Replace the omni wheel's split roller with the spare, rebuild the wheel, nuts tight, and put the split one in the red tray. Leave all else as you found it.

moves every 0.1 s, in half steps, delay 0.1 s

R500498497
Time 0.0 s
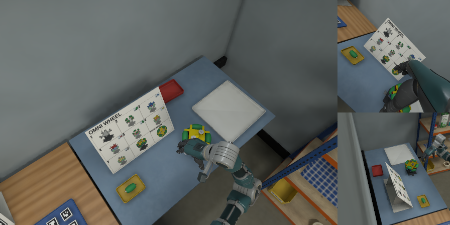C560 R527725327501600501422500563096t515488623i521606624m504606625r487607622l472604602e587747303

hold
R500492497e501496498
R500484497e501488498
R500474497e500480500
R500468497e500474500
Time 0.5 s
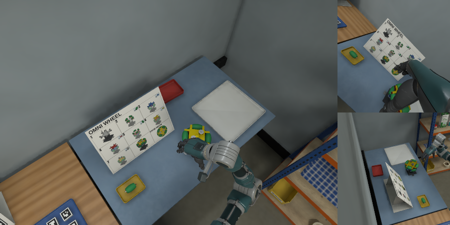C560 R527724327501600500422500563096t515488623i521606624m504606625r487607622l472604602e587745303

R500462497e500468500
R500456497e499462502
R500460497e500468500
R500464497e501468498
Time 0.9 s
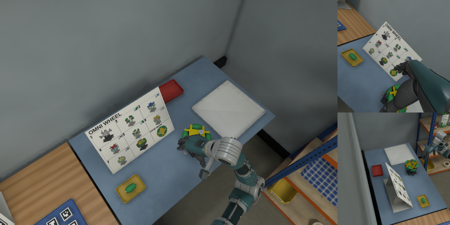C560 R527715327501600500422500563096t515488623i521606624m504606625r487607622l472604602e587735304

R500466497e501472498
R498464496e500470500
R498468496e498474499
R500462497e501468498
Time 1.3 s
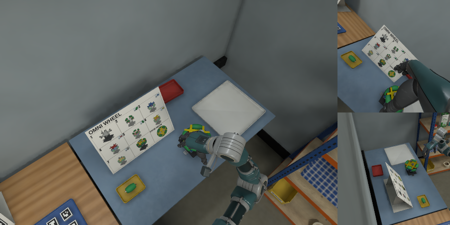C560 R527708327501600500422500563096t515488623i521606624m504606625r487607622l472604602e587729304

R500460497e501466498
R500458497e500464500
R500464497e501470498
R500464497e501470498
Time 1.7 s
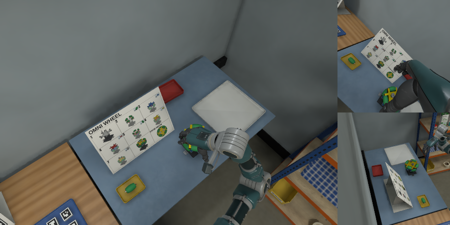C560 R527700327501600500422500563096t515488623i521606624m504606625r487607622l472604602e587721304

R500462497e501468498
R500460497e501468498
R498462496e501468498
R498460496e500466500
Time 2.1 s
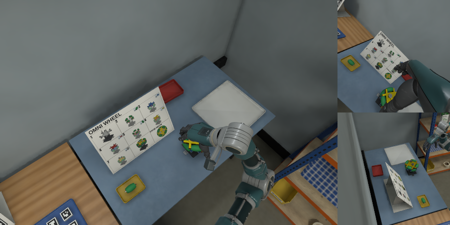C560 R527691327501600500422500563096t515488623i521606624m504606625r487607622l472604602e587711304

R500464497e501470498
R500462497e501468498
R500460497e500466500
R501466496e500472497
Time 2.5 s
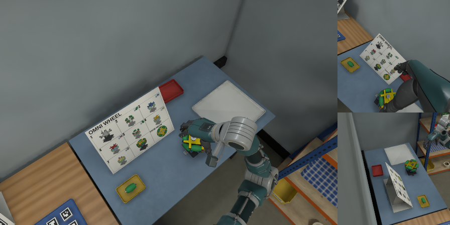C560 R527683327501600500422500563096t515488623i521606624m504606625r487607622l472604602e587703304

R501464496e498468499
R500456497e500462500
R500458497e500464500
R498466496e501472498
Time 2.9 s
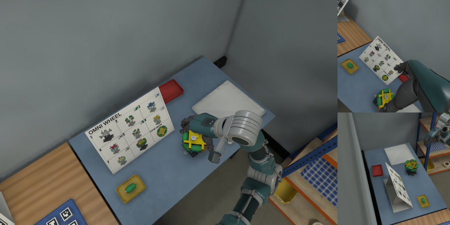C560 R527675327501600500422500563096t515488623i521606624m504606625r487607622l472604602e587695304

R498466496e501472498
R500464497e501468498
R500464497e501470498
R500466497e501472498
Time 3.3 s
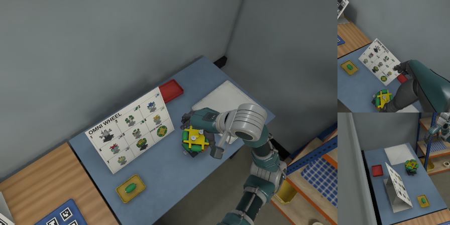C560 R527668327501600500422500563096t515488623i521606624m504606625r487607622l472604602e587688304

R500466497e500470497
R500462497e500466497
R499454494e501462498
R499454494e500460500
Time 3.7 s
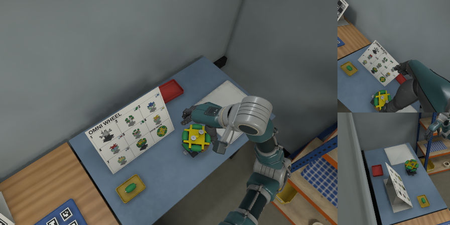C560 R527661327501600500422500563096t515488623i521606624m504606625r487607622l472604602e587682304

R500462497e500468500
R500466497e500472500
R500470497e501476498
R500468497e501474498
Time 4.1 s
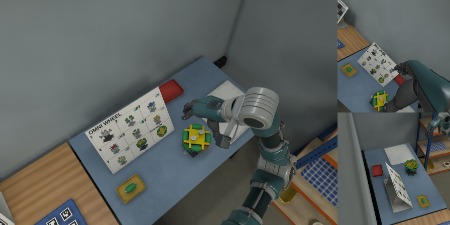C560 R527652327501600500422500563096t515488623i521606624m504606625r487607622l472604602e587672304

R498468496e500474497
R498466496e500472497
R499468494e501474496
R501474496e501480496
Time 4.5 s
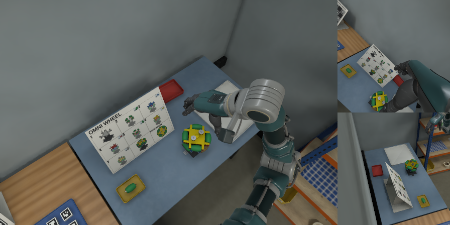C560 R527645327501600500422500563096t515488623i521606624m504606625r487607622l472604602e587665304

R500482497e502484497
R500488497e500494500
R500494497
hold
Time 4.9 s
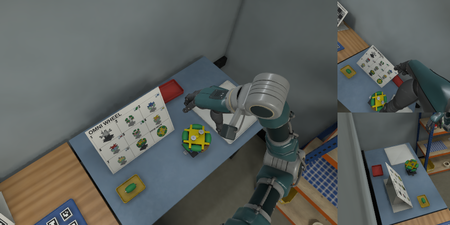C560 R527642327501600500422500563096t515488623i521606624m504606625r487607622l472604602e587663303

hold
hold
B500499500
B499496501
B498491501
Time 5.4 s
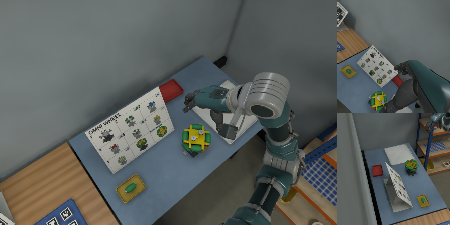C560 R527642327501600500422500563096t515488623i521606624m504606625r487607622l472604602e587663304

B497486502
B497482502
B496477503
B495473504
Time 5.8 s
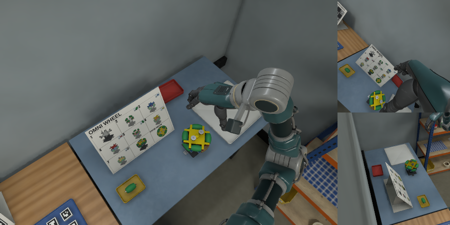C560 R531642331501600500422500562096t515488623i521606624m504606625r487607622l472604602e591663307

B494469505
B493466505
B492462505
B492460505
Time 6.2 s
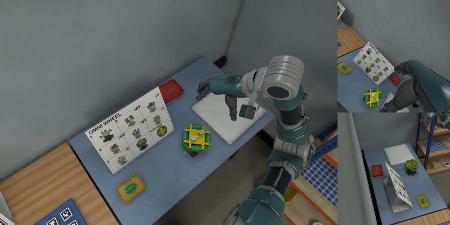C560 R540642341501600500421500561096t515488623i521606624m504606625r487607622l472604602e602663320

B492457506
B492456506
B491454507
B491454507
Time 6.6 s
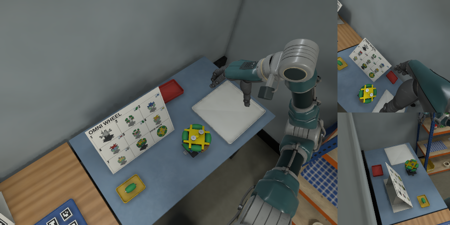C560 R552642353501600500420500560096t515488623i521606624m504606625r487607622l472604602e614663334

B491453507
B491454506
B491455506
B492456506
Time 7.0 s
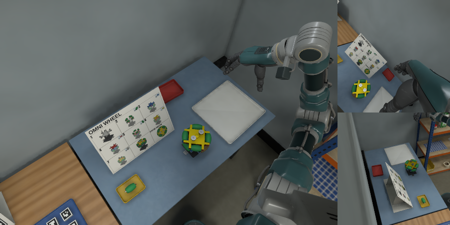C560 R564642367501600500419500558096t515488623i521606624m504606625r487607622l472604602e627663349

B492458506
B492460506
B493463505
B494466505
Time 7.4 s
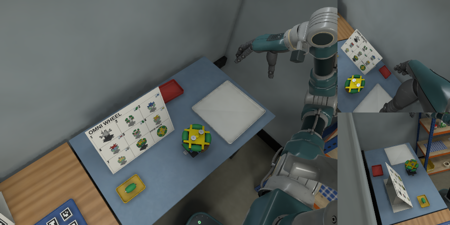C560 R574642378501600500418500557096t515488623i521606624m504606625r487607622l472604602e635663359

B494469504
B494473504
B495478503
B497483502
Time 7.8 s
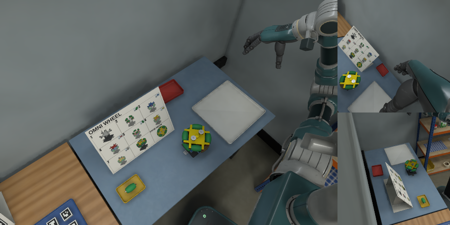C560 R582642388501600500417500556096t515488623i521606624m504606625r487607622l472604602e644663369

B498487502
B498491501
hold
hold
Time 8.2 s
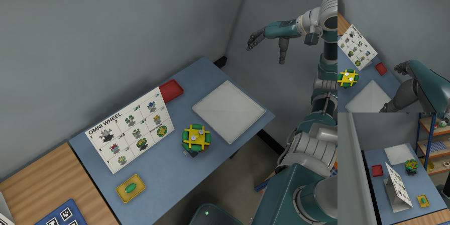C560 R585642392501600500417500555096t515488623i521606624m504606625r487607622l472604602e647663374

hold
hold
hold
hold
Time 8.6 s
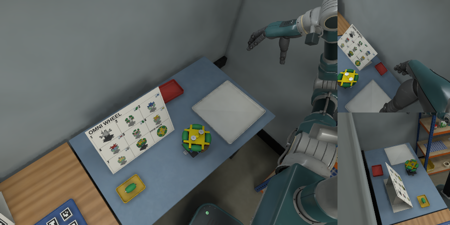C560 R586642392501600501417500555096t515488623i521606624m504606625r487607622l472604602e648663374

hold
hold
hold
R500500497
R499508502498504499500
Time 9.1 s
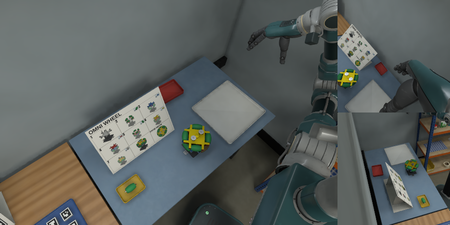C560 R586642392501600500417500555096t515488623i521606624m504606625r487607622l472604602e648663374

R497524510494510501500
R495544519492518501500
R497566528488524499500e500552487
R495586534487532498500e498564483
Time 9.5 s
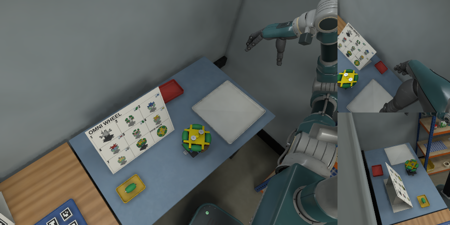C560 R585649396500600496422503563096t515488623i521606624m504606625r487607622l472604602e648669372

R492606534484536498500e495576476
R490624530482540497500e497582468
R486640522484544495500e493590460
R484654511485544494500e489596452
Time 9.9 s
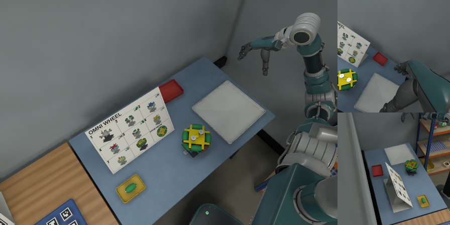C560 R584673403499599483443514581096t515488623i521606624m504606625r487607622l472604602e647686366

R480660500489542492500e484596445
R478652493494540488500e478588446
R474638485501534486500e473578447
R467626477504530485500e467572447
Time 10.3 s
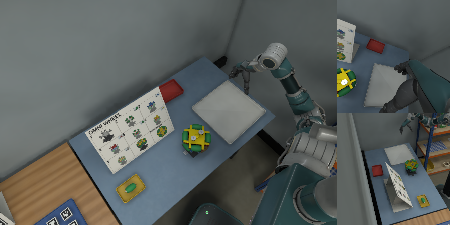C560 R580702404499597476468523592096t515488623i521606624m504606625r487607622l472604602e644701358

R461614468507526488500e464568445
R456602459510522490500e461564443
R450590450513518492500e462558441
R446574446515514494500e460552444
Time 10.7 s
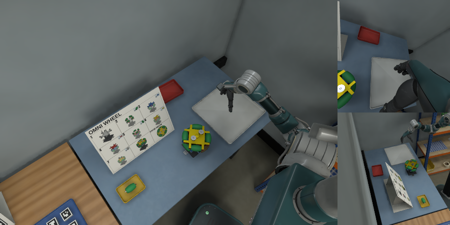C560 R572728398503598479489521597096t515488623i521606624m504606625r487607622l472604602e636715346

R442558444515510496500e458546446
R442542444514508501500e462538448
R446530446515506504500e465532451
R452518451515506504500e467526457
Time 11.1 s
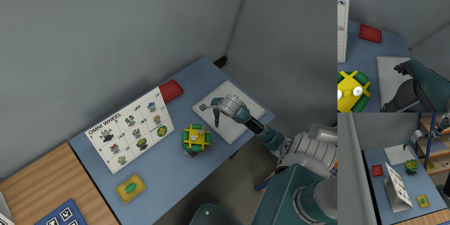C560 R560741387504599489498511599096t515488623i521606624m504606625r487607622l472604602e627725335

R458510456512504504500e472520464
R465504463509502504500e479514471
R473502472506502505500e484510478
R485500481
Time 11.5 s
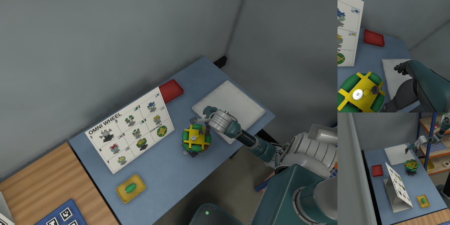C560 R550744378501600499501501600096t515488623i521606624m504606625r487607622l472604602e619731326

R493500490502500501500
hold
hold
hold
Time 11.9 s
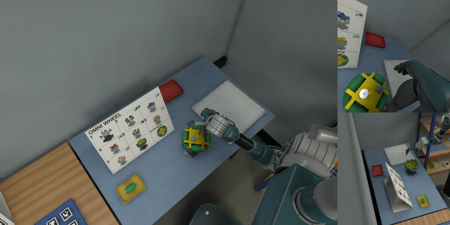C560 R548744377500600500501500600096t515488623i521606624m504606625r487607622l472604602e619731325

hold
R501498496
R500498493
hold
R501498496
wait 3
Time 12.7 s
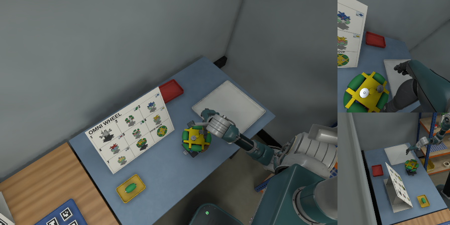C560 R548744376500600500501500600096t515488623i521606624m504606625r487607622l472604602e619731325

Rr500498500
Ri501500500m501500500r500475500l501490505
Ri502500500m502500500r501445484l504460505
Ri502500500r502442458l507438483
Rr502464447l506449456
Rr501489464l503477457
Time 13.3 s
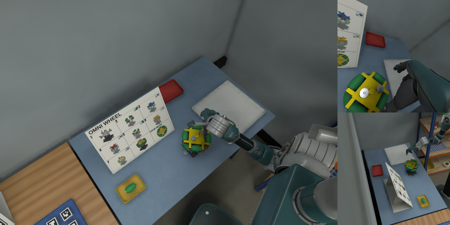C560 R548744376500600500501500600096t515488623i523605624m506606625r488551604l476561606e619731325

Rr501499486l500499477
Rr501500496l500501494
Rt500503501i500494501m500497500l500501496
Rt500509501i500488501m500491500
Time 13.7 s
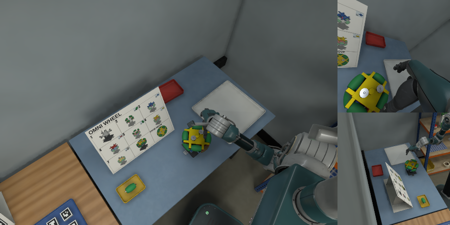C560 R548744376500600500501500600096t515488623i523604625m506606625r490541567l478539562e619731325

Rt500512501i501486501m500488500
Rt500512500i501488500m500488500
R500504497t500511500i500489500m500488500
R499520502t500513500i500489500m500488500
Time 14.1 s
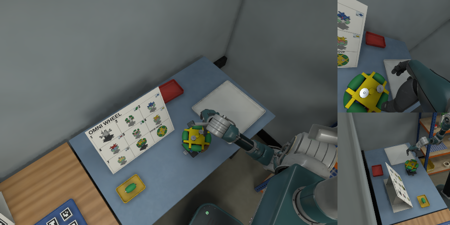C560 R548744376500600500501500600073t515502624i524588626m506592625r491541566l478539560e619731325

R498538503t500514500i500489500m500488500
R498552503t500512500i500489500m500488500
R500560500t500509500i500495500m501493500
R500560497t500502500i500496500m501495500
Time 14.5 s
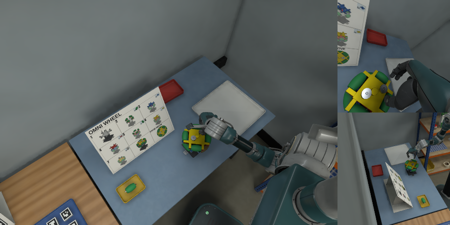C560 R548753377500600500501500600043t515517624i524574626m506577625r491541566l478539560e620731323

R501556496t500502500i500499500m500497500
R500542497t500502499i500497499
R501528498t501513497i499493498m500493498r500500498l501500498
R501512498t500503500i500498500m500498500r499500500l500500499
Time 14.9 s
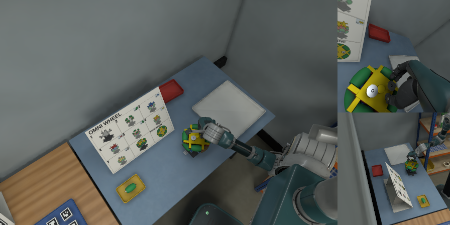C560 R548764377500600500501500600036t515521624i524571625m506573625r491541566l478539560e622731319

Rt500509499i500496500m500495499r499500498l500500498
R500498497t499494502i500504501m500503501r500500501l500500501
hold
Rt500499501i500498501m500498501
Rt500509500i500490500m500490500
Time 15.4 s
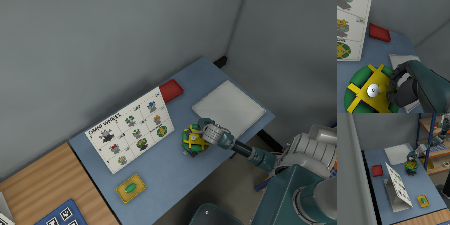C560 R548765377500600500501500600032t515524624i523571625m506571625r490540566l479539559e623731319

Rt500514500i500487500m500488500
Rt500502499i500498499m500499499
Rt501509497i499496498m500497498r500500499l500500499
Rt502521492i498491496m499492495r500500497l501500497
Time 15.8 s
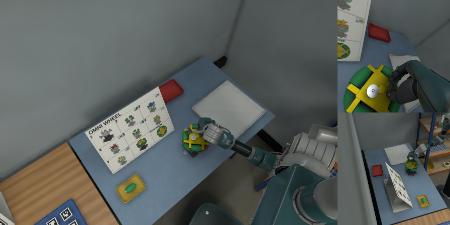C560 R548765378500600500501500600021t515529625i524564626m506565626r490540566l479539560e623731319

Rt503529488i498485495m499487494
R500498497m499487494r500500497l501500497
R500498497500496500500t504528488i498483494m500486494r500500497l500500498e510494510
R500498497500478500500t505527489l500500498
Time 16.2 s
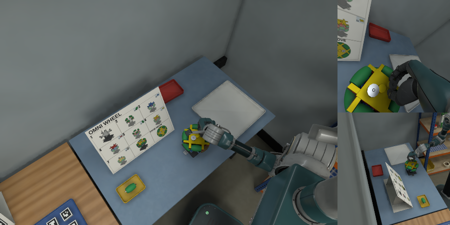C560 R548765377500600500501500600018t514532623i524564625m506565625r490540563l479539556e624731319

R498498499502462501500r500500497l500501498
R500498497502454501500l501501498
R500498497500454500500t504528489r500500497l500501498
R500498497500454500500
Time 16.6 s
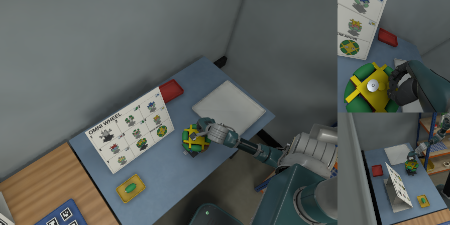C560 R548765377500600501474500597017t515531624i525564625m507564624r491540559l479540554e634726325

R500498497499458502500m499487495r499501498l500501498
R498498496499474502500
hold
Rt504528488r500501499l500501499
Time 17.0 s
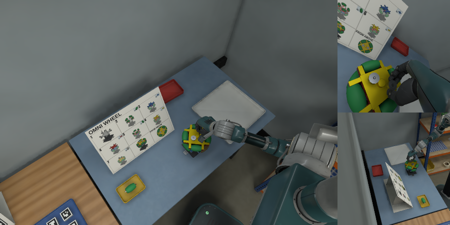C560 R548765377500600500451500587017t515531624i525564625m506564625r490541557l479541552e639721330

hold
R500498497500500500500
Rr500502499
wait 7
Rt504527489m500488495
Rt502513496i498492498m500494498
Rt500499500i500501500m499500500
Rm500501500
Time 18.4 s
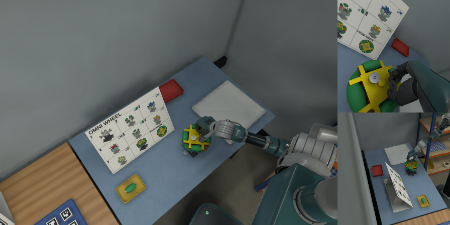C560 R548765377500600500451500587018t515531624i525564625m506564625r490543556l478542551e640721331

Rt500499500i500501500m500502500
Rt500499500i500502500m500502500
R504498495t500497500i500503500m500503500
R522498487t500493500i500506500m501506500r500499502l500499501
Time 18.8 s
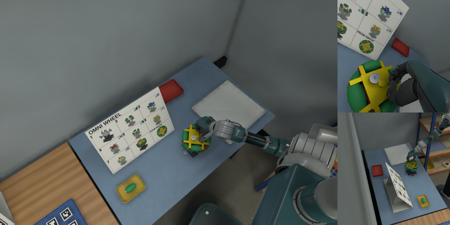C560 R548765377500600500451500587023t515528624i525567626m505567625r490543556l478542551e639721331

R538496476t500494500i499504500m501506500r500498506l501498505
R516496469r500498504l500498504
R481500468i497492499m500501499r500498506l500498506
R452500474i497486498m501498499r500499505l500499504
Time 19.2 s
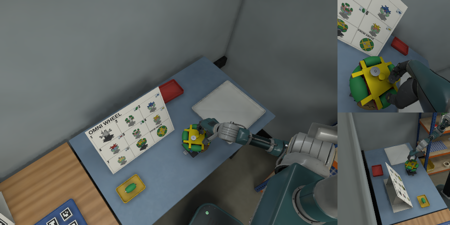C560 R550764374500600501452499588043t515522624i525581626m505579626r490541561l478540556e642721327

R441500485i498486498m502494499r500499505l501499504
R457500527i499495499m501490498r500500502l501500502
R485500569i500501500m500495499r500500501
R520500570i501503501m499498500
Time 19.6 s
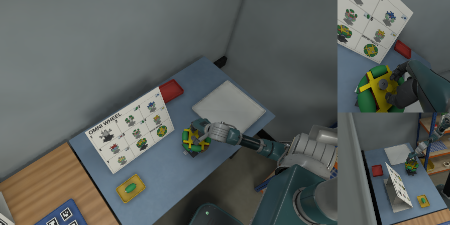C560 R542764379500600500451500587033t515522624i523569625m507572624r490540566l479539560e633724332

R544498541
R568498506t493504500e564468496
R577500481t489506500e574466478
R550500460t488510500e550482470
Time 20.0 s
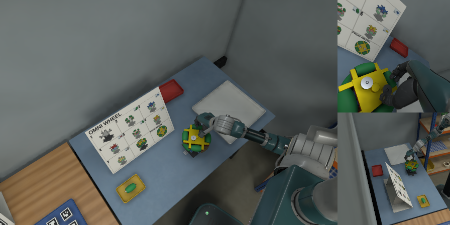C560 R553764382500600500452500588036t518520625i524571626m506572625r490540566l479539560e644718331

R505500444t496504500
R470498447t498500500
R450498460
R434500468i501493499
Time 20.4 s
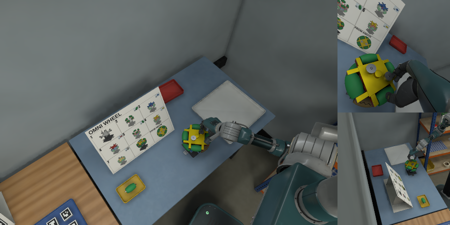C560 R553764375500600501453499588038t514523625i521582626m506572625r490540566l479539560e645720327

R435500480i501486498
R456502522i500493499m502492499
R485500569i501499500
R521500571i500502501
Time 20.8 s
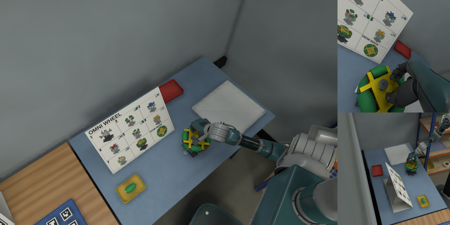C560 R541764379501600500451500587033t515522625i524569625m506571625r490540566l479539560e633724332

R546498542
R566498505i500501500
R575498477t489503499e573468477
R551498459t486507499m500501500e552478472
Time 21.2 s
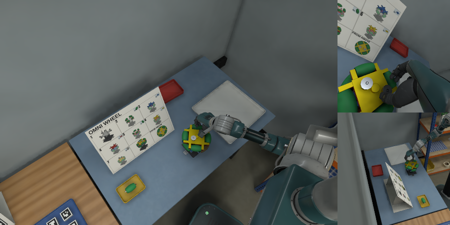C560 R553764381500600500452500588036t518520625i524571625m506571625r490540566l479539560e643719331

R507500445t495503499
R469500449t498500500
R450498460
R433500466t501499500
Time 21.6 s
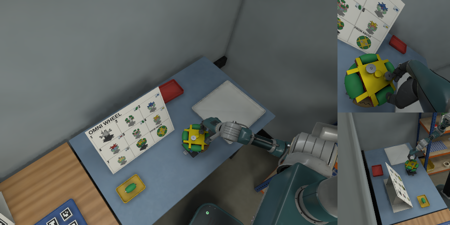C560 R552764375500600501453499588040t514523624i522583626m506573625r490540566l479539560e642722326

R435500480i502486499
R456500522m501491498
R487500570i500499500
R521500571i500501500m500499500
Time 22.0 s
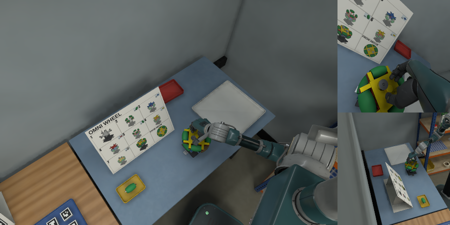C560 R541764376500600500451500587033t515522624i524570625m506571625r490540566l479539560e633725328

R546498542
R566498505t493504500i500501500
R575500477e573470477
R549498459t485508499e552482472
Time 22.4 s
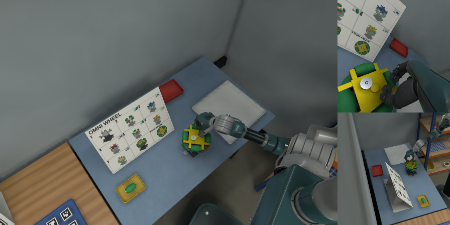C560 R550764382500600499452501588038t520518625i524571625m506571625r490540566l479539560e639721332

R505498444t496503499e513502470
R470498447t501500500e483518477
R450500460e466524489
R433500466i503493499e452528501
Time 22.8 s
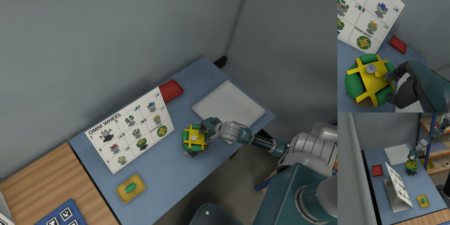C560 R552764375500600501453499588040t515523624i522583626m506572625r490540566l479539560e642722325

R435502480i501486499
R456502522m501492499
R485500569i500499500m500496499
R520500570i500502500m500499500
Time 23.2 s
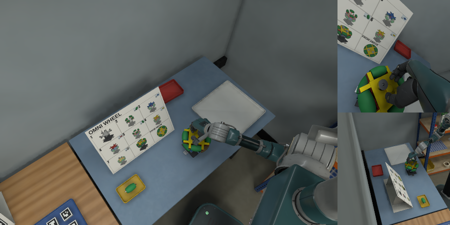C560 R541764379500600500451500587033t515522624i524569625m506571625r490540566l479539560e632725331

R546500542
R568498504
R575498477t486503500
R551498459t483506499
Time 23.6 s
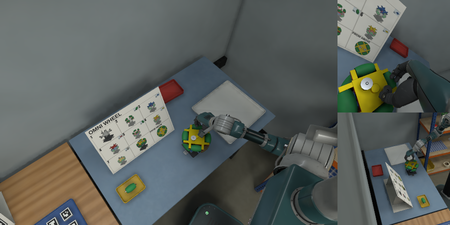C560 R552764381500600500452500588036t519520625i524571625m506571625r490540566l479539560e643720329

R507500445t494503499
R470500450t499501500
R450498460t501499500e468520496
R433500466i503493500
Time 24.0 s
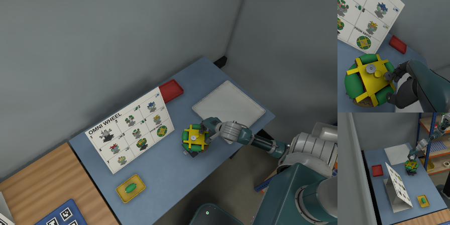C560 R553764375500600501453499588038t513523624i521581626m506571625r490540566l479539560e643721324

R433500482i502485499m501499500
R454502521
R486500568i500499500m501496499
R521500571i500502500m500499499
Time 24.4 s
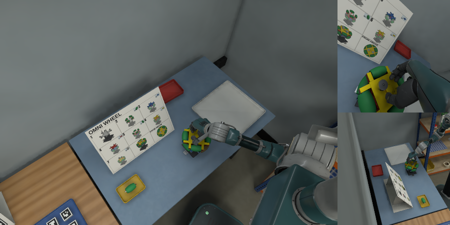C560 R541764376500600500451500587033t515522624i524569625m506571626r490540566l479539560e633726327

R546500542
R566498505m500501500
R575498477t490504500
R551498459t486507500
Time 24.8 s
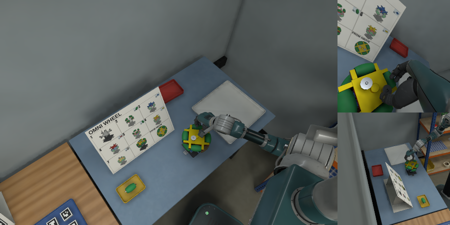C560 R550763382500600499452501588038t521518625i524571625m506571625r490540566l479539560e638722331

R505500444t495503500
R469500449t498501500
R450498460e468520496
R433500466i501494500
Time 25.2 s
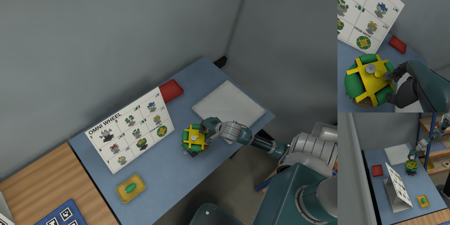C560 R552763375500600501453499588040t514523624i522583626m506573625r490540566l479539560e641723324

R435500480t501499500i501486499
R456500522m501491499
R486500568i501499500
R520500573i500501500m500499500
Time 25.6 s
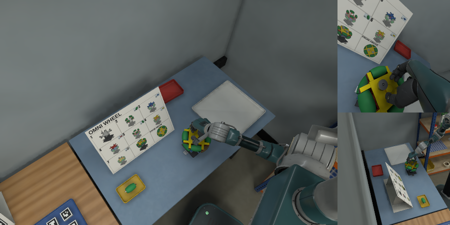C560 R541763376500600500451500587033t515522624i523569625m506571625r490540566l479539560e632726327

R543500543i500502500
R562498504t493504500m500501500
R567500478t489504500
R548498483t487507499
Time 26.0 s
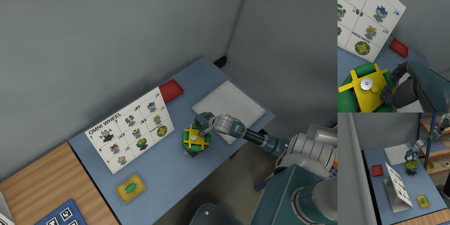C560 R550763382500600499452501588038t521518625i524571625m506571625r490540566l479539560e637722330

Rt495503499
R496500495t498500500
Rt500499500
hold
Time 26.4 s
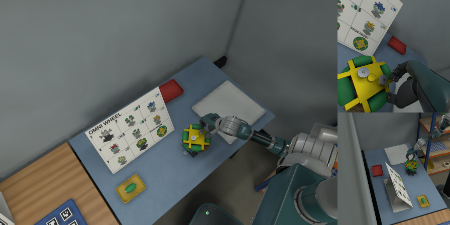C560 R554764381500600500451500587034t514522624i524571625m506571625r490540566l479539560e643720327

hold
R502500474
R499500452
R482498451
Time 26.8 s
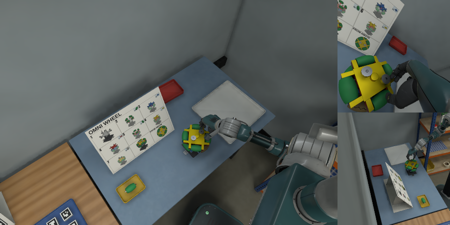C560 R554764378500600500451500587035t514522624i523572625m506571625r490540566l479539560e643720326

R459500459i501495500e472518494
R441500468i501488499
R436500482i501484498
R455502523i500492499m501490498
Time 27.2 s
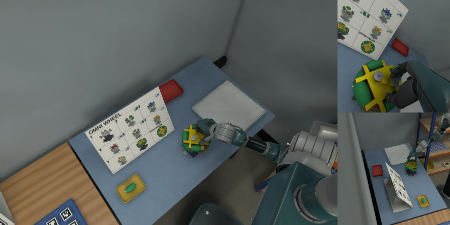C560 R544763372500600500452500588035t515522624i524570625m506575626r490540566l479539560e635726324

R485500569i501500500m500494499
R521500571i500503501m500499500
R546500542
R566500505
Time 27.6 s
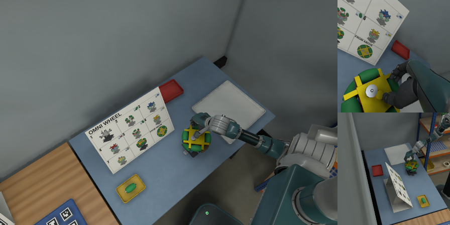C560 R544763383499600499451501587037t527518624i524570625m506571625r490540566l479539560e634724331

R576500480t489505500i500501500m500501500
R550498460t487508500
R505498444t496503500
R470498447t499500500
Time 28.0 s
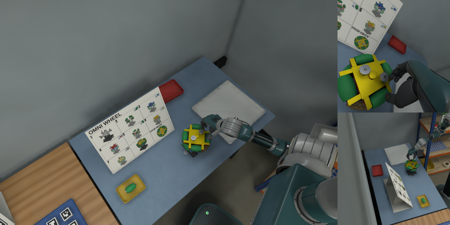C560 R555763377500600500452500588034t514523625i524573626m506571625r490540566l479539560e644721324

R450500460e469520494
R434500468i503493499
R435500483i502486499
R456502525i500493499m501491498
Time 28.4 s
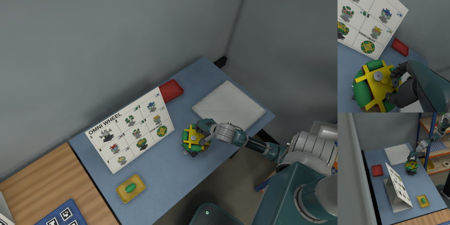C560 R544763372500600500452500588035t515523625i524571625m506574626r490540566l479539560e634726324

R487500570i500499500
R521500571i500502500m500499500
R544500541
R566500502
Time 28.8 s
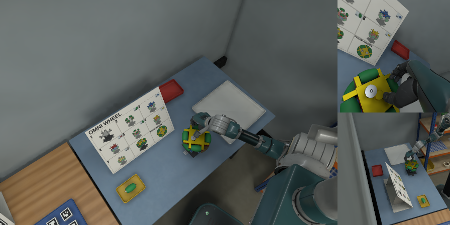C560 R543763383500600499451501587036t525519625i524571625m506571625r490540566l479539560e632725330

R577500478t486504499
R552498462t484508499
R507500445t496503499
R470500447t500500501
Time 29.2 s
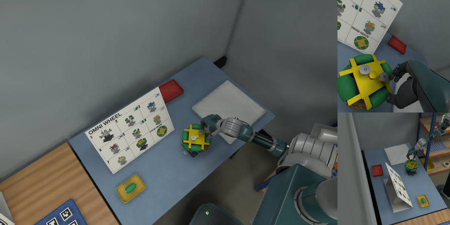C560 R555763377500600500452500588033t513523624i524572625m506571625r490540566l479539560e644721323

R451500463t502499500i500499500e467520497
R428500486i501495500
R433502509i501486499
R478502516
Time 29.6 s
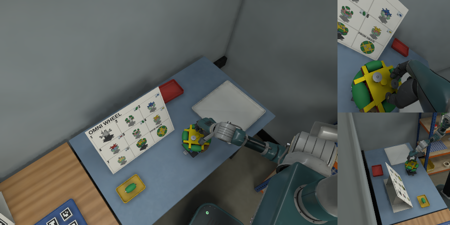C560 R543763375500600500452500588034t515522624i523571625m506572625r490540566l479539560e633726325

R529502517i501499500
R539502512i500501500
hold
Ri500501500
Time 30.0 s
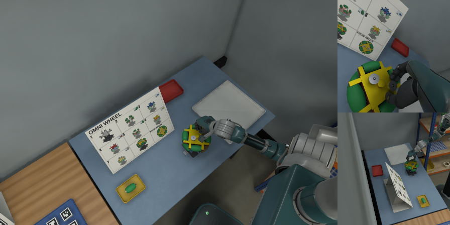C560 R548764377500600500451500587033t515522624i524570625m506571625r490540566l479539560e637724325

hold
hold
hold
hold
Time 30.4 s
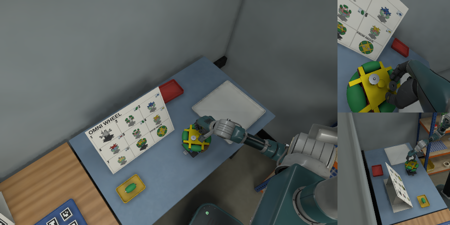C560 R548764377500600500451500587034t515522624i524571625m506571625r490540566l479539560e637724326

R503500500
hold
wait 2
Rt500505500i500495500m500494500
Rt500510500i500489500m500489500
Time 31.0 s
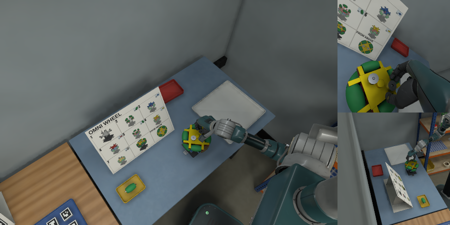C560 R548764378500600500451500587034t515522624i524571625m506571625r490540566l479539560e637724326

Rt500502500i500499500m500499500
Rt500509498i499496499m500496498r500500498l500500498
Rt501516495i499493497m500494496r500500497
Rt502521494i499489497m500490496r500500497l501500497
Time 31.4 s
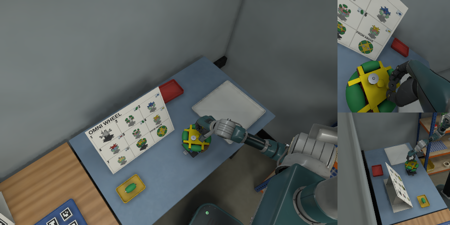C560 R548764378500600500451500587022t515528624i524566625m506565625r490540565l479539559e637724326

R500498497502492501500r500500497
R500496497502476501500t502518494r500500497l501501497
R498496499500466500500r500500497
R498496499500462500500r500500497l500500498
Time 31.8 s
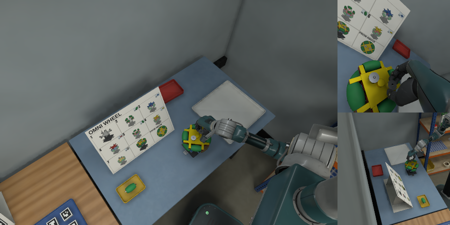C560 R548764378500600500445500583018t515531624i524564625m507564624r490540561l479539556e640722328

R500492497500470500500r500500497l500500498
R500484497
R500470497
R500456497i498490497r499501499l500501499
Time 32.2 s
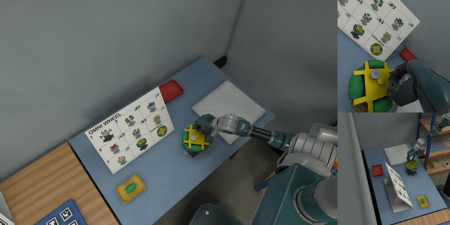C560 R548762378500600500429500570018t515531623i524564625m507564624r491540558l479540553e644716335

R487450488
R465452471500498500500
R442468451500496500500r500501499l500501499
R424492438500496500500
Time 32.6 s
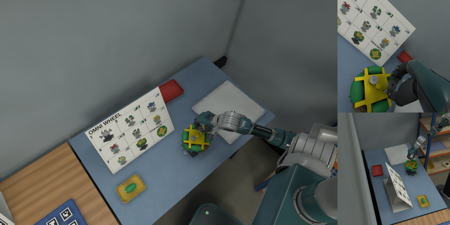C560 R543752374500600500429500570018t515531623i524565625m507564624r490541557l478541552e639719338

R416514429500496500500
R416524429500496500500r500502499
R420530430500496500500e428534476
R422534431500496500500
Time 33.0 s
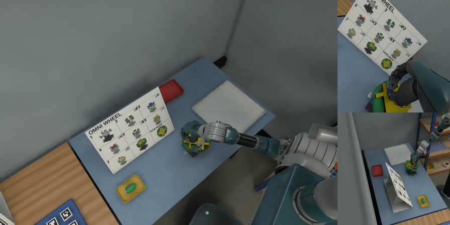C560 R526755360500600500427500568018t515531623i524565625m507564624r490542556l478542551e622728333

R422538434500494500500
R422542434499494502500
R425546433500496503500
R427552434502496501500e441512468
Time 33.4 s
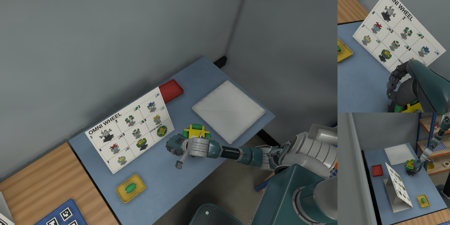C560 R509764346501600499424501565018t515531623i524565625m507564624r490543556l478542551e607733325

R432560438500496500500e445504493
R435568443499496502500e446496512
R448574453499496502500e455494516
R464578465e461492521
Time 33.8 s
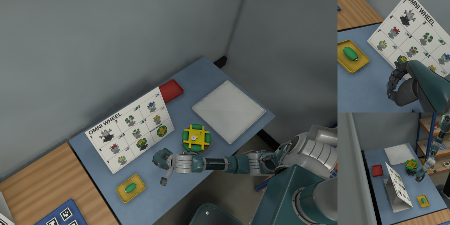C560 R496776335501600500423501563018t515531623i524565625m507564624r490543556l478542551e598733324

R481572478500498500500e475496513
R493558492e489498502
R500536497e498500496
R504516498e501500498
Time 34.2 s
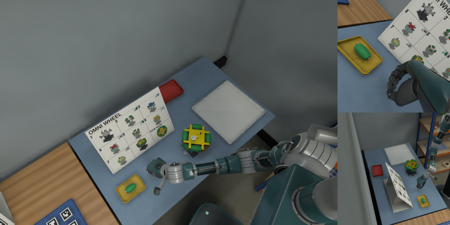C560 R490792331501600500422501562018t515531623i524565625m507564624r490543556l478542551e591732326

hold
hold
hold
R500500500
R502504501500500503500
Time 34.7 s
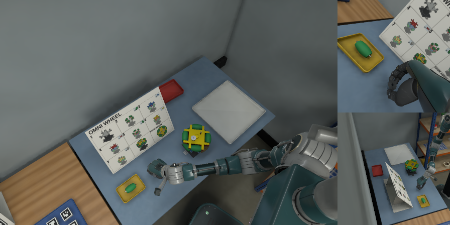C560 R490793331501600500422501562018t515531623i524565625m507564624r490543556l478542551e591732326

R502508501499500504500
R503510500
R501510498
R500510497
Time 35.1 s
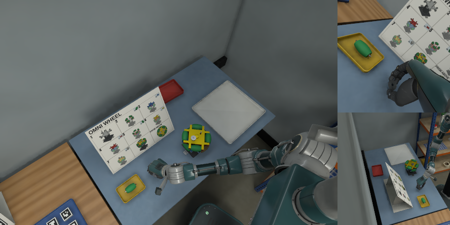C560 R491795331499600499422500562018t515531623i524565625m507564624r490543556l478542551e592732326

R500510497
R500510497
R502510497
R501510496
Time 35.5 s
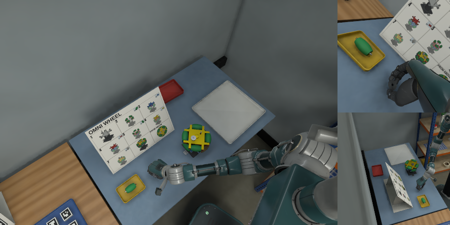C560 R491798331499600499422500562018t515531623i524565625m507564624r490543556l478542551e592732325

R500510497
R500510497t503518494m499492498
R501498498
hold
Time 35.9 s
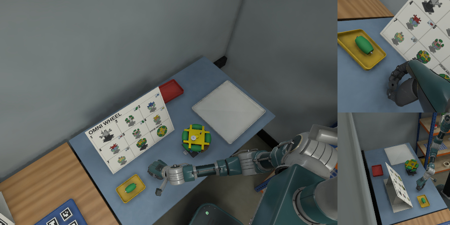C560 R491799331498600499422499562018t515531623i524564625m506563624r490543556l478542551e592732325

hold
hold
hold
hold
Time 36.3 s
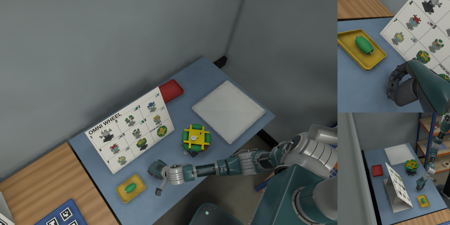C560 R491798331499600499422500562018t516531624i524564625m506563625r490543556l478542551e592732325

Rt501509498i499495499m500497499
Rt500499500i500499500m500499500
Ri500501500m500501500
Rt500499500i500502500m500502500
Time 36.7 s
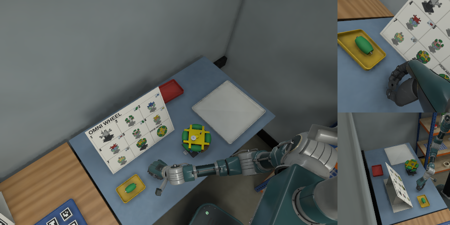C560 R491798331499600499422499562019t516530624i524565625m506563625r490543556l478542551e592732325

Rt500499500i500502500m500503500
Rt500498500i500503500m500503500
R500496497t500493500i500506500m500507500r500498504l500499501
R500488497t499494500i500505500r500499503l501498505
R500472497m500505500r500498507l500499504
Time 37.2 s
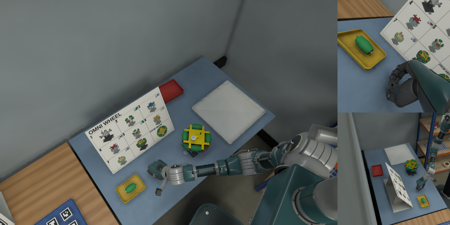C560 R491798331499600499422500562028t516526624i524569625m506568625r490542557l478541551e592732325

R501456498t499498500l500499503
R505436504501504498500r500500504l500500502
R513422510501510498500r500500502
R527416521500516500500r500500502l500500502
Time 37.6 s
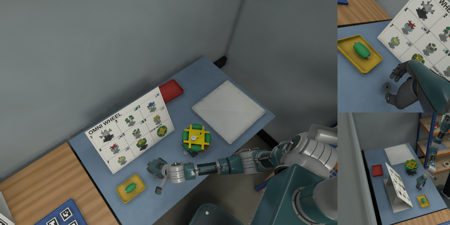C560 R491789331499600499422500563036t515521624i524572625m506573625r490541563l478540556e593732326

R543420533498520499500e529496517
R556428542500524497500l500500502e534494521
R561436549501524498500r500500501l501500501e538494519
R566444552501526498500l501500501e542494517
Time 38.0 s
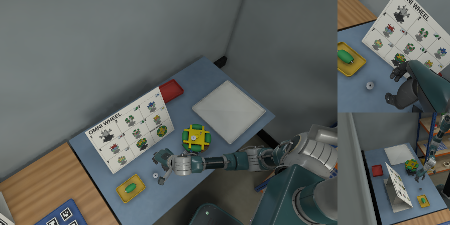C560 R499772338499600499432500573037t515521624i524572625m506573625r490541565l478540558e599732329

R570450556501526498500
R572456557500526497500l500499501
R572462560500526497500
R574466561501526498500
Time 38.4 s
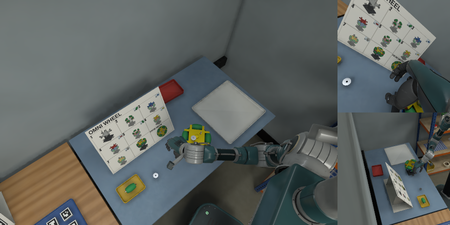C560 R516760352499600499449500586037t515521624i524572625m506573625r490541566l479539560e612730333

R575472560501524498500
R572478554501520498500e551482522
R564488548501516498500e550480520
R547500538501512498500
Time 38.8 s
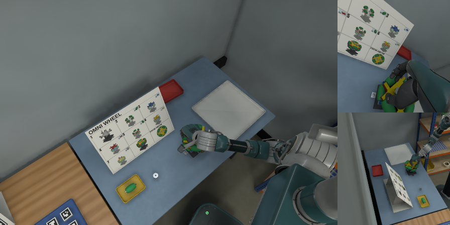C560 R530755363500600500462500593037t515521624i524572625m506573625r490541566l479539560e620727336

R530510523501508498500
R516508509
R504502501
hold
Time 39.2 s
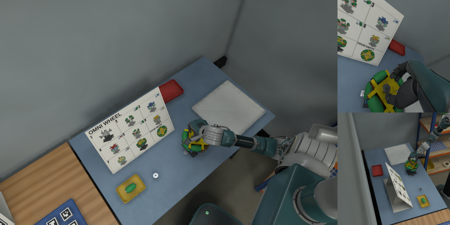C560 R537756369500600500468500595037t515521624i524572625m506573625r490541566l479539560e626725337

hold
R502522497
R502542497
R501544496
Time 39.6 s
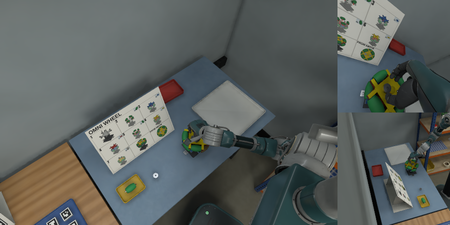C560 R537759369501600500468500595037t515521624i524572625m506573625r490541566l479539560e627725336

R501534496
R501520496
hold
hold
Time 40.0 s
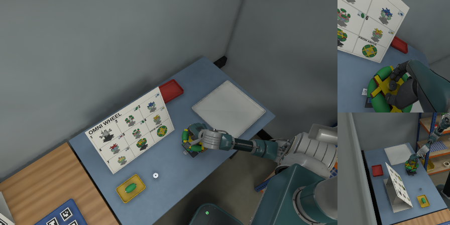C560 R537765369500600500468500595037t515521624i524572625m506573625r490541566l479539560e628725334

hold
Rt500505500i500495500m501495500
Rt500510500i500489500m501489500
Rt500511500i500488500m500489500
Rt500510500i500489500m500489500
Rt500502499i499498499m499497498
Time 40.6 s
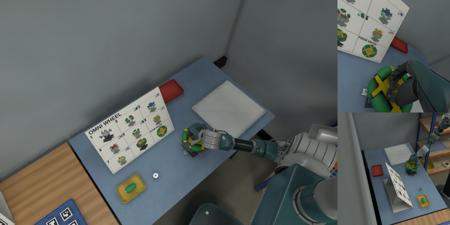C560 R537765369500600500468500595021t515529624i524564626m507566626r490541566l479539560e628725334

R501500496t502514495i498494497m499492496r500500498l501501498
Rt503525490i497489495m499487493r500500497
Rt503528489i498486495m500485493l501500497
R502498497499490502500t503528489i498485495m500484493r500500497l500500497
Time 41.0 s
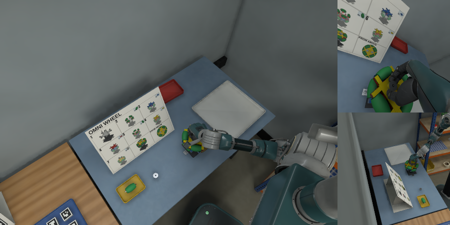C560 R537765369500600500468500595018t515531624i523562625m506565625r490541564l479540558e628725334

R501498498499472502500r500500497
R502498497500458500500t502524491i498487496m499485494r500500497l500500498
R501498496500452500500t501522492i498489496m499487495r500500497l501501498e538456552
R501498496500452500500t501523491i497488495m499486494l501501498
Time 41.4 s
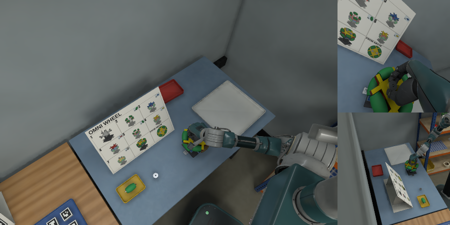C560 R537765369500600500448500585017t516531624i524561625m507564625r490540561l479539555e634719341

R502498497500454500500t501526490i497487495m499485494r500501497l500501498
R502498497500464500500t501528489i497486495l500500498
R501498498500482500500l500501498
Rm499484493r499501498
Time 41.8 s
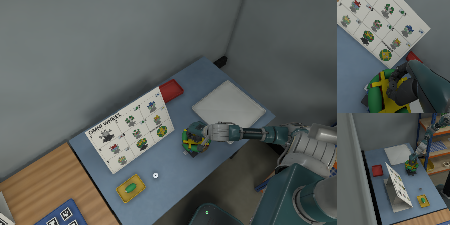C560 R537765369501600500425501567017t516531624i524562625m507564625r491541557l479541552e639712349

Rt501524490i498487495m499486494l500501499
Rt500519494i499490497m499489496r499501499
Rt500510497i499495498m500494498
Rt500501500i499500500m501500500r501500501
Rt500499500i499501500m500501500
Rt500499500i500501500m500501500
Rt500499500i500502500m500502500
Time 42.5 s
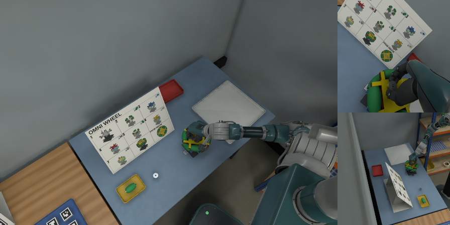C560 R537765369501600500425501566021t516529624i523564626m507566626r491542557l478542551e639712349

Rt500498500i500502500m500503500
R516498495t499493500i500508500m500506500r500498503l500500502
R542496491t499494500i500506500m500504500r499499504l500499504
R538496483i500504499l501498506
R509498469m500499499r500500502l500498505
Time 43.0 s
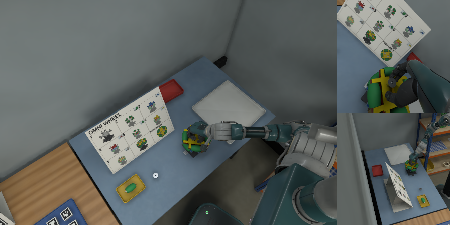C560 R541765369500600500425500566036t516523624i525576626m507572626r491540559l478541553e642710349

R475500461i498488498r500500502l500500503
R453498457499498502500i498484499r500500502l500500502
R446498479i498485498m501493498r500500502
R451500531i500496500m501490498r500500502
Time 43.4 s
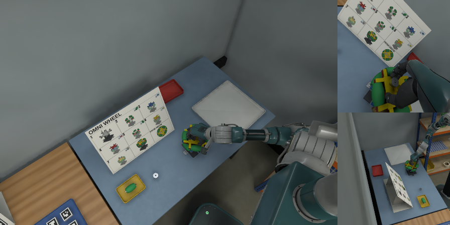C560 R538764365500600500426500567039t515522624i523572625m506579627r490541562l478540558e639714346

R474500568i501502501m500497500r500500502l500499501
R509500567i501504501m500501500r500500502
R545500539500500500500t497502500e542458524
R574500518t490506500m500501500
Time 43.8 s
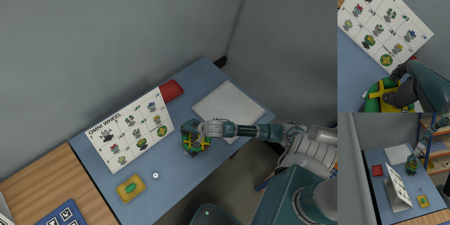C560 R532764373500600499425501566039t529517624i524570625m506571625r490541565l478539559e636712351

R574498496
R541498459t491507499
R503498440t498501499
R475498443
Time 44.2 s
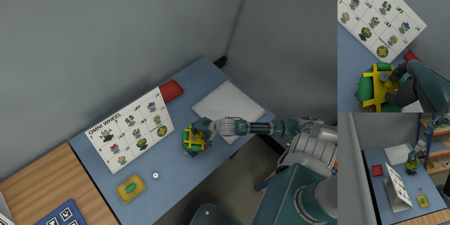C560 R545764372500600500425500566033t515523625i524571625m506571625r490541565l478539559e645706350

R456500446t502499500
R444500448i503489499
R447500477i501487499
R456500535i500497500m501492499
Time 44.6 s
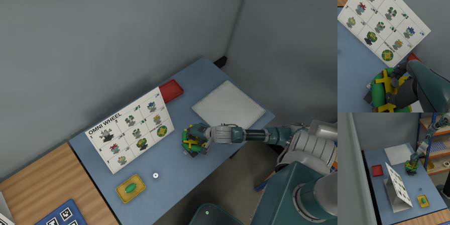C560 R536764363500600500425500566035t515522624i524571625m506575626r490541566l478539559e636716345

R477500570i500501500m500498500
R509500567
R545498539t497501500m500501500
R574500518t490505500
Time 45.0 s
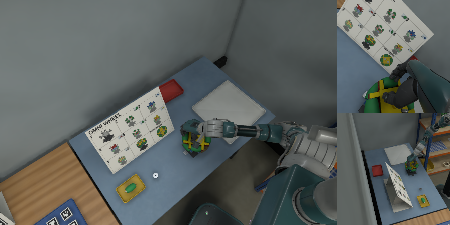C560 R532764372500600499425501566038t526518625i524570625m506571625r490541566l478539559e633714350

R574500496t485507500
R542500461t491507499e540480487
R504498442t497501499
R476498442t500499500
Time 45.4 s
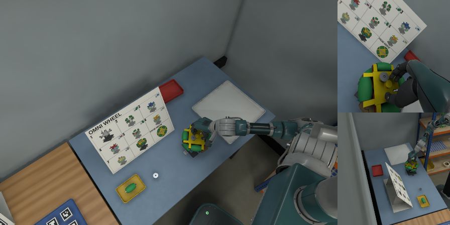C560 R545764372500600500425500566033t515523625i524571625m506572625r490541566l478539559e645707349

R457498445
R443498446i502490499
R444500478i500487499m501495499
R455500536i500497500m501491498
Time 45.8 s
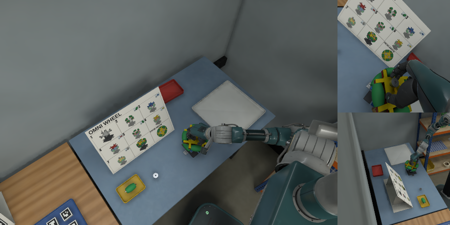C560 R537764364500600500426500567039t515522624i524573625m506578627r490541566l478539559e639715345

R480500570m500498500
R510500566i500502500
R545500539
R574500518t490505499
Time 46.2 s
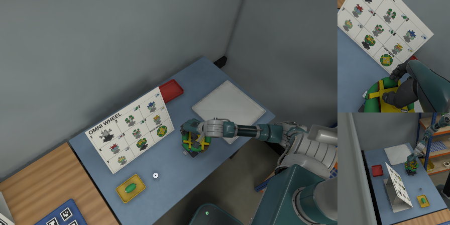C560 R532764372500600499425501566038t526517625i524570625m506571625r490541566l478539559e633714350

R574500496t485508499
R540500460t492507499
R504498442t498502500e510508480
R476496442t500500501
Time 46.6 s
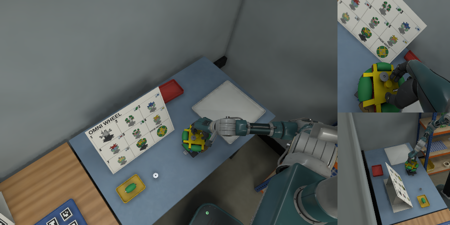C560 R545764372500600500425500566033t515523624i524571625m506571625r490541566l478539559e645708348

R457498445
R443500446t501499500i502490499
R445500476i501487499
R455500533i501496500m501492498
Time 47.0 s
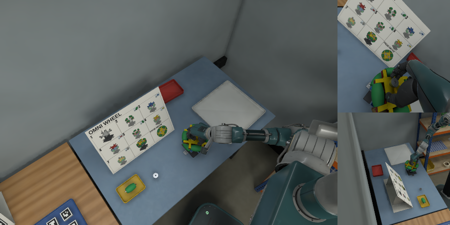C560 R535764363500600500425500566036t515523625i523572625m506575626r490541566l478539559e636716345

R478500571i501500500m500498499
R511500568i500502500
R544498541m500501500
R574500518
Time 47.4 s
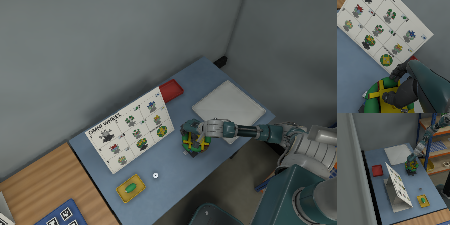C560 R532764372500600499425501566038t526518625i524570625m506571625r490541566l478539559e634714349

R572500494t485508500
R541500459t491507499
R504498442t498502499
R477496445t500499500
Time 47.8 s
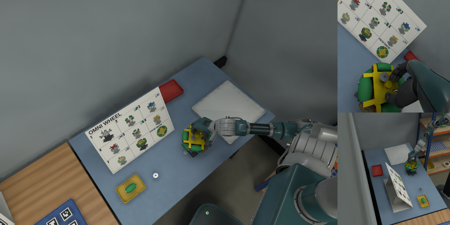C560 R545764371500600500425500566034t514523624i523573625m506571625r490541566l478539559e645709346

R457498445e468530489
R444500445i503490499
R446500479i501487499m501495499
R455500536i500497500m501491498
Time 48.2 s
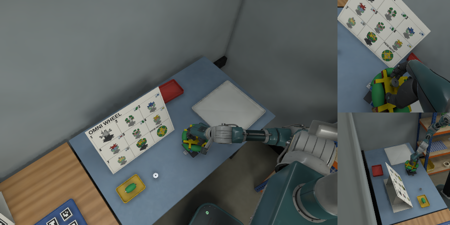C560 R537764364500600500425500567039t515522624i524573625m506579626r490541566l478539559e639715344

R478500571i500501500m500498500
R510500566
R545498539
R574500518t490506499
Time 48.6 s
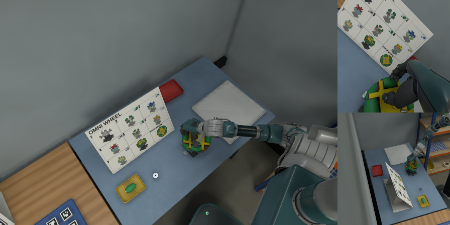C560 R532764372500600499425501566039t526517625i524571625m506571625r490541566l478539559e633714349

R572500494t486509499
R541500459t493507499
R504498442t498501500
R475498443
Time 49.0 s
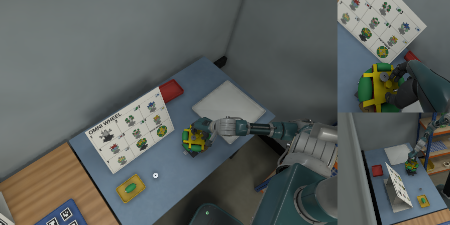C560 R545764372500600500425500566033t515523624i524571625m506571625r490541566l478539559e645708348

R457498445t501499500i501496500
R444500448i502489499
R447500477i500487499
R455500533i500496499m501492498
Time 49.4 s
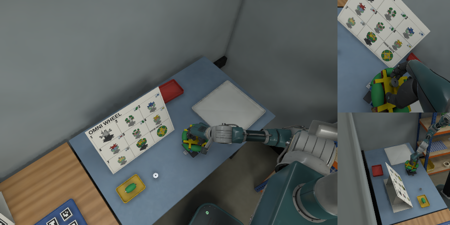C560 R537763364500600500426500567038t515523624i524573625m505578627r490541566l478539559e639716343

R477500570i500501500m500498499
R509502567
R542500537m500501500e540462523
R569500512t490503500
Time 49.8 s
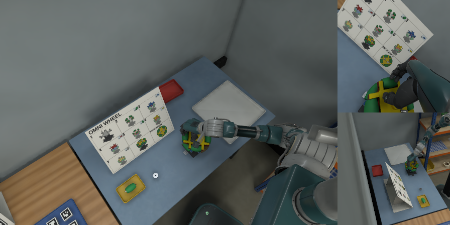C560 R532763373500600499425501566037t528519624i524571625m506571625r490541566l478539559e636713349

R565500504t486504500
R531498496t491506499
Rt498502500
hold
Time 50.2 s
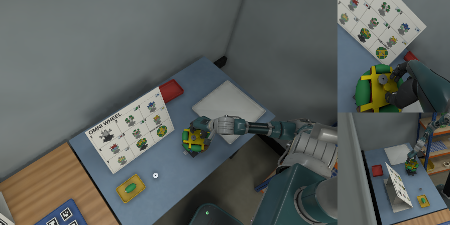C560 R543763375500600500425500566033t514523624i524571625m506571625r490541566l478539559e643709349

Rt501499500
Rt501499500
R505500494
R511502476
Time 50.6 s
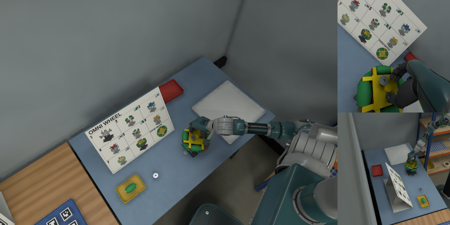C560 R542763374500600500425500566034t514522624i524571625m506571625r490541566l478539559e643709349

R514502455
R499500449
R474500448
R453502447i501490499
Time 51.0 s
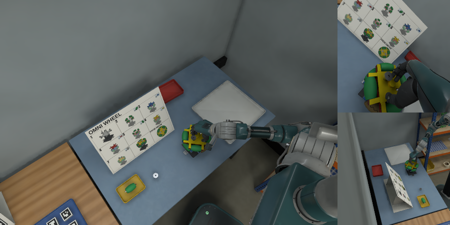C560 R544764369500600501426500567038t515522624i522580626m506571625r490541566l478539559e645710345

R446502459i501485499
R451502505i500492499m501491499
R464498561i500499500m501495499
R494500574i500502500m500499500
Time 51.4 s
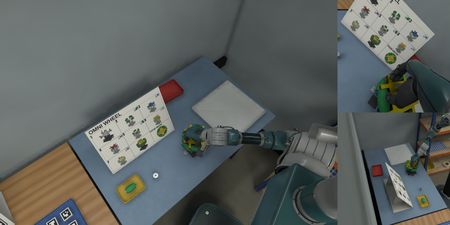C560 R533764364500600500425500566033t515522624i524569625m506572625r490541566l478539559e635717344

R527500553
R561498529
R577500508t486508499
R557500478t487512498
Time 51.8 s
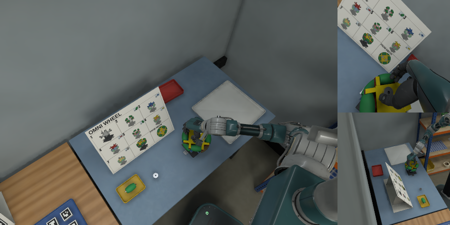C560 R539764375500600500425500566038t519518625i524571625m506571625r490541566l478539559e642710348

R523498447t498503499
R488496440t501500500
R467498445t502498501e476528485
R448500446e460532490
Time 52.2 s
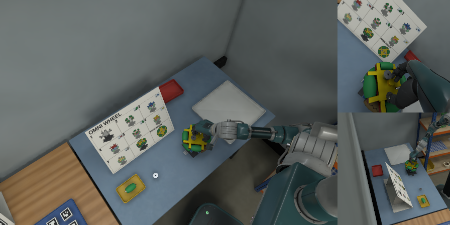C560 R545764370500600501426500567035t514524624i521577626m506571625r490541566l478539559e645711344

R445500460i502485499
R449502501t501500500i500491499
R464500558i500499500m501496499
R494500574m500499500
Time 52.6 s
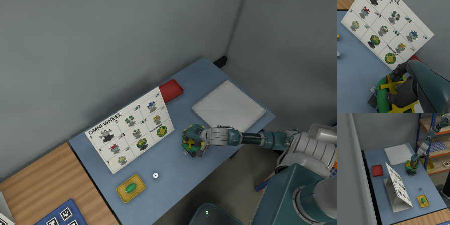C560 R532764366500600500425500566033t515522624i524569625m506571625r490541566l478539559e633717345

R528500556i500502500
R559500528m500501500
R578500506t485505500i500501500
R558498476t487510499
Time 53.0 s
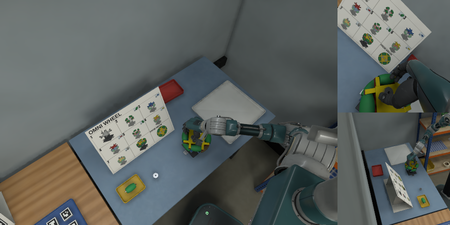C560 R536764374500600499425501566041t525514625i524570625m506571625r490541566l478539559e638713348

R523498447t497503499
R488498440t501500500
R467500447
R446500446
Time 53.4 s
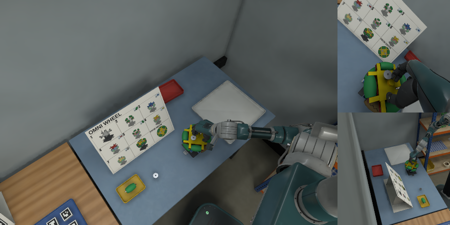C560 R545764369501600502426500568034t514523624i519573625m506572625r490541566l478539559e644713343

R427498450
R419498484i508497500
R443502535m501495499
R494500568i501499500m500498500
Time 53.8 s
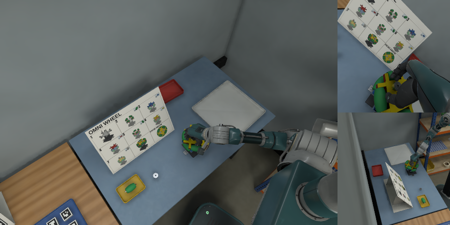C560 R531763366500600500425500566035t515522624i524571625m506573625r490541566l478539559e632718344

R535500559i499500500e531462536
R567500524
R578500496t490499500
R542504481t481494502
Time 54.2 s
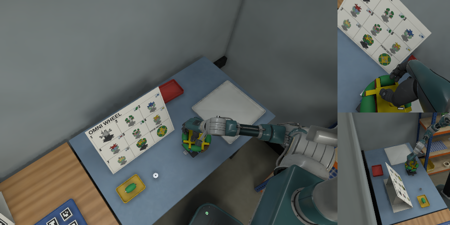C560 R535763373499600499425500566029t535527623i524571625m506571625r490541566l478539559e637713347

R494508475t480493502
R467504477t492499500
Rt498501500
hold
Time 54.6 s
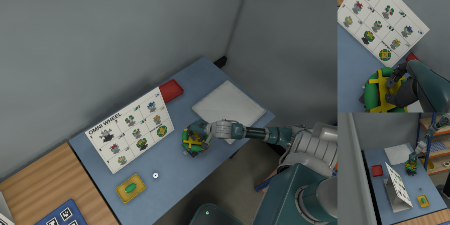C560 R538764370500600500425500566035t513521625i524571625m506571625r490541566l478539559e639715345

hold
Rt501500500
hold
Rt501506500i500495500m500494500
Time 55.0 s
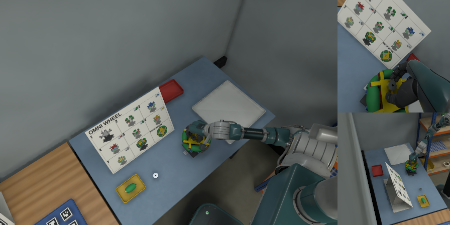C560 R538764369500600500425500566034t515522625i524571625m506571625r490541566l478539559e639714345

Rt500509500i500490500m500489500
Rt500504499i500499500m500499499
Rt501511497i499496499m500496498r500500499l501501499
Rt502518495i499494498m500494497r500500497l501500497
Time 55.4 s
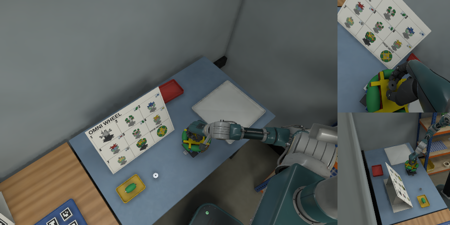C560 R538764369500600500425500566022t515528625i524565625m506565625r490541566l478539559e639714345

Rt502521493i499490497m500491497l501500497
R500498497r500500497l501500497
Rm499491497r500500497l501500497
R500498497500492500500
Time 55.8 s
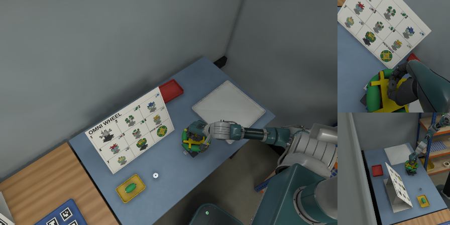C560 R538764369500600500425500566018t515531624i524565625m507564624r490540562l479539556e639714345

R500496497500478500500t503519494r500500497l500500498
R500494497500466500500l500500498
R500494497500462500500i499490497r500501497l500501498
R498488496500470500500
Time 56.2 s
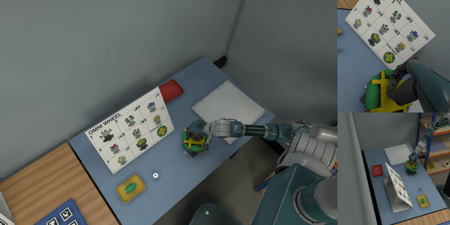C560 R538764369501600500414501552018t517531624i524565625m505563624r491540559l479539553e641708352

R499482494t498519493m500494497r499501498l500501499
R499468494500496503500
R501462496
R497456488t501518494m500492497r500502499l500501499
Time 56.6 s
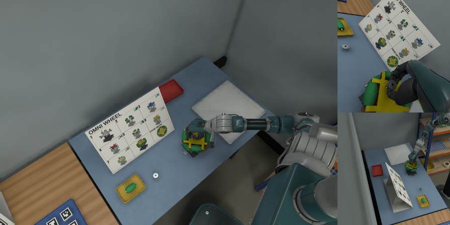C560 R538759369500600500410500543018t514532624i524565625m505564624r490541557l479540552e642703356

R487452470
R477466445
R466494419
R460518407501502498500
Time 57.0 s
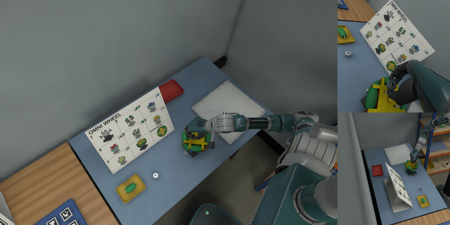C560 R535752363500600500410500543018t514532624i524565625m505564624r490543556l478541551e640705356

R460530404
R460536407500502500500
R462542408e459552441
R463544409500502500500e460546440
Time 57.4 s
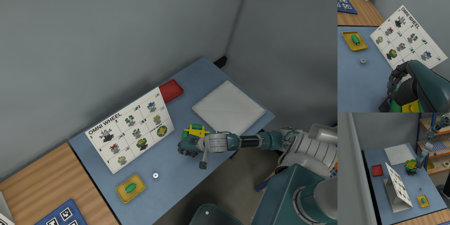C560 R526758344501600500410500544018t514532624i524565625m505564624r490543556l478541551e630720344

R464546412e461540435
R465552413500502500500t503518494i498489497m501491497e465534433
R466556416e467528435
R468562420500502500500e470524437
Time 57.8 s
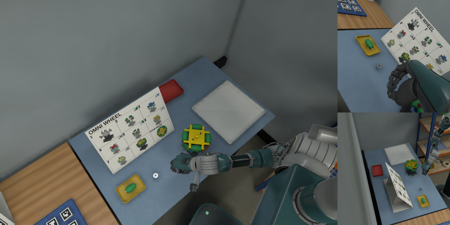C560 R517770323501600500411501546018t515532624i524565625m506564625r490543556l478541551e619730326

R470568424e470520440
R474572438e476514452
R484576458e483508467
R493570477e490504480
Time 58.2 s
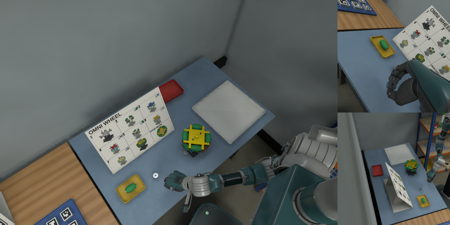C560 R512783310501600500411501546018t515532624i524565625m507564625r490543556l478541551e614733317

R499554492499502502500e496502489
R500532497
R500514497
hold
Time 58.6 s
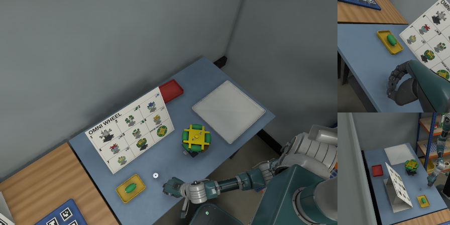C560 R511795308501600499412501547018t515532624i524565625m507564625r490543556l478541551e613734314

hold
hold
R503500500
R504502501499500504500
R503506502
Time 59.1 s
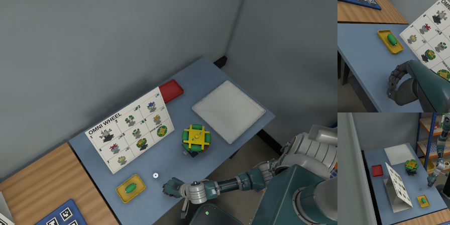C560 R511796308500600499412501547018t515532624i524565625m507564625r490543556l478541551e613734314

R502510501499500502500
R501510498
R500510497
R500512497
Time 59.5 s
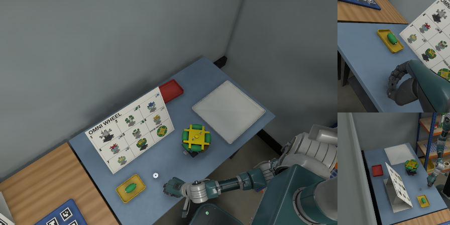C560 R511798308499600498412500547018t515532624i524565625m507564625r490543556l478541551e614734314

R500512497
R500500497
R501498498
hold
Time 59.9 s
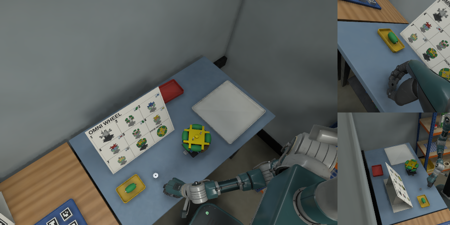C560 R511799308499600498412500547018t515532624i524565625m507564625r490543556l478541551e613734314

hold
hold
hold
Rt503517494
Rt501508498i499495499m500496499
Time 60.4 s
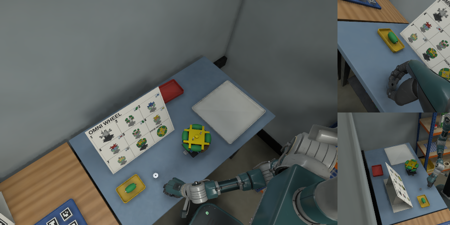C560 R511799308499600498412500547018t516532624i524565625m507564625r490543556l478541551e613734314

Rt499500500i500501500m500501500
Rt499499500
Rt500499500i500502500m500502500
Rt500499500i500502500m500502500
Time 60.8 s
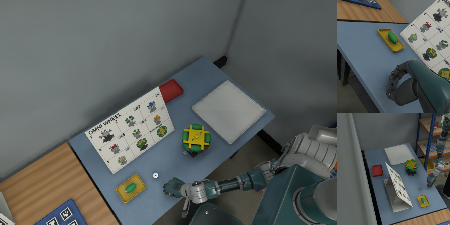C560 R511798308499600498412500547021t515529624i524567625m507565625r490543556l478541551e613734314

Rt500497500i500503500m500503500
R500496497t500492500i500506500m500506500r500499502l501498502
R500490497i499504500r500498506l500498505
R501474498t500495500r500499504l500499504
R502456501r500497504l500499503
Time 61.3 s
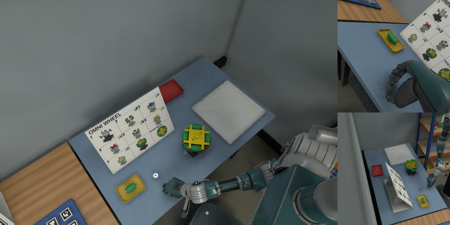C560 R511797308499600498412500547035t515522624i524572625m507572625r490541560l478539554e614734314

R505436506500502500500r500498504l500500502
R508422516500506500500
R517420533500510500500l501500502
R526424552501512498500m499501500r500501502e523490530
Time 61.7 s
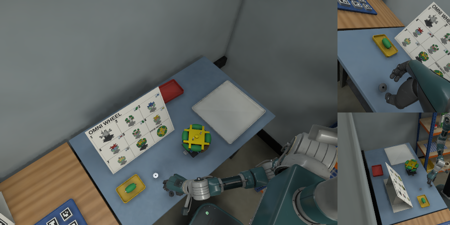C560 R512785310498600498413499549036t515521624i523572625m507572625r490539564l478539557e616733315

R532432567501514498500l500500502e525488539
R534438574501514498500l500500502
R536448578501516498500
R540454580501516498500
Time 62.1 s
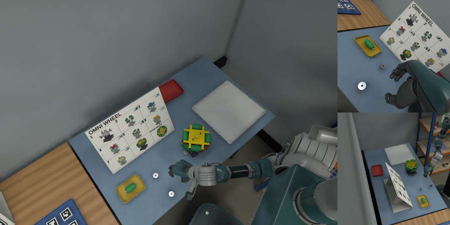C560 R520768326498600499419499558037t515521624i523572625m506573625r490540566l478539559e623730324

R540458583501516498500
R542462584501516498500
R540466586500516500500e533470545
R542470587501516498500
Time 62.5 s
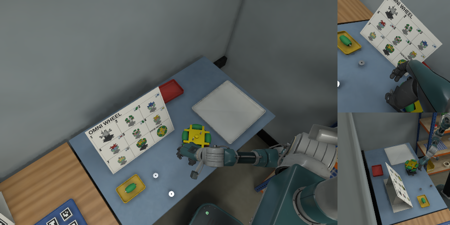C560 R527760342499600499425500567037t515521624i523572625m506573625r490540566l479539560e628727330

R542476590501514498500
R542480587501514498500
R540488583501512498500
R536500572500510500500
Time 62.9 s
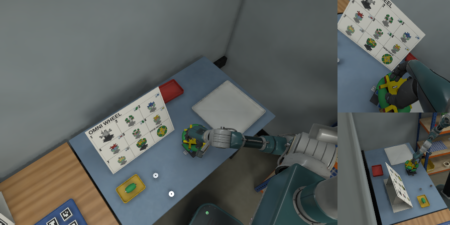C560 R538754363499600500434500575037t515521624i523572625m506573625r490540566l479539560e637718340

R526512552500508500500
R515518529
R507512510
R502504501
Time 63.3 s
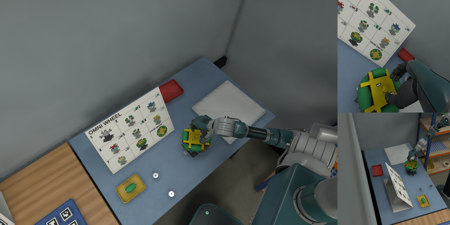C560 R542757373499600499437500578037t515521624i523572625m506573625r490540566l479539560e640716341

hold
hold
R499524494t500502500i500498500m500498500
R499544494503500500500t500506500
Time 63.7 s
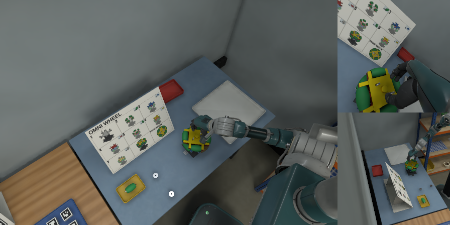C560 R542758374499600500437500578037t515521624i523572625m506573625r490540566l479539560e640716341

R499548494t500501500e498508489
R501536496t500506499i500497500m500497500l500500499e499504494
R500520497t500498500i501500500m501500500l501500500e500502497
Ri500501500
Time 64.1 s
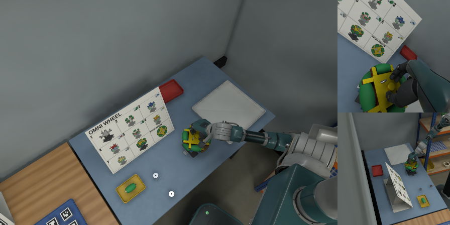C560 R542767373500600500437500578028t515526624i524569625m506570625r490540566l479539559e640718339

Rm500501500
hold
Rt500501500i500497500m500498500
Rt500508500i500492500m500492500
Rt500511500i500488500m500489500
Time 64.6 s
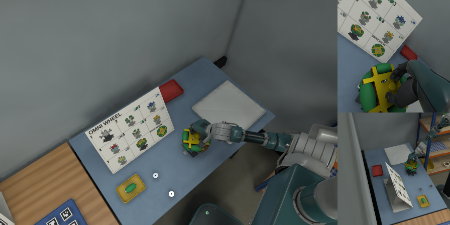C560 R542767373500600501437499578030t515524624i524569625m506570625r490540566l479539559e640718339

Rt500511500i500489500m500489500
R501500498t500503499i500498499m500499499
Rt501511496i499497498m500496497r500500498l500500498
Rt502520492i498493496m499492495r500500497
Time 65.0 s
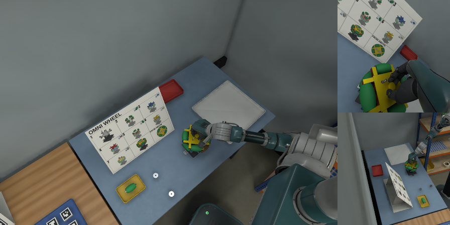C560 R542767373500600501437499578016t515531624i524561625m506563625r490540566l479539559e640718339

Rt502522491i498490496m499489495l500500497
Rt502522492i498489496m499488495r500500497
Rt501514496i499492498m500492497r500500497l501501497
Ri499493498r500500497
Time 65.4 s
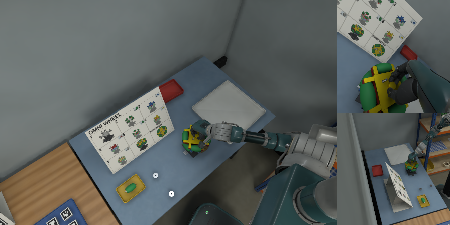C560 R542767373500600501437499578013t515534623i523560624m505562624r490540562l479539556e640718338

Rr500500497l500501498
Rr500500497l500500498
R500498497
R500492497r499501498l500501498
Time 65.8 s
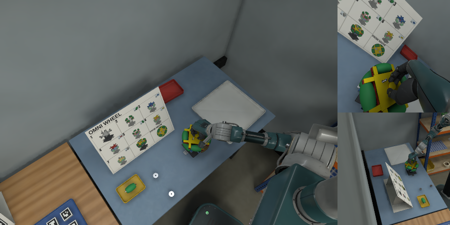C560 R542767373500600501437499578013t515533624i524560625m506562625r491540559l479540553e640718339

R500484497
R500472497
R500462497r500501499l500501499
R500456497t501516495m500491497
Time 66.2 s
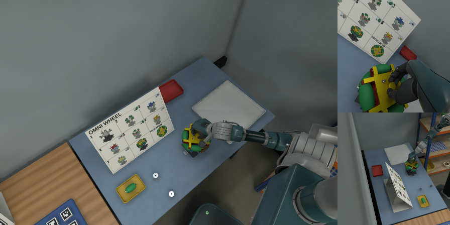C560 R542764373500600501437499578013t515533624i524560625m506562625r490541557l479541552e640717339

R500454497t502518493i498492497m500490496r500502499
R496454492t502521492i498490497m500489495
R491458483m499488495
R477466457t502521492
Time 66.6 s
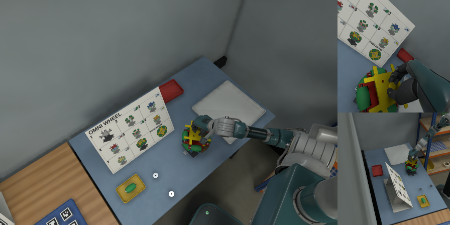C560 R542755373500600501437499578013t515534624i523560625m506562625r490543556l478542551e640716342

R464474435498496499500
R453484419
R448494410500494500500e447536474
R447508407500494500500e447534467
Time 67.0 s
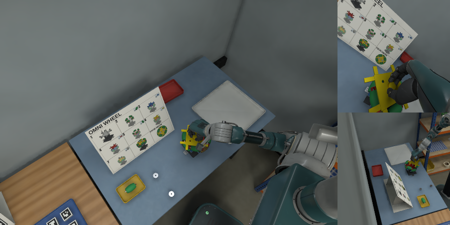C560 R534749359500600500436500577012t515534624i523560625m505562625r490543556l478542551e629723338

R449524408500494500500e450532460
R453544417500494500500e461528455
R460560427499494502500e475522456
R473580449499496502500e495512466
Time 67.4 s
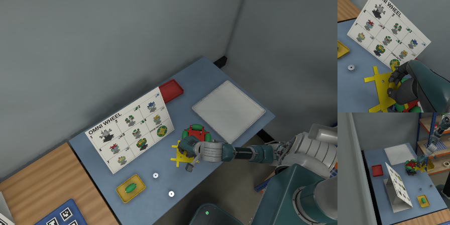C560 R524755343500600500433500574012t515534624i523560625m505562625r490543556l478542551e621728331

R487594470499496502500e507504478
R497602488499496502500e512502487
R499604494e508502489
R500598497500498500500t501521492i498490496
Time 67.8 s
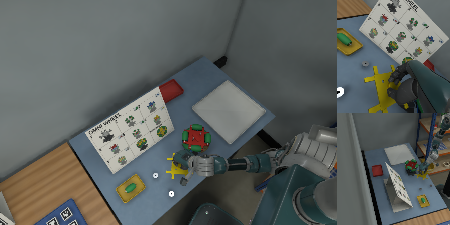C560 R520777336500600499430500572012t515534624i523560625m505562625r490543556l478542551e621731325

R502588497
R501568498
R501546498
R501522498
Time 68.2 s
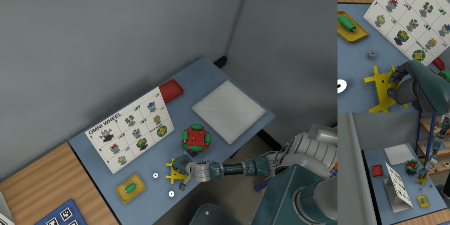C560 R520794335500600499430501571012t515534624i523560625m505562625r490543556l478542551e619731322

hold
hold
hold
R500500497503500502500
R499504494506500502500
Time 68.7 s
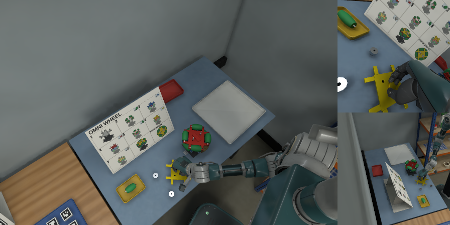C560 R520796336500600499430500571012t515534624i523560625m505562625r490543556l478542551e619731322

R499506494506500502500
R500508497
R501510498502500501500t500521492
R501510498
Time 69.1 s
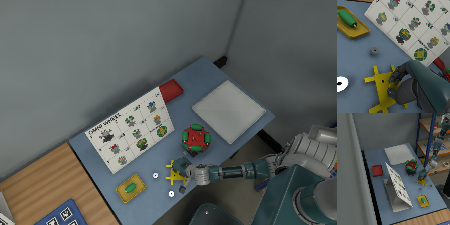C560 R520798335498600503430497571012t515534624i523560625m505562625r490543556l478542551e619732320

R500510497
R500510497
R501498498
R501498498
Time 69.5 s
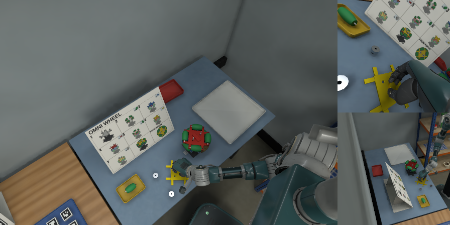C560 R520799335498600503430496571012t514534624i523560625m505562625r490543556l478542551e619732320

Rm501487494
hold
hold
hold
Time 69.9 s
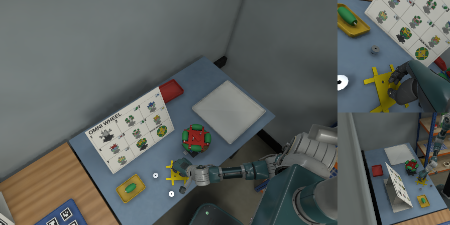C560 R520799335498600503430497571012t514534624i523559625m506562625r490543556l478542551e619732320

Rt501517494i499493498m499490496
R500500497500502500500t500507498i500497499m500496498
Rt500499500i500501500m500501500
R500500497500500500500t500499500
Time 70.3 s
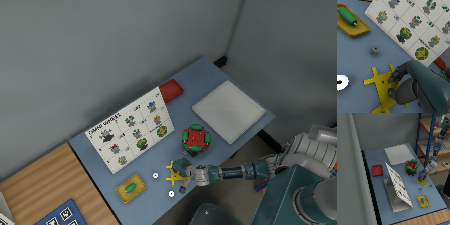C560 R520799335498600503430497571013t514533624i524560625m506563625r490543556l478542551e619732320

Rt500498500i499502500m500501500
Rt500498500i500502500m500502500
R501496498t500494500i500505500m500505500r500500501l500500501
R501490498t501490500i500508500m500507499r500500503l500498504
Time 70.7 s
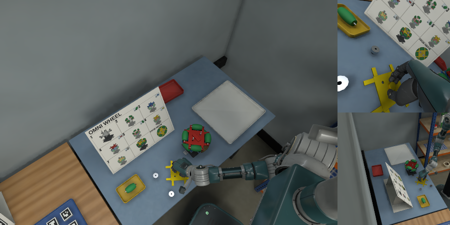C560 R520799335498600503430497571020t513530624i523563625m506567625r490543556l478542551e619732320

R501474498t501493501m500504500r500499503l500499503
R500456497r500498506l501498505
R500434497504508501500r500499504l500500503
R503418500506518502500r500500504l500500503
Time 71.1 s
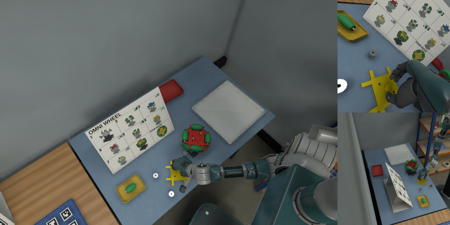C560 R520790336498600504432496573033t514523625i523570625m506571625r490541562l478540556e621732319

R504414501508526503500t501500500r500500502l500500502e497504475
R506420505510532503500r500500502e490506470
R511426508510534503500r500500502e485508464
R513430512510536503500l501500501e484508468
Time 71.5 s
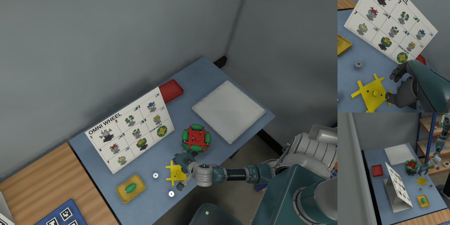C560 R522772337497599511449489585033t515523625i523570625m506571625r490541565l478540558e619733313

R518436516512536504500r500499501e481504495
R521440521513536502500l501499501e482502507
R527446528512534501500e486504499
R529452532510534503500e487504490
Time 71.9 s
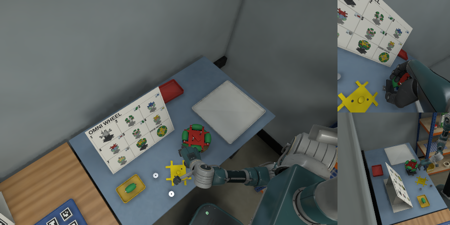C560 R526761341498598519470481594033t515523625i523570625m506571625r490540566l479539559e617733312

R537462538512536504500e494502491
R542470544512536504500
R548486549510534503500
R547500551510530503500
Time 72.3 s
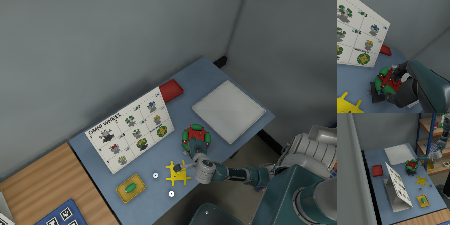C560 R534753350500596527496474596033t515523625i523570625m506571625r490540566l479539560e615734310

R535516537509522502500
R521524521504514501500
R510518507503508500500
hold
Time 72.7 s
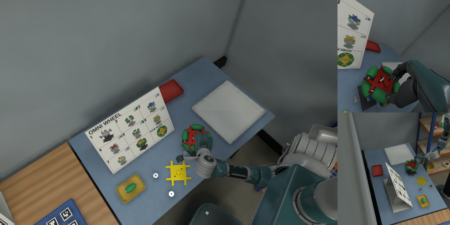C560 R541757358503595531511469594033t515523625i523570625m506571625r490540566l479539560e618733309

hold
hold
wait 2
R498520499t500495500i500506501m500505500e505498506
R497540500t500493500i500508501m500507500e508498506
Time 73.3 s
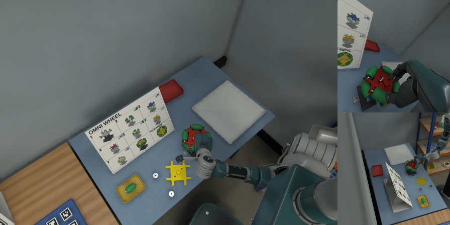C560 R541757358503595531511469594033t515522625i523570625m506571625r490540566l479539560e618733310

R500554500498498499500i500506500
R501556498
R501546498
R500532497
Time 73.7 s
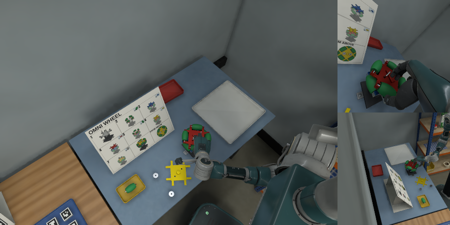C560 R541767359504595531510469595046t515516625i523577625m506578625r490540566l479539560e619733309

R500516497
hold
hold
R500500497t500505500i500498500m500497500
Rt500511500i500492500m500491500
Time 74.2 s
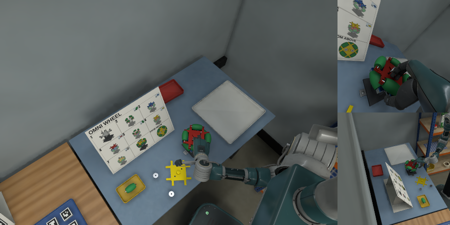C560 R541771359504595530510469595047t515516625i523578625m506578625r490540566l479539560e619733309

Rt500514500i500488500m500488500
Rt500511500i500488500m500488500
Rt500502499i500501500m500500499
Rt501512496i499499498m500497497r500500498l500501498
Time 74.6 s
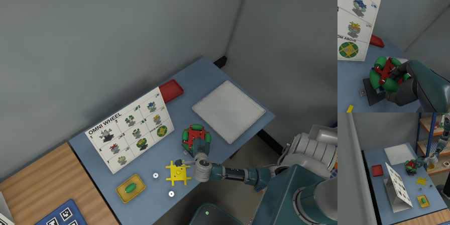C560 R541771358504595531510469595029t515524626i524568626m506569627r490540566l479539560e619733309

Rt502522492i499494497m499492495r500500497l500500497
Rt502525492i499490497m499489496r500500497
R501498498t502522493i499489498r500500497l501500498
R501490498t502522493i499488498m500487496r500500497l501501498
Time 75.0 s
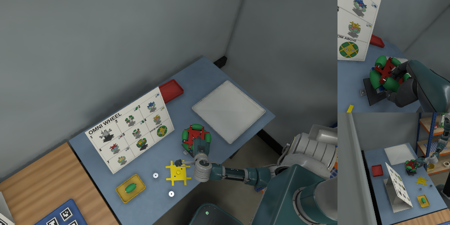C560 R541771358504595530510469595027t515528624i523570625m506570625r490540562l479539556e619733309

R501480498r500500497l501501498
R500468497i499488497r500500497l500500498
R500456497
R498436499r500501497l500500498e496502512
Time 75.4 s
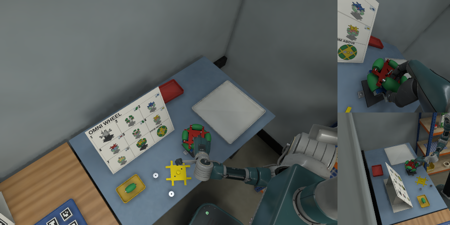C560 R541767358504595530510469595027t515527624i524569625m506569625r490540559l479540554e619733309

R493424500497496500500e488502519
R462434507494486498500e467504527
R432456514490474497500r499501499l500501499e448506536
R415480516487468498500e443504539
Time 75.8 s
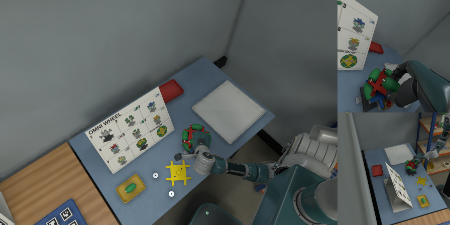C560 R536753359502596527503473596027t515527624i524569625m507569625r490541557l479540552e616734312

R416498514485466496500e450500540
R424512515485466496500r500501499l500501499e457496537
R430524512487468498500e465494536
R437538510487468498500
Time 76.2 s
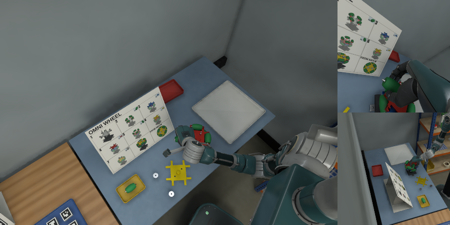C560 R516755363500599516476485596027t515527624i524569625m507569625r490542556l478542551e602734322

R447552507485466496500
R465568506484466498500
R483584502486468499500
R497596500488474499500
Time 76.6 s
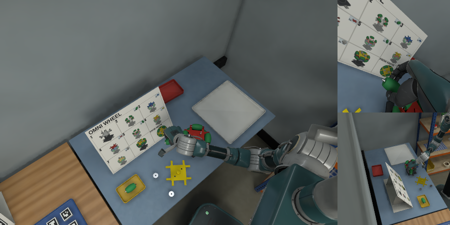C560 R508769365500600505453496588027t515527624i524569625m507569625r490542556l478542551e601732328

R501602498491482498500
R502598497494490501500
R502588494e501500496
R504568495
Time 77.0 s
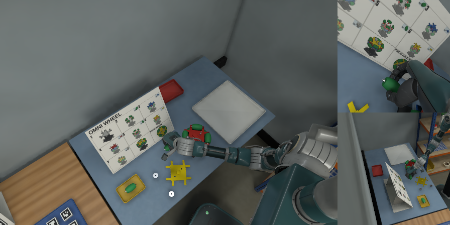C560 R507789365501600500445500584027t515527624i524569625m507569625r490542556l478542551e603732328

R502546497
R502524497
hold
hold
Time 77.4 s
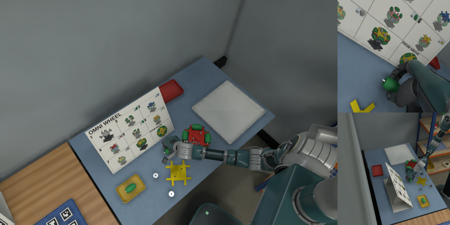C560 R508795365500600500445500584027t515527624i524569625m507569625r490542556l478542551e602732327

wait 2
R501502496
R500504493
R500506493501500498500
R501508496
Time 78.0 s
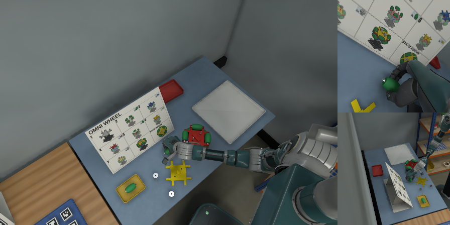C560 R508796364500600500445500584027t515527624i524569625m507569625r490542556l478542551e602732327

R501510498
R501512498
R500510497
R500498497
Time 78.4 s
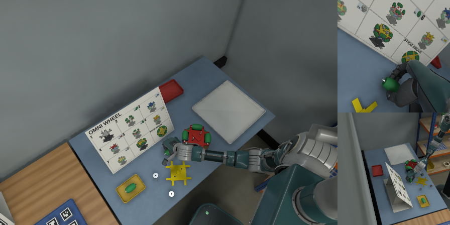C560 R508798364501600500445500584027t515527624i524569625m507569625r490542556l478542551e601733326

hold
hold
hold
hold
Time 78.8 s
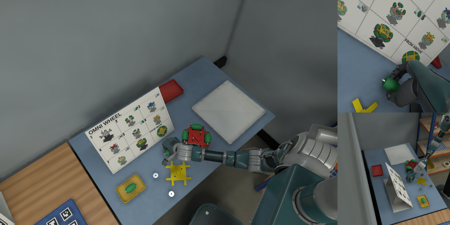C560 R508798364501600500445500584027t515527624i524569625m507569625r490542556l478542551e601733326

hold
Rt502521494r500501500
Rt501510497i499495498m500494498
R501498498500502500500t500500499i500501500m500500501r500499500
Rt500499500m500501500r500499500
R500498497502500501500t500499500i500502500m500502499
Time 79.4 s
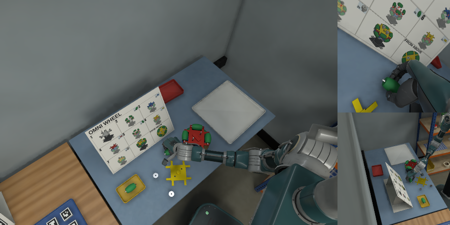C560 R508798364501600500446500584029t515526624i524569625m507570626r490543556l478542551e601733326

Rt500499500i500502500m500502499
R500498497500500500500t500498500i500503500m500503500
R501496498t500492500i500507500m500507500r500498502l500499501
R501490498i500505500m500505500r500499506l501498505
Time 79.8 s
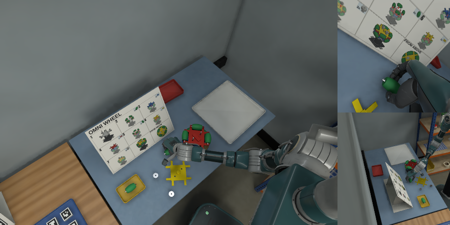C560 R508798364500600501446500584033t515524624i524572625m507573625r490542556l478542551e601733326

R501472498500498500500r500499505l500499504
R500452497i500501500l500499503
R501430498r500500502l501498503
R501412498r500500502
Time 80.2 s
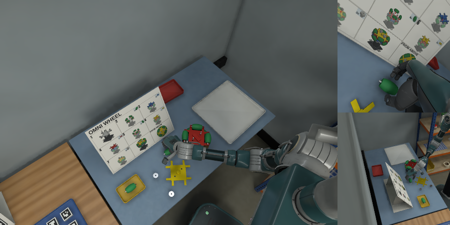C560 R508791364500600500445500584046t515517624i524577625m507577625r490540561l478540555e603732327

R501400498r500500502l501499502
R502396497r500500502l500500501e499494522
R503394500498504499500r500500502e492492524
R506396505496508499500r500500502l500501501
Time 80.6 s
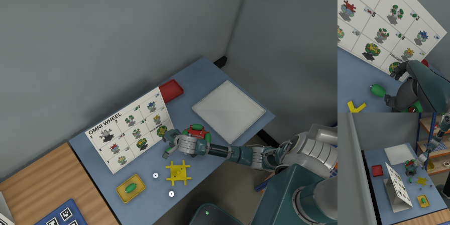C560 R508769364500600500445500584046t515516624i524578625m507577625r490540564l479538558e603731331

R527420521491518498500
R551448536488528496500l500501501
R561470542485532496500
R561482542484534495500
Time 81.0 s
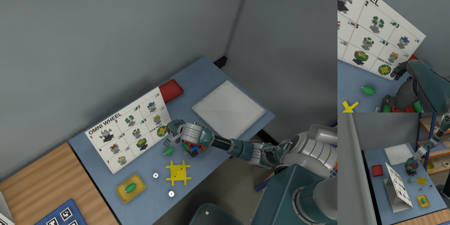C560 R516754370501600493459507591046t515516624i524578625m507577625r490540566l479539559e603730333

R560492540484534495500
R557498541485534496500
R560502540485534496500
R561504542486534495500
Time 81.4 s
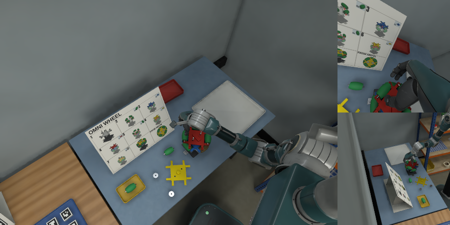C560 R527753377500598482480517596046t515516624i524578625m507577625r490540566l479539559e605730333

R563508543486532495500
R563512543485530496500
R550516533490522497500e514496511
R534518521494514498500
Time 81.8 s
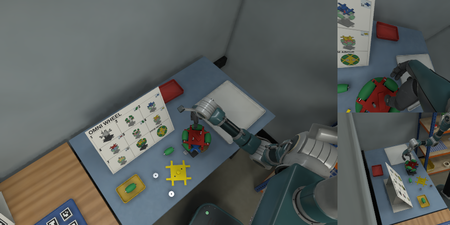C560 R540754386497596472504528596046t515516624i524578625m507577625r490540566l479539559e607730333

R517510511
R504502501
hold
hold
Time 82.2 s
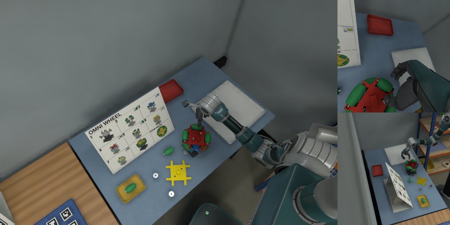C560 R544757389496595469510531594046t515516624i524578625m507577625r490540566l479539559e609730334

R498520496501502498500
R496540495
R498554493
R501554496
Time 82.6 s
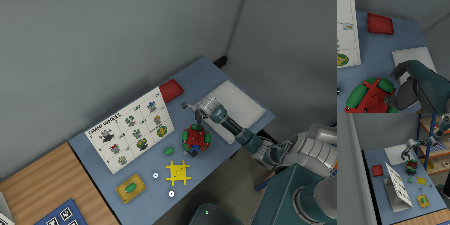C560 R544761389496595469511531594046t515516624i524578625m507577625r490540566l479539559e608730333

R502544497
R502530497
R500516497
hold
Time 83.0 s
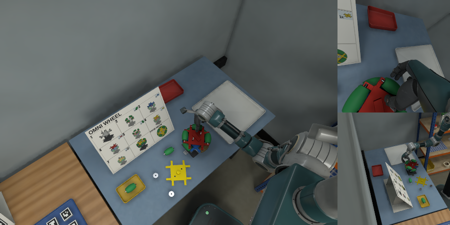C560 R544771389497595469511531594046t515516624i524578625m507577625r490540566l479539559e609731330

R500498497
hold
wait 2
Rt500505500i500495500m500495500
Rt500511500i500489500m500489500
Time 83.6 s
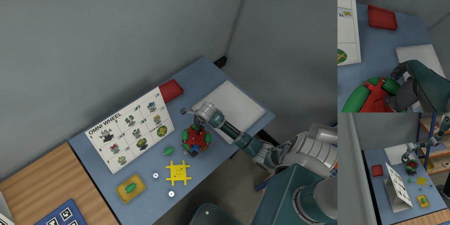C560 R544772389496595470511531595044t515517624i524576625m507576625r490540566l479539559e609731330

Rt500511500i500489500m500488500
Rt500510500i500489500m500490500
Rt500499500i499500500m499500500
Rt501509498i499497499m499496498r500500499l500500499
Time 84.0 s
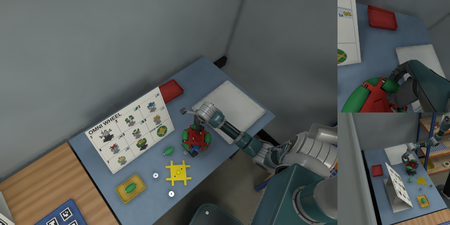C560 R544771389496595470511531595029t515524625i524567626m507568626r490540566l479539559e609731330

Rt502520494i499493497m499492496r500500497l501500497
Rt502525492i499489497m500489495
R500494497i499489497r500500497l501501497
R501486498t502525492i498487496m500487495r500500497l500500498
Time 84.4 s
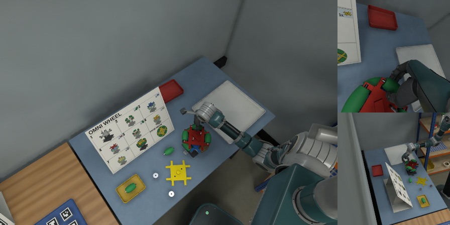C560 R544772389496595470511531595027t515526624i524567625m506568625r490540563l479539557e609731330

R501474498i498487497r500500497l500500498
R501462498m499487496r500500497l500500498
R500444497
R500426497r500501497l500501498
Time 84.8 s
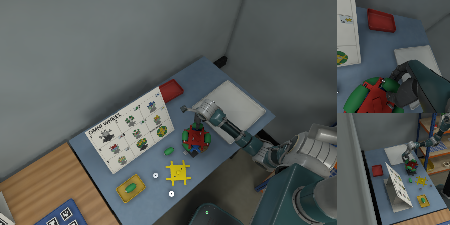C560 R544765389496595470511531595027t515525624i523567625m506567625r490540559l479540554e609731331

R482428484503492500500
R452448461507482500500e478496516
R426474442509476502500t502525492r499501499l500501499e472500504
R417494437509472504500
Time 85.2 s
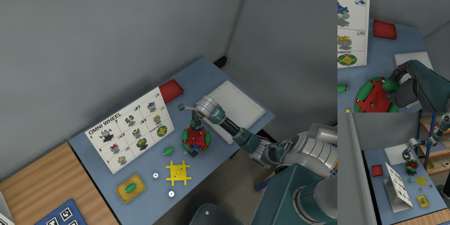C560 R535753383499596474501526596027t515525624i523567625m506567625r490541557l478541552e604730334

R416510436509468504500
R418520436511468506500r500501499
R423526439512468504500
R426532439512466504500
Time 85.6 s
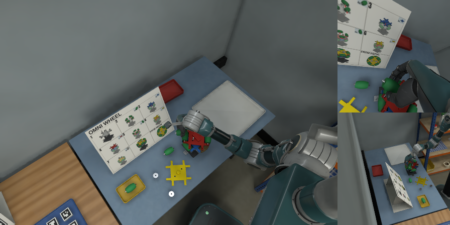C560 R517757370502598481477519596027t515525624i523567625m506567625r490542556l478541551e598731331

R426536442512466507500
R428542443512466507500
R431550445512466507500
R436558446511466506500e483498499
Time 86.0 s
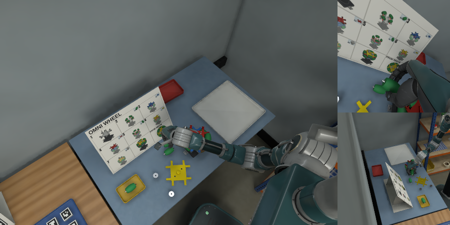C560 R504764360502599490456510589027t515525624i523567625m506567625r490542556l478541551e594732329

R442568451511468506500e487492520
R450578460511472506500e487492520
R466586472509476504500
R482584481506482505500
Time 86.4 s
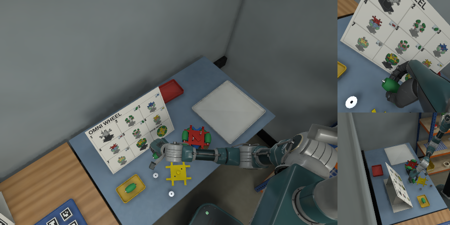C560 R491780352501600498437502578027t515525624i523567625m506567625r490542556l478541551e591731330

R493572490503490502500
R499554494
R501534498
hold
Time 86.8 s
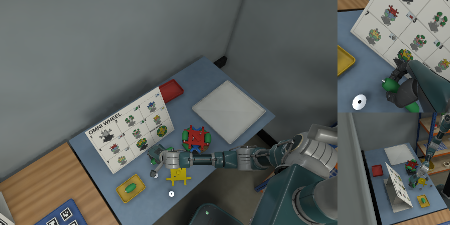C560 R489795350500600500432500573027t515525624i523567625m506567625r490542556l478541551e588731328

Rt501525492r500501500l500500499
hold
hold
R500502497
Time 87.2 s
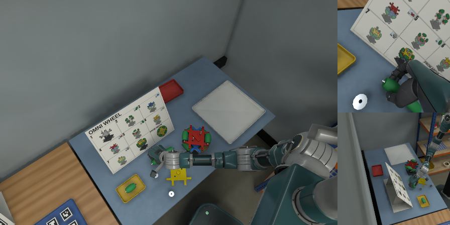C560 R490795350500600500432500573026t514525624i523567625m506567625r490543556l478542551e589731328

R500504497499500502500
R500506497
R501508498
R502510497
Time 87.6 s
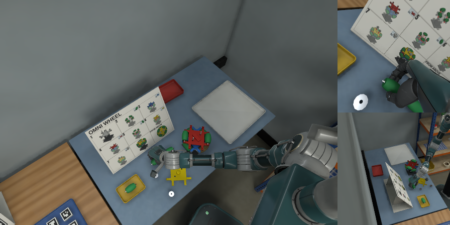C560 R490797350499600499432500573026t514525624i523567625m506567625r490543556l478541551e588731328

R501510498
R500510497
R500510497
R502512497
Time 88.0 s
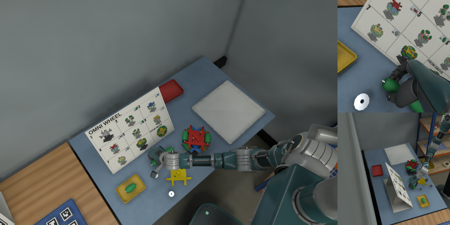C560 R489798350499600499432500573026t514525624i523567625m506567625r490543556l478541551e588731327

R501498498
R501496498
hold
hold
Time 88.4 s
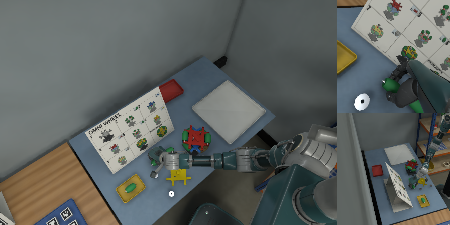C560 R489798350499600499432500573026t514525624i523567625m506567625r490543556l478541551e588731327

hold
hold
Rt501514496i499493498m500493497
R501498498t500501500i500499500m500499500
Rt500499500i500501500m500501500
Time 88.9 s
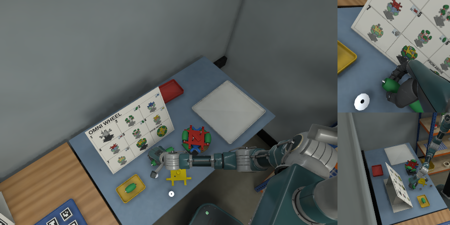C560 R489798350499600499432500573027t514525624i523567625m506567625r490543556l478541551e588731327

Rt500499500i500502500m500502500
Rt500499500i500502500m500502500
Rt500498500i500503500m500502500
R501496498t501493500i500508500m500507500r500499502l500499501
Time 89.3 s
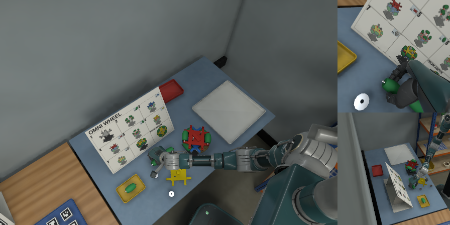C560 R489798350499600499432500573032t514522624i523569626m506570626r490543556l478541551e588731327

R501490498i500508500m500508500r500500504l501498505
R501474498r500499504l501499504e507496518
R501454496r500497504l501499506e509494522
R503430500502506501500r500498504e511496516
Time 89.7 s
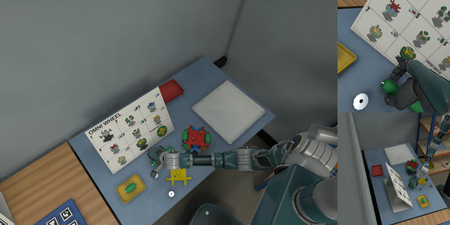C560 R490796350499600499432500573046t515516624i523577626m506577626r490542560l478540554e589731329

R509414502499512502500r500499505l500499504
R524408508498522503500l500500502
R541412516498532503500
R555422524500536503500
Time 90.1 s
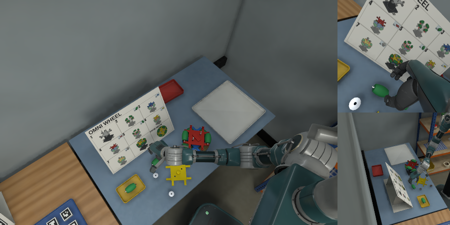C560 R493776352497600499441499581047t515516624i523577626m506578626r490540565l479539559e594731330

R565434530500536503500
R570446533498536503500
R573456536498538503500e537502498
R576464535499538502500e540500497
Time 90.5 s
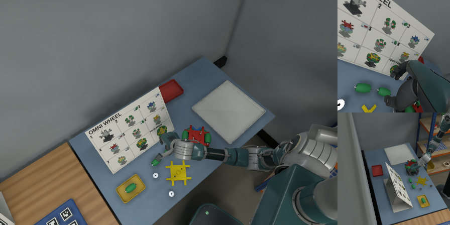C560 R505764357494600499462499592047t515516624i523577626m506578626r490540566l479539559e600732328

R581470536499538502500e542500494
R584476538499538504500e547498491
R587480541499536504500
R585486540499534502500
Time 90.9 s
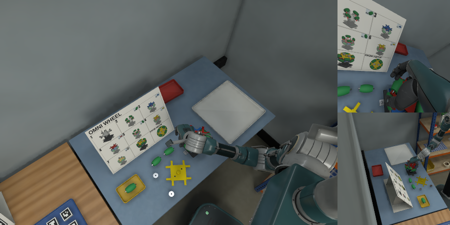C560 R522757365490600500489499599047t515516624i523577626m506578626r490540566l479539559e609732327

R579494535499528502500
R561504526499520502500
R539510517500512500500
R520508507
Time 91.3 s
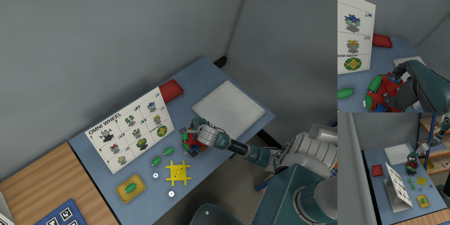C560 R539756374488599501510500600047t515516624i523577626m506578626r490540566l479539559e620731324

hold
hold
hold
hold
hold
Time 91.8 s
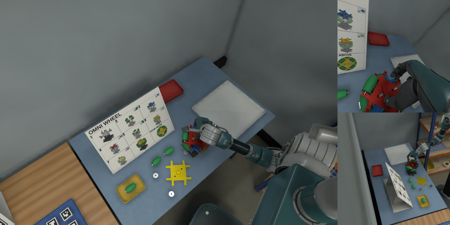C560 R540757374489599501511500599047t515515624i523578626m506578626r490540566l479539559e620730324

Rt500497501i500505501m500501500r500500501
Rt500489502i500514502m500508501r500498512l501499504
R500498497t500480500i498522500m499518501r498508538l501500525
Rt500477498i498521498m498524500r497546553l497523546
Ri498513497m498519499r495564540l492558539
Rt500491498r498554515l493559517
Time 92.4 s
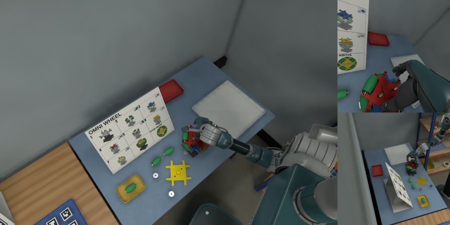C560 R540757374489599501511500599093t515493624i522602625m505600627r487565617l478549599e620731324

Rr501524500l497536498
Rr502510498l500514495
R500502497t500503501i500498501m500498500r501501499
R501522496t500504502m500499500
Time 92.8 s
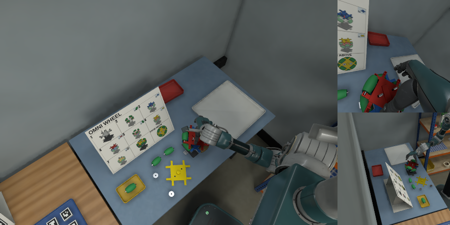C560 R540757374489599501511500599096t515488623i521606624m504606626r487604622l472599605e620731324

R499542494t500512503i500494502m500497500e510500493
R499556494t500501500i500499500m500501499l499502499e510500493
R501560496i500501499m500499499e509500492
R501552496500502500500e506500492
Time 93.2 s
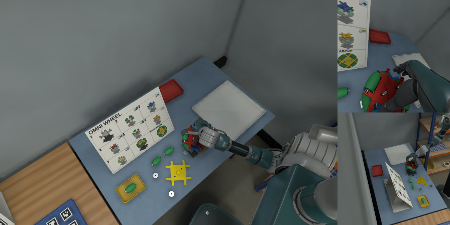C560 R540766374489599501511500599092t515494625i521599626m504604625r487603622l472601604e622731322

R500536497e502500494
R500516497
Rt500499500
hold
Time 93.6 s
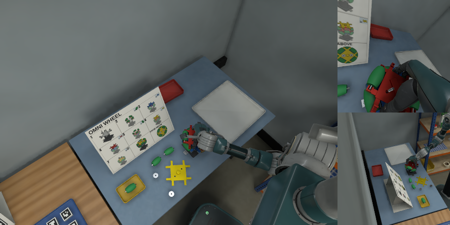C560 R540773374489599501512500599095t515491624i521599626m504603625r487603622l472602604e622731321

hold
Rt500505501i500503499m500496501r500497500l500498501
Rt500511501i500497499m500491501r500491500l500493503
Rt500513500i500494499m500487500r500488500l500490505
Rt500510500i500493499m500489500r500489500l500495502
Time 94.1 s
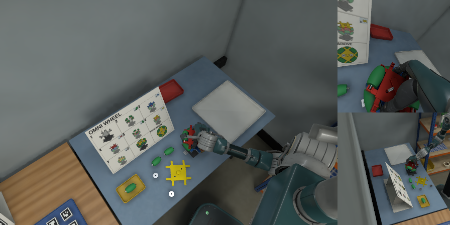C560 R540773374489599501512500599083t515498625i521596627m504597626r487597622l472595607e622731321

Rt500498500i500503500m500501500r500499500
Rt500509501i500499501m500499500r500499500
Rt501521501i500493501m500497500r500498500
Rt501527500i500487501m500493500r500496500
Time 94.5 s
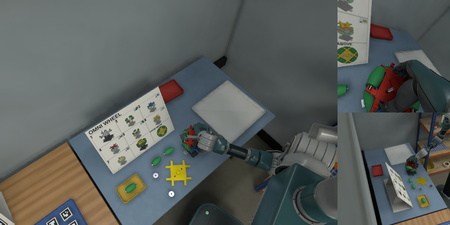C560 R540773374489599501512500599081t515500625i521596626m504595626r487594621l472593608e622731321

Rm500492500r500494501
Rt501525499i500488501m500490500l500499500
hold
Rt500525499r501495500
Rm500491499
hold
R501492498
R502484497
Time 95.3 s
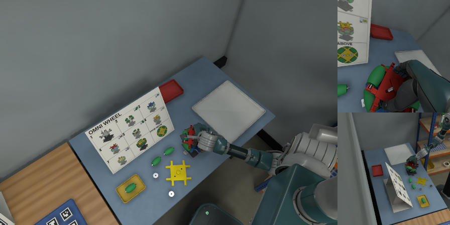C560 R540773374489599501512500599076t516502625i521594626m504594625r487594621l472592608e622731321

R501472496
R501462496
R501454496
R502450497
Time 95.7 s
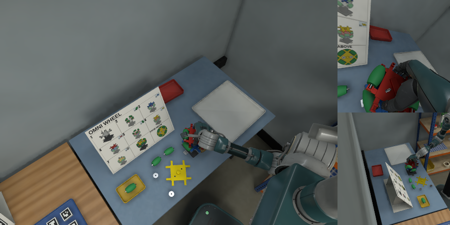C560 R540768374489599501512500599076t516503625i521594626m504594625r487594621l472592608e622731322

R501450498
R499452494500498500500
R490454480500492500500e496498515
R479458461501482498500t499525499
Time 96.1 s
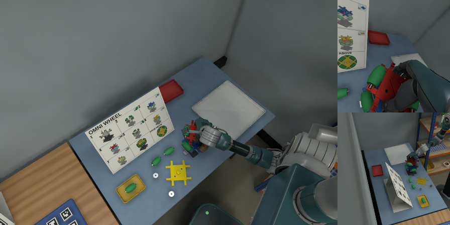C560 R540757373488599501511500599076t516502625i521594626m504594625r487594621l472592608e620730324

R468476440501474498500
R461496425500468500500
R461510423499464502500
R463516427500462500500e509498502
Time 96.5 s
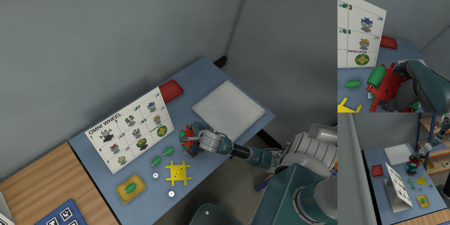C560 R534753362489599500494500600076t515502625i521594626m504594625r487594621l472592608e619731323

R465520433500462500500e510496507
R467524437502464501500e506498505
R467530437499464502500e506498502
R469534439499464502500e504498505
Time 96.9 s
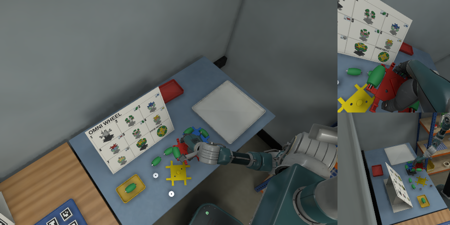C560 R525759346490599497464499593076t515502625i521594626m504594625r487594621l472592608e621731324

R471544443500464500500e506496509
R475556451500464500500
R483574467499464502500t498524499m501491500
R492586481500466503500
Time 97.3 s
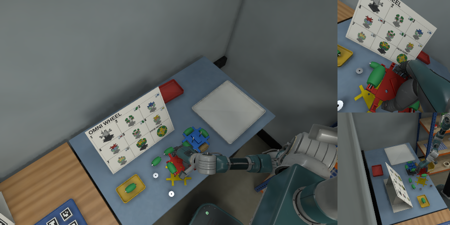C560 R520768336491599494443500582076t515502625i521594626m504594625r487594621l472592608e621730325

R499590492500478500500
R501584496500492500500
R500564497e495502496
R501544498e497502500
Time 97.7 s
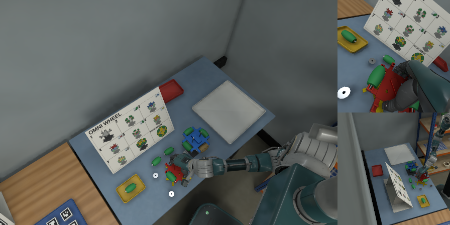C560 R518789334492599492430500571076t514502625i521594626m505594625r488594621l472592608e622730326

R500520500
R501506498
hold
hold
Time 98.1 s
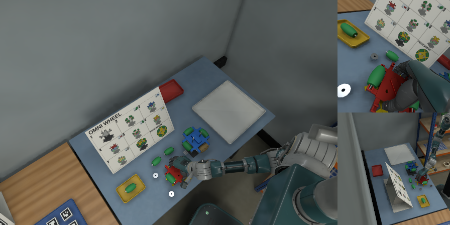C560 R518793334492599492430500571076t514502625i521594626m505594625r488594621l472592608e621730326

hold
R503502500502498497500t500524499i499488501
R503506500502498494500
R503508500
R501508498
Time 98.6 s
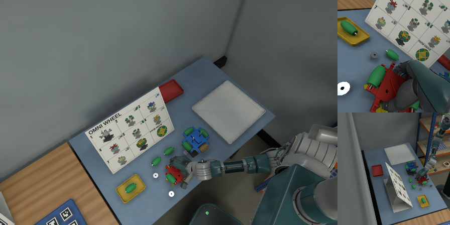C560 R519794335494600493429501571076t514502625i521594626m504594625r488594621l472592608e621730326

R501508498
R500508497
R500508497
R500510497
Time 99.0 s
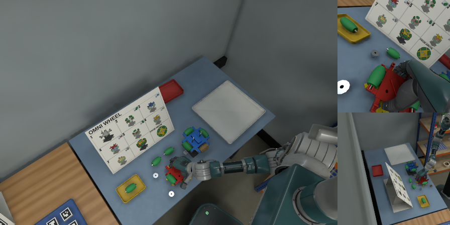C560 R519797335495600493429501571076t514502625i521594626m504594625r488594621l472592608e620730326

R500510497
R500508497
R501496498t501525499
hold
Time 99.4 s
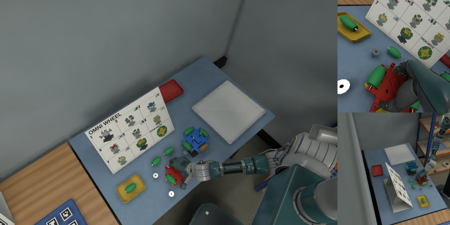C560 R519798335494600493429501571076t514502625i520594626m504594625r488594621l472592608e620730325

R500498497
hold
hold
hold
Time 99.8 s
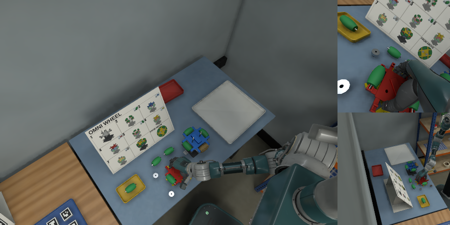C560 R519798335495600493429501571076t515502625i520594626m505594625r488594621l472592608e620730325

R500498497500502500500t500516500i500492501m500495500r500497500
Rt500504500i500498500m500499500r500499500
Rt500499500i500501500m500501500r500501500l500501500
Rt500499500i500502500m500501500r500502500l500502500
Rt500499500i500502500m500502500r500502500l500502499
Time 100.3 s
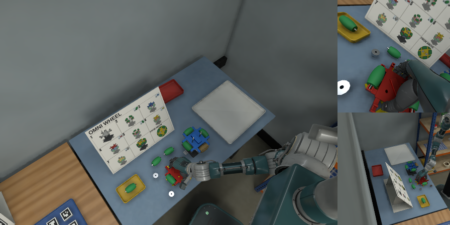C560 R519798335494600493430501571079t515500625i521594626m504595626r487594621l472592608e620730325

Rt500498500i500502500m500503500r500503500l500502499
R501496498t500493500i500506499m500507500r500509500l500506497
R501490498t500492500m500507500r500508500l500508497
R501474498l500508497
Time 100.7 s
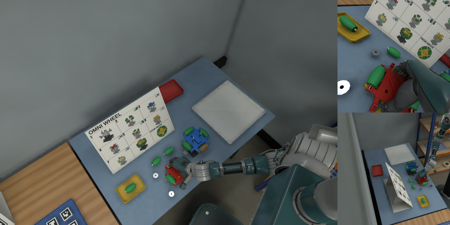C560 R519797335494600493430501571087t515496625i521599626m504599626r487599622l473593608e620730325

R501456498i500502500r500501500l499506497
R501434498
R503416502501500498500t500499500
R510406513504502498500e509490527
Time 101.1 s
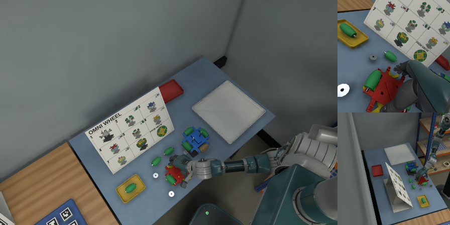C560 R519788335494600493430501571096t515491624i521603625m504603626r487604621l472601604e622730326

R516404525504504498500e510486533
R526412542502506497500e515482539
R533422555504506495500
R540434566504506495500
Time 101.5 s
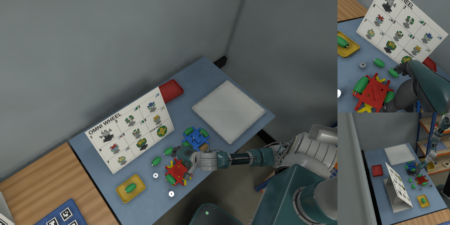C560 R522769340496600495432500573096t515490624i521603625m504603626r487604621l472602604e624727333

R546446572504504495500
R549458577505504496500
R550468580504506498500
R548482579502506497500e547448543
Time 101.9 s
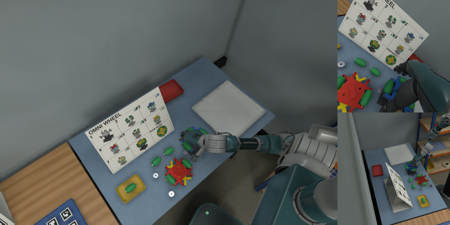C560 R533756358498600499435500576096t515491624i521603625m504603626r487604621l472602604e634717345

R542496570502504497500
R531508551
R520516530503502500500
R509512512
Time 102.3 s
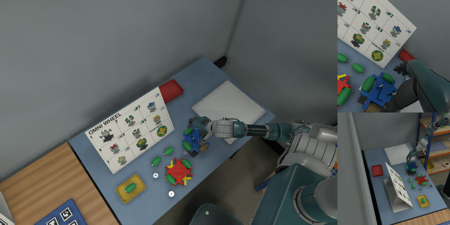C560 R542755372500600500437500578096t515491624i521603625m504603626r487604621l472602604e641710349

hold
hold
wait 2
R501500496
hold
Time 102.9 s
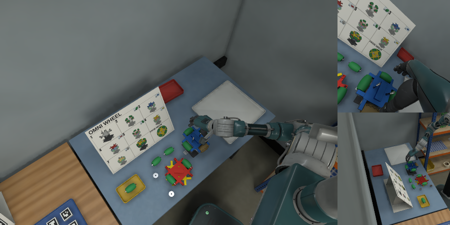C560 R542757373500600501438499578096t515491624i521603625m504603626r487604621l472602604e641710349

hold
hold
Rt500507500i500495500m500495499r500494500l500495502
R500502497500502500500t500513500i500490500m500490499r500488500l500491504
R500522497t500513500i500489500m500488500r500488500l500491504
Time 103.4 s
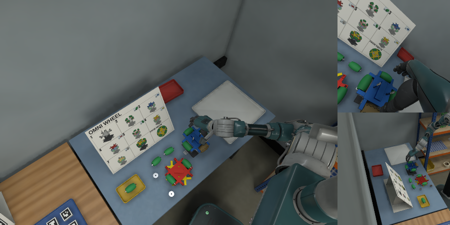C560 R542757373500600500438500578085t515498624i521597626m504598625r487598622l473595607e641710349

R500546497498498499500t500502500i500499500m500498500r500494500l500499501
R501564496t500512500i500493500m500494500r500495500l500499500
R500566497t500502500i500496500r500497500
R501556496t500511500m500497500
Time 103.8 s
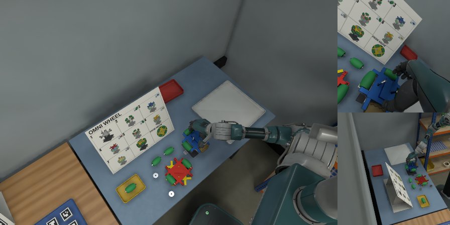C560 R542767373501600499437501578068t515507625i521590626m504591625r487590621l473591608e641712346

R500538497t500497500m500499501
R501520496l500501500
Rm500499500
hold
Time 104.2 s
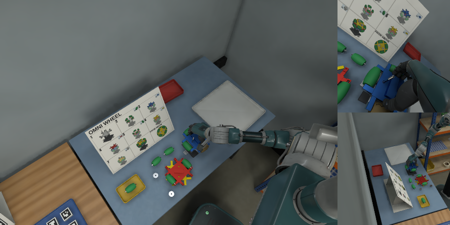C560 R542774373500600500437500578067t515507625i521588626m504589626r487589621l473591608e640715343

hold
Rt500502500i500499500m500498500r500498500l500497501
Rt500507500i500493500m500492500r500492500l500491501
Rt500510500i500489500m500489500r500489500l500489500
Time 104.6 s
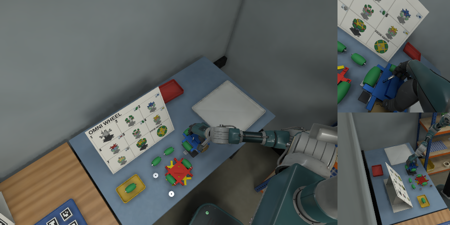C560 R542774373500600500437501578065t515507625i521588626m504587625r487588621l473589609e640715343

Rt500502500i501500500m499500500r500496500l500497500
Rt500508500i500498500m500500499
Rt501520497i500492499m500497499
Rt502526495i499487499m500493499
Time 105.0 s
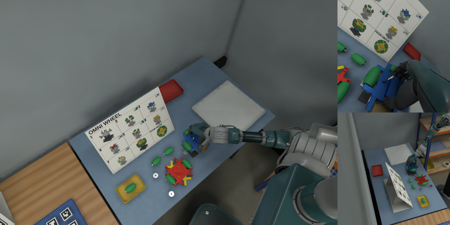C560 R542774373500600500437501578056t515514625i521585626m504585625r487582621l473584610e640715343

Ri500486499m500492499
R500498500500502500500t502526494i500481498m500487498r500495500l500495500
hold
hold
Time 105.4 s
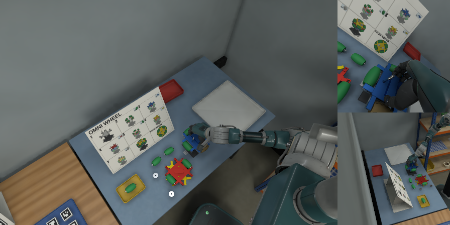C560 R542774373500600500438501578054t515515624i521584625m504585625r487578622l473580610e640715343

hold
hold
hold
hold
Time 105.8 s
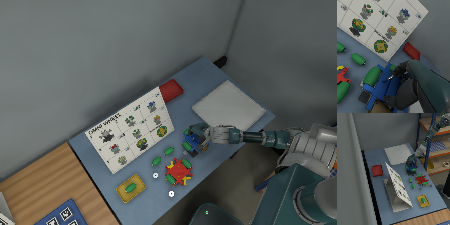C560 R542774373500600500438501578054t515515624i521584625m504584625r487577622l473579610e640715343

R500492497
R500484497
R500470497e505488516
R500462497e505484519
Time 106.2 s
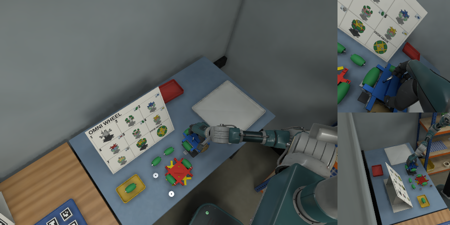C560 R542772373500600500438501578054t515515624i521584625m504584625r487577622l473579610e640715343

R500454497
R500452497
R501452498
R502450501
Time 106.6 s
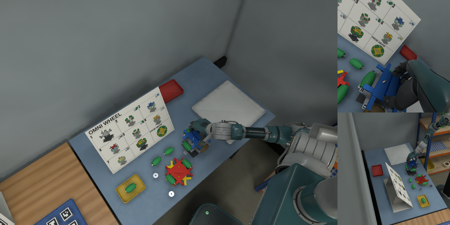C560 R542763373500600500438501578054t516515624i521584625m504584625r487577622l473579610e641712347

R511444508500506500500
R525444524500512500500
R548470546500522500500
R566498565500530500500
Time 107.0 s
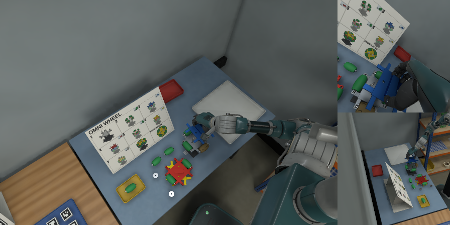C560 R547752378500600499445500584054t516515624i521584625m504584625r487577622l473579610e644707350

R574520571501534498500e538478489
R571528569501536498500e529488485
R566534565501538498500e519500479
R563538563503538500500e510508477
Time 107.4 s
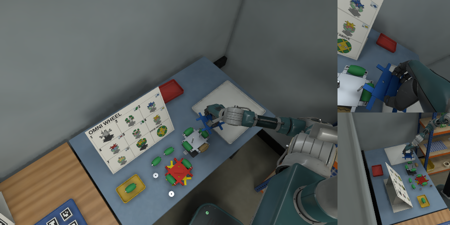C560 R561757392500600499466501594054t516515624i521584625m504584625r487577622l473579610e650704348

R561542562503538500500e503514480
R560546560500538500500e496518482
R558552559500538500500e486522485
R556558558501538498500e480524487
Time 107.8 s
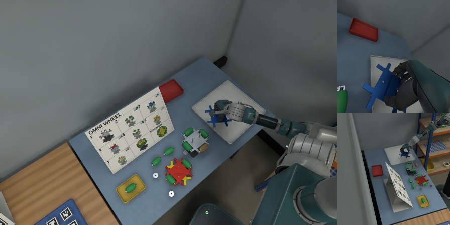C560 R576768407499600499497501600054t516515624i521584625m504584625r487577622l473579610e650708342

R553568553501536498500e471528488
R547576548503534500500e464532491
R533580533503528500500
R520578520501520498500
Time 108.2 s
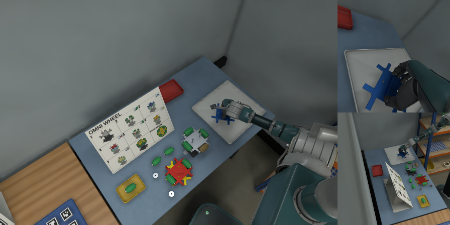C560 R585782417499600500519500598054t516515624i521584625m504584625r487577622l473579610e645713341

R508564506501512498500
R500546500
R498524496
Rt501527494i499482498m501488499
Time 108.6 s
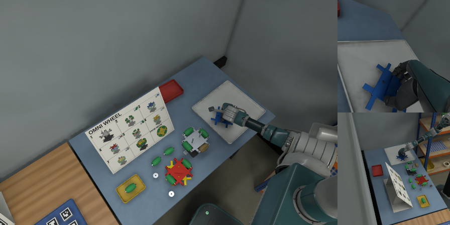C560 R587795419500600500527500596054t516515624i521584625m504584625r487577622l473579610e637719339

hold
hold
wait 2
R500496500
hold
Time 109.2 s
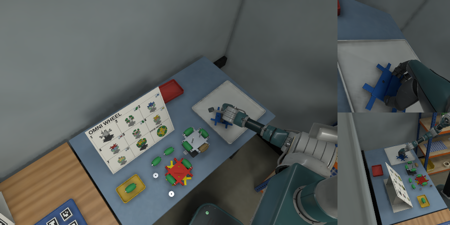C560 R587795419500600500527500596054t516515624i521584625m505584626r487577622l473579610e637719339

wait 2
R498498499
R494502501498500496500
R492504501498500493500
R493506500
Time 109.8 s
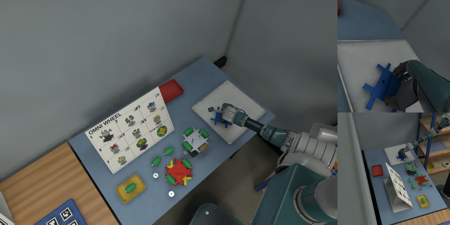C560 R587795420501600500527500596054t515515624i521584625m505584626r487577622l473579610e636719339

R497508498500500497500
R500508497
R501508498
R500496497
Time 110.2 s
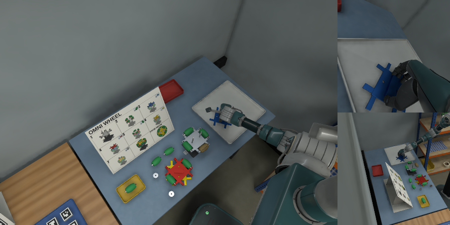C560 R586797420504600499527500596054t515515624i521584625m505584626r487577622l473579610e633720340

R501496496
hold
R501498498
hold
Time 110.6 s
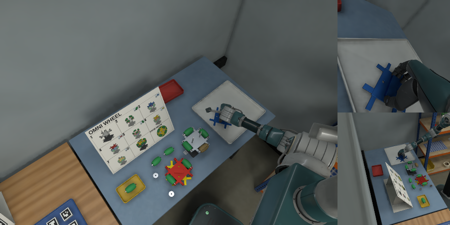C560 R586797420504600499527500596054t515514624i521583625m505584626r487577622l473579610e633720340

hold
Rt501524495i499485498m500490498
Rt500510499i500494500m500496500
Rt500499500i500501500m500501500
Rt500499500r500501500l500501500
Rt500499500i500502500m500502500r500503500l500503500
Rt500499500i500502500m500502500r500504500l500504500
R502494497t500496500i500504500m500504500r500506500l500505500
R502488497t500492500i500505500m500505500r500509500l500505500
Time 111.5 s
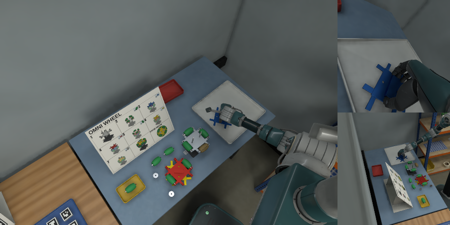C560 R586797420504600499527500596060t515511624i521587626m504587626r487580622l473583610e633720340

R501474498t500494500i500503500m500502500
R500456497500498500500i500499500m500499499l500502500
R496434489502492501500l500502500
R493418480506484502500l500503499
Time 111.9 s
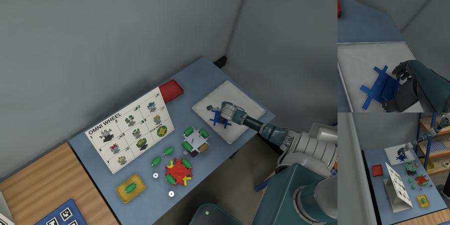C560 R586790420504600499526500597069t515505625i521589626m504589625r487588622l473588610e636719340

R482416461508476503500
R474420445509470504500t500501500e557464491
R465432433509466504500l499503499e554466488
R463440429512466504500e546470485
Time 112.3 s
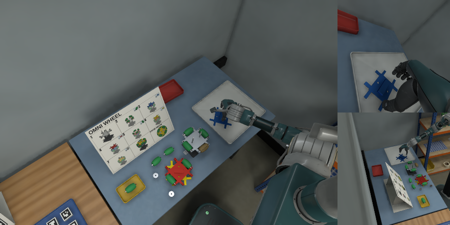C560 R580771409500600507504493600068t515505624i521588626m504588625r487588622l473587610e650711338

R462450428512466504500
R460456427511466506500
R460460427509466504500
R460464424510466503500e527480488
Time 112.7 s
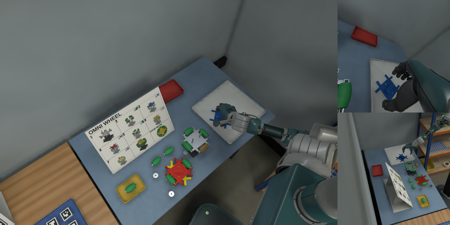C560 R573762396495599514482485597068t515505624i521588626m504588625r487588622l473588609e656708334

R458468423512466504500e523482490
R456472422511466506500e520486487
R456474416509466504500e515492486
R453478414509466504500e508498486
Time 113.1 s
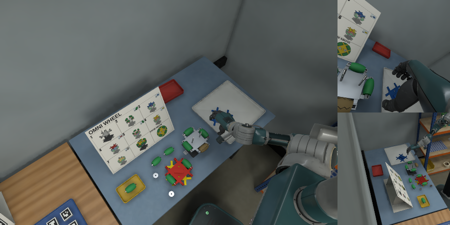C560 R562755378488597521456476587068t515505624i521588626m504588625r487588622l473588609e661704330

R453488417509470504500e502506484
R458498426508476503500e496512482
R470512447506482502500e496512482
R480520467503488502500e496508485
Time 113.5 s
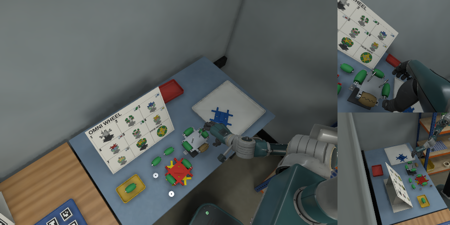C560 R554753364482595524443470576068t515505624i521588626m504588625r487588622l473588609e660706327

R491516483e499504492
hold
hold
hold
hold
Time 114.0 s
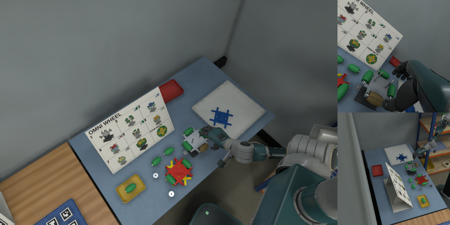C560 R553756361480595524440469574068t515505624i521588626m504588625r487588622l473588609e659708325

hold
R498502499
hold
hold
R498500499
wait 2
Rt500499500i500501500
Rt500496500i501505500m500503500r500494499l500501500
Rt500490500i502511500m501509501r501473490l502483501
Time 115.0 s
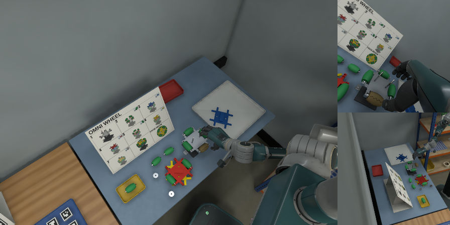C560 R553756361480595524440469574069t515505624i521589626m504588625r487588621l473588609e659708325

Rt500485499i502512500m501514501r502455467l506458489
Rt500487499i502512499m502514500r502462453l506451463
Rm501509499r501483461l502472452
Rr501496481l501493467
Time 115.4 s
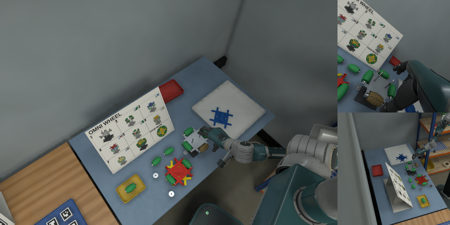C560 R553756361480595524440469574096t515490624i523603625m506602626r489543589l478545596e659708325

Rr501499495
Rr501500498l500501496
Rr500500498l500501497e501506483
Rr500500498l500501497e497520445
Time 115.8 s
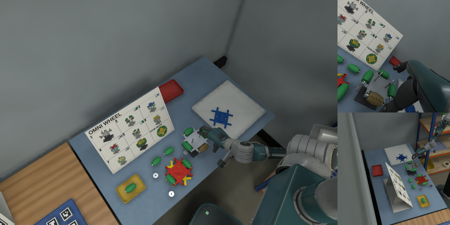C560 R553756361480595524440469574096t515488623i524604625m506606625r490540570l479538562e659708325

Rr500500498e488530416
R498498499r500500498e482530408
Re475528411
Re470524414
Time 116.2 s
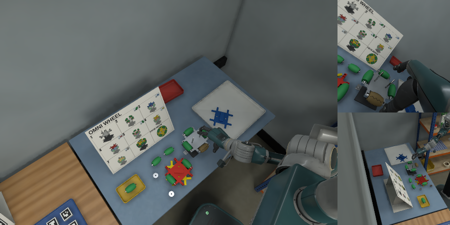C560 R553756361480595524440469574096t515488623i524604625m506606625r490540567l479539560e655715305

Re464522418
Re459520421
Re455518423
Re452514428
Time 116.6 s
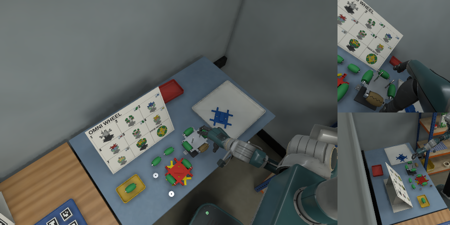C560 R553757361480595523440470574096t515488623i524604625m506606625r490540566l479539560e649719292

R497498500e448512433
Re446510436
Re450508447
hold
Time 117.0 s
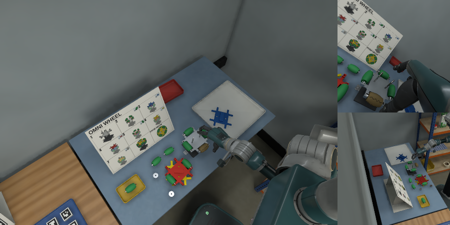C560 R553756362480595523440470574096t515488623i524604625m506606625r490540566l479539560e635722274

hold
hold
hold
hold
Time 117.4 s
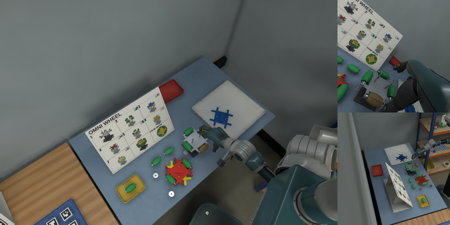C560 R553756362480595523440469574096t515488623i524604625m506606625r490540566l479539560e635722274

R498500496502502501500t500509501i500495500m500495500
R498504496t500515501i500489500m500489500e508498506
R498522496t500515501i500490500m500488500e519498517
R498542496t500512500i500493499m500488500e521498521
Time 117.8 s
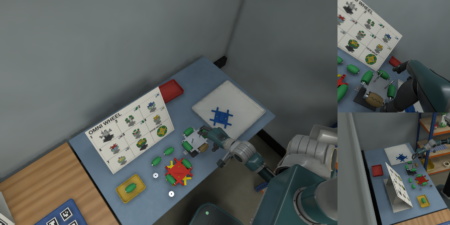C560 R553757361480595524441469574082t515500624i523595627m506598625r490540566l479539560e636721275

R496558495501498498500t500513500i500493499m500488500e520498523
R495564496t500507500i500489500m500488500e519500527
R497566498t500506500i500489500m500489500e515502529
R497562498t500503500i500495500m500495500e511502528
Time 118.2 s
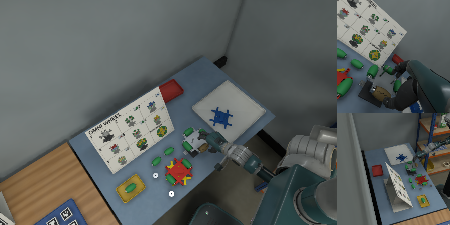C560 R552770361481595525440469574056t515512624i524584625m506583625r490540566l479539559e640721280

R498550496i500496500m500497500e507502520
R500534497t500502500m500498500e503502512
R500516497t500511499i500494500m500494499r500500498l500501498e501502506
R498504499t500502500i500499500m500499500r500500499l501500500e502502504
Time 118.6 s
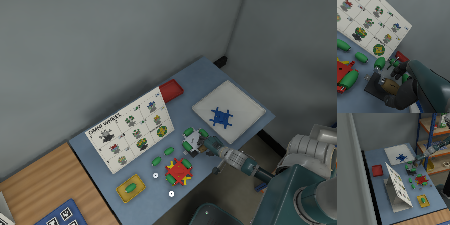C560 R552779361481595525440469574048t515515624i523578626m506578625r490540566l479539559e640722282

Rt500498500l500500501
Rr500500501
Rt500502500i500497500m500497500
Rt500510500i500491500m500491500
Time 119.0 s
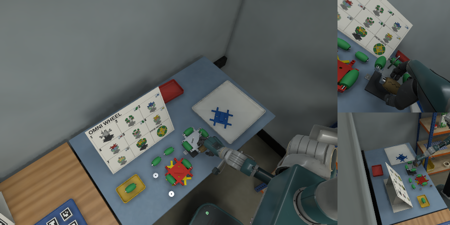C560 R552779361481595525440469574046t515517624i524578625m506577625r490540566l478539560e641722283

Rt500512500i500488500m500488500
Rt500511500i500488500m500488500
Rt500500499i500500499m500500499l501500499
Rt501510497i499497498m500497497r500501498l501500498
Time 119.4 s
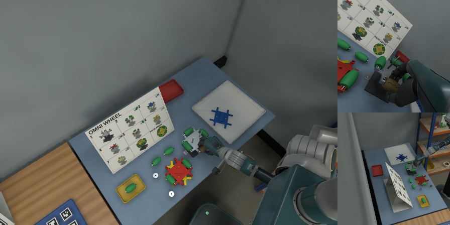C560 R552779361480595525440468574029t515525625i524568626m506569626r490540566l478539560e641722283

Rt502520494i499493497m500493496r500500497l501500497
Rt502522493i499490497m500490496r500500497
R500498497t502523493i499487497m500487496r500500497l501500497
R498490499r500500497
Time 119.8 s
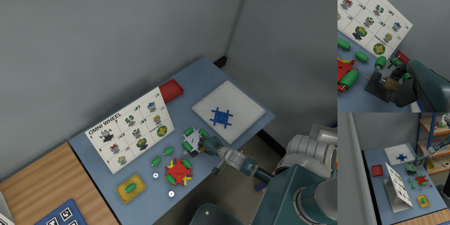C560 R552779361481595525440469574027t516527624i524569625m506569625r490540563l479539557e641722283

R498482499i498487497m499487496r500500497l500500498e515494514
R500470497m499488496r500500497l500500498e526492525
R501458498e533488535
R498436499t502524492r500501497l500501498e541484549
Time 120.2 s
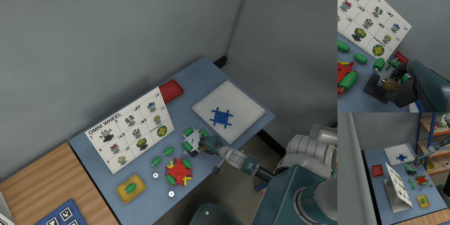C560 R552776361481595525440469574027t516526624i524568625m506568625r491540560l479539554e643721285

R497420500e538484549
R498416499e528488536
R498420496r499501499l500501499e518492526
R494444491
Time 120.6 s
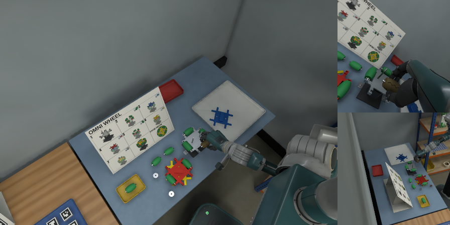C560 R552758361480595525440469574027t516526624i523568625m506568625r491541557l479540552e651718294

R491472488497500500500
Rt501524492r500501499l500501499
R497498498500500500500
hold
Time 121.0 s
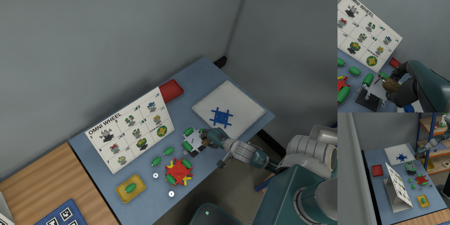C560 R551753359480595523440469574027t516526624i523568625m506568625r490542557l478541551e651718295

hold
B500499501
B497493509
B493482525
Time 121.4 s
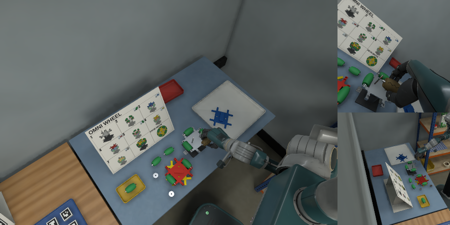C560 R551753359480595524440469574027t515526624i523568625m506568625r490542556l478542551e651718296

B488470542
B485462553
B484458558
B485460556
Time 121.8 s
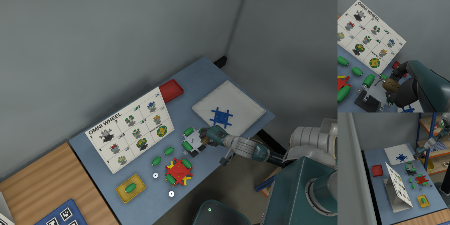C560 R551753363477595521430469564027t515526624i523568625m506568625r490542556l478542551e659718314

B488466547
B492477532
B497490514
hold
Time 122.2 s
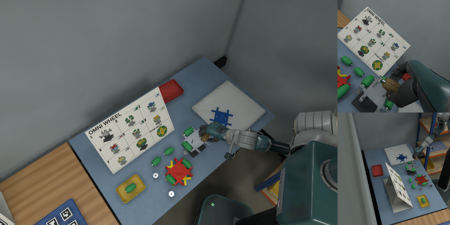C560 R550753365475595518424469557027t515526624i523568625m506568625r490542556l478542551e662718326

hold
hold
hold
hold
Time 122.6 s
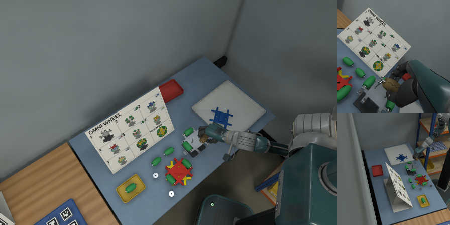C560 R549752364475595518424469557027t515526624i523568625m506568625r490542556l478542551e661718327

R500500500
hold
hold
R489496517
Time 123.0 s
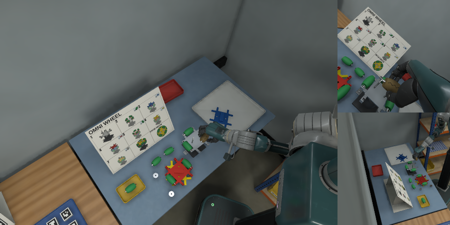C560 R549753365475595518424469557027t515526624i523568625m506568625r490542556l478542551e662718327

R481492541498502499500
R473494565
R464498581500504497500
R458500591498506496500
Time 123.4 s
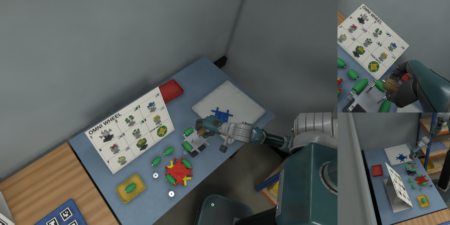C560 R545752375476595518424470558027t515526624i523568625m506568625r490542556l478542551e658720335

R456500595498506496500
R455500596497506498500
R456500597498506499500
R456502597500506497500
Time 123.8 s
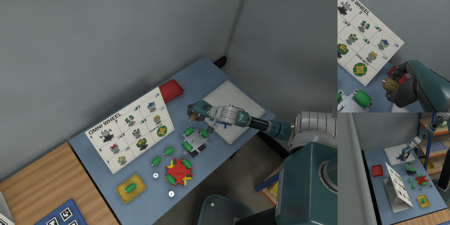C560 R535752399479596516427474563027t515526624i523568625m506568625r490542556l478542551e643722355

R456502597498506496500e441488571
R457504596498506496500e439484567
R457504596500508497500e438484558
R457506596498508499500t503524492i499489497r500501500e434484550
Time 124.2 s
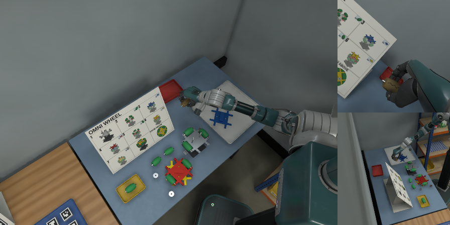C560 R527753418483597516428477566027t515526624i523568625m506568625r490542556l478542551e633720366

R457506596497506498500
R459508594498506496500
R459508597500506497500
R459512594500506497500
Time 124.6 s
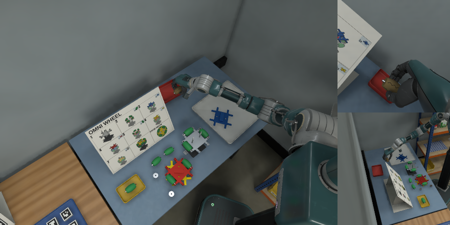C560 R517755439486598514432480570027t516526624i524568625m506568625r490543556l478542551e618716377

R458514591500506497500
R460520585
R466522575500504500500
R476524552
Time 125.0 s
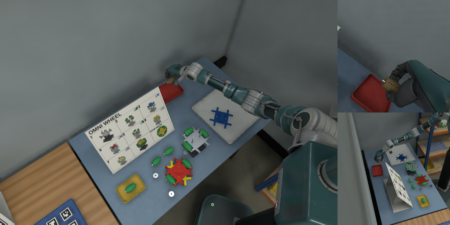C560 R509759459488598513434483573027t516526624i524568625m506568625r490543556l478542551e599709384

R485524529
R494516508503500500500
R500504497
hold
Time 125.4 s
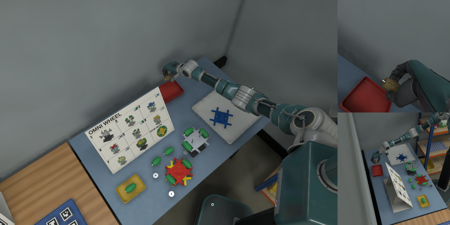C560 R506763466488598513435483574027t516526624i524568625m506568625r490543556l478542551e587704385

hold
hold
hold
R502496494
R503494492
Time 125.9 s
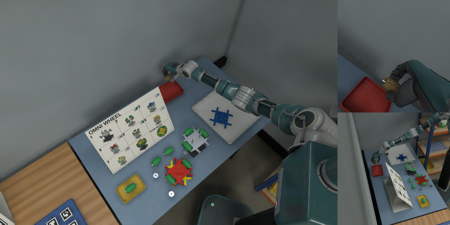C560 R506764466488598513435482574027t516526624i524568625m506568625r490543556l478542551e587704385

hold
hold
hold
R501498496
R501508496e493506502
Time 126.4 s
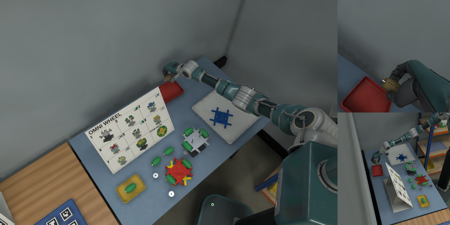C560 R506763465488598513435482574027t516526624i524568625m506568625r490543556l478542551e588705385

R501522496e493522502
R502536497e493536502
R502546497e490540500
R504552495e488540499
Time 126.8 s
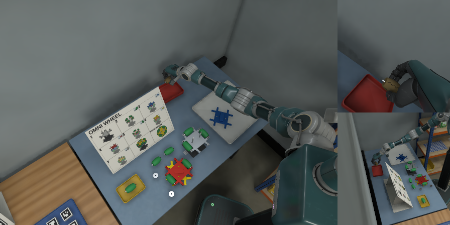C560 R506771465488598513435482574027t516526624i524568625m506568625r490543556l478542551e587712385

R502542494e490536500
R501534496e492534501
R502534497e493534502
R502536497e493536502
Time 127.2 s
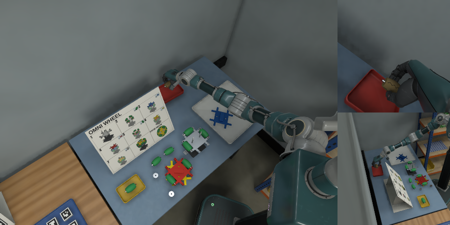C560 R506780465488598513435482574027t516526624i524568625m506568625r490543556l478542551e587718385

R502536497e493536502
R502536494e494536501
R502534494e494534501
R501532496e493534502
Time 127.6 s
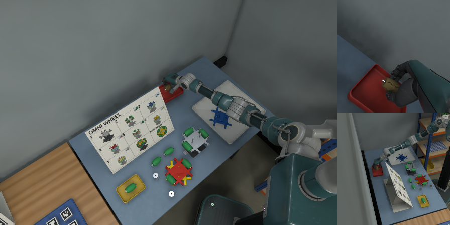C560 R506789465488598513435482574027t516526624i524568625m506568625r490543556l478542551e587729385

R502526497e498536503
R502516497e500530503
hold
hold
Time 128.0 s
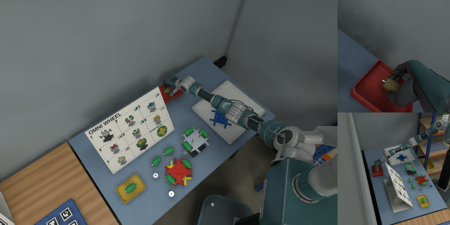C560 R506794465488598513435482574027t516526624i524568625m506568625r490543556l478542551e588734385

hold
hold
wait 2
R502502497501500498500
R502504497501498498500
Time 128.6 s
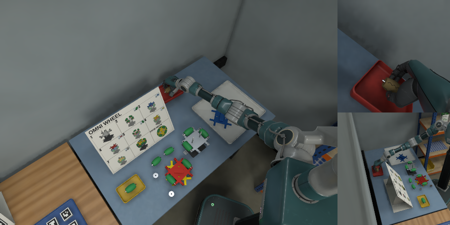C560 R506793465488598513435482574027t516526624i524568625m506568625r490543556l478542551e588735385

R501508496
R501508496
R502508494
R504508495
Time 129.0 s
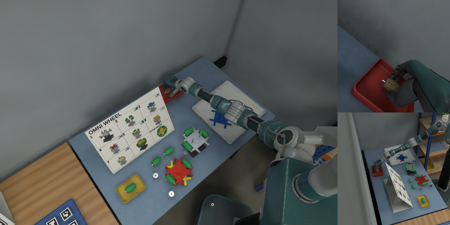C560 R506796465489598513434483573027t516526624i524568625m506568625r490543556l478542551e586735385

R504510495
R501508496t502524492m499489497
R501496496
hold
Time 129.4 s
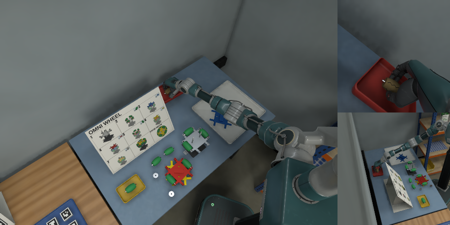C560 R506797465488598514434482573026t516526624i524568625m506568625r490543556l478542551e586734385

R502498497
hold
hold
hold
R501498496500502500500t501514496i499493498m500494498
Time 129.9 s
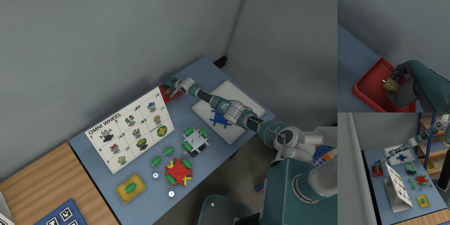C560 R506797465489598513434483573027t516527624i524568625m506568625r490543556l478542551e586734385

Rt500501500i500499500m500499500
Rt500499500i500501500m500501500
Rt500499500i500502500m500502500
Rt500499500i500502500m500502500
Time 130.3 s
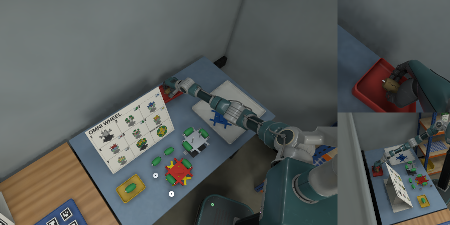C560 R506797465489598513435483574030t515524624i524569625m506570626r490543556l478542551e586734385

Rt500498500i500502500m500502500
Rt500494500i500505500m500504500r500498502l500499501
R502496497t500495500i500504500r500499504l501498505
R504488495r500497505l500499504
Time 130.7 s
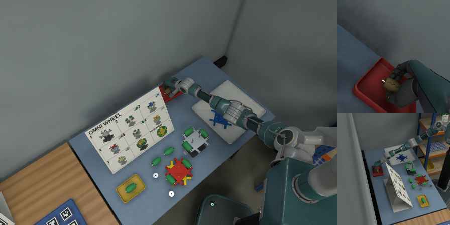C560 R506797465489598513435483574038t515521624i524573625m506574626r490542557l478541552e586734385

R504482495r500499506l501498504
R502486497l501498503
Rr500501503l501499503
Rm501500500r500500502
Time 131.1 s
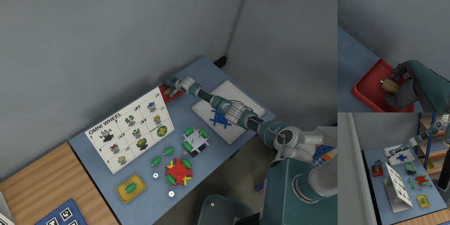C560 R506795465489598513435483574041t515519624i524575625m506575626r490540563l479539557e587735385

Rr500500502
Rl500500501
Rl500500501
R502496497
R502494497
hold
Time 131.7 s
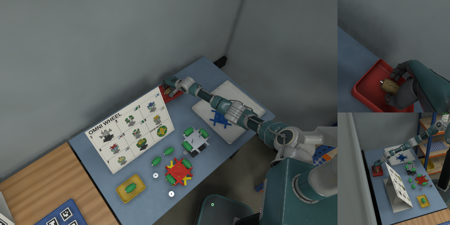C560 R506795465489598513435483574041t515519624i524575625m507575626r490540566l479539559e587735385

hold
R502498497
hold
R502494497500498500500
R502484497e494482501
R502468497e494466501
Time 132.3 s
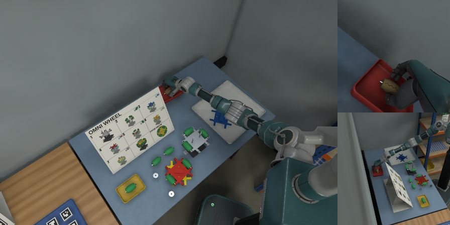C560 R506794465489599513434483573041t515519624i524575625m507575626r490540566l479539559e587734385

R501454496e494456501
R501444496e499454502
R502450497e499456502
R502456497e496458502
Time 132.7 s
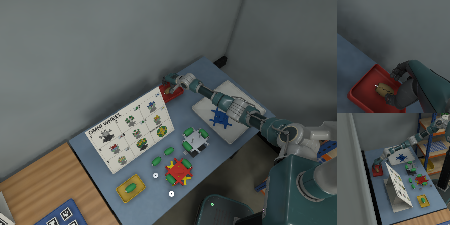C560 R506786465489598513434483573041t515519624i524575625m507575626r490540566l479539559e588727385

R502462494e494458501
R501456496e494456501
R502460497e493456500
R502458497e493456500
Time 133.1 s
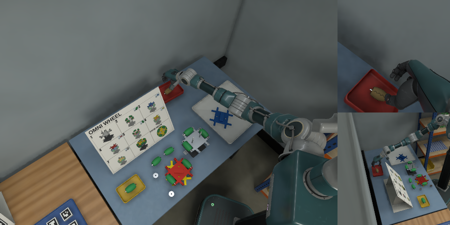C560 R506777465489599513434483573041t515519624i524575625m507575626r490540566l479539559e588719386

R502458494e494456501
R502456494e494456501
R502458497e493454500
R502468497e488454499
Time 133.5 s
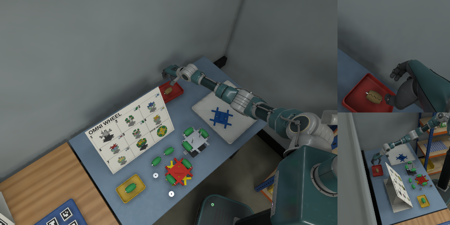C560 R506768465489599513434483573041t515519624i524575625m507575626r490540566l479539559e588710385

R501482496e488468499
hold
hold
hold
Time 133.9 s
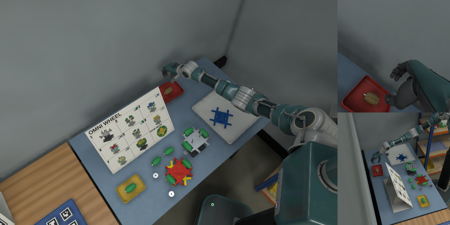C560 R506765465489599513434483573041t515519624i524575625m507575626r490540566l479539559e587704385

hold
R511488478
R520482457502498501500
R531478433
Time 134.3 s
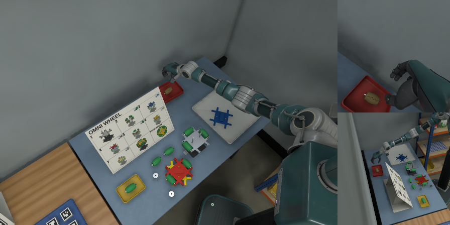C560 R507764464489599513434483573041t515519624i524575625m507575626r490540566l479539559e589706385

R537476415500496503500
R541476403502496504500
R542478399502494504500
R542480399500494503500
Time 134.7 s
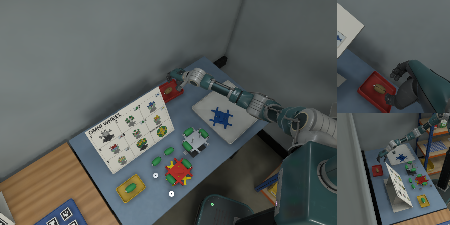C560 R514759448487598515433480571041t515519624i524575625m507575626r490540566l479539559e608714380

R542480399500494503500
R543482397500494503500
R543482397502492501500
R543484397503492502500
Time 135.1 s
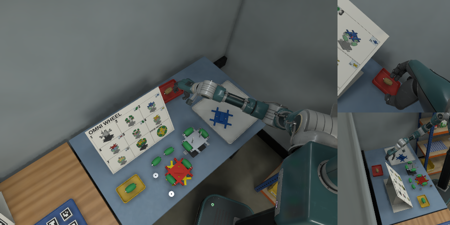C560 R524754424483597516430477567041t515519624i524575625m507575626r490540566l479539559e629720370

R543486397502494504500
R543486397500494503500
R542486399502494501500
R542488399503494502500
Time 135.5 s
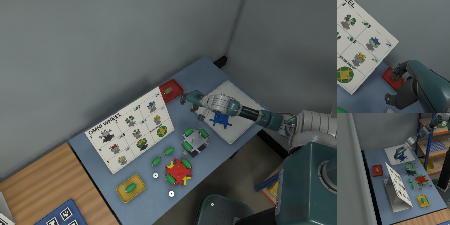C560 R532751403480596517427474563041t515519624i524575625m507575626r490540566l479539559e642722358

R543490397502494504500
R541492396502494504500
R542494399502494501500e555488434
R539500406502494501500e552484434
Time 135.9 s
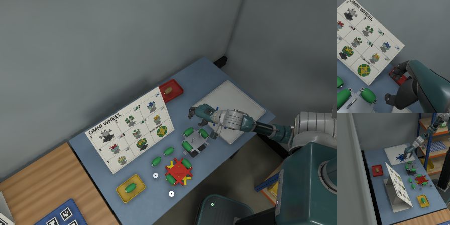C560 R541749381477596518425470560041t515519624i524575625m507575626r490540566l479539559e653722342

R534506415502496501500e546484432
R523514437502496501500e534488443
R513520460e522490461
R507516480
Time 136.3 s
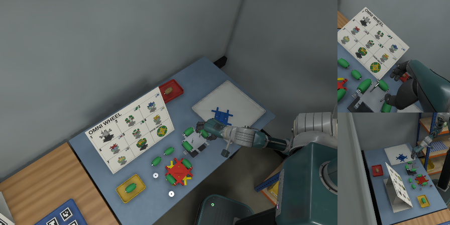C560 R548751365475595519424469557041t515519624i524575625m507575626r490540566l479539559e661719329

hold
hold
hold
hold
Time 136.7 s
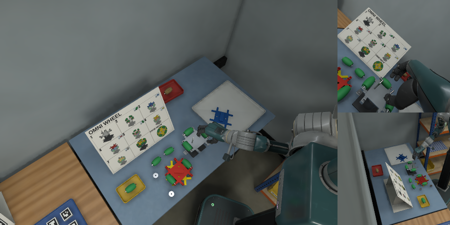C560 R548752364475595519424469557041t515519624i524575625m507575626r490540566l479539559e661719329

R497500498
R496502499
hold
hold
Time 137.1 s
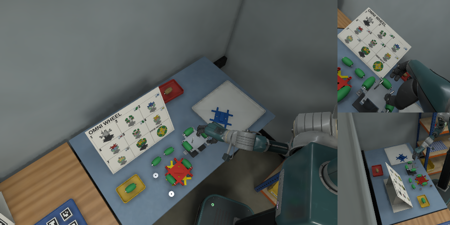C560 R548752364475595519424469557041t515519624i524575625m507575626r490540566l479539559e661719329

R498500499
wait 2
B502502507
B505506521
B509511538
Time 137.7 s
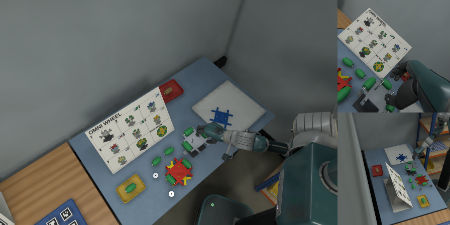C560 R545752362475595518422469555041t515519624i524575625m507575626r490540566l479539559e658719329

B512516552
B515519563
B516521569
B516521569
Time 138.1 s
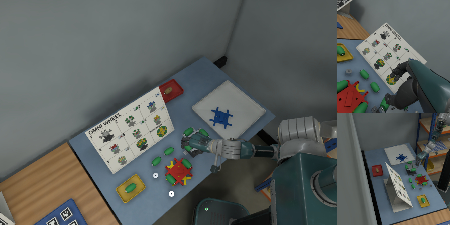C560 R526752347473595514415469542041t515519624i524575625m507575626r490540566l479539559e646719331

B515520564
B513517554
B510512541
R503500500 B505507525
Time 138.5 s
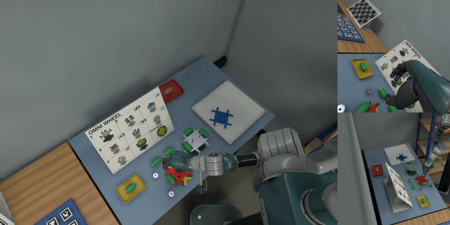C560 R506752323471595509408469525041t515519624i524575625m507575626r490540566l479539559e624719330

B502502510
hold
hold
hold
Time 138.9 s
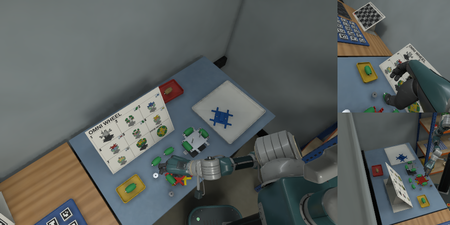C560 R505753321470595508408469524041t515519624i524575625m507575626r490540566l479539559e623719330

hold
R480506493498506499500t500499500i500501500m500501500
R459514491500512497500t500497500i500503500m500503500
R438528488498518496500e424544485
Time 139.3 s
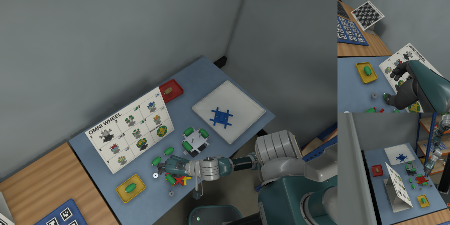C560 R501754320471595509409470528043t515518624i524576625m507576626r490540566l479539559e618723327

R425542486496524492500e402544501
R418548486496530492500e390542492
R418550483496534492500e384536487
R421550482494536491500e381526495
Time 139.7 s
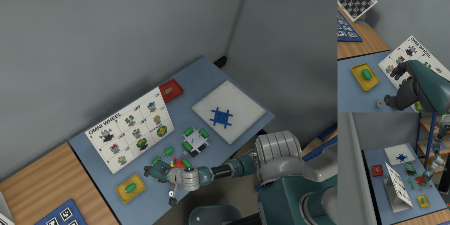C560 R485764318479597511415476548047t515516624i524578625m507578626r490540566l479539559e596732325

R422550486494536491500e384516490
R424554485495534494500e385508486
R425558483495532494500e383498492
R431558488496530492500e386490494
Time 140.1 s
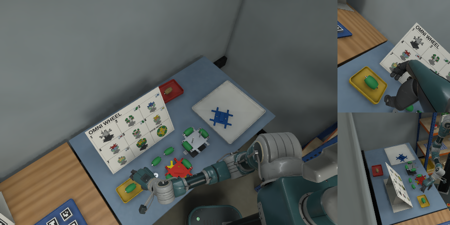C560 R468776315487599511430483569047t515516624i524578625m507578626r490540566l479539559e570734322

R440554492496526492500e400484492
R459546491498518496500e426484494
R476534495498510499500e458490493
R494518498e482496494
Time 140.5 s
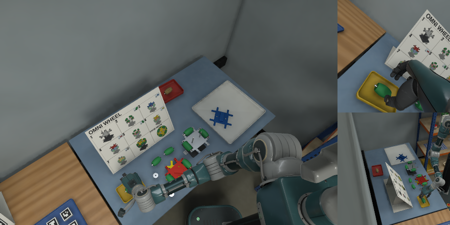C560 R458786314492599511440486578047t515516624i524578625m507578626r490540566l479539559e556731321

Re494500498
R502498497500500500500
hold
R501502498
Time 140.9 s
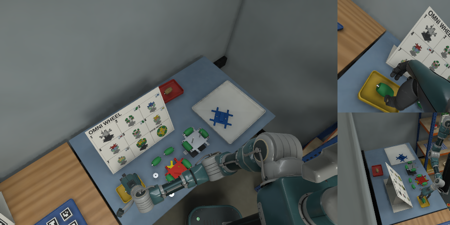C560 R458787314493599510440487579047t515516624i524578625m507578626r490540566l479539559e554731321

R503514502
R506526505
R505536504499498502500
R503538500
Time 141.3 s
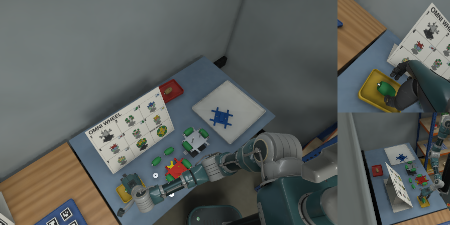C560 R458791315493599510440487579047t515516624i524578625m507578626r490540566l479539559e554731320

R504532498
R502522497
hold
hold
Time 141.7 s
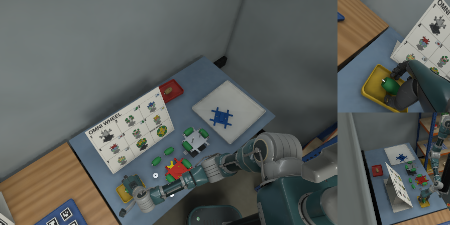C560 R458798315492599510440487579047t515516624i524578625m507578626r490540566l479539559e554731319

R501498498
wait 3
R503498500
R504498501
hold
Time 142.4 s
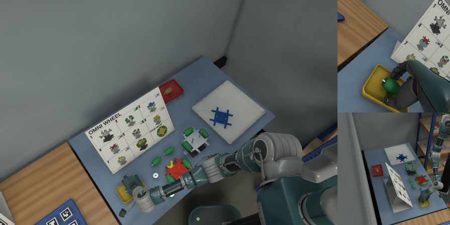C560 R459797315492599510440487579047t515516624i524578625m507578626r490540566l479539559e554731319

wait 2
Rt500506500i500494500m500494500
Rt500512500i500489500m500488500
Rt500512500i500488500m500487500
Rt500510500m500494499
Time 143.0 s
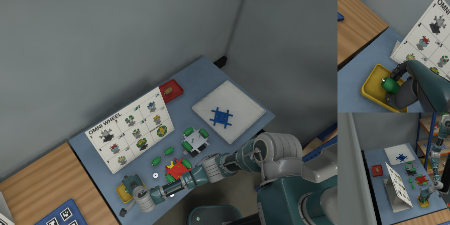C560 R459797315492599510440487579031t515524624i524570625m507570626r490540566l479539559e554731319

Rt500503499i499498499
Rt501513496i499495498m499493497r500500498l500501499
Rt502522493i498490497m499489496r500500497l501500497
Rt502525492i499488497m499488495l501500497
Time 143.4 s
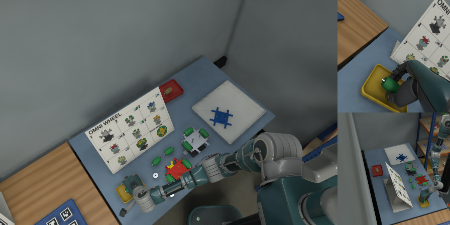C560 R459797315492599510440487579028t515524624i524568625m507568625r490540565l479539559e554731319

R501494498t502525492i499487497m499487495r500500497l501500497
R501486498r500500497e495496514
R503476500l500500498e495494519
R503464500r500500497l500500498e498496516
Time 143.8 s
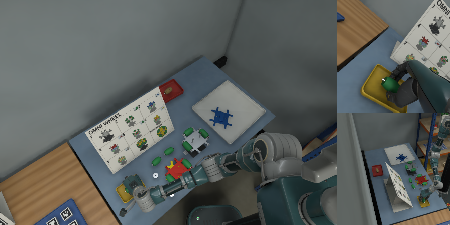C560 R459796315492599510440487579026t515525624i524567625m506567625r491540561l479539555e554730321

R508450499502496501500
R518434499502490501500r499501497l500501498
R536426505503484502500
R555424507505476506500
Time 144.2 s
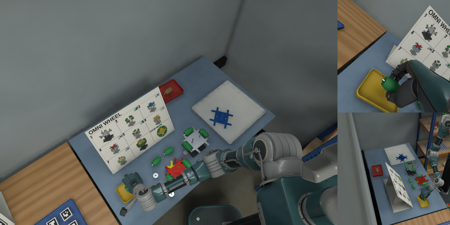C560 R460786315491599510437486577026t515525624i524567625m506567625r490540558l479540553e557730325

R571430509504470508500r500501499l500501499
R576436510504466508500e575476590
R577440511507466508500e571464592
R577444511507466508500i498487496m500488496r500501499l500501499e569456590
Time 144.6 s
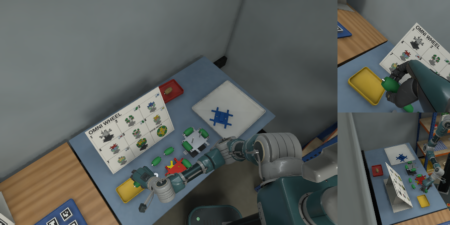C560 R473771317484598511424480562026t515525624i524567625m506567625r490542557l478541552e572728341

R580446510505466506500e572444590
R584446511504466508500e571430592
R583450510504470508500e565418587
R578458509505474506500e555416577
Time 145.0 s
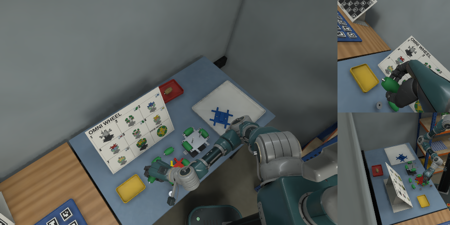C560 R492758320474596510411473537026t515525624i524567625m506567625r490542556l478542551e590712364

R565470507504480505500
R548486503502488501500
R529496502500494500500
R513500500
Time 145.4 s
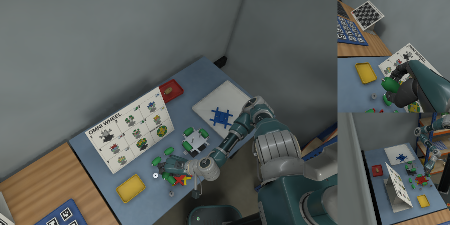C560 R504752321470595508408469525026t515525624i524567625m506567625r490542556l478542551e597702372

hold
hold
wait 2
R498500499
R498502499
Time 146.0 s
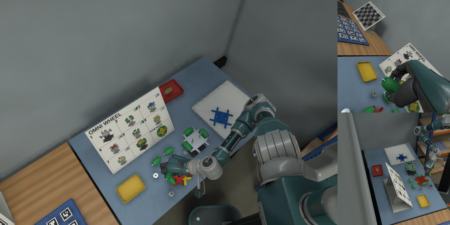C560 R505752322470595508408469524026t515525624i524567625m506567625r490542556l478542551e598700372

hold
hold
hold
R501498498502500501500 B500500497
B500500488
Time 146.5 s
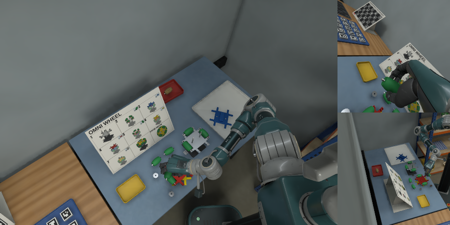C560 R505753322470595508408469524026t515525624i524567625m506567625r490542556l478542551e598701372

B500501475
B501502461
B502503449
B502503440
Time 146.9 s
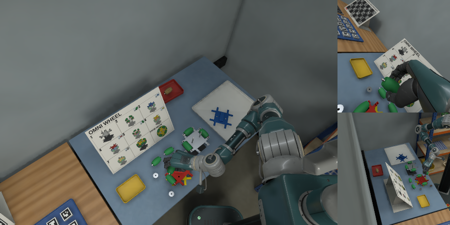C560 R510753329471595511410469532026t515525624i524567625m506567625r490542556l478542551e605701371

B502503432
B502504427
B503504424
B503504423
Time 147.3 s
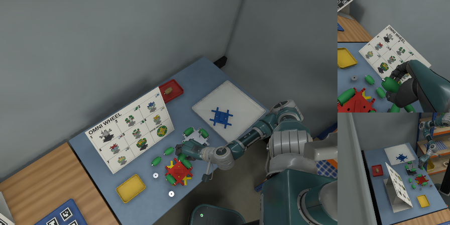C560 R523753344474595516419469549026t515525624i524567625m506567625r490542556l478542551e624701366

B503503425
B502503429
B502503436
R500500497 B501503445
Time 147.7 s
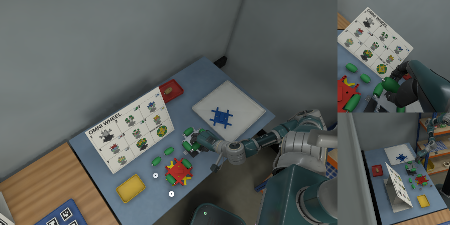C560 R541753356478595522431469566026t515525624i524567625m506567625r490542556l478542551e645701356

B501502456
B501502468
B501501480
hold
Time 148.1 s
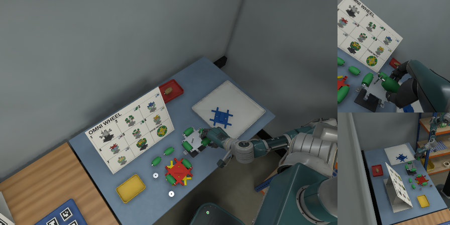C560 R552753361480595524440469574026t515525624i524567625m506567625r490542556l478542551e656701347

hold
hold
hold
R500514497501500498500
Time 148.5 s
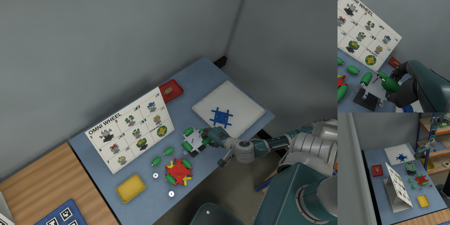C560 R552753361481595524440469574026t515525624i524567625m506567625r490542556l478542551e657701346

R500532497
R500548497502500497500t501525492r500501500
R498558496504500495500
R498564496505500494500
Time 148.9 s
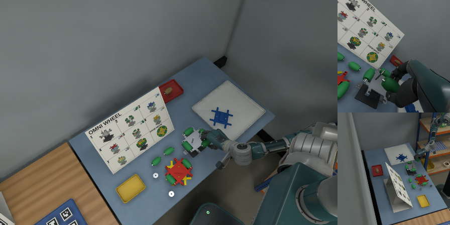C560 R552762361483595526440469574026t514525624i524567625m506567625r490543556l478542551e656705342

R500560497504498495500e488520486
R500546497502498497500e492512494
R500532497e495508494
R501518498501500498500e496504495
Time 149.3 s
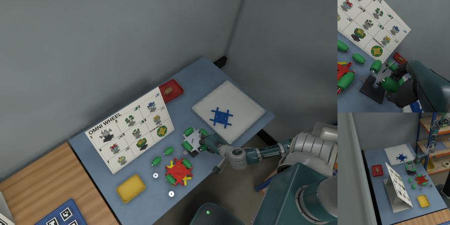C560 R552773361485595528438469572026t514525624i524567625m506567625r490543556l478542551e654709339

hold
hold
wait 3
R497502500500502500500
R495504504499504502500
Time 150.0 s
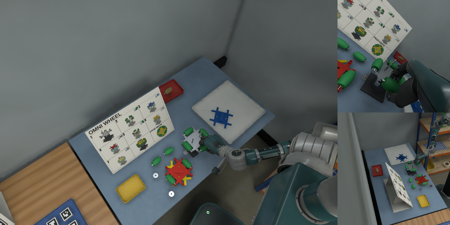C560 R553774361486595528439469573026t514525624i524567625m506567625r490543556l478542551e653710338

R494506505499506502500
R496508502
R498510499t503526492i498487496
R500512497
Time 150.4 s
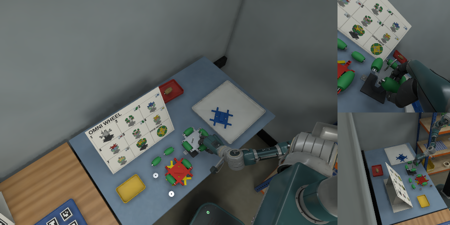C560 R552776362486595528441469575026t514525624i524567625m506567625r490543556l478542551e652711337

R500512497
R500510497
R500510497
R498512499
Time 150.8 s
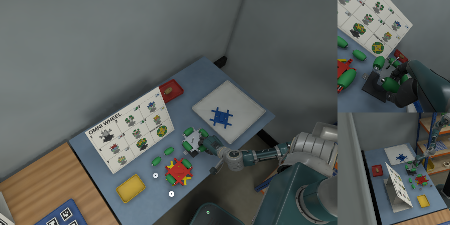C560 R552778362486595528441469575026t514525624i524567625m506567625r490543556l478542551e652712336

R498510499
hold
R498498499
hold
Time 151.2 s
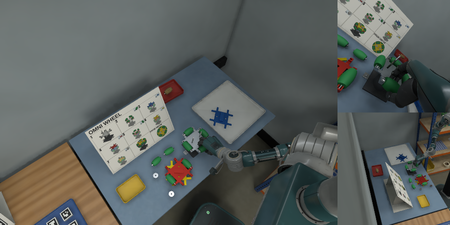C560 R552779362486595528441469574026t514525624i524567625m506567625r490543556l478542551e651712336

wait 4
Rt502516496i499492498m500493498
Rt500503500i500499500m500499500
R500500497t500499500i500501500m500501500
Rt500499500i500502500m500502500
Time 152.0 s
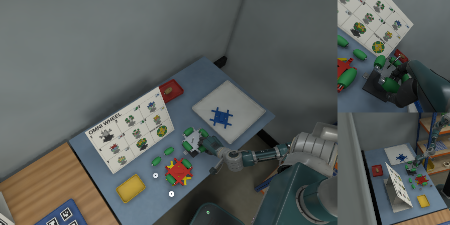C560 R552779362486595528441469574030t514523625i524568625m506568626r490543556l478542551e651712336

Rt500499500i500502500m500502500
Rt500498500i500502500m500502500
R500496497t500494500i500507500m500507500r500499502l500499502
R501490496t501493500i500508500m500508500r500497504l500499503
R503474492r500497505l501498506
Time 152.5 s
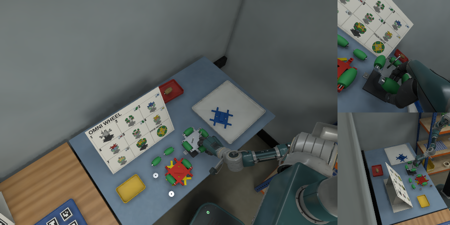C560 R552779362486595528441469575036t514520625i524571625m506571626r490543557l478542551e652712336

R505456486t501498500r500499506l500499504
R510434480r500500504l500500503
R514418475r500501503l500500502e525468517
R519410482500504500500r500500502e524466521
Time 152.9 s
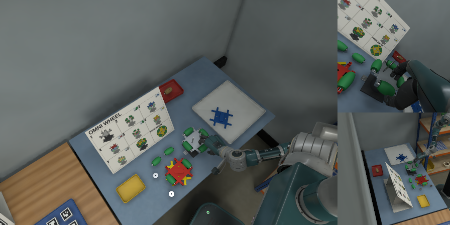C560 R553770360486595528441469575047t515515625i524577625m506578626r490540563l478540557e655709337

R526416499498510499500r500500502e523464520
R535452537493520500500l500500501e522462524
R543494573490528500500e518460526
R545522589488534499500e510470523
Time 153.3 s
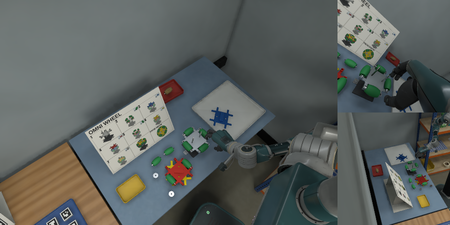C560 R560754362488596526449472581047t515515625i524577625m506578626r490540566l478540558e660700342

R541530589488536499500l501499501e504484515
R536534585488536499500e497496510
R534536581488534499500e492504507
R534538578490534500500e488510506
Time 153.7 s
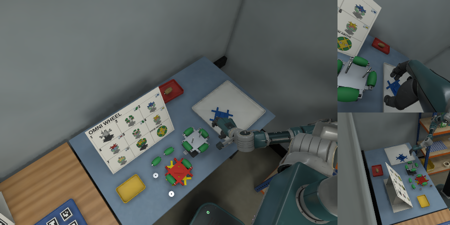C560 R569761381494598519471480594047t515515625i524577625m506578626r490540566l479539559e660698345

R532540577490536500500e482516507
R531542579488536499500e476518509
R532546580488536499500e473520509
R534548581488534499500e469524511
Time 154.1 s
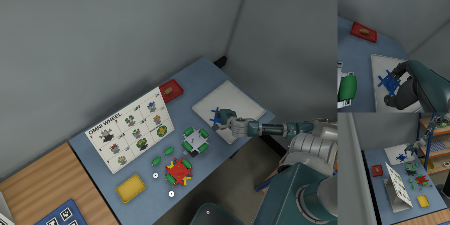C560 R577770398498599511497489599047t515515625i524577625m506578626r490540566l479539559e655702346

R534552578488534499500e463526512
R530552573490530500500e459524514
R524550564493526500500e459522514
R518542546496518499500
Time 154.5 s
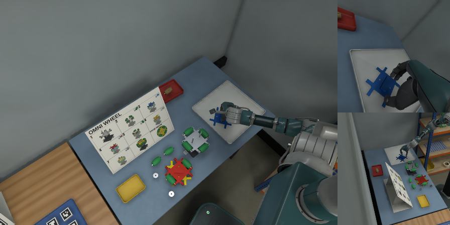C560 R583780413500600503518497598047t515515625i524577625m506578626r490540566l479539559e649706349

R512532527497510500500
R506518509
R502504501
hold
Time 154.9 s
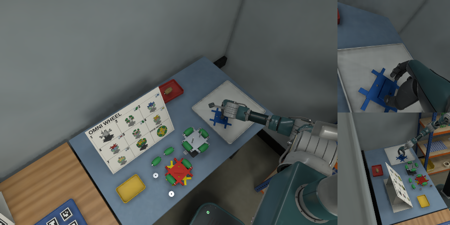C560 R586787420500600500527500596047t515516625i524577625m506578626r490540566l479539559e643710350

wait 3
Rt500499500i500502501
Rt500494501i499509502m500505500r500499505l500500501
Rt500484501i498518501m499514501r499499523l501498514
Rt500477499i498522499m498523500r496527550l499509538
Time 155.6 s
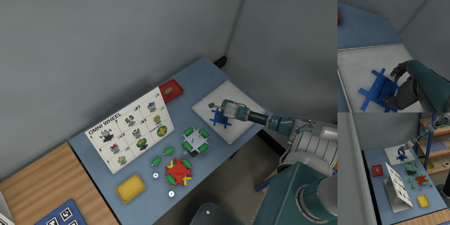C560 R586787421500600500527500596062t515508626i523588627m506584626r490538574l479538563e643710350

Rt500480497i498518497m498522499r496561548l493541546
Rt500488497m499515498r498561528l491562528
Rr501535505l495550505
Rr501515498l499527493
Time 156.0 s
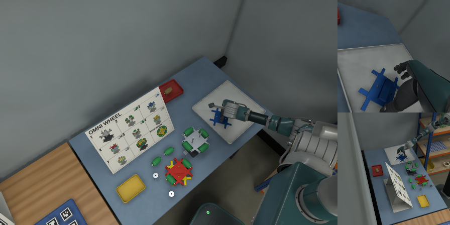C560 R586787421500600500527500596096t515489623i521605624m504606625r487600623l471594607e643710350

Rr500507499l500511495
Rt500508502i500498501m500497501r500500499l501500500
R500498497500502500500t500513501i500493501m500491500r500491500l501492504
Rt500516501i500489501m500488500r500489500l501491505
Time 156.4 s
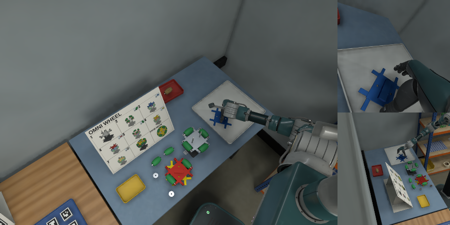C560 R586787420500600500527500596096t515492624i521604625m504605625r487603622l472601604e643710350

Rt500510500i500487500m500488500r500488500l500492504
R501502498i500491500m500495500r500496500l500497501
R501520496i500496500m500495500r500496500l500497501
R499542494t500504500m500499500r500498500
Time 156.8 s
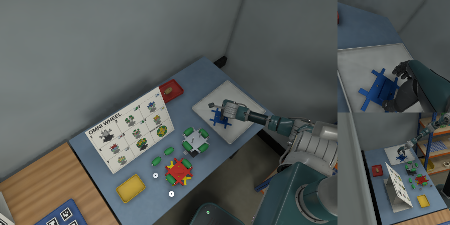C560 R586789420500600500528500596070t515505624i521589626m504592625r488591622l473589609e642711349

R499546494t500510500i500497500m500498500
R500538497t500501500i500499500
R500522497t500496500m499498500
Rt500494500
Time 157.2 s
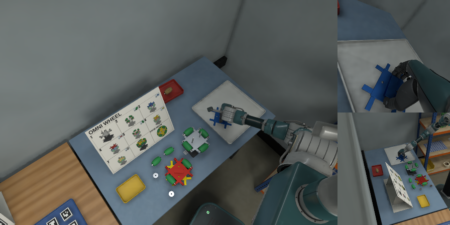C560 R586797420500600500528500596064t515510624i521588626m504590625r488589622l473588609e639714348

hold
Rm500499500
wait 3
R501498496
hold
hold
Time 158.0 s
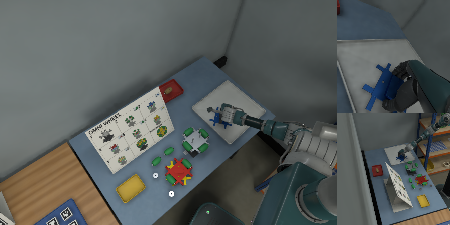C560 R586797420500600500528500596068t515505624i521588626m504589625r488589622l473588609e639714347

hold
Rt500505500i500496500m500495500r500495500l499498500
Rt500511500i500490500m500489500r500490500l499492500
Rt500503500i500499500m500499500r500494500l499497499
Rt501509500i500498500m500500499
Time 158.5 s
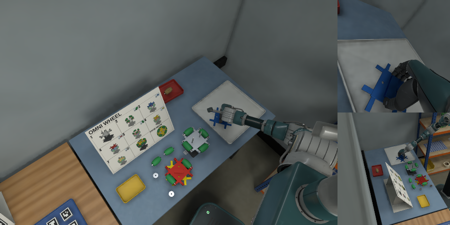C560 R586797420500600500528500596058t515510625i521583626m504583625r488582622l473581610e639714347

Rt501520497i500493499m500498499l500503499
Rt502527496i500487499m500494499
R501494498t501523496
R500484497t501526495i499481498m501487499r500496500l500496500
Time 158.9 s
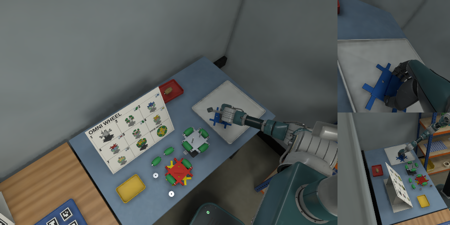C560 R586797420500600500528500596055t515515624i521585625m504585625r488582622l472584609e639714347

R500470497t501526494r500495500l500495500
R500456497
R495438494500492500500l500498500e529468517
R488418483500482500500e540454523
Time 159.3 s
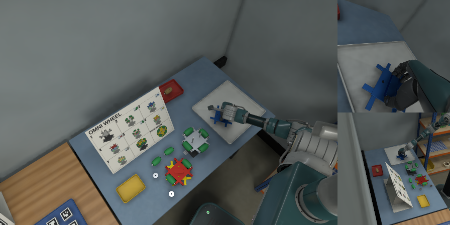C560 R585788419500600500526500597054t515514624i521583626m504584626r488577622l472579609e643710349

R473408469501472498500e543448523
R461412453500466500500e537452521
R451420443498464499500e527456521
R444430438498462499500e519462522
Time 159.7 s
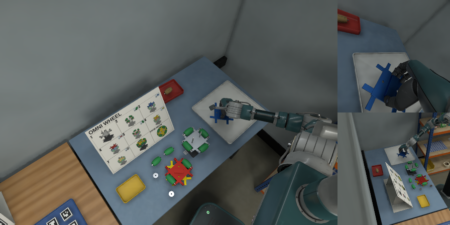C560 R579772412500600501506499600054t515514624i521583626m504584626r488577622l472579609e650703352

R440440437500460500500e510468523
R440448434500460500500e504474521
R438452433499462502500e497480520
R436456432499462502500
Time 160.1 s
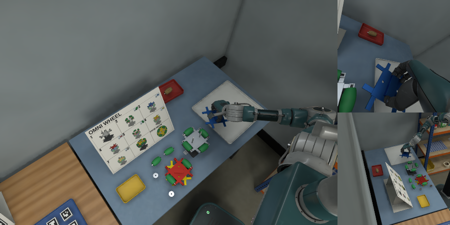C560 R565759397501600501474500597054t515514624i521583626m504584626r488577622l472579609e652695357

R433460426500462500500
R429468421500462500500
R429480421499464502500
R433498426499466502500
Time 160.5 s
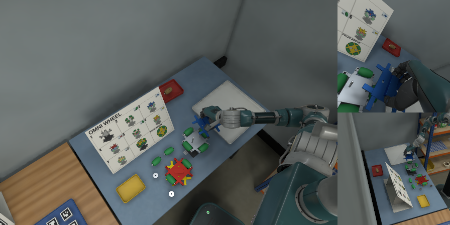C560 R552753383501600501452500587054t515514624i521583626m504584626r488577622l472579609e648697360

R446514439500474500500
R468528463500484500500
R486528482500492500500
R498514493499496502500
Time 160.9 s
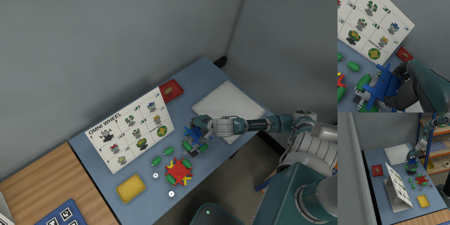C560 R542757373501600501437500578054t515514624i521583626m504584626r488577622l472579609e640706357

hold
hold
R500498497
R500500497501500498500
R501504496505502496500
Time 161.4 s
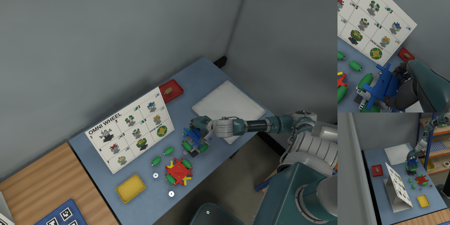C560 R542758373501600500437500578054t515514624i521583626m504584626r488577622l472579609e641706357

R501506496506502495500
R501508496e497500500
R500510497e500496503
R500510497
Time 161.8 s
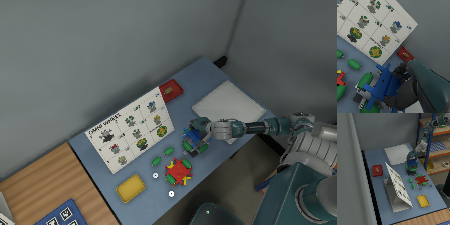C560 R542759373503600503438500578054t515514624i521583626m504584626r488577622l472579609e639707357

R501510496
R502510497
R502510497
R500510497
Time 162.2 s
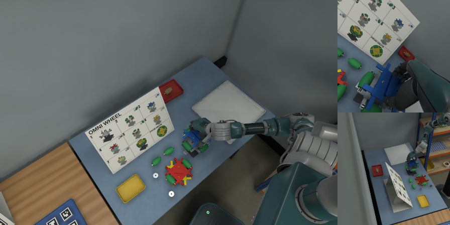C560 R542762373503600503438500578054t515514624i521583626m504584626r488577622l472579609e639707356

R500510497
Rt502527494i500482498m499488497
hold
R500498497
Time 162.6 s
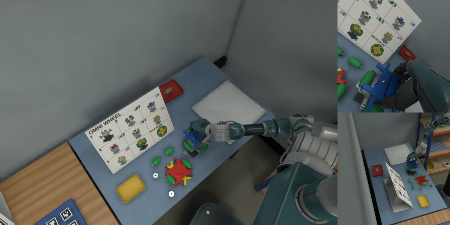C560 R542764373503600503438500578054t515514624i521583626m503584625r488577622l472579609e639708355

hold
hold
R500502497
R501506498500498503500
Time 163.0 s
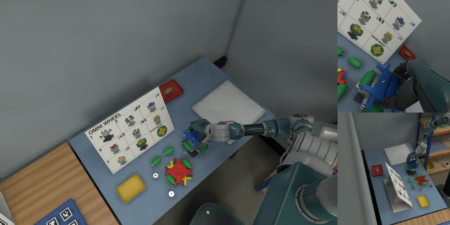C560 R542765373503600503438500578054t516514624i521583626m503583625r488577622l472579609e639708355

R501506498
hold
R500500497
R500500497
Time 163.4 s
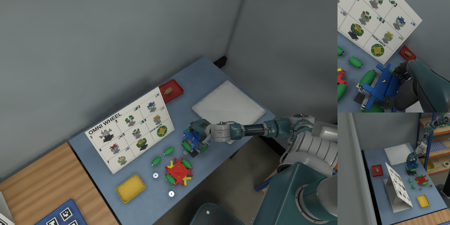C560 R542766373502600503437499578054t516514624i521583626m503583625r488577622l472579609e640708355

R500500497
R500502497
hold
R500500497
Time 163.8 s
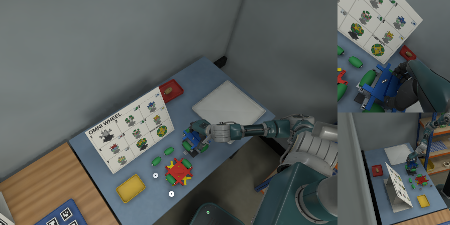C560 R542766373502600503437499578054t516514624i521583626m503583625r488577622l472579609e640708355

R500500497t500528494m501489498
R500502497
R502504497
R502508497
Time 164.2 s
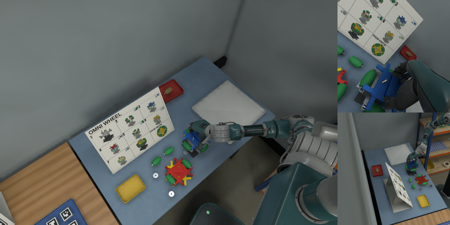C560 R542767373502600503437499578054t515514624i521583626m504583625r488577622l472579609e639709355

R500510497
R500510497
R500508497
R501510498
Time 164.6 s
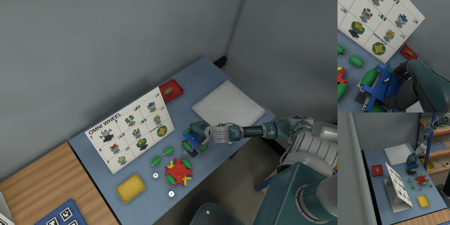C560 R542769373502600503437499578054t514514624i521583626m504583625r488577622l472579609e639709354

R501510498
R500510497
R500510497
R500510497
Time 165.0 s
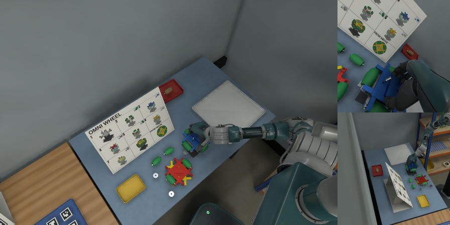C560 R542772373502600503437499578054t514514624i521583626m504583625r488577622l472579609e639710353

R502510497t503528494
R500498497
R501496498
hold
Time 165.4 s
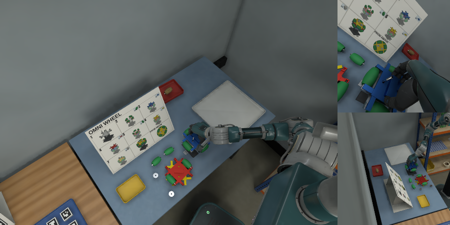C560 R542772373502600503437499578054t515514624i521583626m504583625r488577622l472579609e639710353

hold
hold
hold
hold
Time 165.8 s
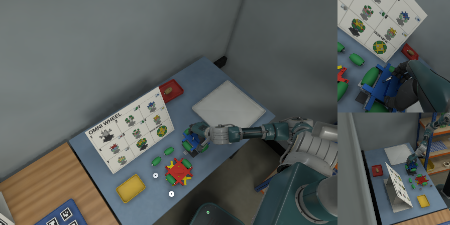C560 R542772373502600503437499578054t515514624i521583626m504583625r488577622l472579609e639710353

R501502496
R501508496
R501510496
R500508497
R501504498
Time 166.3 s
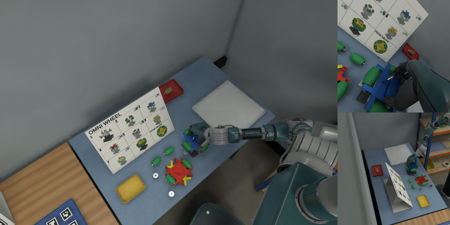C560 R542774373502600503437499578054t515514624i521583626m504583625r488577622l472579609e639711352

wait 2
Rt501525495i500484498m500490498
Rt500512499i500493500m500495499
Rt500499500i500501500m500501500
Rr500501500l500501500
Rt500499500i500502500m500502500r500502500l500502500
R500500497t500498500i500502500m500502500r500503500l500503500
R500496497t500497500i500504500m500504500r500505500l500505500
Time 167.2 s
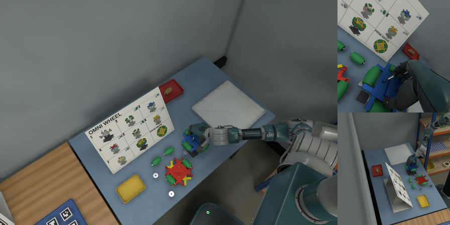C560 R542774373502600503437499578059t515511624i521585626m504586625r488578622l472580609e639711352

R500488497t500492500i500506500m500505500r500510500l500510500
R500472497t500494500i500504500m500502500
R500452497t500497500i499500500
R500428497i500498500m500499500
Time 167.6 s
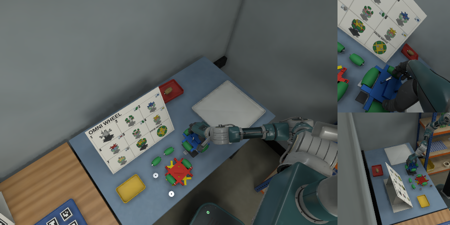C560 R542770373502600503437499578070t515505624i521591626m504590625r488588622l472590609e639710353

R496414492m500499500
R478432463497498500500e484498515
R457464427495496504500e463528492
R446496409494494505500
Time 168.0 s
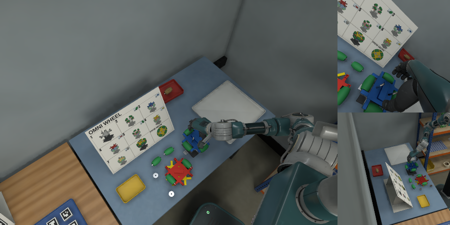C560 R538755366501600501436499577069t515505624i521589626m504589625r488589622l472589609e636710355

R446518406494494505500
R448536410494494505500
R451548415495494506500
R456562422495494506500
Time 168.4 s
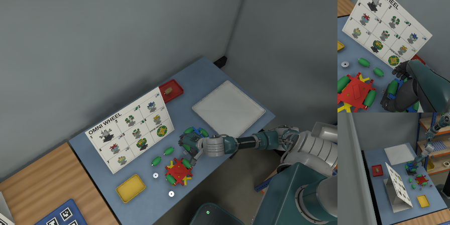C560 R526762347497600497433500574069t515505624i521589626m504589625r488589622l472589609e626722345

R462574431495494506500e477528457
R473582447494496505500e487520468
R482582464495496506500
R493568480496496505500
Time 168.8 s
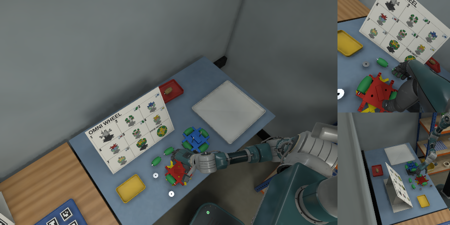C560 R519779336493600493430500571069t515505624i521589626m504589625r488589622l472589609e622727336

R497548490
R500526497
hold
hold
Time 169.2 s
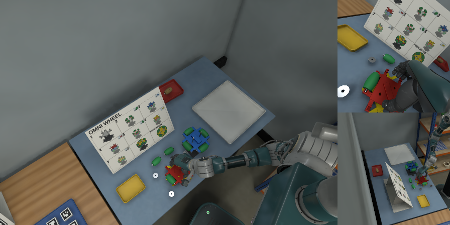C560 R519786335492599492429500571069t515505624i521589626m504589625r488589622l472589609e622728334

hold
Rt500494500i500506500m500506500r500507500l500507497
R500502497500502500500t500488500i500511500m500512500r500512500l500511495
R500516497t500487500i500512500m500513500r500513500l500511495
R499532494500504500500i500508499l499509496
R499542494t500497499
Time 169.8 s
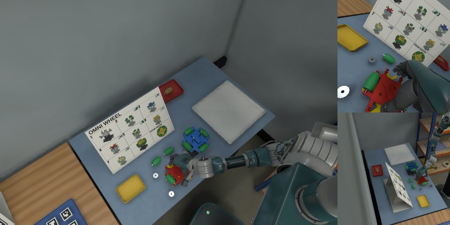C560 R519788335492599492430500572094t515492624i522601625m504601626r487602622l473598606e621728333

R500544497
R501536498
R501524498
R500512497
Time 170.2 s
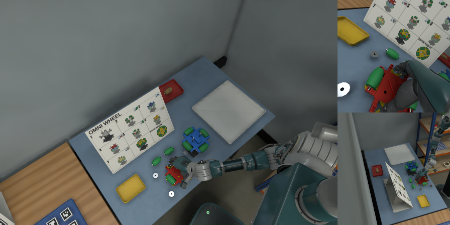C560 R519796335492599492431500572096t515491624i522603625m504603626r487603622l472602604e620729331

hold
hold
hold
Rt500508501i499493501m500495500r500495500l500496502
Rt500514501i499487501m500489500r500490500l500491504
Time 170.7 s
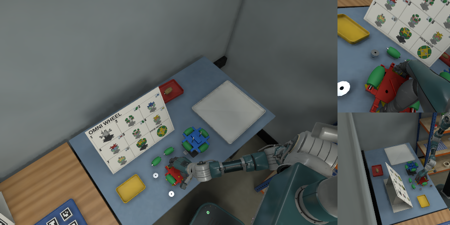C560 R519798335492599492431500572094t515493624i521601625m504602625r488602622l472601604e620730330

Rt500513500i500488500m500488500r500489500
Rt500501500i500502500m501500500r500495500l500496502
Rt500510501i500498501m500501500r500500499
Rt501521501i500492501m500499500r500499500
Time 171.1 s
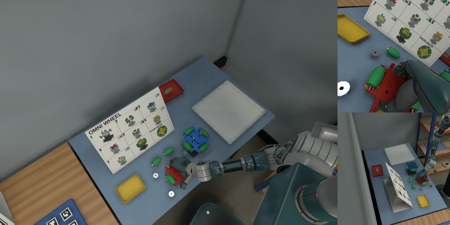C560 R519798335492599492431500572080t515500625i521595626m504596626r487594622l472594607e620730330

Rt501526500i500488501m500495500r500496500
Rm500494500r500494501
R501494498t500525499i500485501m500491500l501498501e503496510
R501486498
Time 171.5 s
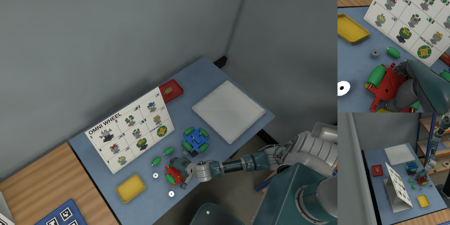C560 R519798334492599492431500572077t516503625i521595626m504595626r487595622l472594608e620730330

R500472497r501495500
R500456497m500493500r501496500
R500436500500502500500
R500416500500504500500
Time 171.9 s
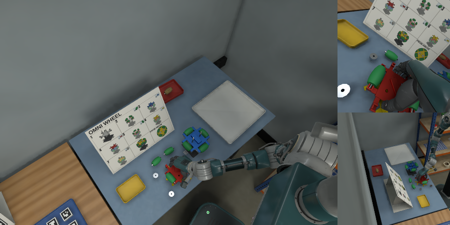C560 R519791334492599492431500573076t516503625i521594626m504595626r488594622l473592608e621729332

R502404501500512500500e503496510
R504398505500524500500e494502498
R509406517500532500500e490506490
R519420535500536500500e494504491
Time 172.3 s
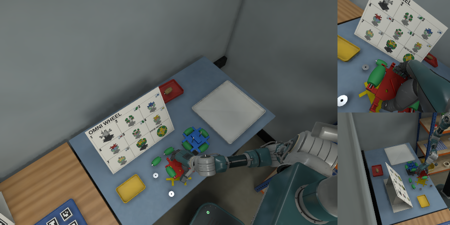C560 R519771336490599493441500581076t516503625i521594626m504595626r488594622l473592608e621728333

R528436549501538498500e500502497
R534450558501540498500t499525498e502500501
R536462562501538498500
R538468566500538500500
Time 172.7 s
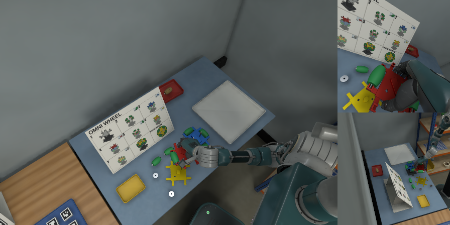C560 R526757349489599496469500595076t515503625i521594626m504595626r488594622l473592608e621729332

R538474569500538500500
R538480572501538498500
R540492573501536498500e506496512
R542502574501534498500e510494513
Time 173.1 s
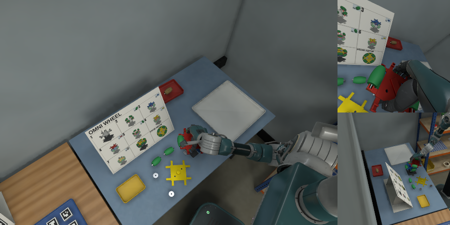C560 R534754362488599498493501600076t515503625i521594626m504595626r488595622l473592608e621729332

R535514559501526498500e511494506
R522524534500518500500e508498499
R510522513
R505510504501504498500
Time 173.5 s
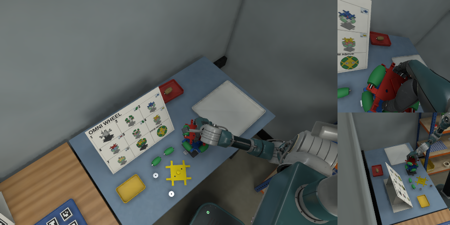C560 R540758374488599500510501599076t515503625i521594626m504595626r488595622l473592608e623728333

hold
hold
hold
R499500494501498498500
R496504492501496496500
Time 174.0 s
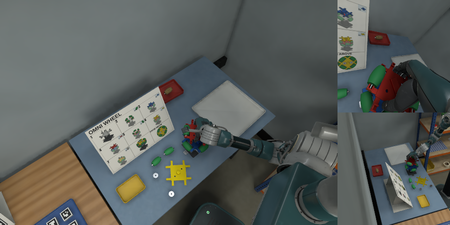C560 R540758374489599501511501599076t515503625i521594626m504595626r488595622l473592608e623728333

R496506492500496493500
R498506496
R500508497i499486501m501493500
R502510497
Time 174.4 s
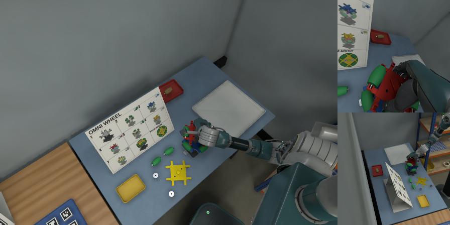C560 R540760373492600501509500600076t515503625i521594626m504595626r488595622l473592608e622728333

R502510497
R500508497
R500508497
R500510497
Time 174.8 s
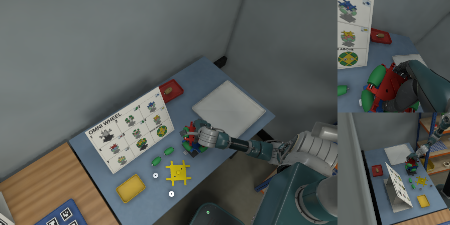C560 R540763373492600501509500600076t515503625i521594626m504595626r488595622l473592608e623728332

R502510497
R501510496
R500508497
R500508497
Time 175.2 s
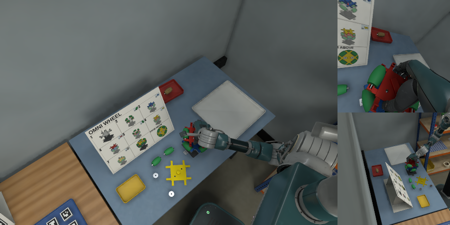C560 R540765373492600501509500600076t515503625i521594626m504595626r488595622l473592608e623728332

R501506498
hold
R501500498
hold
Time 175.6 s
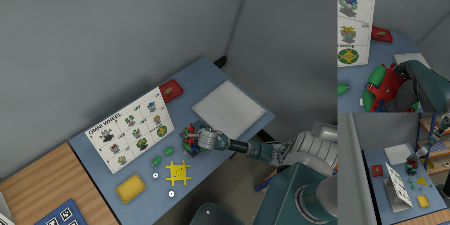C560 R540767373492600501509500600076t515503625i521594626m504595626r488595622l473592608e623728331

hold
hold
hold
R500502497
R501504498498502499500
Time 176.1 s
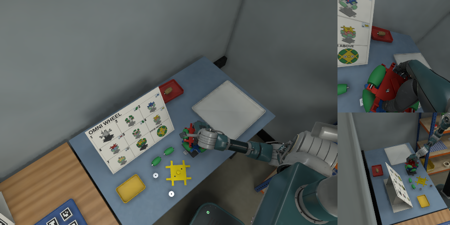C560 R540767374492600501509500600076t515503625i521594626m504595626r488595622l473592608e623728331

R502502497
R500500497
hold
R500500497
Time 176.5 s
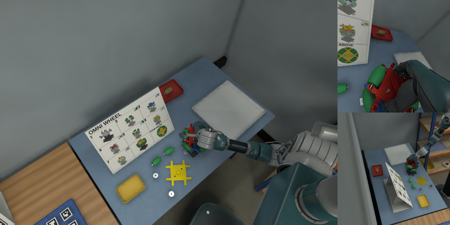C560 R540768374493600500510501600076t515503625i521594626m504595626r488595622l473592608e623729331

R502500497
R502502497
hold
R500500497
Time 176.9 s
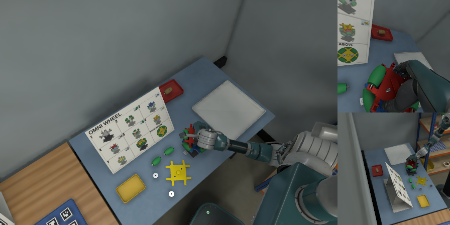C560 R540769374493600500510501600076t515503625i521594626m504595626r488595622l473592608e623729331

R500500497
R500502497
R500504497
R501508496
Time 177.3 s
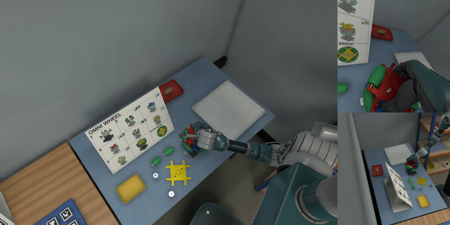C560 R540770374493600500510501600076t515503625i521594626m504595626r488595622l473592608e623729331

R501510496
R501508498t501525499i500485501r500495500
R501508498
R500506497
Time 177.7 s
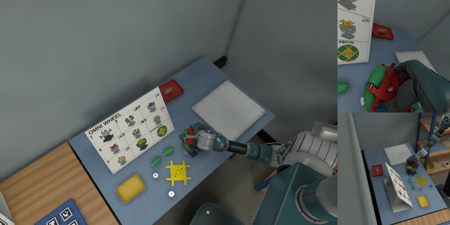C560 R540772374492600500509501600077t515503625i521594626m504595626r488594622l473592608e623729330

hold
R501500496
hold
Rt500524499i499486500m500493499
R500502497t500511501i500493501m500497500r500498500
Rt501500500i500501500m500501500r500501500
Rt500499500l500501500
Rt500499500i500502500m500502500r500502500l500502499
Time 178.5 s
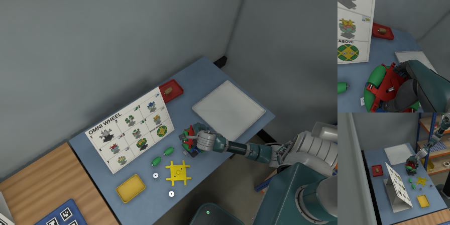C560 R540773374493600500510501600079t516501625i521596626m504596626r487595621l473592608e623729330

Rt500498500i500502500m500502500r500502500l500503499
Rt500497500i500503500m500503500r500503500l500504498
R501496498t500491499i500507499m500507500r500507500l499511495
R501492498i500505499m500505500l499508496
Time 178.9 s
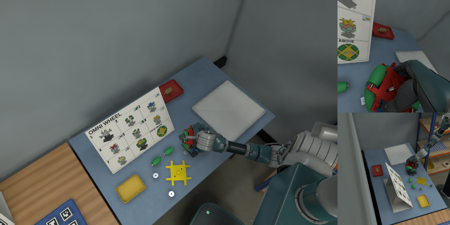C560 R540773373493600500510501600086t515498625i521599626m504599626r487598621l473594607e623729330

R501478498i500502500l500505498
R501460498t500498500l500503499e502494514
R500436497500498500500e499492522
R498414496500496500500e492494524
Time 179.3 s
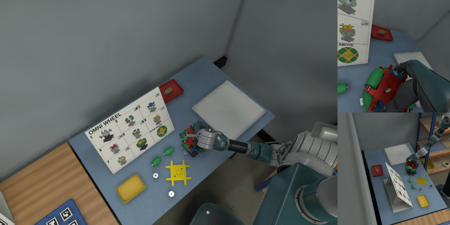C560 R540767374493600500509501600096t515490624i521603625m504603626r487603621l473602604e623729331

R475418486501488498500e473498525
R440442470502478497500e449502524
R413476456502468497500
R403506452501464496500
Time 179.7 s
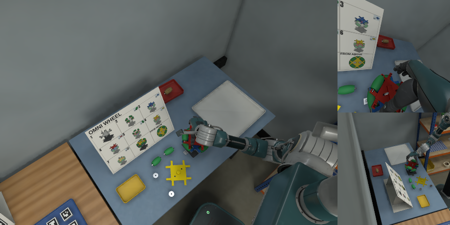C560 R529753368494600500494500600096t515491624i521603625m504603626r487603621l473601604e613729337

R408528453500462497500
R412540453501462498500
R417548457501462498500
R420554460501460498500e460498507
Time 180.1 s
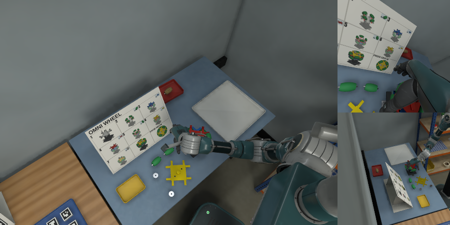C560 R510761360497600499467500594096t515491624i521603625m504603626r487603621l473601604e601729336

R425562460501460498500e462496507
R429572461501462498500e462496501
R437578464501466498500
R451580473500468500500
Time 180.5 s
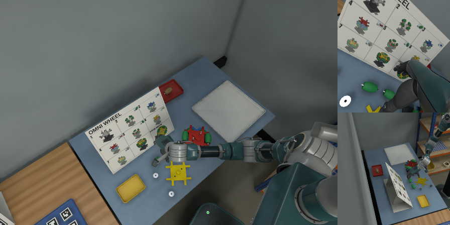C560 R496773353500600499445500583096t515491624i521603625m504603626r487603621l473601604e594729337

R469572481500476500500
R486558489502486501500
R496536495500492503500
R501516496
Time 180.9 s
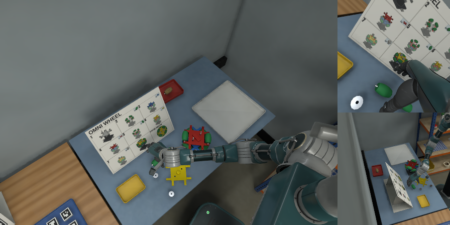C560 R490788350500600500432500573096t515491624i521603625m504603626r487603621l473601604e589729335

R502502497500500500500
hold
R500500497
hold
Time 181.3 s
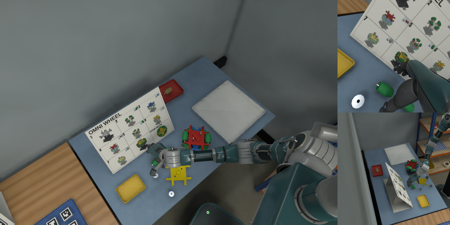C560 R490788350500600500432500573096t515491624i521603625m504603626r487603621l473601604e589729335

Rt500499500i501501500m500501500r500490501l499499501
Rt500498500i502502500m501502500r500464495l501477506
Rt500497499i502502499m502503500r502441468l505448494
Rr503451452l507442466
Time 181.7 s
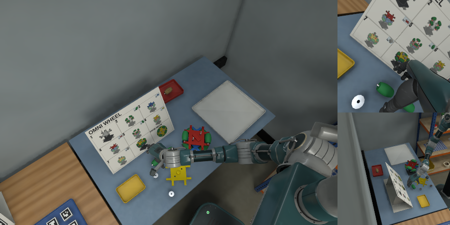C560 R490788350500600500432500573096t515489623i523604625m505605626r488563613l474573609e589729335

Rr502477454l505465454
hold
Rr500500491
Rl501500496
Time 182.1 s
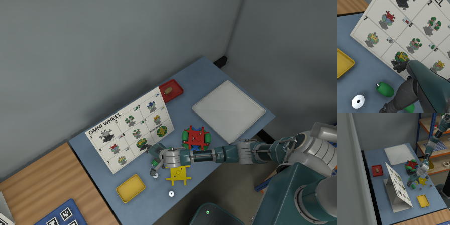C560 R490788350500600500432500573096t515488623i523605624m506606626r490540567l479538564e589729335

Rt500507501i500495501m500498499l500501496
Rt500512501i500488501m500493499
R500498497500502500500t500515501i500485501m500488500
Rt499513500i501487500m500487500
R500498497500500500500t500513500i501488500m500487500
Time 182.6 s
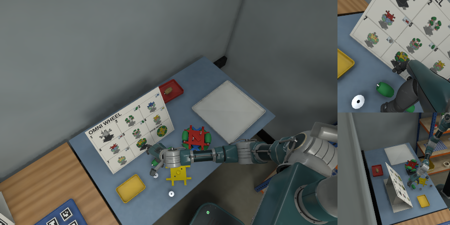C560 R490788350500600500433500574082t515499624i523593625m506599625r490540567l478539560e589729335

R501500498t500512500i500488500m500488500
R501502498t500507500i500494500m500488500
R504522498502496501500t500505500i500496500m500495500
R506544499502492501500t500502500m500496500
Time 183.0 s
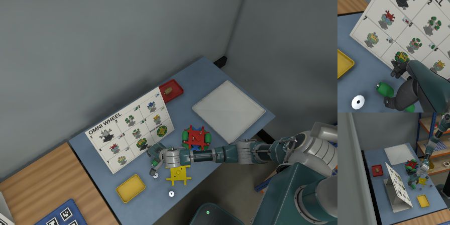C560 R490789350500600500432500574051t515514624i524579625m506581625r490540567l478539560e589729335

R506548499t500505500i500496500r500500499l500500499
R501538498t499500500i500499500m500499500
R500522497499498502500t500499500m500499500
hold
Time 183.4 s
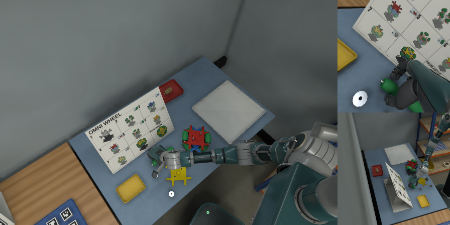C560 R490797350500600500430500571045t515517624i524577625m506579625r490540566l478539560e589729334

R503500500500500500500
hold
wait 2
Rt500505500i500495500m500495500
Rt500511500i500489500m500490500
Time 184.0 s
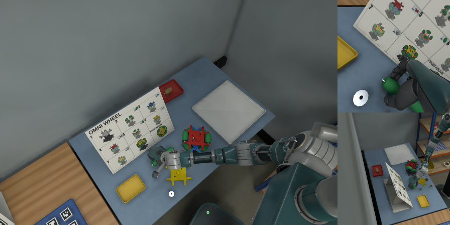C560 R490799350500600500430500571047t515515624i524577625m506578625r490540566l478539559e589729334

Rt500512500i500488500m500488500
Rt500511500i500490500m500489500
Rt500499500i500499500m501500500
Rt501509497i499496498m500498498
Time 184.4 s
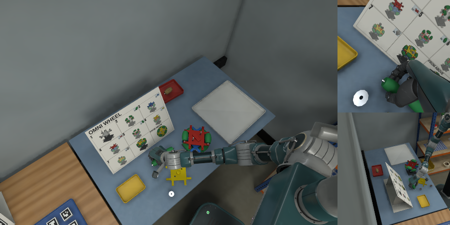C560 R490798350500600500430500571028t515524625i524567626m506567626r490540566l478539559e589729334

R501500496t502519494i498492497m500493496r500500497l501500497
Rt503526491i498488496m499489495
R500494497t502524492r500500497l501501497
R501486498t502524493i498486496m499488496r500500497l501501497
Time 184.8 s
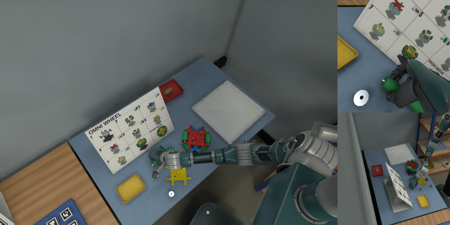C560 R490799350500600500430500571027t515526624i524567625m506568625r490540563l479539557e589729334

R501472498e505496514
R501458498r500500497l500500498e507494518
R502438501500504500500r500501497l500500498e507494518
R510418507497512498500
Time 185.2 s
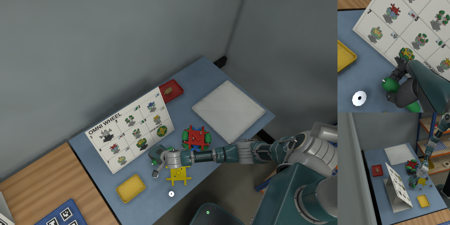C560 R490793350500600500430500571026t515525624i523567625m506567625r490540560l479540554e590729336

R524406518494520495500r500501498l500501498
R543408530490526493500
R556418542490532493500
R565428550489534492500m500489496r500501499l500501499
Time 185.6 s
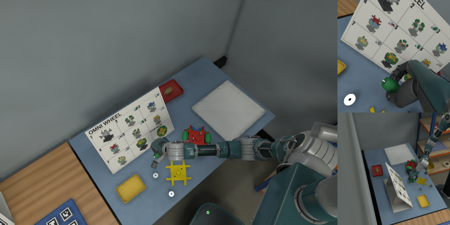C560 R496775354502600495440505580026t515525624i523567625m506567625r490541557l478541552e593728339

R570436553487536490500
R573442556487536490500e525490527
R576450555490536490500r499502499e527488528
R579454558490536490500
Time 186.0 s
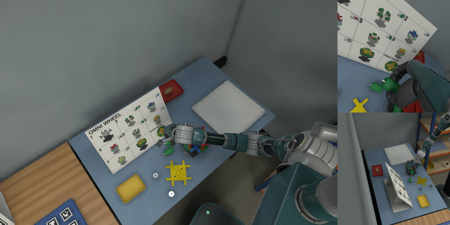C560 R510761365505599486462515591026t515525624i523567625m506567625r490541556l478542551e599726344

R582460560487538490500
R584468564487538490500
R589480565489536492500
R590494566489532492500
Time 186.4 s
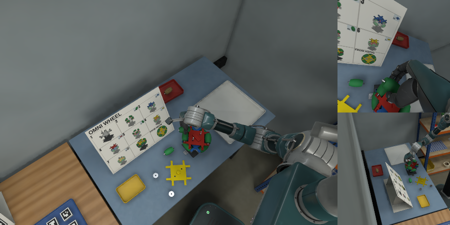C560 R530752379505597475492525596026t515525624i523567625m506567625r490543556l478542551e608723348

R577518554490526493500
R547552533495518494500
R523570513498510496500e518504489
R507562500e513504490
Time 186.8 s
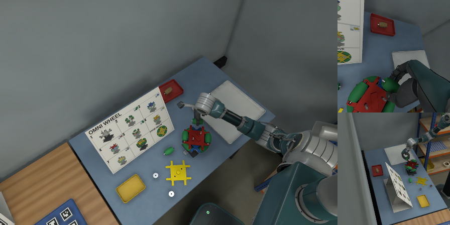C560 R543758389505595468510532594026t515525624i523567625m506567625r490543556l478542551e614723348

R503540500
R501516498
hold
hold
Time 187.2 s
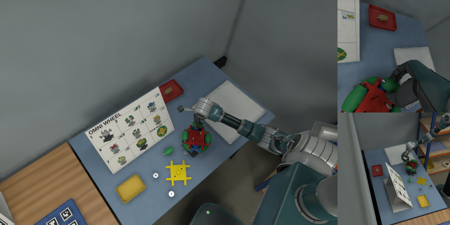C560 R544766390505595468511532594026t515525624i523567625m506567625r490543556l478542551e615724347

R501500496502502501500
R502504494500504503500
R502506494500504503500
R501508496
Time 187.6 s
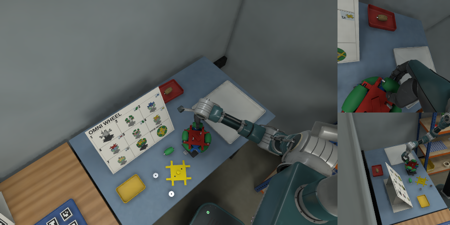C560 R544766389503595468512531594026t515525624i523567625m506567625r490543556l478542551e615724345

R500510497
R500510497
R501510496
R501510496
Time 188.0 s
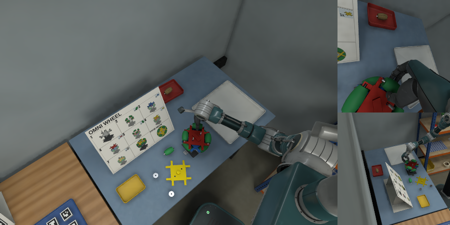C560 R544768389503595468512531594026t515525624i523567625m506567625r490543556l478542551e615724345

R500510497
R500510497
R500510497
R502508497
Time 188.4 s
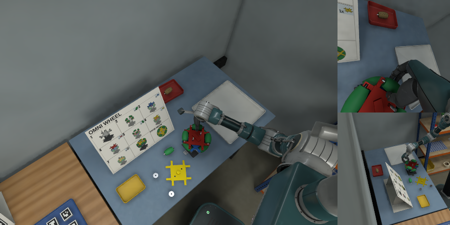C560 R544771389503595468512531594026t515525624i523567625m506567625r490543556l478542551e615725344

hold
hold
hold
R500500497t501514496i499493498m500494498
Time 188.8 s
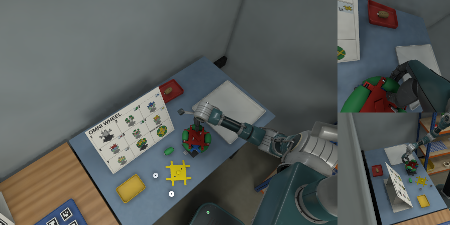C560 R544772389502595468512531594026t515525624i523567625m506567625r490543556l478542551e615725344

Rt500501500i500499500m500499500
Rt500499500i500501500m500501500
Rt500499500i500502500m500501500
Rt500499500i500502500m500502500
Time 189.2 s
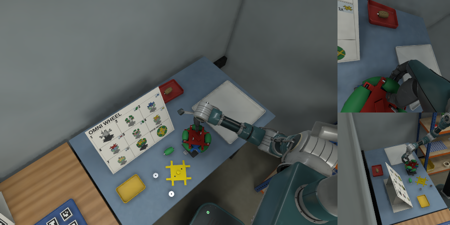C560 R544772389502595468512531594030t514523624i524568625m506569625r490543556l478542551e615725344

Rt500498500i500502500m500502500
R501496498t500492500i500507500m500508500r500499502l500499501
R502490501i500508500r500498506l501498505
R500472507r500499504l500499504
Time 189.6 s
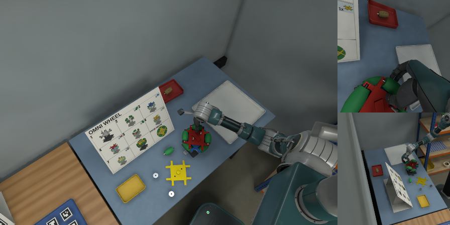C560 R544772389503595468512531594043t514517624i524575625m506576625r490542558l478541553e615725344

R498454513r501497504l501498504
R495430519502498501500t501500500r501498504l501498503
R491418518502494501500l501499503
R467434490508484503500r500500502
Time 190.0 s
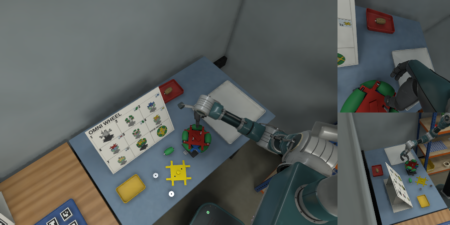C560 R543758393502595469510530595047t515516624i524578625m506578625r491539564l479538558e613722349

R443464459512472504500r499500502
R434486442515466506500r499501501l500500501e486502499
R436496442515464506500r500501501
R444502445514464508500r500501501l500500501
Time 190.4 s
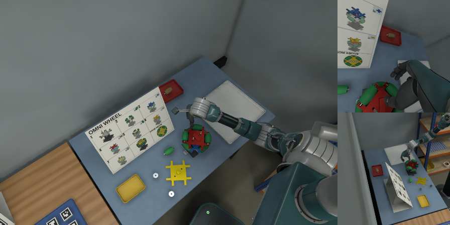C560 R532754385505598478491522597047t515516624i524578625m506578625r490540565l479539559e610722350

R446504446514466508500
R447508444514466508500
R444510445514466508500
R444514442514466508500
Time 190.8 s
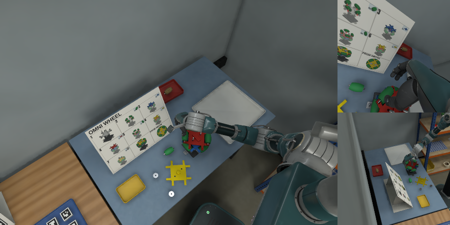C560 R518756374504600491462509592047t515516624i524578625m506578625r490540566l478539560e607724347

R445516443514470508500
R457520455511478506500
R470520470508486503500e491502498
R485514484503492502500e496500502
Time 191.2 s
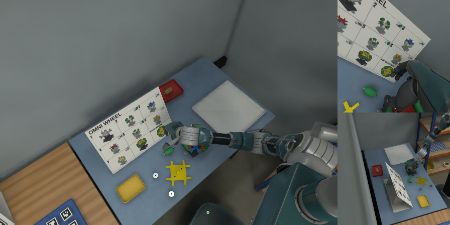C560 R508760365501600500446501584047t515516624i524578625m506578625r490540566l478539560e604726345

hold
hold
hold
R500520497
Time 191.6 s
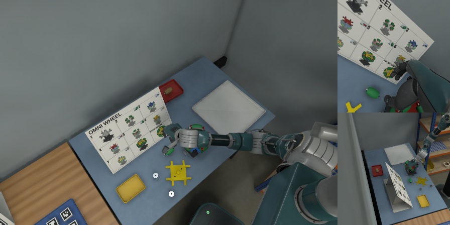C560 R508761364500600500445500584047t515516624i524578625m506578625r490540566l478539560e604726345

R500542497
R500558497500502500500
R500564497
R500570497
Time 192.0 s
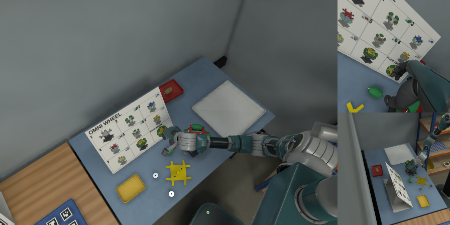C560 R507772365500600500446500584047t515516624i524578625m506578625r490540566l478539560e604727342

R501570496
R501568496e498504489
R502568497e496502492
R501564498
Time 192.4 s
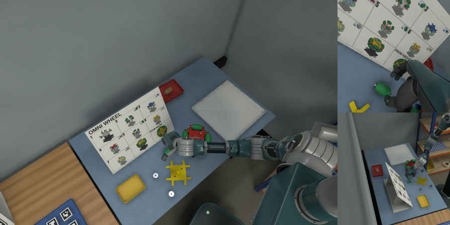C560 R507787365500600500446500584047t515516624i524578625m506578625r490540566l478539560e604728339

R501560496
R500548497
R501532498
R501514498
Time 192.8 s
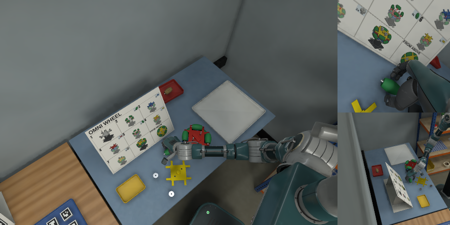C560 R507798365500600500446500584047t515516624i524578625m506578625r490540566l478539560e602729336

hold
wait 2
Rt500506500i500495500m500495500
R500500497t500511500i500489500m500489500
Rt500512500i500488500m500488500
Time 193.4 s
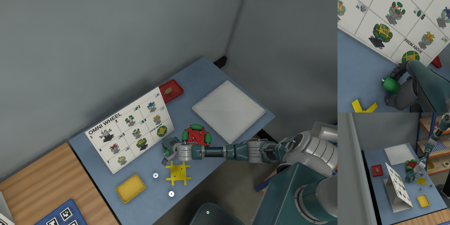C560 R508798365500600500446500584044t515517624i524577625m506576625r490540566l478539560e602729336

Rt500510500i500489500m500489500
Rt500499500i500499500m500499500
Rt501509497i499496498m500496497r500500499l500501499
Rt502520494i499492497m500492496r500500497l501500497
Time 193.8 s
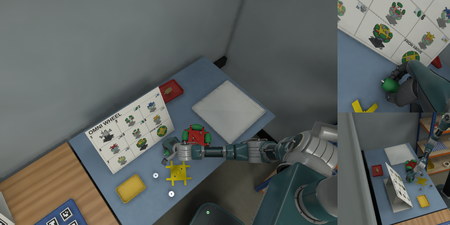C560 R507798365500600500446500584029t515523625i524567626m506567626r490540566l478539560e601729336

Rt503526491i498489496m500489495l501501497
R501492498t502524492r500500497
R501484498t502525492i498487496m499487495r500500497l501500498
R501472498l500500498
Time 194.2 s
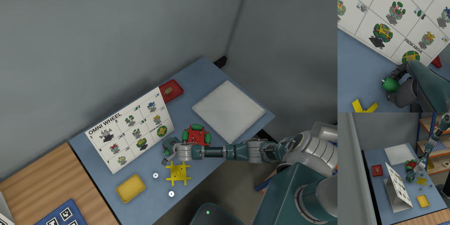C560 R508798364500600500446500584026t516526624i523567625m507568625r490540563l479540557e602729336

R500458497i499487497r500500497l500500498
R500438497
R500416497r500501497l500501498e510490523
R501402498502506501500e506492522
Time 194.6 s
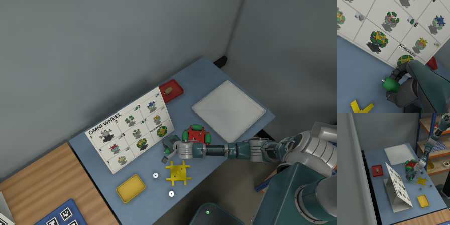C560 R508787364500600500446500584026t515526624i524567625m506567625r490540559l479540554e604728339

R500394497506516505500e497498508
R508398496511526506500r500501498l500501498e493504492
R519410492514532505500e495506484
R537428488515534506500
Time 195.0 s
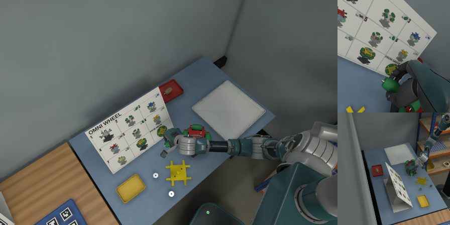C560 R509766364497600506458493591026t515526624i524567625m506567625r490541557l478541552e604729338

R556446485517534508500r499502499
R570462483517534508500
R578472484515536506500
R582482482515536506500e546504472
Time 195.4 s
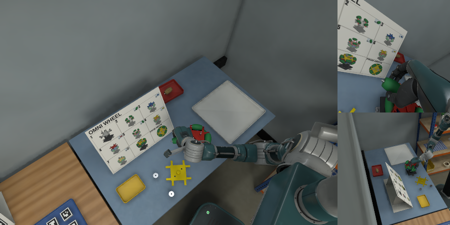C560 R519756362494598517479482596026t515526624i524567625m506567625r490543556l478542551e609730333

R589492479518536506500e555502467
R580514480515530504500e556506442
R558544486510520503500e548504441
R533560490506512502500
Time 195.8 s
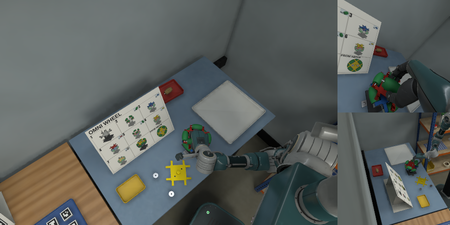C560 R538755359495595529506471596026t515526624i524567625m506567625r490543556l478542551e622731322

R514556495
R502538497
hold
R500502497
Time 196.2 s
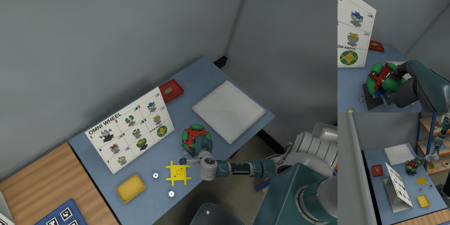C560 R541765359495595532509469595026t515526624i524567625m506567625r490543556l478542551e624731319

hold
hold
R500502497
R502506497500502503500
R502508497
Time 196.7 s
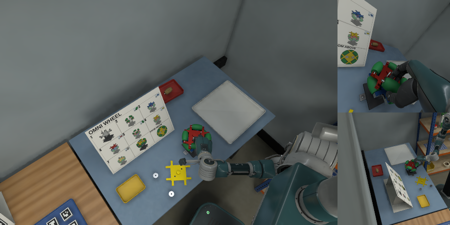C560 R541766359496595531509469595026t515526624i524567625m506567625r490543556l478542551e624731319

R502508497500502503500
R500510497
R500510497
R500510497
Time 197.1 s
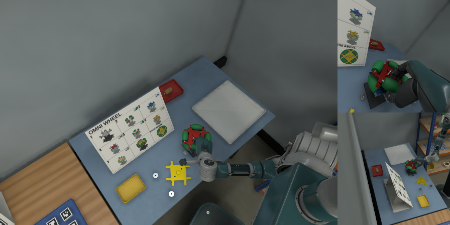C560 R541768358494595532511469594026t515526624i524567625m506567625r490543556l478542551e624731318

R500512497
R500512497
R500510497
R502510497
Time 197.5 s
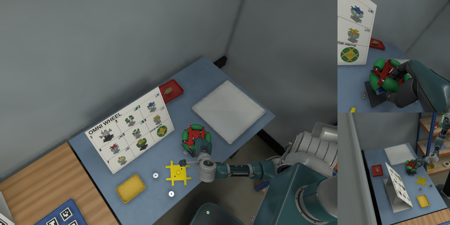C560 R541770358494595532511469594026t515526624i524567625m506567625r490543556l478542551e624731318

R502510497
hold
R500498497
hold
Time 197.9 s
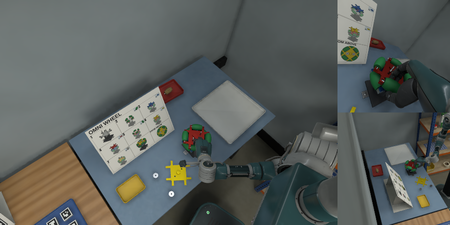C560 R541772358494595532511469594026t515526624i524567625m506567625r490543556l478542551e625731317

hold
Ri498487496m500488496
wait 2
Rt502521494i498489497m500490497
R500498497500502500500t501509498i499495499m500496499
Rt500499500i500501500m499500500
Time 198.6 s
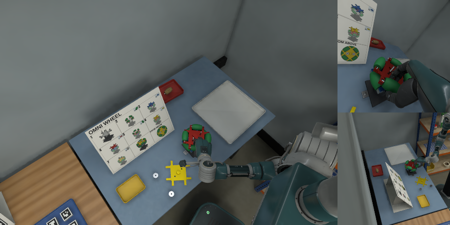C560 R541771358494595532511469594027t515526624i523567625m507568625r490543556l478542551e625731317

R500498497500500500500t500499500m500501500
Rt500499500i500502500m500502500
Rt500498500i500502500m500502500
R500496497t500496500i500505500m500504500
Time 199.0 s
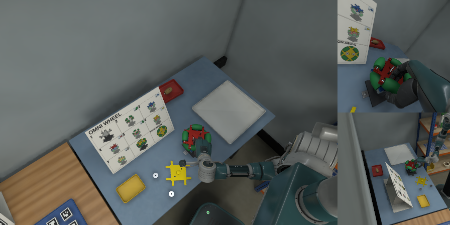C560 R541771358494595532511469594032t515523624i524570626m506570626r490543556l478542551e624731317

R501490496t500492500i500508500m500507500r500499502l500499501
R502476491t500494500r500498506l501498505
R504460485r500498504l500499504
R504440478r500499506l500499503
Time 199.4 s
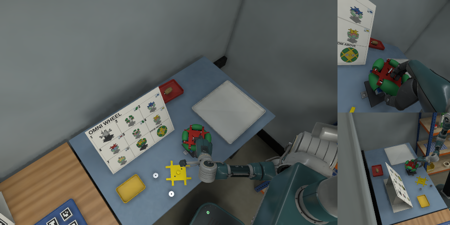C560 R541766357494595531511469594046t515516624i524578626m506577626r490541560l478540555e625731317

R502428471501498498500m500501500r500499505l501498503
R486434462498486496500l501499503
R468452456492474494500e486506482
R458482456490468493500r500500501l500500501e483506482
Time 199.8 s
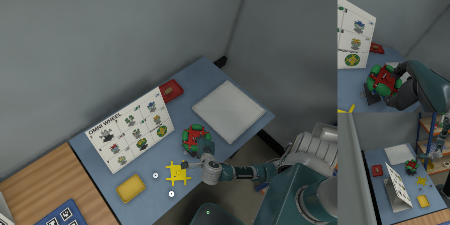C560 R540754351494595530504471595047t515516624i524578626m506578626r490540565l479538558e624732315

R453510459490468493500l500500501
R455528466490466493500l500500501
R460538470489466494500
R465544476489468494500
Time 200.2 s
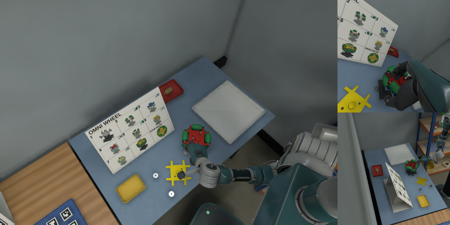C560 R529758342493598519476480595047t515516624i524578626m506578626r490540566l478539559e620733315

R470548480490468493500
R475552481490466493500
R479554484489466494500e507492538
R484558488489468494500e507490540
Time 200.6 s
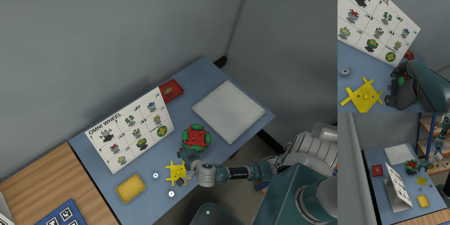C560 R523769338495599511453488587047t515516624i524578626m506578626r490540566l478539559e620732320

R486562492489468494500
R489566492489468494500
R492566494490470493500
R496556495494478495500
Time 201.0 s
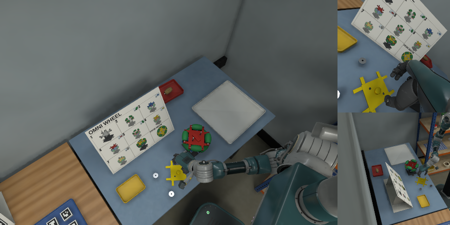C560 R521783337499600502434498575047t515516624i524578626m506578626r490540566l478539559e620730328

R498542496496486499500
R500522497
hold
R501498498500500500500
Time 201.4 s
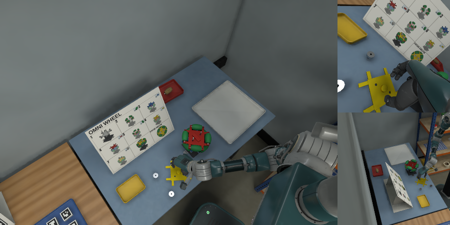C560 R521789336500600500429500570047t515516624i524578626m506578626r490540566l478539559e620730329

hold
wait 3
R500500497
R500502497
hold
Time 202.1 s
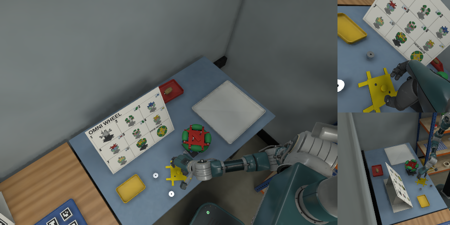C560 R521789336500600500429500570047t515516624i524578626m506578626r490540566l478539559e620730329

hold
hold
Rt500505501i500494500m500494500
R500502497
R498522496500496500500t500505500i500494500m500494500
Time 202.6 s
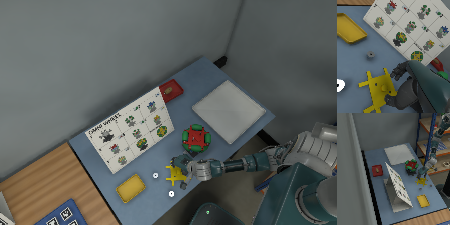C560 R521790336500600500429500570039t515519625i524573626m506573626r490540566l478539559e620730329

R498542496500492500500t500504499i500497499m500497499
R498546496t501511497i500494498m500494498r500500498l501501499
R500536497t500501500i501500500m500499500r500500501l501500501e492502501
R501520496i500502501m500501501r500500501
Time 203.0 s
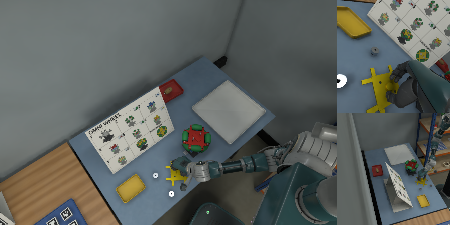C560 R520797336500600500427500568026t515527623i524568624m506568624r490540565l479539559e619730328

Rl500500501
hold
Rm500501500
Rt500503500i500496500m500497500
Rt500509500i500491500m500491500
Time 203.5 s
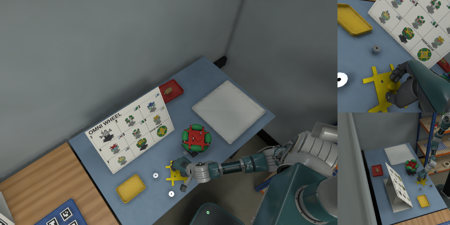C560 R520799336500600500427500568032t515523624i524571626m506570625r490540566l478539560e619730329

Rt500512500i500487500m500488500
Rt500504499i500497499m500498499
Rt501513496i499494497m500495497r500500498l500500498
Rt502522492i498490496m499491495r500500497l501500497
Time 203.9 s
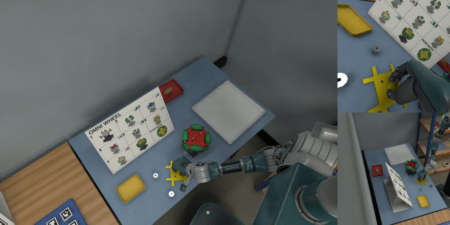C560 R520799336500600500427500568017t515531624i524562625m506563625r490540566l478539560e619730329

Rt503523491i498488496m499488495r500500497
Rr500500497l501501497
Ri498488496r500500497
Rr500500497l501501498
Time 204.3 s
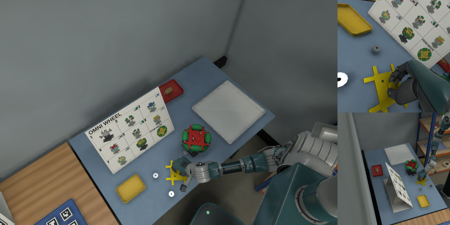C560 R520799336500600500427500568013t515534623i524561625m505562624r490540562l479540556e619730329

Rr500500497l500500498
Rt502518494i498490497m500490497l500500498
Rt501514495i499492497m501492497r500501497l500500498
R500490497501502498500l500501498
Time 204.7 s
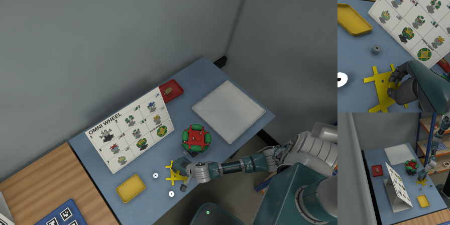C560 R520799336500600500427500568013t515533624i523561625m505562625r490540559l479540553e619730329

R500482497r500501498
R500470497500500500500i498492498r500501498l500501499
R501456498
R500436500t502518494i498491497m499491496r500501499l500501499
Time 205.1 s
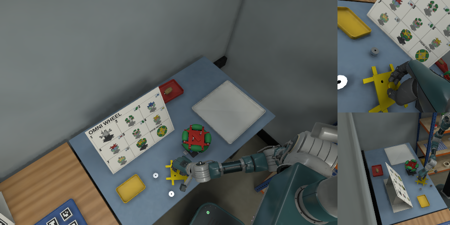C560 R520794336500600500427500568014t515533623i524561625m507562625r490542556l478541551e619730329

R500420500t502521493i498489497m499490496r499502499
R500406497500502500500t502523492i498488496m499489495e503492520
R501400498
R504400505500504500500
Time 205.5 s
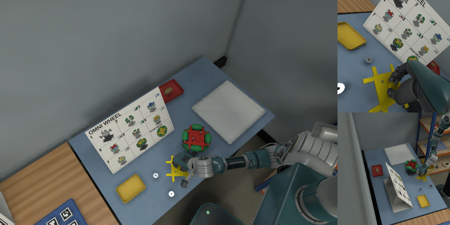C560 R520777336500600500428500569013t515533624i523561625m506562625r490543555l478542551e621729332

R511404516500506500500
R524418538501508498500
R537436561501508498500
R546458575500508500500e544466551
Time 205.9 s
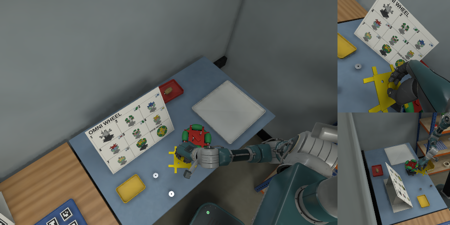C560 R524758342500600500431500572013t515534624i523561625m506562625r489543555l478542550e621727336

R551472582502508501500e554458551
R552484584503508500500e559454545
R550494583501506498500
R548506576500506500500
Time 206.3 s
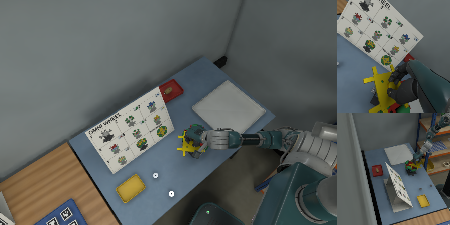C560 R534753360500600501435499576013t515534624i523561625m506562625r489543555l478542550e631719346

R540512566502506501500
R531518546
R518520526
R509514512501502498500
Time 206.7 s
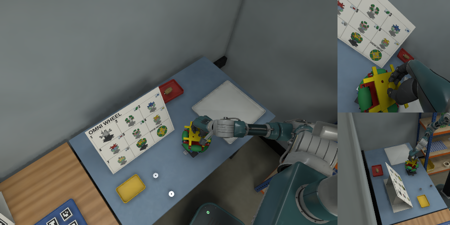C560 R542756373500600501437499578013t515534624i523561625m506562625r489543555l478542550e641711350

hold
hold
hold
R499500494500500503500
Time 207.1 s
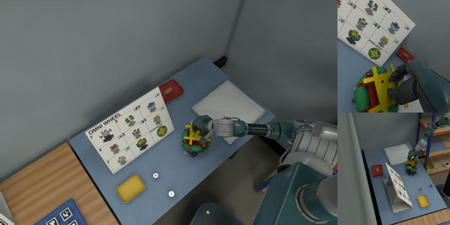C560 R543757374500600501438499578013t515534624i523561625m506562625r489543555l478542550e641711350

R499504492501498506500
R500506490504498505500
R500508493
R501510496
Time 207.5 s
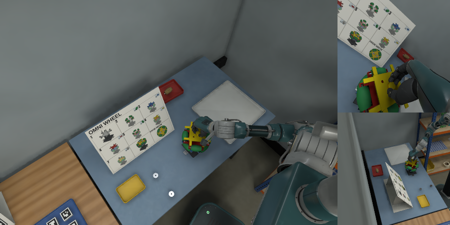C560 R542759373497600503437496578013t515534624i523561625m506562625r489543555l478542550e643711349

R501512498
R500510497
R500510497
R500510497
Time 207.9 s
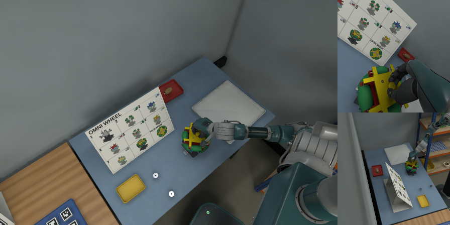C560 R542762373497600503437496578013t515534624i523561625m506562625r489543555l478542550e643712347

R501510496
R501510496t501522491
R501508496
R500504497
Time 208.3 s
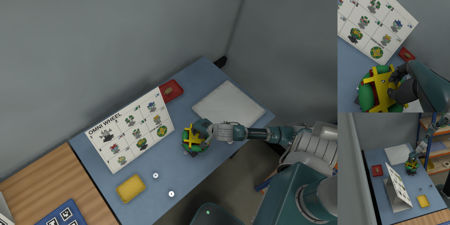C560 R543764373497600503437496578013t515534624i523561625m506562625r489543555l478542550e643713346

hold
hold
hold
R501500498499500502500
R501506498
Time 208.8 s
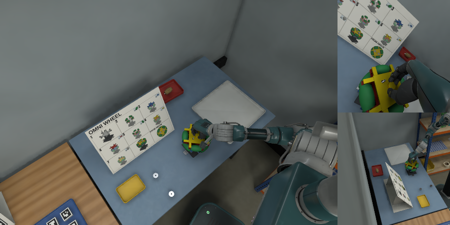C560 R542764373497600503437496578013t514534624i523561625m506562625r489543555l478542550e643713346

R501508498
hold
R500500497502500501500
R500500497
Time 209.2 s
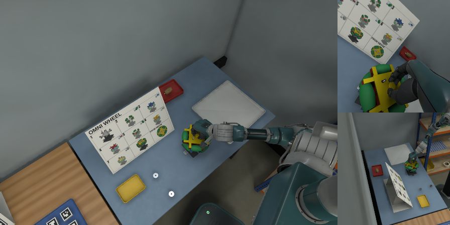C560 R543766373497600502437496578013t514534624i523561625m506562625r489543555l478542550e643713346

R500502497
hold
R500502497
R500504497
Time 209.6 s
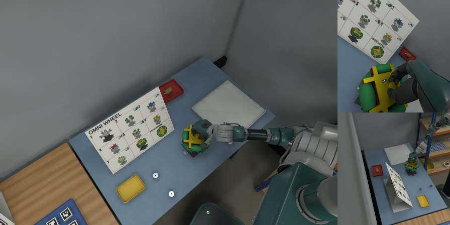C560 R543766373496600503437496578012t514534624i523561625m506562625r489543555l478542550e643713345

hold
R500498497
hold
hold
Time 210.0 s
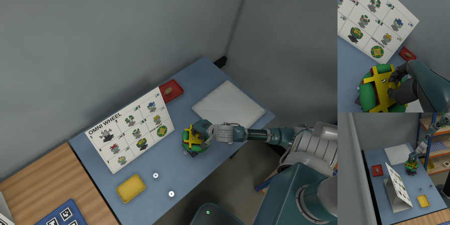C560 R543766373496600503437496578012t514534623i523561625m506562625r489543555l478542550e643713345

R500498497
hold
hold
R500496497501500498500
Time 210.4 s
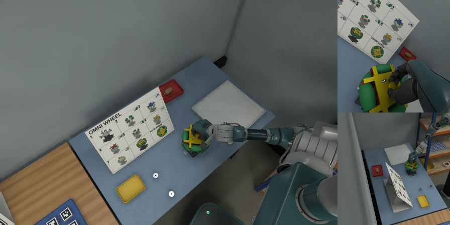C560 R543766373496600503437496578012t514534623i523561625m506562625r489543555l478542550e643713345

R500494497502502497500
R501494498502502497500
R501498498
hold
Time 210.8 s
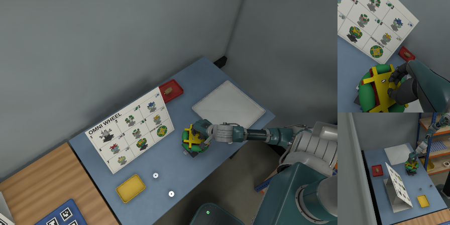C560 R543765373498600504438496578012t514534623i523561625m506562625r489543555l478542550e642713345

hold
R501500498
R501502498
R500502497
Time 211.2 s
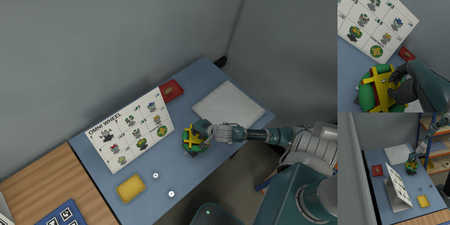C560 R543765373498600504438496578012t514534623i523561625m506562625r489543555l478542550e642713345

R500502497
hold
R500502497
hold
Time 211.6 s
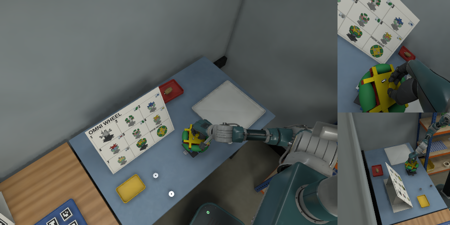C560 R543766373498600504438496578012t514534623i523561625m506562625r489543555l478542550e642714345

R500500497t501521492
R500500497
R500502497
hold
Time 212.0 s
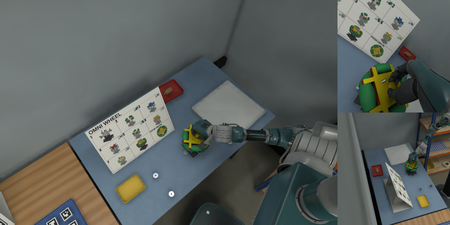C560 R543767373498600504438496578013t514534624i523561625m506562625r489543555l478542550e642714345

R501502498
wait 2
Rt501513496i499493497m500493497
Rt500502500i500499500m500499500
Rt500499500i500501500m500501500
R500502497t500499500i500501500m500501500
Rt500498500i499502500m500502500
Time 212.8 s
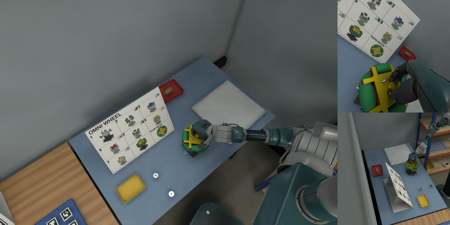C560 R543767373498600504438496578016t514532624i524563625m506564625r489543555l478542550e642714345

Rt500497500i499502500m500502500
R500498497t500491500i500508500m500507500r500498502l500499502
R500492497t500489501r500499504l500499503
R500476497t501490501r500498507l501498506
R498458496t501497500l501499503
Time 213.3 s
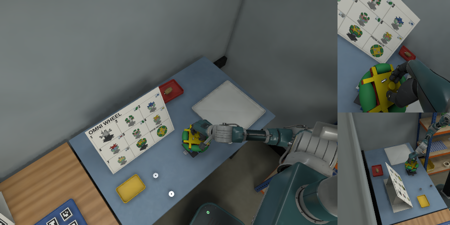C560 R543766373498600504438496578032t514523624i524570625m506570625r490542558l478541553e642714345

R492440491500498500500t500501500r500500504l501498503
R481432483t500502500r500500502l501499503
R455452463500496500500r500500502
R432484444498492499500r500500502
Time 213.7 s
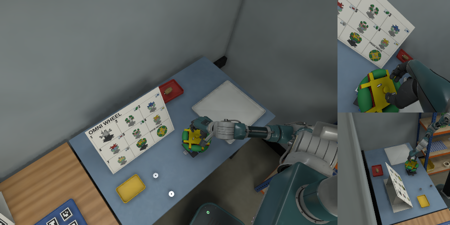C560 R541755372498600504437496578034t515522624i524571625m506571625r490541563l479539557e641713348

R421508435498492499500l500500501e422544486
R422522434498492499500r500499501l500500501
R426530436498490499500
R427536437500490500500
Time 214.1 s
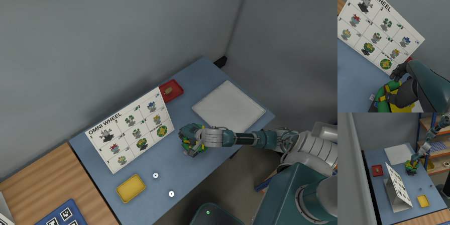C560 R523756358499600502432498574033t515523624i524571625m506571625r490540566l479539559e621724343

R429540438500490500500
R432544438498490499500
R434548442498492499500
R435552443500492500500e445514470
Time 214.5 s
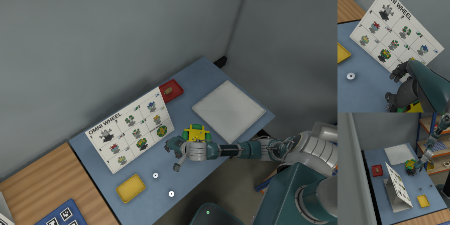C560 R508766345500600501427499569033t515523624i524571625m506571625r490540566l479539559e607730335

R437556444499492502500e446510472
R442560448499492502500e449508471
R451562455499492502500
R462560464500494500500
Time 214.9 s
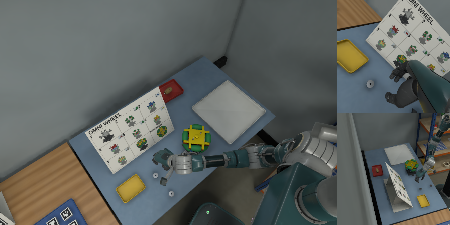C560 R495778335500600500423500564033t515523624i524571625m506571625r490540566l479539559e595732329

R477550477500496500500
R490538487
R498522493
hold
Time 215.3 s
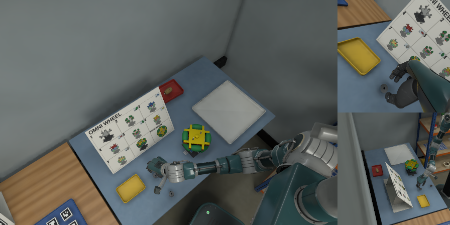C560 R490788331501600500422500562033t515523624i524571625m506571625r490540566l479539559e592732326

hold
hold
R501522498t500498500i500502500m501502500
R502544497499498502500
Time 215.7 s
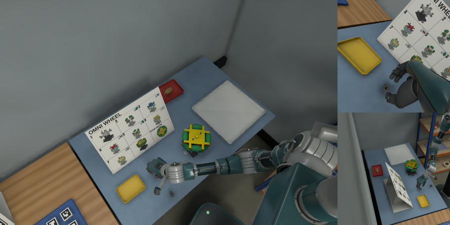C560 R490789331500600500422500562033t515523624i524571625m506571625r490540566l479539559e592732326

R504546495
R502534497
R500520497
hold
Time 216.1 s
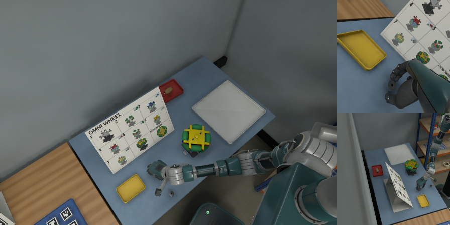C560 R491798331500600499421500562037t515521624i524573625m507573625r490540566l479539559e591732324

hold
hold
Rt500506500i500494500m500494500
Rt500512500i500489500m500488500
Rt500503500i500499500m500499500
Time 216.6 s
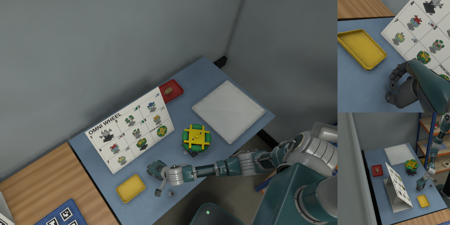C560 R490798331500600499421500562026t515526625i524567626m507567626r490540566l479539559e591732324

Rt501509498i499496499m499496498r500500499l500500499
Rt501517495i499492498m499493497r500500497l501500497
Rt502522493i499488497m499489496
Rt501513496i499492498m500493498r500500497l501501497
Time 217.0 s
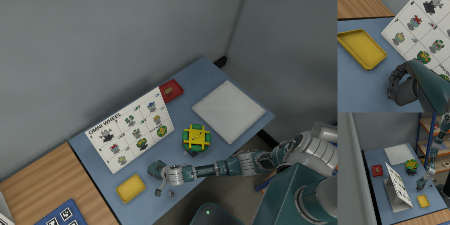C560 R490798331500600499421500562018t515531624i524565625m506565625r490540563l479539557e591732324

Rm500494498r500500497l501501497
R501494498
R501486498r500501497l500500498
R501474498
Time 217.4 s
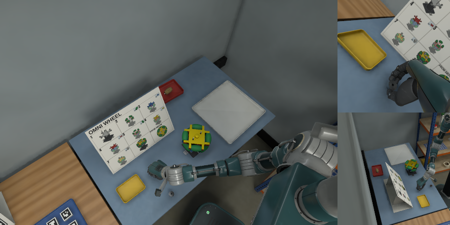C560 R491798331500600499421500562019t515531624i524565625m506565625r490540561l479540554e591732324

R500462497r500501497l500500498
R503444500e507496518
R508426506
R522416517t501513496r500501498l500501499
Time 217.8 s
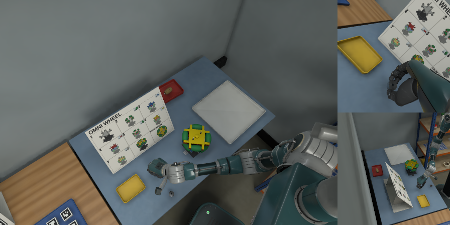C560 R491786331499600500421500562019t515531624i524565625m506565625r490541557l479540552e594732327

R540418530t501515495i499491497m500493497
R555424544t502518494i499490497m500492497r500501499l500501499
R564432551m500491497r500502499l500501499
R569442555501500498500i498490497e562478554
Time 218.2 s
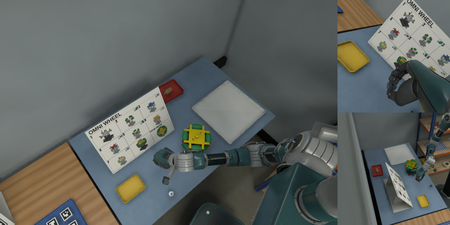C560 R500771338499600500421500562018t515531624i524565625m506564624r490542556l478541551e601730333

R571448559
R572454560
R574458561
R577462561
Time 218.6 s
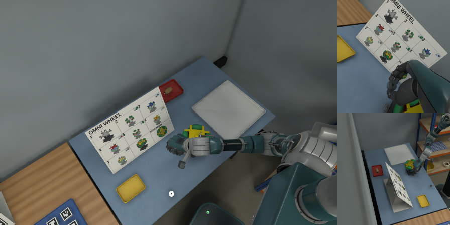C560 R517759353500600500421500562018t515531624i524565625m506564625r490543555l478542550e619723346

R578464562t502515495i499491497m500494497
R580470563t501512496i499493498m500495498
R580476566
R577482564e581414542
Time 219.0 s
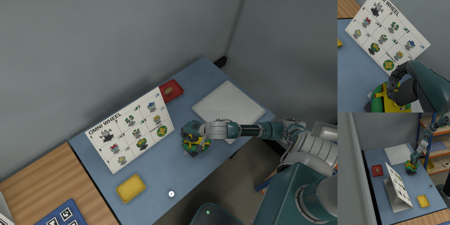C560 R535752367500600500421500561019t515531624i524565625m506564625r490543555l478542550e637710355

R572490557
R557502544
R538516529
R521518516
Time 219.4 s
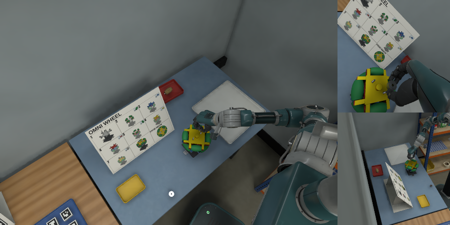C560 R546752377500600500421500561019t515531624i524565625m506564625r490543555l478542550e648697359

R508508506501500498500
hold
hold
hold
R499502494502500501500
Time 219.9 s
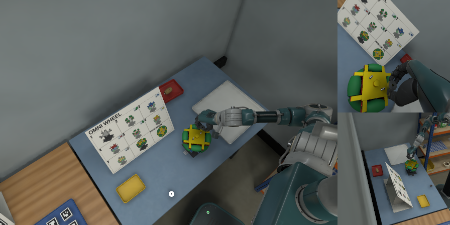C560 R548754378500600500421500561019t515531624i524565625m506564625r490543555l478542550e650695359

R500504493503500502500
R502508491503500502500
R500510493
R499512494
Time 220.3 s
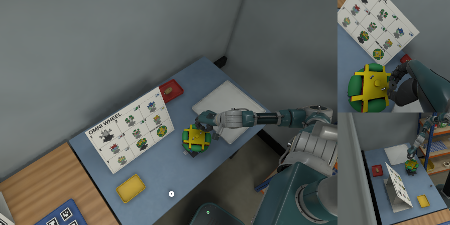C560 R548755378499600502421498561019t515531624i524565625m506564625r490543555l478542550e650696358

R500510497
R498510499
R500510497
R500510497
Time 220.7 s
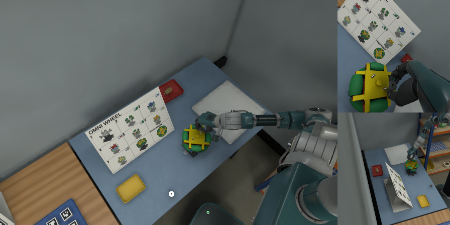C560 R548758377499600502421498561019t515531624i524565625m506564625r490543555l478542550e650698357

R500510497
R500510497
R500510497
R500512497
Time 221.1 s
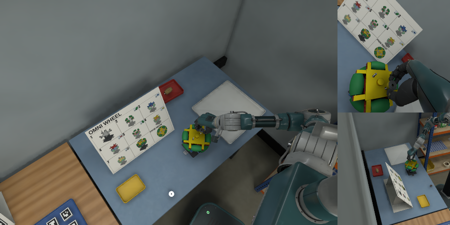C560 R548760377499600502421498561019t515531624i524565625m506564625r490543555l478542550e650699356

R500510497
R500510497
R500510497
R500510497
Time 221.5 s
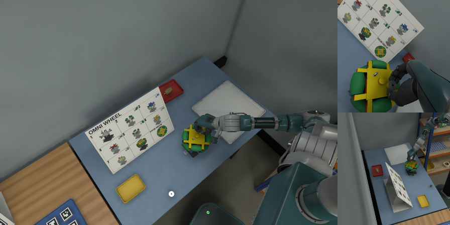C560 R548763377499600502421498561019t515531624i524565625m506564625r490543555l478542550e649701355

R501508496
hold
Rt503515496i498492498m500494498
Rt503517495i498491497m500493497
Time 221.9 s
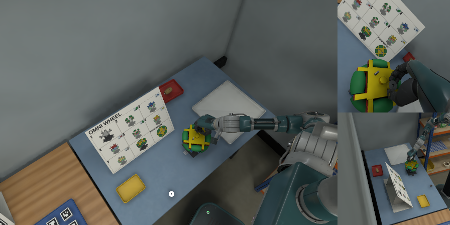C560 R548764378499600502421498561019t515531624i523564625m506564624r490543555l478542550e649701354

Rt503519494i498490497m500492497
R500502497500512500500
R500502497500534500500
R498502496499550502500i499490497
R498502496499556502500
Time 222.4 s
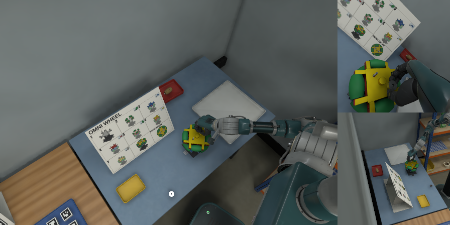C560 R548764378498600502435497576018t514531624i523564625m506564624r490543555l478542550e647709347

R500502497500546500500
hold
hold
R500502497500502500500
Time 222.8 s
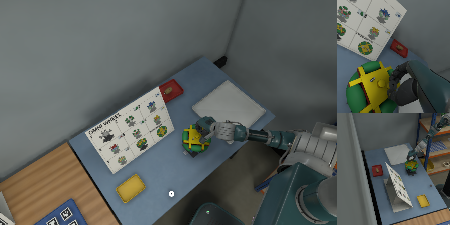C560 R548764378498600503452497587018t514531624i524564625m507564624r490543555l478542550e643716340

hold
hold
R500500497
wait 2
Rt505519494
R500498497
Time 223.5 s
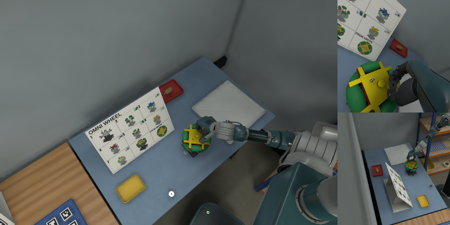C560 R548764378498600503452497588018t514531624i524564625m507564624r490543555l478542550e643716340

hold
hold
hold
R500502497t503514496i499493498m500494498
R498504496t501504499i500498499m500498499
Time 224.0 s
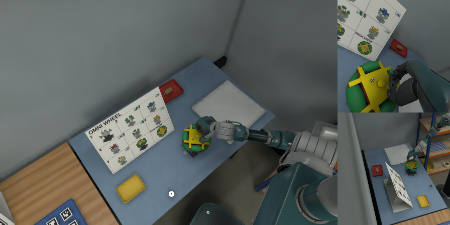C560 R548764378498600502452497588018t515531624i524564625m507564624r490543555l478542550e643716340

Rt500499500i500501500m500501500
Rt500499500i500501500m500501500
Rt500498500i500502500m500502500
R499502502t500498500i500502500m500502500
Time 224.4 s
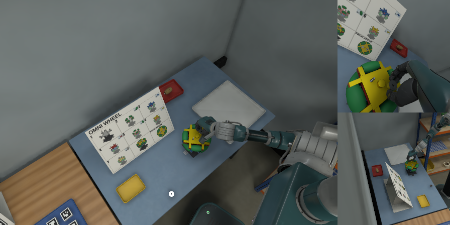C560 R548764377498600502452497588023t515529624i524566625m507566625r490543555l478542550e643716340

R499498527t500494500i500505500m500505500r500499502l500499501
R497494548i500504500r500498504l500499503
R477494530t500498500r500496505l501498506
R459496494m500501501r500498506
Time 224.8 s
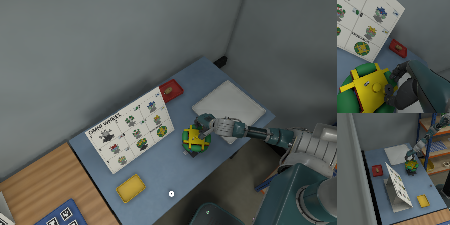C560 R547764383499600502452497588042t514514625i524571625m507571625r490542558l478541553e642715342

R461496453t504511500r500500504l500500502
R478496433t507516499r500501503l500500502
R515498441r500500502
R545500464t500501500r500500502e547480488
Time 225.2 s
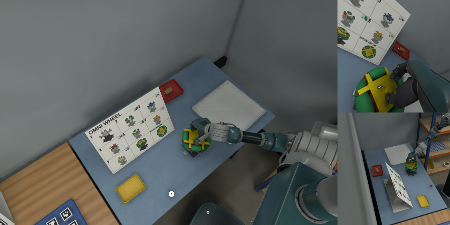C560 R542764373498600502452497588032t515524624i524571625m507571626r490541564l478540557e637720339

R555500494r500500502l500500502
R555502517500500497500t499497501
R555504537m497489497
R545504544m496483496l501500501
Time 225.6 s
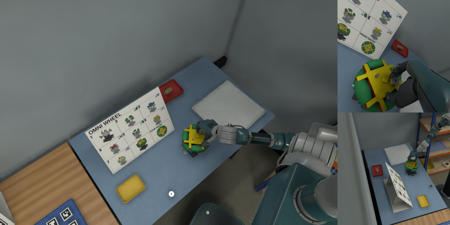C560 R550763374497600503451496587043t515523625i527577626m509583628r490541566l478539559e646715339

R501504548i496490500m498489497
R449500547i498493500m499499500
R427498520i500499500m500503501
R438498483
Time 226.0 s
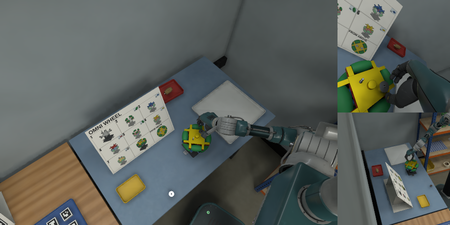C560 R549764384499600502452498588034t513520625i523570626m506569624r490541566l479539560e644714343

R460498447t508506500e474522485
R477498425t517510500i500501500
R510498440t512511499
R544500465t502502500
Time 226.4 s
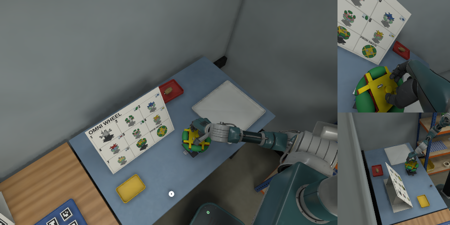C560 R542764373499600502452497588034t516522624i524571625m506571625r490541566l479539560e637719341

R558500496t498499500
R557502518m500498500
R557504538t498499500m497490498
R545504544m497484497
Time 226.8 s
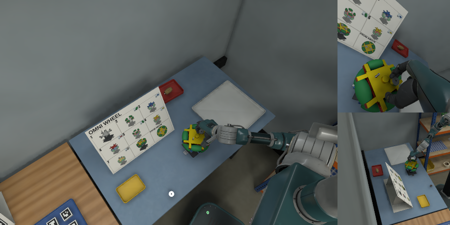C560 R551763375498600503451497587041t516522624i527580626m507577626r490541566l479539560e648712340

R501504548i496490499m499490498e486492532
R448500546m500499500e444518538
R429498521i500499500m500502501
R439500484m500503501
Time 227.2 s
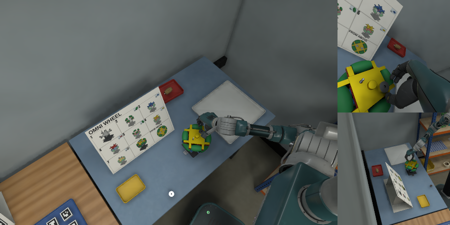C560 R547764384499600502452498588038t508517624i523570625m506569625r490541566l479539560e641714345

R460498447t508506500
R477496425t516511501
R512498438t511512500
R544502465t502503500
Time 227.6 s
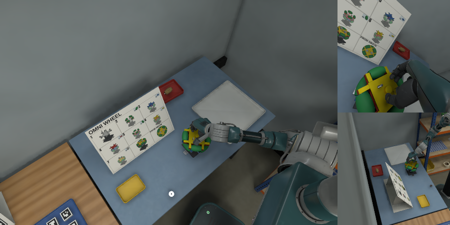C560 R542764373499600502452497588034t516522624i524571625m506571625r490541566l479539560e637719341

R558500496t498499500e557464501
R557500518
R557504538m497490498
R545506544m497484496
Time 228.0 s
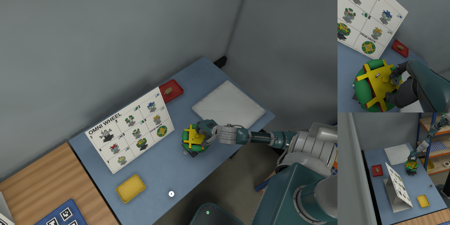C560 R550763374497600503451497587042t516523624i526576626m508582628r490541566l479539560e646714341

R501504548i496491499m499490497
R449500547i498494499m500499500
R428498518i500499500m500502501
R439498484m500503501e451528505
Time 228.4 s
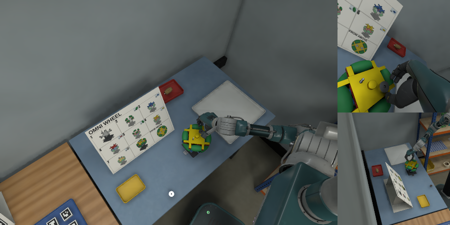C560 R547764384500600502452498588037t508517624i523570625m506570625r490541566l479539560e641714345

R459498449e472524487
R477496425t517510501
R510498437t515512500
R544502465t503503500
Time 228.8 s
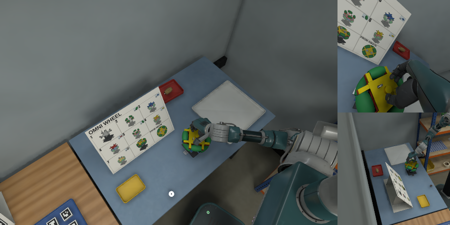C560 R542764372499600502452497588033t517523624i524571625m506571625r490541566l479539560e639718341

R558500496t498499500
R557500518
R557504538m497490498
R545506544m497484497e529464525
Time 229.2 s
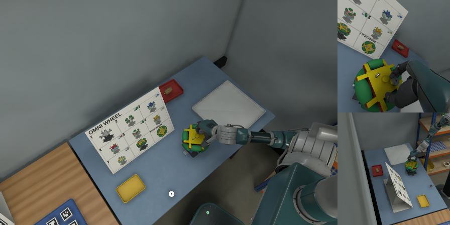C560 R551764375498600503451497587041t516523624i527579626m506577626r490541566l479539560e648711342

R502504547i497491499m499491498
R448500546i498494499m500499500
R427498520i500499500m501502501
R439498484
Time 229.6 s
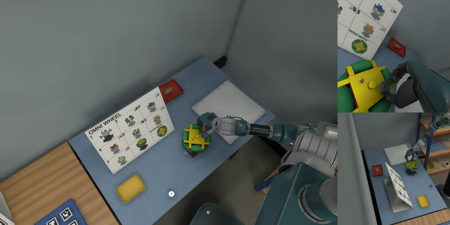C560 R547765384499600502452498588038t508517624i523570625m506570625r490541566l479539560e641713347

R460498447t508506500
R477496427t515512501i500501500m500501500
R513498440t510511500
R545500467t501502500e550478487
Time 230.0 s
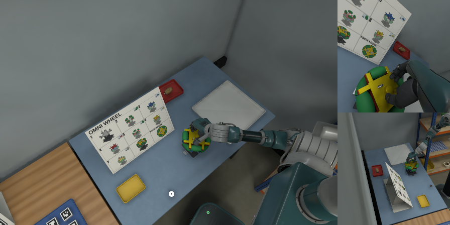C560 R543764372499600502452497588033t517524625i524571626m507571625r490541566l479539560e639718341

R556500495t498499500e556464505
R555502517
R555504537m497490498
R545504544m496483497
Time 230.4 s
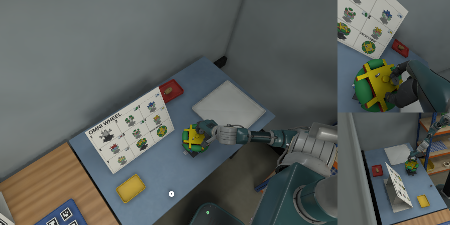C560 R550764374497600503451496587042t516523625i526577626m508583627r490541566l479539560e646713342

R501504548i497490499m498489497
R449500547m499499500
R427498520i500499500m500503501
R439498484
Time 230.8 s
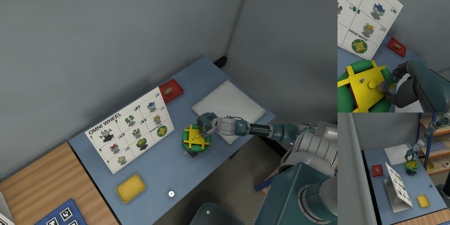C560 R547765384500600502452498588038t508517624i524571625m506570625r490541566l479539560e641713347

R460498447m501502500e472526484
R477496425t516510501e492520474
R510498440t512511499
R544502465t502503500
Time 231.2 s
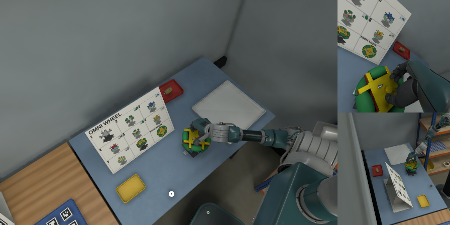C560 R542764372499600502452497588033t517523625i524571626m507571625r490541566l479539560e639717343

R558500496t498499500
R554500518
R547504543m497490498
R536504552m496484497
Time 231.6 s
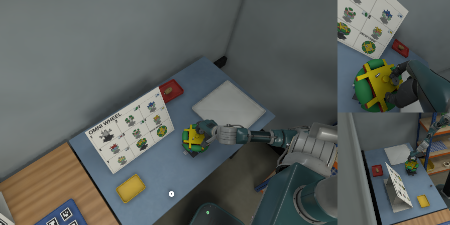C560 R549764374497600503451497587041t516523625i526576626m508582627r490541566l479539560e646712343

R522502534i497493499m498490498
R504498511m499499500
Ri500499500m500502501
Rm501503501
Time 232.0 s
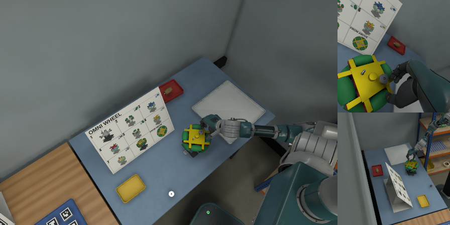C560 R555765380499600502452497588032t515522625i524571625m506569625r490541566l479539560e649708346

Ri500501500
hold
R488498509
R463496525e465510523
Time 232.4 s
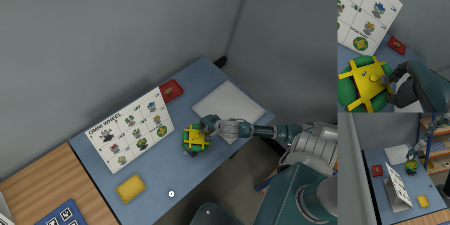C560 R553764381499600502452497588034t515522625i524571625m507571625r490541566l479539560e648709346

R446496522
R441498498
R452498464
R466498432t513509500
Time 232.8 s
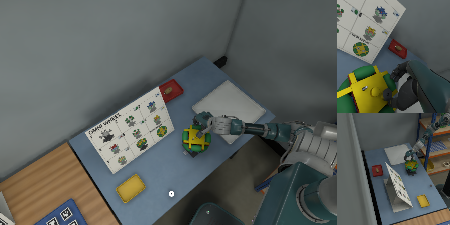C560 R544764382500600502452498588044t501513623i524572625m507571625r490541566l479539560e639714348

R490498427t519513501
R527500451t507507500
R553500483t500501500e555470497
R557500508t497498500e554460508
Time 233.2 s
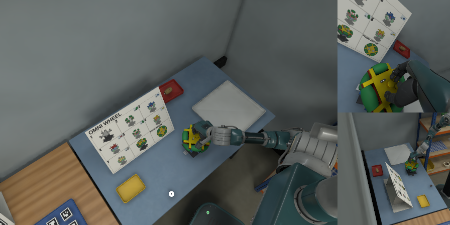C560 R546764371498600502451497587034t518524624i524572625m508576627r490541566l479539560e643715343

R557502528e546456515
R554504541m496487497
R525504547i498493499m497486496
R471502548i498490499m499497499
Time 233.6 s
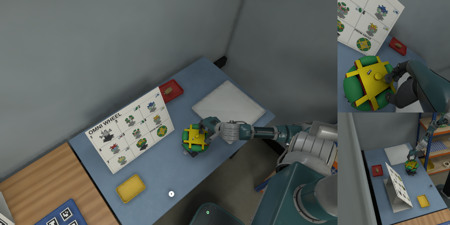C560 R555764379499600502452497588034t515522624i524573625m506570624r490541566l479539560e650707347

R433498535i500498500m500501501
R430500502
R448498466m501502501
R467498435t513509501i500501500e481526478
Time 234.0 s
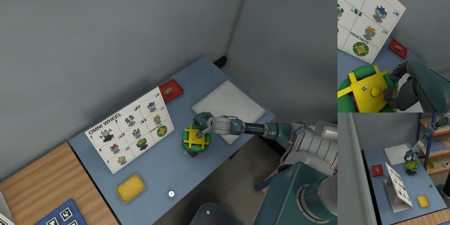C560 R544765381500600502452498588044t502512624i524571625m506571625r490541566l479539560e639714348

R493496430t517514501
R530500450t506507500
R553500480t500501500
R555500507t497498500
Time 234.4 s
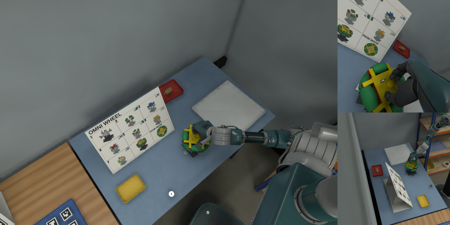C560 R545764371499600502452497588033t518524625i524571625m507574626r490541566l479539560e640715344

R550502533m498494498
R540504550m496486497
R529504545m497486497
R511500521i498494499m499497499
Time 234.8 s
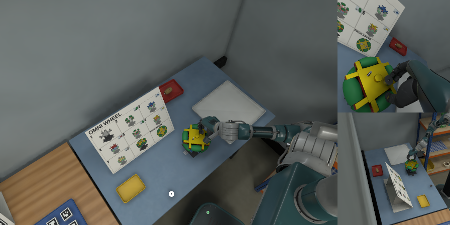C560 R554764380499600502452497588034t515522625i524572625m506570625r490541566l479539560e649707347

Ri500498500m500501501
Rm501503501
Ri500501501
Ri500501500
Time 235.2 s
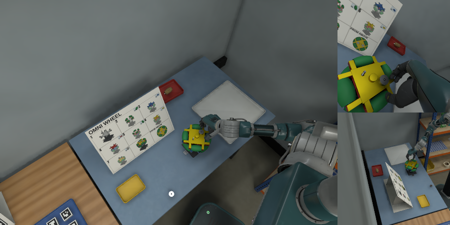C560 R554764380499600502452497588033t515522625i524571625m506571625r490541566l479539560e649707347

R496500502e498496509
R476500515e478506516
R453498525e458518519
R444498510
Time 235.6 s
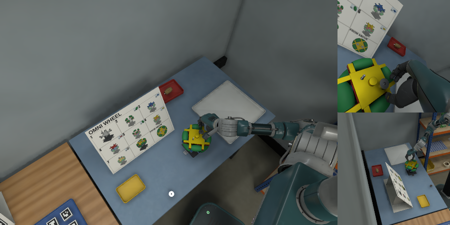C560 R551764383499600502452497588034t515522625i524571625m507571625r490541566l479539560e647708349

R448498483
R460498447t508507500
R474498425t516510500
R507498438t514513499
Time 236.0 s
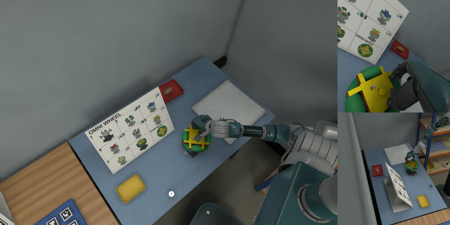C560 R542764375499600502452497588036t514521625i524572625m507571625r490541566l479539560e637716346

R544500465t502503500
R558500496t498499500e556462505
R553500520
R544504551m497491498
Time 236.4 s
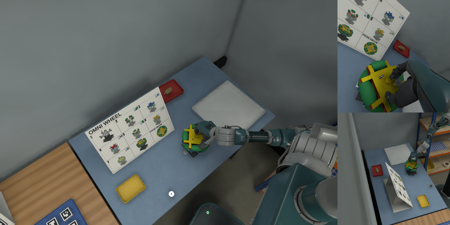C560 R548764372498600503451496587039t516523624i524572625m510583627r490541566l479539560e644713345

R525504559i499498500m497485497
R493500525i498493499m499493498
R466498482i499498500m499500500
R467498470
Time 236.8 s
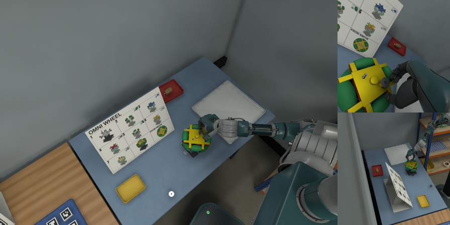C560 R551764380499600502452497588032t515523624i524571625m506569624r490541566l479539560e647708349

Ri500501500m500502501
hold
hold
hold
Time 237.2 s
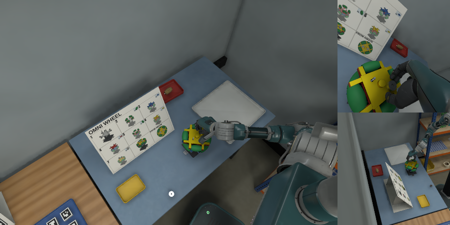C560 R548764377499600502452497588034t515523624i523571625m506571625r490541566l479539560e644711347

hold
R500478497
R498456493e504484518
R488442476500496500500
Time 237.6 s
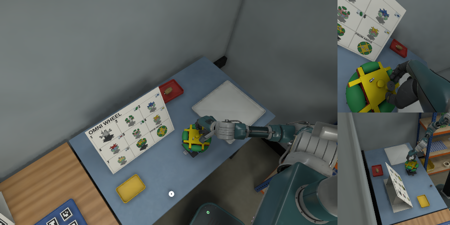C560 R548761377499600502452497588034t515523624i523572625m506571625r490541566l479539560e644711348

R475444453500490500500
R463468427498484499500
R453494409498482499500
R448514403500480500500
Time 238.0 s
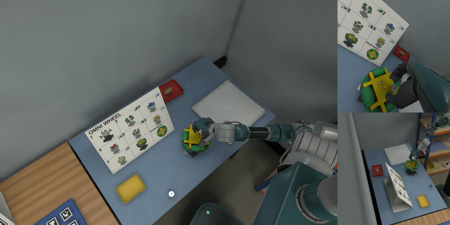C560 R541753364499600502444498583034t515523624i523572625m506571625r490541566l479539560e638715348

R448524403500480500500e458538473
R451530405500478500500
R452534408498478499500
R453540409498478499500
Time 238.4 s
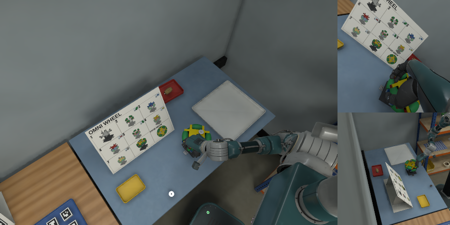C560 R531758346499600502433498574034t515523624i523572625m506571625r490541566l479539560e630721343

R455542408500478500500
R453546409499478502500
R457550412497478500500e462520471
R457554415498478499500
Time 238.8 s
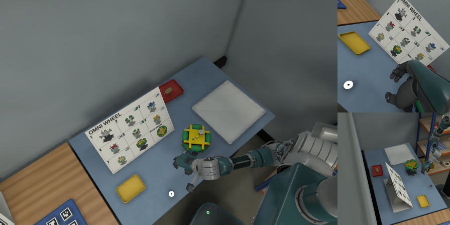C560 R521768327500600501422499562034t515523624i523572625m506571625r490541566l479539560e622728334

R458558420500480500500
R464562428499482502500
R472562441499486502500
R483554462500490500500
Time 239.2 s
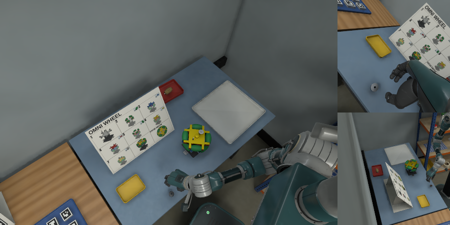C560 R512781312500600500414500551034t515523624i524572625m506571625r490541566l479539560e613732327

R491542478500494500500
R497522490
hold
R501500498
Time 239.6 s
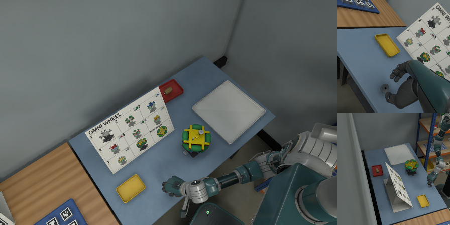C560 R511788308500600500412500547034t515523624i524572625m506571625r490541566l479539560e610733324

hold
R501504498t500498500i500501500m500502500
R501524496
R501542496499498502500e499500502
R501546496e498500503
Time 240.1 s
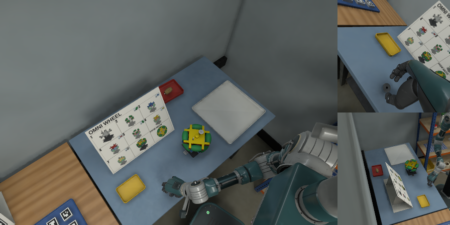C560 R511792308500600500412500547036t515521624i524572625m506573626r490541566l479539560e610733323

R501536498
R501520498
hold
hold
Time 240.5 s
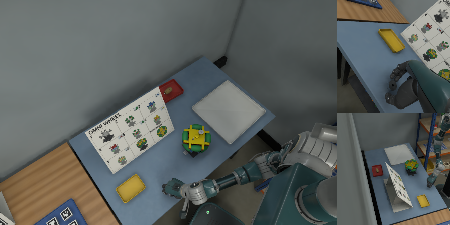C560 R511798308500600500412500547037t515521624i524572625m506573626r490541566l479539560e610733323

hold
R500500497t500505501i500495500m500494500
Rt500511501i500489500m500488500
Rt500512500i500489500m500489500
Rt500506499i500497500m500497499l500500499
Rt501511496i499496498m500496497r500500497l500500498
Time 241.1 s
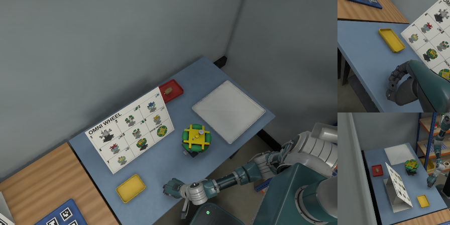C560 R511798308500600500412500547021t515528625i524564626m506564626r490541566l479539560e610733323

Rt502519493i499492497m500492496l500500497
R501494498t502519493i499491497m500491496r500500497
R501486498t501519494i498489497m499490496r500500497l501500498
R501474498l501501498
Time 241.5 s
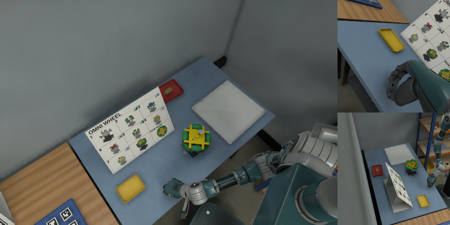C560 R511798308500600500412500547018t516531624i524565625m507564625r490540563l479539557e610733323

R500460497r500500497l501501498
R502442504t502519494l500500498
R508424516500498500500r499500497l500500498
R516418535501496498500e517484548
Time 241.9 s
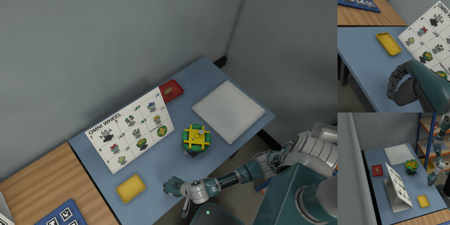C560 R511788309499600499412500547018t515531624i523564625m505563625r491540560l479540554e612732326

R523424555501494498500r500501498l500501498e523476565
R530432573500492500500e533468573
R534440578500492500500e539460577
R536446582500492500500r499501499l500501499
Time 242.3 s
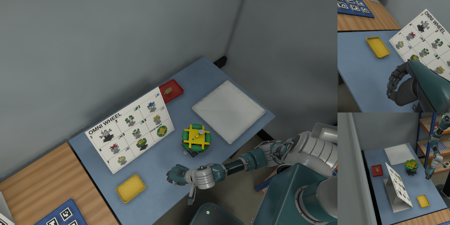C560 R516773319500600500410500543018t515531624i523564625m505563625r490541558l479541552e617728337

R536450585500492500500
R537454586501492498500
R539456587501492498500t501519494i499489496r500501499
R539460590500494500500
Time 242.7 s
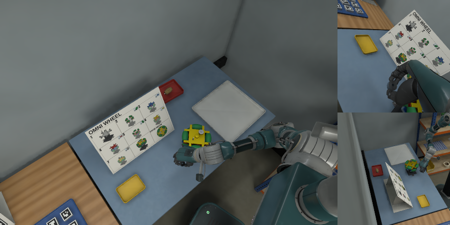C560 R524762338500600500407500537018t515531624i523564625m505563625r490542557l478542551e626716353

R539464590500494500500
R539470587500494500500
R537478583500494500500
R531488569
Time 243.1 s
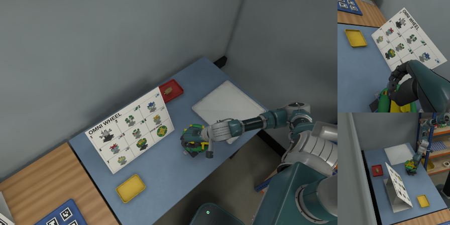C560 R532755357500600500405500533018t515530624i524564625m505563625r490543556l478542551e636699366

R521500549500498500500
R512506527
R506504509
hold
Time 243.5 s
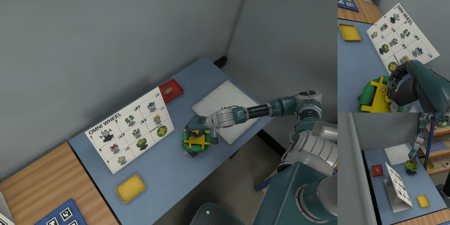C560 R537754369500600500405500530018t515530624i524564625m505563625r490543556l478542551e640688371

hold
R501500496
R502504494502498501500
R505506494500498503500
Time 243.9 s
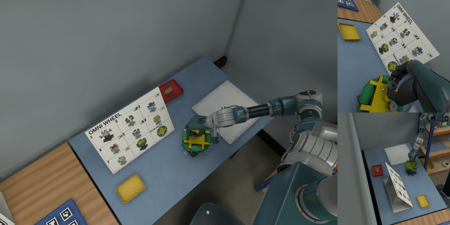C560 R537754369500600500405500530018t515530624i524564625m505563625r490543556l478542551e640688371

R505508494
R501510496
R500512497
R500510497
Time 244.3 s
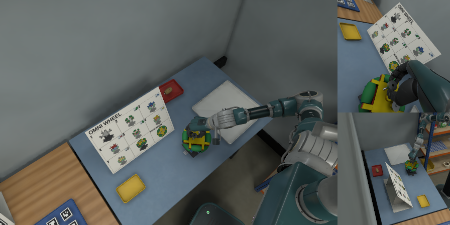C560 R538757369499600500404499530018t515530624i524564625m505563625r490543556l478542551e641689370

R501510496
R501510496
R501510498
R501510498
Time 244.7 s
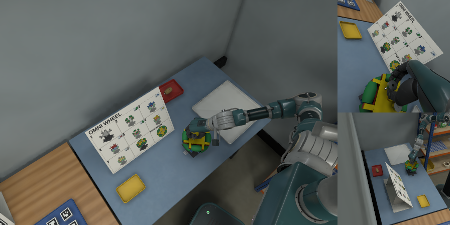C560 R538759369499600500405499530018t515530624i524564625m505563625r490543556l478542551e641690370

R501510496
R501512496
R501512496
R501510496
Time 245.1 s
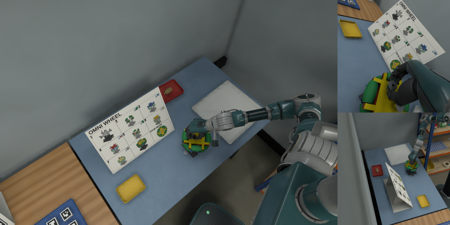C560 R538762369499600500405499530018t514530624i524564625m505563625r490543556l478542551e641691369

R501510496
R501512496
R501510496
Rt503519494i498489497m501492497
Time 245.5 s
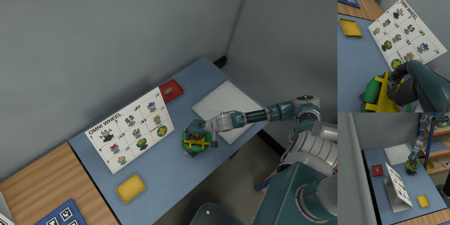C560 R537764369499600500405499530018t514531624i524564625m505563625r490543556l478542551e640693368

hold
hold
R502502494500524500500e504518485
R500502493500546500500
R501500496498556499500
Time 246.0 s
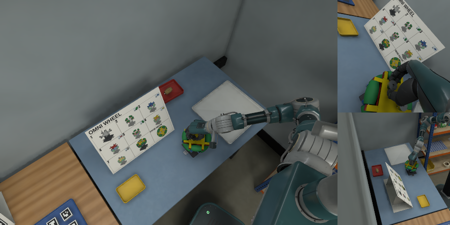C560 R537764369498600500411498545018t513531624i523564625m507564625r490543556l478542551e641698364

R501500496498554499500t505519494i498489496m499490497
R501502496500536500500
hold
hold
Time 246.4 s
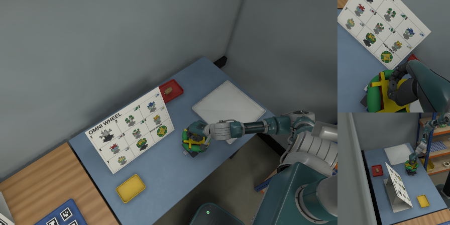C560 R537764369498600500425498566018t514531624i523564625m506564625r490543556l478542551e639706358

R500498497500500500500
hold
hold
hold
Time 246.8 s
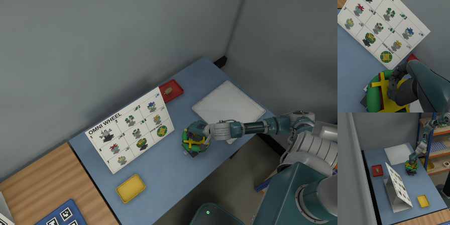C560 R537764369498600500425499566018t515530624i523564625m506563625r490543556l478542551e639706358

R501500496t504516495i499490497m500492497
R502502494500502500500t502507498i500496499m500497499
Rt500499500i500501500m500501500
R501502496498500499500t500499500m500501500
R501502496t500498500i499501500m500501500
R500500500t500498500i500502500m500501500
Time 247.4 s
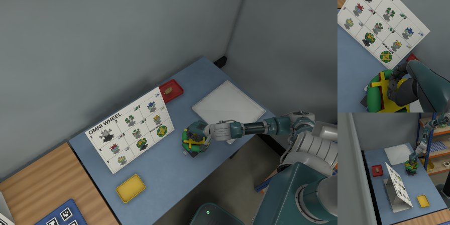C560 R538764369498600500425499567022t514529624i523566625m506565626r490543556l478542551e639706357

R490496523t500495500i500504500m500504500r500500501
R477492543t500495500i500506500m500506499r500498503l500500503
R467492520t501497500i500503500m500505500r500498506l501498505
R465494481m500502500r500499504l500499503
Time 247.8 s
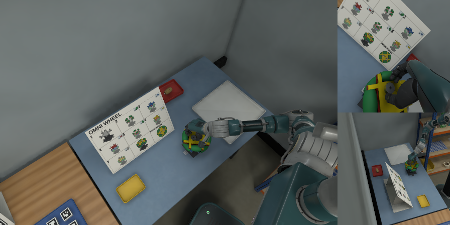C560 R535764374499600499425500566042t514514625i523571625m506571625r490541558l478542553e636706359

R480496444502500501500t504511499l501498504
R503498430t506515499r500500502
R534500448t502507499l501499503
R555500481t500500501r500500502l500500502
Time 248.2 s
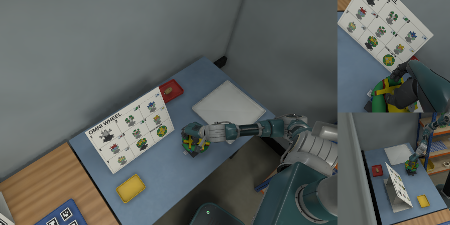C560 R533764363499600500425499566032t516524624i523571625m506572625r490541562l479539558e637710355

R553498513t499498501r500500502
R543502535r500500502l500500501
R539504557m497489498r500500502e526448532
R528504559m497483497
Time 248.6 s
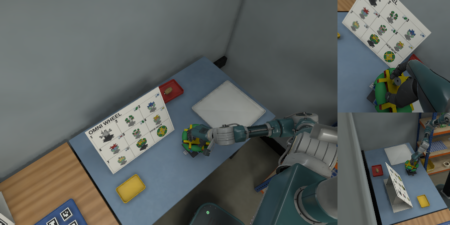C560 R540763365497600500424498565041t515523625i524572625m509585628r490540565l479539559e643704357

R485504546m499488497
R435500526i499494500m500499500
R422498494i500499500m500503501
R445498463
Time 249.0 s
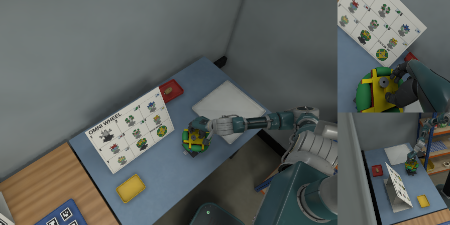C560 R536764376499600499425499566034t513521625i523571626m506569625r490540566l479539559e636706360

R480496434
R503496420t517509501
R531498446t513511499
R553500483t502503500
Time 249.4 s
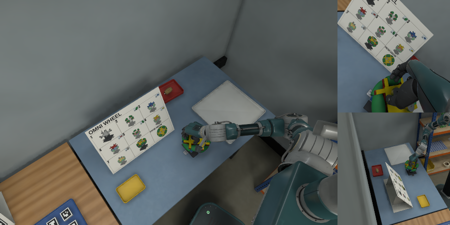C560 R533764365499600500425499566035t514521625i523571625m506571625r490540566l479539559e635710356

R556500515t498499500
R546502535
R539504555m497490498e524450531
R526506558m496483497
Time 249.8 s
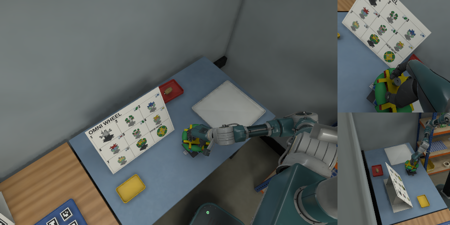C560 R540763365497600500424498565041t516523624i524572626m509585628r490540566l479539559e643703357

R487504548i497491499m499488497
R435500526i498493499m500499499
R425498493i500499500m500503501
R447498464
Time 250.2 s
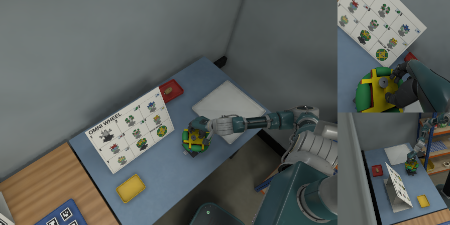C560 R536764375499600499425499566035t513520625i523570625m506569624r490540566l479539559e636706360

R478496436t507506500
R504496422t514511500i500501500
R534498445t510512500
R555500481t502503500
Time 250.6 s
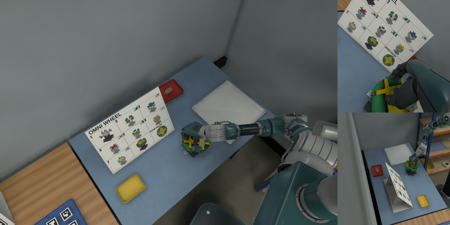C560 R532764365499600500425499566035t514521624i524571625m506571626r490540566l479539559e634710356

R555500514t499499500
R546504535t498498500m500497499e536448525
R540506556m497490497
R528506559m497483496
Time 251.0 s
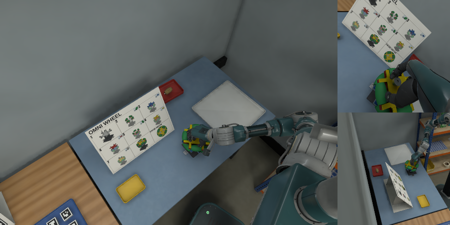C560 R540763365497600500424498565041t516523624i524573626m509585628r490540566l479539559e643703358

R485504546i497491499m499489497
R433498525i499494499m500499500
R423498492i500499500m500502501
R447498464m500503501
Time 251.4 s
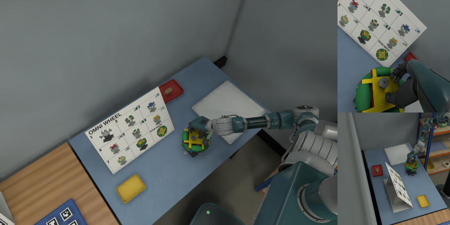C560 R538764375498600499425499566032t515522624i524571625m506568624r490540566l479539559e639703361

R480496437
R504496422t515511500
R533498447t510511499
R555502481t502502500
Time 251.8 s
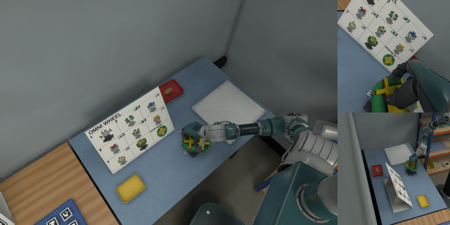C560 R533764363499600500425499566034t516522624i524571625m506571625r490540566l479539559e636709356

R555500514t498499500e548452519
R546502535
R540504556m497490498
R528506556m497483497
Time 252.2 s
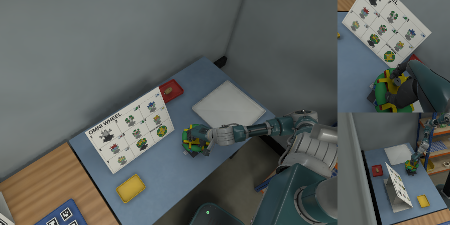C560 R540763366497600500424498565042t515523624i526577626m508583627r490540566l479539559e644700360

R485504546i496491499m499489498
R435500526i498493499m500499500
R425498493i500499500m500503501
R447498464
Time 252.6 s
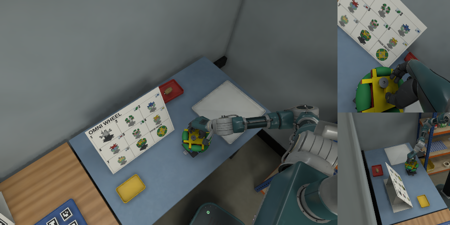C560 R536764375499600500425499566034t513520624i523570625m506569625r490540566l479539559e636705361

R478498436
R503496420t516509502
R531498443t515512501e534492488
R555500481t503503500
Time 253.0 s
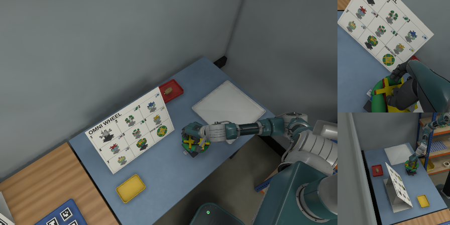C560 R533764365498600500425499566036t513520624i524571625m506571625r490540566l479539559e634710357

R556500515t499500500
R546502535t497498500
R540504556m497490498
R526506558m496483497
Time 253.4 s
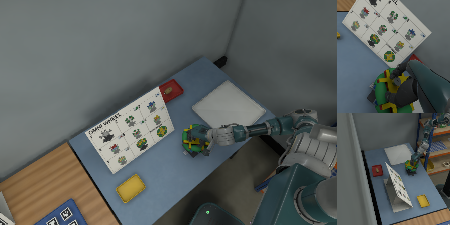C560 R540764365497600500424498565040t516523625i524572626m509585628r490540566l479539559e642702359

R485506546i496491499m498489497
R435500526i498493499m500499499
R425496493i500499500m501503501
R447498464
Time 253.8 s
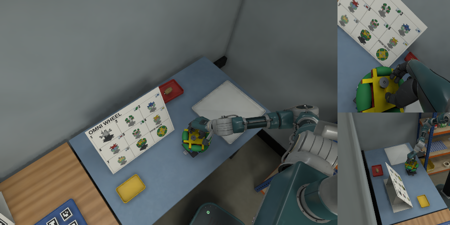C560 R538765375498600499425499566032t515522625i523571625m505568624r490540566l479539559e639702362

R480498437t506507499
R504496422t514512500
R533498447t509511499e534490488
R553500483t501502500
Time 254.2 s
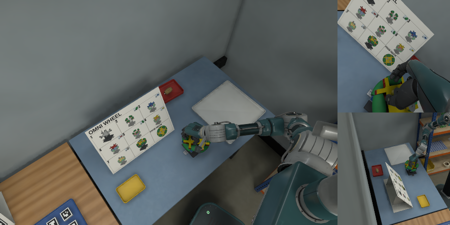C560 R532764365498600500425499566035t515521624i524571625m507571626r490540566l479539559e634710357

R556500515
R546502535
R529504557t499499500m497490497
R516504562m496483496
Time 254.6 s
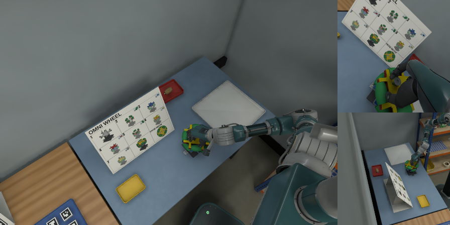C560 R540764366497600499424498565041t516523624i526576626m509583628r490540566l479539559e643700360

R509502542i497493499m498489497
Rm499499500
R495498496m500503501
hold
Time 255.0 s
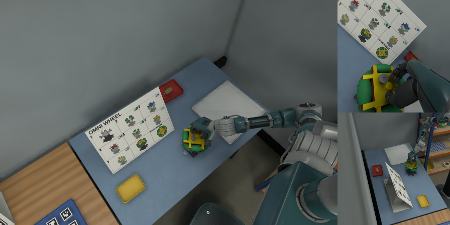C560 R543764374498600499425499566032t515523624i524571625m506568624r490540566l479539559e643698362

hold
hold
R471498508
R443498512
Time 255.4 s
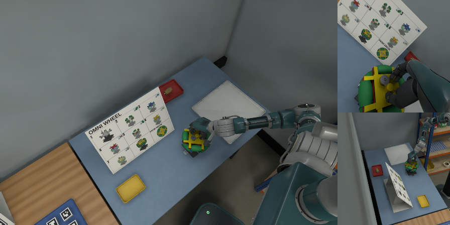C560 R542764374498600500425499566033t515523624i524571625m506571625r490540566l479539559e643699362

R439498491i500501500
R457498465
R481498435
R502498418t516509501
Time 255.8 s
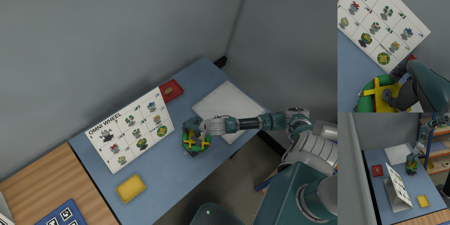C560 R533764374500600500425500566041t501516623i524571625m506571625r490540566l479539559e634706361

R528498441t518513501e531494489
R551500479t504504500
R556500515t499499500
R546502535t496498500
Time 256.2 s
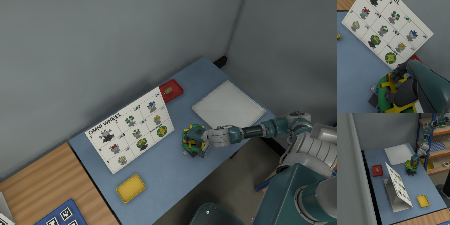C560 R538764362498600500425498566034t518525624i524572625m508576626r490540566l479539559e641704359

R539504555m497490498
R526504555t499499500i499497500m497485497
R482502544i498490499
R433498525m501500500
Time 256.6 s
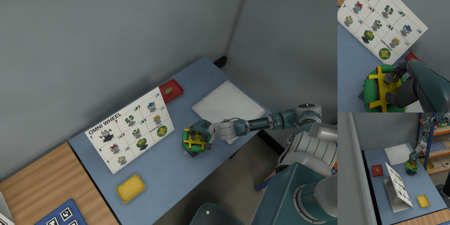C560 R544764373498600500425499566033t515523624i524573626m506570625r490540566l479539559e642699362

R425498493i500499500m501502501
R448498466i500501500
R479498439t507507500
R502498421t515511501m500501500e510516477
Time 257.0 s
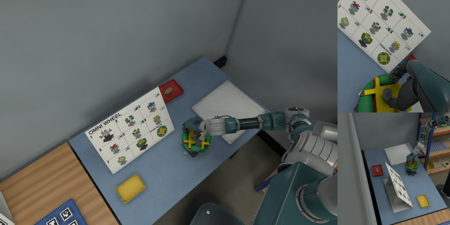C560 R533764374500600500425500566042t502513623i524571625m506571625r490540566l479539559e634706361

R531498443t514514500
R553500480t503504500
R556502515t499499500
R544502538t497497500
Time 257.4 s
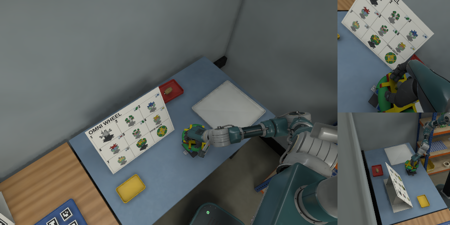C560 R537764362498600500425499566032t518525624i524571625m507573626r490540566l479539559e639706358

R523504563t498498500m497490498
R504504568500500497500m497485497
R493500540501486498500i498493500m499494499
R488498503503472500500i499498500m500500501
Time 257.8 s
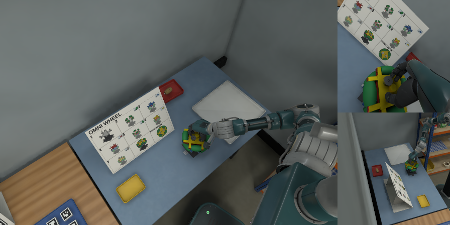C560 R541765373498600499425499566034t515522624i524573625m506571625r490540566l479539559e642699363

R489498482502466501500m500502501
R492498481502464501500i500501500
R493500482500464500500
R495502484500464500500
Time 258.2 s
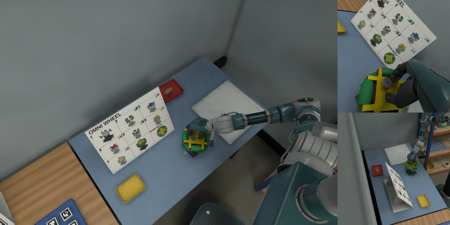C560 R539765373499600500411499546033t515522624i523571625m506571626r490540566l479539559e641694367

R495500484500464500500
R493498482502466501500
R496498489500478503500
hold
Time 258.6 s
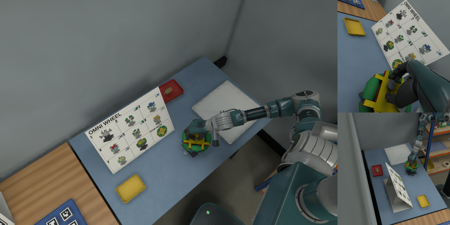C560 R538765370499600500402499521034t515522624i523571626m506571626r490540566l479539559e639689371

hold
hold
Rt500506500i500494500m500494500
Rt500511500i500488500m500488500
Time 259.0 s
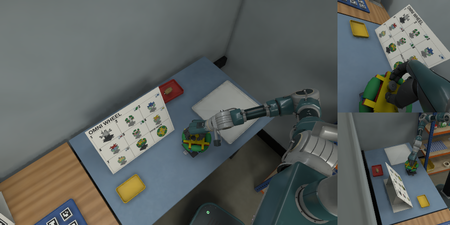C560 R537765369498600500402498518033t515523624i523571626m506571626r490540566l479539559e639688372

Rt500512500i500487500m500487500
Rt500501499i500499499m500499499
Rt501511496i499498498m500496496r500500498l500500499
Rt502522491i498493496m500491494r500500497l501500497
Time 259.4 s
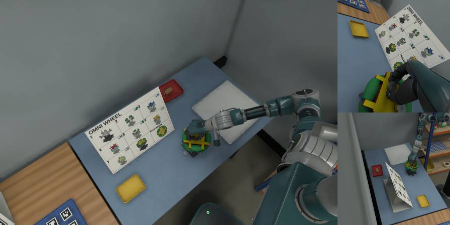C560 R537765369498600500402498518020t515528625i524563626m506565626r490540566l479539559e639688372

Rt501518494
Rt501517495i499491498m499489496r500500497l501501497
R500498497501508498500r500500497
R500498497500524497500l500500498
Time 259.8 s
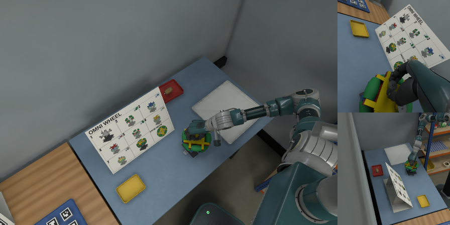C560 R537765369498600500402498518018t516531624i524563625m506565625r490540562l479540556e639688372

R500498497498534499500r500500497l500500498
R500498497500538500500
R500498497500538500500m500490496r500501497l500501498
R501498498500538500500e501532476
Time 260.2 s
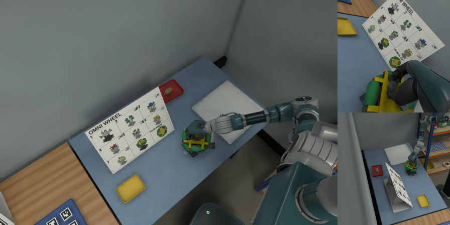C560 R537765369499600500409499542018t515530624i524562625m506564625r490540559l479540554e640694368

R501498498500538500500
R501498498501538498500r500501499l500501498
R501498498501538498500
R501498498500536500500
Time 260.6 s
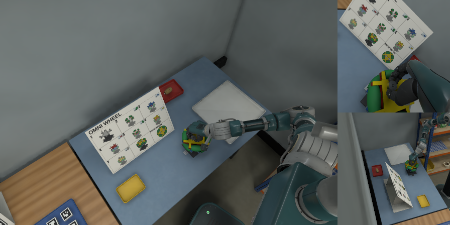C560 R537765369498600500425499566018t516531624i524562625m506564625r490542557l478541551e639702362

R501498498500536500500t501518494r499501499
R500498497501538498500
R500498497501538498500
R500498497498536499500e475530476
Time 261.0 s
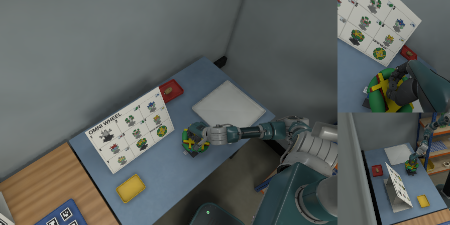C560 R537765369498600500448499586018t516530624i524562625m506564625r490543556l478542551e634713352

R501498498498536499500
R500498500500538500500
R500498497501530498500
R501498498501514498500
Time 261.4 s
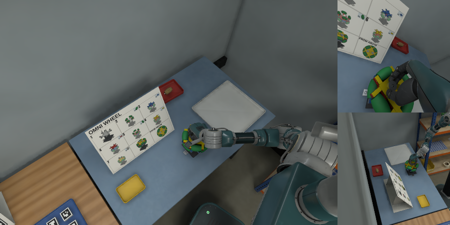C560 R537765369498600500472500596018t516530624i524562625m506564625r490543556l478542551e629719347

hold
R501498498
Rt501521493i498491497m500489496
R501498498500500500500t500511497i499496498m500495498
Rt500499500i501500500m499500500
Ri500501500m500501500
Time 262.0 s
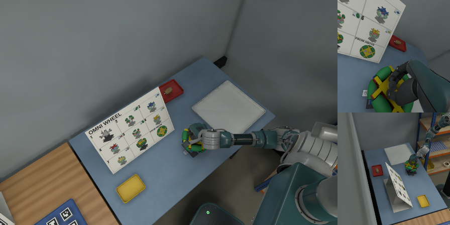C560 R537765369498600500474500596018t516530624i524562625m506564625r490543556l478542551e628720347

Rt500499500i500502500m500502500
Rt500499500i499502500m500502500
Rt500498500i500503500m500503500
Rt499493500i500508500m500506500r500500503l500499503
Rr500499504
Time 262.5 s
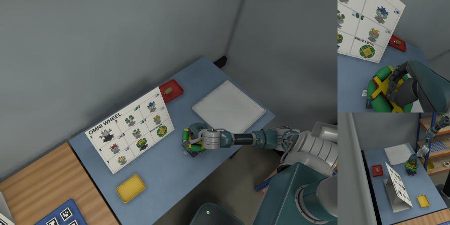C560 R537765370499600500473500596028t516525624i524567625m506569625r490542557l478541551e628720347

Rt500496500r501497504l501498506
R500500497500492500500t500499500r500498505l500499504
R501500496500478500500r500499505l500500503
R502498497500468500500l500500502
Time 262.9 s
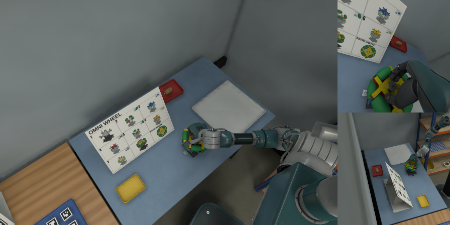C560 R537765370499600500469500595036t515521624i524572625m506572625r490540562l478540557e629719347

R502498497502464501500r500500502
R501498496502462501500r500500502
R499498494500462500500l501500501
R500498497500462500500e524456538
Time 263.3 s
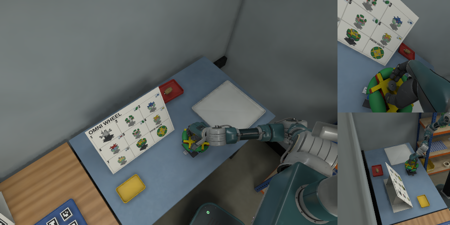C560 R537765369499600500442500581036t515521624i524572625m506572625r490540566l478540558e635711354

R501500498500462503500
R501500498500464503500l500499501
R501498496500464500500
R500498497500462500500
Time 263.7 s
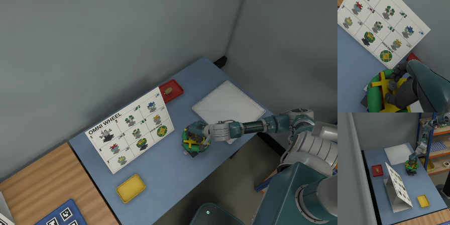C560 R537765369499600500424499565036t515521624i524572625m506572625r490540566l479539559e638704360

R501498498502462501500
R502500497502462501500
R501500496500464500500
R500498497500464500500
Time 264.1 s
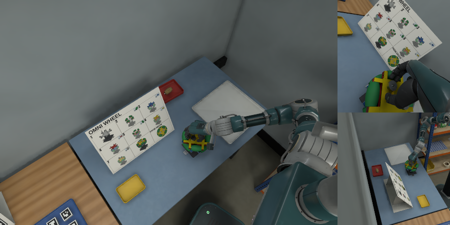C560 R538765369499600500409499541036t515521624i524572625m506572625r490540566l478539560e640696366

R501498498500462500500
R501498498499470502500
R501498498499484502500
R501500496500496500500
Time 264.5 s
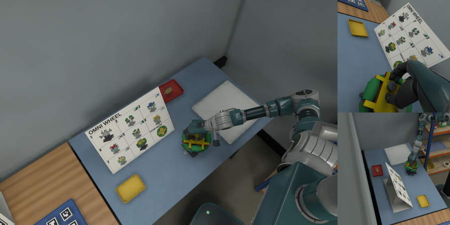C560 R537765369499600500402499519036t515521624i524572625m506572625r490540566l478539560e639688372

R501498496
hold
Rt500505500i500495500m500495500
Rt500511500i500490500m500489500
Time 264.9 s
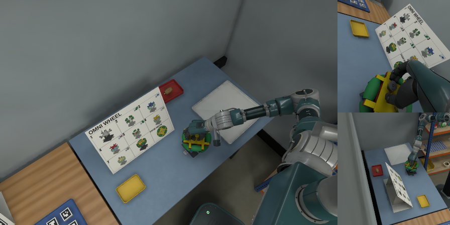C560 R537765369499600500402499518036t515521624i524572625m506572625r490540566l478539560e639688372

Rt500512500i500489500m500488500
Rt500511500i500489500
Rt501506498i499499499m500497498r500500499l500501499
Rt502516494i498496497m500494495r500500497l501500497
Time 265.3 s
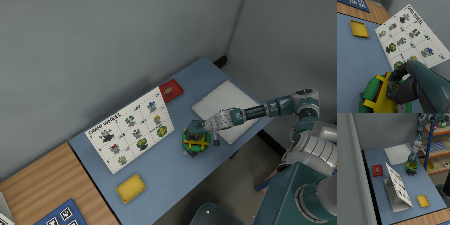C560 R537765369499600500402499518020t515528626i525563626m506564627r490540566l478539560e639688372

Rt502523491i498492496m500490494l501500497
Rt501518494i499493498m500491496r500500497l501501497
R500498497500506500500t501518494i499490497m500489496r500500497l501501497
R498498496500522500500r500500497
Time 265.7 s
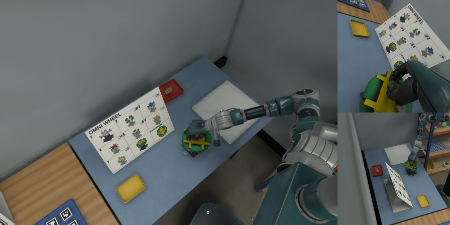C560 R538765369499600500402499519019t516530624i524564625m506564625r490540563l479540556e639688372

R498498496500534500500r500500497l500500498
R500498497500538500500
R501498498500536500500i498493498r500501497l500500498
R501498498500536500500t503519494l500501498
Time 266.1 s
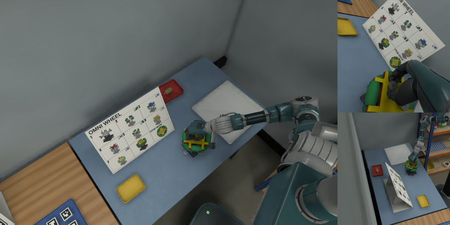C560 R537765369499600499410499544018t514530624i524562625m507564625r490540559l479540553e640696366

R501498498500538500500r500501498e497534475
R500498500501538498500r500501498l500501499
R500498500501538498500
R501498498500538500500
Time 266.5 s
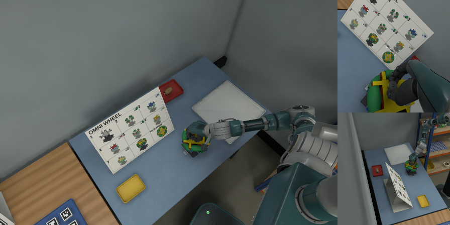C560 R537765369499600499424499565018t515530624i524562625m507564625r490541557l478541552e639702362

R501498498500538500500r499502499l500501499
R501498498501538498500
R500498500501538498500
R500498500500536500500
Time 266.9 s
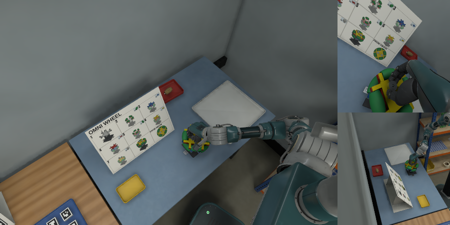C560 R537765369498600500448499585018t515530624i524562625m507564625r490543556l478542551e634713353

R501498498500536500500t503520493i499492498m499488496e474528475
R501498498500538497500t503523492i498491497m499487495
R501498498500530497500t503526490i498489496m499486494
R501498498500516500500t502523492i498491497m499487495
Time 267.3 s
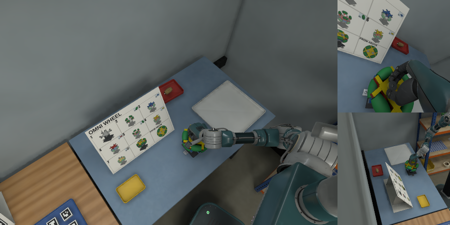C560 R537765369499600500471500596017t516530624i524562625m506564625r490543556l478542551e629719347

Rt502520493i499493498m499489495
Rt503523492i499492498m499488495
Rt503526490i498490497m499486494
R500498497500500500500t503527489i498489496
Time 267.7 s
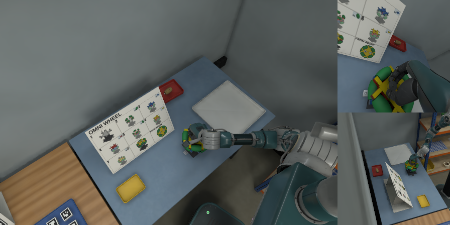C560 R537765369498600500474500596017t516530624i524562625m506564625r490543556l478542551e628720347

Rt503528489i498488496m500485494
hold
hold
R500500497500500500500
hold
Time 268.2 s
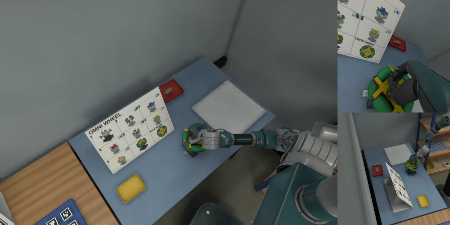C560 R537765369498600500474500597016t516530624i524561625m506563625r490543556l478542551e628720346

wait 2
R501498498t501522492i498492497m499488495
Rt500508498i499497499m500496499
R501498498501498498500t500499500i500501500m500501500
Rt500499500i500501500
R502500497t500499500i500502500m500502500
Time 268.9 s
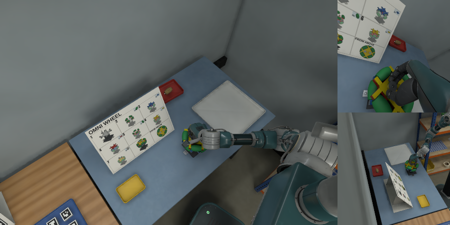C560 R537765369498600500474500596019t516529624i524562625m506564626r490543556l478542551e628720347

Rt500499500i500502500m500502500
Rt500496500i500506500m500505500r500499501l500499501
Rt499492499i500508500m500507499r500499502l501497503
R500498497500498500500t499494499r500498506l501498505
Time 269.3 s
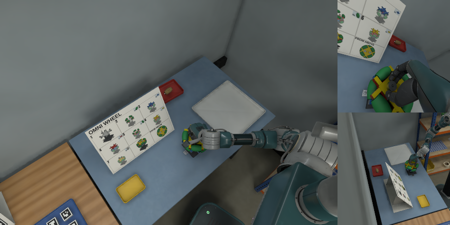C560 R537765369499600500473500596027t516525625i524567625m506568626r490542556l478541551e628720347

R500498497500486500500t499497500m500503500r500499504l500499503
R501498496500472500500l500501504
R502500497502464501500i499501500r500498503l501499504
R502500497502462501500t500501500r500498503l501499504
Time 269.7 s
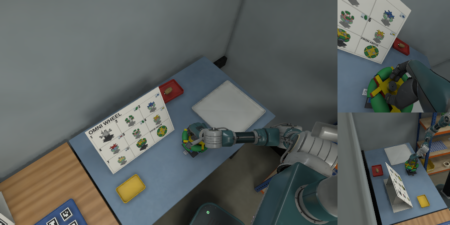C560 R537765369499600500460500592037t515521624i524572625m506573625r490541561l478540556e630717349

R501498496499462502500r500499503
R500498497499462502500
R501498498502464501500r500501501
R502498497502464501500r500501501
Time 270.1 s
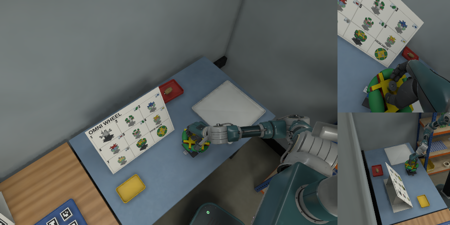C560 R537765369499600500434499575036t515521624i523572625m506573625r490539565l479539559e637708357

R501498496500462500500r500501501
R501500496500462500500
R501500498500464500500r500500501
R501498498500464500500
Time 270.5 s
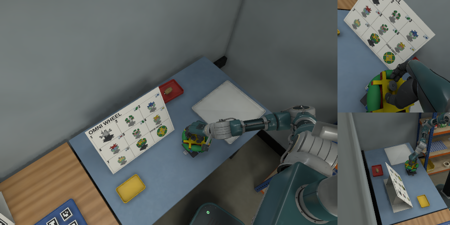C560 R537765369499600500416499554036t515521624i523572625m506573625r490540566l479539559e640700363

R500498497499462502500
R500498497500462503500
R500498497502462501500
R502500497500464500500
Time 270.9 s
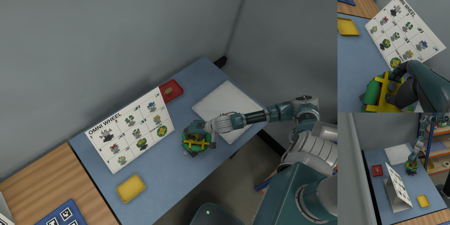C560 R537765369499600500404499528036t515521624i523572625m506573625r490540566l479539560e639691370

R501498498500478500500
hold
hold
hold
R501500496
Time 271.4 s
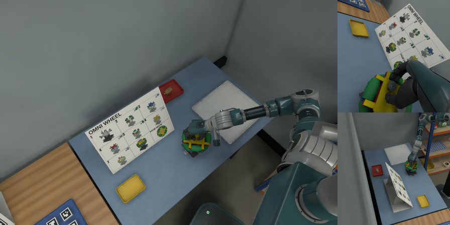C560 R537765369499600500402499518036t515521624i523572625m506573625r490540566l479539560e639688372

Rt500505500i500496500m500495500
Rt500510500i500490500m500489500
Rt500511500i500489500m500488500
Rt500511500i500489500m500489500
Rt500503499i500500499m500498498
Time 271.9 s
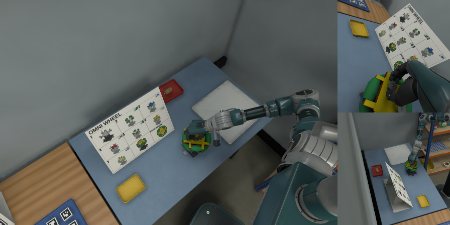C560 R537765369499600500402499519020t515529625i524564626m506564627r490540566l479539560e639688372

Rt501513495i499497498m500494496r500500498l500501498
Rt503523490i498492496m500490493r500500497l501500497
Rt503525490i498489496m499487494r500500497l501500497
R500498497500506500500t503523491i498488496m499486494r500500497l501501497
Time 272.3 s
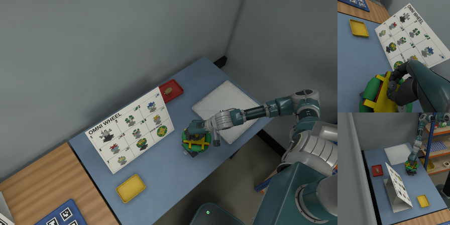C560 R538765369499600500402499519019t515531624i524564625m506565625r490540564l479539558e639689372

R500498497500520500500t502518495i499491498m500488496r500500497l501500498
R500498497500532500500t502521493i498490497m500487495r500500497l500500498
R500498497500538500500t503524491i498489496m500486494r500500497l500500498e504530478
R500498497500538500500t504526490i498488496m500485494l500500498
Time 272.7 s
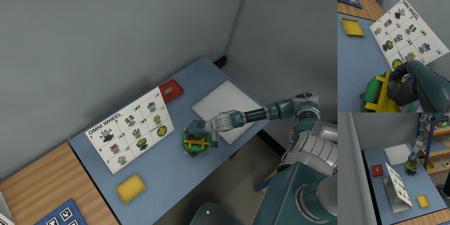C560 R537765369499600500405499531018t514531624i524563625m506564625r490540561l479540555e640692369

R498498499500538500500r500501498l500501498
R501498498500538500500t505526490r500501498l500501498
R501498498500538500500
R501498498501538498500
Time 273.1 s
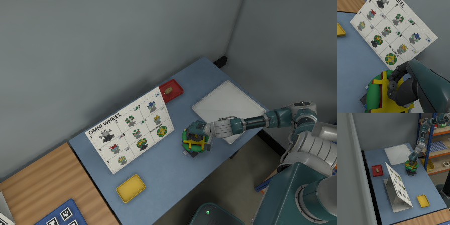C560 R537765369498600500417499556018t513531624i524563625m507564626r490540558l479541552e640700363

R500498497501538498500t506526490r500501499l500501499
R500498497500538500500
R500498497498538499500
R498498499498538499500t507526490m498485493r499502499
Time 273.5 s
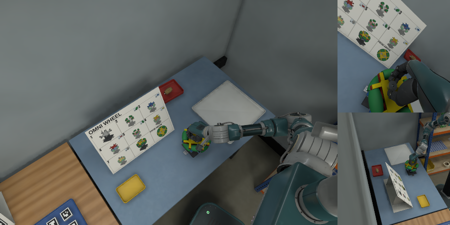C560 R537765369498600500436499577018t513531624i524563625m507564626r490541556l478542551e637709356

R498498499500538500500
R501498498501538498500e474530475
R500498500501538498500t509526490
R498498499500530500500
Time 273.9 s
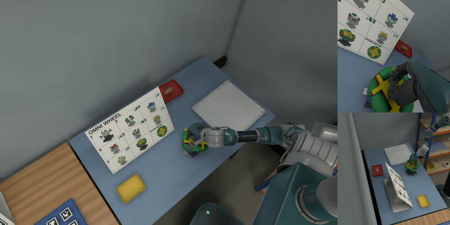C560 R537765369498600500463500593017t513531624i524563625m505563625r490543556l478542551e630718348

R500498497500516500500
hold
hold
R500498497500502500500t508522493i498490497m500489496
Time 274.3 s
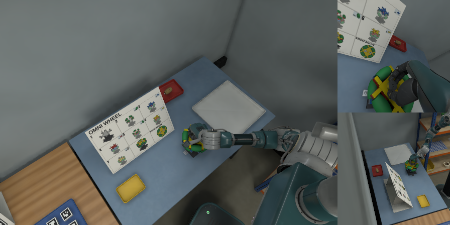C560 R537765369498600500473500596017t513530624i524562625m505563625r490543556l478542551e629720346

Rt503509498i499496499m500496499
Rt500499500i500501500m500501500
Rt500499500
Rt501499500i500502500m500502500
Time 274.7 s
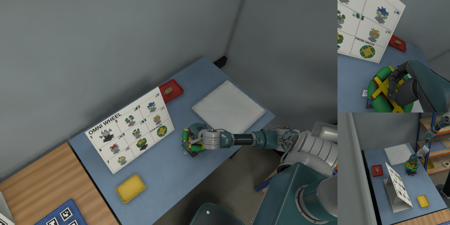C560 R537765369498600500473500596021t512528624i525563625m506564625r490543556l478542551e628720346

Rt501499500i500502500m500502500
Rt501495500i500505500m500505500r500499501l500500501
Rt502492500i500507500m500506500r500498504l500498504
Rt502494500i499506500l500499503
R501488498t502498500r500499506l501498505
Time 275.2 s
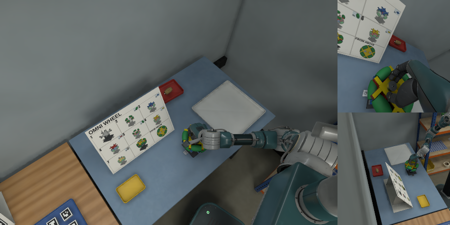C560 R537765369498600500474500596031t513523624i525569625m506570625r490542557l478541552e628720346

R501470498m501501500r500499505l501500503
R501458498500494500500r500500504l500500503
R503456500501488498500r500500502l500500502
R508466503501480498500r500500502
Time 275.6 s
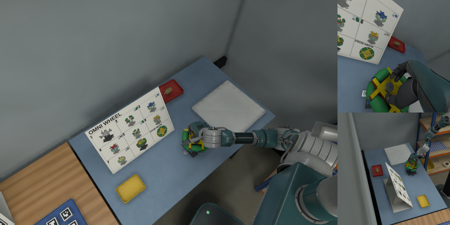C560 R537759369498600500471500596036t515521624i524572625m506572625r490540564l478540557e629718349

R512478507500472500500l501500501
R517486511500468500500l501500501
R519490512500466500500r500500501e545442539
R518494509500466500500e545438539
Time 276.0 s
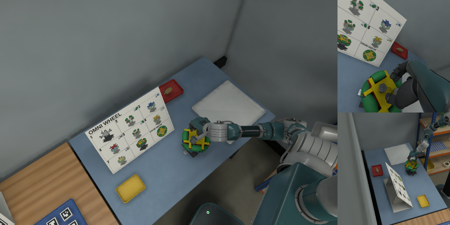C560 R540754371499600500455500589036t515521624i524572625m507572625r490540566l479540559e635712354

R518496509500466500500
R518498509500466500500
R518500509500466500500
R519504512500466500500
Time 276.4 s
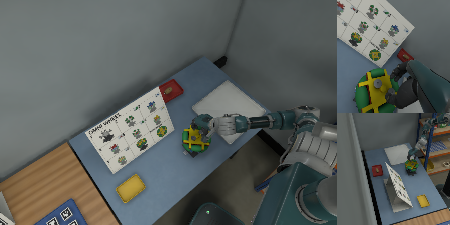C560 R543754374500600500433500574036t515521624i524572625m507572625r490540566l479540559e643699361

R519506512500466500500
R517512511500470500500
R512518507500478500500
R509518502500486500500
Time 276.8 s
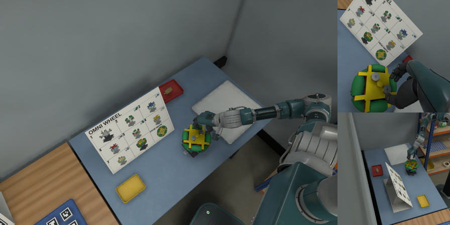C560 R548756377501600500416500554036t515521624i524572625m507572625r490540566l479540559e648685368

R504508498
hold
hold
R498516499
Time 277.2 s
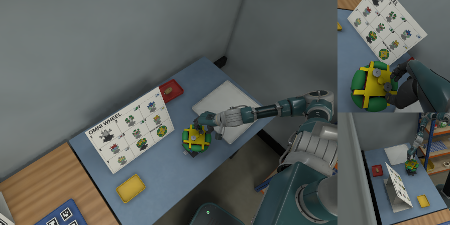C560 R548758377500600500414500551036t515521624i524572625m507572625r490540566l479540559e648684368

R497532498502500501500
R497534498
R500524497
R500512497
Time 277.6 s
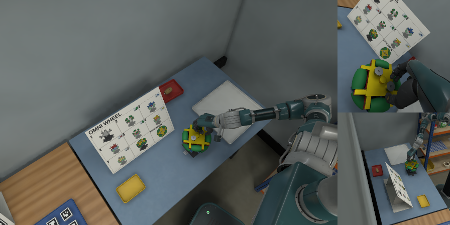C560 R548763378500600500414500551036t515521624i524572625m507572625r490540566l479540559e648689366

hold
hold
Rt500503500i500498500m500497500
Rt500508500i500493500m500491500
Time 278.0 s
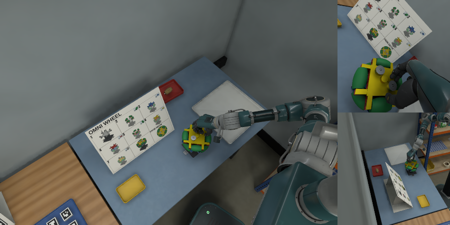C560 R548765378500600500414500551036t515521624i524572625m507572625r490540566l479540559e648690365

Rt500512500i500489500m500488500
Rt500511500i500489500m500488500
Rt500500499i500501500m500498499
Rt501510496i499499499m499494496r500500498l500500499
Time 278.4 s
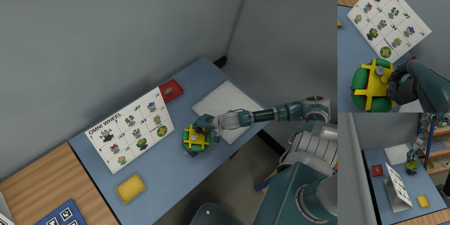C560 R547764378500600500414500551020t515528625i524563626m507564627r490540566l479540559e647690365

Rt502521492i498494497m499490494r500500497l500500497
Rt503525490i498489496m499486493
R500498497500502500500t502523491r500500497l501500498
R501498498500514500500t502524491i499489496m499484493r500500497l501501498
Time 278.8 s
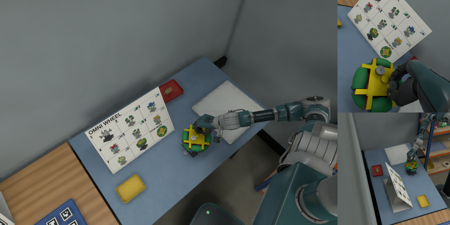C560 R548765377500600500414500551017t515531623i523563624m506564625r490540563l479540556e647690365

R501498498500528500500l501501498
R501498498500536500500r500500497l500500498
R501498498500536500500l500500498
R501498498500536500500i498490497r500501497l500500498
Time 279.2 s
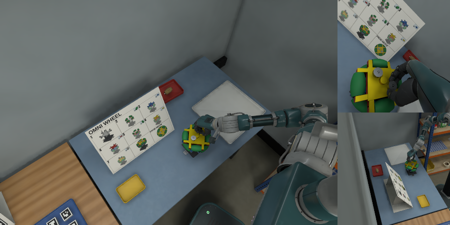C560 R548765378499600500428500569017t515531623i524562624m506564625r490540560l479540553e647698359

R501498498500536500500
R500498497501536498500r500501498l500501498e484538475
R500498497501536498500
R501498498500536500500
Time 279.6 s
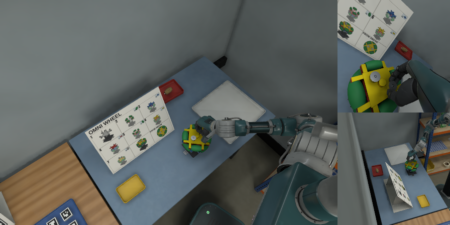C560 R547765378500600500449500586017t515531623i523562624m506564625r490541557l478541551e644707353

R501498498500536500500t502522492i499491497m499486494r500501499
R501498498501536498500t502525491i499490497m499485494
R501498498501536498500r500501499
R500498500500536500500r499501499
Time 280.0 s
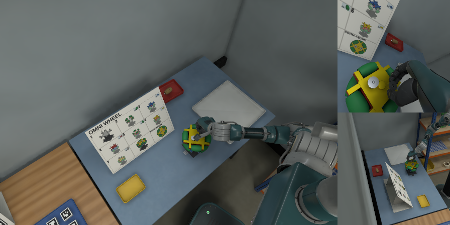C560 R548765378499600500473500596017t514531624i524562625m505564625r490542556l478541551e638715346

R500498500500536500500
R501498498501534498500
R501498498501534498500e465524483
R501498498498536499500
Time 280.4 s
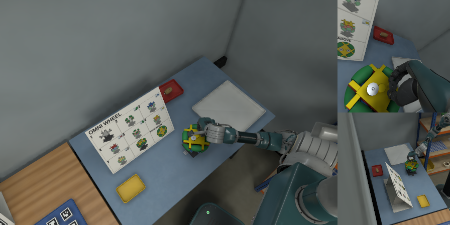C560 R548765378500600500496500600017t513531624i524561624m505564625r490543556l478541551e633721342

R500498500500536500500
R500498500500536500500t506525491
R501498498500534500500
R500498497500522500500
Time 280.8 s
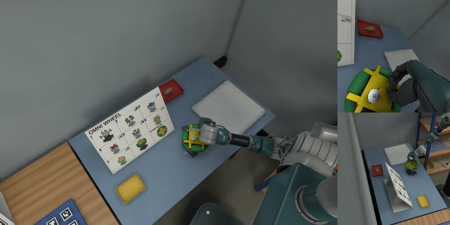C560 R547765378499600500522500598016t512531624i524561624m505563625r490543556l478541551e625726338

hold
hold
R501498498t505520494i498493498m500489496
Rt502507498i499498499m500496498
Rt500499500i500501500m500501500
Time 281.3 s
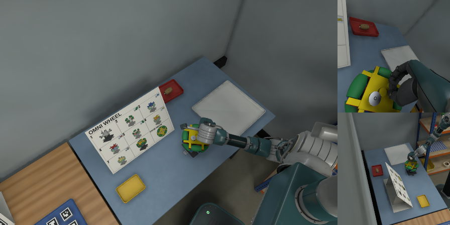C560 R547765378499600500528500596019t512529624i524562624m505564625r490543556l478541551e622727336

Rt500499500i500501500m500501500
Rt500499500i500502500m500502500
Rt501499500i500502500m500502500
Rt501495500i500506500m500505500r500499501l500499501
Rt502493500i500509501m501506500r501497503l501498503
R500500497500498500500t502494500i500507501r500498506l501498505
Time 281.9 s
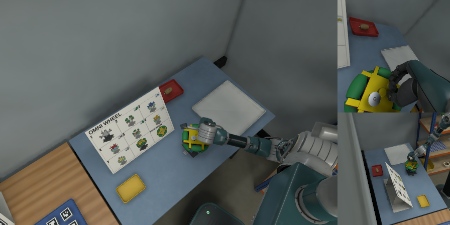C560 R548765378499600500528500596025t512526624i524565625m505567626r490542556l478541551e622727336

R500500497500486500500t502498500
R501500496501474498500i499501500r500500503
R501498496500466500500r500500502l500500502e539476525
R502498497500464500500r500500502
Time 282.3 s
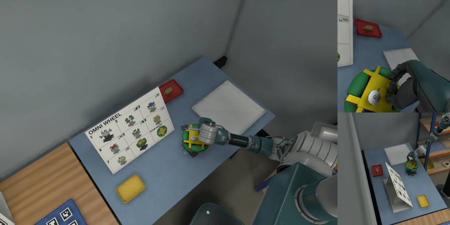C560 R547765378500600500519500598036t514521624i524572626m506572626r490540562l479539556e624726337

R502498497500464500500r500500502l500500502
R501500496502464501500r500500502
R500498497502464501500r500500502l500500502
R501498496500464500500r500500502
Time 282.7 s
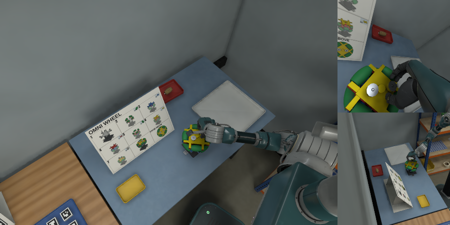C560 R548765378500600500492500600036t514521624i523572625m506572626r490540564l478539558e633720342

R502498497500466500500
R501500498499466502500
R500498497499464502500l501500500e532458534
R501498496500464500500
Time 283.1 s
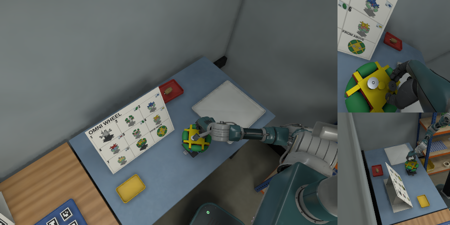C560 R548765378500600500467500594036t514521624i523572625m506572626r490540566l478539559e639714347

R502498497502464501500
R502500497502466501500
R501500498500466500500
R500500497499464502500
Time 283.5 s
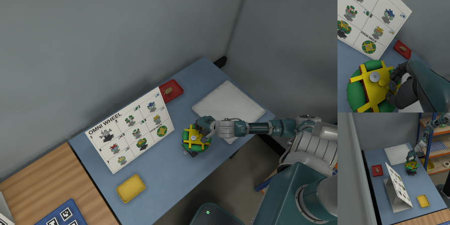C560 R548765378500600501440499580036t515521624i523572625m506572626r490540566l479539559e645703356

R500498497499464502500
R501498498500466500500
R501498498500466500500
R500498497500466500500
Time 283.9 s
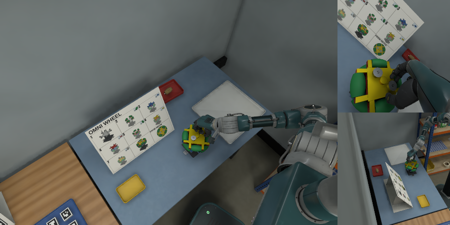C560 R548765378500600500423500564036t515521624i523572625m506572626r490540566l479539559e647696361

R500500497500478500500
hold
hold
hold
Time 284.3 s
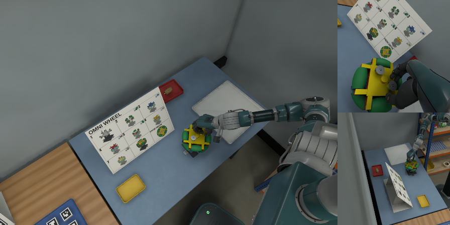C560 R548765378500600500414500551036t515521624i523572625m506572626r490540566l479539559e647690365

Rt500504501i500495500m501494500
Rt500510501i500489500m501489500
Rt500512500i500488500m500487500
Rt501507500i500494500m500498500
Rt501506498i500499499m499498498r500500499
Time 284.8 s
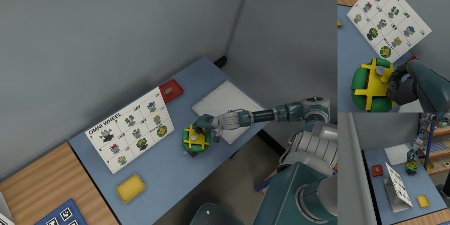C560 R547765378500600500414500551021t514528625i524563626m507564627r490540566l479539559e647691365

Rt502516494i499495497m499493495r500500497l500500498
Rt503525490i498490496m499488494
Ri498489496r500500497l501500497
R500496497502506501500t502524491i498487496m500487495r500500497
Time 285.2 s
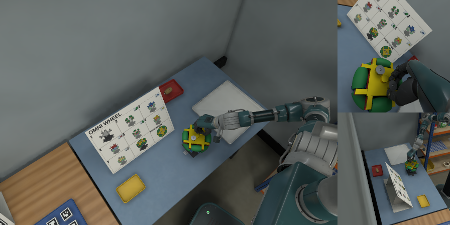C560 R548765378500600500414500551018t515531624i524564625m506564625r490540563l479539557e648691365

R500496497500520500500t501518494i499490497m500490496r500500497l501501498
R500496497500532500500r500500497l500500498
R500496497500538500500t502518494m500489496r500500497l500500498
R501498498500538500500t503519494i498492497l500500498e492540471
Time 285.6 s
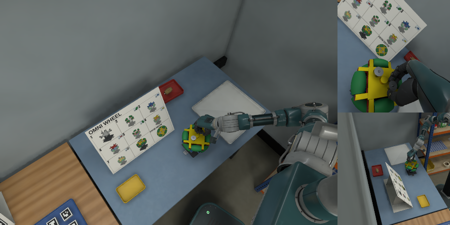C560 R548765377500600500424500564018t513530624i524562625m506564625r490540560l479539555e648695361

R500498500500538500500t504520493i498492497m499488495r500501498l500501498
R500498500501538498500t505522492i498491497m499486494r500501498l500501498
R501498498501538498500t506525491i498490497m499485494
R501498498501538498500t506526490i498489496m499484493r500501499l500501499
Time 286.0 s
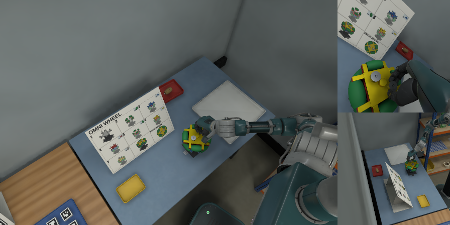C560 R547765377500600500447500585017t513531624i524561625m507565625r490541557l479540552e644707352

R501498498500538500500
R501498498500538500500t506526490r499501499l500501499
R501498498501538498500
R501498498501538498500e469530479
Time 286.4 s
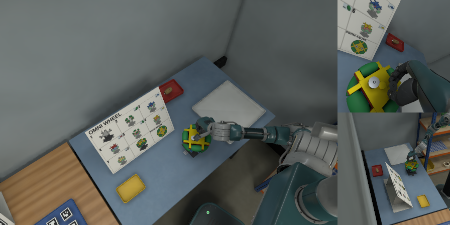C560 R547765378499600500470500595017t513531624i524561624m506565625r490542556l478542551e640714347

R503498500500538500500t507526490r500502499
R503498500500538500500
R503496500501538498500
R501496498501530498500
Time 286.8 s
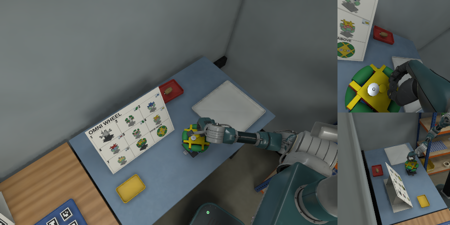C560 R547765378499600500497500600017t513531624i524561624m506565625r490543555l478542551e633721342

R501498498500516500500
R504498498500506500500
hold
hold
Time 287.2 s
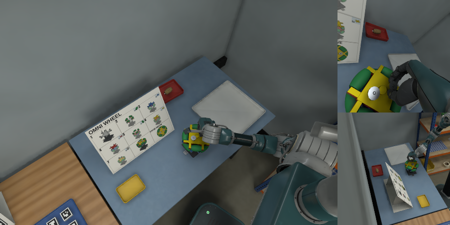C560 R547765378499600500508500600016t513531624i524560624m506565625r490543555l478542551e628724339

R500498497500500500500
hold
R502498497
hold
R500498497
hold
Rt508526490i498491497m499483493
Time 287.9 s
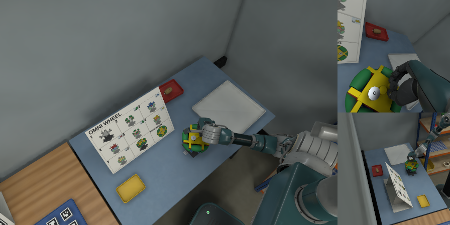C560 R547765378499600500507500600016t513531624i524560624m506565625r490543555l478542551e628724339

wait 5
R502498497t506523492i499493498m499485494
R504498498500502500500t502510498i499497499m500494498
Rt500499500i500501500m500501500
Rt500499500
Rt500499500i500502500m500502500
R502498497t500499500i500502500m500502500
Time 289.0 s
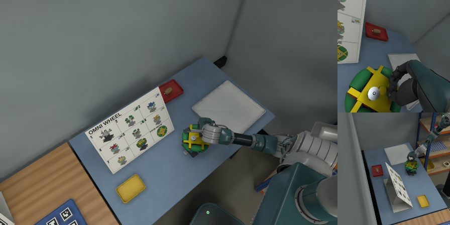C560 R547765378499600500508500600021t514528624i524562625m507566626r490543555l478542551e628724339

Rt500496500i500504500m500504500
Rt501492499i500509500m500505499r500499502l500499501
Rt501498500i500504501m500500499r500498506l501498505
Rt501496500i500506501m500503500r500498504l500499504
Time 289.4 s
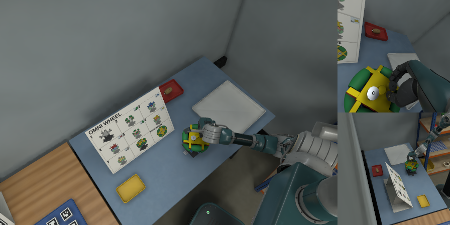C560 R548765378499600500508500600029t514524624i524567625m507570626r490543556l478541551e628724339

R500498497t500497500i500504500m500504500r500497504l500499503
R500482497t500496500r500498504l501498503
R500460497i500502500l501498503
R507436498
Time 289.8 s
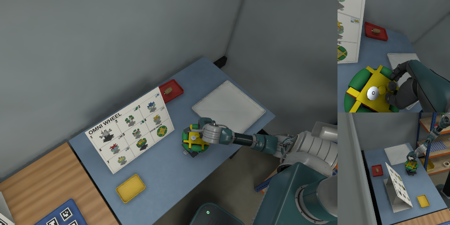C560 R548763378499600500508500600038t515520624i524573625m507574625r490539562l478539556e628724339

R518418496r500500502l500500501
R542418494l500501501
R568430489r500501501e559468515
R584450488r500501501l500501501e580460503
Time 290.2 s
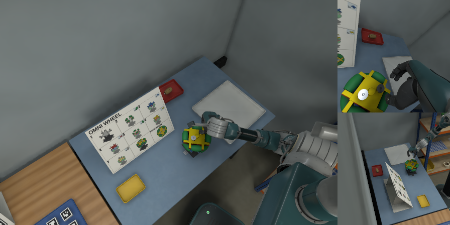C560 R553746377499600500508500600040t515519624i524574626m507575625r490539565l478539558e634720343

R587468488e587458488
R571482489e575462481
R552488492e556468482
R526494495
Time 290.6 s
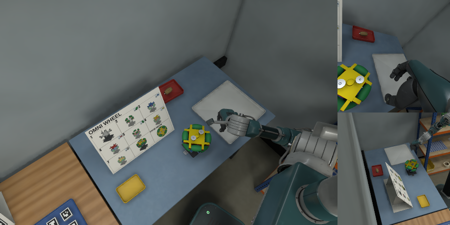C560 R569740375499600500508500600040t515519624i524574626m507575625r490540566l478539559e647713340

hold
hold
R498500499
hold
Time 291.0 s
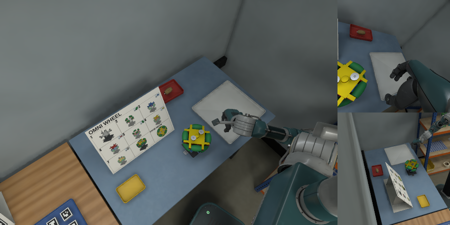C560 R572739375499600500508500600040t515519624i524574626m507575625r490540566l478539559e651711339

hold
hold
hold
hold
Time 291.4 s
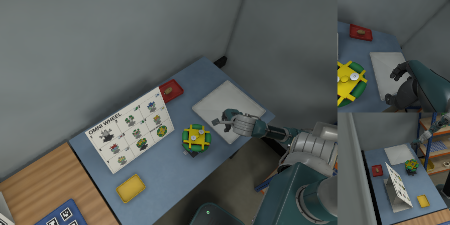C560 R572739375499600500508500600040t515519624i524574626m507575625r490540566l478539559e651711339

hold
hold
hold
hold
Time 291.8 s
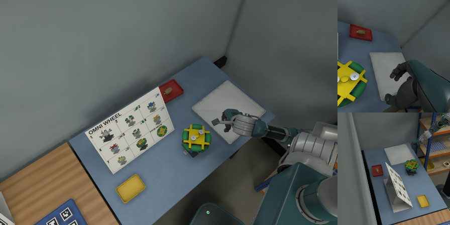C560 R572739375499600500508500600040t515519624i524574626m507575625r490540566l478539559e651711339

done
